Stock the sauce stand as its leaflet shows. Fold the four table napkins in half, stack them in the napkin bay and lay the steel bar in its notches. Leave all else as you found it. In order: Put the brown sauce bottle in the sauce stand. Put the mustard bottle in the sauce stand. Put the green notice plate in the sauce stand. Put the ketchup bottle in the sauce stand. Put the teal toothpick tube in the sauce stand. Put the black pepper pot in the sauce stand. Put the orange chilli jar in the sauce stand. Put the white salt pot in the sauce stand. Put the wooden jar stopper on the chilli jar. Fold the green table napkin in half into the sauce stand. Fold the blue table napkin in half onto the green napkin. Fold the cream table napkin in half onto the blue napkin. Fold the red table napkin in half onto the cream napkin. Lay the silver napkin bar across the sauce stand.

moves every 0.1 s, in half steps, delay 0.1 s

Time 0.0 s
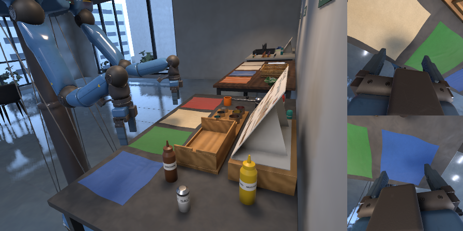C522 R450588419500600500487500401094e384553458 L497595536500600500487500401094e421541563

hold
R498498499 L499498504
R496498499499502498500 L499494510499502498500
R491494495497504495500 L498488522499502496500
R486490492498506493500 L498480537498504493500
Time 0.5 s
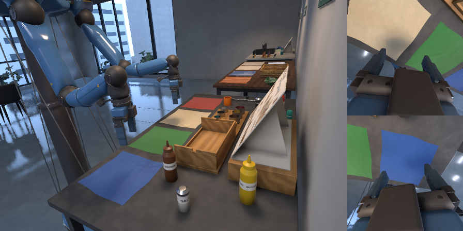C522 R449588418501600499486499401094e383553458 L497594538501600499487500401094e421541564

R482488491496510491500 L498472553496506491500
R476486488493512488497 L497464567497508489500
R473482485491514485500 L496462576497508489500
R471482484493514486500 L496462576497508489500
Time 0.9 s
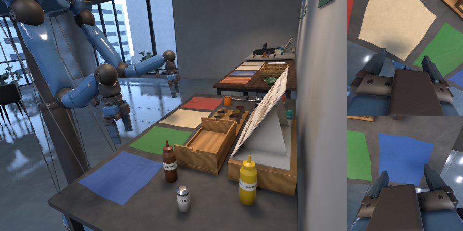C522 R445585416509599495478497402091e378555460 L496587550509600497482499402094e416546570

R473484485493514486500 L498462576495508486500
R474484483493514486497 L498462576495508486500
R473484485493514488500 L498462576497508489500
R473484485493514488500 L499460574497508489500
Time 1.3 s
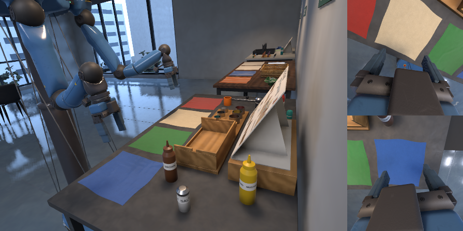C522 R439581412519597489467495406088e371557464 L495579567519598492475497403094e410549577

R473484485491514485500 L497460574497508489500
R474482483491512485500 L496460576497508487500
R472482482493512486500 L498460576495508486500
R471482484493514486497 L498462576495508488500
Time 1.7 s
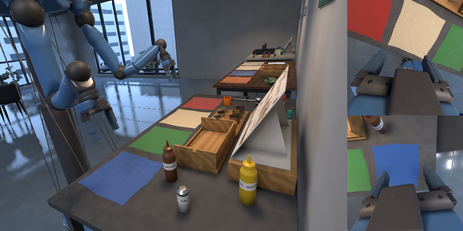C522 R432577408529593480456495410088e363558469 L495569586529595487468497405094e408550586

R473484485493514486500 L497462574497508489500
R473484485493514488500 L497460574497508487500
R472482482493514488500 L499458574495506486500
R472482482491514485497 L498460576495508486500
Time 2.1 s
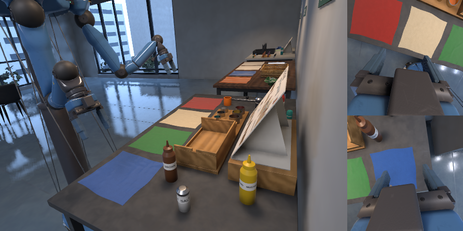C522 R427574405536589473447495415085e359558473 L494561601536592483463497407094e408550591

R471482484491514485500 L496460576495508486500
R471482484493514486500 L496460576497508489500
R472480482493514486500 L498458576497508489500
R474482483491514485500 L499460574495508486500
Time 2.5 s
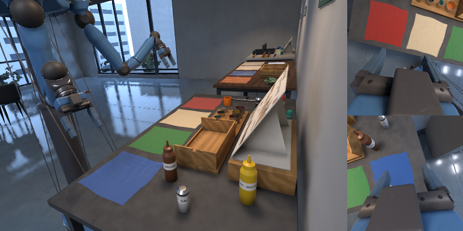C522 R420570401542583464438497421082e354558478 L493552618543587477456498410094e410548600

R475484485493512488500 L497464565497506489500
R478486488494510490500 L496470553498504491500
R486492492 L498480537498504493500
R495498497499504498500 L500486523
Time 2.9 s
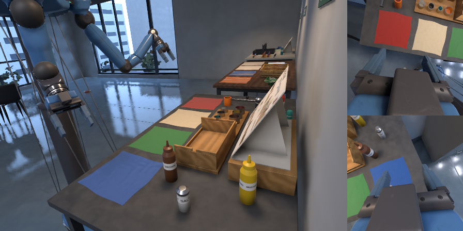C522 R415566398546578457432500427082e352558483 L492545631549583473452500412094e411544609

R499500498 L501492513499500498500
R501500498500500500500
hold
hold
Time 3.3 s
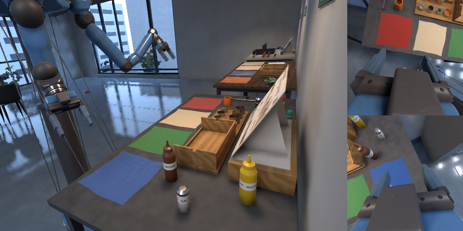C522 R415566397546577456431500428082e351558484 L493543634550582472452500413094e412543612

L498500499
B501501500
B505502500
B511505500
B516507500
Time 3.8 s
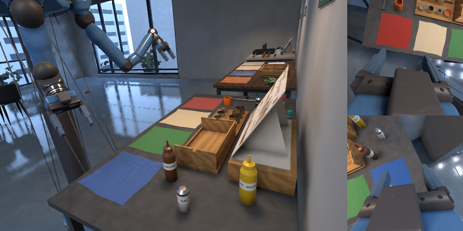C522 R416566398546577456431500428082e352558484 L493543634551582472452500412094e412543612

B520509500
B524511500
B529513500
B532515500
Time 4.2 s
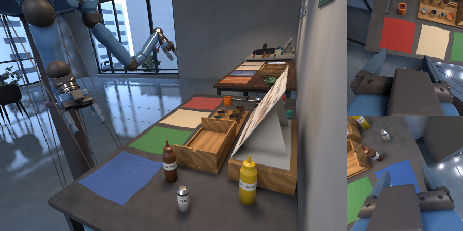C522 R427566401546577456431500428082e361558487 L504543637550582472452500412094e421543615

B534516500
B535516500
B537517500
B537517500
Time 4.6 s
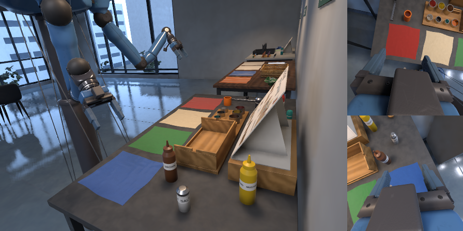C522 R443566406546577456431500428082e377558492 L520543642550582472452500412094e437543619

B537517500
B536516500
B535516500
B532515500
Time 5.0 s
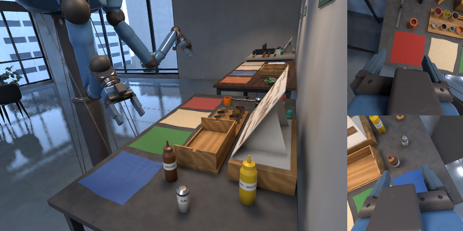C522 R460566411546577456431500428082e394558497 L538544648550582472452500412094e455543625

B529514500
B526512500
B521509500
B516507500
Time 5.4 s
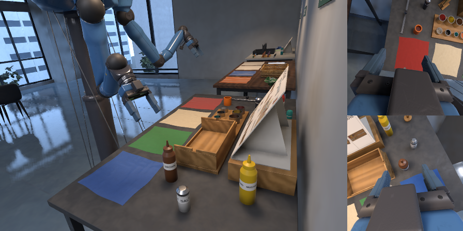C522 R474566416546577456431500428082e408558502 L551544652550582472452500412094e468543629

B512505500
B507503500
hold
hold
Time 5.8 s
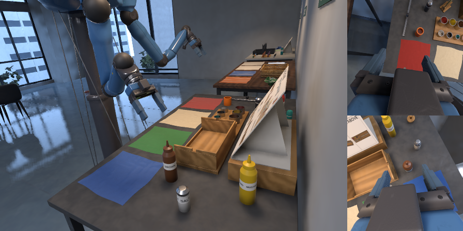C522 R478567417546577456431500428082e414558503 L556544653550582472452500412094e474543631

hold
R498506499e500506500 L498504499e500506500
R502518501e500520500 L502520501e500518500
R502534501e500534500 L502536501e500534500
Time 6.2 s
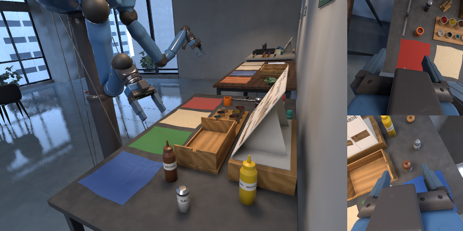C522 R477568417546577456431500428082e414558504 L555544653550582472452500412094e474543631

R502544501e499540502 L502546501e498542499
R500550500e497540503 L500550500e497544497
R498548499e497540503 L498546499e497542497
R498540499e500540500 L498540499e500540500
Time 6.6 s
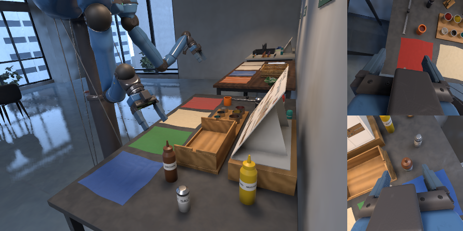C522 R478578417546577456431500428082e414566504 L555555653550582472452500412094e474552631

R500538500e500540500 L498538499e500540500
R500538500e501540498 L500538500e502540501
R500540500e500540500 L500538500e502540501
R500538500e500540500 L500538500e500540500
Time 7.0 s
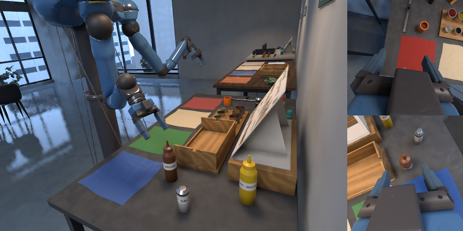C522 R478587417546577456431500428082e413575504 L555564653550582472452500412094e473561630

R500536500e501540498 L500534500e502538501
R500524500e504540493 L500524500e505534503
R500510500 L500510500
hold
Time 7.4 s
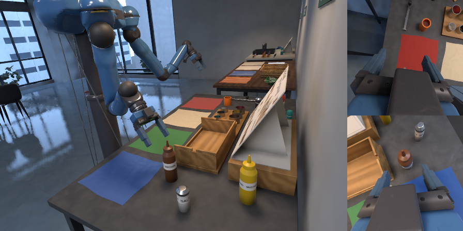C522 R478593417546577456431500428082e414584504 L555570653550582472452500412094e474569631

hold
hold
R498500499
R500500500500500500497
R502502499
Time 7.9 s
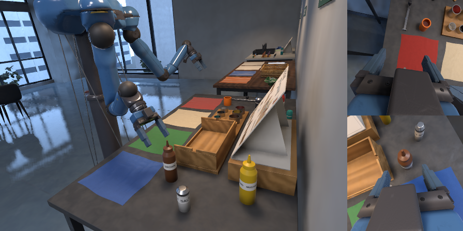C522 R478593417546577456431500428082e414584504 L555570653550582472452500412094e474570631

R503508495
R506514491
R511520489
R515528483
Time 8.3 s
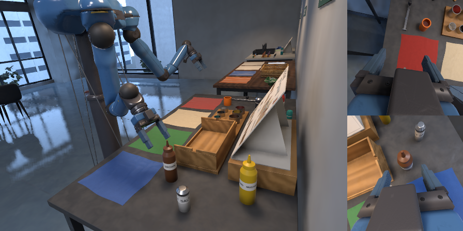C522 R479596416546577456431500428079e414585503 L555570653550582472452500412094e474570631

R518536478
R520538478500500500497
R522536479
R520536478499502498500
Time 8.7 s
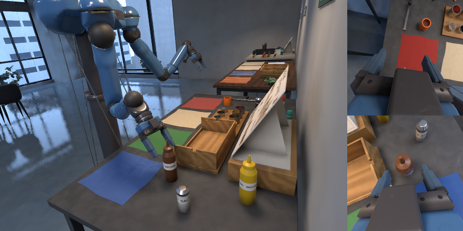C522 R483604411546577456431500428079e416585501 L555570653550582472452500412094e474570631

R518534480
R515530483
R514522485
R509514490
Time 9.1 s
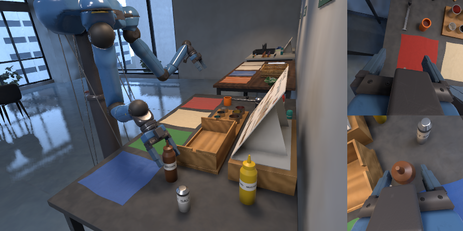C522 R487611407546577455430500428076e417585498 L555570653550582472452500412094e474570631

R503510495
hold
hold
R500498500
hold
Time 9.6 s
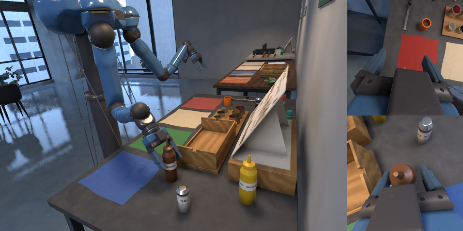C522 R488613406546577455430500428076e418585497 L555570653550582472452500412094e474570631

R500500500500500500494
hold
hold
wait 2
R500498500500500500494
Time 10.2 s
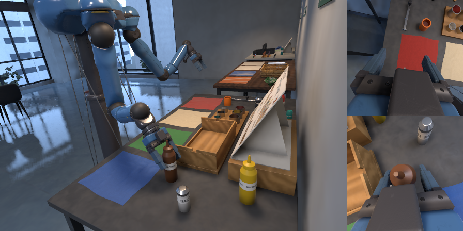C522 R488613406546577455430500428070e418585497 L555570653550582472452500412094e474570631

hold
R500500500500500500494
hold
R500500500500500500494
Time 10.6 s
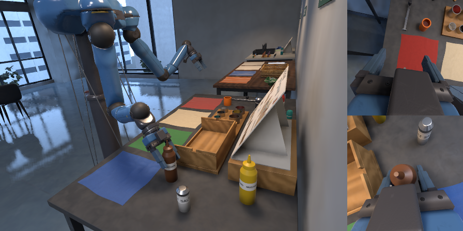C522 R488613406546577455430500428058e418585497 L555570653550582472452500412094e474570631

hold
R500500500500500500494
hold
R500500500500500500494
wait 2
R500492500
R500482500
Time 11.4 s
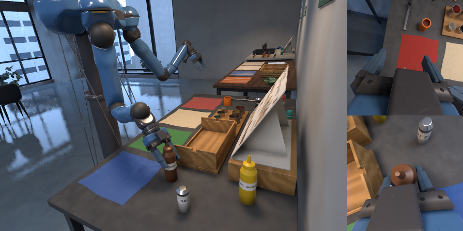C522 R488613406546577455430500428054e418585497 L555570653550582472452500412094e474570631

R501464498
R500450500
R500432500
R501418502
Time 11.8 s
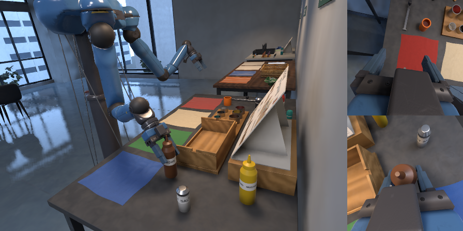C522 R489606406546577455430500428054e419585495 L555570653550582472452500412094e474570631

R507414506500498500500
R513418514
R527432530500496500500
R543452549500492500500
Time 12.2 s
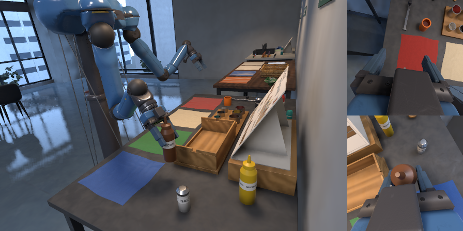C522 R490588407546577456431500428054e423585489 L555570653550582472452500412094e474570631

R552474559500490500500
R557490565501488498500
R559498567501488498500
R557498567500488500500
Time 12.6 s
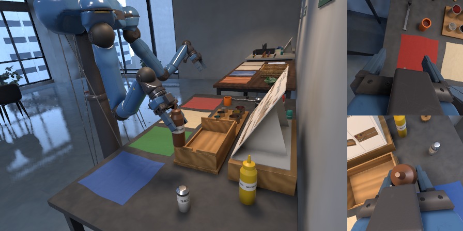C522 R501581420549577459436500423054e426585488 L555570653550582472452500412094e474570631

R557498567500488500500
R557498567501488498500
R557498565501488498500
R557498565500488500500
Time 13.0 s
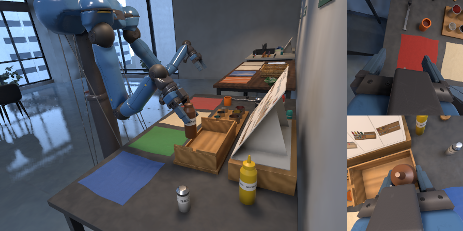C522 R514581435553577463443500418054e428585489 L555570653550582472452500412094e474570631

R557498567500490500500
R555498566500490500500
R555498566500488500500
R557498567502488499500
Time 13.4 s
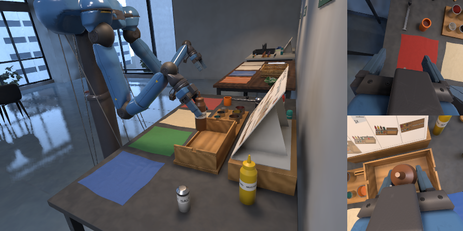C522 R526582450555577467450499414054e433584489 L555570653550582472452500412094e474570631

R557498567502488499500
R555498564500488500500
R555498564500488500500
R555498566501490498500
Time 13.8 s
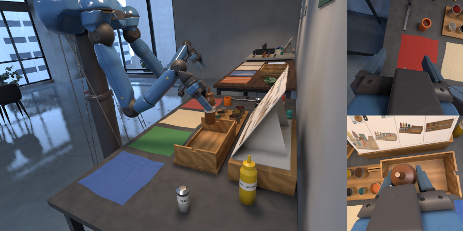C522 R539582464558577472457500409054e440583490 L555570653550582472452500412094e474570631

R555496566501490498500
R555496566500488500500
R555498566500488500500
R555498566500488500500
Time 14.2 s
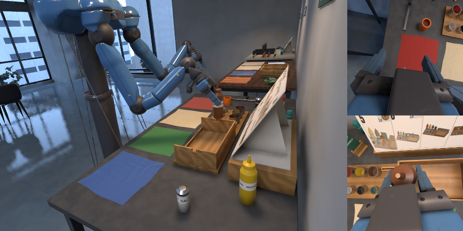C522 R551581479560577477465500406054e449580493 L555570653550582472452500412094e474570631

R555498566500488500500
R555496566501490498500
R555496564501490498500
R555498564500488500500
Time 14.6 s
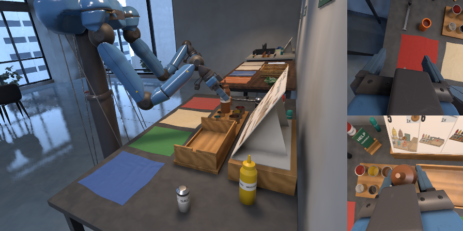C522 R564582494562577482473500404054e459577498 L555570653550582472452500412094e474570631

R555500566502488501500
R553506564502490501500
R544528553500492500500
R533548540501492498500
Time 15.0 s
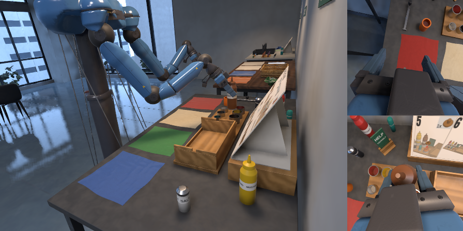C522 R576583509562577488481500402054e468571503 L555570653550582472452500412094e474570631

R515554521
R503548505
R497534497
R497520497
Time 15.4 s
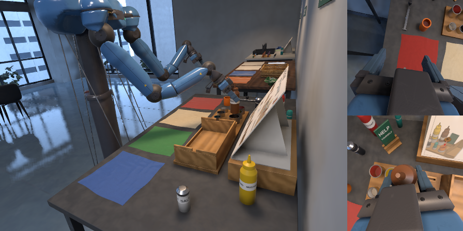C522 R581594515563577490484500401054e468570504 L555570653550582472452500412094e474570631

R498508499
hold
hold
R498500499
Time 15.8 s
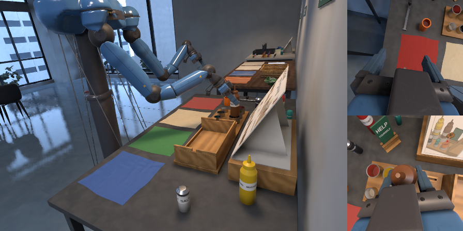C522 R581597515563577490484500401054e468571504 L555570653550582472452500412094e474570631

R498502499
R498504499
R498506501
R499508502
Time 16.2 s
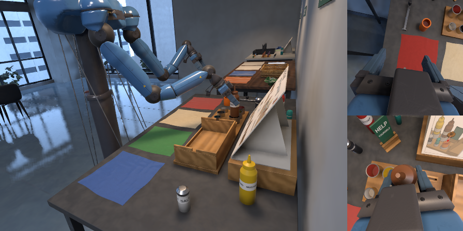C522 R581598514563577490484500401054e467571504 L555570653550582472452500412094e474570631

R499508502
R500506500
R498506499
R498508499
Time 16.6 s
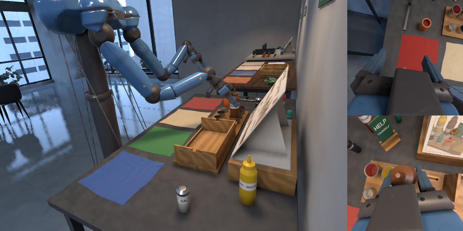C522 R581600515563577490484500401054e467571504 L555570653550582472452500412094e474570631

R498508499
R498508499
R500508500
R500508500
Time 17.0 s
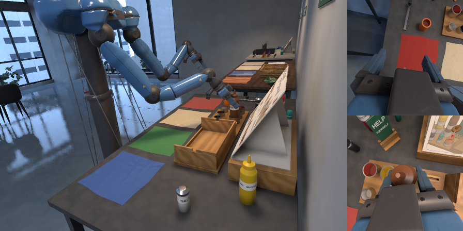C522 R581602515563577490484500401054e466572504 L555570653550582472452500412094e474570631

R498506499
R498508499
R498508501
R498508501
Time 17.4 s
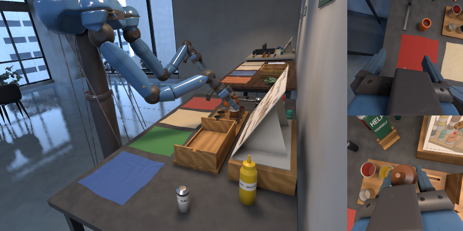C522 R581604515563577490484500401054e466572504 L555570653550582472452500412094e474570631

R498508499
R500508500
R500508500
R498508499
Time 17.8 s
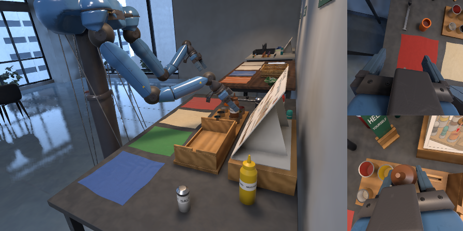C522 R581607515563577490484500401054e466572504 L555570653550582472452500412094e474570631

R498508499
R498508499
R498506499
hold
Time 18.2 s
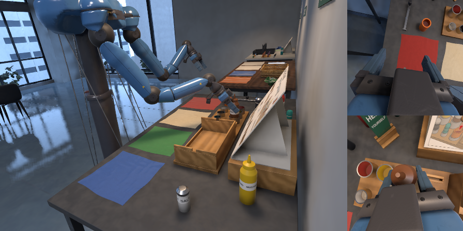C522 R581608515564576490484500401054e466572504 L555570653550582472452500412094e474570631

hold
hold
R500500500500500500500
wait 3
R498498499
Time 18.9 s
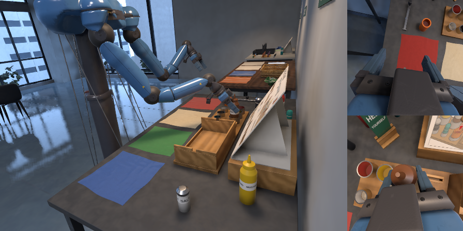C522 R581608515564576490484500401054e466572504 L555570653550582472452500412094e474570631

hold
R500498500
hold
R500498500500500500522
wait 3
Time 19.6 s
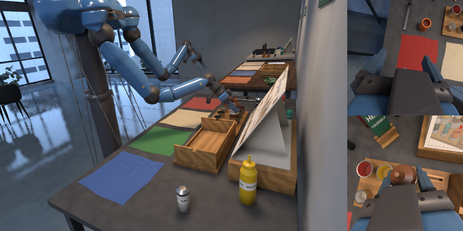C522 R581608515564576490484500401063e466572504 L555570653550582472452500412094e474570631

hold
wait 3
R494500500
R487496503
R478480505
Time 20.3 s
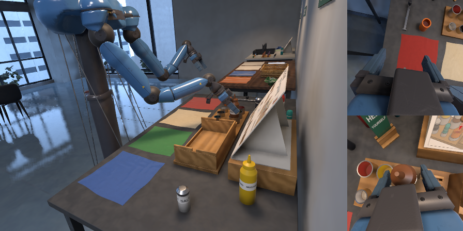C522 R580608515564576490484500401076e465572504 L555570653550582472452500412094e474570631

R470464504
R459450508
R448440507499500502500
R445438498
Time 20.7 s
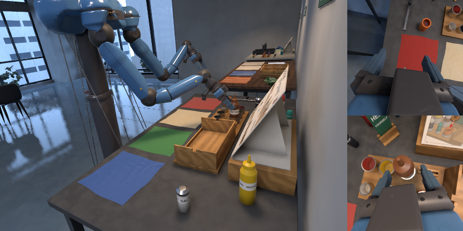C522 R574601516564576490484500401076e461575503 L555570653550582472452500412094e474570631

R444444483500502500500
R449460458500504500500
R457478435500506500500
R463492422499508502500
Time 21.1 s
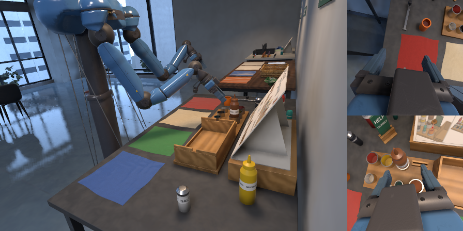C522 R562589512564576489483500401076e454578502 L555570653550582472452500412094e474570631

R466498418499508502500
R468498419500508500500
R468498419500506500500
R468498419500506500500
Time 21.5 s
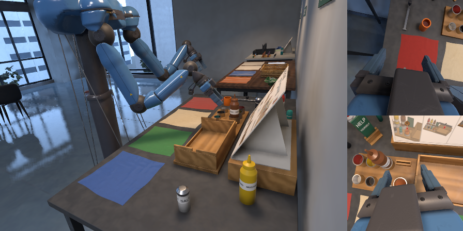C522 R554588494563577486478500403076e447581496 L555570653550582472452500412094e474570631

R467498421500508500500
R467498421500508500500
R468500419498508499500
R468498419498508501500
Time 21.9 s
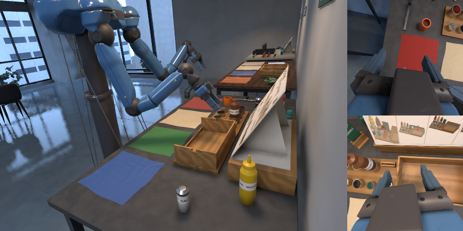C522 R547588476562577483473501404076e442583492 L555570653550582472452500412094e474570631

R468498419499506502500
R467500421500506500500
R468498419500508500500
R468496419500508500500
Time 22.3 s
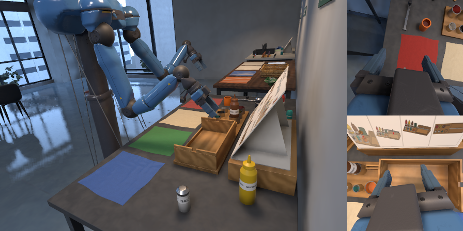C522 R540588458561577480468500405076e438583488 L555570653550582472452500412094e474570631

R468498419500508500500
R467500421498508499500
R467498421498508499500
R465498420499506502500
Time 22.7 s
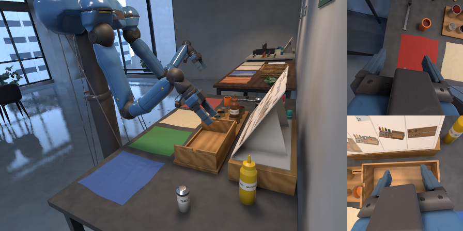C522 R533587440560577476463500407076e437583485 L555570653550582472452500412094e474570631

R466498418499506502500
R468498419500508500500
R470498419500508500500
R472498418498508499500
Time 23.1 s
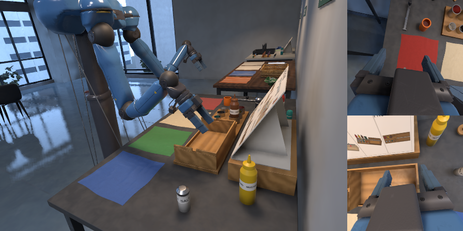C522 R526587422558577474458500409076e438582480 L555570653550582472452500412094e474570631

R476502419500508500500
R487506418500506500500
R501512418499504502500
R521518423500504500500
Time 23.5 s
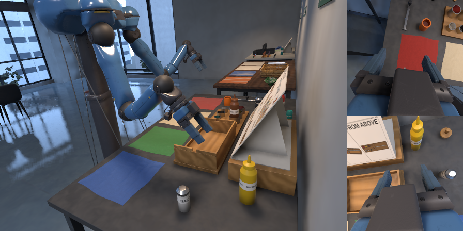C522 R521587403557577471454500411076e440580472 L555570653550582472452500412094e474570631

R537524429498504499500
R551528441
R558528451
R552524462
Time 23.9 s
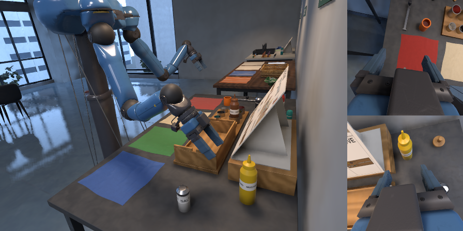C522 R529593388556577469452500412076e447575462 L555570653550582472452500412094e474570631

R541518472
R528510481
R517506490
R507502496
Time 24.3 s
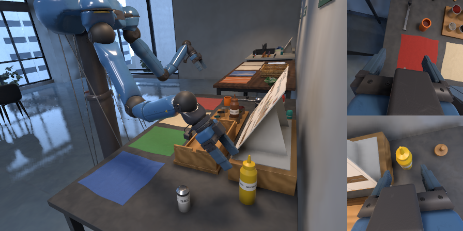C522 R538597381556577469452500412076e453570457 L555570653550582472452500412094e474570631

hold
hold
hold
R502504499
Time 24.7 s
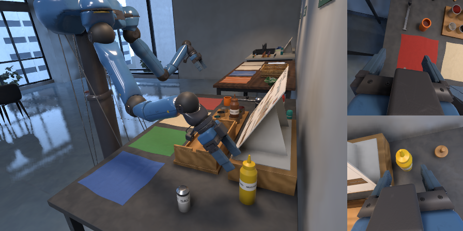C522 R539597380556577469452500412076e454570456 L555570653550582472452500412094e474570631

R507508498
R512514495
R517520492
R522528487
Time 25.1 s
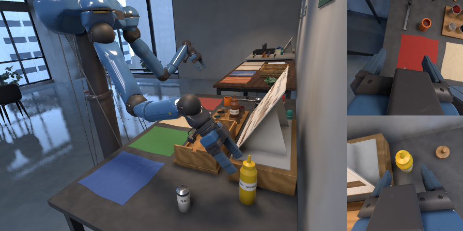C522 R541600379556577469452500412076e455569456 L555570653550582472452500412094e474570631

R527534484
R529536483
R529536485
R524530488501502498500
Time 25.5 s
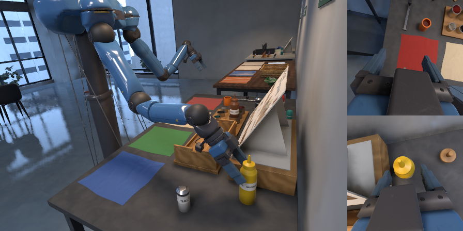C522 R547608376556577469452500412076e459565452 L555570653550582472452500412094e474570631

R519522491
R512514493
R507506496
R502504499
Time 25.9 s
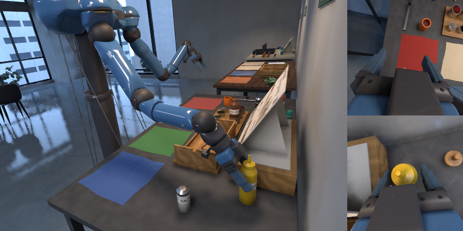C522 R551613374556577469451500413076e463561449 L555570653550582472452500412094e474570631

hold
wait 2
R498498499500500500494
hold
hold
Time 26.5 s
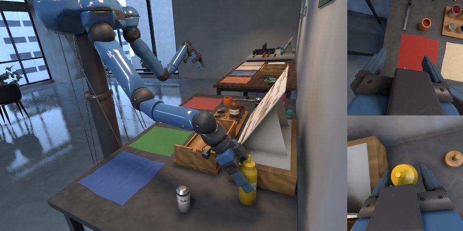C522 R551613374556577469451500413076e463561449 L555570653550582472452500412094e474570631

R500500500500500500494
hold
R500500500500500500494
hold
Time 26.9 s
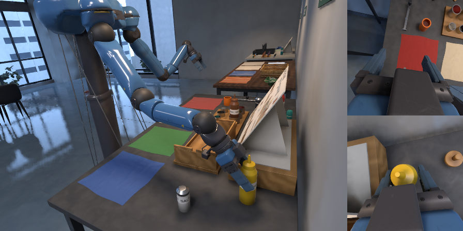C522 R551613373556577469451500413065e463561449 L555570653550582472452500412094e474570631

R500498500500500500494
hold
R500498500500500500494
hold
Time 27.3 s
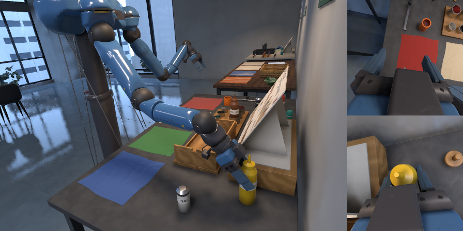C522 R551613373556577469451500413054e463561449 L555570653550582472452500412094e474570631

R500498500500500500494
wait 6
R498488501
R496478501
R496462501
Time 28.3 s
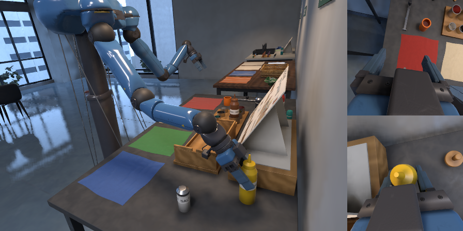C522 R551612374556577469451500413054e463561449 L555570653550582472452500412094e474570631

R493444502
R491426504
R486412505
R478410511
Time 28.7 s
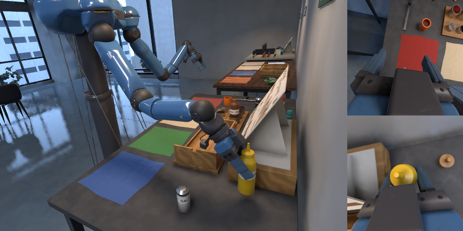C522 R550601374556577469451500413054e462562450 L555570653550582472452500412094e474570631

R470416521
R457438536
R443460551
R434480561
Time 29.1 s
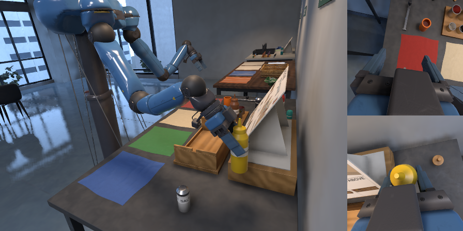C522 R543583379556577469451500413054e459565452 L555570653550582472452500412094e474570631

R433490565
R434498567
R436500570
R441498573
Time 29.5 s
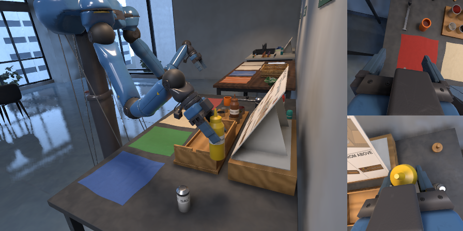C522 R529580392556576468451500413054e449575462 L555570653550582472452500412094e474570631

R450498580
R464500588500498500500
R480500592
R496500594502498501500
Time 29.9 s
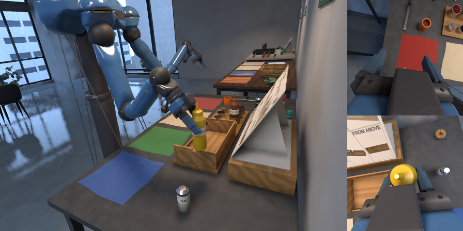C522 R518580410556576469451500413054e439581475 L555570653550582472452500412094e474570631

R508502593
R521502591500498500500
R530502589500496500500
R535502588
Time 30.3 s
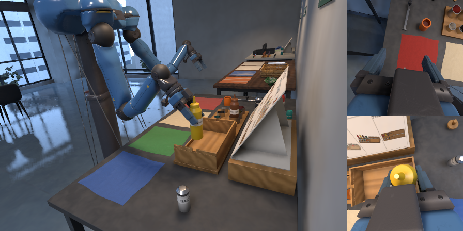C522 R519580430556577469452500412054e433584484 L555570653550582472452500412094e474570631

R535502588
R537502586500498500500
R537500586
R537500586
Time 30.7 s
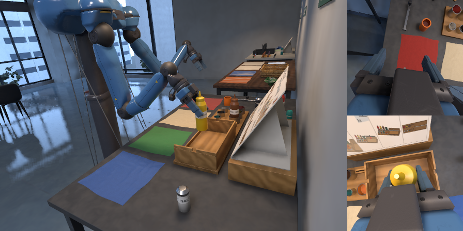C522 R526581449557577470453500412054e433584489 L555570653550582472452500412094e474570631

R535500586502496499500
R535500586
R535502586500498500500
R537500586500498500500
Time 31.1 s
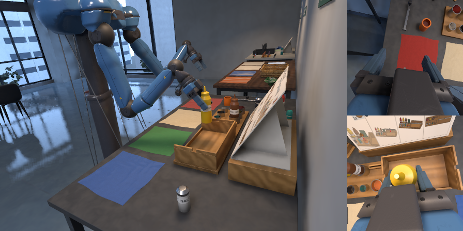C522 R534582469557577471454500411054e437584492 L555570653550582472452500412094e474570631

R537500586
R538500584500498500500
R536502584500496500500
R535500586
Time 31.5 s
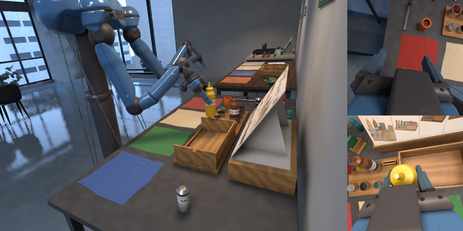C522 R543582488557577471455500411054e443582497 L555570653550582472452500412094e474570631

R535500586
R535500586
R535500586501498498500
R535500586500496500500
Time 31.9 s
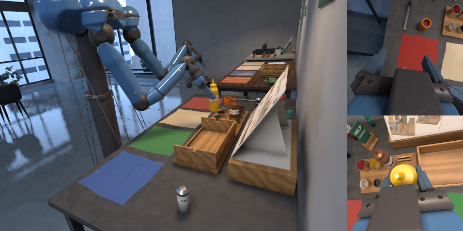C522 R551583507558577472456500410054e451579503 L555570653550582472452500412094e474570631

R535500586
R538500584
R540500583502498499500
R551504574
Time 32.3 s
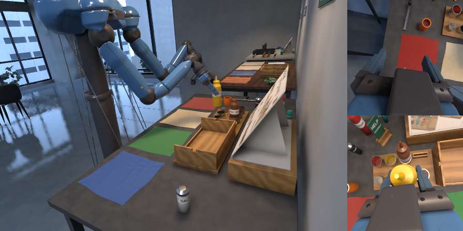C522 R559584526558577472457500410054e460574512 L555570653550582472452500412094e474570631

R564508556500496500500
R575512522
R581516491
R582518466
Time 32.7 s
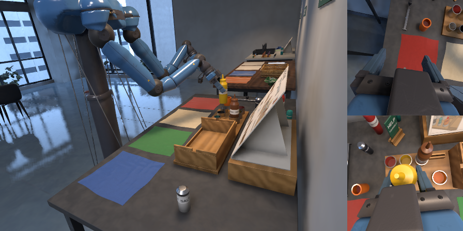C522 R572586539558577473459499409054e471565519 L555570653550582472452500412094e474570631

R574520456
R553530464
R528536479
R509530488
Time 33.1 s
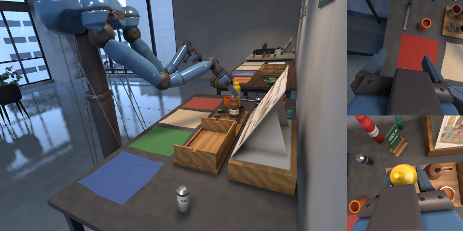C522 R588592532558577474459500409054e481558518 L555570653550582472452500412094e474570631

R501518496
R498508499
R499502498
hold
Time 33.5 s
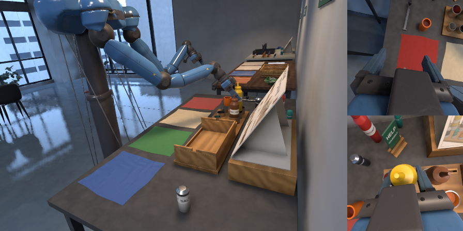C522 R590597531559577474459500409054e481557517 L555570653550582472452500412094e474570631

hold
hold
R498500501
R496502501
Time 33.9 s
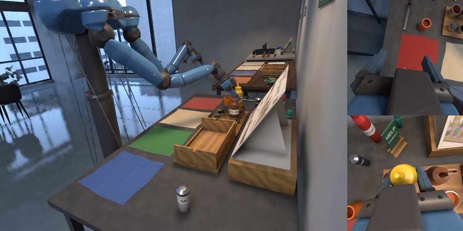C522 R590597530558577474459500409054e481557517 L555570653550582472452500412094e474570631

R496506499
R498508499
R498510499
R498510499
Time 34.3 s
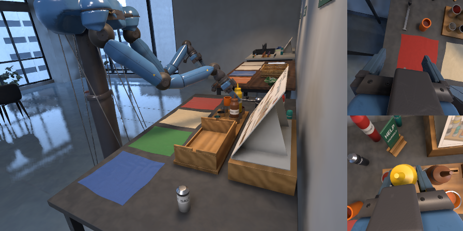C522 R590599530559577474459500409054e481558517 L555570653550582472452500412094e474570631

R498508499
R498508499
R498508501
R499510502
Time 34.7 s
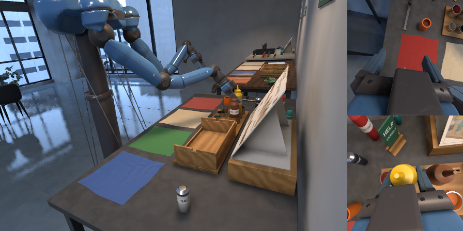C522 R589601530558577474459500409054e480558517 L555570653550582472452500412094e474570631

R500510500
R498508499
R498508499
R498508499
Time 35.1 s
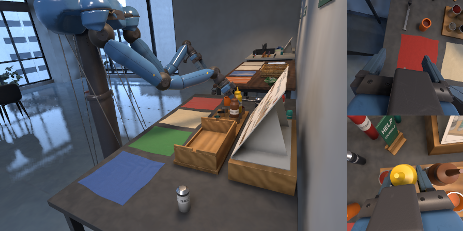C522 R589604530558577474459500409054e480558517 L555570653550582472452500412094e474570631

R500508500
R500508500
R498508499
R498508499
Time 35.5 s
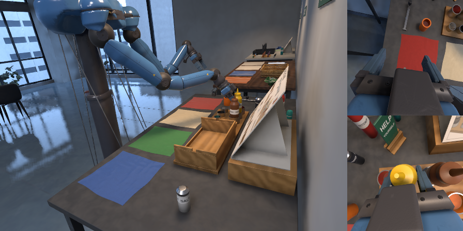C522 R590606530558577474459500409054e481558517 L555570653550582472452500412094e474570631

R498510499
R500508500
R499506502
R499502502
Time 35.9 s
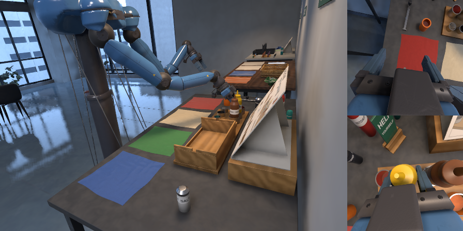C522 R590609530559577474459500409054e481558517 L555570653550582472452500412094e474570631

hold
R498502499
hold
hold
R500498500
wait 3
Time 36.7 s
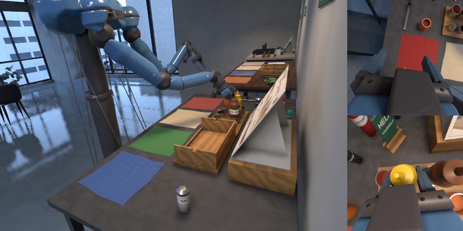C522 R590609530558577474459500409054e481558517 L555570653550582472452500412094e474570631

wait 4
R500500500500500500510
R500500500500500500507
hold
hold
hold
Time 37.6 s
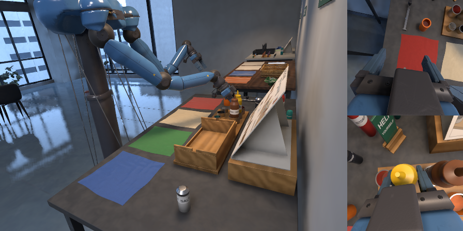C522 R590609530558577474459500409063e481558517 L555570653550582472452500412094e474570631

R498498499
hold
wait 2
R500500500
hold
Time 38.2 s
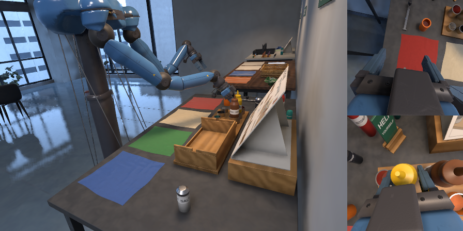C522 R589609530558577474459500409061e481558517 L555570653550582472452500412094e474570631

R495494503
R486488505
R477474508
R467458514
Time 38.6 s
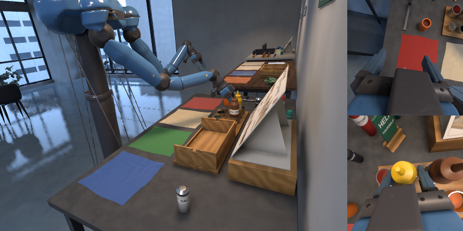C522 R588607531558577474459500409061e479559517 L555570653550582472452500412094e474570631

R457442520
R449432522
R441428519500502500500
R436432506
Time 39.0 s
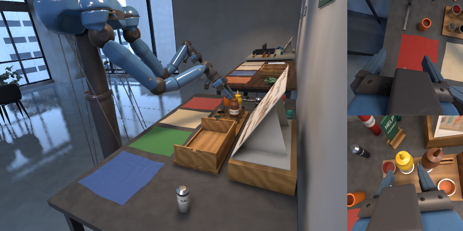C522 R577593535559577474459500409061e473564518 L555570653550582472452500412094e474570631

R436450477500504500500
R436470446499506502500
R440486428499506502500
R443494419501506502500
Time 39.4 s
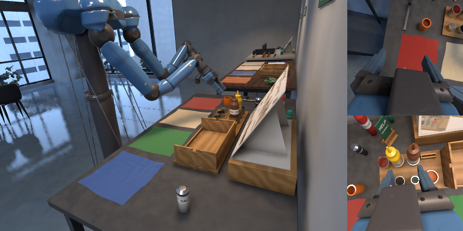C522 R563584528558577473457501410061e465571515 L555570653550582472452500412094e474570631

R444498417501508502500
R445498419499508502503
R445496419499508502500
R445496417499508502500
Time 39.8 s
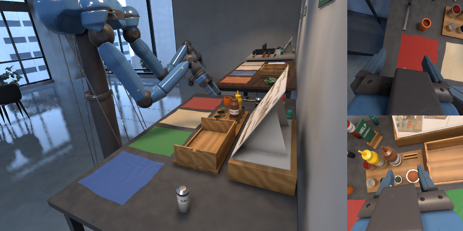C522 R551583511556578471453501412061e455577506 L555570653550582472452500412094e474570631

R445498417499506502500
R444498417499506502500
R444496417500508500500
R445496419500508500500
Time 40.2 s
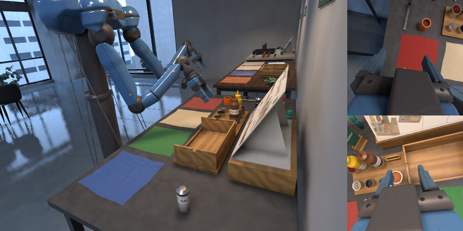C522 R539582492554579469449501414064e445582499 L555570653550582472452500412094e474570631

R444498421499508502500
R444498421501506502500
R445496419499506502500
R445496419499508502500
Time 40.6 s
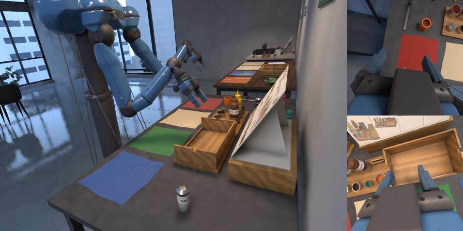C522 R527581474551579467445501417064e435584494 L555570653550582472452500412094e474570631

R444496421499508502500
R443496421499506502500
R445496419499506502500
R445496419500506500500
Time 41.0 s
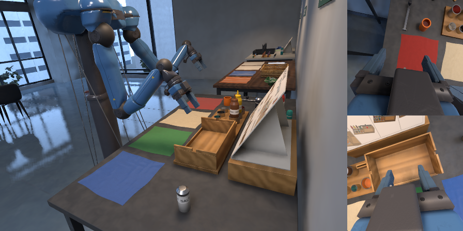C522 R514581456549580465441501419064e427585492 L555570653550582472452500412094e474570631

R444496421500508500500
R444496421499508502500
R445496419501506502500
R445496419499506502500
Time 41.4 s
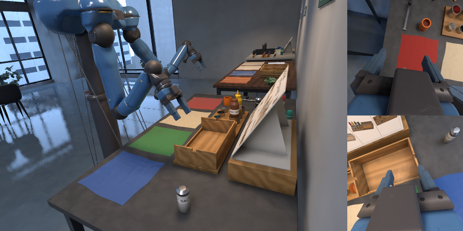C522 R502580438547580463437501422064e423585492 L555570653550582472452500412094e474570631

R445496419499508502500
R444496421499508502503
R444496421499508502500
R446498422501506502500
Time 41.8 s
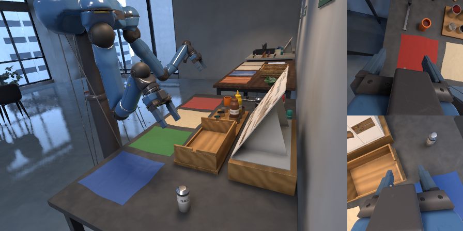C522 R490579421544581461433501425064e425585489 L555570653550582472452500412094e474570631

R453498434499506502500
R464498449
R476498467499504502500
R485498479
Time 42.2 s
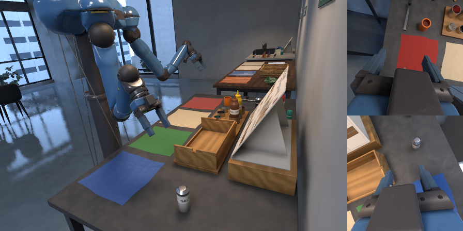C522 R481579407542581460431500428067e426584483 L555570653550582472452500412094e474570631

hold
R499498498
hold
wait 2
B500503496
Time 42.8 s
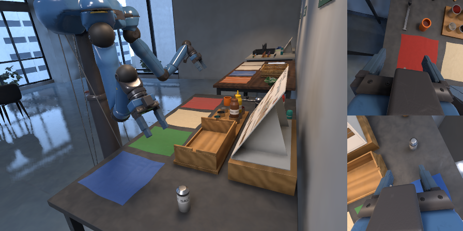C522 R480579405541582460430500428067e427584481 L555570653550582472452500412094e474570631

B499507488
B498512479
R499498504 B497517471
B496522464
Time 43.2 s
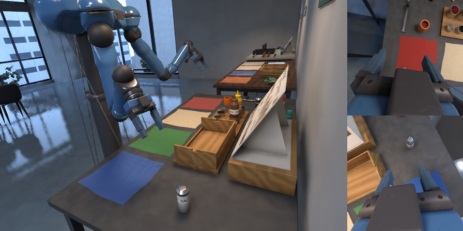C522 R475579405540582458428500431067e424584483 L559570650549582470449500414094e477570631

B496527456
B496531449
B495534442
B495537437
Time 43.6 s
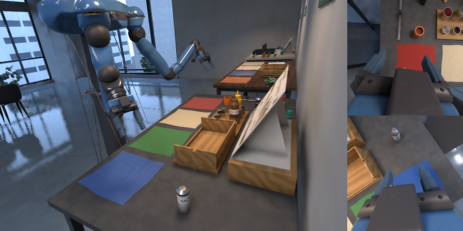C522 R455579409534582453419500441067e416584493 L571570641545582464438500422094e487570633

B495541432
B495543428
B494545424
B494547421
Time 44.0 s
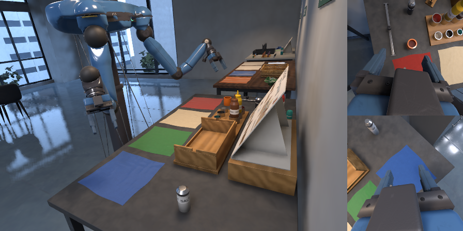C522 R425579420524582447409500459067e404584510 L587570623537582456423500436094e503570633

B494548420
B495548420
B495548421
B495547421
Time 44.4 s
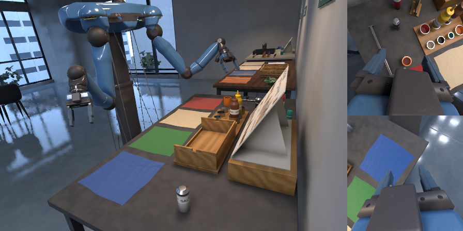C522 R394578442510582443402500483067e396584534 L600570599524582448410500457094e522570628

B495545423
B495544426
B494542430
B495539435
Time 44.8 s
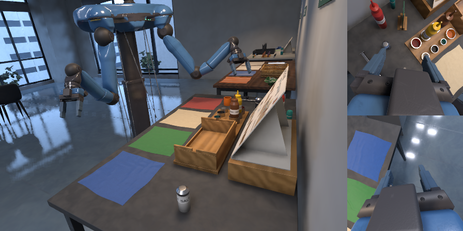C522 R371579468496582442400500507067e394584557 L608570572511582444402500480094e539570619

B495535441
B495532446
B496528453
B497523460
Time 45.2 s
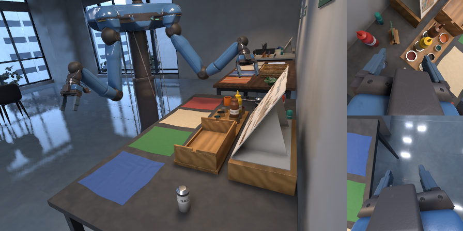C522 R357578493485582444403500525067e396584576 L609570550501582442400500499094e550570609

B497518468
B497514477
B498509485
B499504493
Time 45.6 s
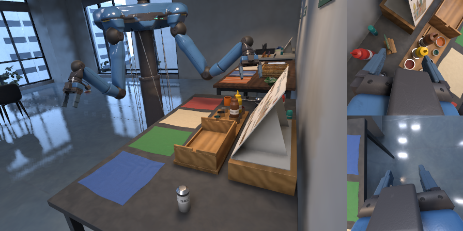C522 R351579507480582446406500535067e399584586 L608570538495582443400500509094e555570603

hold
hold
hold
hold
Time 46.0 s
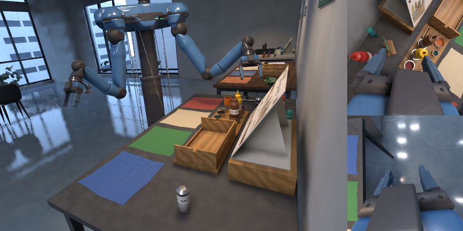C522 R350579508479582446407500536067e399584587 L608570537494582443401500510094e555570602

hold
L504502499502498501500
L505504497504496501492
L508508492508494500500
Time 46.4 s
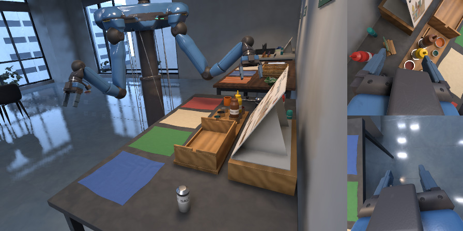C522 R350579508479582446407500536067e399584587 L608571537494582443400500509094e556570602

L513514489512490501483
L521520485518486503500
L527524482522482502491
L528526481522482502500
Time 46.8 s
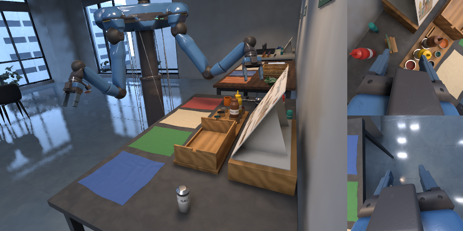C522 R350579508479582446407500536067e399584587 L611574534497587451400498502077e557567599

L527526482522482502490
L526524482522482502500
L526522482522482502491
L527524482522480502500
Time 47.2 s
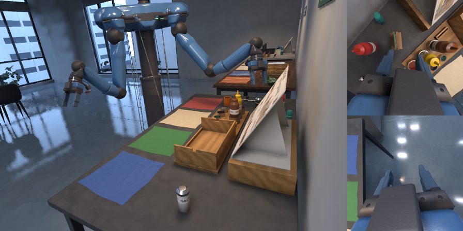C522 R350579508479582446407500536067e399584587 L617580530501594467401496487058e560562592

L527524482522480502490
L526528482522482502500
L523532483522484502493
L518540486520488501500
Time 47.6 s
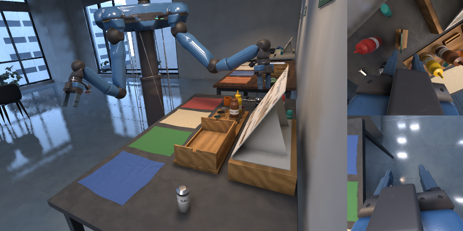C522 R350579508479582446407500536067e399584587 L623586526502599484404498472039e564554584

L515550490518490503500
L508556492514494502500
L503556495508498502500
L500550500504500501500
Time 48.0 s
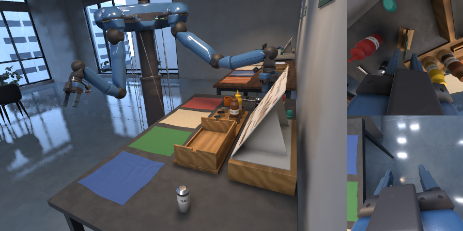C522 R350579508479582446407500536067e399584587 L627597523500600498406500465032e567546578

L499538502500500500497
L500526500500500500500
L500516500500500500497
hold
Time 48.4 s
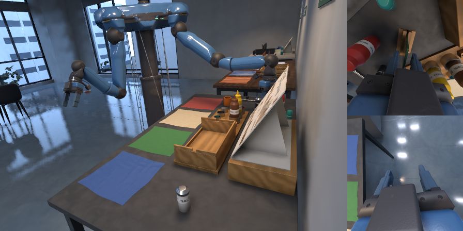C522 R350579508479582446407500536067e399584587 L627606523500600500406500465032e568545577

hold
hold
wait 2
L499500502500500500492
hold
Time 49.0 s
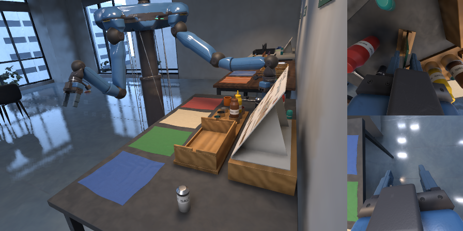C522 R350579508479582446407500536067e399584587 L627607523500600500406500465029e568545577

hold
hold
hold
L500498500500500500492
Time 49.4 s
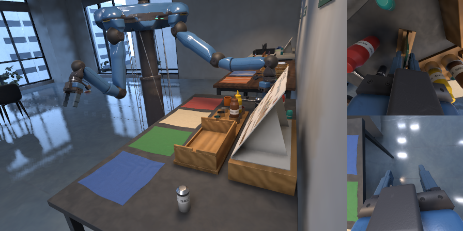C522 R350579508479582446407500536067e399584587 L627607523500600500406500465021e568545577

hold
L500500500500500500495
hold
L500500500500500500497
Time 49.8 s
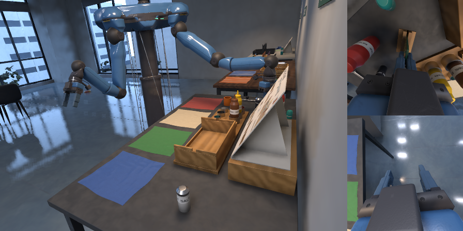C522 R350579508479582446407500536067e399584587 L627606523500600500406500465008e568545577

hold
L500502500500500500497
hold
hold
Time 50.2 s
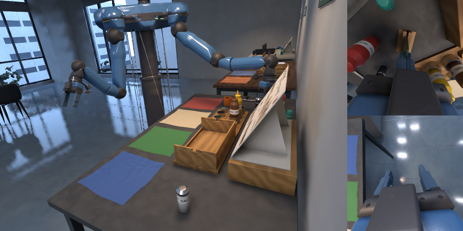C522 R350579508479582446407500536067e399584587 L627606523500600500406500465004e568545577

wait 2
L500498500
L500492500
L500482500
L500470500
L500458500
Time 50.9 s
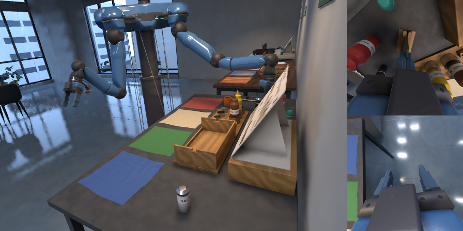C522 R350579508479582446407500536067e399584587 L627604523500600500406500465004e567545577

L498452499500502500500
L487458501501508498500
L475468502501516498500
L465480501501524498500
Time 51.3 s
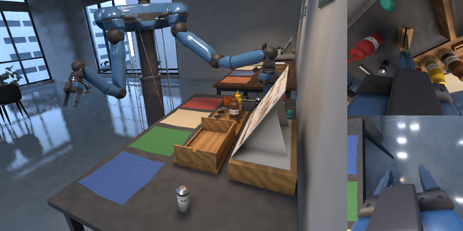C522 R350579508479582446407500536067e399584587 L625594523501600500405501469004e567546577

L458492501499528498500
L458498501499528496500
L458498501499528496500
L456498501501530498500
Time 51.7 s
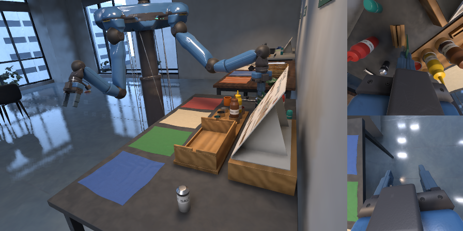C522 R350579508479582446407500536067e399584587 L616592523504600499401504490004e560554579

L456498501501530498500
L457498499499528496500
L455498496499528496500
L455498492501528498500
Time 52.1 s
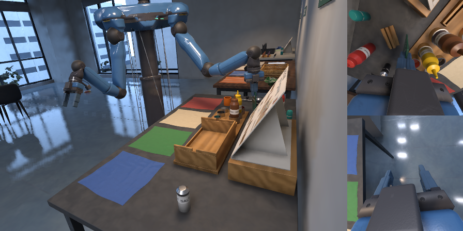C522 R350579508479582446407500536067e399584587 L606592523506600497401507512004e554560581

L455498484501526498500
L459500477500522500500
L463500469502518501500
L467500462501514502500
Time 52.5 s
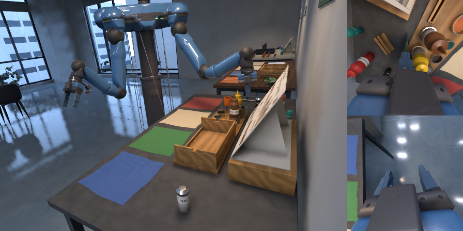C522 R350579508479582446407500536067e399584587 L597592519507600497405507531000e548563581

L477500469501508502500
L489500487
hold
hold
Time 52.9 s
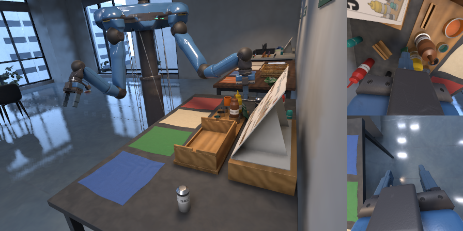C522 R350579508479582446407500536067e399584587 L593592514506600497407506536000e547561577

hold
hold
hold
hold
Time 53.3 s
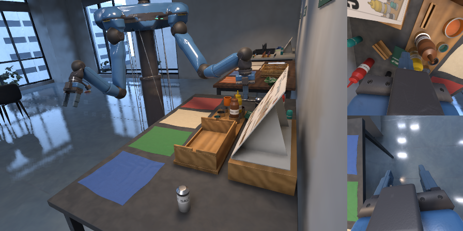C522 R350579508479582446407500536067e399584587 L593592514505600497407506536000e547561577

L501500502500498500500
L507500506500494500500
L512500509498486499500
L517500513496480499500
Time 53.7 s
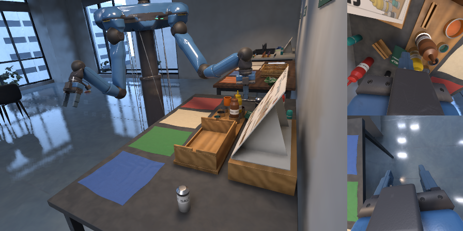C522 R350579508479582446407500536067e399584587 L594592515506600497406506532000e547561577

L524500519496474499500
L529502522496468499500
L531502523494466498500
L529502522494466498506
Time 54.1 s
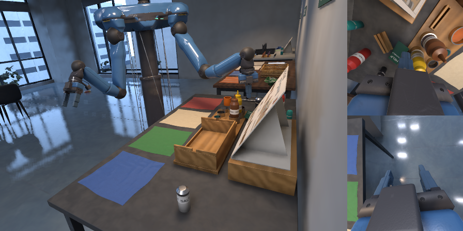C522 R350579508479582446407500536067e399584587 L599593519507600495401508511000e548562580

L527502522496466499500
L526502519498466499508
L522504518498466499500
L520504518498466501506
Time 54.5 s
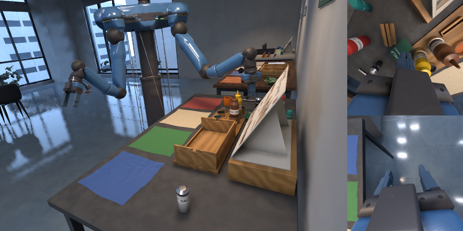C522 R350579508479582446407500536067e399584587 L605593523509599495402508484006e550563583

L518504517498466501500
L517504515498464501504
L515506514497464503500
L515504514497466503505
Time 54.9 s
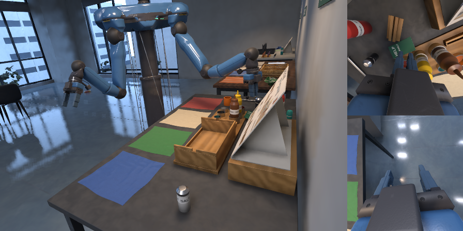C522 R350579508479582446407500536067e399584587 L609594527509599495410506458013e552563584

L513504512497466503500
L511504511499466504504
L511506511499466504500
L511506511497466503504
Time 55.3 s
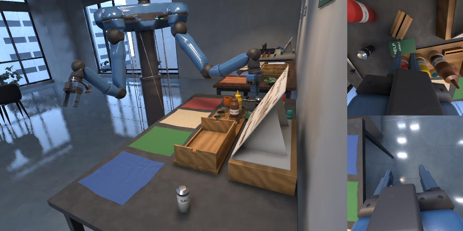C522 R350579508479582446407500536067e399584587 L612596530508600496424503435022e554563586

L511504511497466503500
L511504511499466504504
L510504511499466504500
L510504511497466503504
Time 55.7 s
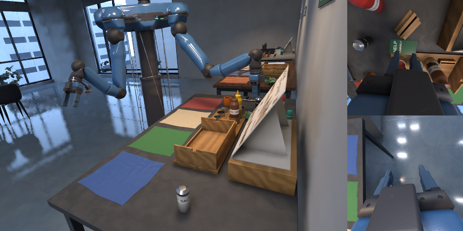C522 R350579508479582446407500536067e399584587 L614597532506600496443500418030e555563587

L510506511497466503500
L511506511499466504505
L511504511499466504500
L512504509497466503504
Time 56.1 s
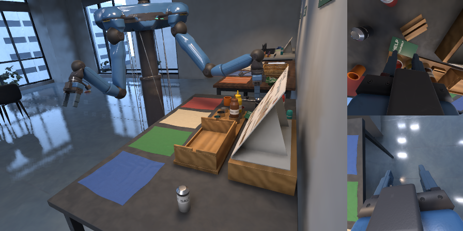C522 R350579508479582446407500536067e399584587 L617598535504600496467497406039e557562588

L510504509497466503500
L510504511499466504504
L511506511499466504500
L511506511499466504505
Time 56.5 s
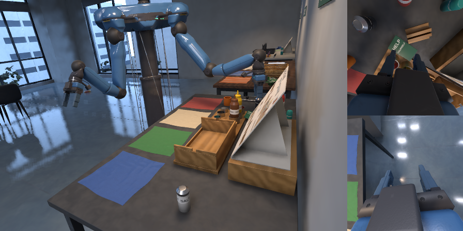C522 R350579508479582446407500536067e399584587 L619599537502600495493495400047e558562589

L510506511499466504500
L510508511499466504504
L507510512498466506500
L505510512500466506503
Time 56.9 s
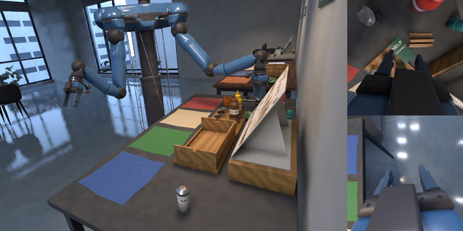C522 R350579508479582446407500536067e399584587 L621601539500600495520495402056e560562590

L506510510501466504500
L506512510503466505504
L501514511505466505500
L500516508505466505500
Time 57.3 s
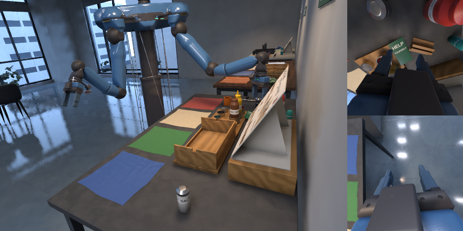C522 R350579508479582446407500536067e399584587 L622604542497600496546498411063e561561591

L498518508504466507500
L495518509506468508504
L494520509506468508500
L490524508508468508500
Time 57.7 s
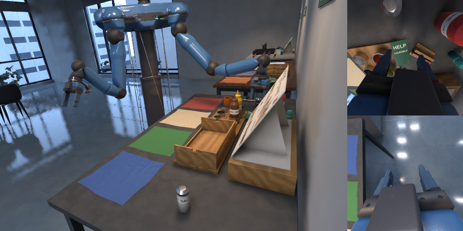C522 R350579508479582446407500536067e399584587 L622608544492600499567504426067e562560591

L488526507508468510500
L488530505508470510504
L486542507508474510500
L484552506508480510500
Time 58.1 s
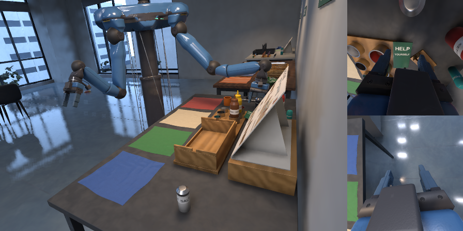C522 R350579508479582446407500536067e399584587 L619615545484599502582514444071e563559590

L486548505506490508500
L491538504
L493526502501500502500
L496516501
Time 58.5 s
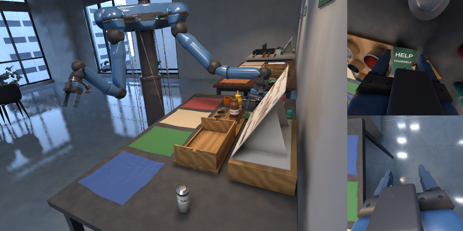C522 R350579508479582446407500536067e399584587 L616625546479598505585520451071e564558590

hold
hold
hold
L499500502
L498502501
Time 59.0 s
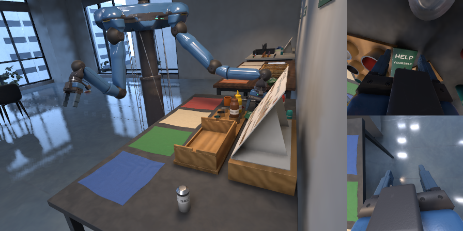C522 R350579508479582446407500536067e399584587 L616626546479598505584521451071e565558589

L498504499
L498506499
L498506501
L498508501
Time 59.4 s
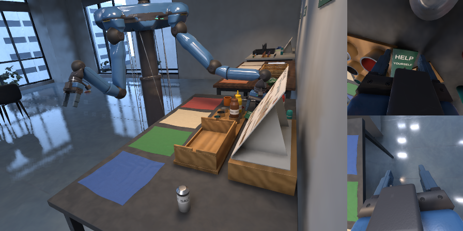C522 R350579508479582446407500536067e399584587 L616627546479598505584521451071e564558589

L498508501
L498508501
L498508499
L498506499
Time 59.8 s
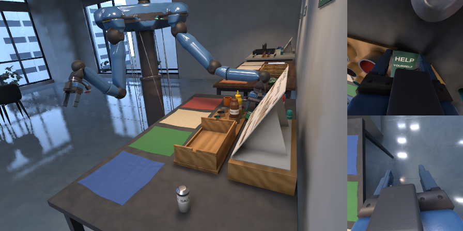C522 R350579508479582446407500536067e399584587 L615629546478598505584521451071e564558590

L498504499
L498504499500502500500
hold
L498504499
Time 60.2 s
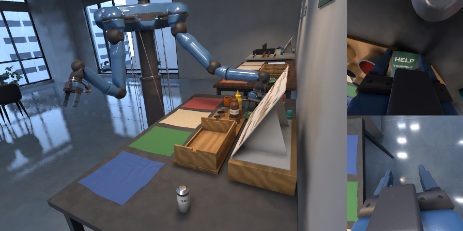C522 R350579508479582446407500536067e399584587 L615629546479598505584520450070e564558590

L498504499499500502500
L498504499499500502497
hold
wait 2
L498504499499500502497
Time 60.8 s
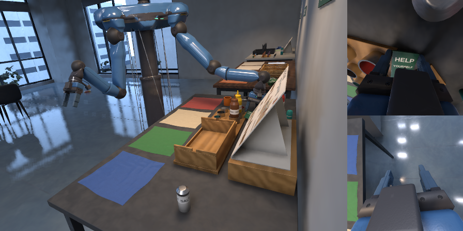C522 R350579508479582446407500536067e399584587 L615629546479598505584521450067e564558590

hold
L501504498498500499497
hold
L501504498500500500497
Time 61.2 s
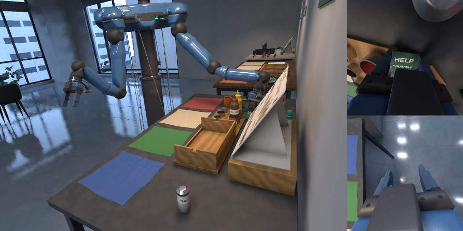C522 R350579508479582446407500536067e399584587 L615629546479598505584521450065e564558590

L501504498500500500497
L501504498498500499497
L500504500498500499497
hold
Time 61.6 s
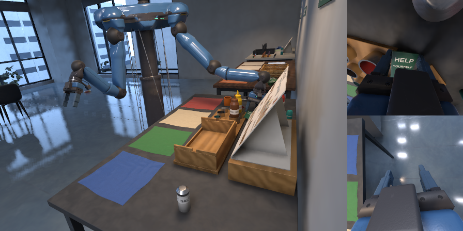C522 R350579508479582446407500536067e399584587 L615629546478598505584521450065e564558590

hold
L501502498500500500497
L501500498500500500497
L502496499498500499497
L502492501498500499497
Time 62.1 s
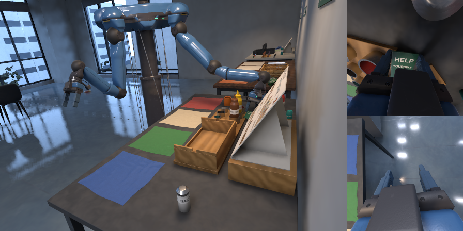C522 R350579508479582446407500536067e399584587 L615629546478598505584521450065e564558589

L502488501500500500497
L502488499500500500497
L502488499500500500497
L502488501500500500497
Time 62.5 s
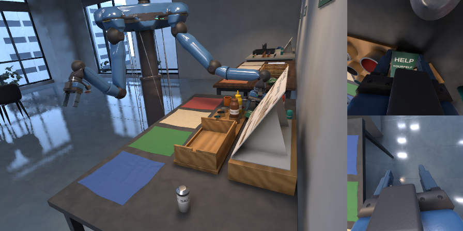C522 R350579508479582446407500536067e399584587 L616627546479598505584521450065e564558590

L502490501
L502494501500500500497
L500498500500500500497
L500500500500500500497
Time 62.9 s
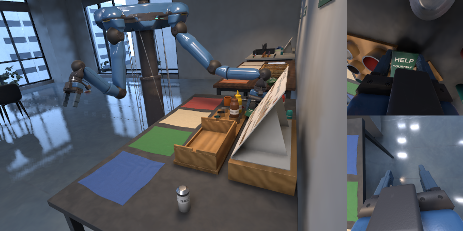C522 R350579508479582446407500536067e399584587 L616625546479598505584521450065e564558590

L500500500500500500497
hold
L500498500
L499494502
L499490502
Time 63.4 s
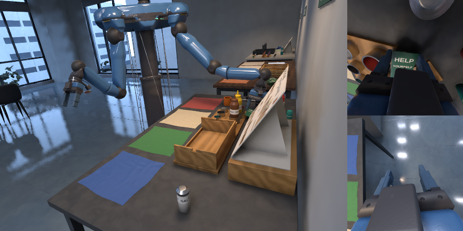C522 R350579508479582446407500536067e399584587 L616625546479598505584521450065e564558590

L501480504
L502470507
L505464512497504495500
L508460517496508491500
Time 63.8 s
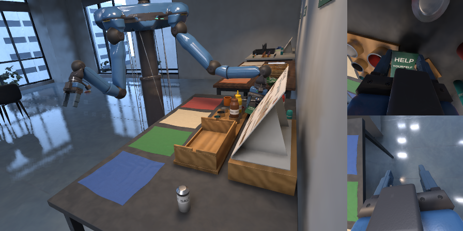C522 R350579508479582446407500536067e399584587 L616620547479598504584520450065e564559590

L509466521495512486497
L509472519494514484497
L509474519494514484497
L509474519494514484497
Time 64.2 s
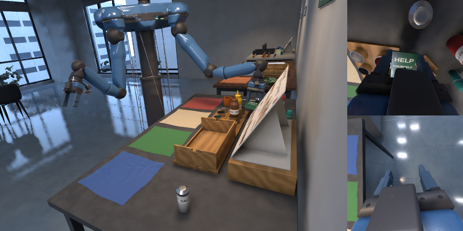C522 R350579508479582446407500536067e399584587 L618613551491600502581508442065e559564595

L508478517494516484500
L504480516496516482500
L500482516498518483500
L496484515500518485500
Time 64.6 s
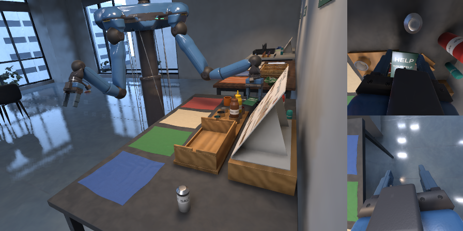C522 R350579508479582446407500536067e399584587 L620608555504600498573496432065e554569599

L494486515501518488500
L492488514503520488500
L490490514503520488500
L489492511503520488500
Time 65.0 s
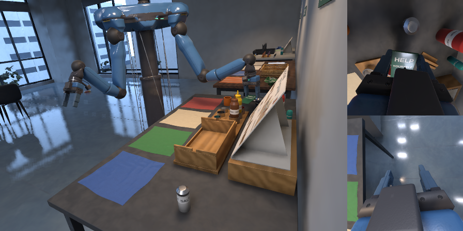C522 R350579508479582446407500536067e399584587 L618605558514599498561490422065e549573602

L487494511505522489500
L485496510507522489500
L485496510507520489500
L485496510507520489500
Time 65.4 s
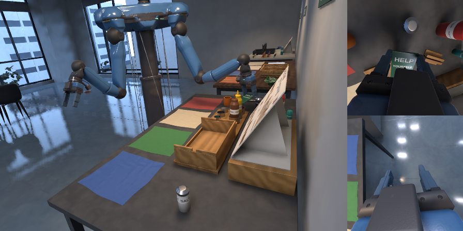C522 R350579508479582446407500536067e399584587 L615604561522598499547489412065e543576605

L487496511507520489500
L485496510506520491500
L483496510506520491500
L483496508507520489500
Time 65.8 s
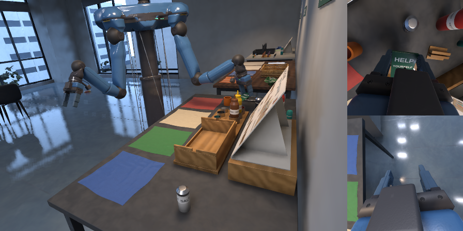C522 R350579508479582446407500536067e399584587 L612603563530596500532490406065e538579608

L483494508505520489500
L483494508505520489500
L481496507505520489500
L482496506506520487500
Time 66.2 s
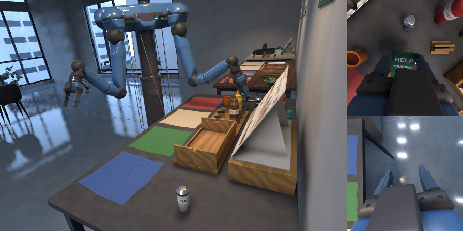C522 R350579508479582446407500536067e399584587 L608602565538593499515493401065e531581611

L481494503506520487500
L479492501504520486500
L477494500501518488500
L476494498502518486500
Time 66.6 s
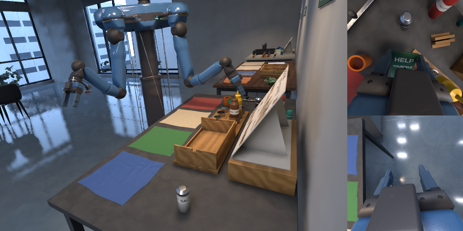C522 R350579508479582446407500536067e399584587 L603601565547588496499495400065e524584616

L474492495502520486500
L475492493500518485500
L472492490498516483500
L471492486498516483500
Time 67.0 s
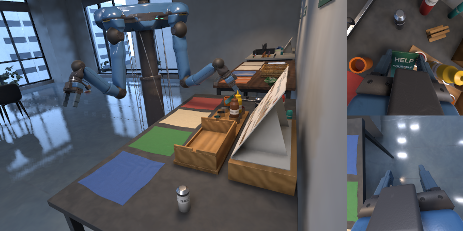C522 R350579508479582446407500536067e399584587 L598599564555583489485497401065e517585622

L467492483496518482500
L468492481494516482500
L466490479494516484500
L466490479494516484500
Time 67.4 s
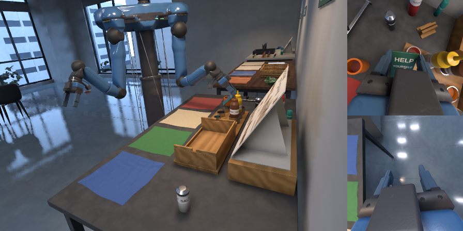C522 R350579508479582446407500536067e399584587 L591597560564574480473497404065e510585630

L465490476494514482500
L465490474494514482500
L464490472494514482500
L463490467493514481500
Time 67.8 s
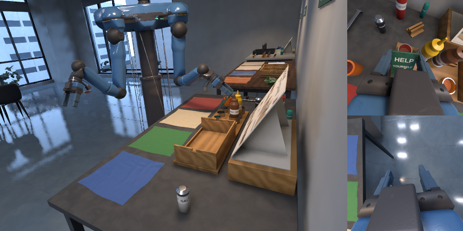C522 R350579508479582446407500536067e399584587 L583595554571564469462498408065e506584638

L464490464493514481500
L465490462492512483500
L468490458493510486500
L470490457493508486500
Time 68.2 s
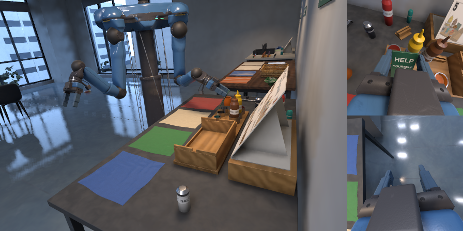C522 R350579508479582446407500536067e399584587 L575593546575552459453499412065e506584643

L473492455493506488500
L475492454493506488500
L477492453492504490500
L479492453492502490500
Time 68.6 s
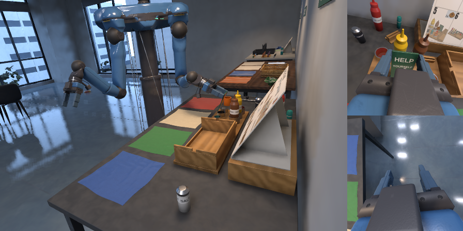C522 R350579508479582446407500536067e399584587 L569591536578542454449500414065e509584640

L479492453494502490500
L477494453494504490500
L477492453492504490500
L477492453492504490500
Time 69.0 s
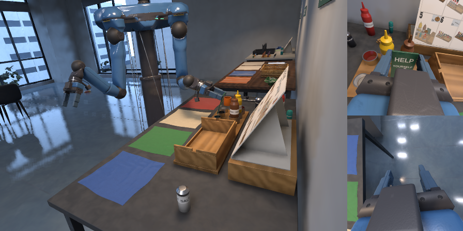C522 R350579508479582446407500536067e399584587 L564590525580533450447499415065e511585633

L477492453494504490500
L480492451494502490500
L488494451492502490500
L497496449492502490500
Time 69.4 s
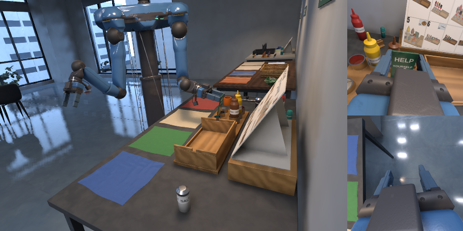C522 R350579508479582446407500536067e399584587 L560588514581524447446500416065e512585625

L509498451494502490500
L520500456494502490500
L531504463496502493500
L538504467496502493500
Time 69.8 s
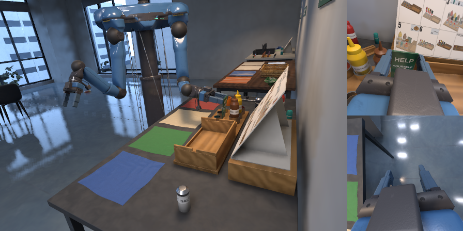C522 R350579508479582446407500536067e399584587 L563588503582515445445500417065e512584616

L539506469496500493500
L537510470495500495500
L526516480
L513522491501500498500
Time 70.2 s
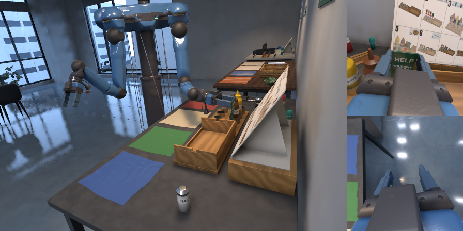C522 R350579508479582446407500536067e399584587 L572590496583510445444500417065e514583609

L502518499
L499512502
hold
hold
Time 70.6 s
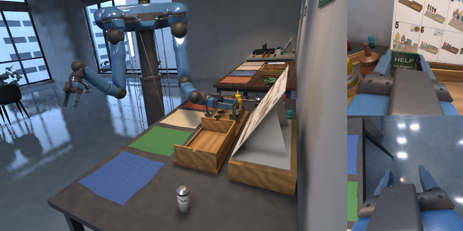C522 R350579508479582446407500536067e399584587 L572594496583509445444501417065e514583607

L500500500
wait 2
L498500499
L498502499
L499504498
L501506498
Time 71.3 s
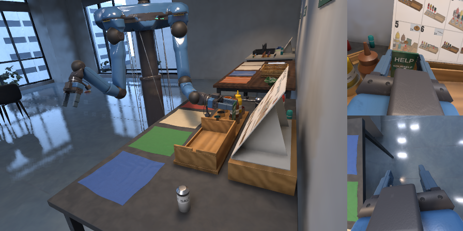C522 R350579508479582446407500536067e399584587 L572594496583509445445501417065e514583607

L500506500
L500506500
L500508500
L500506500
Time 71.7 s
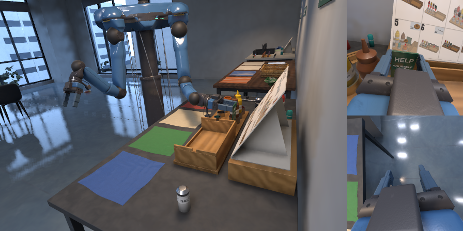C522 R350579508479582446407500536067e399584587 L572596495583509445444501417065e514583607

L500506500
L500506500
L499506502
L499508502
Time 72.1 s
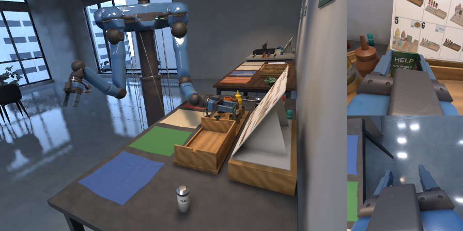C522 R350579508479582446407500536067e399584587 L572597495583509445444501417065e514583607

L500508500
L500506500
L500506500
L500506500
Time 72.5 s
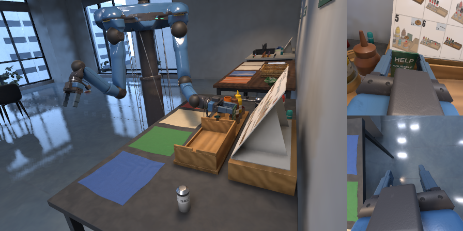C522 R350579508479582446407500536067e399584587 L572599495583509445444501417065e514583606

L500504500
L500504500
hold
hold
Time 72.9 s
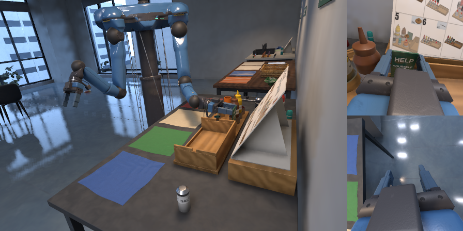C522 R350579508479582446407500536067e399584587 L572600495583509445444501417065e514583606

L500498500498500499500
hold
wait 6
L500498500500500500510
L500498500500500500506
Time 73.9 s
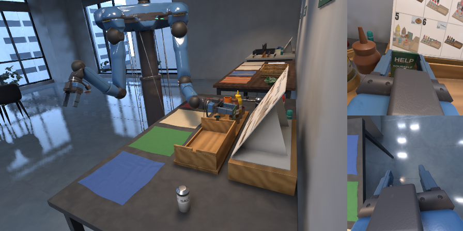C522 R350579508479582446407500536067e399584587 L572600495583509445444501417065e514583606

hold
hold
hold
hold
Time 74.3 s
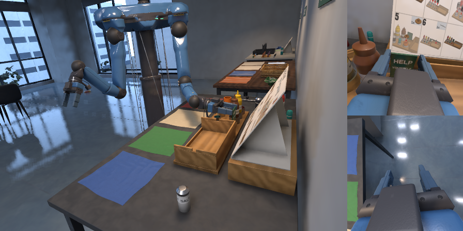C522 R350579508479582446407500536067e399584587 L572600495583509445444501417071e514583606

hold
hold
hold
hold
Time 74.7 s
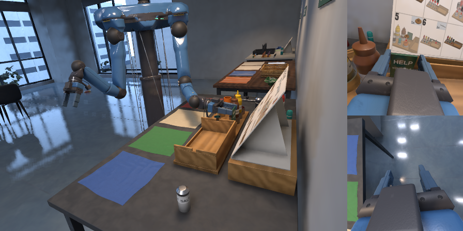C522 R350579508479582446407500536067e399584587 L572600495583509445444501417071e514583606

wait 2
L495496505
L487492509
L475484516
L463476521
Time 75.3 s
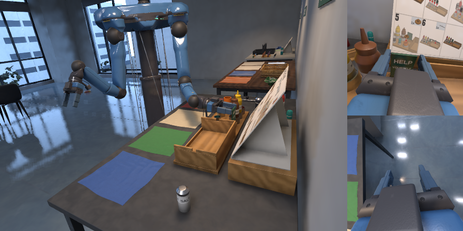C522 R350579508479582446407500536067e399584587 L571599496583509445444501417071e514583607

L452468531
L451462543501500502500
L476464558506500510500
L508472572510500517503
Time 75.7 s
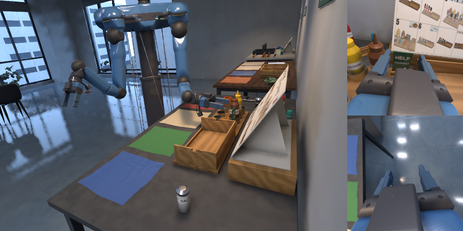C522 R350579508479582446407500536067e399584587 L560592505582512445444500417071e512585619

L525478577513500520500
L533480577515500521504
L536482574515500521500
L538482574513498520505
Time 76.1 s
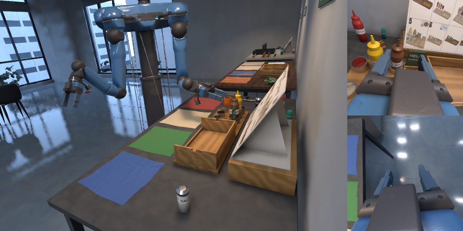C522 R350579508479582446407500536067e399584587 L565588520580528446444500417071e511585630

L543484571513498520500
L548486569513498520500
L555490564512498518500
L561492560512498518500
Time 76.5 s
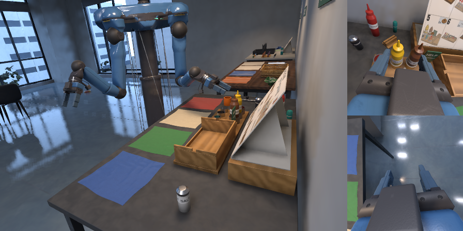C522 R350579508479582446407500536067e399584587 L574584536574545450444500417076e509585637

L564494556510498515500
L567496553510498515500
L570498550510498515500
L572498548511498513500
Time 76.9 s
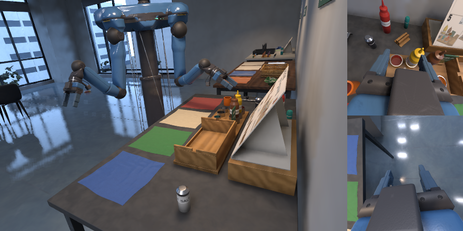C522 R350579508479582446407500536067e399584587 L588583549567558455445499417076e507585633

L573500544511498513500
L575502538509496513500
L580508527509496513500
L583512516507498512500
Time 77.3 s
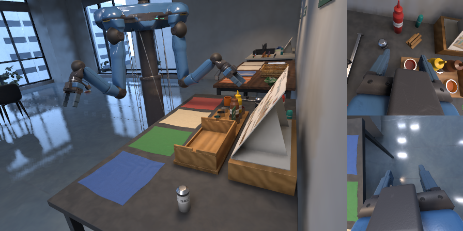C522 R350579508479582446407500536067e399584587 L604583559561568460446499416076e515585625

L581516499506498510500
L579522484507498506500
L572524470505500503500
L569526458501500502500
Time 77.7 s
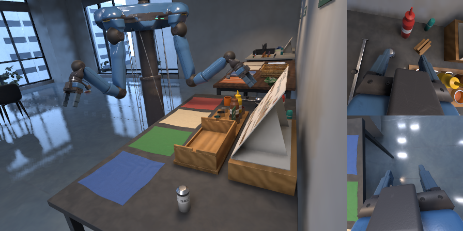C522 R350579508479582446407500536067e399584587 L622587559556575465447500415076e530583616

L566528453
L562528454502498501500
L552524460
L540518467500500500500
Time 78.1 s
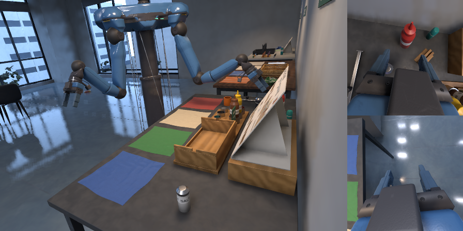C522 R350579508479582446407500536067e399584587 L638593550555576466447500415076e542578609

L527512478
L514506487
L506502493500500500500
hold
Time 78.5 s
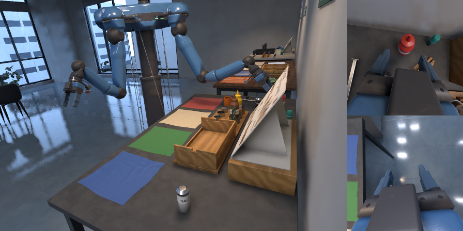C522 R350579508479582446407500536067e399584587 L644596545554577466447500415076e548575605

hold
L501502498
L505508495
L510514492
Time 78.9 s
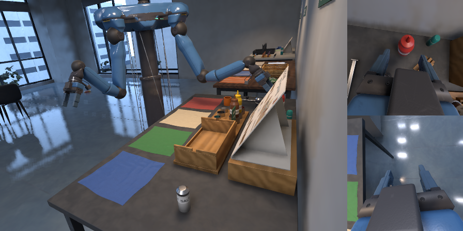C522 R350579508479582446407500536067e399584587 L645597544554577466447500415076e548574605

L515520490
L520530487
L525538484
L527540482
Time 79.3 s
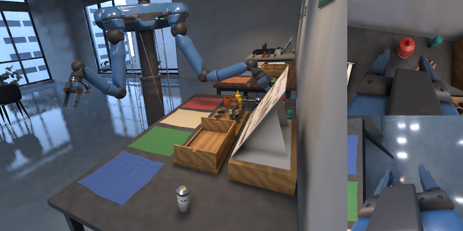C522 R350579508479582446407500536067e399584587 L648601542554577466447500415076e550573604

L527538482
L523532485
L516524488
L510516492
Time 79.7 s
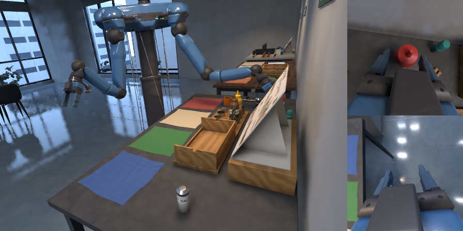C522 R350579508479582446407500536067e399584587 L654610538554577466447500415076e555570601

L507508496
hold
L500500500
hold
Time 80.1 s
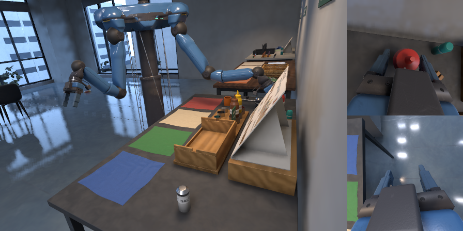C522 R350579508479582446407500536067e399584587 L656613537554577466447500415076e556568600

hold
L500498500500500500494
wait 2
L500500500500500500494
hold
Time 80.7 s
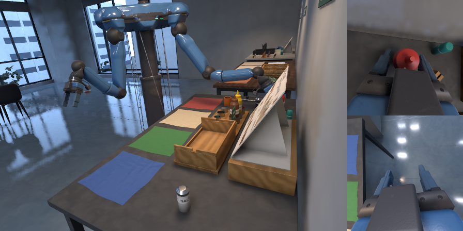C522 R350579508479582446407500536067e399584587 L656612537554577466447500415070e556568600

L500500500500500500494
hold
L500498500500500500494
hold
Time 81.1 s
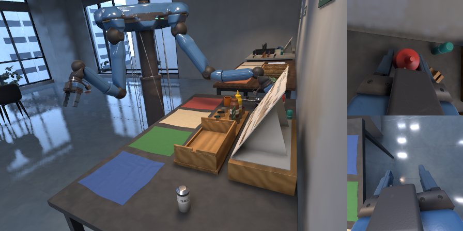C522 R350579508479582446407500536067e399584587 L656613537554577466447500415058e556568599

L500500500500500500494
hold
L500500500500500500494
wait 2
L498492499
L498484501
L498470501
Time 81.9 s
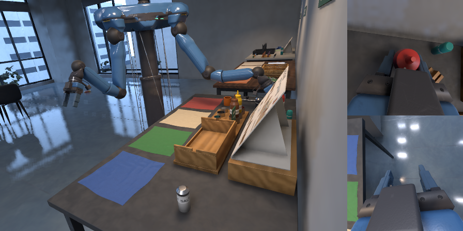C522 R350579508479582446407500536067e399584587 L656612537554577466447500415053e556568599

L495456503
L491440502
L487430503
L473434507
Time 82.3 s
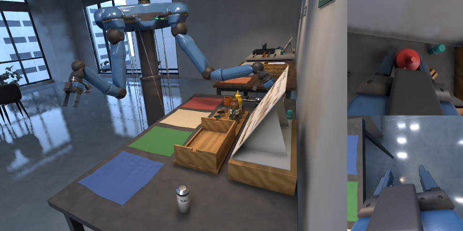C522 R350579508479582446407500536067e399584587 L655603537554577466447500415053e556569600

L458446510
L443464512
L434480515
L427492516
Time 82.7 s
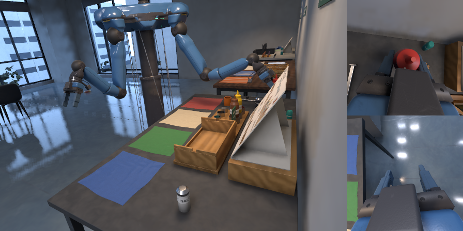C522 R350579508479582446407500536067e399584587 L646592539554577466447500415053e551572601

L427496516
L427498516
L427498516
L428498514
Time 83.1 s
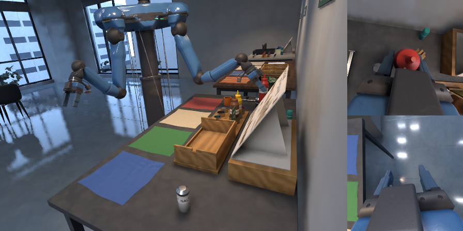C522 R350579508479582446407500536067e399584587 L630590542554577466447500415053e540578606

L426498513
L427500511
L427502510
L427502510
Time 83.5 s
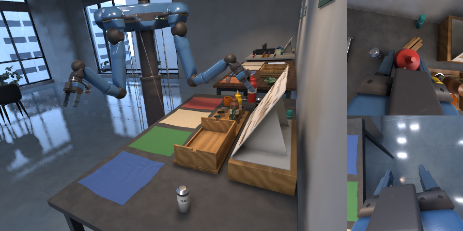C522 R350579508479582446407500536067e399584587 L614590545554577466447500415053e529582612

L430506508
L451520506
L475530502
L490526499
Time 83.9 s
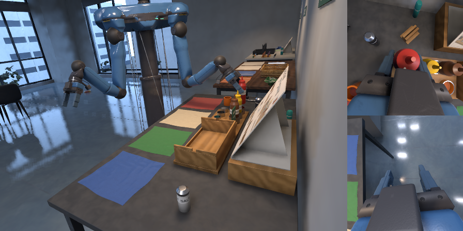C522 R350579508479582446407500536067e399584587 L600592546554577466447500415053e520584618

L496518499
hold
hold
hold
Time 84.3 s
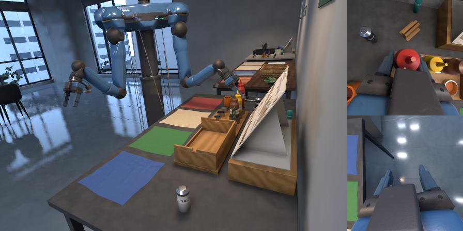C522 R350579508479582446407500536067e399584587 L599597546554577466447500415053e518585620

L500498500
hold
L500500500
L500502500
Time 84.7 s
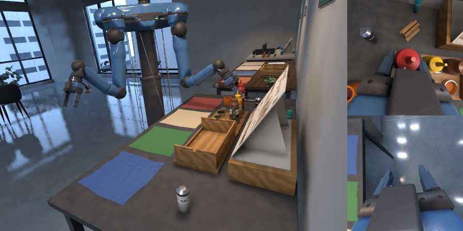C522 R350579508479582446407500536067e399584587 L599597546554577466447500415053e518585620

L498506501
L498508501
L499508502
L500508500
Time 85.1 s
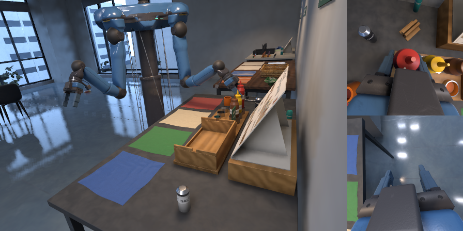C522 R350579508479582446407500536067e399584587 L598599546554577466447500415053e518585621

L500508500
L500508500
L499510502
L498510501
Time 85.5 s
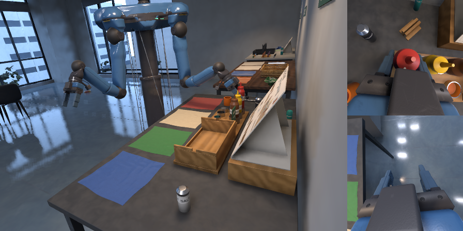C522 R350579508479582446407500536067e399584587 L599601546554577466447500415053e517585621

L498508499
L500508500
L499508502
L499508502
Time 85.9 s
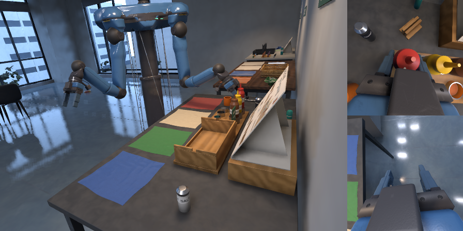C522 R350579508479582446407500536067e399584587 L599604546554577466447500415053e516585622

L500510500
L500510500
L498508501
L498508501
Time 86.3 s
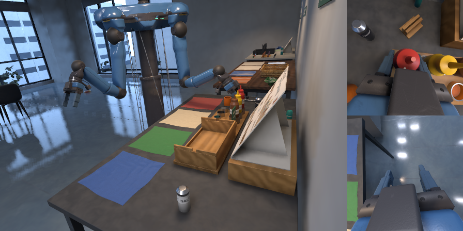C522 R350579508479582446407500536067e399584587 L599606546554577466447500415053e516585623

L500510500
L500508500
L499506502
L499504502
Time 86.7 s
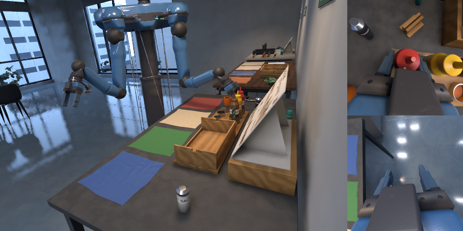C522 R350579508479582446407500536067e399584587 L599608546554577466447500415053e515585623

L500502500
hold
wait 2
L500500500
hold
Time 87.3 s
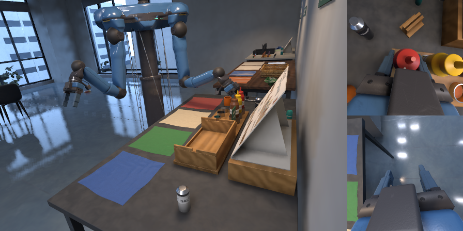C522 R350579508479582446407500536067e399584587 L599609546554577466447500415053e515585623

hold
hold
L500498500
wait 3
L500500500500500500510
L500500500500500500508
hold
hold
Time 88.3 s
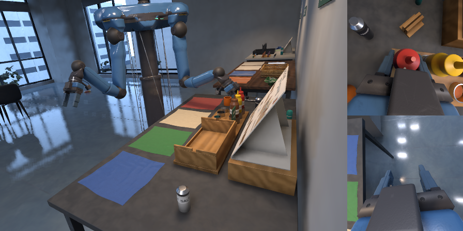C522 R350579508479582446407500536067e399584587 L599609546554577466447500415057e515585623

hold
hold
hold
hold
L495496503
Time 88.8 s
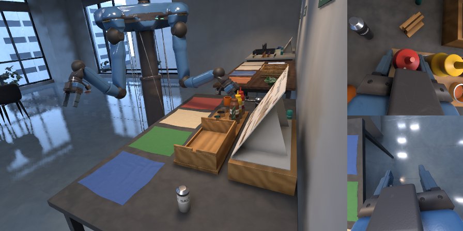C522 R350579508479582446407500536067e399584587 L599609546554577466447500415061e515585623

L490490506
L482478512
L475464516
L465450522
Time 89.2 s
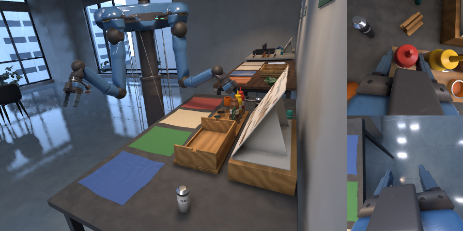C522 R350579508479582446407500536067e399584587 L596605548554577466447500415061e514585625

L459440528
L462436533
L474436536500502500497
L506446541
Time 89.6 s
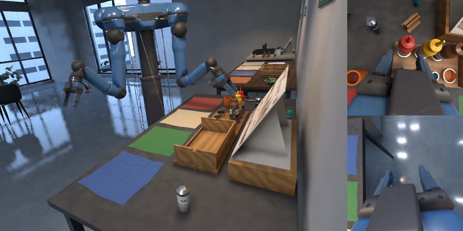C522 R350579508479582446407500536067e399584587 L587592554554577466447500415061e511585628

L539460548501502502500
L559470549
L566474547502502501500
L569478537502504501500
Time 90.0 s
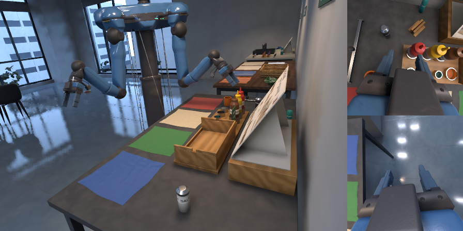C522 R350579508479582446407500536067e399584587 L598582566553577465445500417058e516585625

L572482525501506502500
L576488504501508502500
L575496483504510501497
L570504463502510501500
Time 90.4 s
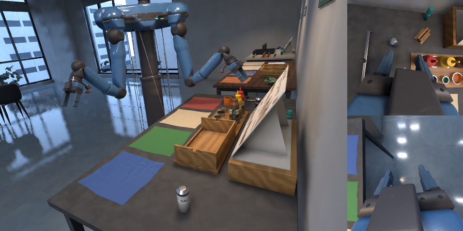C522 R350579508479582446407500536067e399584587 L612580568549579463440499420058e526584620

L563508449502512501500
L557510441502512501500
L555512440500512500500
L553514440500512500500
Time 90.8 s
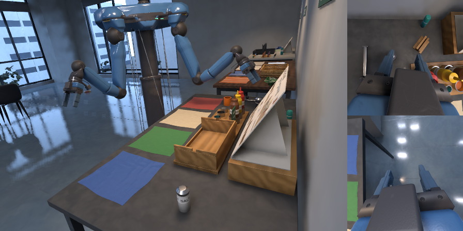C522 R350579508479582446407500536067e399584587 L626582557545580460433500425055e539580613

L553514440500512500500
L548518436500512500500
L543526433498510499500
L533532430497508497500
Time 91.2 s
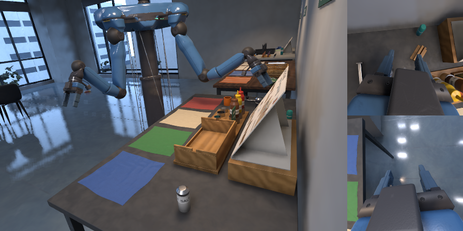C522 R350579508479582446407500536067e399584587 L638586543541580456427500432055e550574606

L525536430497506497500
L515540429495506497500
L508546432495504495500
L504550431495504495500
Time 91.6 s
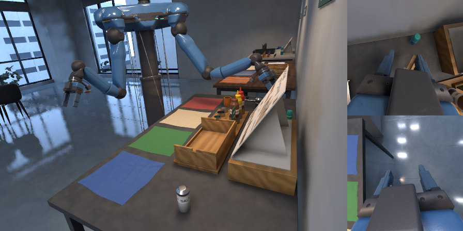C522 R350579508479582446407500536067e399584587 L644595528540578452424500436055e555569599

L502548432493502494500
L498542444493502494500
L497534456
L498522470
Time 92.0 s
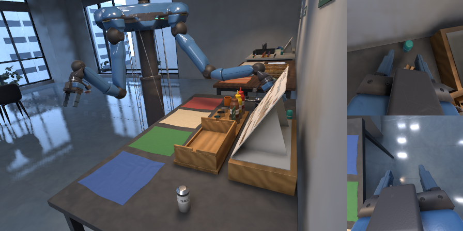C522 R350579508479582446407500536067e399584587 L645605515542575448422500437055e556566594

L498512483498500499500
L498504491
hold
hold
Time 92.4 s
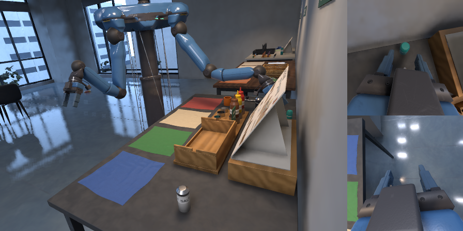C522 R350579508479582446407500536067e399584587 L644607511542574448422500437055e557564592

hold
L502502501
L505506497
L506510491
L509516488501500498497
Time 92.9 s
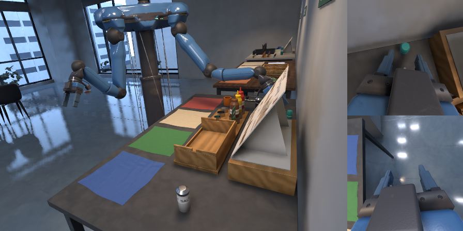C522 R350579508479582446407500536067e399584587 L645608511542574448422500437055e558564591

L512522485
L515526481
L518528480500500500497
L518526480
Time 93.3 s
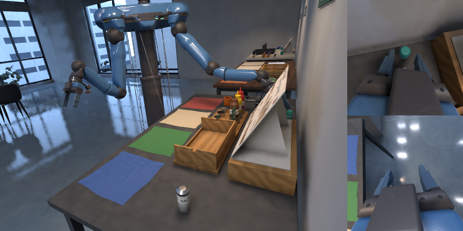C522 R350579508479582446407500536067e399584587 L648613507543574448422501437052e561560588

L515522483
L509518488
L506510493
L503504497
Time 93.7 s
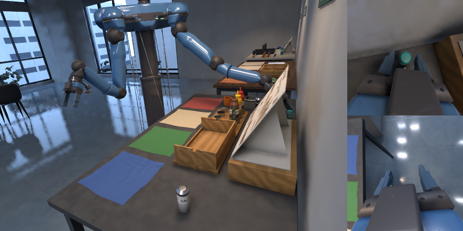C522 R350579508479582446407500536067e399584587 L651618504542574448422500437052e567551583

L501502498
hold
hold
hold
L500498500500500500495
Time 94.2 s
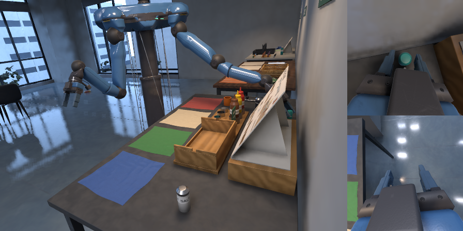C522 R350579508479582446407500536067e399584587 L652619503543574448422500437052e568548581

hold
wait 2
L500500500500500500495
hold
L500498500500500500495
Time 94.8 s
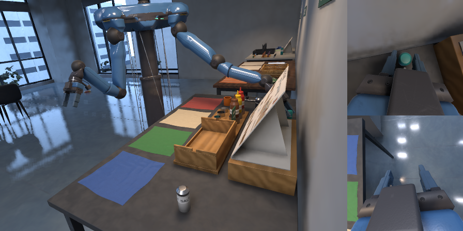C522 R350579508479582446407500536067e399584587 L651619503542574448422500437042e568548581

hold
L499500502500500500495
hold
L500500500500500500495
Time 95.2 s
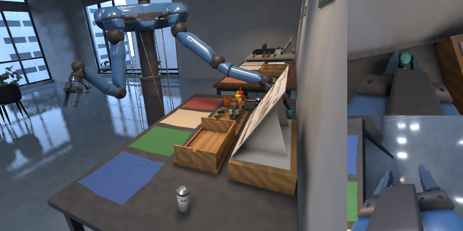C522 R350579508479582446407500536067e399584587 L651619503543574448422501437032e568549581

hold
L500500500500500500495
hold
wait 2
L499492502
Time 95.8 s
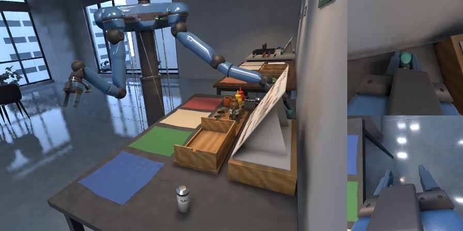C522 R350579508479582446407500536067e399584587 L651619503542574448422500437029e568548581

L497484503
L492470508
L488454513
L484440521
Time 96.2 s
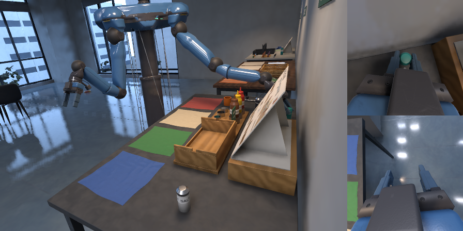C522 R350579508479582446407500536067e399584587 L650614504542574448422501437029e565553584

L483428526
L483430541500496500500
L486438554500490500500
L488452567500486500500
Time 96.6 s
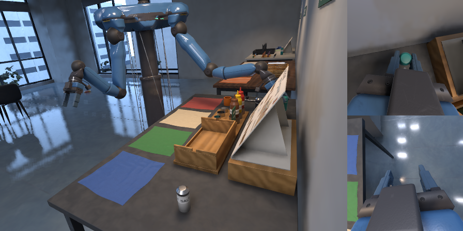C522 R350579508479582446407500536067e399584587 L646599512544574449424501435029e559562590

L493460575500484500500
L494464577500484500500
L495466579500482500500
L492468578500482500500
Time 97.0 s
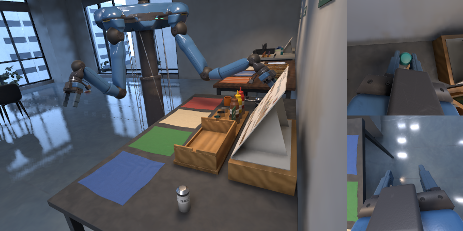C522 R350579508479582446407500536067e399584587 L644590528550574454432501427029e553570598

L487468579500484500500
L477474577500486500500
L469480577500488500500
L458486572500492500500
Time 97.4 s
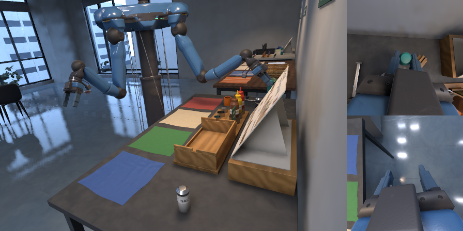C522 R350579508479582446407500536067e399584587 L640583545555573460441500419029e547575605

L449492567501494502500
L443500559
L439504556500500500500
L438506556
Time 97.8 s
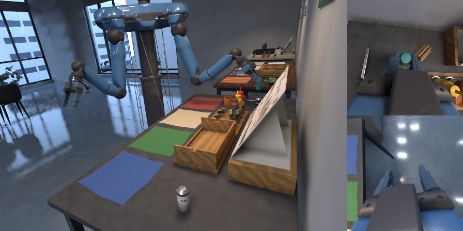C522 R350579508479582446407500536067e399584587 L628582560556574462444500417029e537580613

L436506553
L435506551
L432508546
L427510534500504500500
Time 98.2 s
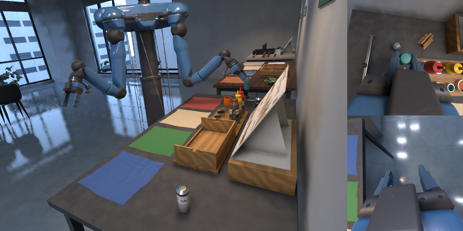C522 R350579508479582446407500536067e399584587 L611583572556574462444500417029e519585624

L423514519500508500500
L420518497500512500500
L421520479500516500500
L427522462500518500500
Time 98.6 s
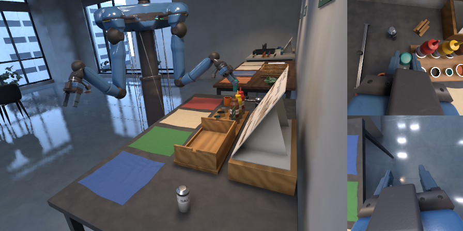C522 R350579508479582446407500536067e399584587 L595586573553574458438501422029e506585630

L435522450499518502500
L438522444499518502500
L439524442499518502500
L439522440500518500500
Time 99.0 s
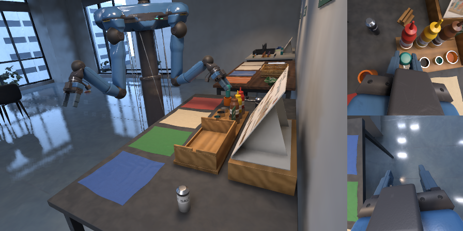C522 R350579508479582446407500536067e399584587 L581591562547574452428500431029e500584637

L442520439500516500500
L445520436500514500500
L450518433499512502500
L454516430499508502500
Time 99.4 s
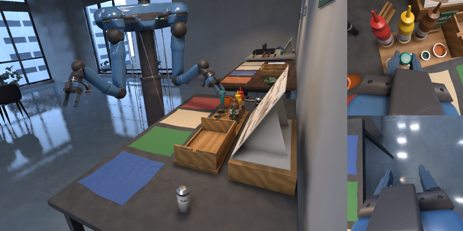C522 R350579508479582446407500536067e399584587 L568596548541574447421501439029e502584640

L459514427
L464514426
L467516429500502500500
L477524448
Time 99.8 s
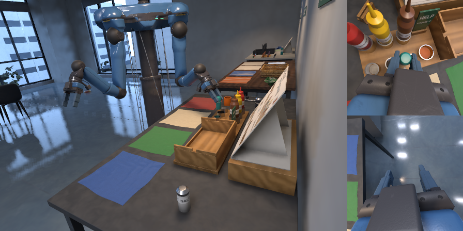C522 R350579508479582446407500536067e399584587 L560600532540574446419501441029e509585634

L487532472
L494530490
L500520500
L501508502
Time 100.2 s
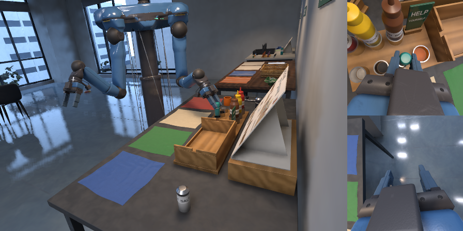C522 R350579508479582446407500536067e399584587 L557606526540574446419501441029e511585630

hold
hold
L500500500
L500502500
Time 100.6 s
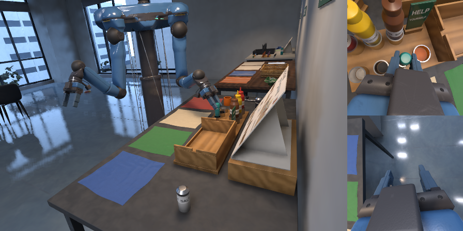C522 R350579508479582446407500536067e399584587 L557607526540574446419501442029e510585631

L500506500
L500508500
L498510499
L498510501
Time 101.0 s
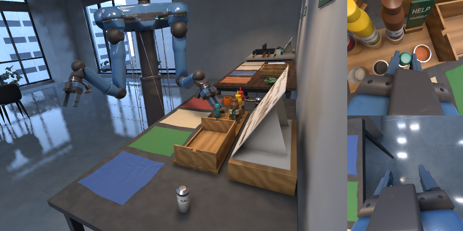C522 R350579508479582446407500536067e399584587 L557608526540574446419501441029e510585631

L499510502
L502510501
L500510500
L500512500
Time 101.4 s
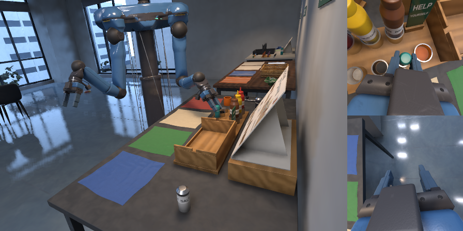C522 R350579508479582446407500536067e399584587 L557610526540574446419501441029e510585632

L500512500
L499510502
L499510502
L500510500
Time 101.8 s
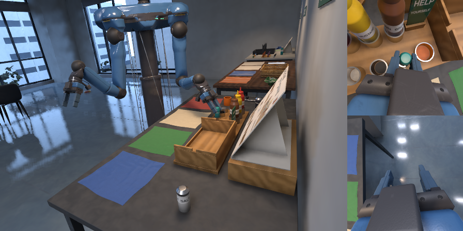C522 R350579508479582446407500536067e399584587 L557613526540574446419501441029e510585632

L500510500
L500508500
L500504500
hold
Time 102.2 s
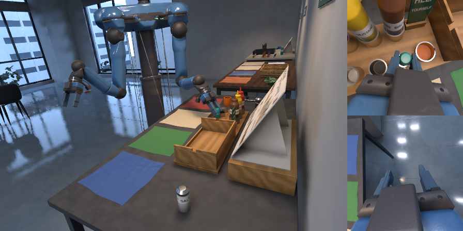C522 R350579508479582446407500536067e399584587 L557615526540574446419501441029e510585633

hold
L500500500500500500500
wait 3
L500500500500500500527
hold
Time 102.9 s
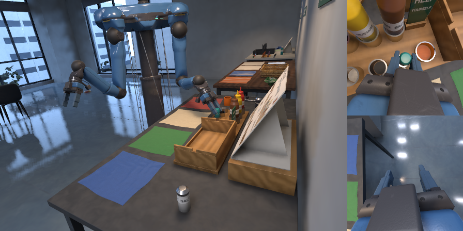C522 R350579508479582446407500536067e399584587 L557615526540574445419501441029e510585633

hold
hold
hold
hold
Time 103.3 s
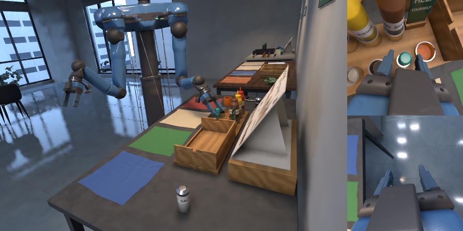C522 R350579508479582446407500536067e399584587 L557615526540574446419501442056e510585633

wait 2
L497496503
L494490509
L489478520
L484466529
L484456543501498502500
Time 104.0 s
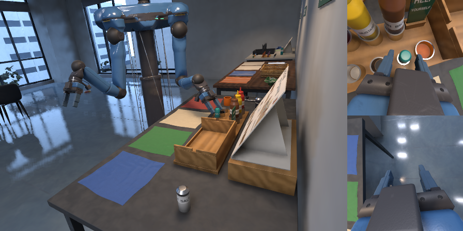C522 R350579508479582446407500536067e399584587 L555612528540574445419501441056e509585635

L494452554501494502500
L518464563503490503500
L545478566505486505503
L557488567505484505500
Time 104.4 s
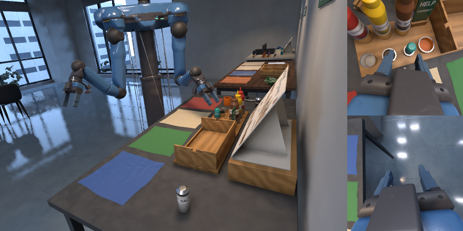C522 R350579508479582446407500536067e399584587 L555603539541575448421500438056e507584642

L559492565505484503504
L557492565505482503500
L557490565505482505500
L559490567505484505500
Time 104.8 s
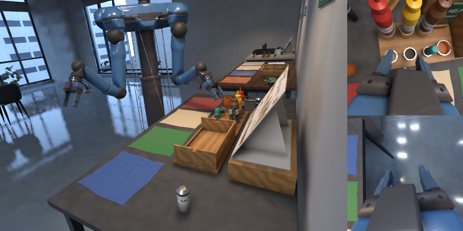C522 R350579508479582446407500536067e399584587 L567601554544578456430499429060e502583643

L559490565505484503500
L560492563505482503500
L562492562505482503503
L568494557505484503500
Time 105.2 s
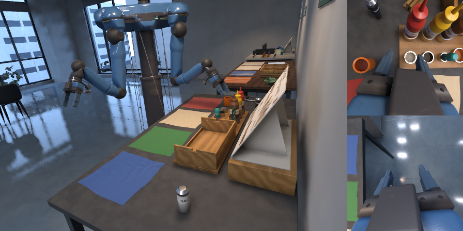C522 R350579508479582446407500536067e399584587 L580599569545581464439499421060e499584639

L572498548505484503504
L578504533503486503500
L583508516502490501500
L583512497501494498500
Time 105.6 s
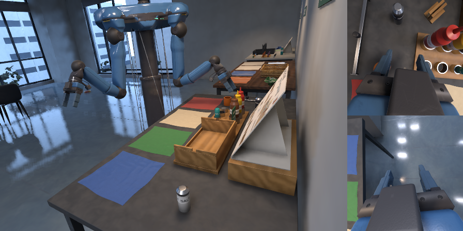C522 R350579508479582446407500536067e399584587 L596598580546584471448499414064e506585631

L581516482501496498500
L578520471499498498500
L573520466499498496500
L562518469
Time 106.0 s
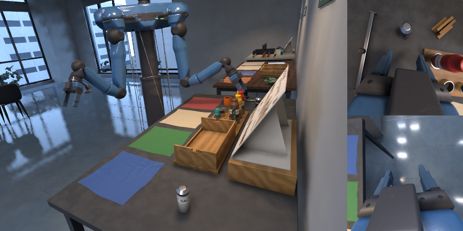C522 R350579508479582446407500536067e399584587 L614602577548583472451499413064e519585624

L548512476499500498500
L531508483
L517504490
L505502495
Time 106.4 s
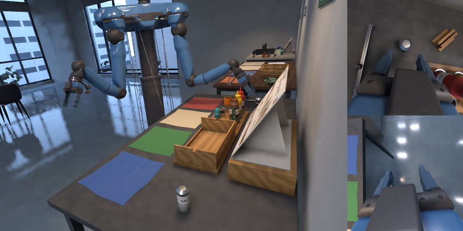C522 R350579508479582446407500536067e399584587 L625605572549582472452500412064e528583620

hold
hold
hold
L502502499
L505506497
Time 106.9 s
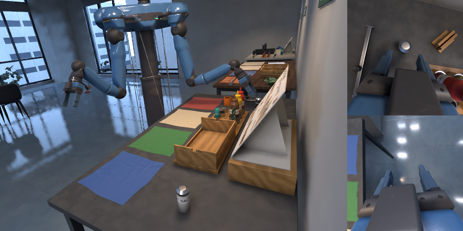C522 R350579508479582446407500536067e399584587 L626605571550582472452500412064e528583620

L510512494
L512518493501500498497
L517524492501500498497
L520528489
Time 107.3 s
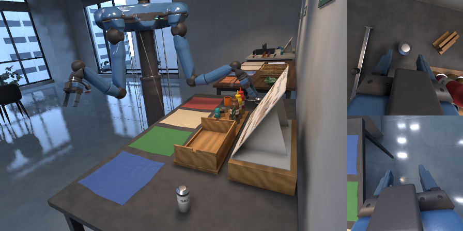C522 R350579508479582446407500536067e399584587 L628608570550582472452500412064e529583619

L522532487
L520532489
L517526492
L512520493
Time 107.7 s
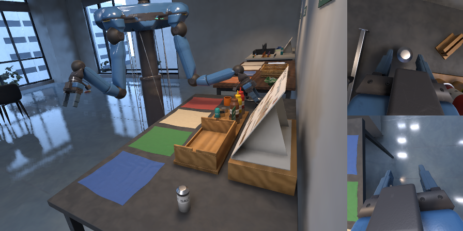C522 R350579508479582446407500536067e399584587 L633616567550582473452500412061e533582617

L510512494
L505506497
L502502499
hold
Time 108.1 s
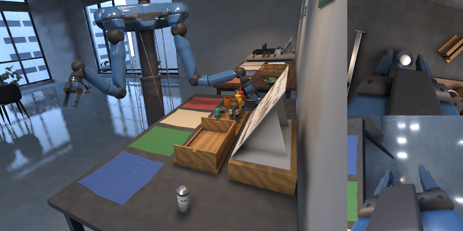C522 R350579508479582446407500536067e399584587 L635618566550582473452500412061e534582617

hold
hold
L499500502498500499494
hold
hold
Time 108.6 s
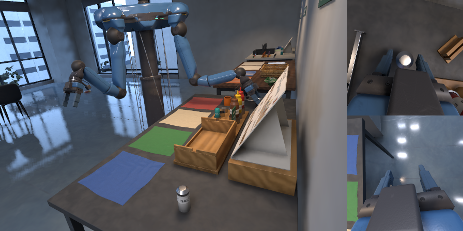C522 R350579508479582446407500536067e399584587 L635619566550582472452500412061e534582617

hold
L500500500500500500494
hold
L500500500500500500494
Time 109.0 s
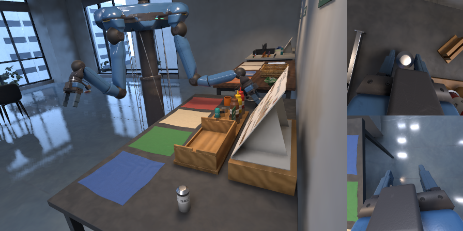C522 R350579508479582446407500536067e399584587 L635619566551582472452500412050e534582617

hold
L500498500500500500494
hold
L500498500500500500494
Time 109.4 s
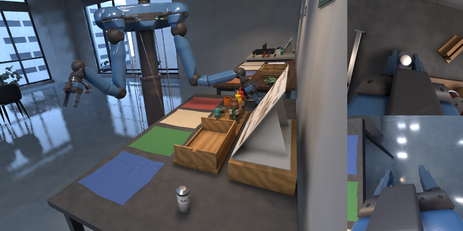C522 R350579508479582446407500536067e399584587 L635619566550582472452500412040e534582617

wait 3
L498492499
L498482501
L495468503
L495454505
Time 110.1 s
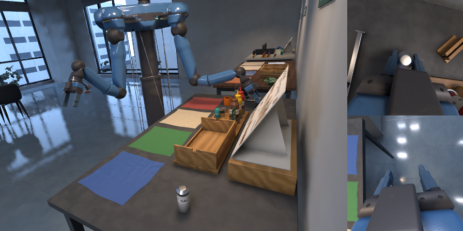C522 R350579508479582446407500536067e399584587 L635617566550582472452500412039e534582617

L490438506
L481426509
L463434515
L445450521
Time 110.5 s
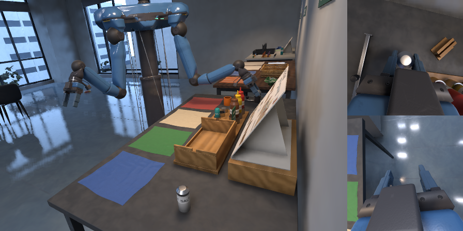C522 R350579508479582446407500536067e399584587 L632604568551582472452500412039e534582617

L431472527
L426488530
L424496529
L421500526
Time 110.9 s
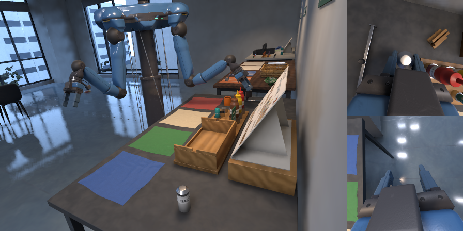C522 R350579508479582446407500536067e399584587 L618597573551581472452500412039e524584622

L419500518500502500500
L419500509500504500500
L422500492500508500500
L424502474500510500500
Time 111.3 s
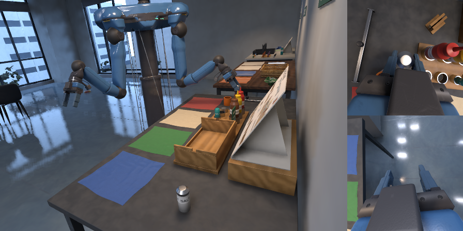C522 R350579508479582446407500536067e399584587 L600596577550581471450500413039e509585629

L431504457502510501500
L438506444499512502500
L445506436499514502500
L450504431500514500500
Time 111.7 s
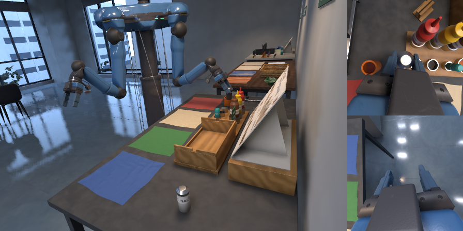C522 R350579508479582446407500536067e399584587 L584597568548582468444500417039e503585635

L452504431500514500500
L450506431499514502500
L450506431498514501500
L455510436498514499500
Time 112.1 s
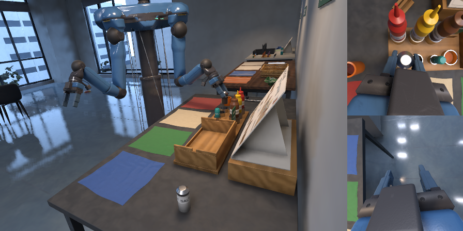C522 R350579508479582446407500536067e399584587 L574599552544582463436501423039e507585634

L470524457500510500500
L483536479
L493530494
L500518500
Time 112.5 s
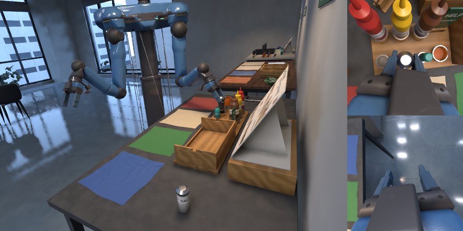C522 R350579508479582446407500536067e399584587 L566604542542582460431501428039e509585632

L502508501
L500502500
hold
hold
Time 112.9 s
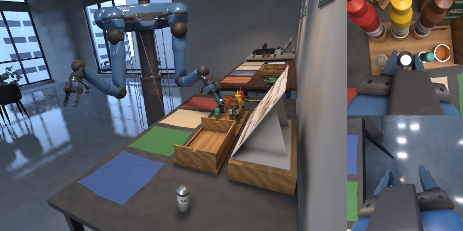C522 R350579508479582446407500536067e399584587 L566607542542582460431500428039e509585633

hold
L499502502
L499504502
L500506500
L500510500
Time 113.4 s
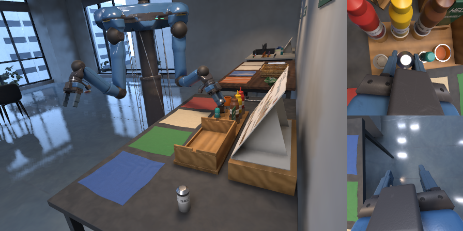C522 R350579508479582446407500536067e399584587 L566607542542582460431500428039e509585634

L500512500
L500510500
L499508502
L499510502
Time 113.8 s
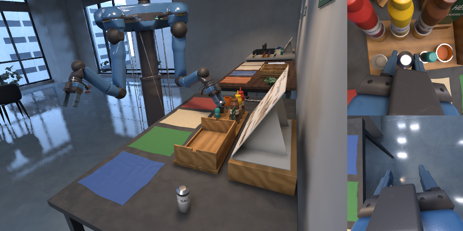C522 R350579508479582446407500536067e399584587 L566610542542582460431500428039e508585634

L500510500
L500510500
L500510500
L499510502
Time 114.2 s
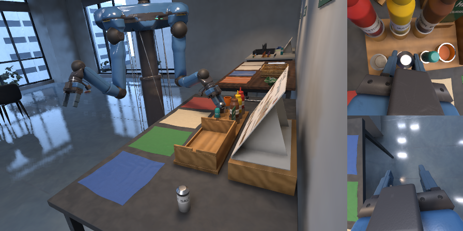C522 R350579508479582446407500536067e399584587 L566612542542582460431500428039e508585635

L499510502
L500508500
L500506500
L500504500
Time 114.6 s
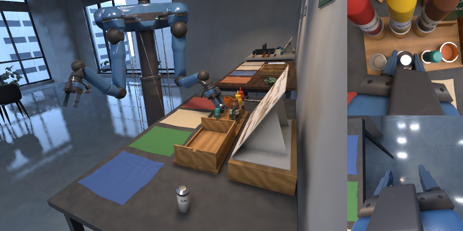C522 R350579508479582446407500536067e399584587 L566615542542582460431500428039e508585635

hold
hold
L500502500500500500517
hold
hold
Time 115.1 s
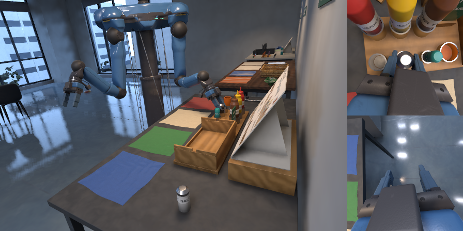C522 R350579508479582446407500536067e399584587 L566615542542581460431500428039e508585636

hold
hold
hold
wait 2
L497494503
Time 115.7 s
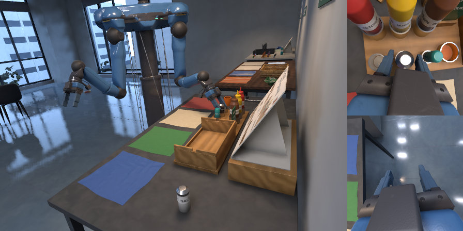C522 R350579508479582446407500536067e399584587 L566615542542582460431500428056e508585636

L494488507
L489478511
L485470517500500500503
L489462532501498502500
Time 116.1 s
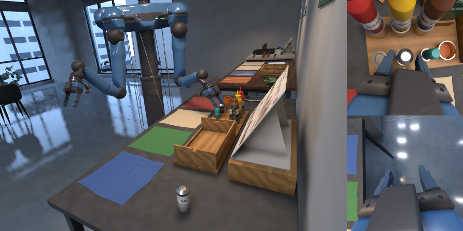C522 R350579508479582446407500536067e399584587 L565611544542581460431500428056e507585637

L498460545505496505508
L517474554506494508500
L534490559508490510506
L540496560510488511500
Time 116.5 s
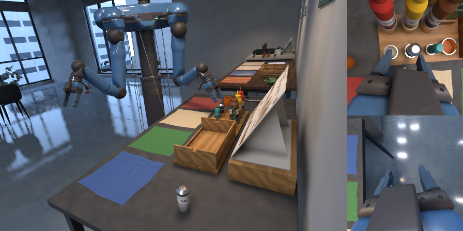C522 R350579508479582446407500536067e399584587 L566605555539585464433499426070e505584639

L542498561511490511505
L540498560510490511500
L540498560510490511504
L537502562510490511500
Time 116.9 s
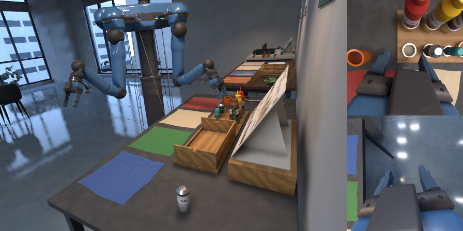C522 R350579508479582446407500536067e399584587 L575604568534590473439499420079e503584636

L535506563510490511500
L530508566510490511500
L528510567508492510500
L526512567508494510500
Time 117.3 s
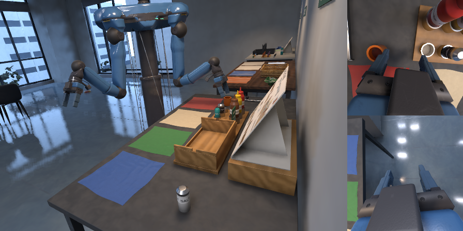C522 R350579508479582446407500536067e399584587 L582606583527594481445499416079e505585632

L524514566510492511500
L522516566508492510500
L520520563508494510500
L517538544506496508500
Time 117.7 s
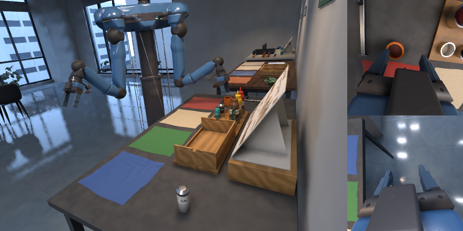C522 R350579508479582446407500536067e399584587 L587609597520597487450499414079e506585630

L515554523
L511554507502498501500
L506542500
L505528497
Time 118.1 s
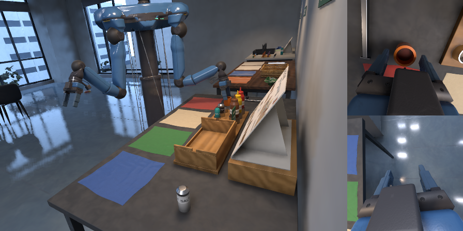C522 R350579508479582446407500536067e399584587 L590620602518598489451499413079e506585629

L502518499
hold
hold
hold
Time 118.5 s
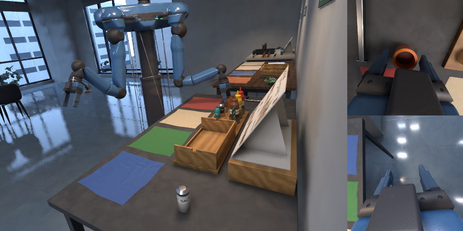C522 R350579508479582446407500536067e399584587 L590623602518598489451499413079e505585629

L501500498500500500494
hold
hold
hold
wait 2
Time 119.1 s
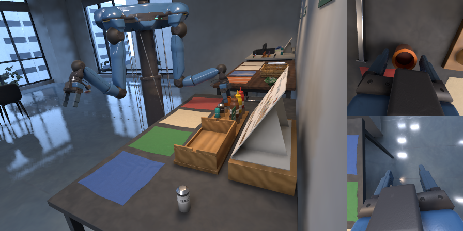C522 R350579508479582446407500536067e399584587 L590623601518598489451499413079e505585629

L499500502500500500494
L499500502500500500494
L500498500500500500494
L500498500500500500494
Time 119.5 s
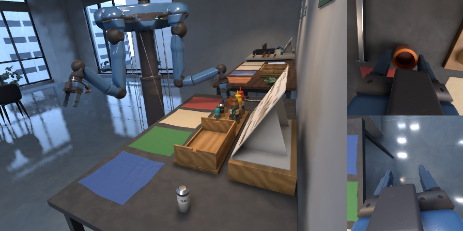C522 R350579508479582446407500536067e399584587 L590623602518598489451499413063e505585629

L500500500500500500494
L500500500500500500494
L500500500500500500494
L500500500500500500494
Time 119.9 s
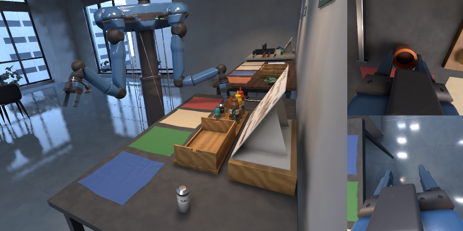C522 R350579508479582446407500536067e399584587 L590623602518598489451499413054e505585629

hold
hold
L500500500500500500494
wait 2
L500496500
L502490499
L502480499
L502472499
L505464495
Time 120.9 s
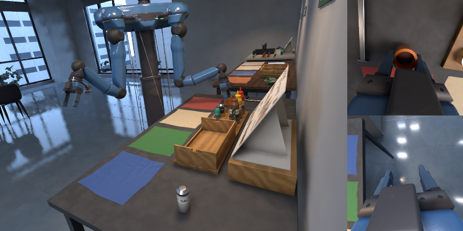C522 R350579508479582446407500536067e399584587 L591621601518598489451499413054e506585629

L507460489
L511460480
L513464474
L512472476
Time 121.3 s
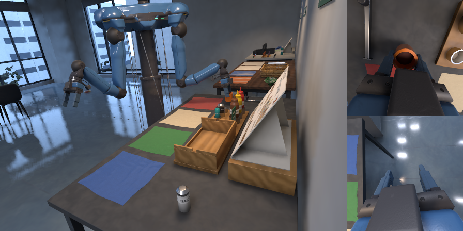C522 R350579508479582446407500536067e399584587 L592613599518598489451500413054e511585628

L510480480
L506486487
L504492493
hold
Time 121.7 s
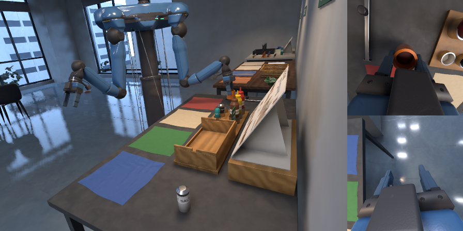C522 R350579508479582446407500536067e399584587 L594608594518598490451500413054e516585626

hold
L500498500
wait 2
B500498504
B501493510
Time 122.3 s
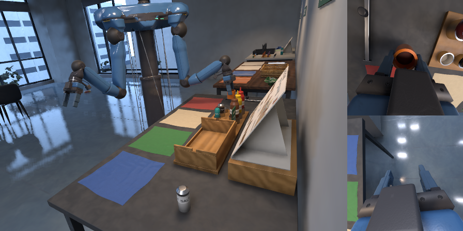C522 R350579508479582446407500536067e399584587 L595608594518598489451499413054e517585626

B501488517
B501483525
B502478532
B503474538
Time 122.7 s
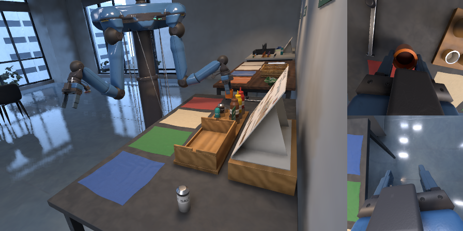C522 R353578500483582445405500530067e397584582 L592608601518598491457499410054e513585627

B504470544
B504466551
B505462556
B505459561
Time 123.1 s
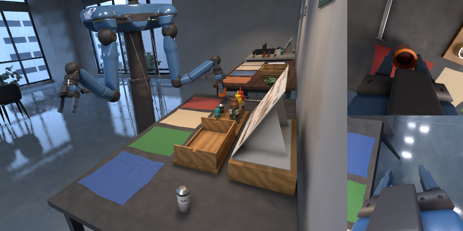C522 R360578481491582443401500516067e392584569 L582608615520598493470499404054e501585630

B506456566
B506453570
B507450574
B507449577
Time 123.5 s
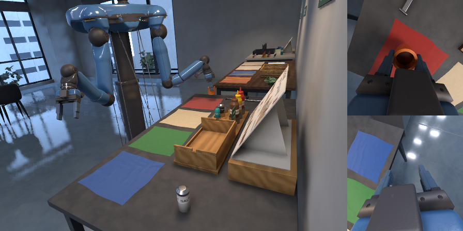C522 R375578456503582442400500495067e388584550 L564608633521598497491499400054e482585631

B508447579
B508446581
B509445582
B508446581
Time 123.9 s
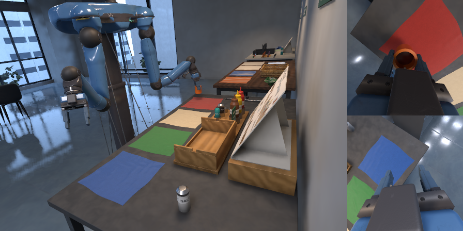C522 R400579431517582445404500471067e389584525 L539608649521598503516499401054e461585627

B508445582
B508446581
B508447579
B507449577
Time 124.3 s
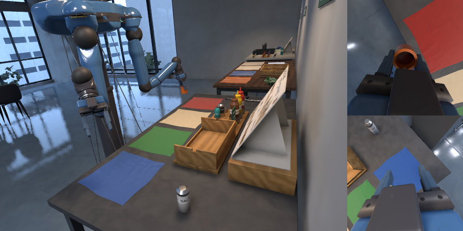C522 R430579412530582451415500448067e396584501 L510608659519598508540499408054e440585617

B507450575
B507452571
B506455566
B505459562
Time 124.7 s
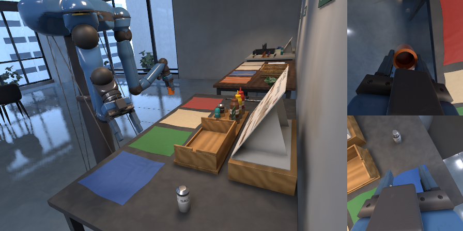C522 R460579402540582459429500430067e408584481 L483608660517598512559499420054e424585604

B505462557
B504465552
B503470546
B503474539
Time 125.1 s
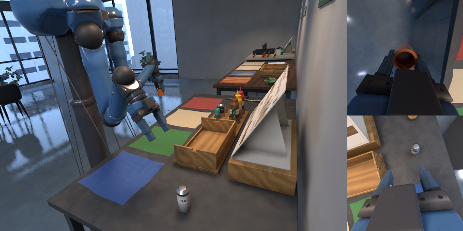C522 R485579400547582466442500419067e420584468 L463608658515598515572499431054e414585592

B503478533
B502482526
B501487519
B500492512
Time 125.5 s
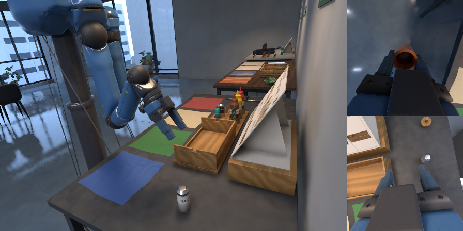C522 R498579400550582471450500414067e428584461 L452608655513598516579499438054e409585584

hold
hold
hold
hold
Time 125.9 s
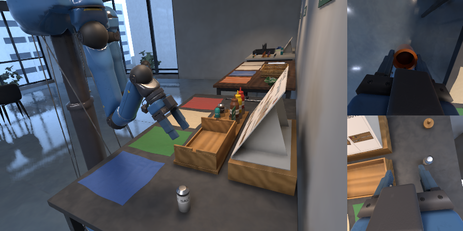C522 R500579400550582472451500413067e429584460 L450608655513598516579499439054e408585582

hold
hold
hold
hold
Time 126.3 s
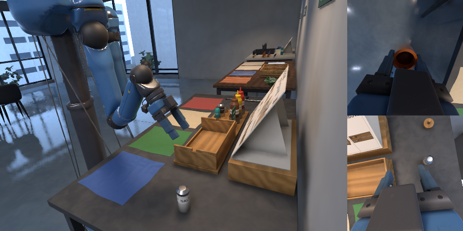C522 R500579400550582472451500413067e429584460 L450608655513598516579499439054e408585582

hold
R499502498500502500500
R496508491
R494518484498506499500
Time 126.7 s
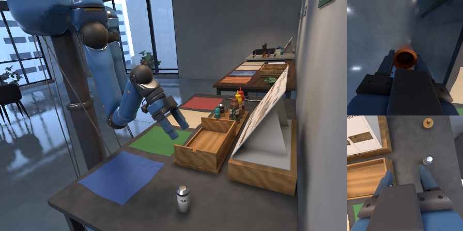C522 R500579400550582471450500413067e429584460 L450608655513598516579499439054e408585582

R491526479499510498500
R487536470499512498500
R483542464499514498500
R481544462499516498500
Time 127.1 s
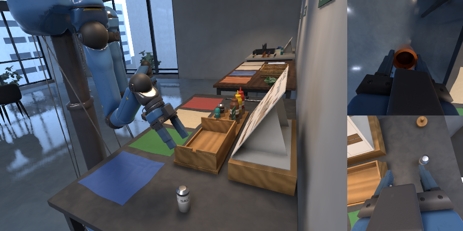C522 R498586394549581467444500417067e426585462 L450608655513598516579499439054e408585582

R482544460497516497500
R484546460497516497500
R484546460497516497497
R485546463499514498500
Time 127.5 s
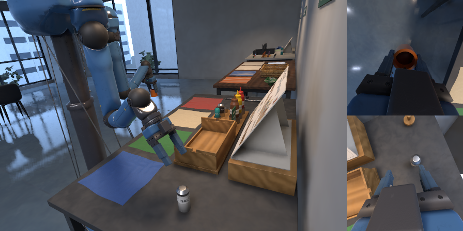C522 R494596385546579460434500425067e423585465 L450608655513598516579499439054e408585582

R489546464499514498500
R497546464498512499500
R505548464498508499497
R515548467
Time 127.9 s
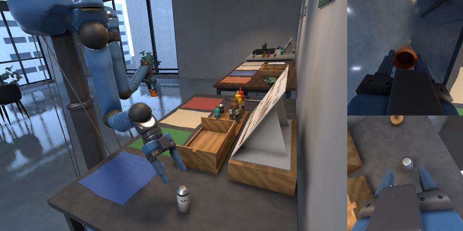C522 R493607377543578455427500431063e423585466 L450608655513598516579499439054e408585582

R522546473
R521538477
R515528481
R511518489
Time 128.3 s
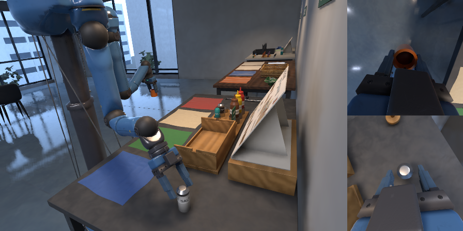C522 R497616371543578454427500432063e425585462 L450608655513598516579499439054e408585582

R506510493
hold
R500502500
hold
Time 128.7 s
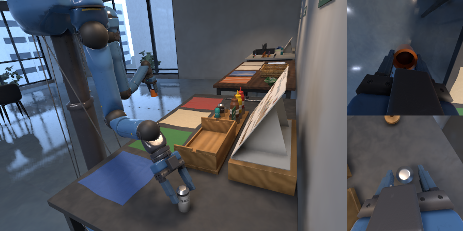C522 R498618370543578454427500432063e426584461 L450608655513598516579499439054e408585582

hold
hold
hold
R500498500500500500494
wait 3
R500500500500500500494
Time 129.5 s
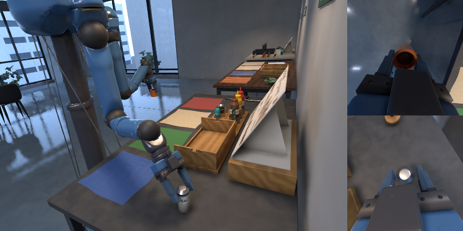C522 R498618370543578454427500432057e426584461 L450608655513598516579499439054e408585582

hold
R498500499500500500494
hold
R500500500500500500494
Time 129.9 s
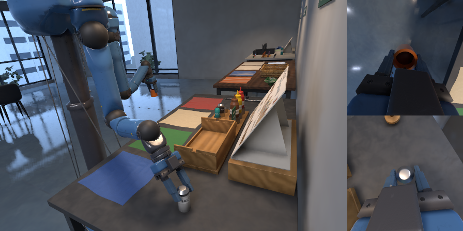C522 R498618370543578454427500432045e426584461 L450608655513598516579499439054e408585582

hold
R500500500500500500494
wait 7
R500502500
hold
hold
R500494500
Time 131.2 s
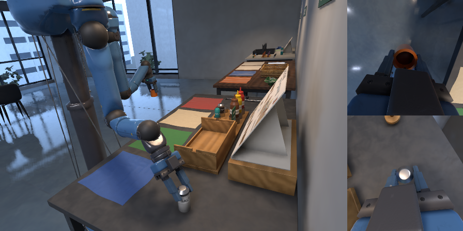C522 R498618370543578454427500432040e426584461 L450608655513598516579499439054e408585582

R500482500
R498462501
R495444503
R495424505
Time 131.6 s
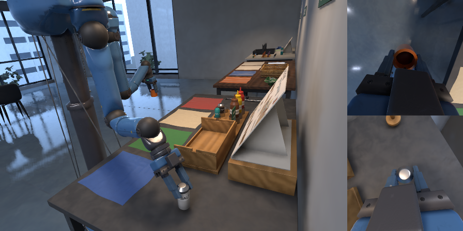C522 R498614370543578454427500432040e426584461 L450608655513598516579500439054e408585582

R495408509
R499406518500498500500
R506414531500496500500
R519436555500492500500
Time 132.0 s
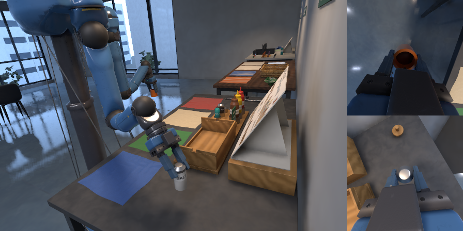C522 R497596373543578454427500431040e429584458 L450608655513598516579499439054e408585582

R529460576500488500500
R535482588501486498500
R537494593501484498500
R540498591500484500500
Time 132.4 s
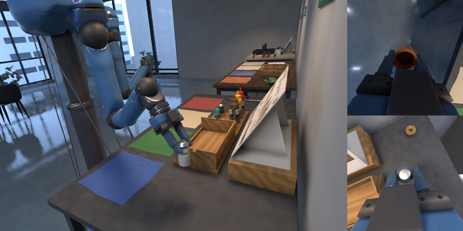C522 R502586388546578458433500426040e428584461 L450608655513598516579500439054e408585582

R540500591500484500500
R538500591500484500500
R537500593502484501500
R537498593502484499500
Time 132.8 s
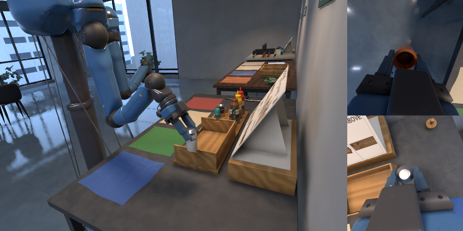C522 R511586409551578463442499419040e425585467 L450608655513598516579499439054e408585582

R537498593501484498500
R539498593500484500500
R540498591500482500500
R538498591502482499500
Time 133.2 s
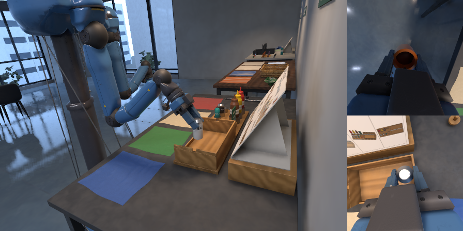C522 R519586430555578469452499412040e424585469 L450608655513598516579499439054e408585582

R538498591502484499500
R538498591500484500500
R537500593500484500500
R537498593502484501500
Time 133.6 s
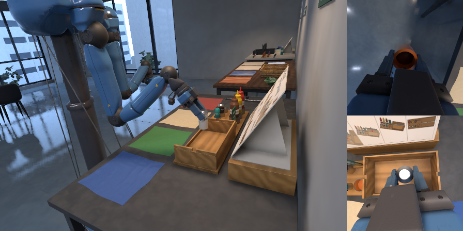C522 R527586450558578476463499407040e427585470 L450608655513598516579499439054e408585582

R537498593502484501500
R537498593500484500500
R536498590501484498500
R536498590501482498500
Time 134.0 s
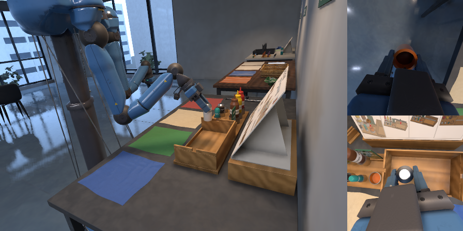C522 R535586471560578483474499403040e434584472 L450608655513598516579499439054e408585582

R537498593502482501500
R537498593502484501500
R535498592500484500500
R536498590500484500500
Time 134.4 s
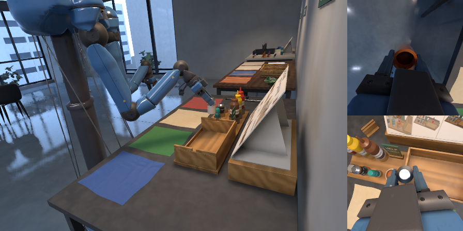C522 R543585492562578491487500401040e442582477 L450608655513598516579499439054e408585582

R536498590501484498500
R535498592502484499500
R535496592502484501500
R538496591500484500500
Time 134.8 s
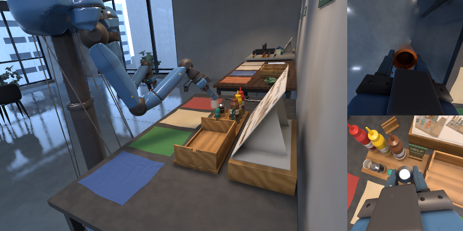C522 R551586512563578499499500400040e450579484 L450608655513598516579499439054e408585582

R538498591500484500500
R538500589500484500500
R543500588501482498500
R545502587502482499500
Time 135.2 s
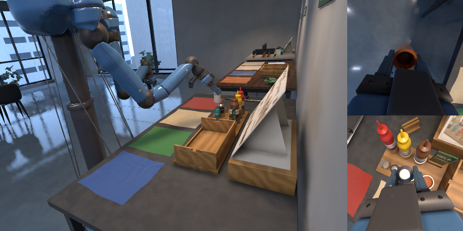C522 R560586533562578506510499401040e460572493 L450608655513598516579499439054e408585582

R548504583502480501500
R553508580500478500500
R553516574501480498500
R538544553501486498500
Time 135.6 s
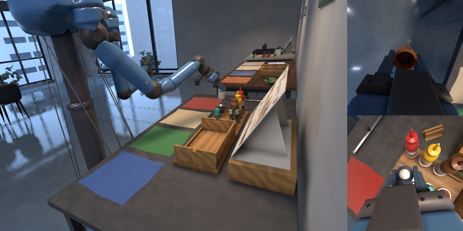C522 R570587552561578515525500403040e470563502 L450608655513598516579499439054e408585582

R519572528502492501500
R508574508502496501500
R502560499
R499542496
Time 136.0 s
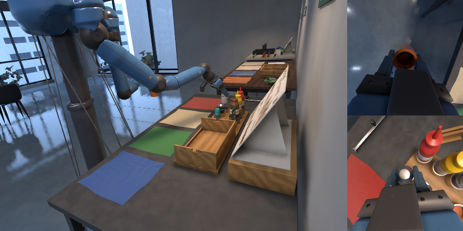C522 R576600561559578520532500405040e474558506 L450608655513598516579499439054e408585582

R499524496
R499510498
hold
hold
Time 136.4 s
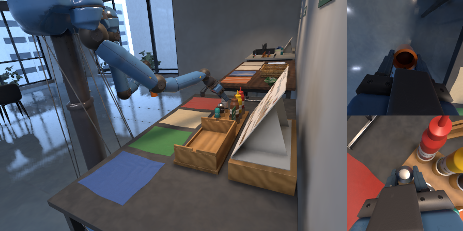C522 R576607560559578520532500405040e474558505 L450608655513598516579499439054e408585582

hold
R498500499
R498502499
R498506499
R498508499
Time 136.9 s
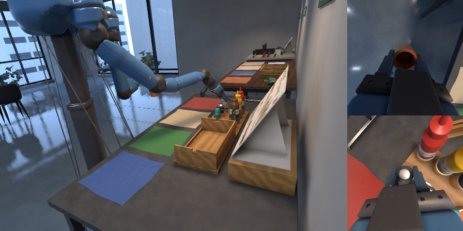C522 R576607560559578520532500405040e474558505 L450608655513598516579499439054e408585582

R498510499
R500510500
R500508500
R500508500
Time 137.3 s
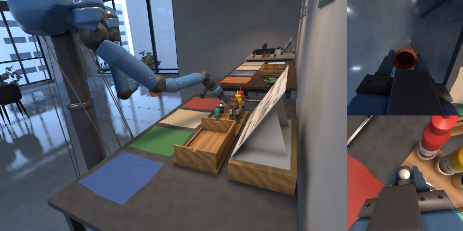C522 R576610561559578520532500405040e474558505 L450608655513598516579499439054e408585582

R498510499
R498510499
R498510499
R500510500
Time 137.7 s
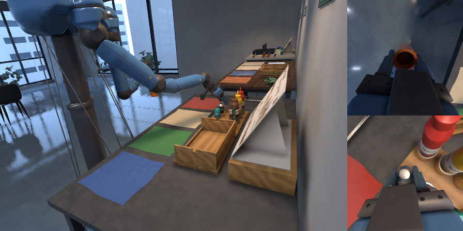C522 R576612561559578520532500405040e474558505 L450608655513598516579499439054e408585582

R500508500
R501506498
R499506498
hold
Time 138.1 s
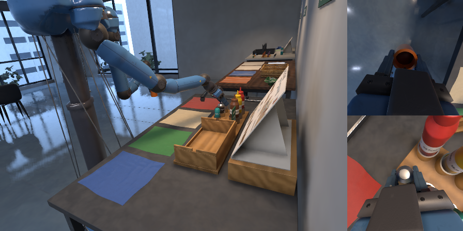C522 R576614560559578520532500405040e474558506 L450608655513598516579499439054e408585582

hold
R500500500500500500512
hold
hold
R500500500
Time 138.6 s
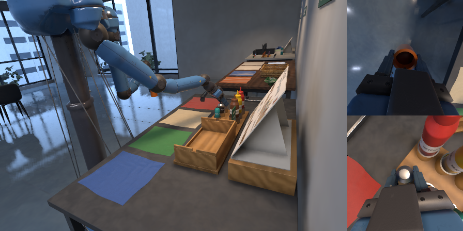C522 R576614560560578520532500405048e474558506 L450608655513598516579499439054e408585582

hold
hold
R494492498
R488482497
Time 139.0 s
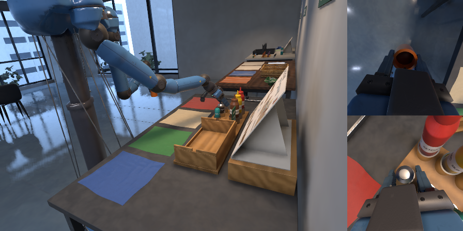C522 R576614560560578520532500405052e474558506 L450608655513598516579499439054e408585582

R479466492
R472450490
R460434485
R453424475500502500500
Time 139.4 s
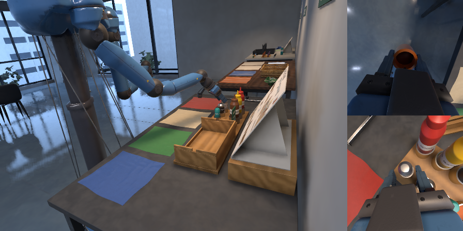C522 R570606559560578521532500405052e469563503 L450608655513598516579499439054e408585582

R451438450500506500500 L505498495500502500500
R454462426498512499500 L511498489500504500500
R460482409498516499500 L522496481500506500500
R464494401500516500500 L534494472500510500500
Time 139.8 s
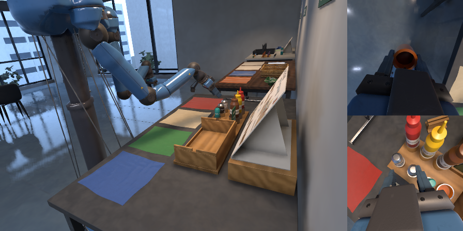C522 R560594546561577517527500404052e461571497 L452608653513598516578499438054e408585582

R465500398500518500500 L549494463500514500500
R465500398498518499500 L557494455500518500500
R465500398499518498500 L562494452501520498500
R465500400501518498497 L562494452501518498500
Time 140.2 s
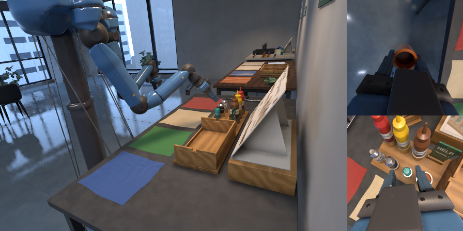C522 R552593524563577509514500401052e451578487 L463607645515598514570500429054e409585582

R465500400500518500500 L560494452498518499500
R463500397498520499500 L560494452498520499500
R465500398498520499500 L562492452500520500500
R465500400498518499500 L562492452501518498500
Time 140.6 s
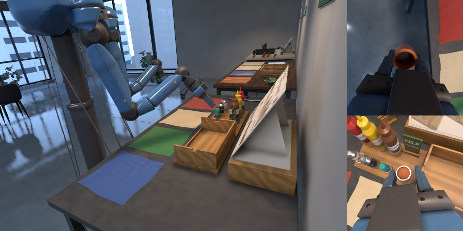C522 R544593502565576500500500400049e440582478 L477606634517598512559500419054e411585583

R463500399498518499500 L561494450499518498500
R463500399500518500500 L559494449498520499500
R462500401501518498500 L558494447500520500500
R462498401499520498500 L556494445500520500500
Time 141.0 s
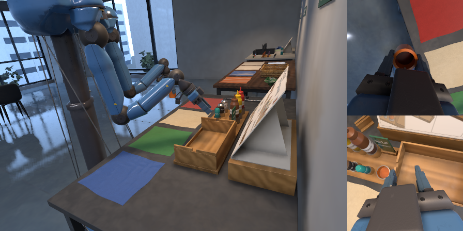C522 R536593480564576492487500401049e430585473 L491605623518598509547500412054e417584584

R463498399498520499500 L551494441498520499500
R463500399500518500500 L548494438499520498500
R464500401498518499500 L544496435500522500500
R464498401498518499497 L540494434500522500500
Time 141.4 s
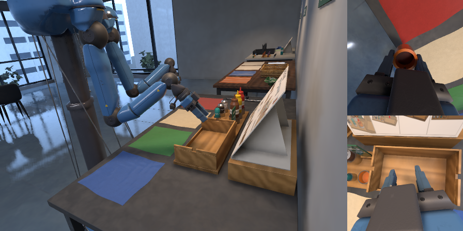C522 R528593457563576483474500404049e421585470 L503604610520598506533500405054e423583584

R462498401498518499500 L537496431498522499500
R462498401499518498500 L534496428498522499500
R462500401501518498500 L528496427501522498500
R465500400500518500500 L524498426501522498500
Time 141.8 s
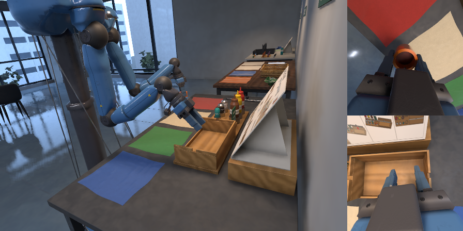C522 R520593435561575474461500408046e417585471 L511603595520598503516500401054e428582582

R471502399498518499500 L520498425500520500500
R477506399498518499500 L516498424498520499500
R484512396498518499500 L514498423498522499500
R491512394498516499500 L512498423500522500500
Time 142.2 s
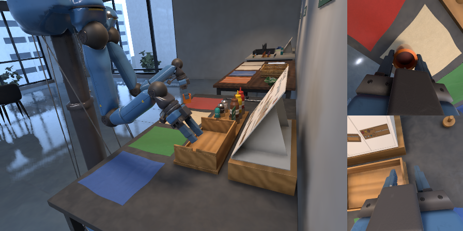C522 R515594413558574466449500414046e419585471 L515603578521598500500500400054e431581578

R499516396498516499500 L512498423500522500500
R506520398499514498500 L515498421500522500500
R514524400499514498500 L515498421498522499500
R522528400498514499500 L512498423498522499500
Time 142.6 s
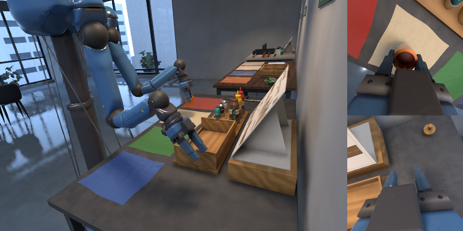C522 R515598390554574460440500420046e427585464 L519603560520598497483500401054e435580573

R528530404496512499500 L512498423500522500500
R531530407497512497500 L512498423500522500500
R533530407499512498500 L514498423498520499500
R535530408498512499500 L516498424498520499500
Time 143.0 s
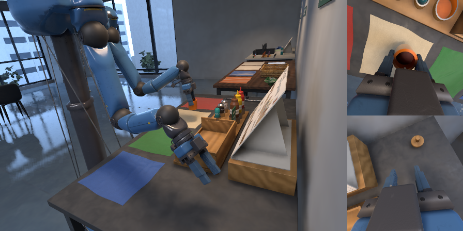C522 R521605369551572454433500426046e436582453 L522603543519598493467500406054e439578568

R535532408498512499500 L521500427500518500500
R534530410499510498500 L529500429500516500500
R528524425499508498500 L538500434500512500500
R523518444498508499500 L545502440500508500500
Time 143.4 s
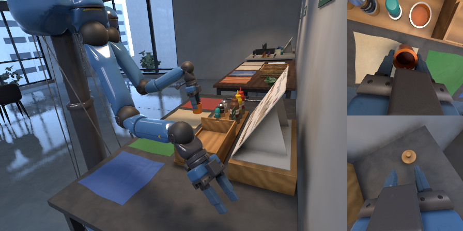C522 R529612348548571449427500432046e447575440 L528604527518598490454500411054e446574561

R516512463 L554502446498506499500
R510506478498502499500 L558504451
L561504456
L558506460
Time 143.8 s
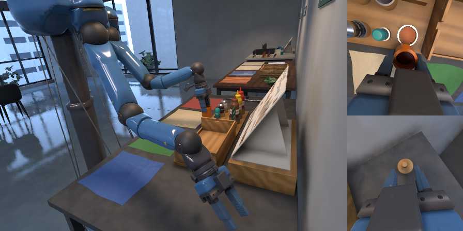C522 R532615341546571447425500434046e452570433 L540605515517598490451499413054e457565554

L543518472
R500500500 L523528485
L507526496
L502516501
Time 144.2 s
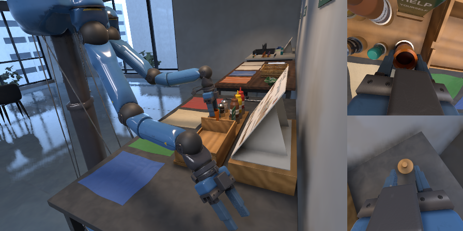C522 R532615341546571447425500434046e452570433 L548610509517598489451499413054e465556549

L499508502
hold
L499498502
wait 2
L499500502
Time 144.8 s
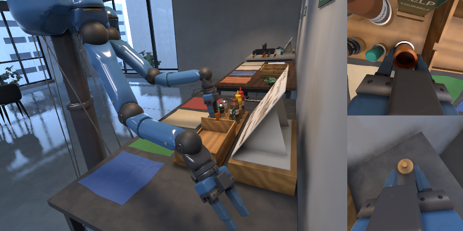C522 R532615341546571447425500434046e452570433 L548612509518598489451499413054e466556549

L499504502
L499506502
L499508502
L500510500
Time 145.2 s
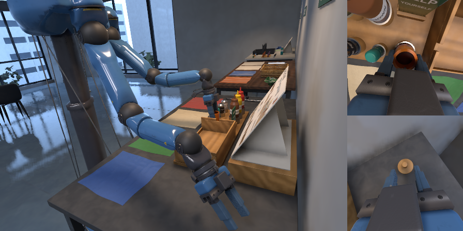C522 R532615341546571447425500434046e452570433 L549613510518598489451499413054e466556549

L498510499
L498508499
L500510500
L500508500
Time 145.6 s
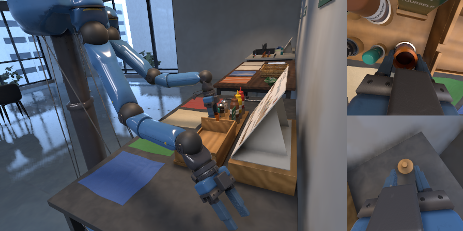C522 R532615341546571447425500434046e452570433 L548616510518598489451499413054e465556549

L500508500
L498510501
L499510502
L500508500
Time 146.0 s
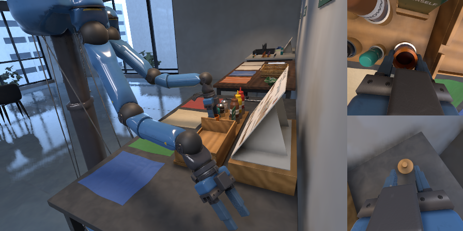C522 R532615341546571447425500434046e452570433 L548618510518598489451499413054e466556549

R500498500 L500504500
L498502499
hold
hold
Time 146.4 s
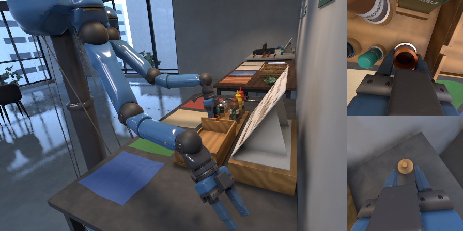C522 R532615341546571447425500434046e452570433 L549619510518598489451499413054e466556549

L500502500500500500512
hold
hold
L500502500
hold
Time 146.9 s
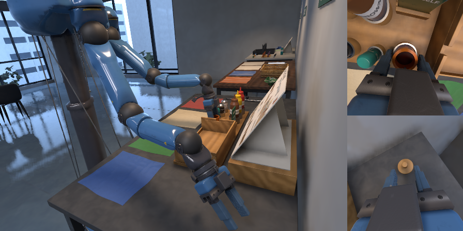C522 R532615341546571447425500434046e452570433 L549620509518598489451499413066e466556549

hold
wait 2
R500502500 L498492501
R503504497 L495484503
R506506493 L495470505
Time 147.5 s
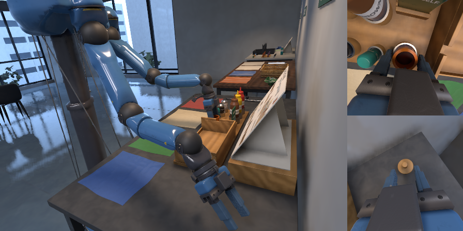C522 R532615341546571447425500434046e452570432 L548619510518598489451499413066e465556549

R506510491500500500497 L492454506
R509516490 L487440511500502500500
R512518487 L479434517502504501500
R514518485 L468448535507512498500
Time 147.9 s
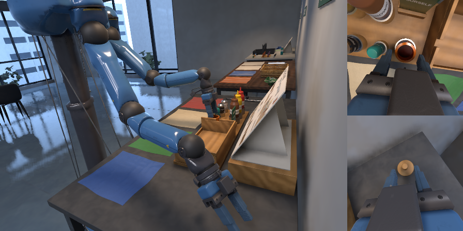C522 R533618339546571447425500434043e454568430 L546609511518598489451499413066e463559551

R512520487 L459470553509520496497
R512518487501502498500 L454490564509524496500
R512518487 L451500568511524497500
R511516489500500500497 L451504568512526495496
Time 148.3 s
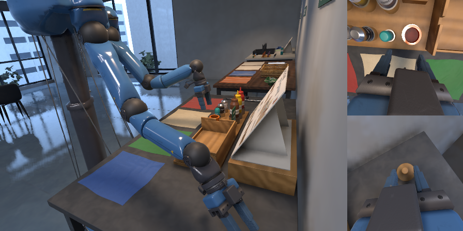C522 R537622335546571447424500435043e458564426 L538601521520598492440506420065e456567556

R509512490 L453504568512526495496
R506506493 L453504568514526495500
R503504497 L453504566514526495500
L453504566512526495500
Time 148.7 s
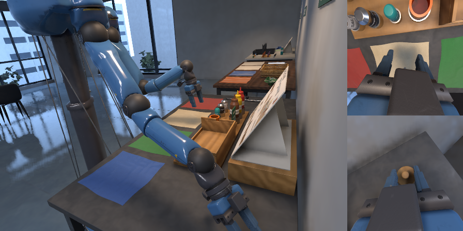C522 R539625333546571447424500435040e462558422 L526602538523597497425516436059e441577565

L453504566512526495496
L453504566511526497500
L453504566511526497500
L453502566512526495500
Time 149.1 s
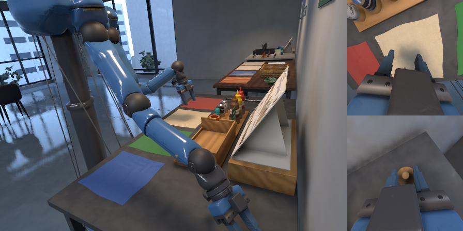C522 R539625333547571447424500435040e462558422 L517603551526597500415523452055e432581570

L454502564514526495497
L454502564514524495500
L454504564512524495500
L460502556509522496500
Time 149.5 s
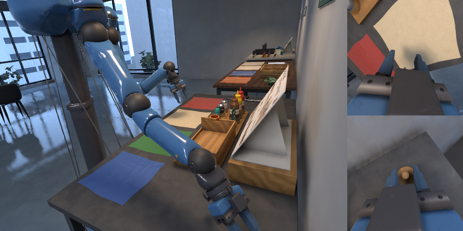C522 R539625333546571447424500435040e462558422 L506603565530595503409530472052e418584575

L470502542507516496500
L482502528505510497500
L489500518504506499500
hold
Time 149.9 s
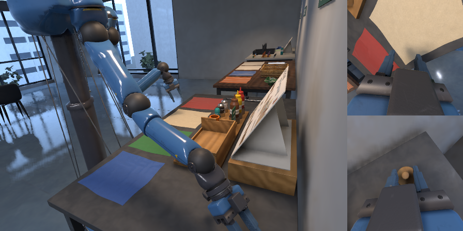C522 R539625333547571447424500435040e462558422 L499604575534594504407534486052e409585577

hold
L500500500
hold
R500500500500500500494
hold
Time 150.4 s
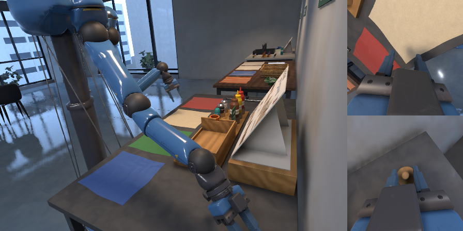C522 R539625333546571447424500435040e462558422 L499604576534594505407534488052e408585577

hold
hold
hold
R500498500500500500494
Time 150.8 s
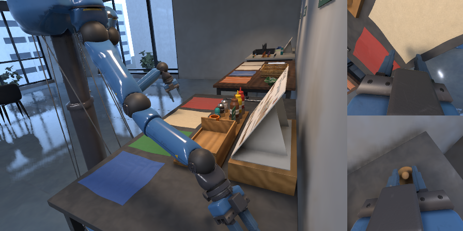C522 R539625333546571447424500435034e462558421 L499604576534594505407534488052e408585577

hold
R498500499500500500494
hold
R499500502500500500494
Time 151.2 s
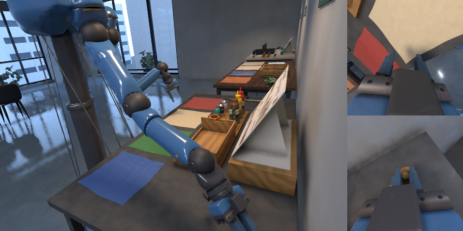C522 R539625333546571447424500435022e462558421 L499604576534594505407534488052e408585577

hold
R500498500500500500494
hold
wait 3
R497494503
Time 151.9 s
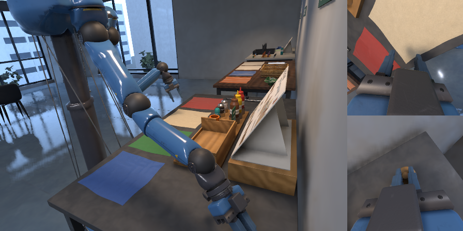C522 R539625333546571447424500435018e462558422 L499604576534594505407534488052e408585577

R494484507
R491470512
R485456519
R480442530
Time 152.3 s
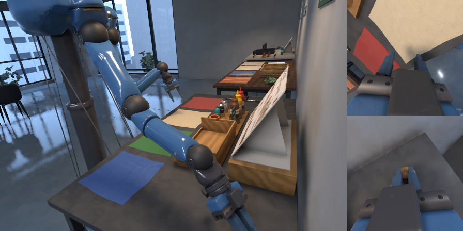C522 R538622334546571447424500435018e459562425 L499604576534594505407534488052e408585577

R475434539500498500500
R475440553500492500500
R478454567500488500500
R479468577500486500500
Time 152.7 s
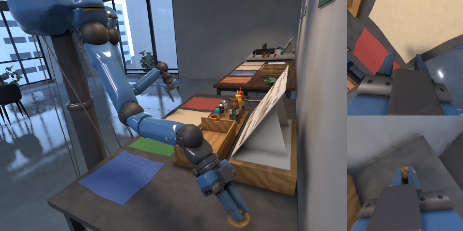C522 R532609343548571448426500433018e452571434 L499604576534594505407534488052e408585577

R480474582500482500500
R480478584500482500500
R480478584500482500500
R482478584500482500500
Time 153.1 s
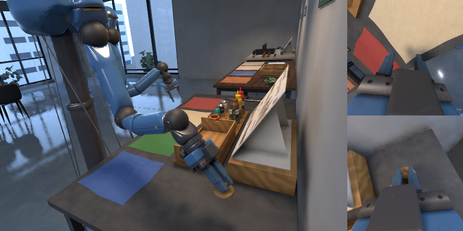C522 R527602361554571454435500424018e443578445 L499604576534594505407534488052e408585577

R482478584500482500500
R481478586500480500500
R481480586500480500500
R487482588502482501500
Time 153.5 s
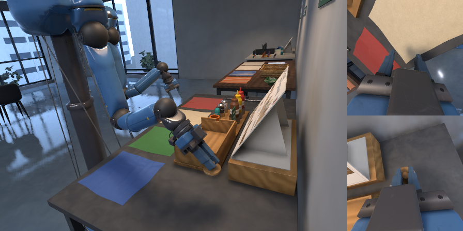C522 R522597380559571461446500416018e434583455 L499604576534594505407534488052e408585577

R493482587502484501500
R497486588501484498500
R504490588501484498500
R511492590500486500500
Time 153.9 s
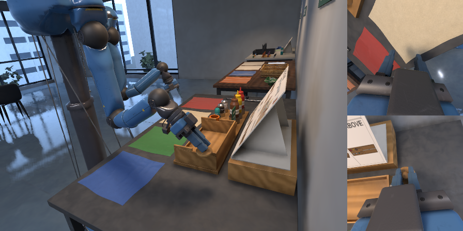C522 R520593399564570469457500410018e427585464 L499604576534594505407534488052e408585577

R516494589500488500500
R521498586502490501500
R525500585502490501500
R527500586500490500500
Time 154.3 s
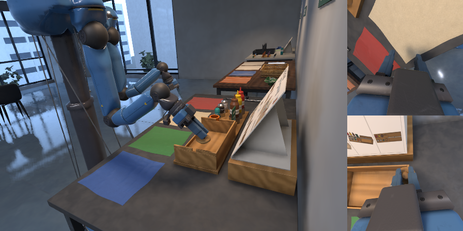C522 R523592419566571475465500406018e422585469 L499604576534594505407534488052e408585577

R527500584500490500500
R527500586501490498500
R525500585501490498500
R525500585502490501500
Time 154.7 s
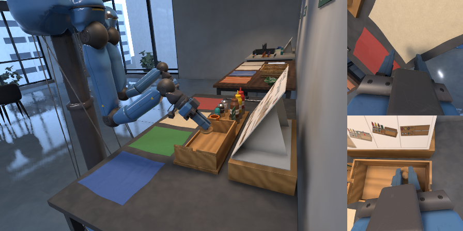C522 R529592438568571480472500404018e420585470 L499604576534594505407534488052e408585577

R527500586502490501500
R527500586500490500500
R525500583500490500500
R525500585500490500500
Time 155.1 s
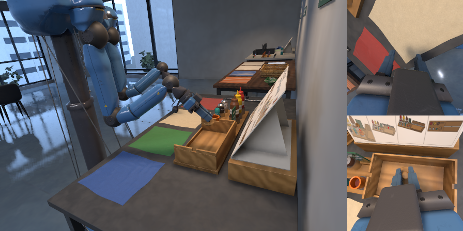C522 R534592457569571485479500402018e422585470 L499604576534594505407534488052e408585577

R527500586500490500500
R527500586502490501500
R525500585502490501500
R525500585500490500500
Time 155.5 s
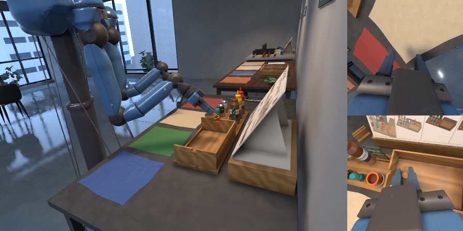C522 R540592476570571490486500401018e427585472 L499604576534594505407534488052e408585577

R525500585500490500500
R525500585502490499500
R525504583502490499500
R523520577500490500500
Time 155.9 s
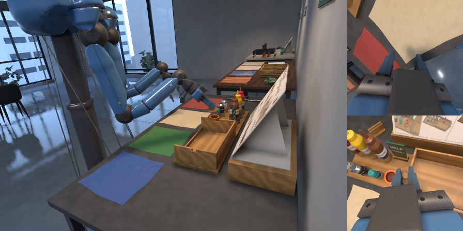C522 R545593495571571495493500400018e435584475 L499604576534594505407534488052e408585577

R520536563500492500500
R514546539
R508546517
R503536505
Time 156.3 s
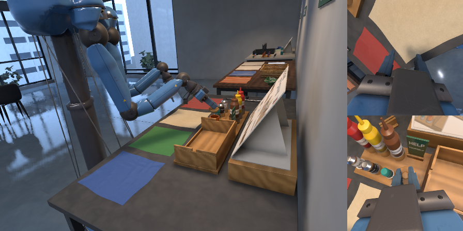C522 R550600509571571498498500400018e439583479 L499604576534594505407534488052e408585577

R498522499
R498510499
hold
hold
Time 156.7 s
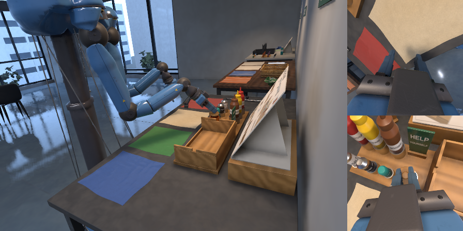C522 R550605510571570499498501400018e438583479 L499604576534594505407534488052e408585577

hold
hold
R499502498
R499504496
R501506498
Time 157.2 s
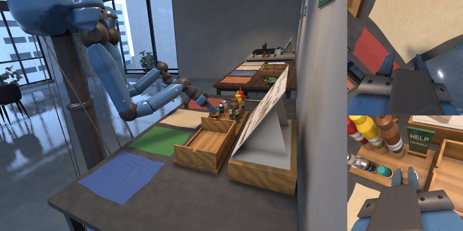C522 R550606510571571499498500400018e438583479 L499604576534594505407534488052e408585577

R501506498
R500508500
R500508500
R498508499
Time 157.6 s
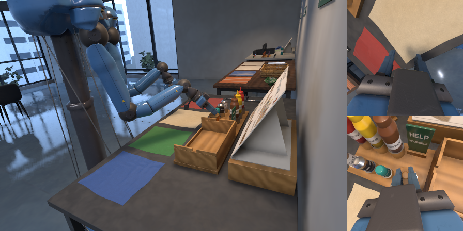C522 R550608509571571499498500400018e437583478 L499604576534594505407534488052e408585577

R498508499
hold
R500504500
hold
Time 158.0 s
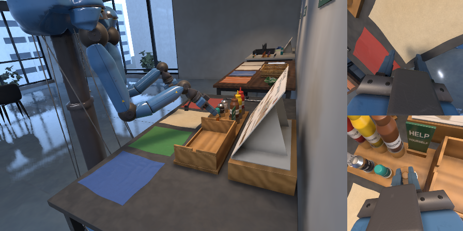C522 R550609509571570499498500400018e437583478 L499604576534594505407534488052e408585577

hold
hold
R500502500499500502522
hold
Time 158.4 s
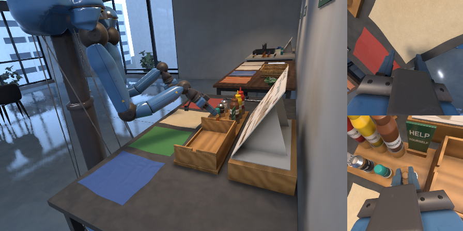C522 R550609509571570499498500400018e437583478 L498604576534594505407534488052e408585577

hold
hold
hold
hold
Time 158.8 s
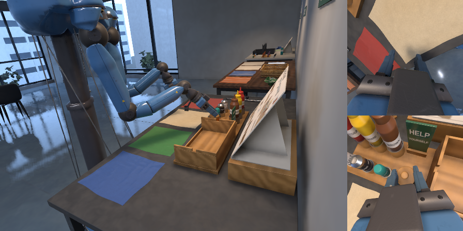C522 R550609509571571499498500400040e437583478 L499604576534594505407534488052e408585577

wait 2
R494494500
R487488501
R479478501
R471470501
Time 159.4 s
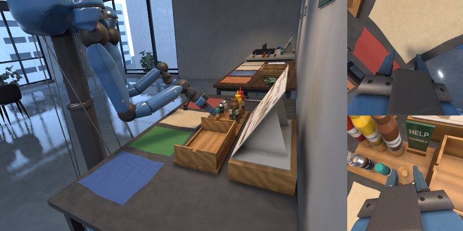C522 R548607509571571499498500400040e436583478 L499604576534594505407534488052e408585577

R460468502496492501500
R454470502491482504500
R458480503486478505500
R468490504484476504503
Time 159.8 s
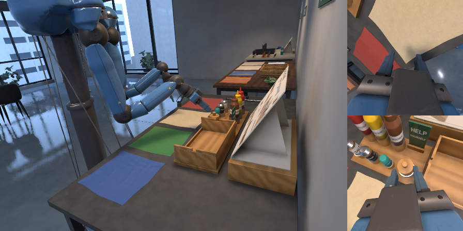C522 R539601510569572501507495400040e431584476 L499604576534594505407534488052e408585577

R474498503484474506500
R479500503486474507500
R481502501486474507500
R481502503484474506500
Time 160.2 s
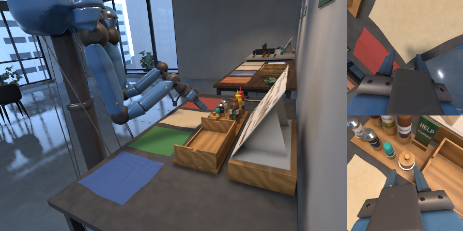C522 R534600510566575506527484405043e428585475 L499604576534594505407534488052e408585577

R479504503484474504500
R479504503484474504500
R481502501484474506500
R481502503484474506500
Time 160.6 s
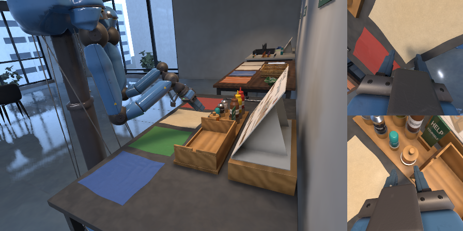C522 R529601511561578509546474415043e426585474 L499604576534594505407534488052e408585577

R481502501484474506500
R481502503486474507503
R481502501486474507500
R479502501484474506500
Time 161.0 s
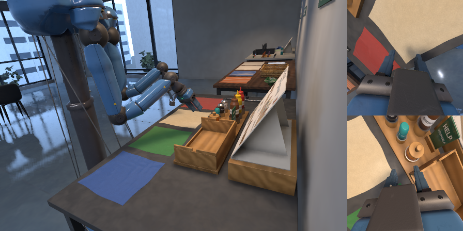C522 R525601511556582512563468430043e426585473 L499604576534594505407534488052e408585577

R479502501484474504500
R481504501484474504500
R481504501484474506500
R481502501484474506500
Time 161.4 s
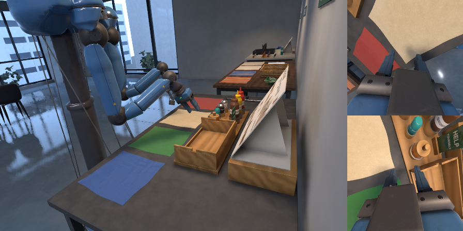C522 R520602511550586512577462448046e425585473 L499604576534594505407534488052e408585577

R479502501486474507500
R479502501486474507500
R479502501484474506503
R479502501484474506500
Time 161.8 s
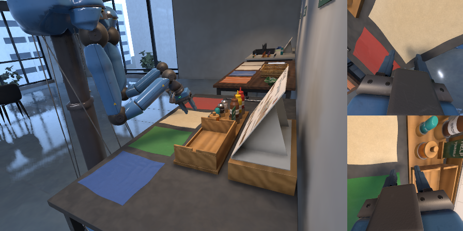C522 R516603511544589511587461470046e425585473 L499604576534594505407534488052e408585577

R479502501484474506500
R479502501484476504500
R479502501484476504500
R479502501486474507500
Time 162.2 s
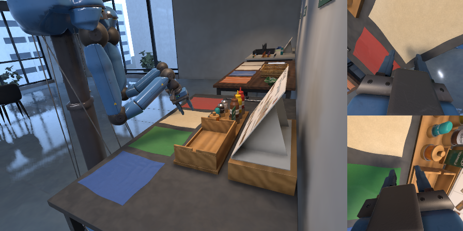C522 R511603512538592508592462492049e425585474 L499604576534594505407534488052e408585577

R482502499488478505500
R486502498489484503500
R490500499493490502500
R494500500498494501500
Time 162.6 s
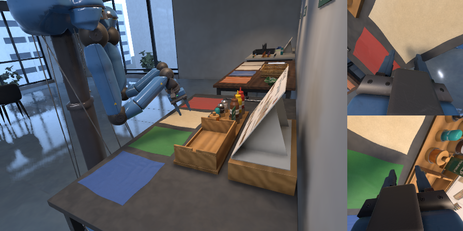C522 R508604511534594505593465510049e425585474 L499604576534594505407534488052e408585577

R498500501498496501500
hold
R500500500
hold
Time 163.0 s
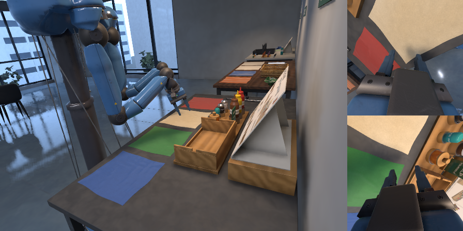C522 R507604512534594505593466513049e425585474 L499604576534594505407534488052e408585577

B500500499
B499501493
B497503482
B495506469
B494509458
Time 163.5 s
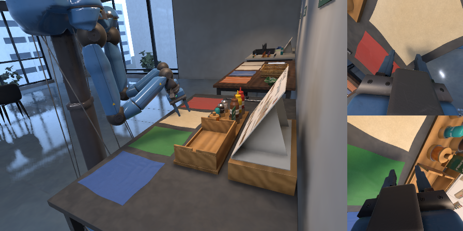C522 R506604508534594503594466509049e424585473 L500604572534594504406534491052e409585577

B492511448
B491512439
B490514432
B490515427
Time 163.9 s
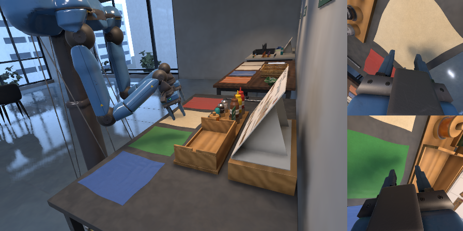C522 R498604493534594498594466493049e412585473 L503604558534594498406534507052e413585578

B490515425
B490515426
B490514430
B490513434
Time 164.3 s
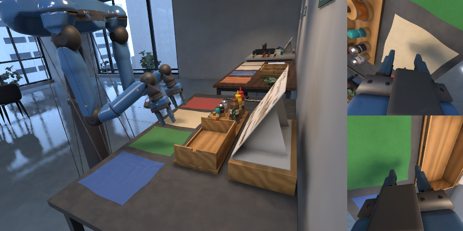C522 R484604476532594490590466472049e396585476 L503604538533594490410534528052e421585578

B492511442
B493510451
B494507462
B496505473
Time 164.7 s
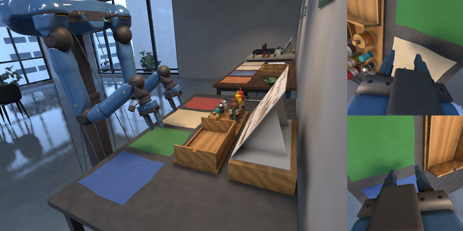C522 R471604466530594485584466457049e383585481 L500604524531594485416534543052e426585577

B498503486
hold
hold
hold
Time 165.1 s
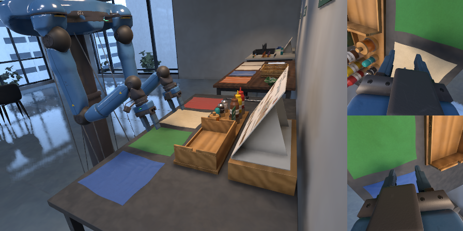C522 R468604464530594484582466454049e380585483 L499604521530594484418534546052e428585576

R498504501501500502500 L497502497501500502500
R497508503503500503503 L493508496
R495514505504500507500 L488514493503500505500
R492522508505500512500 L480522489506500510500
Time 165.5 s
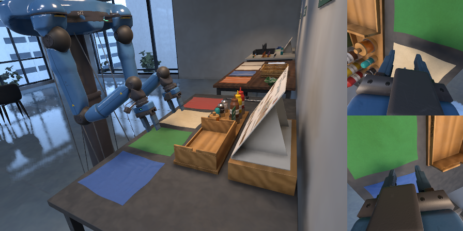C522 R467606465527595486583470453049e380585483 L498606520528595485417531546052e428585576

R489532511507500514500 L474530483509500515500
R486540513510500517500 L468536479510500517503
R484542512512500518500 L466538479510500517500
R484540512512500518503 L466538479509500519500
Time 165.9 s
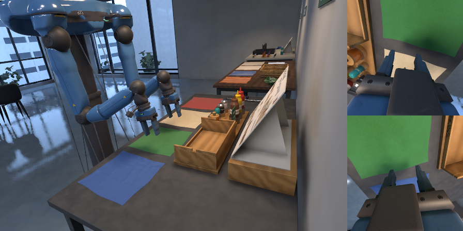C522 R465613467516598491586482452052e381585483 L492612516518598491415520548052e430585574

R486540515509500519500 L466538479509500519500
R486542513508500517500 L468538479508498517500
R489542510507498512500 L472540482507498514500
R492540506506500510500 L477544486505500512500
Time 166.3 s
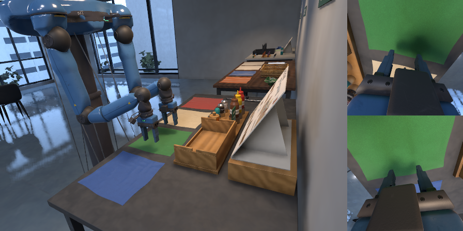C522 R461622470503600498587496451055e383585483 L485621511505600498412505548055e432585571

R497534503503500505500 L488540491502500507500
R499528502 L497532497501500502500
R499518502 L500520500
R500510500 L499512502
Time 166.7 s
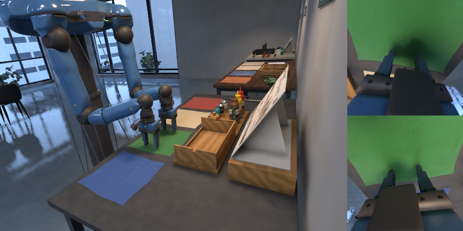C522 R461630471500600500588500452055e383585483 L483629510500600500412500548055e432585570

R500504500
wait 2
L500500500
hold
R500502500 L500502500
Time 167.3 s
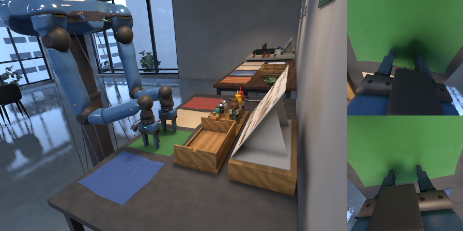C522 R461630471500600500588500452055e383585483 L483631510500600500412500548055e432585570

R500504500
R498506499
R498506499 L500502500
R500504500
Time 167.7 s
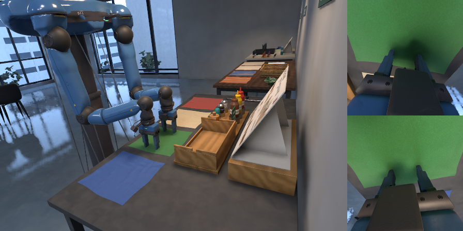C522 R461632471500600500588500452055e383585483 L483631510500600500412500548055e432585570

R500506500 L498502499
hold
L500502500
L502502501
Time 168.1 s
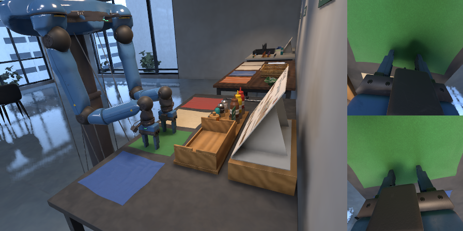C522 R461632471500600500588500452055e383585483 L483631510500600500412500548055e432585570

L502502501
hold
hold
L500502500
L500504500
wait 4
R500506500500500500493 L502504501500500500494
hold
L500506500
R500506500500500500504
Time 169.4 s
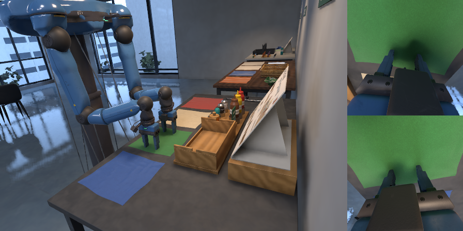C522 R461632471500600500588500452055e383585483 L483632510500600500412500548055e432585570

L502504501
hold
R500506500500500500494 L502506499500500500494
hold
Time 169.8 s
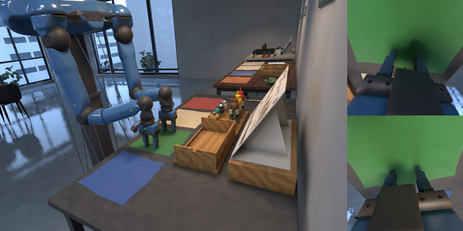C522 R461632471500600500588500452049e383585483 L483632510500600500412500548045e432585570

L500506500
L500504500
R502508499500500500493 L500504500500500500493
L500506500
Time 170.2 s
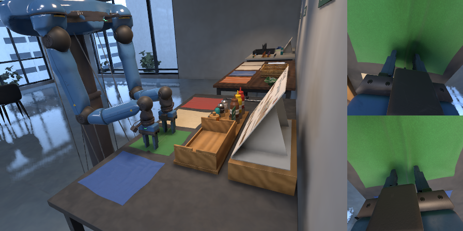C522 R461632471500600500588500452039e383585483 L483632510500600500412500548038e432585570

R500506500
hold
R502506499500500500494 L502506499500500500494
hold
R500508500 L502504501
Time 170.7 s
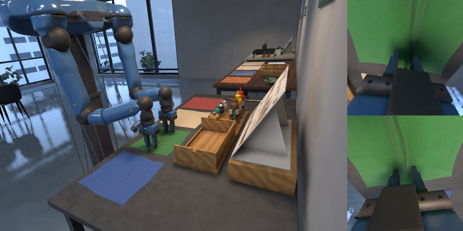C522 R461632471500600500588500452033e383585483 L483632510500600500412500548033e432585570

hold
R501506498500500500494 L500506500500500500494
hold
hold
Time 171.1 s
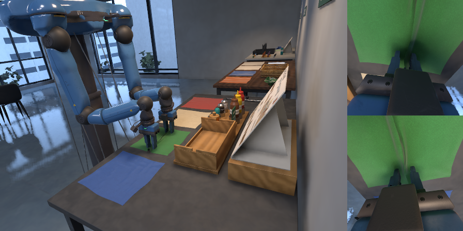C522 R461632471500600500588500452027e383585483 L483632510500600500412500548027e432585570

L502506499
R500508500500500500493 L502506499500500500494
hold
R502506499
hold
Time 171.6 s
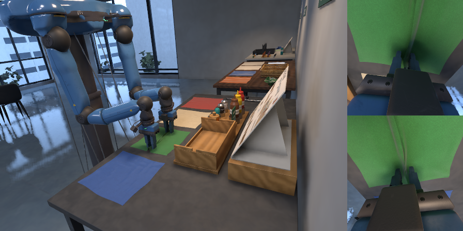C522 R460632471500600500588500452021e383585483 L483632510500600500412500548022e432585570

R502506499500500500493 L500506500500500500493
hold
hold
hold
R500506500500500500494 L502506499500500500494
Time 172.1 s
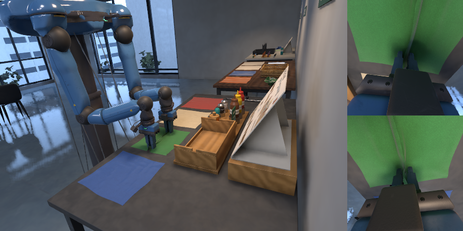C522 R461632471500600500587500452015e383585483 L483632510500600500412500548016e432585570

hold
hold
hold
R501506498500500500497 L502504501500500500497
hold
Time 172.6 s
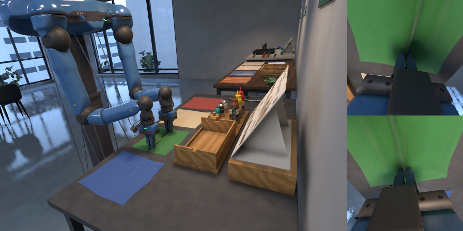C522 R461632471500600500588500452005e383585483 L483632510500600500412500548005e432585570

R501506498500500500503 L502506499500500500504
hold
R501508498499500502495 L502506499500500500495
hold
R501506498
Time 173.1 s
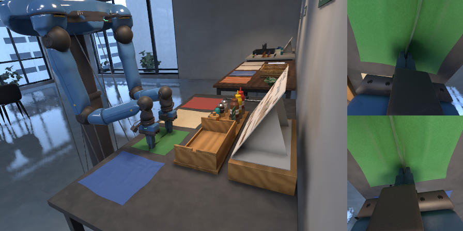C522 R461632471500600500588500452005e383585483 L483632510500600500412500548006e432585570

hold
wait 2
R500508500
hold
R500506500500500500500
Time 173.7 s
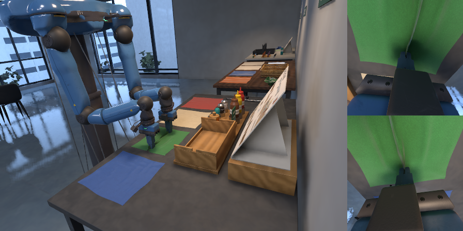C522 R461632471500600500588500452002e383585483 L483632510500600500412500548002e432585570

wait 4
R501502498 L502502499
R501498498500500500500 L502496499
R502486499499500498500 L502486499499500496500
R502474499497500495500 L502474499498502493500
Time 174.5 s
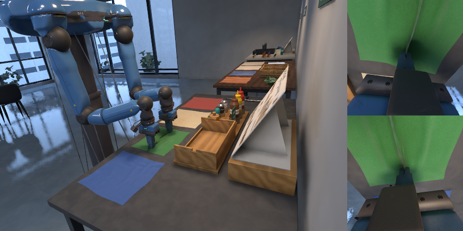C522 R461631471500600500588500452002e383585483 L483631510500600500412501548002e432585570

R500462500496500493500 L500462500496502493500
R500454500494500492500 L500454500496500493500
R502452499494500492500 L502452499496500493500
R505452497496500491500 L505454495494500490500
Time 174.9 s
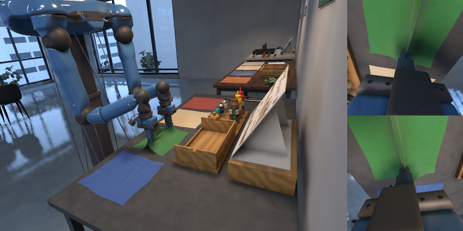C522 R461622470506600496587493452002e381585483 L483622510506600497413507548002e431585571

R508454494496500491500 L510454494494500490500
R510454492494500492500 L510454494496500491500
R513454491494500490500 L512454493494500490500
R513454491494500490500 L513454491494500490500
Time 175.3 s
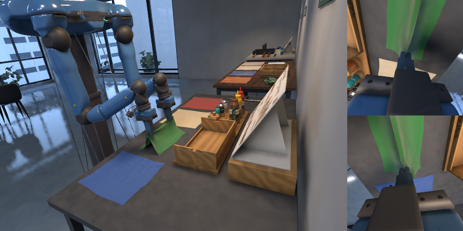C522 R463612469513599492587485452002e382585483 L485612508514599493414516548002e432585571

R515454490494500490500 L515454490494500490500
R520456489492500490500 L518456488494500490500
R523458485492502490500 L520458487494500490500
R523458483494500490500 L523458483495500488500
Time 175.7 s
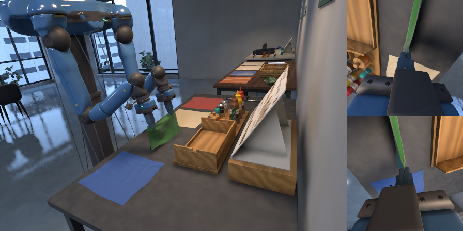C522 R467602467521597488585476453002e385584483 L489602506521597488415524547002e434584568

R528462481494500490500 L527462482495500488500
R530468479494500490500 L530466479494500490500
R535474478496500493500 L535474476496500493500
R538480475498500493500 L537482477498500493500
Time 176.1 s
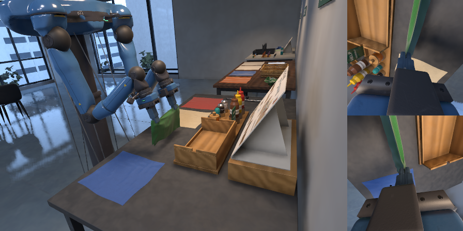C522 R473594462528595484583468454002e391583482 L495593502529595484417533546002e437583563

R540486473498500493500 L540486475497500495500
R540492475497500495500 L540490475497500495500
R534494480497500497500 L535494478
R525494484 L525496484497500497500
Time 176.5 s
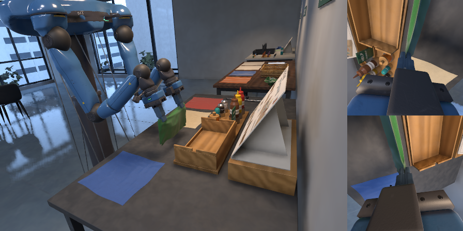C522 R482591457531593483582464455002e398581480 L504591496532593483419536546002e443581558

R515496490499500498500 L515496490
R510496494 L510496494
R505498497
hold
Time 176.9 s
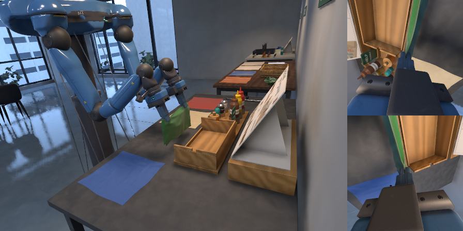C522 R486590455532593482581463455002e402580478 L508590494533593482419537545002e445580555

hold
L500500500
hold
hold
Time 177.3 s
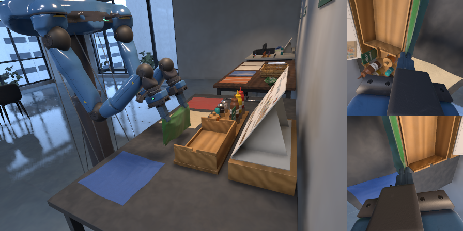C522 R486590455532593482581463455002e402580478 L508590494533593482419537545002e445580555

hold
hold
hold
hold
hold
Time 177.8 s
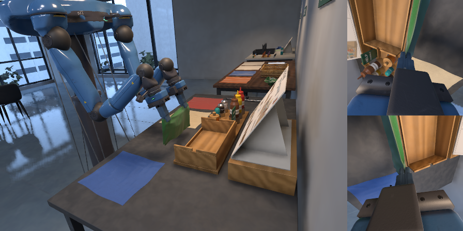C522 R486590455532593482581463455002e402580478 L508590494533593482419537545002e445580555

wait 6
R503500497 L505500497
R510500494 L510500494
R520500489 L520500489
R527500482 L529500483501500498500
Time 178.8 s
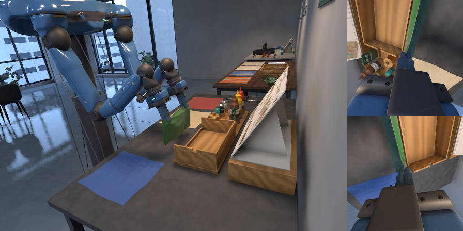C522 R487590454532593482581463455002e402580478 L509590494533593482419537545002e446580555

R539502477499500498500 L539502477
R549502472 L546502473499500498500
R549502470 L549502472
R549500472499500498500 L551502470
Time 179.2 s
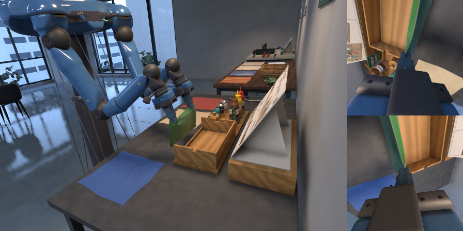C522 R495591449533593481581462455002e409577476 L517591489534592482419538545002e451577550

R549500472 L551500470499500498500
R549500470499500498500 L549500470
R551500470 L549500470499500498500
R551500470499500498500 L551500472
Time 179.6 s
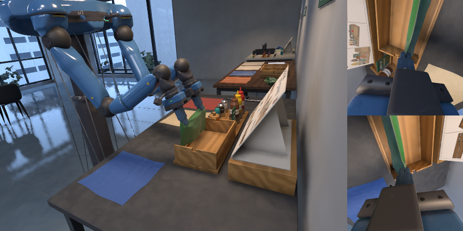C522 R507591443534592481581461455002e417573472 L529591482534592482420539545002e458572544

R551500472499500496500 L551500472499500498500
R549500472 L549500470497500497500
R549500472499500498500 L549502470
R549500472 L551502472
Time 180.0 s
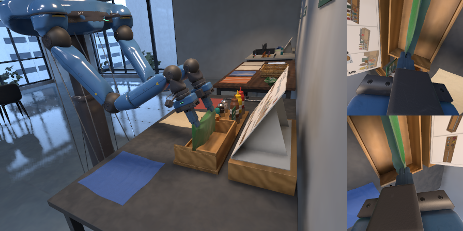C522 R518592436535592481580460455002e426567469 L540592476535591481420540544002e466566539

R549502472499500498500 L551500472499500498500
R549502472 L549500472
R542500476499500498500 L540500475
R532498482 L532498482499500498500
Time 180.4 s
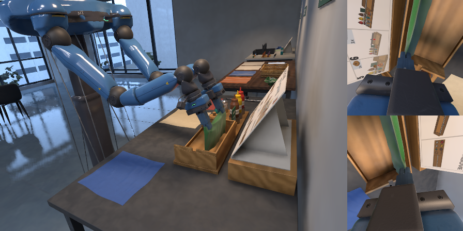C522 R529592430536591480580459456002e434559465 L552592469536591480420541544002e473558534

R520498489 L520498489
R510498492 L512498493
R505500497 L505502497
R500506500 L500504500
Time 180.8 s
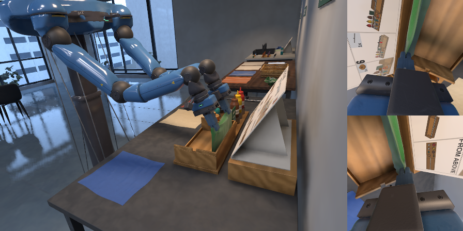C522 R535592427537591480579458456002e438554463 L557593466537591480421542544002e477553531

R500512500499500498500 L500510500499500498500
R500516500 L500516500
R500520500497500497500 L500520500499500498500
R500522500497500495500 L500522500499500496500
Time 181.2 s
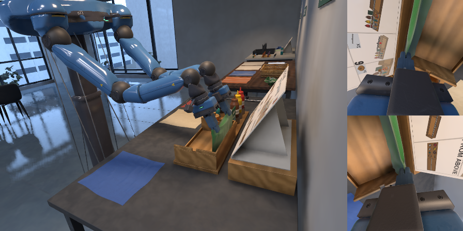C522 R535595427538590479579457456002e438555463 L557595466538590479421543544002e477553532

R495522503 L495522503499500496500
R490520506499500498500 L490522506497500497500
R488518507497500495500 L488518507497500497500
R485516509 L485516509499500496500
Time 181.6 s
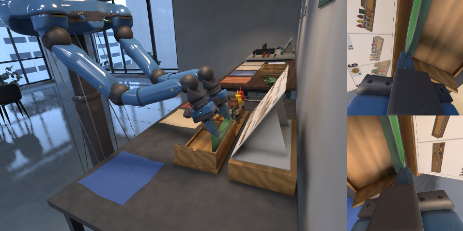C522 R534600427540589478578454457002e435558464 L556600466540589478422546543002e474557533

R483516510499500498500 L483514508
R483516508499500498500 L483516508499500498500
R485516509499500498500 L483516508
R485516509 L485516509499500498500
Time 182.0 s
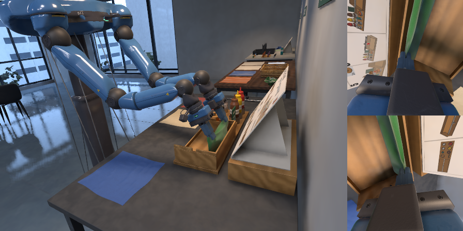C522 R531604429542588477576452457002e430562466 L553604468542588477423548543002e470561536

R485514509 L485516510
R483516510499500498500 L483516510
R483516510 L483516508498500499500
R483518510 L485516509499500498500
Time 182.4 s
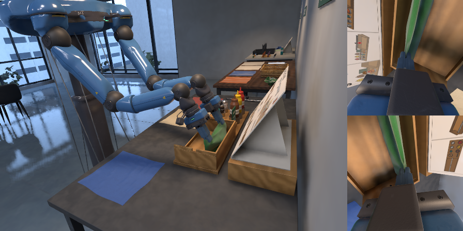C522 R528607431543587476576450458002e426566468 L550607470543587477424549542002e467565539

R485516509 L485516510
R485516509499500498500 L485516510
R485514509 L483516508
R483516510 L483516508499500498500
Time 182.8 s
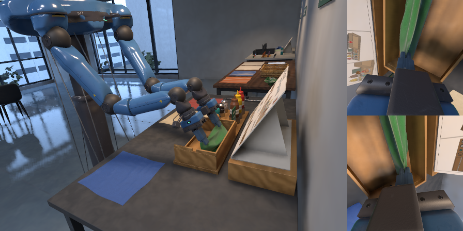C522 R524611433544586476575449458002e422570470 L546611472544587476424550542002e463569542

R483516508 L483518510
R483518508 L485516510
R483516508499500498500 L485516509
R483516510 L483516508499500498500
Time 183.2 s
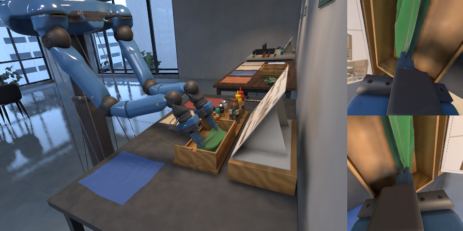C522 R520615435545586475575449458002e418572471 L543615474545586476425551542002e460572545

R485516510 L483516508
R485516510 L483516508
R483516508499500498500 L483516510
R483516508 L483516510499500498500
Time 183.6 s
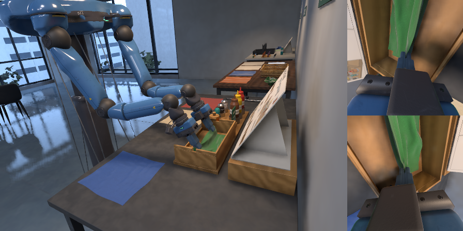C522 R517619437545585475575448458002e413575473 L539619476546585475425552542002e456574547

R483514510 L483514510
R482512512 L483512510
R480512511499500498500 L482512512
R481512509 L482512512499500498500
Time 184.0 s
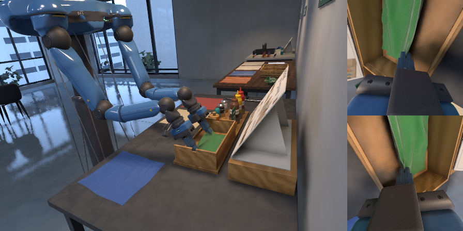C522 R513622439546585474574447459002e409577475 L535622478547585474426553541002e452577550

R483510510 L483510510
R485508509 L485508509
R490506506 L490506506
R495502503499500498500 L493504502
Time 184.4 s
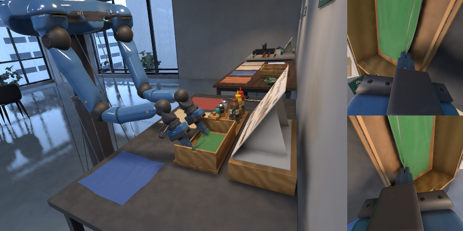C522 R509624441547584474574446459002e404579476 L532624480548584474427554541002e449579554

hold
R498500499500500500500
R500500500
hold
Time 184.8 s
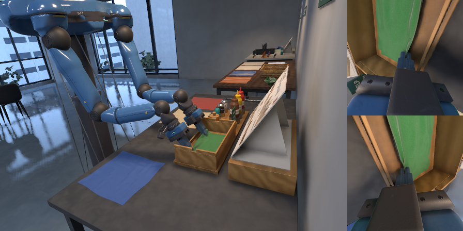C522 R509625441548584474573445459002e403580476 L531625481548584474427554541002e448579554

hold
hold
R498500499500500500516 L500498500500500500516
hold
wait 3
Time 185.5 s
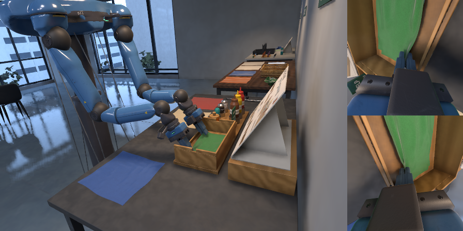C522 R508625441548584474573446459002e403580476 L531625480547584474427554541015e448579554

hold
hold
hold
R497494503 L495496503
R493488504 L493490504
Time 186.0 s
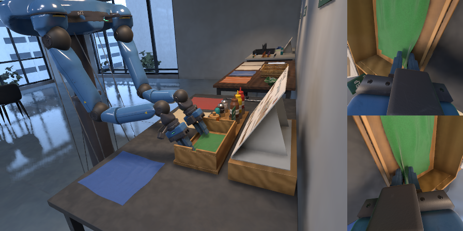C522 R508625441548584474573446459018e403580476 L531625481547584474427554541018e448579554

R487482509 L487482509
R482472512500500500504 L480472513500500500504
R473462516501500502500 L471464515499500502500
R466454520503500505510 L466456518501500504510
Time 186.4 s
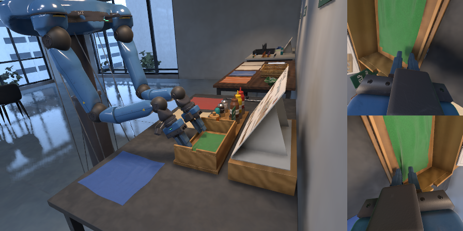C522 R505620443547584474573446459018e401581477 L527620483547584474426554541018e446580556

R461454521504500509500 L463454521504500507500
R458458518505500512511 L459458520506500510517
R449470513507500512500 L451470514507500512500
R442482509507500512508 L442480509509500513508
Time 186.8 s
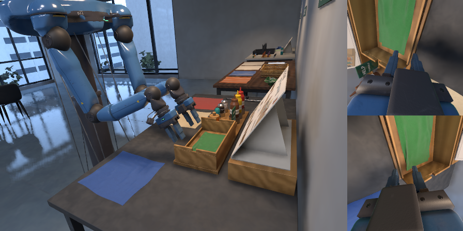C522 R496610447542588477577452457036e397582478 L518610487542587476423549542035e443581558

R436490506507500512500 L436488506509500513500
R432494505509500515506 L434492505507500512507
R434494501509500515500 L435494501507500514500
R435496495507500512504 L435498495509500515504
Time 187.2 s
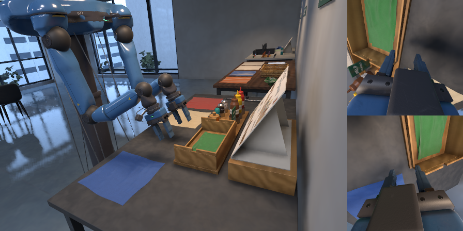C522 R482608449533593482581462455050e391583479 L504608488534592481420539545050e440582559

R437500487507500512500 L437500487507500512500
R439502480505500512500 L439500480506500510500
R443504472506500510500 L443502472506500510500
R447506467504500509500 L447506467506500510500
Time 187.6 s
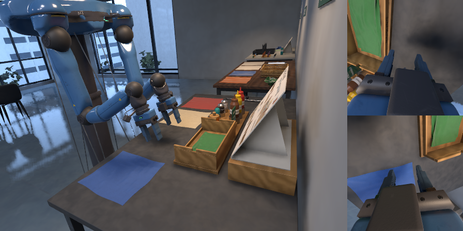C522 R468608445525596486584471454054e386584479 L490608484526596486417530546054e438582557

R450506462502500507500 L453506460504500507500
R453508459502500507503 L456508457502500507503
R454508457502500507500 L456508457502500507500
R453508459503500505500 L456508457503500505500
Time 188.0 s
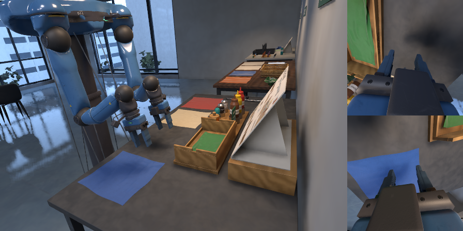C522 R457609436520597489585477453054e382585479 L480609475520597489415523547054e438580551

R453508459503500505500 L456506455503500505500
R453508459502502507503 L456506457502500507500
R453508459502502507500 L456506457502500507500
R453508459503500505500 L456508455503502505500
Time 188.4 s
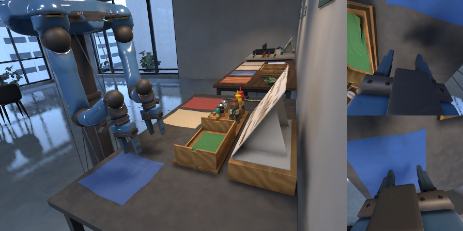C522 R447611427516598491586482452057e380585478 L470611466516598491414518547057e437578544

R453508459503500505500 L456508455503502505500
R456506457502500507500 L456508457502500507500
R456506457502500507500 L456508457502500507500
R453508459502500507500 L456506457503500505500
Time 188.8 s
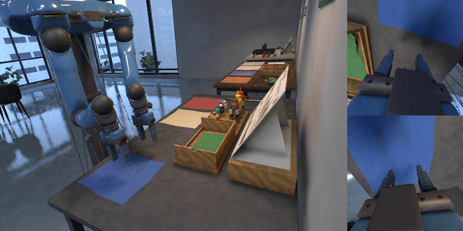C522 R437613417512599494587486452057e380585477 L460613456512599494413513548057e436574536

R453508459502500507500 L456506457503500505500
R453508459503500505500 L457508458502500507500
R455514459502500507500 L459514458502500507500
R462522465504500509500 L462522463502500507500
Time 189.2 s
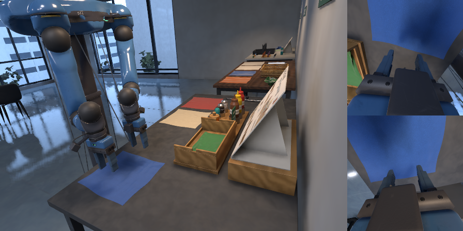C522 R426615408508600496587491452057e380584473 L451615446508600496413509548057e434569527

R477528479504500509500 L475528477504500509500
R492532492504500509500 L492532492504500509500
R499524498502500507500 L500526500502500507500
R499514502501500504500 L501514502501500504500
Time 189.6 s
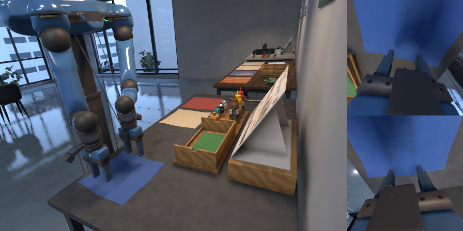C522 R422622403501600499588499452057e381584470 L446622442502600499413502549057e434565521

R499506502 L502504501
hold
hold
hold
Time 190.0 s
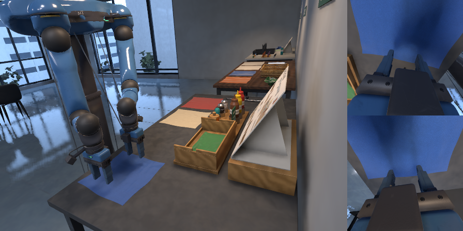C522 R422623404500600500588500452057e381584470 L447623442500600499413501549057e434564521

hold
R502502501 L499502502
R501504502500502500500 L499506502
R499508502 L499510502502502501500
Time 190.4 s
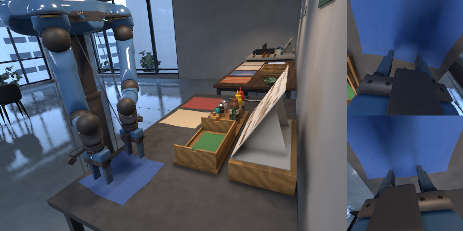C522 R422623404500600500587500452057e381584470 L447623442500600499413501549057e434565521

R499514502500504500500 L499514502502504501500
R501520502 L499518502500504500500
R501524502500504500500 L499522502499504502500
R501520502500506500500 L499522504499504502500
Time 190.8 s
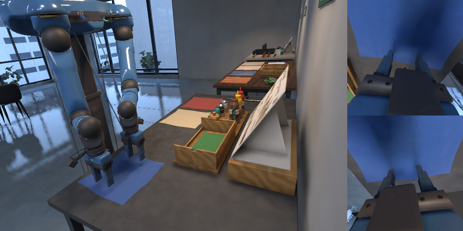C522 R422627404500600500586500449057e381584471 L446627442500600500414500551057e434564521

R501516502 L499516502500504500500
R502510501500502500500 L498510501
R500506500 L498504499
hold
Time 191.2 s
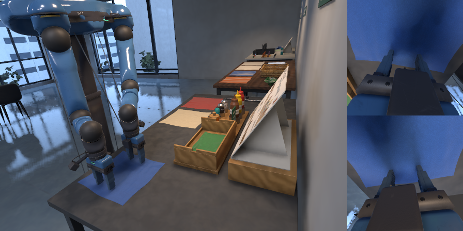C522 R422630404500600500585500447057e381584471 L446630442500600500415499553057e434564521

hold
L500500500
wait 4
R498498501
hold
hold
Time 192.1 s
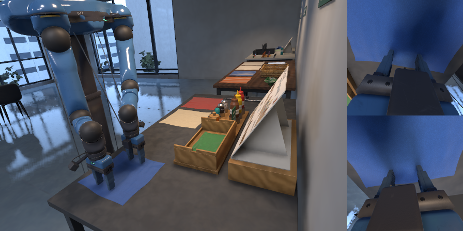C522 R422630404500600500585500447057e381584471 L446631442500600500415499553057e434564521

hold
R500502500
R500504500 L500502500
R500506500 L500504500
R500506500
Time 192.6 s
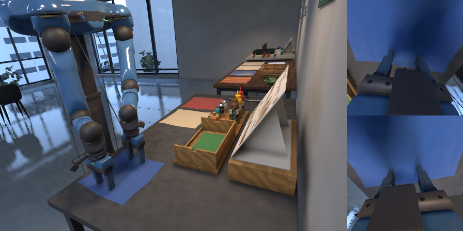C522 R422631404500600500585500447057e381584472 L446631442500600500415499553057e434564521

R500506500 L499502502
R499506502500500500497 L499502502
L500504500
hold
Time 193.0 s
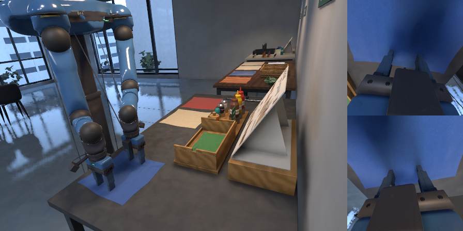C522 R422632404500600500585500447057e381584472 L446632443500600500415500553057e434564521

R500508500500500500508 L500504500500502500497
hold
R500506500 L501506498
L501506498502500501508
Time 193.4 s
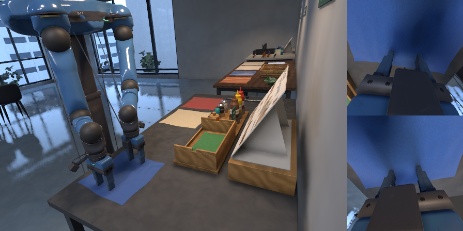C522 R422632404500600500585500447055e381584472 L446632443500600500415500553056e434564521

hold
R500508500
R500508500502500501493 L500506500499500502494
hold
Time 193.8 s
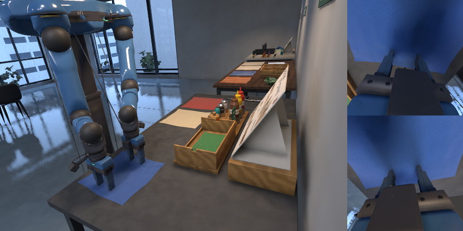C522 R422632404500600500585500447055e381584472 L446632443500600500415500553055e434564521

hold
R500506500500500500504
hold
R500508500
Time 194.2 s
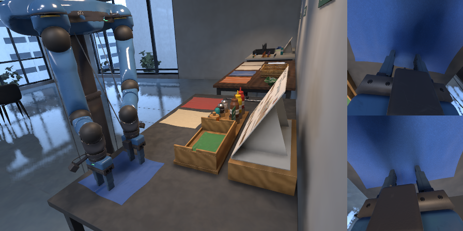C522 R422632404500600500585500447049e381584472 L446632442500600500415500553049e434564521

R500508500500500500494 L498506501502500501494
hold
R500506500
hold
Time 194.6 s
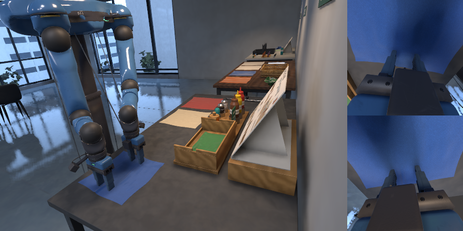C522 R422632404500600500585500447049e381584472 L446632442500600500415500553044e434564521

hold
hold
R500508500500500500493 L499506502499500502494
hold
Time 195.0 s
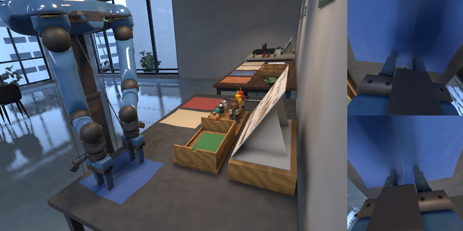C522 R422632404500600500585500447039e381584472 L446632442500600500415500553044e434564521

L498506499502500501500
R500506500
hold
L499508502
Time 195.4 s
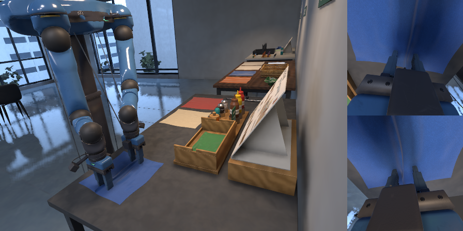C522 R422632404500600500585500447038e380584472 L446632442500600500415500553038e434564521

R502508501500500500494 L499506502500500500493
hold
L500508500
R500506500
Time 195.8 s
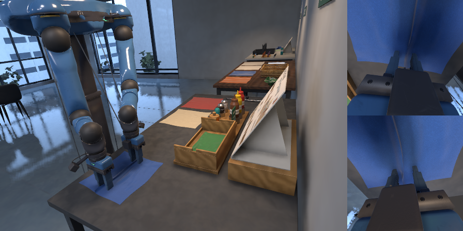C522 R422632404500600500585500447038e380584472 L446632442500600500415500553031e434564521

L500506500
hold
R501508498502500501493 L500506500502500501495
hold
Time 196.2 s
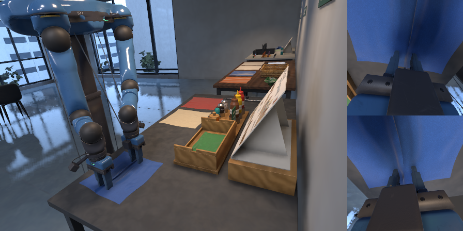C522 R422632405500600500585500447028e380584472 L446632442500600500415500553032e434564521

R500508500500500500500 L500504500
hold
R500506500
L499506502
R500508500500500500494 L499506502499500502494
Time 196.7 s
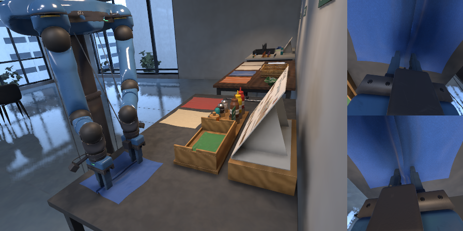C522 R422632404500600500585500447026e381584472 L446632442500600500415500553027e434564520

hold
R500506500
hold
hold
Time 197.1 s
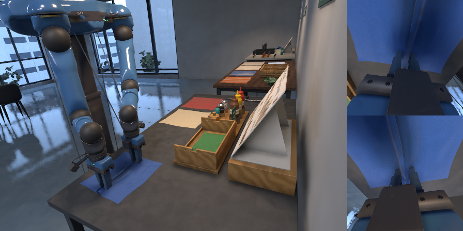C522 R422632404500600500585500447021e381584472 L446632442500600500415500553022e434564521

R500508500
R500508500500500500494 L500506500502500501493
hold
hold
hold
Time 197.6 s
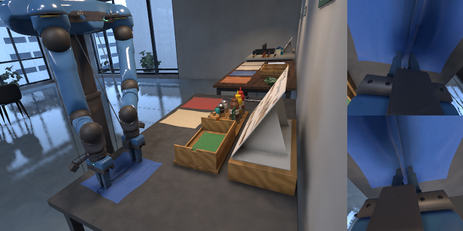C522 R422632405500600500585500447016e380584472 L446632442500600500415500553021e434564520

R500506500
hold
R500508500502500501493 L499506502500502500495
hold
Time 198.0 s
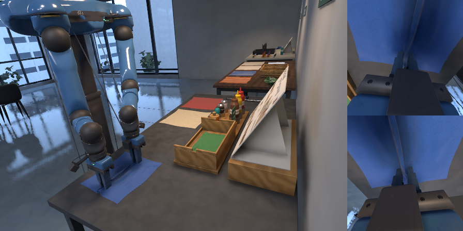C522 R422632405500600500585500447016e380584472 L446632442500600500415500553015e434564520

L498506501502500501500
R500506500500500500504
hold
L499508502
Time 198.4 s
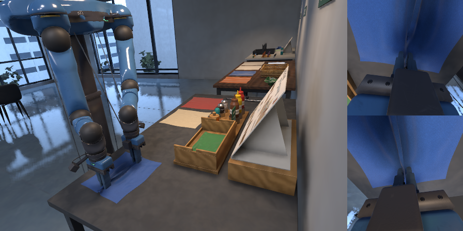C522 R422632405500600500585500447010e381584472 L446632442500600500415500553011e434564520

R500508500500500500497 L499508502500500500496
hold
hold
L499506502502500501504
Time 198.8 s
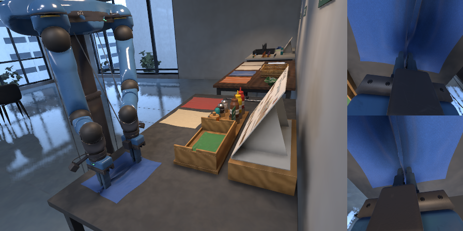C522 R422632405500600500585500447010e380584472 L446632442500600500415500553010e434564521

R501506498 L499506502502500501510
L499508502502500501503
L499506502502500501495
R501508498
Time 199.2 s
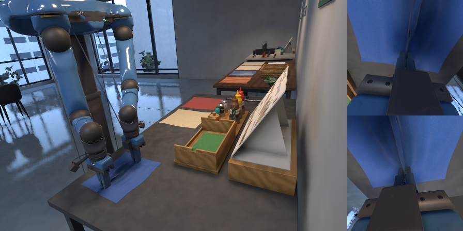C522 R422632405500600500585500447007e381584472 L446632442500600500415500553012e434564521

hold
hold
R501506498 L500508500
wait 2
R501508498 L499506502
hold
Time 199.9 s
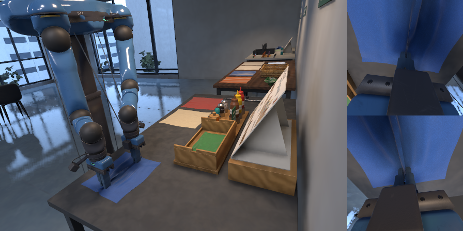C522 R422632405500600500585500447007e381584472 L446632442500600500415500553002e434564520

hold
R501506498 L500508500
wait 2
R501508498
L500506500
hold
L500508500
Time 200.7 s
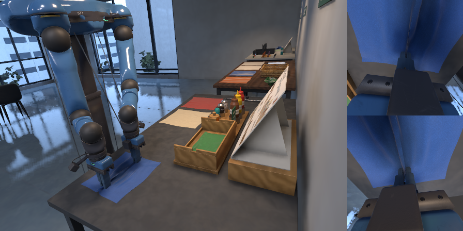C522 R422632405500600500585500447007e381584472 L446632442500600500415500553002e434564520

R501506498
hold
R501508498
hold
hold
hold
hold
R501506498
hold
R501508498
hold
hold
hold
hold
R501506498
hold
R501508498
hold
hold
hold
hold
R501506498
hold
R501508498
hold
hold
hold
hold
R501506498
hold
R501508498
hold
hold
hold
hold
hold
R501506498
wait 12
R501504498 L500506500
R501502498 L500504500500500500500
R501498498501500498500 L500498500
R501492498 L500492500498500499500
R501486498499500498500 L500486500499500498500
R501482498497500497495 L501482502499500498500
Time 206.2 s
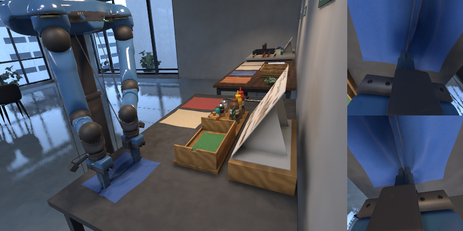C522 R422631404501600500585500447004e380584472 L446631442500600500415500553002e434565521

R500482500499500498500 L501482502497500497500
R500486500499500498500 L502488501
R501492498 L500494500
R501496498 L500494500501500498500
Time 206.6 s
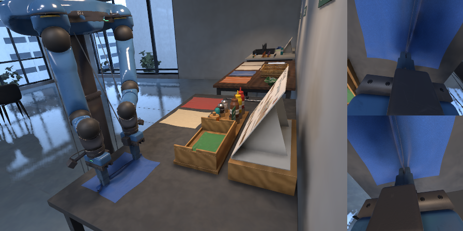C522 R422627404503600498585497447002e380584472 L446627442502600498415503553002e434566523

hold
L500500500
hold
hold
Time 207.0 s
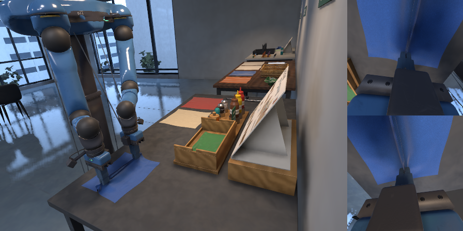C522 R422627404503600498585497447002e380584472 L446627442503600498415503553002e433566523

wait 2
R500496500 L500496500
R500490500499500498500 L500490500499500498500
R502480501497500495500 L502482501497500495500
R501472502497500495500 L502474501495500495500
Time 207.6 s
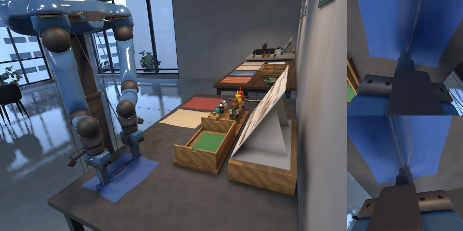C522 R422626404504600498585496447002e380584472 L447626442503600498415504553002e433566523

R502462501496498493500 L502462499496500493500
R502456499494498490500 L502454499494498490500
R504454499494498490500 L504454501494498490500
R508452502494498490500 L507454504494498490500
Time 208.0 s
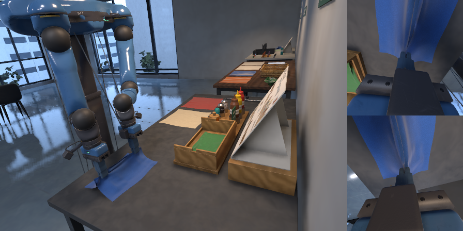C522 R423618404509599495585489448002e379584473 L447618442509599494415511552002e432567525

R512452503492498490500 L510454503495498488500
R515454506492498490500 L514454504495498488500
R519456507494498490500 L516454508494496490500
R521458508494498490500 L518456511494496490500
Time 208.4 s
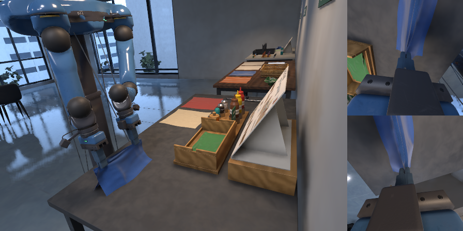C522 R425607405517598490584480450002e379584473 L449607443517598490416520550002e431569526

R524460512494498490500 L521460514494498490500
R526464517496498491500 L524464519494498490500
R529470522496498493500 L527470524496498493500
R532476527498498493500 L530478529498498493500
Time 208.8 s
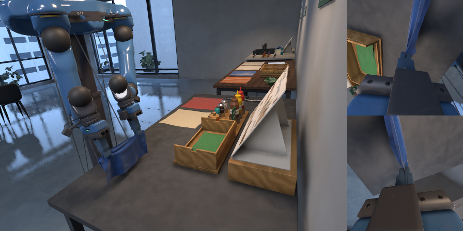C522 R430598407524596486583472452002e380584473 L454598446524596485417528547002e431570529

R533484532499498496500 L533486532
R533490532499500498500 L532490533499500498500
R532492533499500498500 L532494535
R532494535 L532494535501500498500
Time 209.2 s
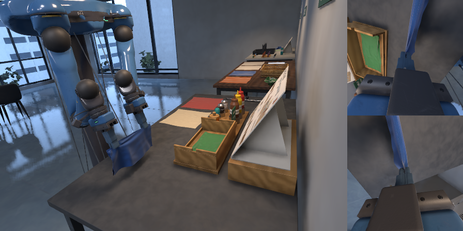C522 R438595414528595485583468454002e381584474 L461595453527595484417532546002e433573534

R532494535 L532494535
R532494533 L530494535
R532496533499500498500 L532496535501500498500
R532496533 L532496533499500498500
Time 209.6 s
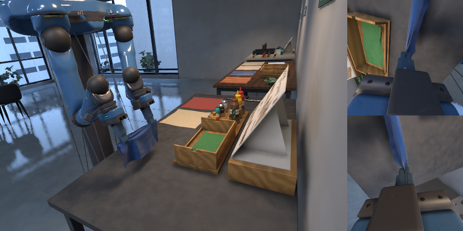C522 R445593422528595484583468454002e382584476 L468593461528595484417532546002e435576539

R532494533 L532494535
R534494536 L532494535
R534494536501500498500 L532496535501500498500
R532494533 L532496533
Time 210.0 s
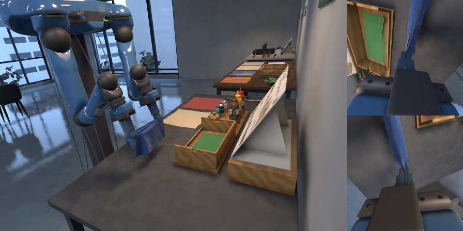C522 R452592430529594484582467454002e383584477 L475592469529594483418533546002e437578544

R532494533 L532494533
R532494533499500498500 L530494535501498498500
R532494533 L532494535499498498500
R532494533 L532494535
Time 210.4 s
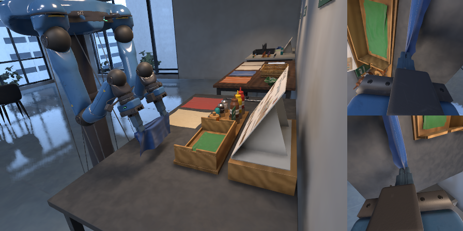C522 R460591437530594483582466454002e386584477 L482591476530594484418534546002e438579548

R532494533 L532496535
R534496534 L532496533501500498500
R535496532501500498500 L535496530
R536496528499500498500 L538496529499500498500
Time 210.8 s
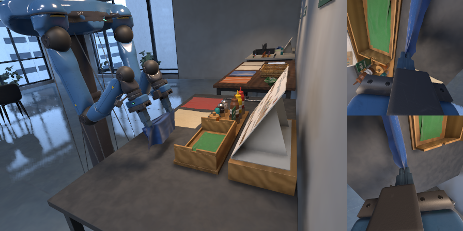C522 R467590445530594483582465454002e390583478 L489590484531594483418535546002e439580552

R539496525 L538496527
R541498523 L539496525
R544498522501500498500 L542498520501500498500
R543498518 L543500516
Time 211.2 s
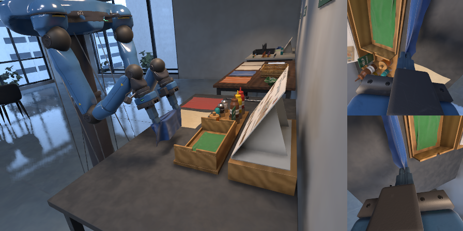C522 R476589451531593482581464454002e395582478 L497589490532593482419536545002e442581555

R536498512499500498500 L538500514499500498500
R528500510 L528498510
R519498507 L517498507
R509498505 L509498505
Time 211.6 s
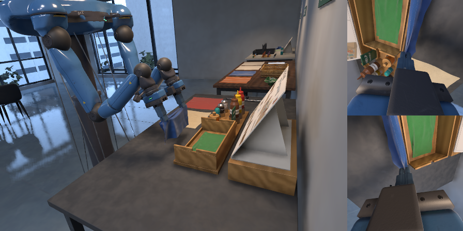C522 R484589454532593482581463454002e401581478 L506590493533593482419537545002e445580555

R504500501501498498500 L506498502
hold
L500500500
hold
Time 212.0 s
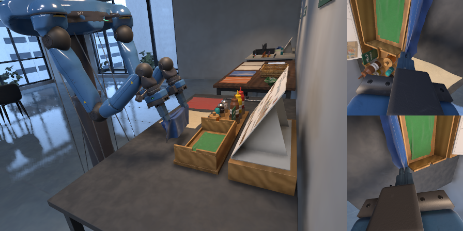C522 R485589455533593482581463455002e402580478 L507589494533593482419538545002e445580555

hold
hold
hold
hold
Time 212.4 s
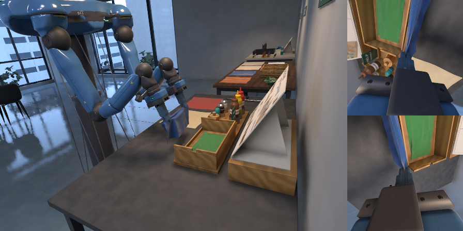C522 R485589454533593482581462455002e401580478 L507589494533593482419538545002e445580555

hold
hold
hold
hold
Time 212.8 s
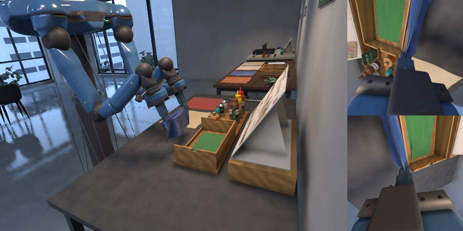C522 R485589454533593482581462455002e401580478 L507590494533593482419538545002e445580555

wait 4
R504498499 L505500497
R510498494 L510500494
R520500489 L519500491
R529502483 L529500485
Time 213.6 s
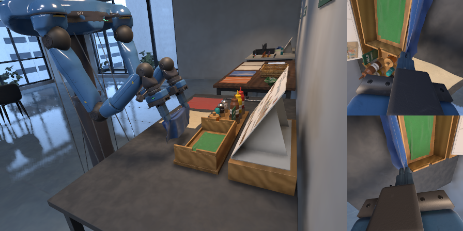C522 R487589454533593482581463455002e402580478 L509590493533593482419538545002e446580554

R539502477499502498500 L539500477499500498500
R549500472 L547502471
R551500470 L551502470
R551500470499500498500 L551500472499500498500
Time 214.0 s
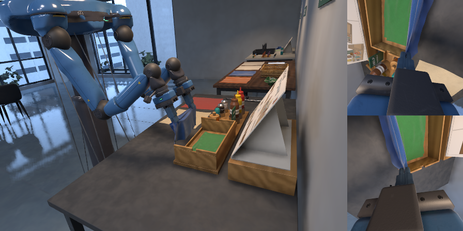C522 R496590448534592481580462454002e409577476 L518590488533592482419538545002e451577550

R551502472 L551500472
R549500472 L549500472
R549498472499500498500 L551500472499500498500
R551500472 L551500470
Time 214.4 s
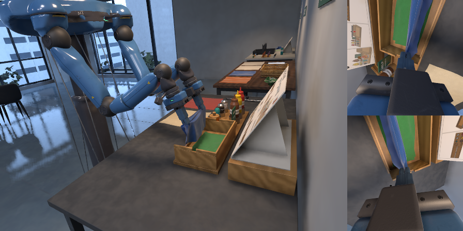C522 R508590442534592481580461455002e418572472 L530590481534592481420539545002e458572544

R551502470499500498500 L551500470499500498500
R551500470 L551500472
R551500472499500498500 L551500472499500498500
R551500472497500497500 L551500472
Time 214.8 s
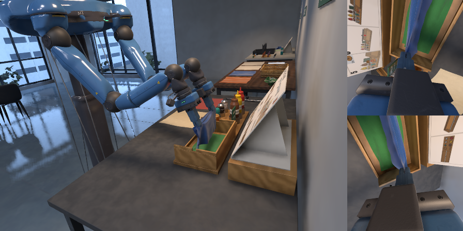C522 R520591436535592480580460455002e426566469 L542591475535592481420540545002e466566539

R551500472 L549500472497500497500
R549500472499500498500 L549500472
R542500476 L542500476
R532498482 L532498482
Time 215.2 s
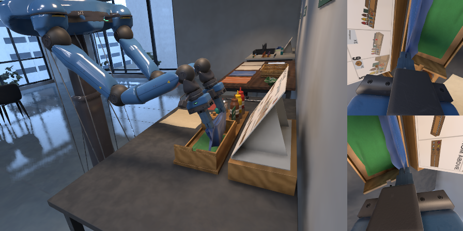C522 R531591429536591479579458455002e435558465 L553591469536591480421542544002e473558534

R522498489 L522498487
R512498493499500498500 L512498493
R505502497 L502502499
R500504500 L500504500499498498500
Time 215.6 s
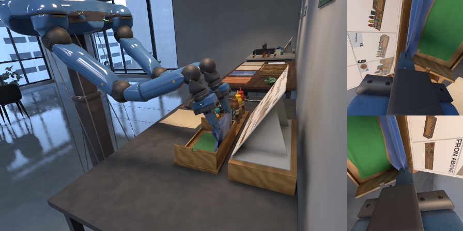C522 R535591427537591479579458456002e439553463 L557592466536591479421542544002e477553531

R500510500499500498500 L500510500
R500516500 L500516500499500498500
R498522499499500498500 L500522500499502496500
R500522500 L500524500499500496500
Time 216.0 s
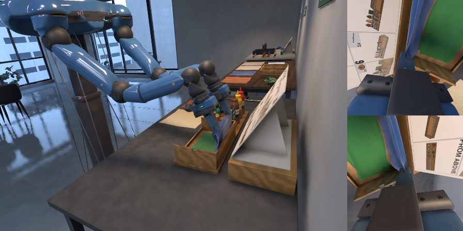C522 R535594427538590478578456456002e438554463 L557594466538590479421544543002e477554532

R495522503499500496500 L495522503499500498500
R492520506497500495500 L492518506497500497500
R488518507497500497500 L488516507497500495500
R485514509499500498500 L485516509
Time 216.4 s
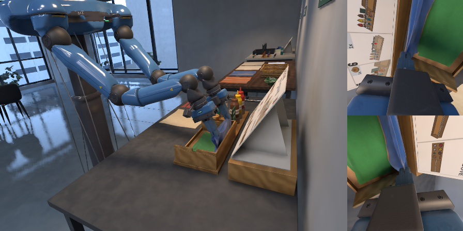C522 R534600428540588477577453457002e434558465 L556600467541588477423547543002e473558534

R483516510499500498500 L483516510499500498500
R483516508499500498500 L483516508499500498500
R483516508499500498500 L483518508499500498500
R485516509499500498500 L485516509
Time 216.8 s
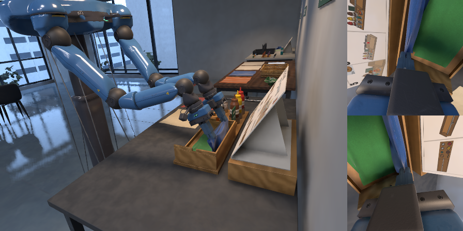C522 R531603429542588476576452457002e431562466 L553603469542587476423548542002e470562536

R485516510499500498500 L485516510
R485516510 L483514508499500498500
R483516508 L483516508
R483516508 L483516508
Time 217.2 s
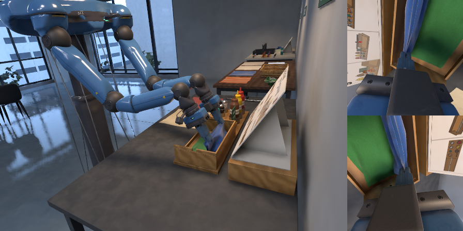C522 R527607431543587476576451457002e426566468 L549607471543587476424550542002e467566539

R485516509499500498500 L483516510
R483516510 L485516510
R483516510 L485518510499500498500
R485516509 L485516509
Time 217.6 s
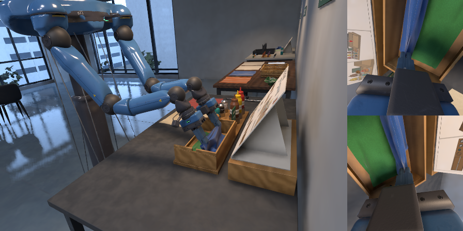C522 R524610433544586475575449458002e422569470 L546610473544587475424550542002e463569542

R485516509499500498500 L483516508
R483516508 L485516509
R483516508 L485516510499500498500
R483516510 L483516510
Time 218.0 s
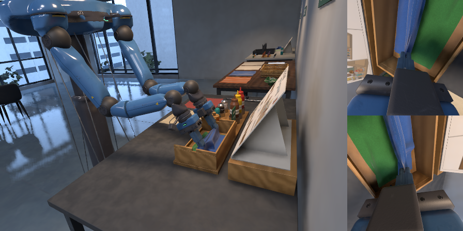C522 R520614435545586475575448458002e418572471 L542614475545586475425551542002e460572545

R483518510499500498500 L483516510
R485516509 L485514509
R485514509 L483516508501500498500
R483514510 L483516508499500498500
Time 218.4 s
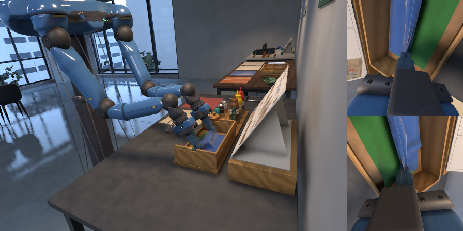C522 R517618437546585474574447458002e413575473 L539618477545585475425552541002e456574548

R483516510499500498500 L483514510
R483514510 L482512512
R480512511 L480512511499500498500
R480510511 L481512509
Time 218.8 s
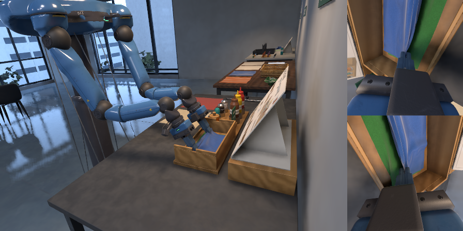C522 R513621439547584474574446459002e409577475 L535621479546585474426553541002e452577551

R483510510499500498500 L483510510
R486508507 L485508509
R490506506 L490506506
R495502503 L495504503501500498500
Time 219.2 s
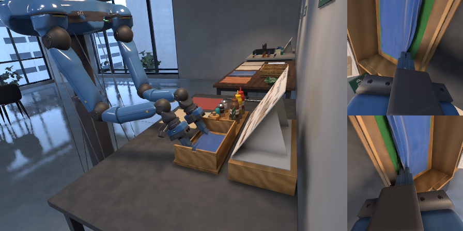C522 R509623441548584473573445459002e404579476 L531623481547584474426554541002e449579554

R498502501 L498502501
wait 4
L500498500
hold
hold
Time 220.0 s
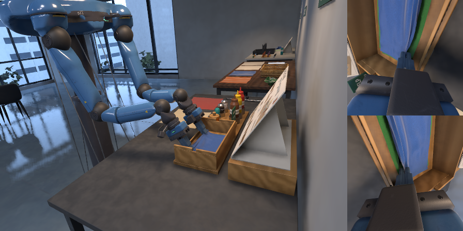C522 R509624441548584473573445459002e404580476 L531624481548584474427554541002e448579554

hold
R498498499500500500516 L498498499500500500516
hold
R500500500 L500500500
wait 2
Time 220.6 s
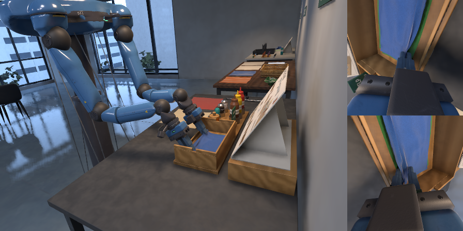C522 R509624441547584473573445459018e403580476 L531624481548584474427554541011e448579554

hold
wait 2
R495496503 L496494501
R493490504 L491490504
R485480509 L486482507
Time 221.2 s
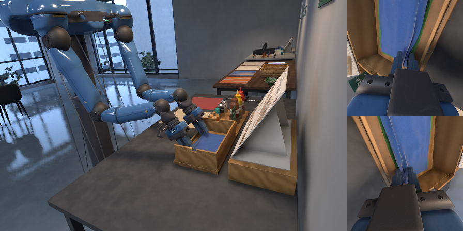C522 R508623442547584473573446459018e403580477 L530623481548584474427555541018e448579555

R478472513500498500504 L478472511499500502504
R471462517501498502500 L471460517501500504500
R463454521504500507511 L466454520503500505511
R462454525506500510500 L462456525504500507500
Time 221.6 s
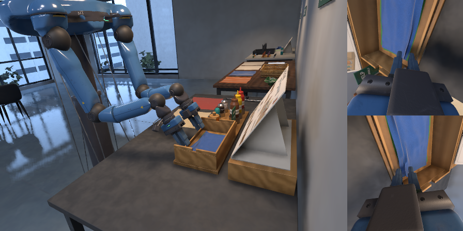C522 R503616445547585474574447459025e399581478 L525616484546585474426553541021e445580557

R461460531506500510508 L461462531508500510509
R462474542507500512500 L462474542507500512500
R462486550507500514508 L462484550507500514508
R463492554507500514500 L462492556509500515500
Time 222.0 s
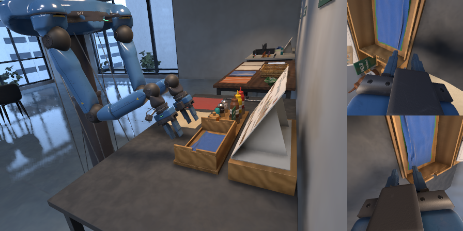C522 R494609453539589478578455457044e397582479 L516609491539589478422545543043e442582560

R464494557509500515506 L464496559509500515506
R468496560509500515500 L468498560509500513500
R473498561507500512504 L475498562509500513504
R481500563507502512500 L483500564507500512500
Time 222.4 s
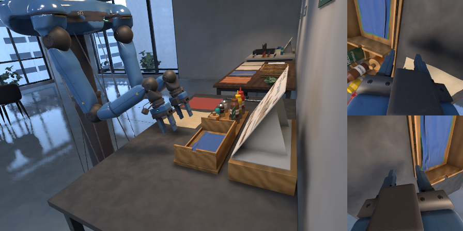C522 R486607465530594483582466455055e395582482 L508607504530594483418535546055e438583565

R491502566506502510500 L491504566506500510500
R501504566504500507500 L499504566506500508500
R505506566504500507500 L508506564504500507500
R510506563504502507500 L512508563504500507500
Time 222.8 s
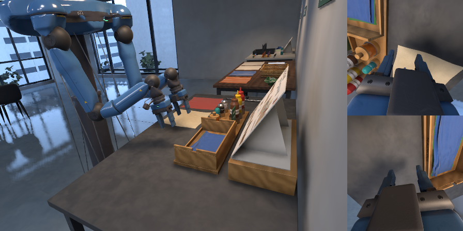C522 R485608480523596486584473453055e397582485 L507608519523596487416527547055e435584570

R515508562505502505500 L515508562505500505500
R515508562505500505500 L517508560505502505500
R514506564505500505500 L517508562503502505500
R514508564503500505500 L517508562503500505500
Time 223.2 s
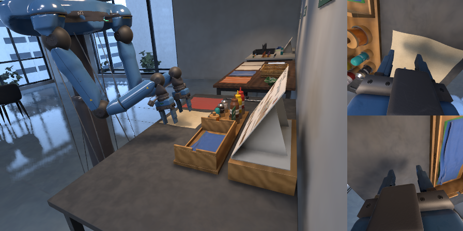C522 R487610494519598489585478451055e402580488 L510610533518598489415521549055e435585573

R514508564503500505500 L517508562505500505500
R515506562505502505500 L515508562505502505500
R515506562505502505500 L515506562503502505500
R514506564503500505500 L517506562503500505500
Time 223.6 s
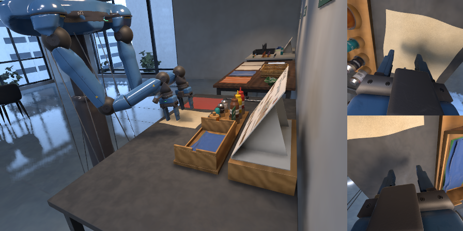C522 R491612508514599491585483450055e408578493 L513612547514599491415517550055e435585575

R514508564503500505500 L517508562505500503500
R515508562505502503500 L517508562505500503500
R515506562505502503500 L517506562505500505500
R514506564503500505500 L517506560503502505500
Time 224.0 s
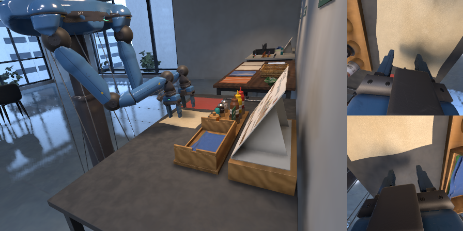C522 R494614522511599493585487449055e414574499 L517613561511599493415513551055e437584576

R515508562503500505500 L515510560503502505500
R513514559505500505500 L515514560505500505500
R510520554506500508500 L515520554506500508500
R508528533506502508500 L508530533506500508500
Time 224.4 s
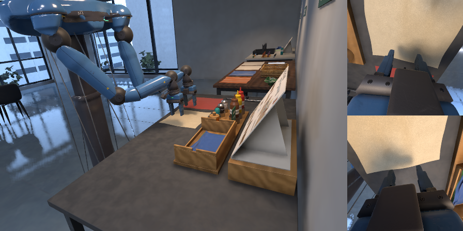C522 R497616536506600496585493448055e420569505 L520616574506600496415507552055e441584578

R503532513506500508500 L503534511506500508500
R499526502505500505500 L500524500505500505500
R501514498503500503500 L499514498503500503500
R501506498
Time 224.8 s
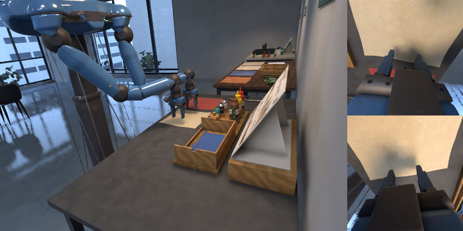C522 R497623539500600499585499448055e424566507 L521622577501600499415501552055e443583578

hold
L499500502
hold
hold
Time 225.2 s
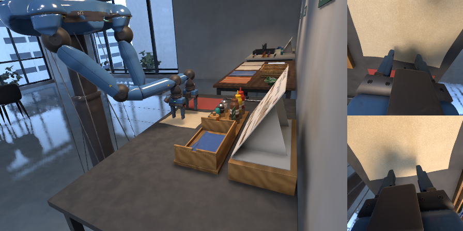C522 R497623539500600500585500448055e424566507 L521623577500600500415500552055e443583578

hold
hold
R501500498
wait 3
R500500500 L500500500
R500504500500500500495 L500504500500500500496
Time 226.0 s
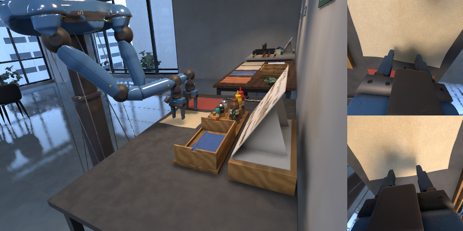C522 R498623539500600500585500448055e424566507 L521623577500600500415500552055e443583578

R499510502 L499508502
R501514502502500501491 L499514504502500501491
R501518504 L501520504
R499522502 L501522504
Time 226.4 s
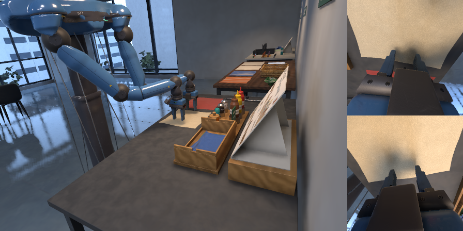C522 R498626539500600500585500448046e424566507 L521626577500600500415500552046e443584578

R499520502 L499520502
R500516500 L498516499
R500510500 L500510500
R500506500 L500504500
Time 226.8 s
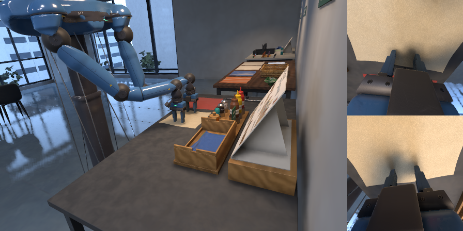C522 R498630539500600500585500448046e425565507 L521630578500600500415500552046e442584578

L500502500
hold
hold
hold
R500502500
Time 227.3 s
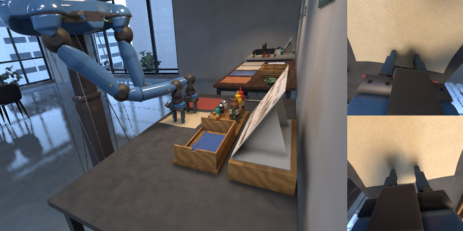C522 R498630539500600500585500448046e425565507 L521631578500600500415500552046e442584578

R500504500 L500502500
R500506500
R498506499 L500502500
R498506499 L500502500
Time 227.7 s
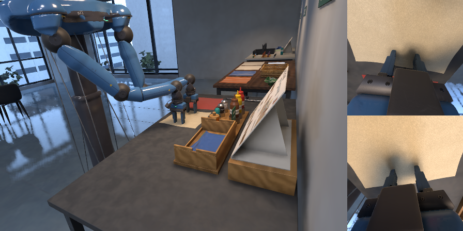C522 R498632539500600500585500448046e425565507 L521631578500600500415500552046e442584578

R498508499 L500502500
L500502500
L500502500
L500504500
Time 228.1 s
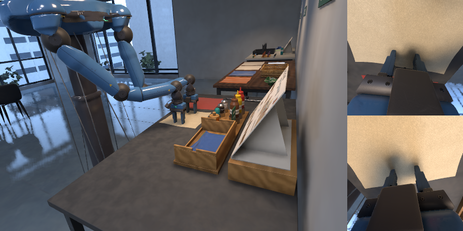C522 R498632539500600500585500448046e425565507 L521631578500600500415500552046e442584578

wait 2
L502504501
hold
L500506500
R498508499499500502490 L500506500499500502492
R498508499499500502490
R498508499500500500490 L502504501
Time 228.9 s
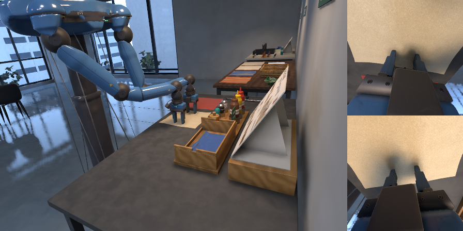C522 R498632539500600500585500448046e425565507 L521632578500600500415500552046e442584578

hold
hold
R500506500499500502503 L500506500
R500508500499500502496 L500506500500500500494
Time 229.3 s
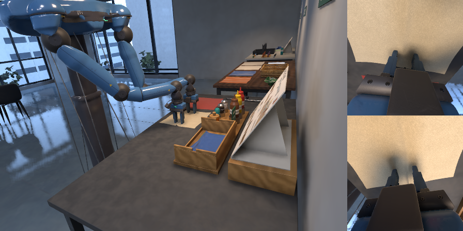C522 R498632539500600500585500448040e425565507 L521632578500600500415500552038e442584578

R501508498500500500500
hold
L500506500
R500506500500500500490 L500506500499500502494
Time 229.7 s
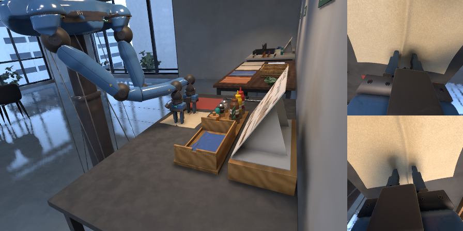C522 R498632539500600500585500448035e425565507 L521632578500600500415500552033e442584578

hold
R500508500500500500503
L499504502
R500508500499500502496 L500504500502500501494
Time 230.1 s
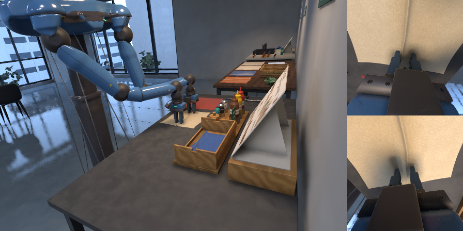C522 R498632539500600500585500448026e425565507 L521632578500600500415500552027e442584578

L500506500
R498508499500500500500
hold
R498506499500500500492 L500506500499500502494
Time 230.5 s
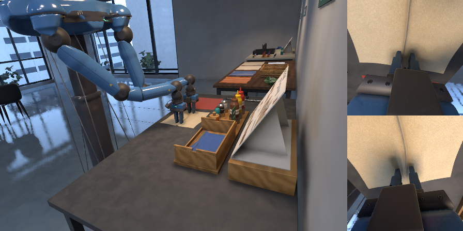C522 R498632539500600500585500448022e425565507 L521632578500600500415500552022e442584578

hold
R501508498
hold
R501508498500500500494 L498506501500500500493
hold
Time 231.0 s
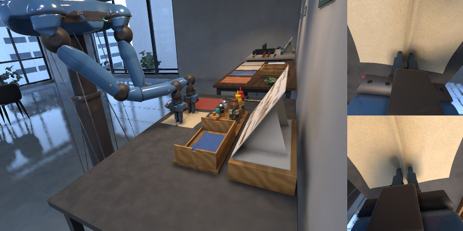C522 R498632539500600500585500448016e425565507 L521632578500600500415500552017e442584578

hold
hold
R498508499499500502497 L500506500499500502497
R498508499499500502497
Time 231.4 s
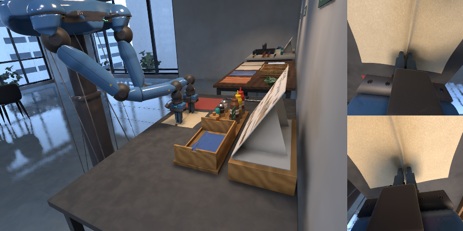C522 R498632539500600500585500448006e425565507 L521632578500600500415500552005e442584578

L502506499500500500504
hold
L502506501500500500495
hold
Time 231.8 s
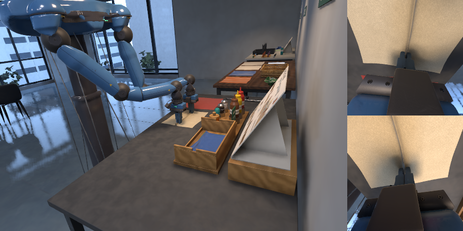C522 R498632539500600500585500448006e425565507 L521632578500600500414500552005e442584578

hold
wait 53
R501506498 L502504501
R501506498500500500500
R501502498500500500495 L502500501
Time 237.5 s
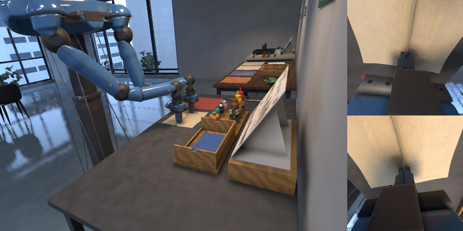C522 R498632539500600500585500448005e425565507 L521632578500600500414500552002e442584578

R501500498 L502498501
R501496498498500499500 L502494499498500499500
R499492498499500498500 L501490498499500498500
R498488499 L500488500
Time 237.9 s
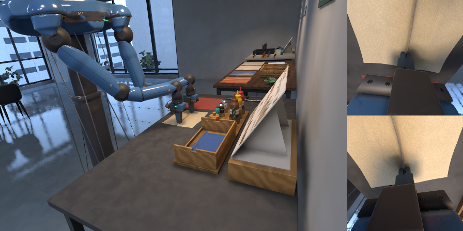C522 R498631539500600500585500448002e425565507 L521631578500600500414500552002e442584578

R498488499499498498500 L500488500
R500492500 L500490500498500499500
R500496500498500499500 L500494500
R500496500 L500496500501500498500
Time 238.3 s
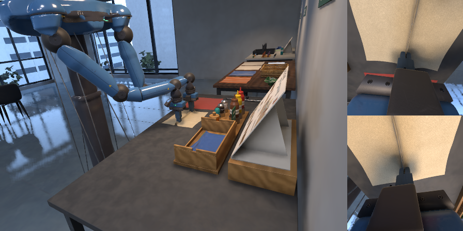C522 R498629539502600499586498449002e424566507 L521629578501600499414501552002e442584578

R500496500
L500498500500500500500
hold
hold
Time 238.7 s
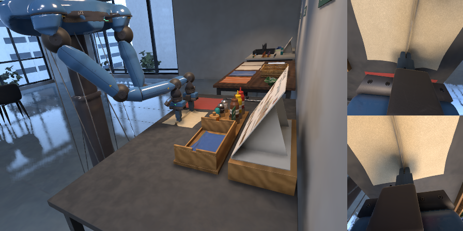C522 R498628539502600499586498449002e424566507 L521628578502600499414502552002e442584578

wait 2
R501496498 L500496500
R501490498499500498500 L500490500499500498500
R501482498497500495500 L501482498497500495500
R499474498497500495500 L501474498498500493500
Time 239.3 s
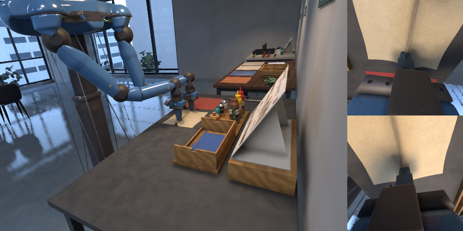C522 R498627539503600498586497449002e424566507 L521627578502600498414503552002e442584578

R501462496496500493500 L501464496496498493500
R502456494494498492500 L502456494494498492500
R502454492494498492500 L502452492494498490500
R503454490494500490500 L500454492494498490500
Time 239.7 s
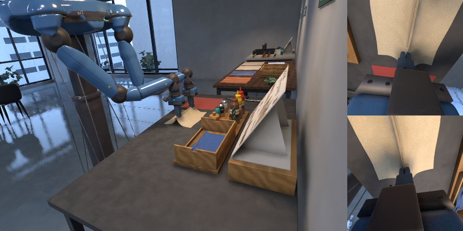C522 R498620538508600495586491449002e421568507 L522619577508600495414510551002e441584578

R502454486494500490500 L499454487494500490500
R502454484494498490500 L500454484494500490500
R501454480494498490500 L501456482494498490500
R500456477494498490500 L502458478494498490500
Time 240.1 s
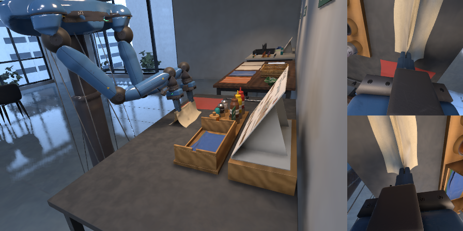C522 R499609535516598492585482450002e419569506 L522609574516598491415518549002e440584578

R500460475494498492500 L498458475494498490500
R501460471494500492500 L497460472494498492500
R499464467494500492500 L496466468494500492500
R493470463496498493500 L493470463496500493500
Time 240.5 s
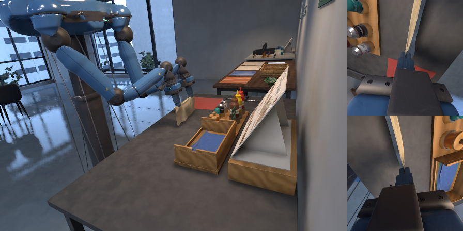C522 R499600530523597488584474452002e418570505 L522600569523596487416526547002e440584578

R490476460495498495500 L490476460497500495500
R490480458497500497500 L489482458497500497500
R489488456499500498500 L487488457499500498500
R487492455499500498500 L487492457499500498500
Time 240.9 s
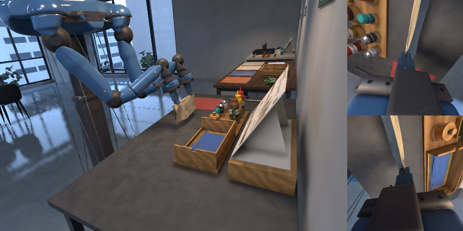C522 R498594521527595485583469454002e415573502 L520594560527595485417531546002e439584577

R485494455 L485494455
R485494457498500499500 L485494455
R485494455 L485494457
R485496455 L485494457498500499500
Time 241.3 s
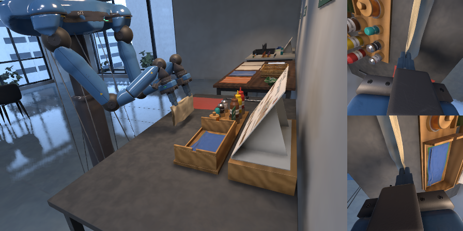C522 R495593511528595485583468454002e412575497 L517593550528595485417532546002e438584575

R487496455499500498500 L485494455499500498500
R485496455 L485496455
R485494455 L485496455
R485494455 L485494455498500499500
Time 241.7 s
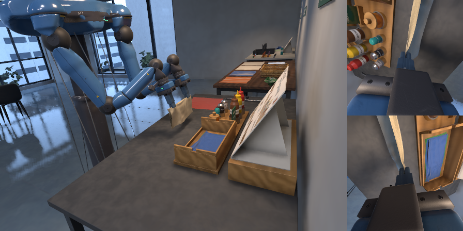C522 R492592501530594484582467454002e408578493 L514592540529594484418533546002e437584573

R487494455498500499500 L485494457
R485494455 L487494457
R485494455 L487494455499500498500
R485494455 L485494455
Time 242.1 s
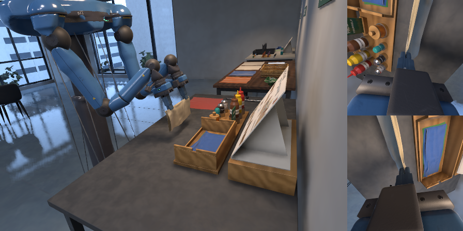C522 R489590491530594484582466455002e405579489 L511590530530594484418534546002e438584571

R485496455499502498500 L485494457
R485496455 L485494457
R488494453498500499500 L487494455
R490494454498500499500 L488496453498500499500
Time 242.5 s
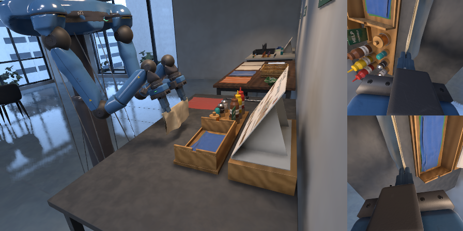C522 R485589480531594483582465454002e402580486 L508589520531594484418535545002e439583568

R490496454 L490496454
R491498454 L493496455499500498500
R496496453499500498500 L496498453
R500496452 L500498452
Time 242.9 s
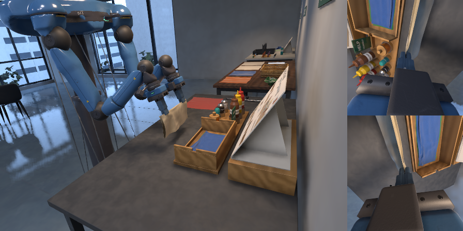C522 R483589470531594483582465454002e401581483 L505588509531593483418536545002e441583563

R505498452 L504498453
R506500454498500499500 L508498455499500498500
R506500460 L506498462
R506500470499500498500 L505498472
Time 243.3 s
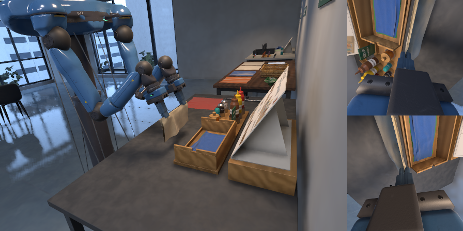C522 R484588459532593482581463455002e402580480 L506588499532593483418537545002e444581557

R503498480 L503500482
R501498488 L501498488
hold
hold
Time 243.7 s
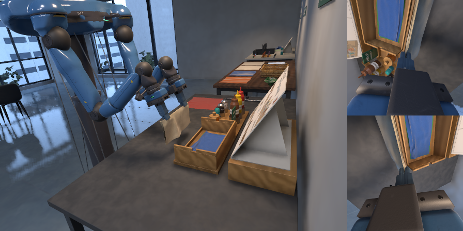C522 R485588454533593482581462455002e402580478 L507588494533593482419537545002e446580554

hold
hold
hold
R498498501 L500500500
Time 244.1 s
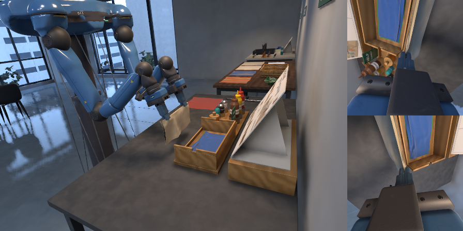C522 R485588454533593482581462455002e402580478 L507588494533593482419537545002e446580554

hold
hold
hold
R500500500
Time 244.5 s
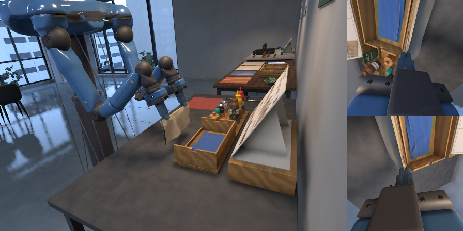C522 R485588455533593482581462455002e402580478 L507588494533593482419537545002e446580554

hold
R502500499 L502500501
R505500497 L507500498
R512500493 L515500491499500498500
R523502485 L522502487
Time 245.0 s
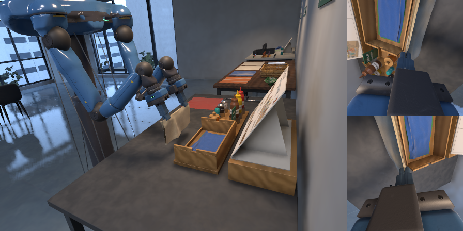C522 R486588454533593482581462455002e403580478 L508588493533593482419537545002e446579554

R534502480 L532502482
R544504474 L542502474
R547504471499500498500 L549504472
R549504472 L549504472499502498500
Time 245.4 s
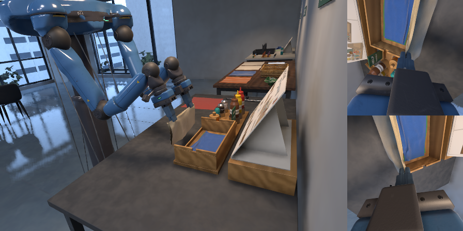C522 R494589449533593482581462455002e408578476 L516589489533593482419538545002e450577550

R549502472 L548502474
R547502471499500498500 L546502473499500498500
R547502471 L547504471
R546504473 L549504472499500498500
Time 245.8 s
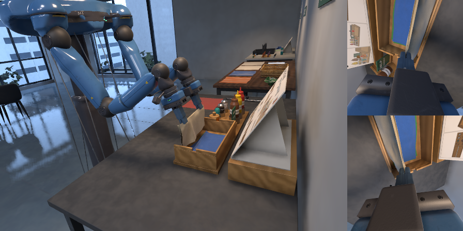C522 R505590443534592481581461455002e416573473 L527590482534592481420539545002e457573545

R549504472499500498500 L548502474
R549504472 L548502474499500498500
R547502471 L549502472
R547502471499500498500 L547502471499500498500
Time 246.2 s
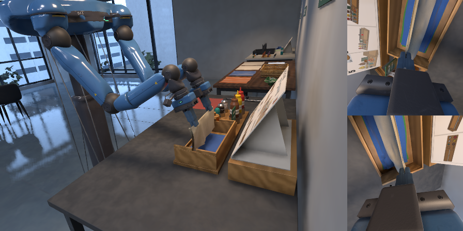C522 R516591437535592481580460455002e424568469 L538591476535592481420540545002e464568540

R549502472 L546502473
R549504472 L548504474499500498500
R547504471499500498500 L549504472
R547502471 L549502472499500498500
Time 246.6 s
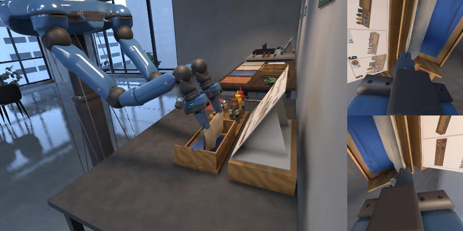C522 R528592431535591481580460456002e432561466 L549592470536591480420541544002e471560535

R544502474 L544500474
R535502478 L534500480499500498500
R524500486499500498500 L524500486
R515498491 L515500491
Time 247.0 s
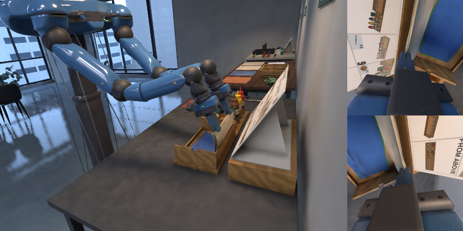C522 R537593425536591480580459456002e440552462 L558593465537591480421542544002e478552531

R507500496 L507500496
R502502499 L502502499499500498500
R500508500498500499500 L500508500
R500514500499500498500 L499514502499500498500
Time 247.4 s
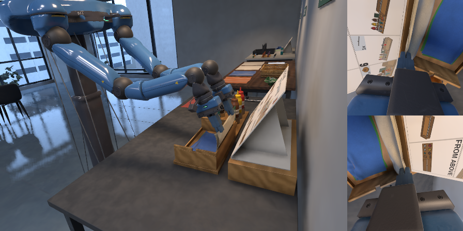C522 R538593424537591480579458456002e441550461 L560593464538590479421543544002e479549530

R500518500499500498500 L499518502499500498500
R498520499497500495500 L500520500497500497500
R495520503 L495520503
R488518507 L490518508499500498500
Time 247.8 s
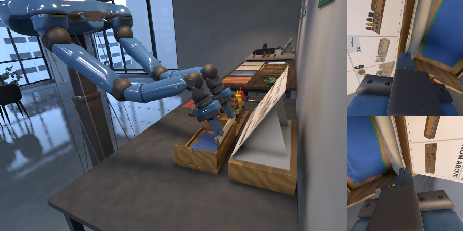C522 R538598424539589478578455457002e440552462 L560598464539589478422545543002e478551531

R483512510 L483512510
R480508511 L480508511501500498500
R478506511499500498500 L480506511
R478504511 L478504511501500498500
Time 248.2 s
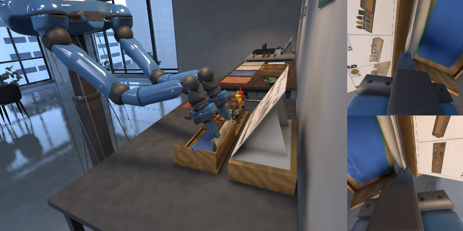C522 R535601427540589478578455457002e436556464 L556600466540589477423546543002e475556533

R478502511 L478502513499500498500
R478502511498500499500 L478504513
R478504513 L480504511
R480502513499500498500 L480502511499500498500
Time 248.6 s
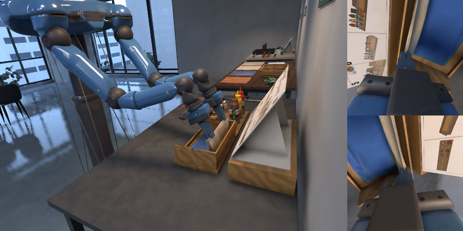C522 R530601429541588477577453457002e431562466 L552601469541588477423547543002e470561536

R480502511 L480502511
R483502510 L480502511
R488500507 L485502509
R491502504 L493502504501500498500
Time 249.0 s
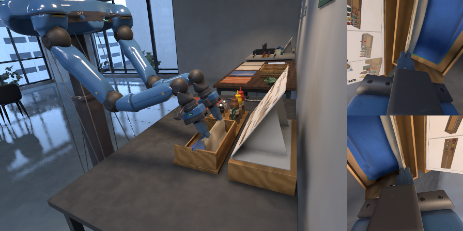C522 R526602431542588477577452457002e427566468 L547602471542587476424549543002e466566539

R495502503 L497500503
hold
hold
R500498500499500498500
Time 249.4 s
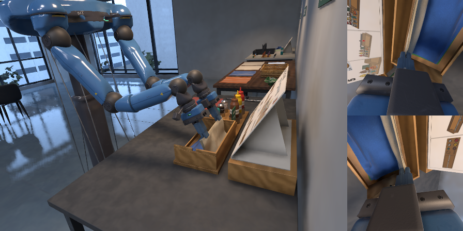C522 R525602432542588477577453457002e425567468 L547602471543587476424549543002e465567540

hold
hold
hold
hold
R498502501 L498502499
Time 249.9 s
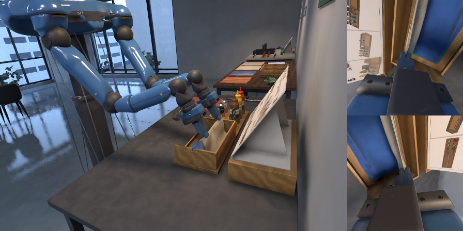C522 R525602432542587477577451458002e425567468 L547602471543587476424549543002e465567540

R496504501 L496504501
R493508504 L493508504
R490512506 L490512506498500499500
R488516507499500498500 L488518507
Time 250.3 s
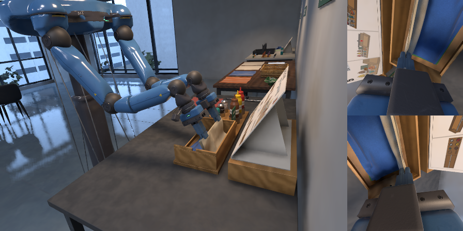C522 R524604432542587477577452458002e424568469 L546603472543587476424549543002e464567540

R488518507 L487518509499500498500
R485520509 L485518509
R485518509499500498500 L486520507
R486518507 L488520507499500498500
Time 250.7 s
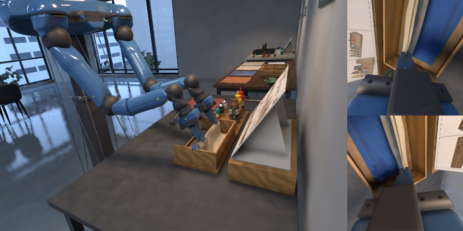C522 R521608434544587476576450458002e420571470 L543608473544586475425550542002e461570543

R486520507 L485520509
R486520507498500499500 L486518507
R486520507499502498500 L486518507
R487518509 L485520509499500498500
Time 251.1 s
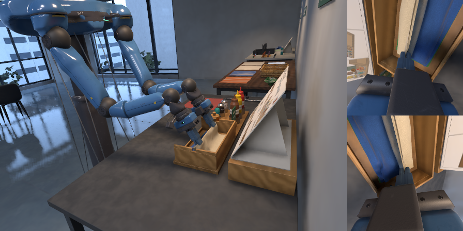C522 R518612436545586475575449458002e416573472 L540612475545586475425551542002e458573546

R485520509499500498500 L485520509
R485518509 L485520509
R485518509 L486518507499500498500
R485516509499500498500 L485518509
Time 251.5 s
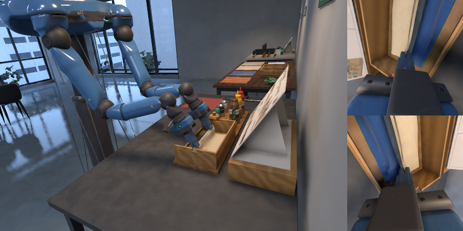C522 R515617437546585474574448458002e412576473 L537617477546585474426552542002e455575548

R483516510 L485514510
R483514510 L482514512
R481514509 L481512509499500498500
R483512510499500498500 L483512510
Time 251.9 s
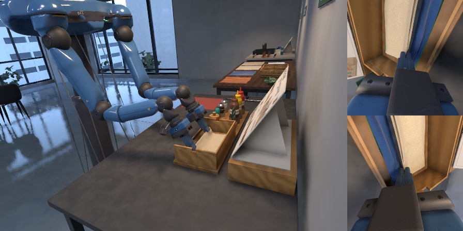C522 R511620439547585474574447459002e407578475 L533620479547585474426553541002e451577551

R485510509 L485510509
R490506506 L490506506
R495502503 L495504503
R498502501 L498502501
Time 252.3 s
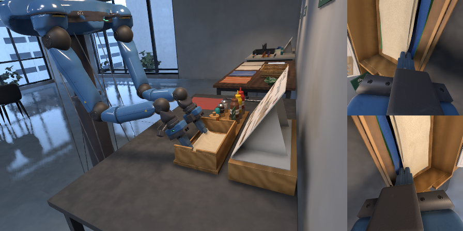C522 R508622441548584473573446459002e403580476 L530622480547584473427554541002e448579554

hold
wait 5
R498500499500500500516 L500500500500500500516
hold
hold
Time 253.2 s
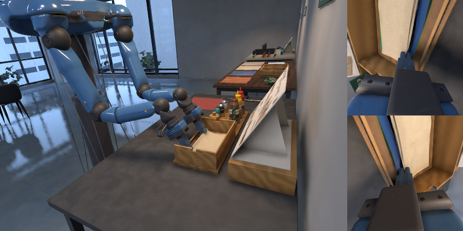C522 R508623441547584474573446459002e403580476 L530623480547584473427554541002e448579554

L500498500
hold
hold
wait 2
R497494503 L496496501
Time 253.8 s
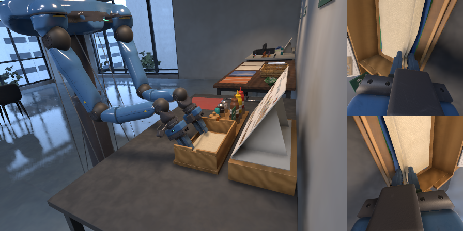C522 R508623441547584474573446459018e403580476 L530622480547584473427554541018e448579554

R493490504 L493490504
R485482509 L487480509
R480472513500498500504 L480472513500498500504
R471462517501498502500 L471464517502498501500
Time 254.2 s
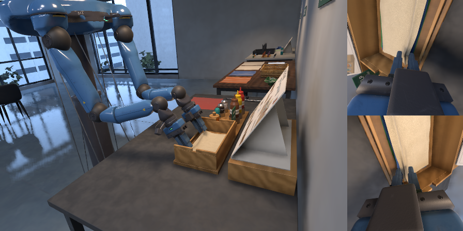C522 R506620442547584474573446459018e401580477 L528619482547584473427554541018e447580555

R463456521503500505510 L463456521503500505510
R460458525504500509500 L460458527504500509500
R459464530507500512515 L459464530507500512506
R459476539509500515500 L457478538509500513500
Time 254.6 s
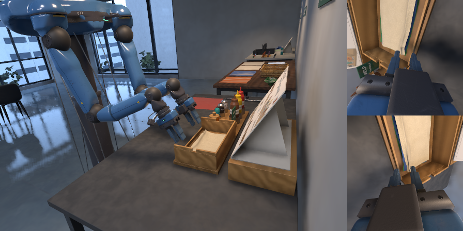C522 R497611447543587476576450458034e397582478 L520610487544587476424550542034e443581558

R457490546509500515506 L455492544509500515506
R456498550509500515500 L456498550510500517500
R457500553510500517504 L457500553510500517504
R462502556510500517500 L462502556508500517500
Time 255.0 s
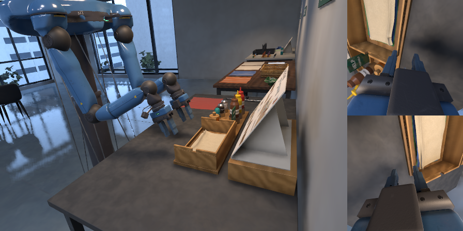C522 R488608457534592482581462455044e395583480 L510608497533592482419538545044e440583562

R469504560509500515500 L469506560509500515500
R479508563509500515500 L480508561509500515500
R487510563509500515500 L487510563509500515500
R496512563507500512500 L496512563507500512500
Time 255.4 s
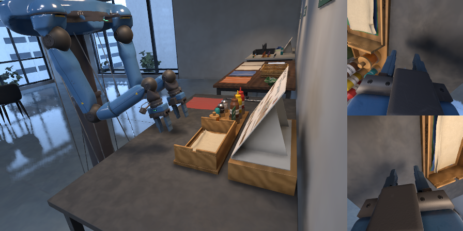C522 R481610471523597488584474453044e394583482 L504609510523597487416526547044e437584567

R502514563506500510500 L502514563506500510500
R506514562506500510500 L506514564506500508500
R506514562506500510500 L506514564506500510500
R508512564506500510500 L508514562506500510500
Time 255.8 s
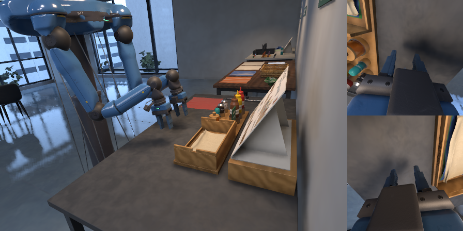C522 R482613485515599491586483452044e397582485 L504613524515598491414518548044e434585572

R508514564506500508500 L508514562506500508500
R508514562506498508500 L506514562506500508500
R506514562506498510500 L506514562506498510500
R506512562506500510500 L506514562508498510500
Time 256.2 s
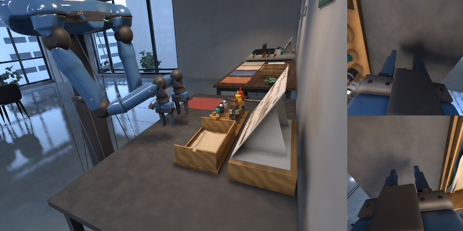C522 R483616499508600495587491452044e402580489 L505616538508600495413510548044e433585574

R507512560506500508500 L507514560506500508500
R507510552504500507500 L507510552505500505500
R504508540505500505500 L504508540505500505500
R501506527503500503500 L503504528
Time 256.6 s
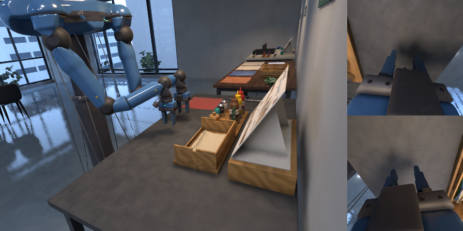C522 R485619512501600499588499452044e409577493 L507619551501600499412502548044e434585576

R500504515 L502502515501500502500
R500500506502500501500 L500502506
hold
hold
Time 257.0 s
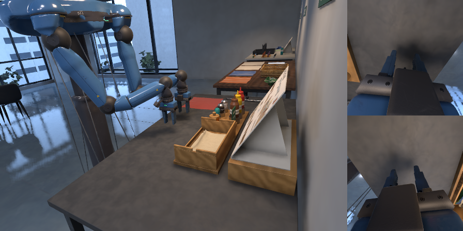C522 R485619514500600500588500452044e409577494 L507619553500600499412501548044e434585576

hold
B500502499
R500500500 B500506499
B500513500
B500519501
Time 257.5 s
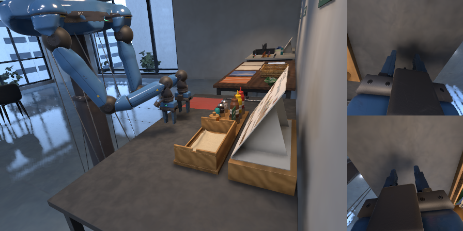C522 R485619515500600500587500451044e410577495 L508619554500600500412500548044e435585577

B500526500
B500532500
B500537500
B500542501
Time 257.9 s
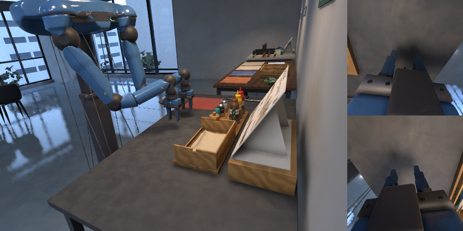C522 R492619526500600500588500452044e415577504 L514619565500600500412500548044e440585586

B500546501
B500549500
B500552500
B499555501
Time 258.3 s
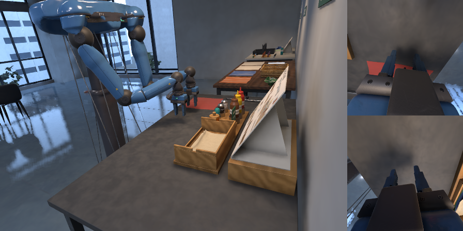C522 R502619545500600500588500452044e425577522 L524619584500600500412500548044e450585604

B499556501
B500556500
B500556500
B500555501
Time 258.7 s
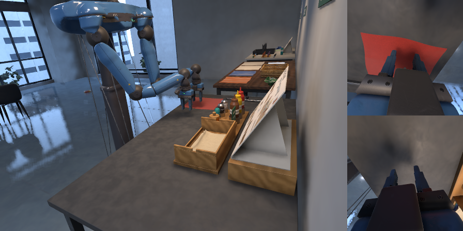C522 R514619567500600500588500452044e437577544 L536619606500600499412501548044e462585626

B500552501
B500550500
B500547500
B500542500
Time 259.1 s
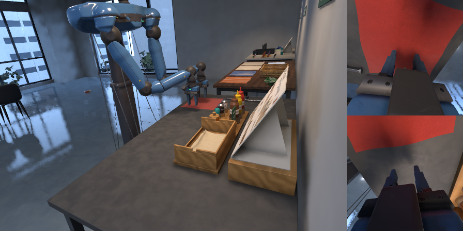C522 R526619587500600500588500452044e448577564 L548619627500600499412500548044e473585646

B500537501
B500532501
B500527500
B500521500
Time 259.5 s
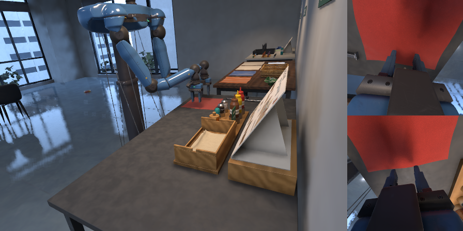C522 R533619602500600500588500452044e457577579 L555620641500600499412500548044e481585661

B500514500
B500507500
hold
hold
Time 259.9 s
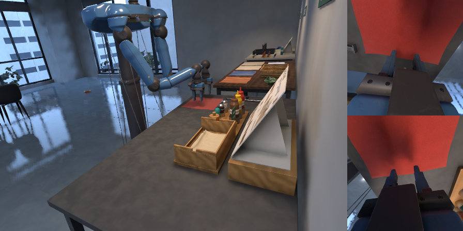C522 R536619606500600500588500452044e460577585 L558620646500600499412500548044e484585667

hold
hold
hold
R501502502 L501502502
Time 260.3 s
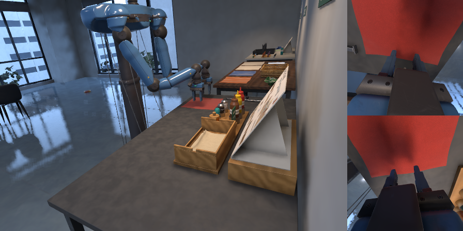C522 R536619606500600500588500452044e460577585 L558619645500600500412500548044e484585667

R499506502500500500497 L499506502500500500497
R500510500 L499510502
R502514501 L499514502
R503520503500498500500 L501520504
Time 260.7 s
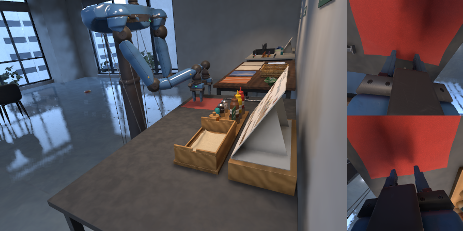C522 R536621606500600500588500452044e460577585 L558621646500600500412500548044e484585667

R504524507500498500492 L500524506500498500490
R503528505 L500526506
R501526502 L499526504
R499522502 L499524502
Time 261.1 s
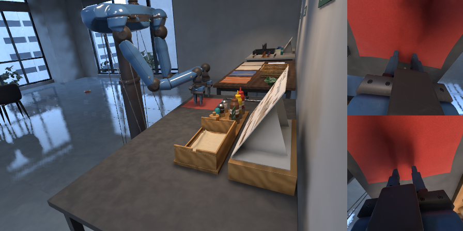C522 R537627607500600500588500453033e460577586 L558627647500600499412500547034e483585668

R500518500 L500518500
R498512499 L500512500
R500506500 L500506500
hold
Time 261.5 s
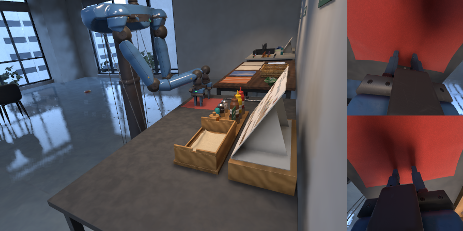C522 R537630607500600500588500453033e460577585 L558630647500600500412500547034e482585668

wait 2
R498502499 L498500499
L500502500
R500504500 L500502500
R500504500 L500502500
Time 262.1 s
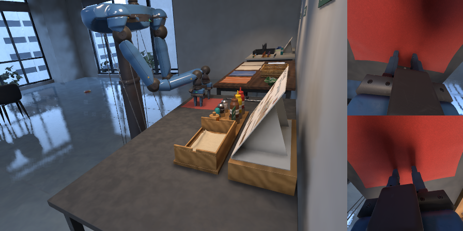C522 R537631607500600500588500453033e460577585 L558631647500600500412500547034e482585668

R500504500
R500504500 L500502500
R500506500 L500504500
hold
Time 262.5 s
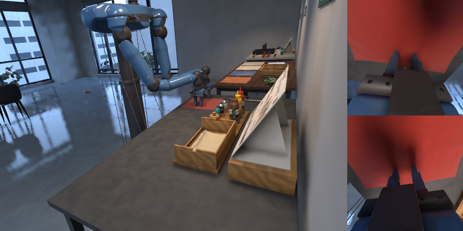C522 R537632607500600500588500453033e460577585 L558631647500600500412500547034e482585668

L500502500
hold
L500504500
hold
R500504500
hold
R500506500500500500490 L500504500500500500490
R500506500500500500490 L500504500500500500490
R500506500500500500490 L500504500499500502490
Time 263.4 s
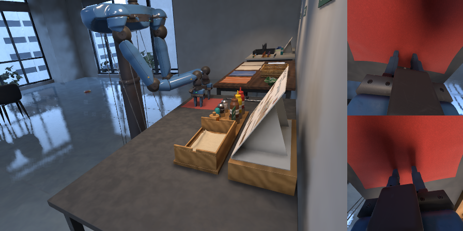C522 R537632607500600500588500453033e460577585 L558632647500600500412500547033e482585668

hold
L500504500500500500500
hold
R500504500500500500493 L500504500500500500494
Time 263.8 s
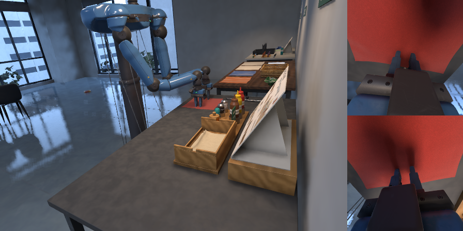C522 R537632607500600500588500453024e460577585 L558632647500600500412500547024e482585668

hold
R500506500
hold
hold
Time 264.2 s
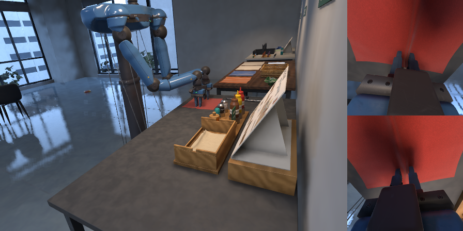C522 R537632607500600500588500453019e460577585 L558632647500600500412500547019e482585668

L500506500
R501506498500500500493 L500506500500500500492
hold
hold
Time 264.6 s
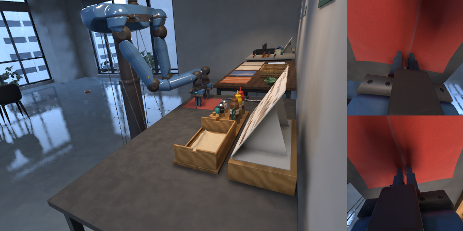C522 R536632607500600500588500453012e460577585 L558632647500600500412500547019e482585668

L500504500
hold
hold
R500506500499500502495 L502506499500500500496
hold
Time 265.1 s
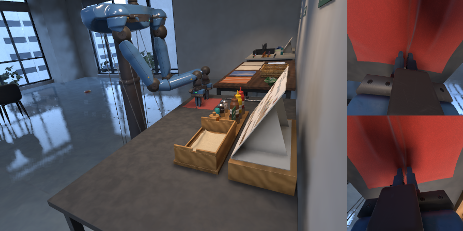C522 R536632607500600500588500453012e460577585 L558632647500600500412500547012e481585668

R501506498500500500495
L502504499
hold
hold
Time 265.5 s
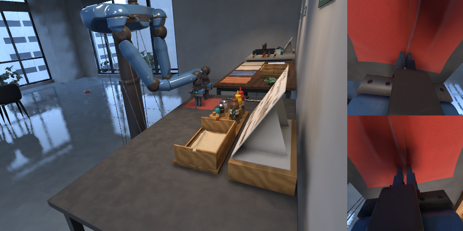C522 R536632607500600500588500453012e460577585 L558632647500600500412500547006e482585668

hold
R500506500
hold
hold
L502506501
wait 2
L502504499
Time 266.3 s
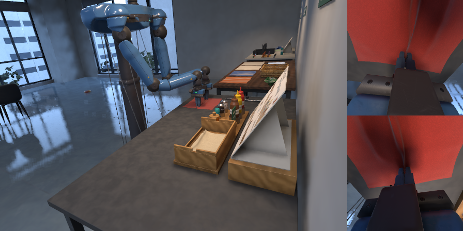C522 R537632607500600500588500453005e460577585 L558632647500600500412500547006e482585668

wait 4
L500506500
hold
hold
L502504499499500502495
hold
L502506501
hold
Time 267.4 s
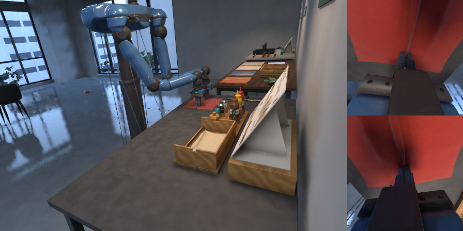C522 R537632607500600500588500453005e460577586 L558632647500600500412500547006e482585668

hold
L502504501
hold
hold
L502506499
hold
hold
L502504501
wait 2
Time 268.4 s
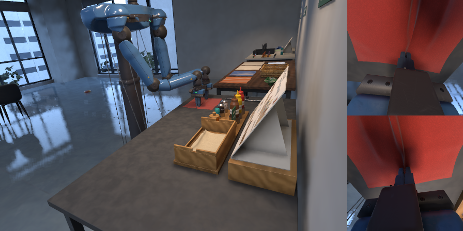C522 R537632607500600500588500453005e460577586 L558632647500600500412500547002e482585668

hold
L502506501
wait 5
L502504501
hold
hold
L502506501
hold
hold
hold
R500508500
L502504501
R500506500
hold
L502506501
hold
hold
hold
hold
L502504501
hold
hold
L502506501
hold
hold
hold
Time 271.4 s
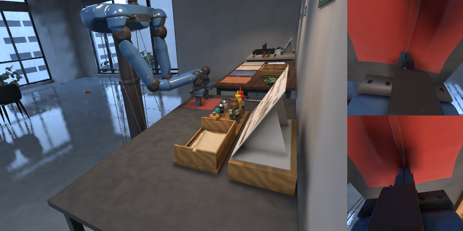C522 R537632607500600500588500453005e460577586 L558632647500600500412500547002e482585668

R500504500 L502504501
R500502500 L502502499501500498500
R500498500498500499495 L502498499
R500494500 L502494501
R500490500 L500490500499500498500
R500488500501500498500 L500488500
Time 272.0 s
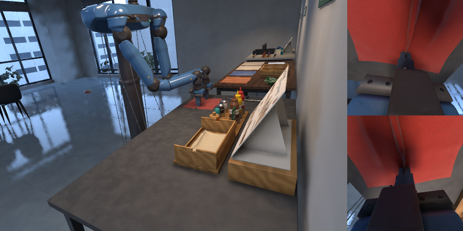C522 R537631607500600499588499453004e460577586 L558631647500600500412500547002e482585668

R500490500499500498500 L500488500
R500492500 L500490500501502498500
R500494500 L500494500
R500496500
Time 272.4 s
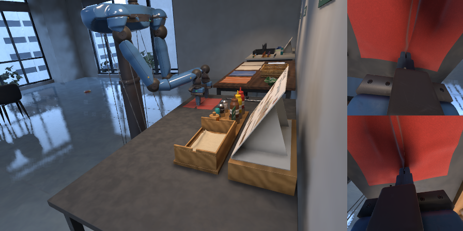C522 R537629607501600499588498453002e459577586 L558629647502600499412502547002e481585668

R500498500 L502498499
R500498500
L500498500
hold
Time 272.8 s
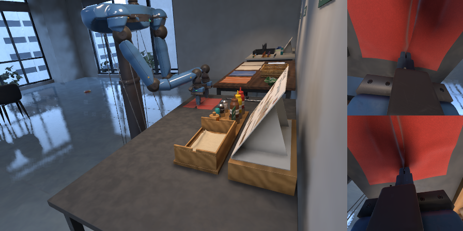C522 R537628607501600499588498453002e460577586 L558628647502600500412502548002e481585668

hold
R501496498499500498500 L498496499499500498500
R501490498499500496500 L500490500
R501480498497500495500 L501480498497500495500
R501470498496500493500 L501470496496500493500
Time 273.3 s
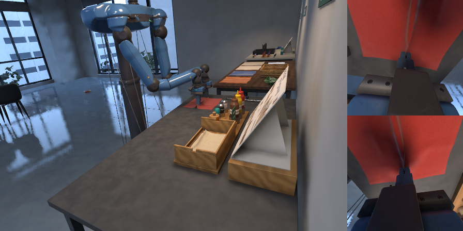C522 R537627607503600498588496453002e459578586 L558627647503600499412504548002e481585668

R501458496494500490500 L499458496494500490500
R502450494493500488500 L499450496492500490500
R502446492493500488500 L502448492492500490500
R503448488493500488500 L503448488493500488500
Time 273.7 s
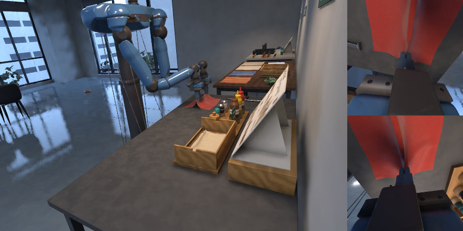C522 R537618606511599494588488453002e457578586 L558618646511599495413512547002e479585669

R502450484493500488500 L504448485493500488500
R503450482493502488500 L505450481493500488500
R504450478493502488500 L506450477493502488500
R502452476495500488500 L504452476492502490500
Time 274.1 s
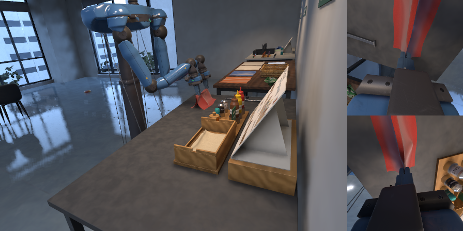C522 R538607603520597489586477454002e455579586 L559607643520597489414523546002e479585669

R499454471494500490500 L501456471494500490500
R499458467494502490500 L497458464494500490500
R494464461494502492500 L492464461494502492500
R487472455495500495500 L489472458496500493500
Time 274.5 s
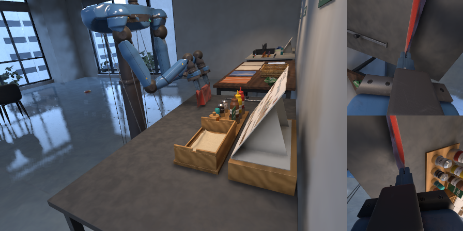C522 R538596597528595485583468454002e455579585 L560597636528595485417532545002e481585668

R483482454497500495500 L486482453497500495500
R479488453 L482488452
R480492451499500498500 L480492451499500498500
R480494451 L478494451
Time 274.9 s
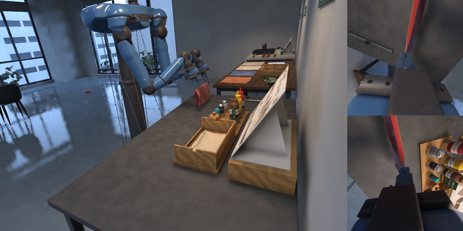C522 R535592586532593483582464455002e451581582 L557592626531593483418536545002e482585666

R478492451499500498500 L477494453498500499500
R478494451 L479494453498500499500
R479494453496500499500 L480492451499500498500
R479494453 L478492451
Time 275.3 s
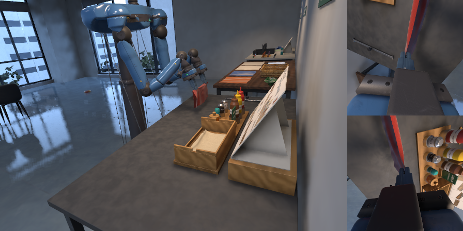C522 R530590575533593483581463455002e446582578 L552591615532593482418537545002e483585664

R480492451499502498500 L477494453498500499500
R478494451 L480494451
R478494451499500498500 L480492451499502498500
R480494451 L478494451499502498500
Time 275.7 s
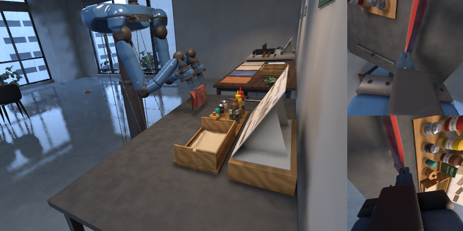C522 R526589565534592482581461455002e442583575 L547589604533592481419538544002e485584660

R479494453498500499500 L477494453499500498500
R477492453 L479494453
R478494451499500498500 L479494453498500499500
R478496451 L478494451
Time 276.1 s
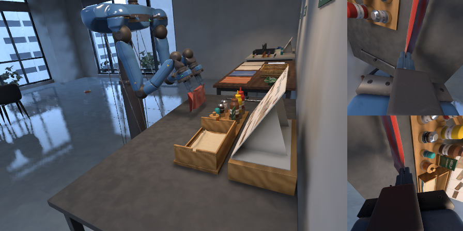C522 R521588554535592481580460456002e439584573 L543588593535592481420540544002e486584656

R477498453 L478496451
R477496453 L477496453499500498500
R476498452 L476498452
R476500452498500499500 L476500452
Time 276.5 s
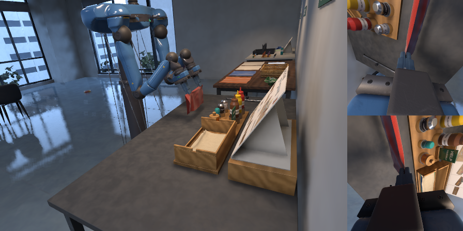C522 R516587543536591481580459456002e436584572 L538587582536591480420541544002e487582649

R477500453 L476500452
R477498453 L477498453
R476498452 L477500455
R476500452 L475500454
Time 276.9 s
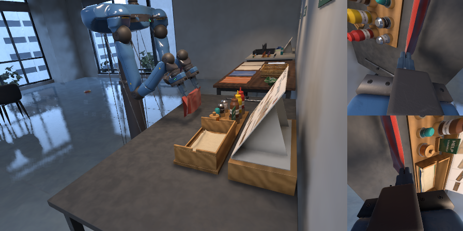C522 R511587532536591481580459456002e434584570 L533587571536591480420541544002e487580643

R477500453 L476498452
R476500452 L476498452
R475500454 L477498453
R477498455 L477500455
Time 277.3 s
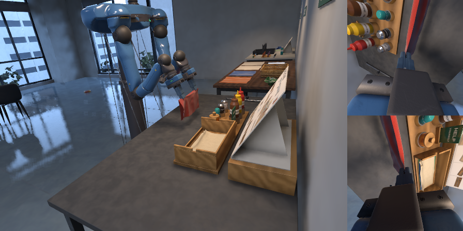C522 R506587521536591481580459456002e434584568 L528587561536591480420541544002e487578636

R482498460 L479500461
R485500469 L485498469
R491500481 L491498481
R494498490 L495500488
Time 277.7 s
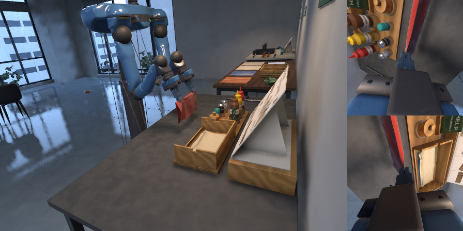C522 R502587512536591481580459456002e435584565 L523587552536591480420541544002e486575630

R497498495 L497500495
hold
hold
hold
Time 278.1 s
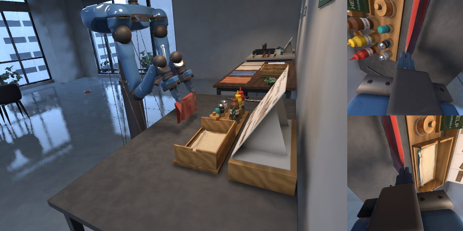C522 R501587511536591480580459456002e435584565 L523587550536591480420541544002e486575629

hold
hold
B501497500
B504488500
B507476500
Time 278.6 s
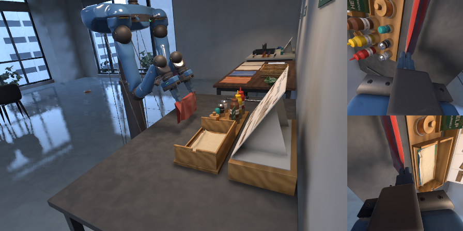C522 R501587511536591480580459456002e435584564 L523587550536591480420541544002e486575628

B511464500
B514454499
B517447499
B518443500
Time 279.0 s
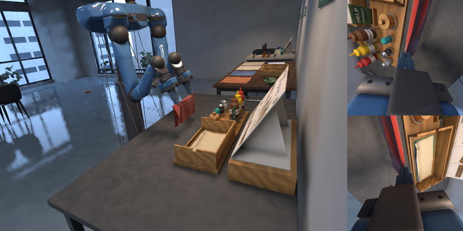C522 R497587492536591480580459456002e430584543 L519587532536591480420541544002e481575607

B518442500
B517444500
R499498504 B515449500
B513457500
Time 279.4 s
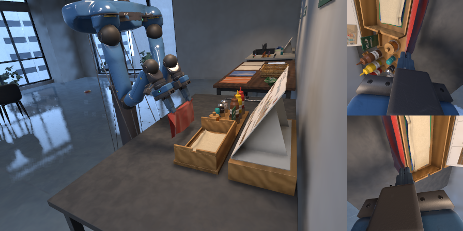C522 R492587469536591480580459456002e426584523 L514587508536591480420541544002e477575587

B511466499
B507477499
B503489500
hold
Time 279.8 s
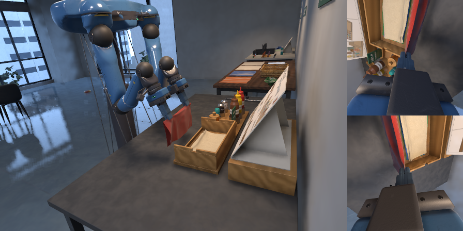C522 R488587452536591481580459456002e422584507 L510587491536591480420541544002e473575571

hold
hold
hold
hold
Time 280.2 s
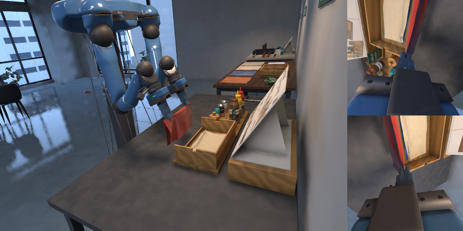C522 R488587453536591480580459456002e422584507 L510587493536591480420541544002e473575570

hold
hold
hold
hold
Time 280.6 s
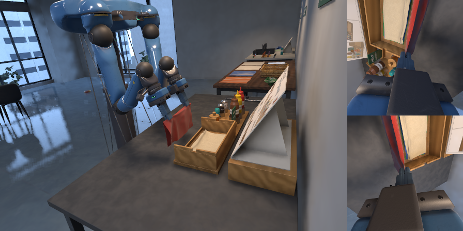C522 R488587452536591480580459456002e422584507 L510587491536591480420541544002e473575570

hold
hold
hold
hold
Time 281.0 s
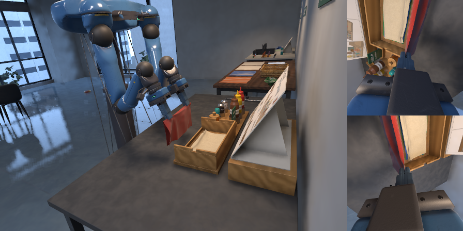C522 R488587452536591480580459456002e422584507 L510587492536591480420541544002e473575570

hold
hold
hold
hold
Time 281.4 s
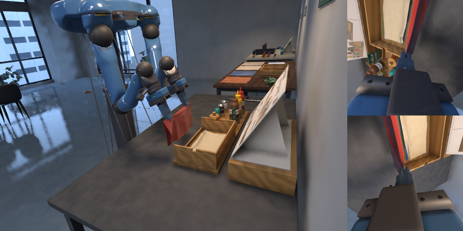C522 R488587452536591480580459456002e422584507 L510587492536591480420541544002e473575570

hold
hold
hold
hold
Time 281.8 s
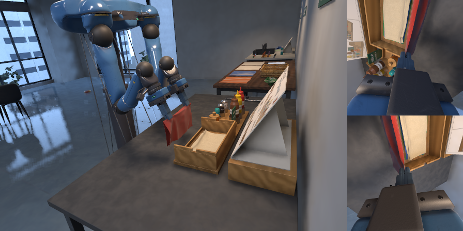C522 R488587452536591480580459456002e422584507 L510587492536591480420541544002e473575570

hold
hold
hold
hold
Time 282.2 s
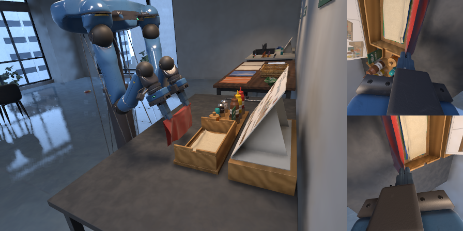C522 R488587452536591480580459456002e422584507 L510587492536591480420541544002e473575570

hold
hold
hold
hold
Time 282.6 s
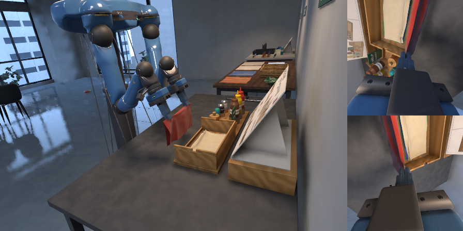C522 R488587452536591480580459456002e422584507 L510587492536591480420541544002e473575570

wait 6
R504500499 L505500497
R510500494 L510500494
R518500488 L517500490
R527500484 L527500484
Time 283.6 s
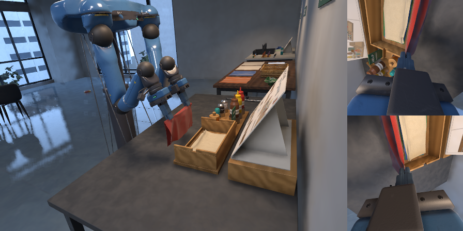C522 R490587452536591480580459456002e423584506 L512587491536591480420541544002e474574570

R539502479 L539502479
R546502473 L546502473
R549502472 L549502472
R549502472 L549502472
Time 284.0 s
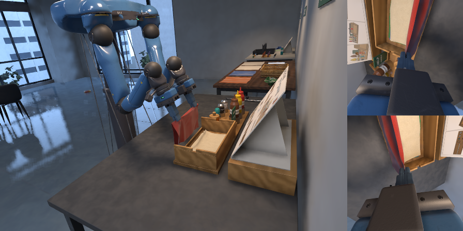C522 R499588446536591480580459456002e429582501 L521588486536591480420541544002e478572566

R548502474 L548502474
R548500474499500498500 L546500473
R546500473 L546500473
R546502473 L548502474499500498500
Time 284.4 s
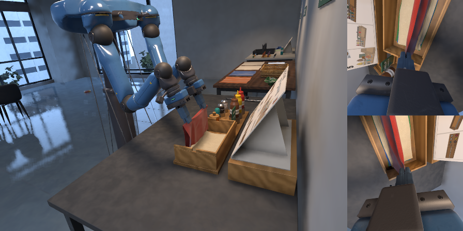C522 R510588440536591480580459456002e436579496 L531588480536591480420541544002e483567560

R548502474 L549502472
R549502472 L549502472
R549502472 L548502474
R548502474 L546500473
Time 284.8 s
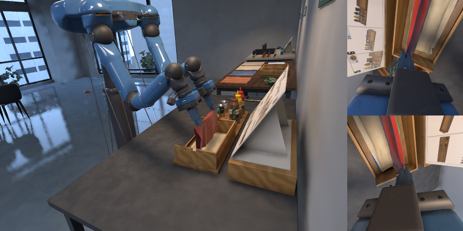C522 R521589434536591480580459456002e444575491 L543589474537591480420542544002e489561555

R546500473 L549500472
R546500473 L546502473
R539500477 L539500477
R531500483 L529500483
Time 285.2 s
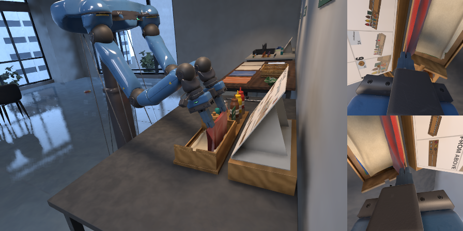C522 R531590428536591480580458456002e452569485 L553590468537591480420542544002e495553550

R520500489 L520500489
R510498494 L512498495
R504500499499500498500 L504500499
R502504501 L500504500499500498500
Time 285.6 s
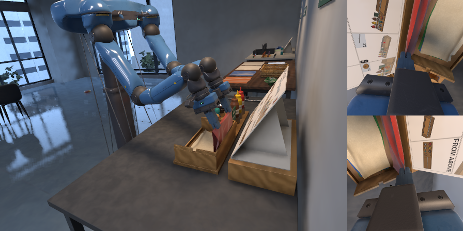C522 R536590426537591480580458456002e455566483 L557590465537591480420542544002e498549547

R500510500499500498500 L500510500
R498516499499500498500 L500516500499500498500
R498520499499500498500 L500520500499500498500
R500522500499500498500 L499524502499500498500
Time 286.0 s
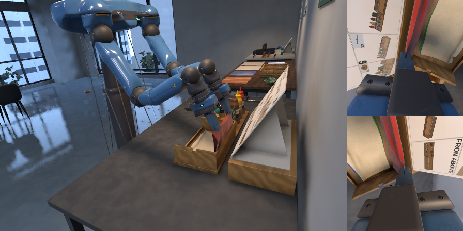C522 R536593426538590479579456457002e454567484 L557593465538590479421544543002e498549547

R495522503499500498500 L495522503499500498500
R490518506499500498500 L490518506499502498500
R485516509 L485516509
R483514510 L483514510
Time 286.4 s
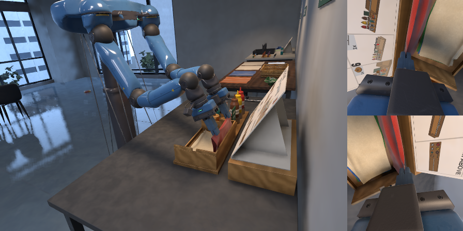C522 R534597427540589478578455457002e451570486 L556598466539589478422545544002e496552549

R480510511499500498500 L481510509499500498500
R480508511 L480508511
R480508511499500498500 L480508511499498498500
R480508511 L480508511
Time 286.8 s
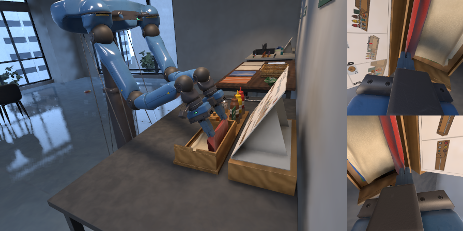C522 R530600429541588478577453457002e447573489 L552600468541589477423547543002e493557552

R480510511499500498500 L480510511499500498500
R482510512 L480510511
R482512512 L482512512499500498500
R483512510499500498500 L483512508
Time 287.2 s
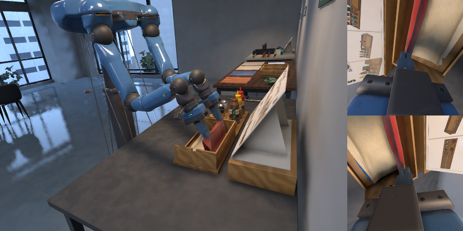C522 R526602431542588477577452458002e442576492 L548602471542588476423548542002e490562556

R483514508 L483514508
R485516509 L485516509499500498500
R485518509499500498500 L485518509
R485516509 L485516509
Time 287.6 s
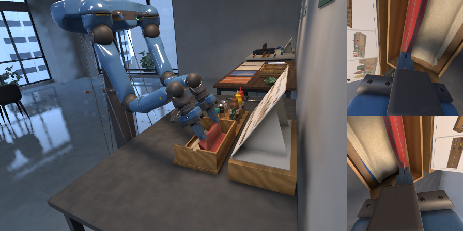C522 R522606433543587476576451458002e438578495 L544606473543587476424550542002e487565559

R485516509 L485516510
R485516509 L485518509499500498500
R485518509499500498500 L485516509
R485516509 L485516509
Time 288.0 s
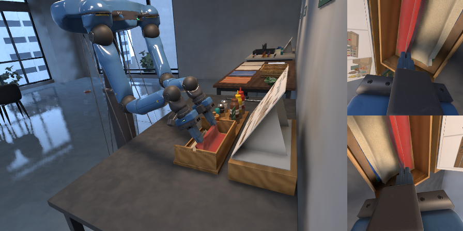C522 R519610435544586476576450458002e434580498 L541610474544586475425551542002e485568562

R485516509 L485516509499500498500
R485516509499500498500 L485518509
R485518509 L485518509
R485518509 L485516509
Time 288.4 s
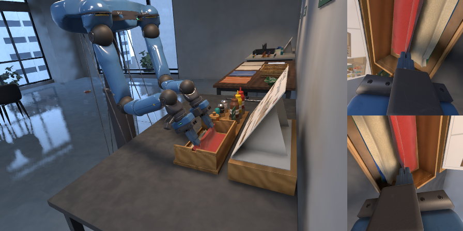C522 R516614437546585475575448459002e430582501 L538614476545586475425552541002e482570565

R485516509498500499500 L485516509499500498500
R485516509 L485516509
R485514510499500498500 L485516510
R483514510 L483514510
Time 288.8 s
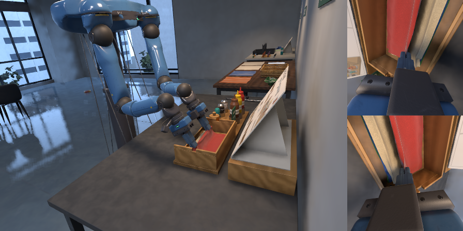C522 R513617439546585474574447459002e426583504 L534617478546585474426553541002e480572568

R483514510 L483514510499500498500
R483514510 L483514510
R485512509499500498500 L485512509
R488510507 L488510507
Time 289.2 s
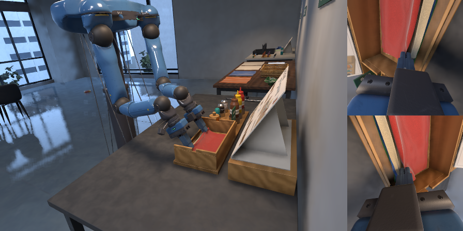C522 R509620441547584474574446459002e422584508 L531620480547584474426554541002e478575571

R491508504 L490508506
R493506502 L495504503
hold
hold
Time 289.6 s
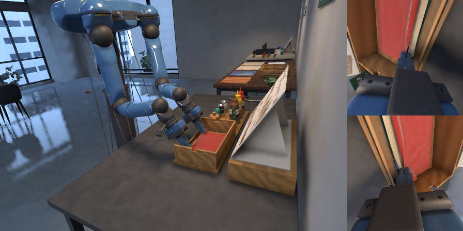C522 R507622442548584474574446460002e420584509 L529622481547584474426554541002e477575572

hold
R499498502 L498500501499500498500
hold
R495500503 L495500503
R495500505 L495500503
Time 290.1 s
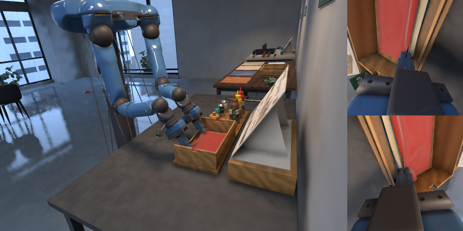C522 R507622442548584474574446460002e420585510 L529622481548584473427555540002e476576573

R495500505500502500500 L493500504
R495500503 L493500504
R496500501
R498500501 L498500501
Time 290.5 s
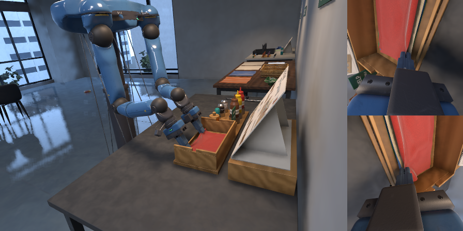C522 R506622443547584473573446459002e419585511 L527622482548584473427555540002e475576574

L499500502500502500500
hold
hold
hold
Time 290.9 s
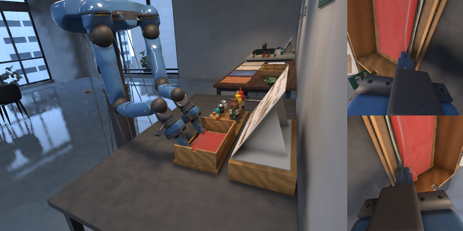C522 R506622443547584473573446459002e418585511 L527622482548584473427555541002e475577574

R498498499500500500511 L500498500500500500511
hold
hold
hold
hold
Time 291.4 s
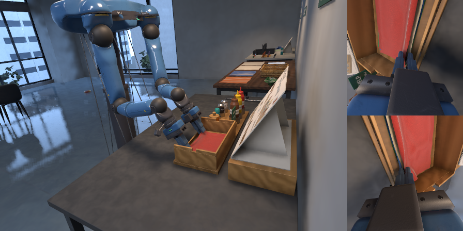C522 R505622443547584473573446459011e418585511 L527622482548584473427555541013e475576574

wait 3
R498496501 L498496501
R495492505 L493492502
R490486506 L488486505500498500500
R487478509500500500503 L485478509500498500503
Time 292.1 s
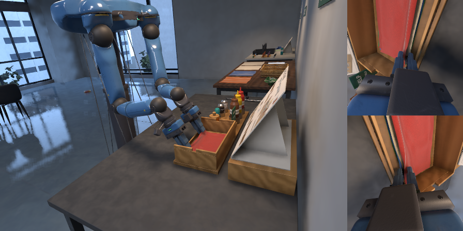C522 R505621443547584473573446459013e418585512 L526621482548584473427555541013e475577575

R482470512 L480470511502500501500
R477464515502498501507 L478464513501500502507
R476462514503498503500 L476462514503500505500
R476462514503500505512 L476462514503500505505
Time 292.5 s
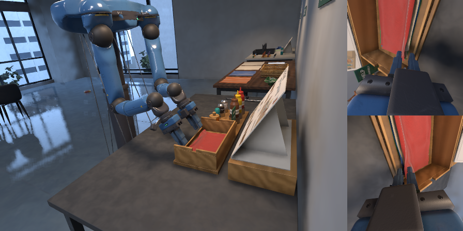C522 R501615445547584474574446459013e416585513 L523615484547584474426554541020e474578576

R476462512503500505500 L476462514503500503500
R476462512503500505500 L476462514503500503500
R480468511503500505500 L480468511503500505500
R485476510501500502503 L485476509501500504503
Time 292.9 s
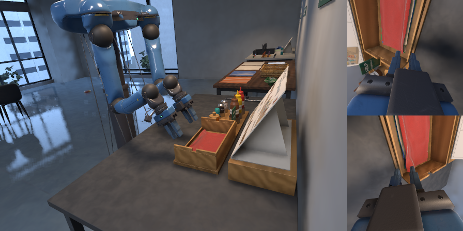C522 R495607448544586476575449458025e415585514 L517607488545586475425551542025e472578577

R490484506501500502500 L490484506501500502500
R493490502 L495490503
hold
R500498500 L500498500
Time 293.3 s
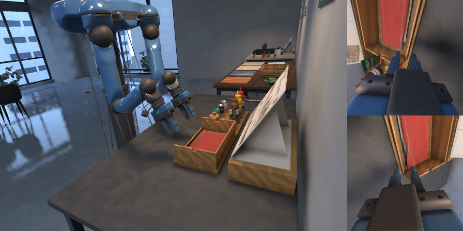C522 R493603450543587477576451458028e415585513 L515603489543587476424549543028e472578576

hold
hold
R498498501500500500503 L502498507500498500500
R494498498500500500512 L505496514498496501503
R487496494 L512494526498492501500
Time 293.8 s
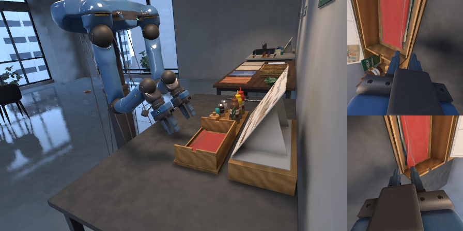C522 R493602450543587477576451458028e415585513 L515602490543587477423549542028e472578577

R481492493501500502526 L516490540496490501504
R473490491 L522486556493486502500
R470490488501500502521 L528484565493484504500
R468490487501500502500 L531484568493482504500
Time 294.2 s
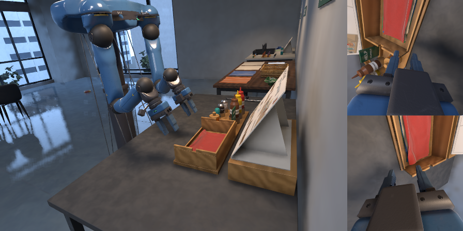C522 R489601448542588477577452457054e415585513 L518600498543587477420549534032e472580583

R468488487501500504515 L533486569493480504504
R466490487 L538488568493480504500
R466490487501500502509 L540492569493480504500
R472490488501500502500 L540494567491480504500
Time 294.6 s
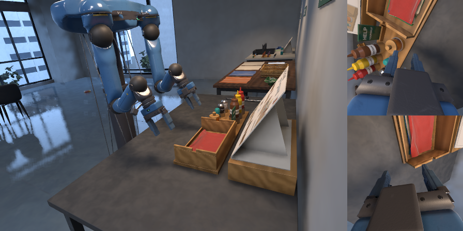C522 R481599445540589478578454457083e415585513 L526597514543587477414548519036e472583592

R480492490499500502503 L543496565491480504500
R486496496 L545500564491478504500
R492498498 L546502562491476504504
L548502562491478504500
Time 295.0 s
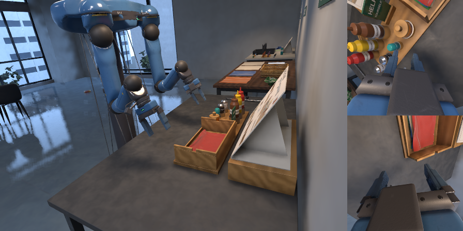C522 R476597443539590478578455457094e414585513 L535596528544587478411545502036e471584600

R499498498 L548502562491478504505
L546500560491476504500
L546502562490476506500
L548502562490478506500
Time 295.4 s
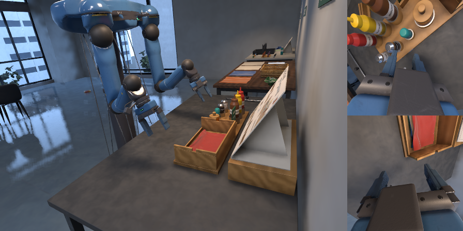C522 R476597443539590478579456457094e415585512 L545597542545587479411542482041e470585605

L548500562491478504500
L546500562491476504503
L546502562491476504504
L548502562491478504500
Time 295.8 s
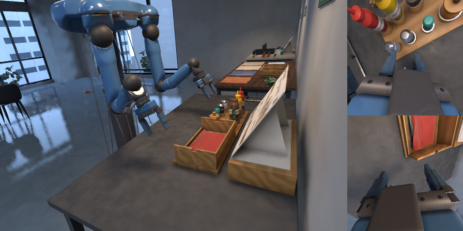C522 R476597443539590478578456457094e415585512 L556597556545587480414536464044e471585607

L548502562490478506500
L546502562490476506500
L546502562491476504500
L548500562493478504500
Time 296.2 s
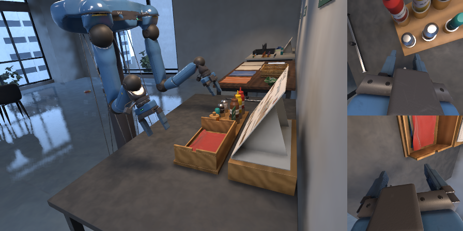C522 R476597443539590478578456457094e415585512 L566598570545587481421529447045e474585607

L548500562493478504504
L548504560491478504500
L549506558491478504500
L553506558491478504500
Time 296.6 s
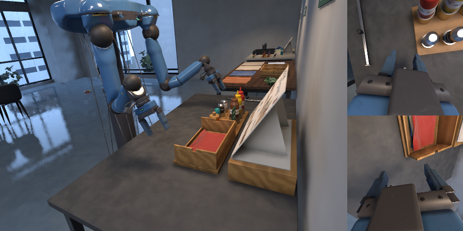C522 R476597443539590478578456457094e415585512 L576598584545587482430522432049e480584608

L556508554491478504500
L557512548493480504500
L560514545493482504500
L563516542493482504500
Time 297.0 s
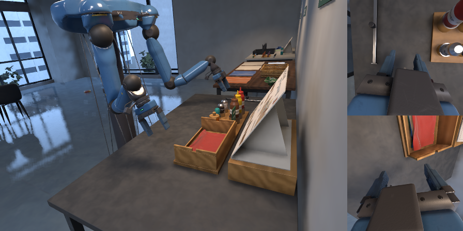C522 R476597443539590478578456457094e415585512 L589601596545588483441514420049e489581610

L564520538493482502500
L564522533493482502500
L566522532493484502500
L566522532493484502500
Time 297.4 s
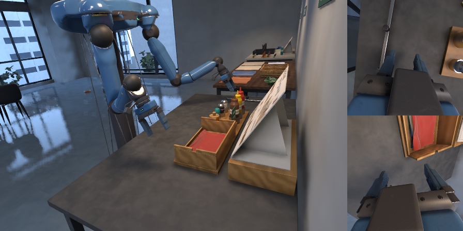C522 R476597443539590478579456457094e415585512 L603605605544588484453508412049e501577612

L566524530493484502500
L565526528493484502500
L562528523495486503500
L546532512498490501500
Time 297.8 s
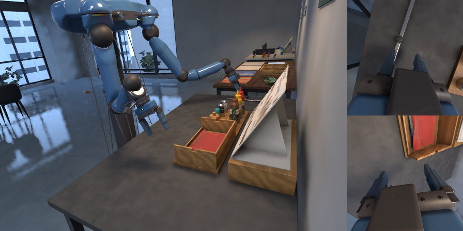C522 R476597443539590478578456457094e415585512 L618611612544588484464501407049e513571615

L531534502
R500500500502500501500 L516528496
L507514496
L503506497
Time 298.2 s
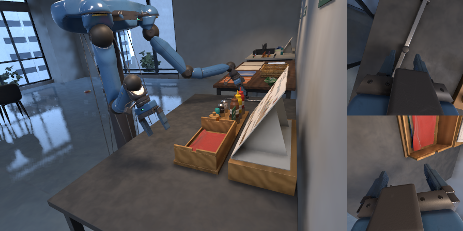C522 R476597443539590479579456457094e415585512 L626618614544589485468500405049e520566616

R498500501 L501502498
hold
hold
L500500500
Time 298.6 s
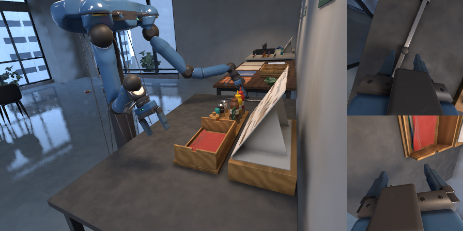C522 R476597443539590479579456457094e415585512 L626619613544588485468500405049e520565616

L502502499
L504506499
L507510498498500499496
L509514496
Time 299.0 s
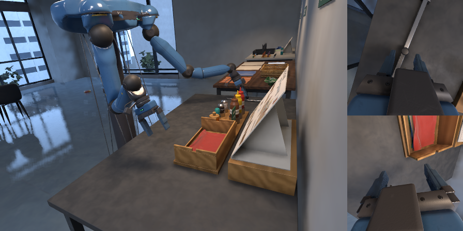C522 R476597443539590479579456457094e415585512 L627620613544588485468500405049e521565616

L511518497500500500493
L513518497
L513518497
L509514496
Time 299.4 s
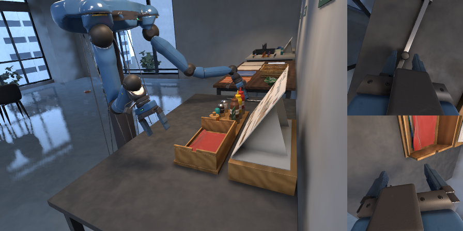C522 R476597443539590479579456457094e415585512 L630625612544588484468500405042e525561616

L505512495
L505506497
L504502499
hold
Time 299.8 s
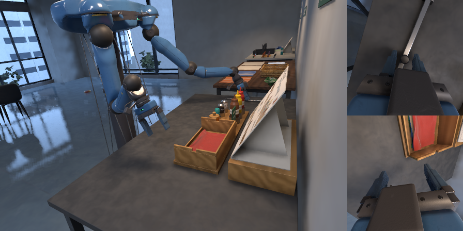C522 R476597443539590479579456457094e415585512 L631626612544588485468500405042e526560616

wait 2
L498500499500500500460
L498500499500500500460
L500500500500500500460
hold
L499500502500500500471
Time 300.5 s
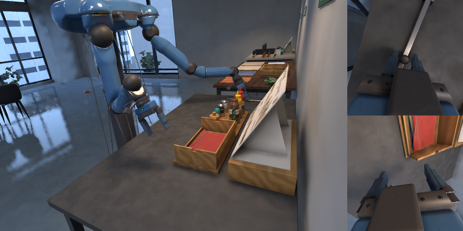C522 R476597443539590479579456457094e415585512 L631627612544588485468500405029e527560615

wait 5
L500498500
L500494500
L500488500
L500482500
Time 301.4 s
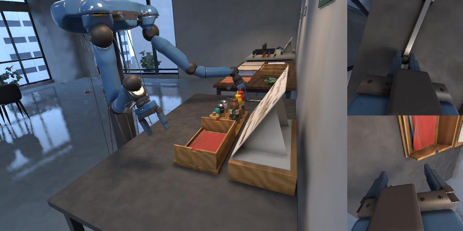C522 R476597443539590479579456457094e415585512 L631627612544588485468500405021e527560616

L498476499
L498472499
L500474500
L500480500
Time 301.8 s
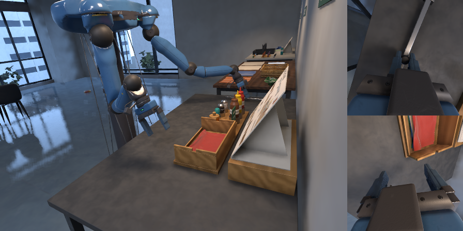C522 R476597443539590479579456457094e415585512 L631622612544588485468500405021e526561615

L500486500
L500492500
L500494500
hold
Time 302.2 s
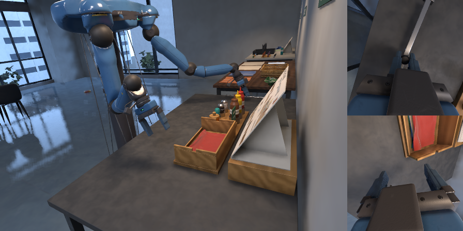C522 R476597443539590479579456457094e415585512 L631620612544588485468500405021e526561615

hold
hold
L498494501500502500500
L496490501500506500500
L493484502498508499500
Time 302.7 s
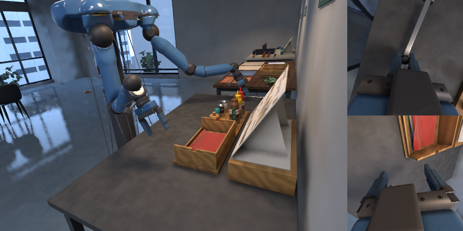C522 R476597443539590479579456457094e415585512 L631619612544588484467500406021e525561616

L491478504498512499500
L491470504501518498500
L486468505501522498500
L484466504500524500500
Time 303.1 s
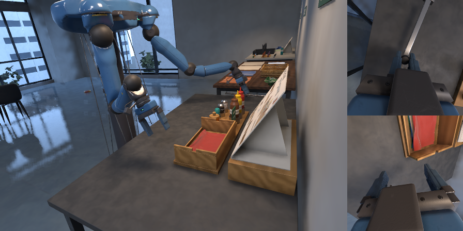C522 R476597443539590479579456457094e415585512 L629615612543588480458500409021e525562617

L484466504500526500500
L486468505499526498500
L484472506499526498500
L484474506499528498500
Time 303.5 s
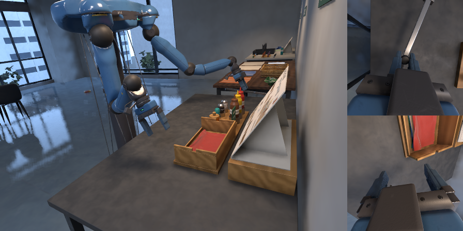C522 R476597443539590479579456457094e415585512 L626607613538588470439500421021e524562620

L484474504499528496500
L483474502499526496500
L481476501499526496500
L481478501499526496500
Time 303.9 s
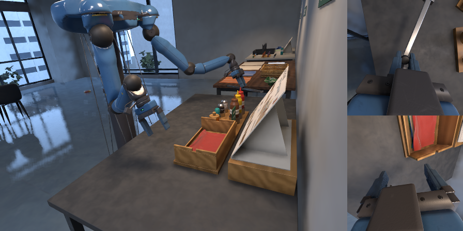C522 R476597443539590479579456457094e415585512 L623603614534587463425501434021e524561622

L480480499499526496500
L479480494499526496500
L477482494502526494500
L475484493500526494500
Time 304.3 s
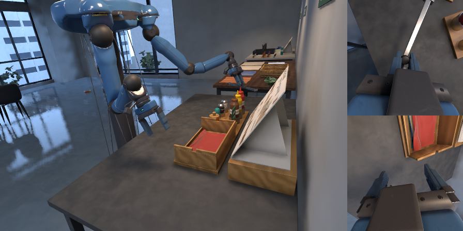C522 R476597443539590479579456457094e415585512 L618598613529585456413504451021e524561623

L473486491500526494500
L473488491500526494500
L474488489500526494500
L474488489500526492500
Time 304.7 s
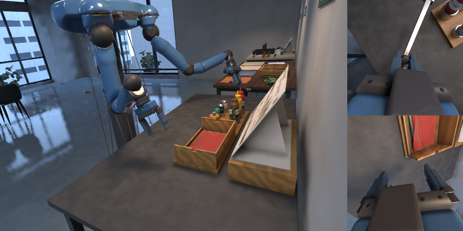C522 R476597443539590479579456457094e415585512 L613596611523584451405509469021e522563624

L472488488500526492500
L472488488500526494500
L471488486500526494500
L469490484500526492500
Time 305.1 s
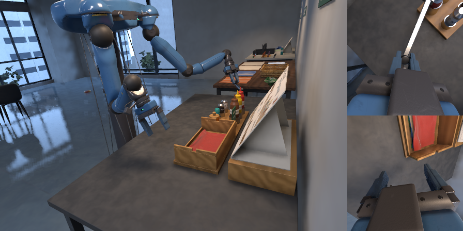C522 R476597443539590479579456457094e415585512 L607593609518583447402514489021e520564624

L468490481500526492500
L464488474500526492500
L458488464500526494500
L455492451499520496500
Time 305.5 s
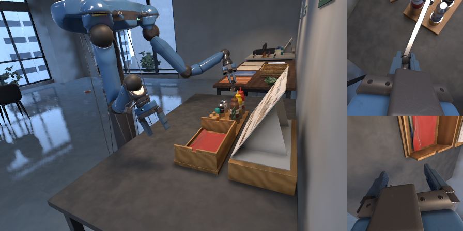C522 R476597443539590479579456457094e415585512 L600591604512582445403521509021e517567622

L456494439499514496500
L457494435499508496500
L460496433501504498500
L460498433500504500500
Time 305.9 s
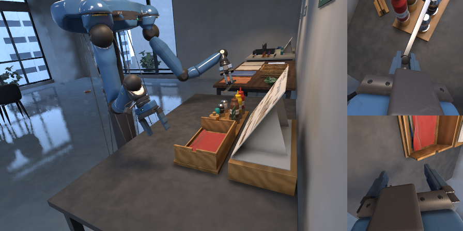C522 R476597443539590479579456457094e415585512 L590590591509582444405524520021e511572617

L459498435498504499500
L459498435499504498500
L460496433499504498500
L460496433500504500500
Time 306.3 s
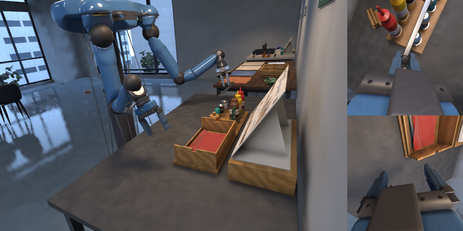C522 R476597443539590479579456457094e415585512 L581590576508582444406525523021e504576611

L460498433500504500500
L462498434
L462498434500502500500
L462498434
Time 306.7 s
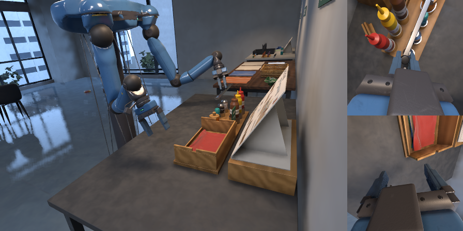C522 R476597443539590479579456456094e415585512 L573590561507582444407525525021e498578606

L462500432499502502500
L464498433501502502500
L464500433501500502500
L464500433501500504500
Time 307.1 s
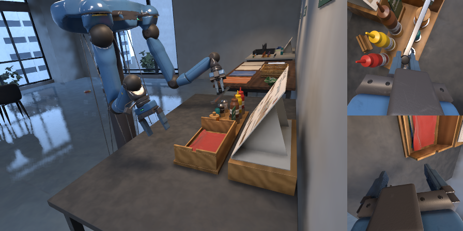C522 R476597443539590479579456457094e415585512 L565590546506583445407524527021e495579601

L464500433
L466500433501500502500
L464500433501500502500
L464498433501500504500
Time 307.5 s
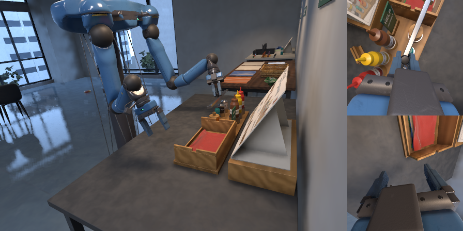C522 R476597443539590479579456457094e415585512 L557591531504584446406521526021e493579596

L464498433
L467500431501500502500
L467500431501502504500
L467498431501502504500
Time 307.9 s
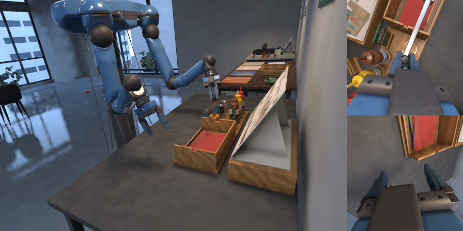C522 R476597443539590479579456457094e415585512 L550592515502585447405518527021e492578590

L469500432503500505500
L471500430503500505500
L473500431503500505500
L473500429503500505500
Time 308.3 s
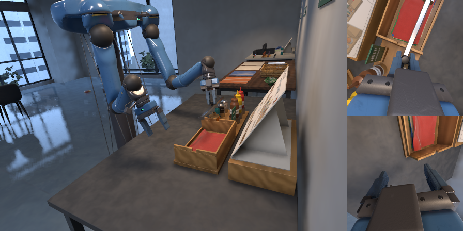C522 R476597443539590479579456457094e415585512 L542592497498586449405514527021e494574579

L476500427503500505500
L478500428502500507500
L476498427502500507500
L476498427502500507500
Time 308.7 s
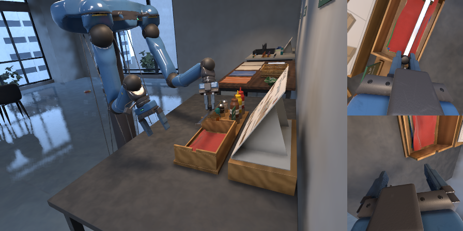C522 R476597443539590479579456456094e415585512 L538593483494587451404509528021e495569571

L477500430503500505500
L477500430503500505500
L477500430502500507500
L480506435502500507500
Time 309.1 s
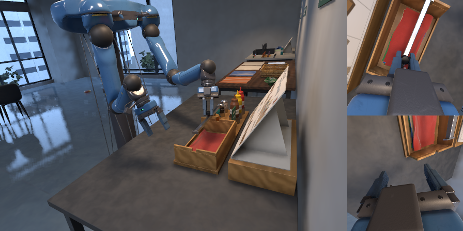C522 R476597443539590479579456456094e415585512 L532594464489588454404503528021e497558556

L483514446501500504500
L490524468
L498530491500500500500
L502524501
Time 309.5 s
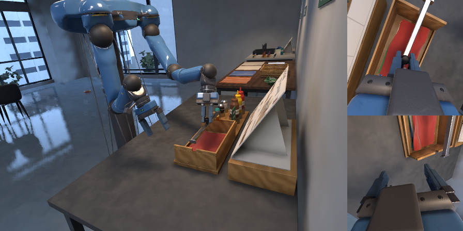C522 R476597443539590479579456456094e415585512 L529597454487588455404500528021e498553551

L501512502
L499504502
hold
L500498500
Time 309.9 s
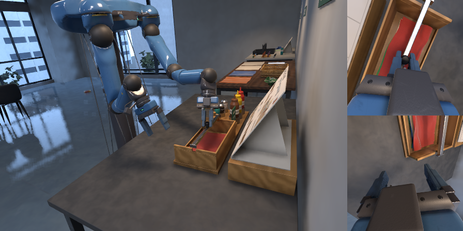C522 R476597443539590479579456457094e415585512 L529601455487588455404500528021e498553551

hold
hold
L499498502
L499502502499500502500
L500504500
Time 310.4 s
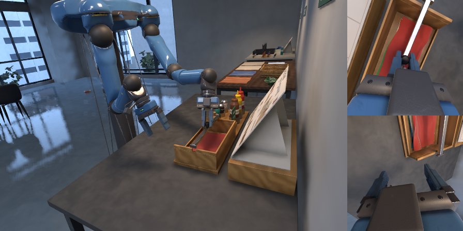C522 R476597443539590479579456456094e415585512 L529602454487588455404500528021e498553551

L500504500
L500506500
L499506502
L499504502
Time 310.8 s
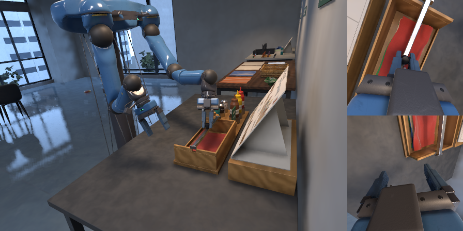C522 R476597443539590479579456456094e415585512 L529603454486588455404499528021e498553551

L499506502
L500506500
L500506500
L500504500
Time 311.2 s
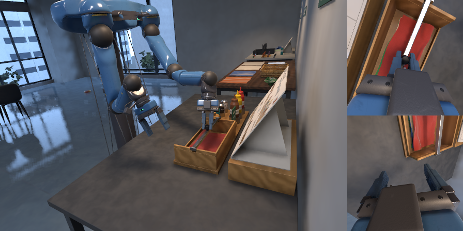C522 R476597443539590479579456456094e415585512 L529605454486588455404499528021e498553551

L499506502
L499504502
hold
L500500500
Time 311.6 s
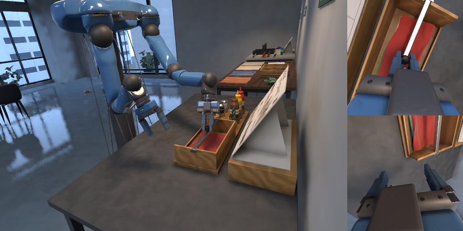C522 R476597443539590479579456456094e415585512 L529607454486588455404499528021e498553551

hold
hold
L500502500500500500529
hold
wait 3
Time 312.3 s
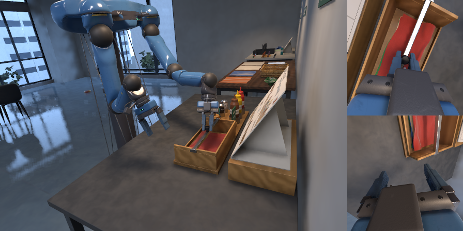C522 R476597443539590479579456457094e415585512 L529607454486588455404499528029e498552550

hold
hold
hold
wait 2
L499494502
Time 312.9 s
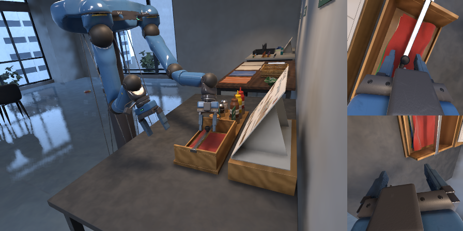C522 R476597443539590479579456457094e415585512 L529607454486588455404499528050e498552550

L500488506500500500504
L503480511
L504470516500498500509
L504460524
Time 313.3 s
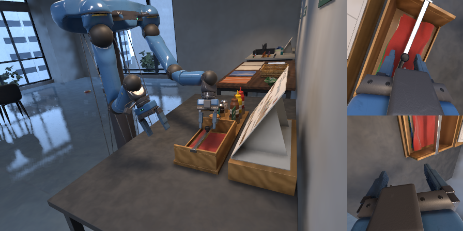C522 R476597443539590479579456456094e415585512 L530604456486588455404499528050e498554552

L500456531500496500511
L490460539500490500500
L479470542500486500505
L470480544498482499500
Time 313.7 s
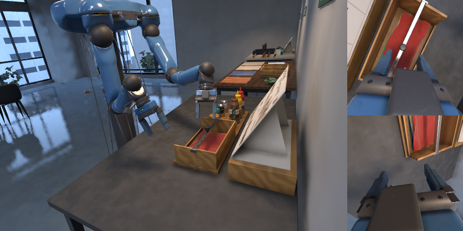C522 R476597443539590479579456456094e415585512 L529595464489588454402500522070e496560557

L465486545498480501505
L463488546498480501500
L465488545498480499505
L465490545498478499500
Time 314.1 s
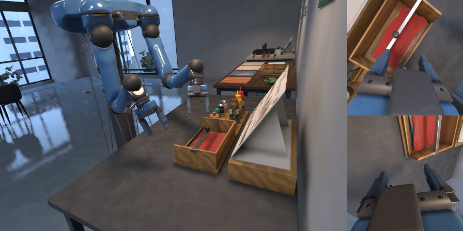C522 R476597443539590479579456456094e415585512 L521591474497587451400500507080e489569566

L465490545498478499505
L465490545498480499500
L465488545498480501505
L465488545498478501500
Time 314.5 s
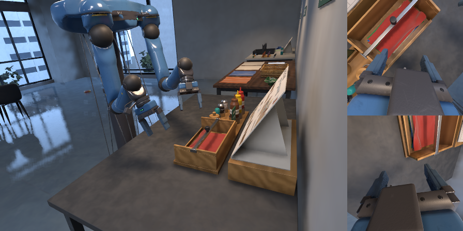C522 R476597443539590479579456457094e415585512 L514589483505586449400500490090e481576575

L465490545498480499503
L471492538498482499500
L478492529500486500500
L487494519500492500500
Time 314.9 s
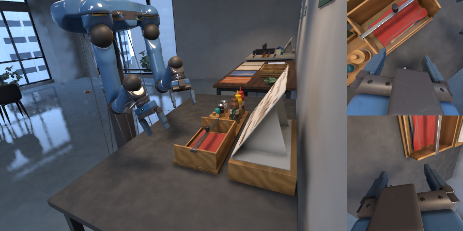C522 R476597443539590479579456457094e415585512 L507586493513585449403500475093e475580584

L491498510500496500500
L497500505
hold
hold
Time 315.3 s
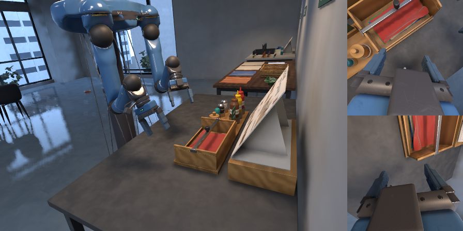C522 R476597443539590479579456457094e415585512 L505586495515585449404500473093e473581586

hold
hold
hold
hold
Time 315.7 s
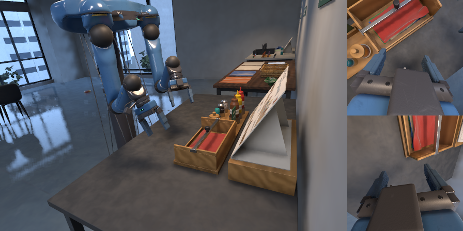C522 R476597443539590479579456457094e415585512 L505586495515585449404500473093e473581586

hold
hold
hold
hold
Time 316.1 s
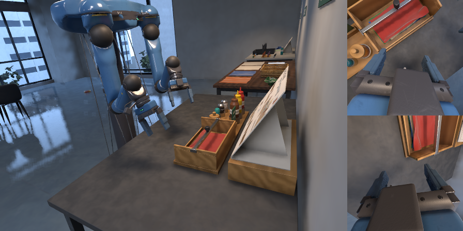C522 R476597443539590479579456457094e415585512 L505586495515585449404500473093e473581586

done
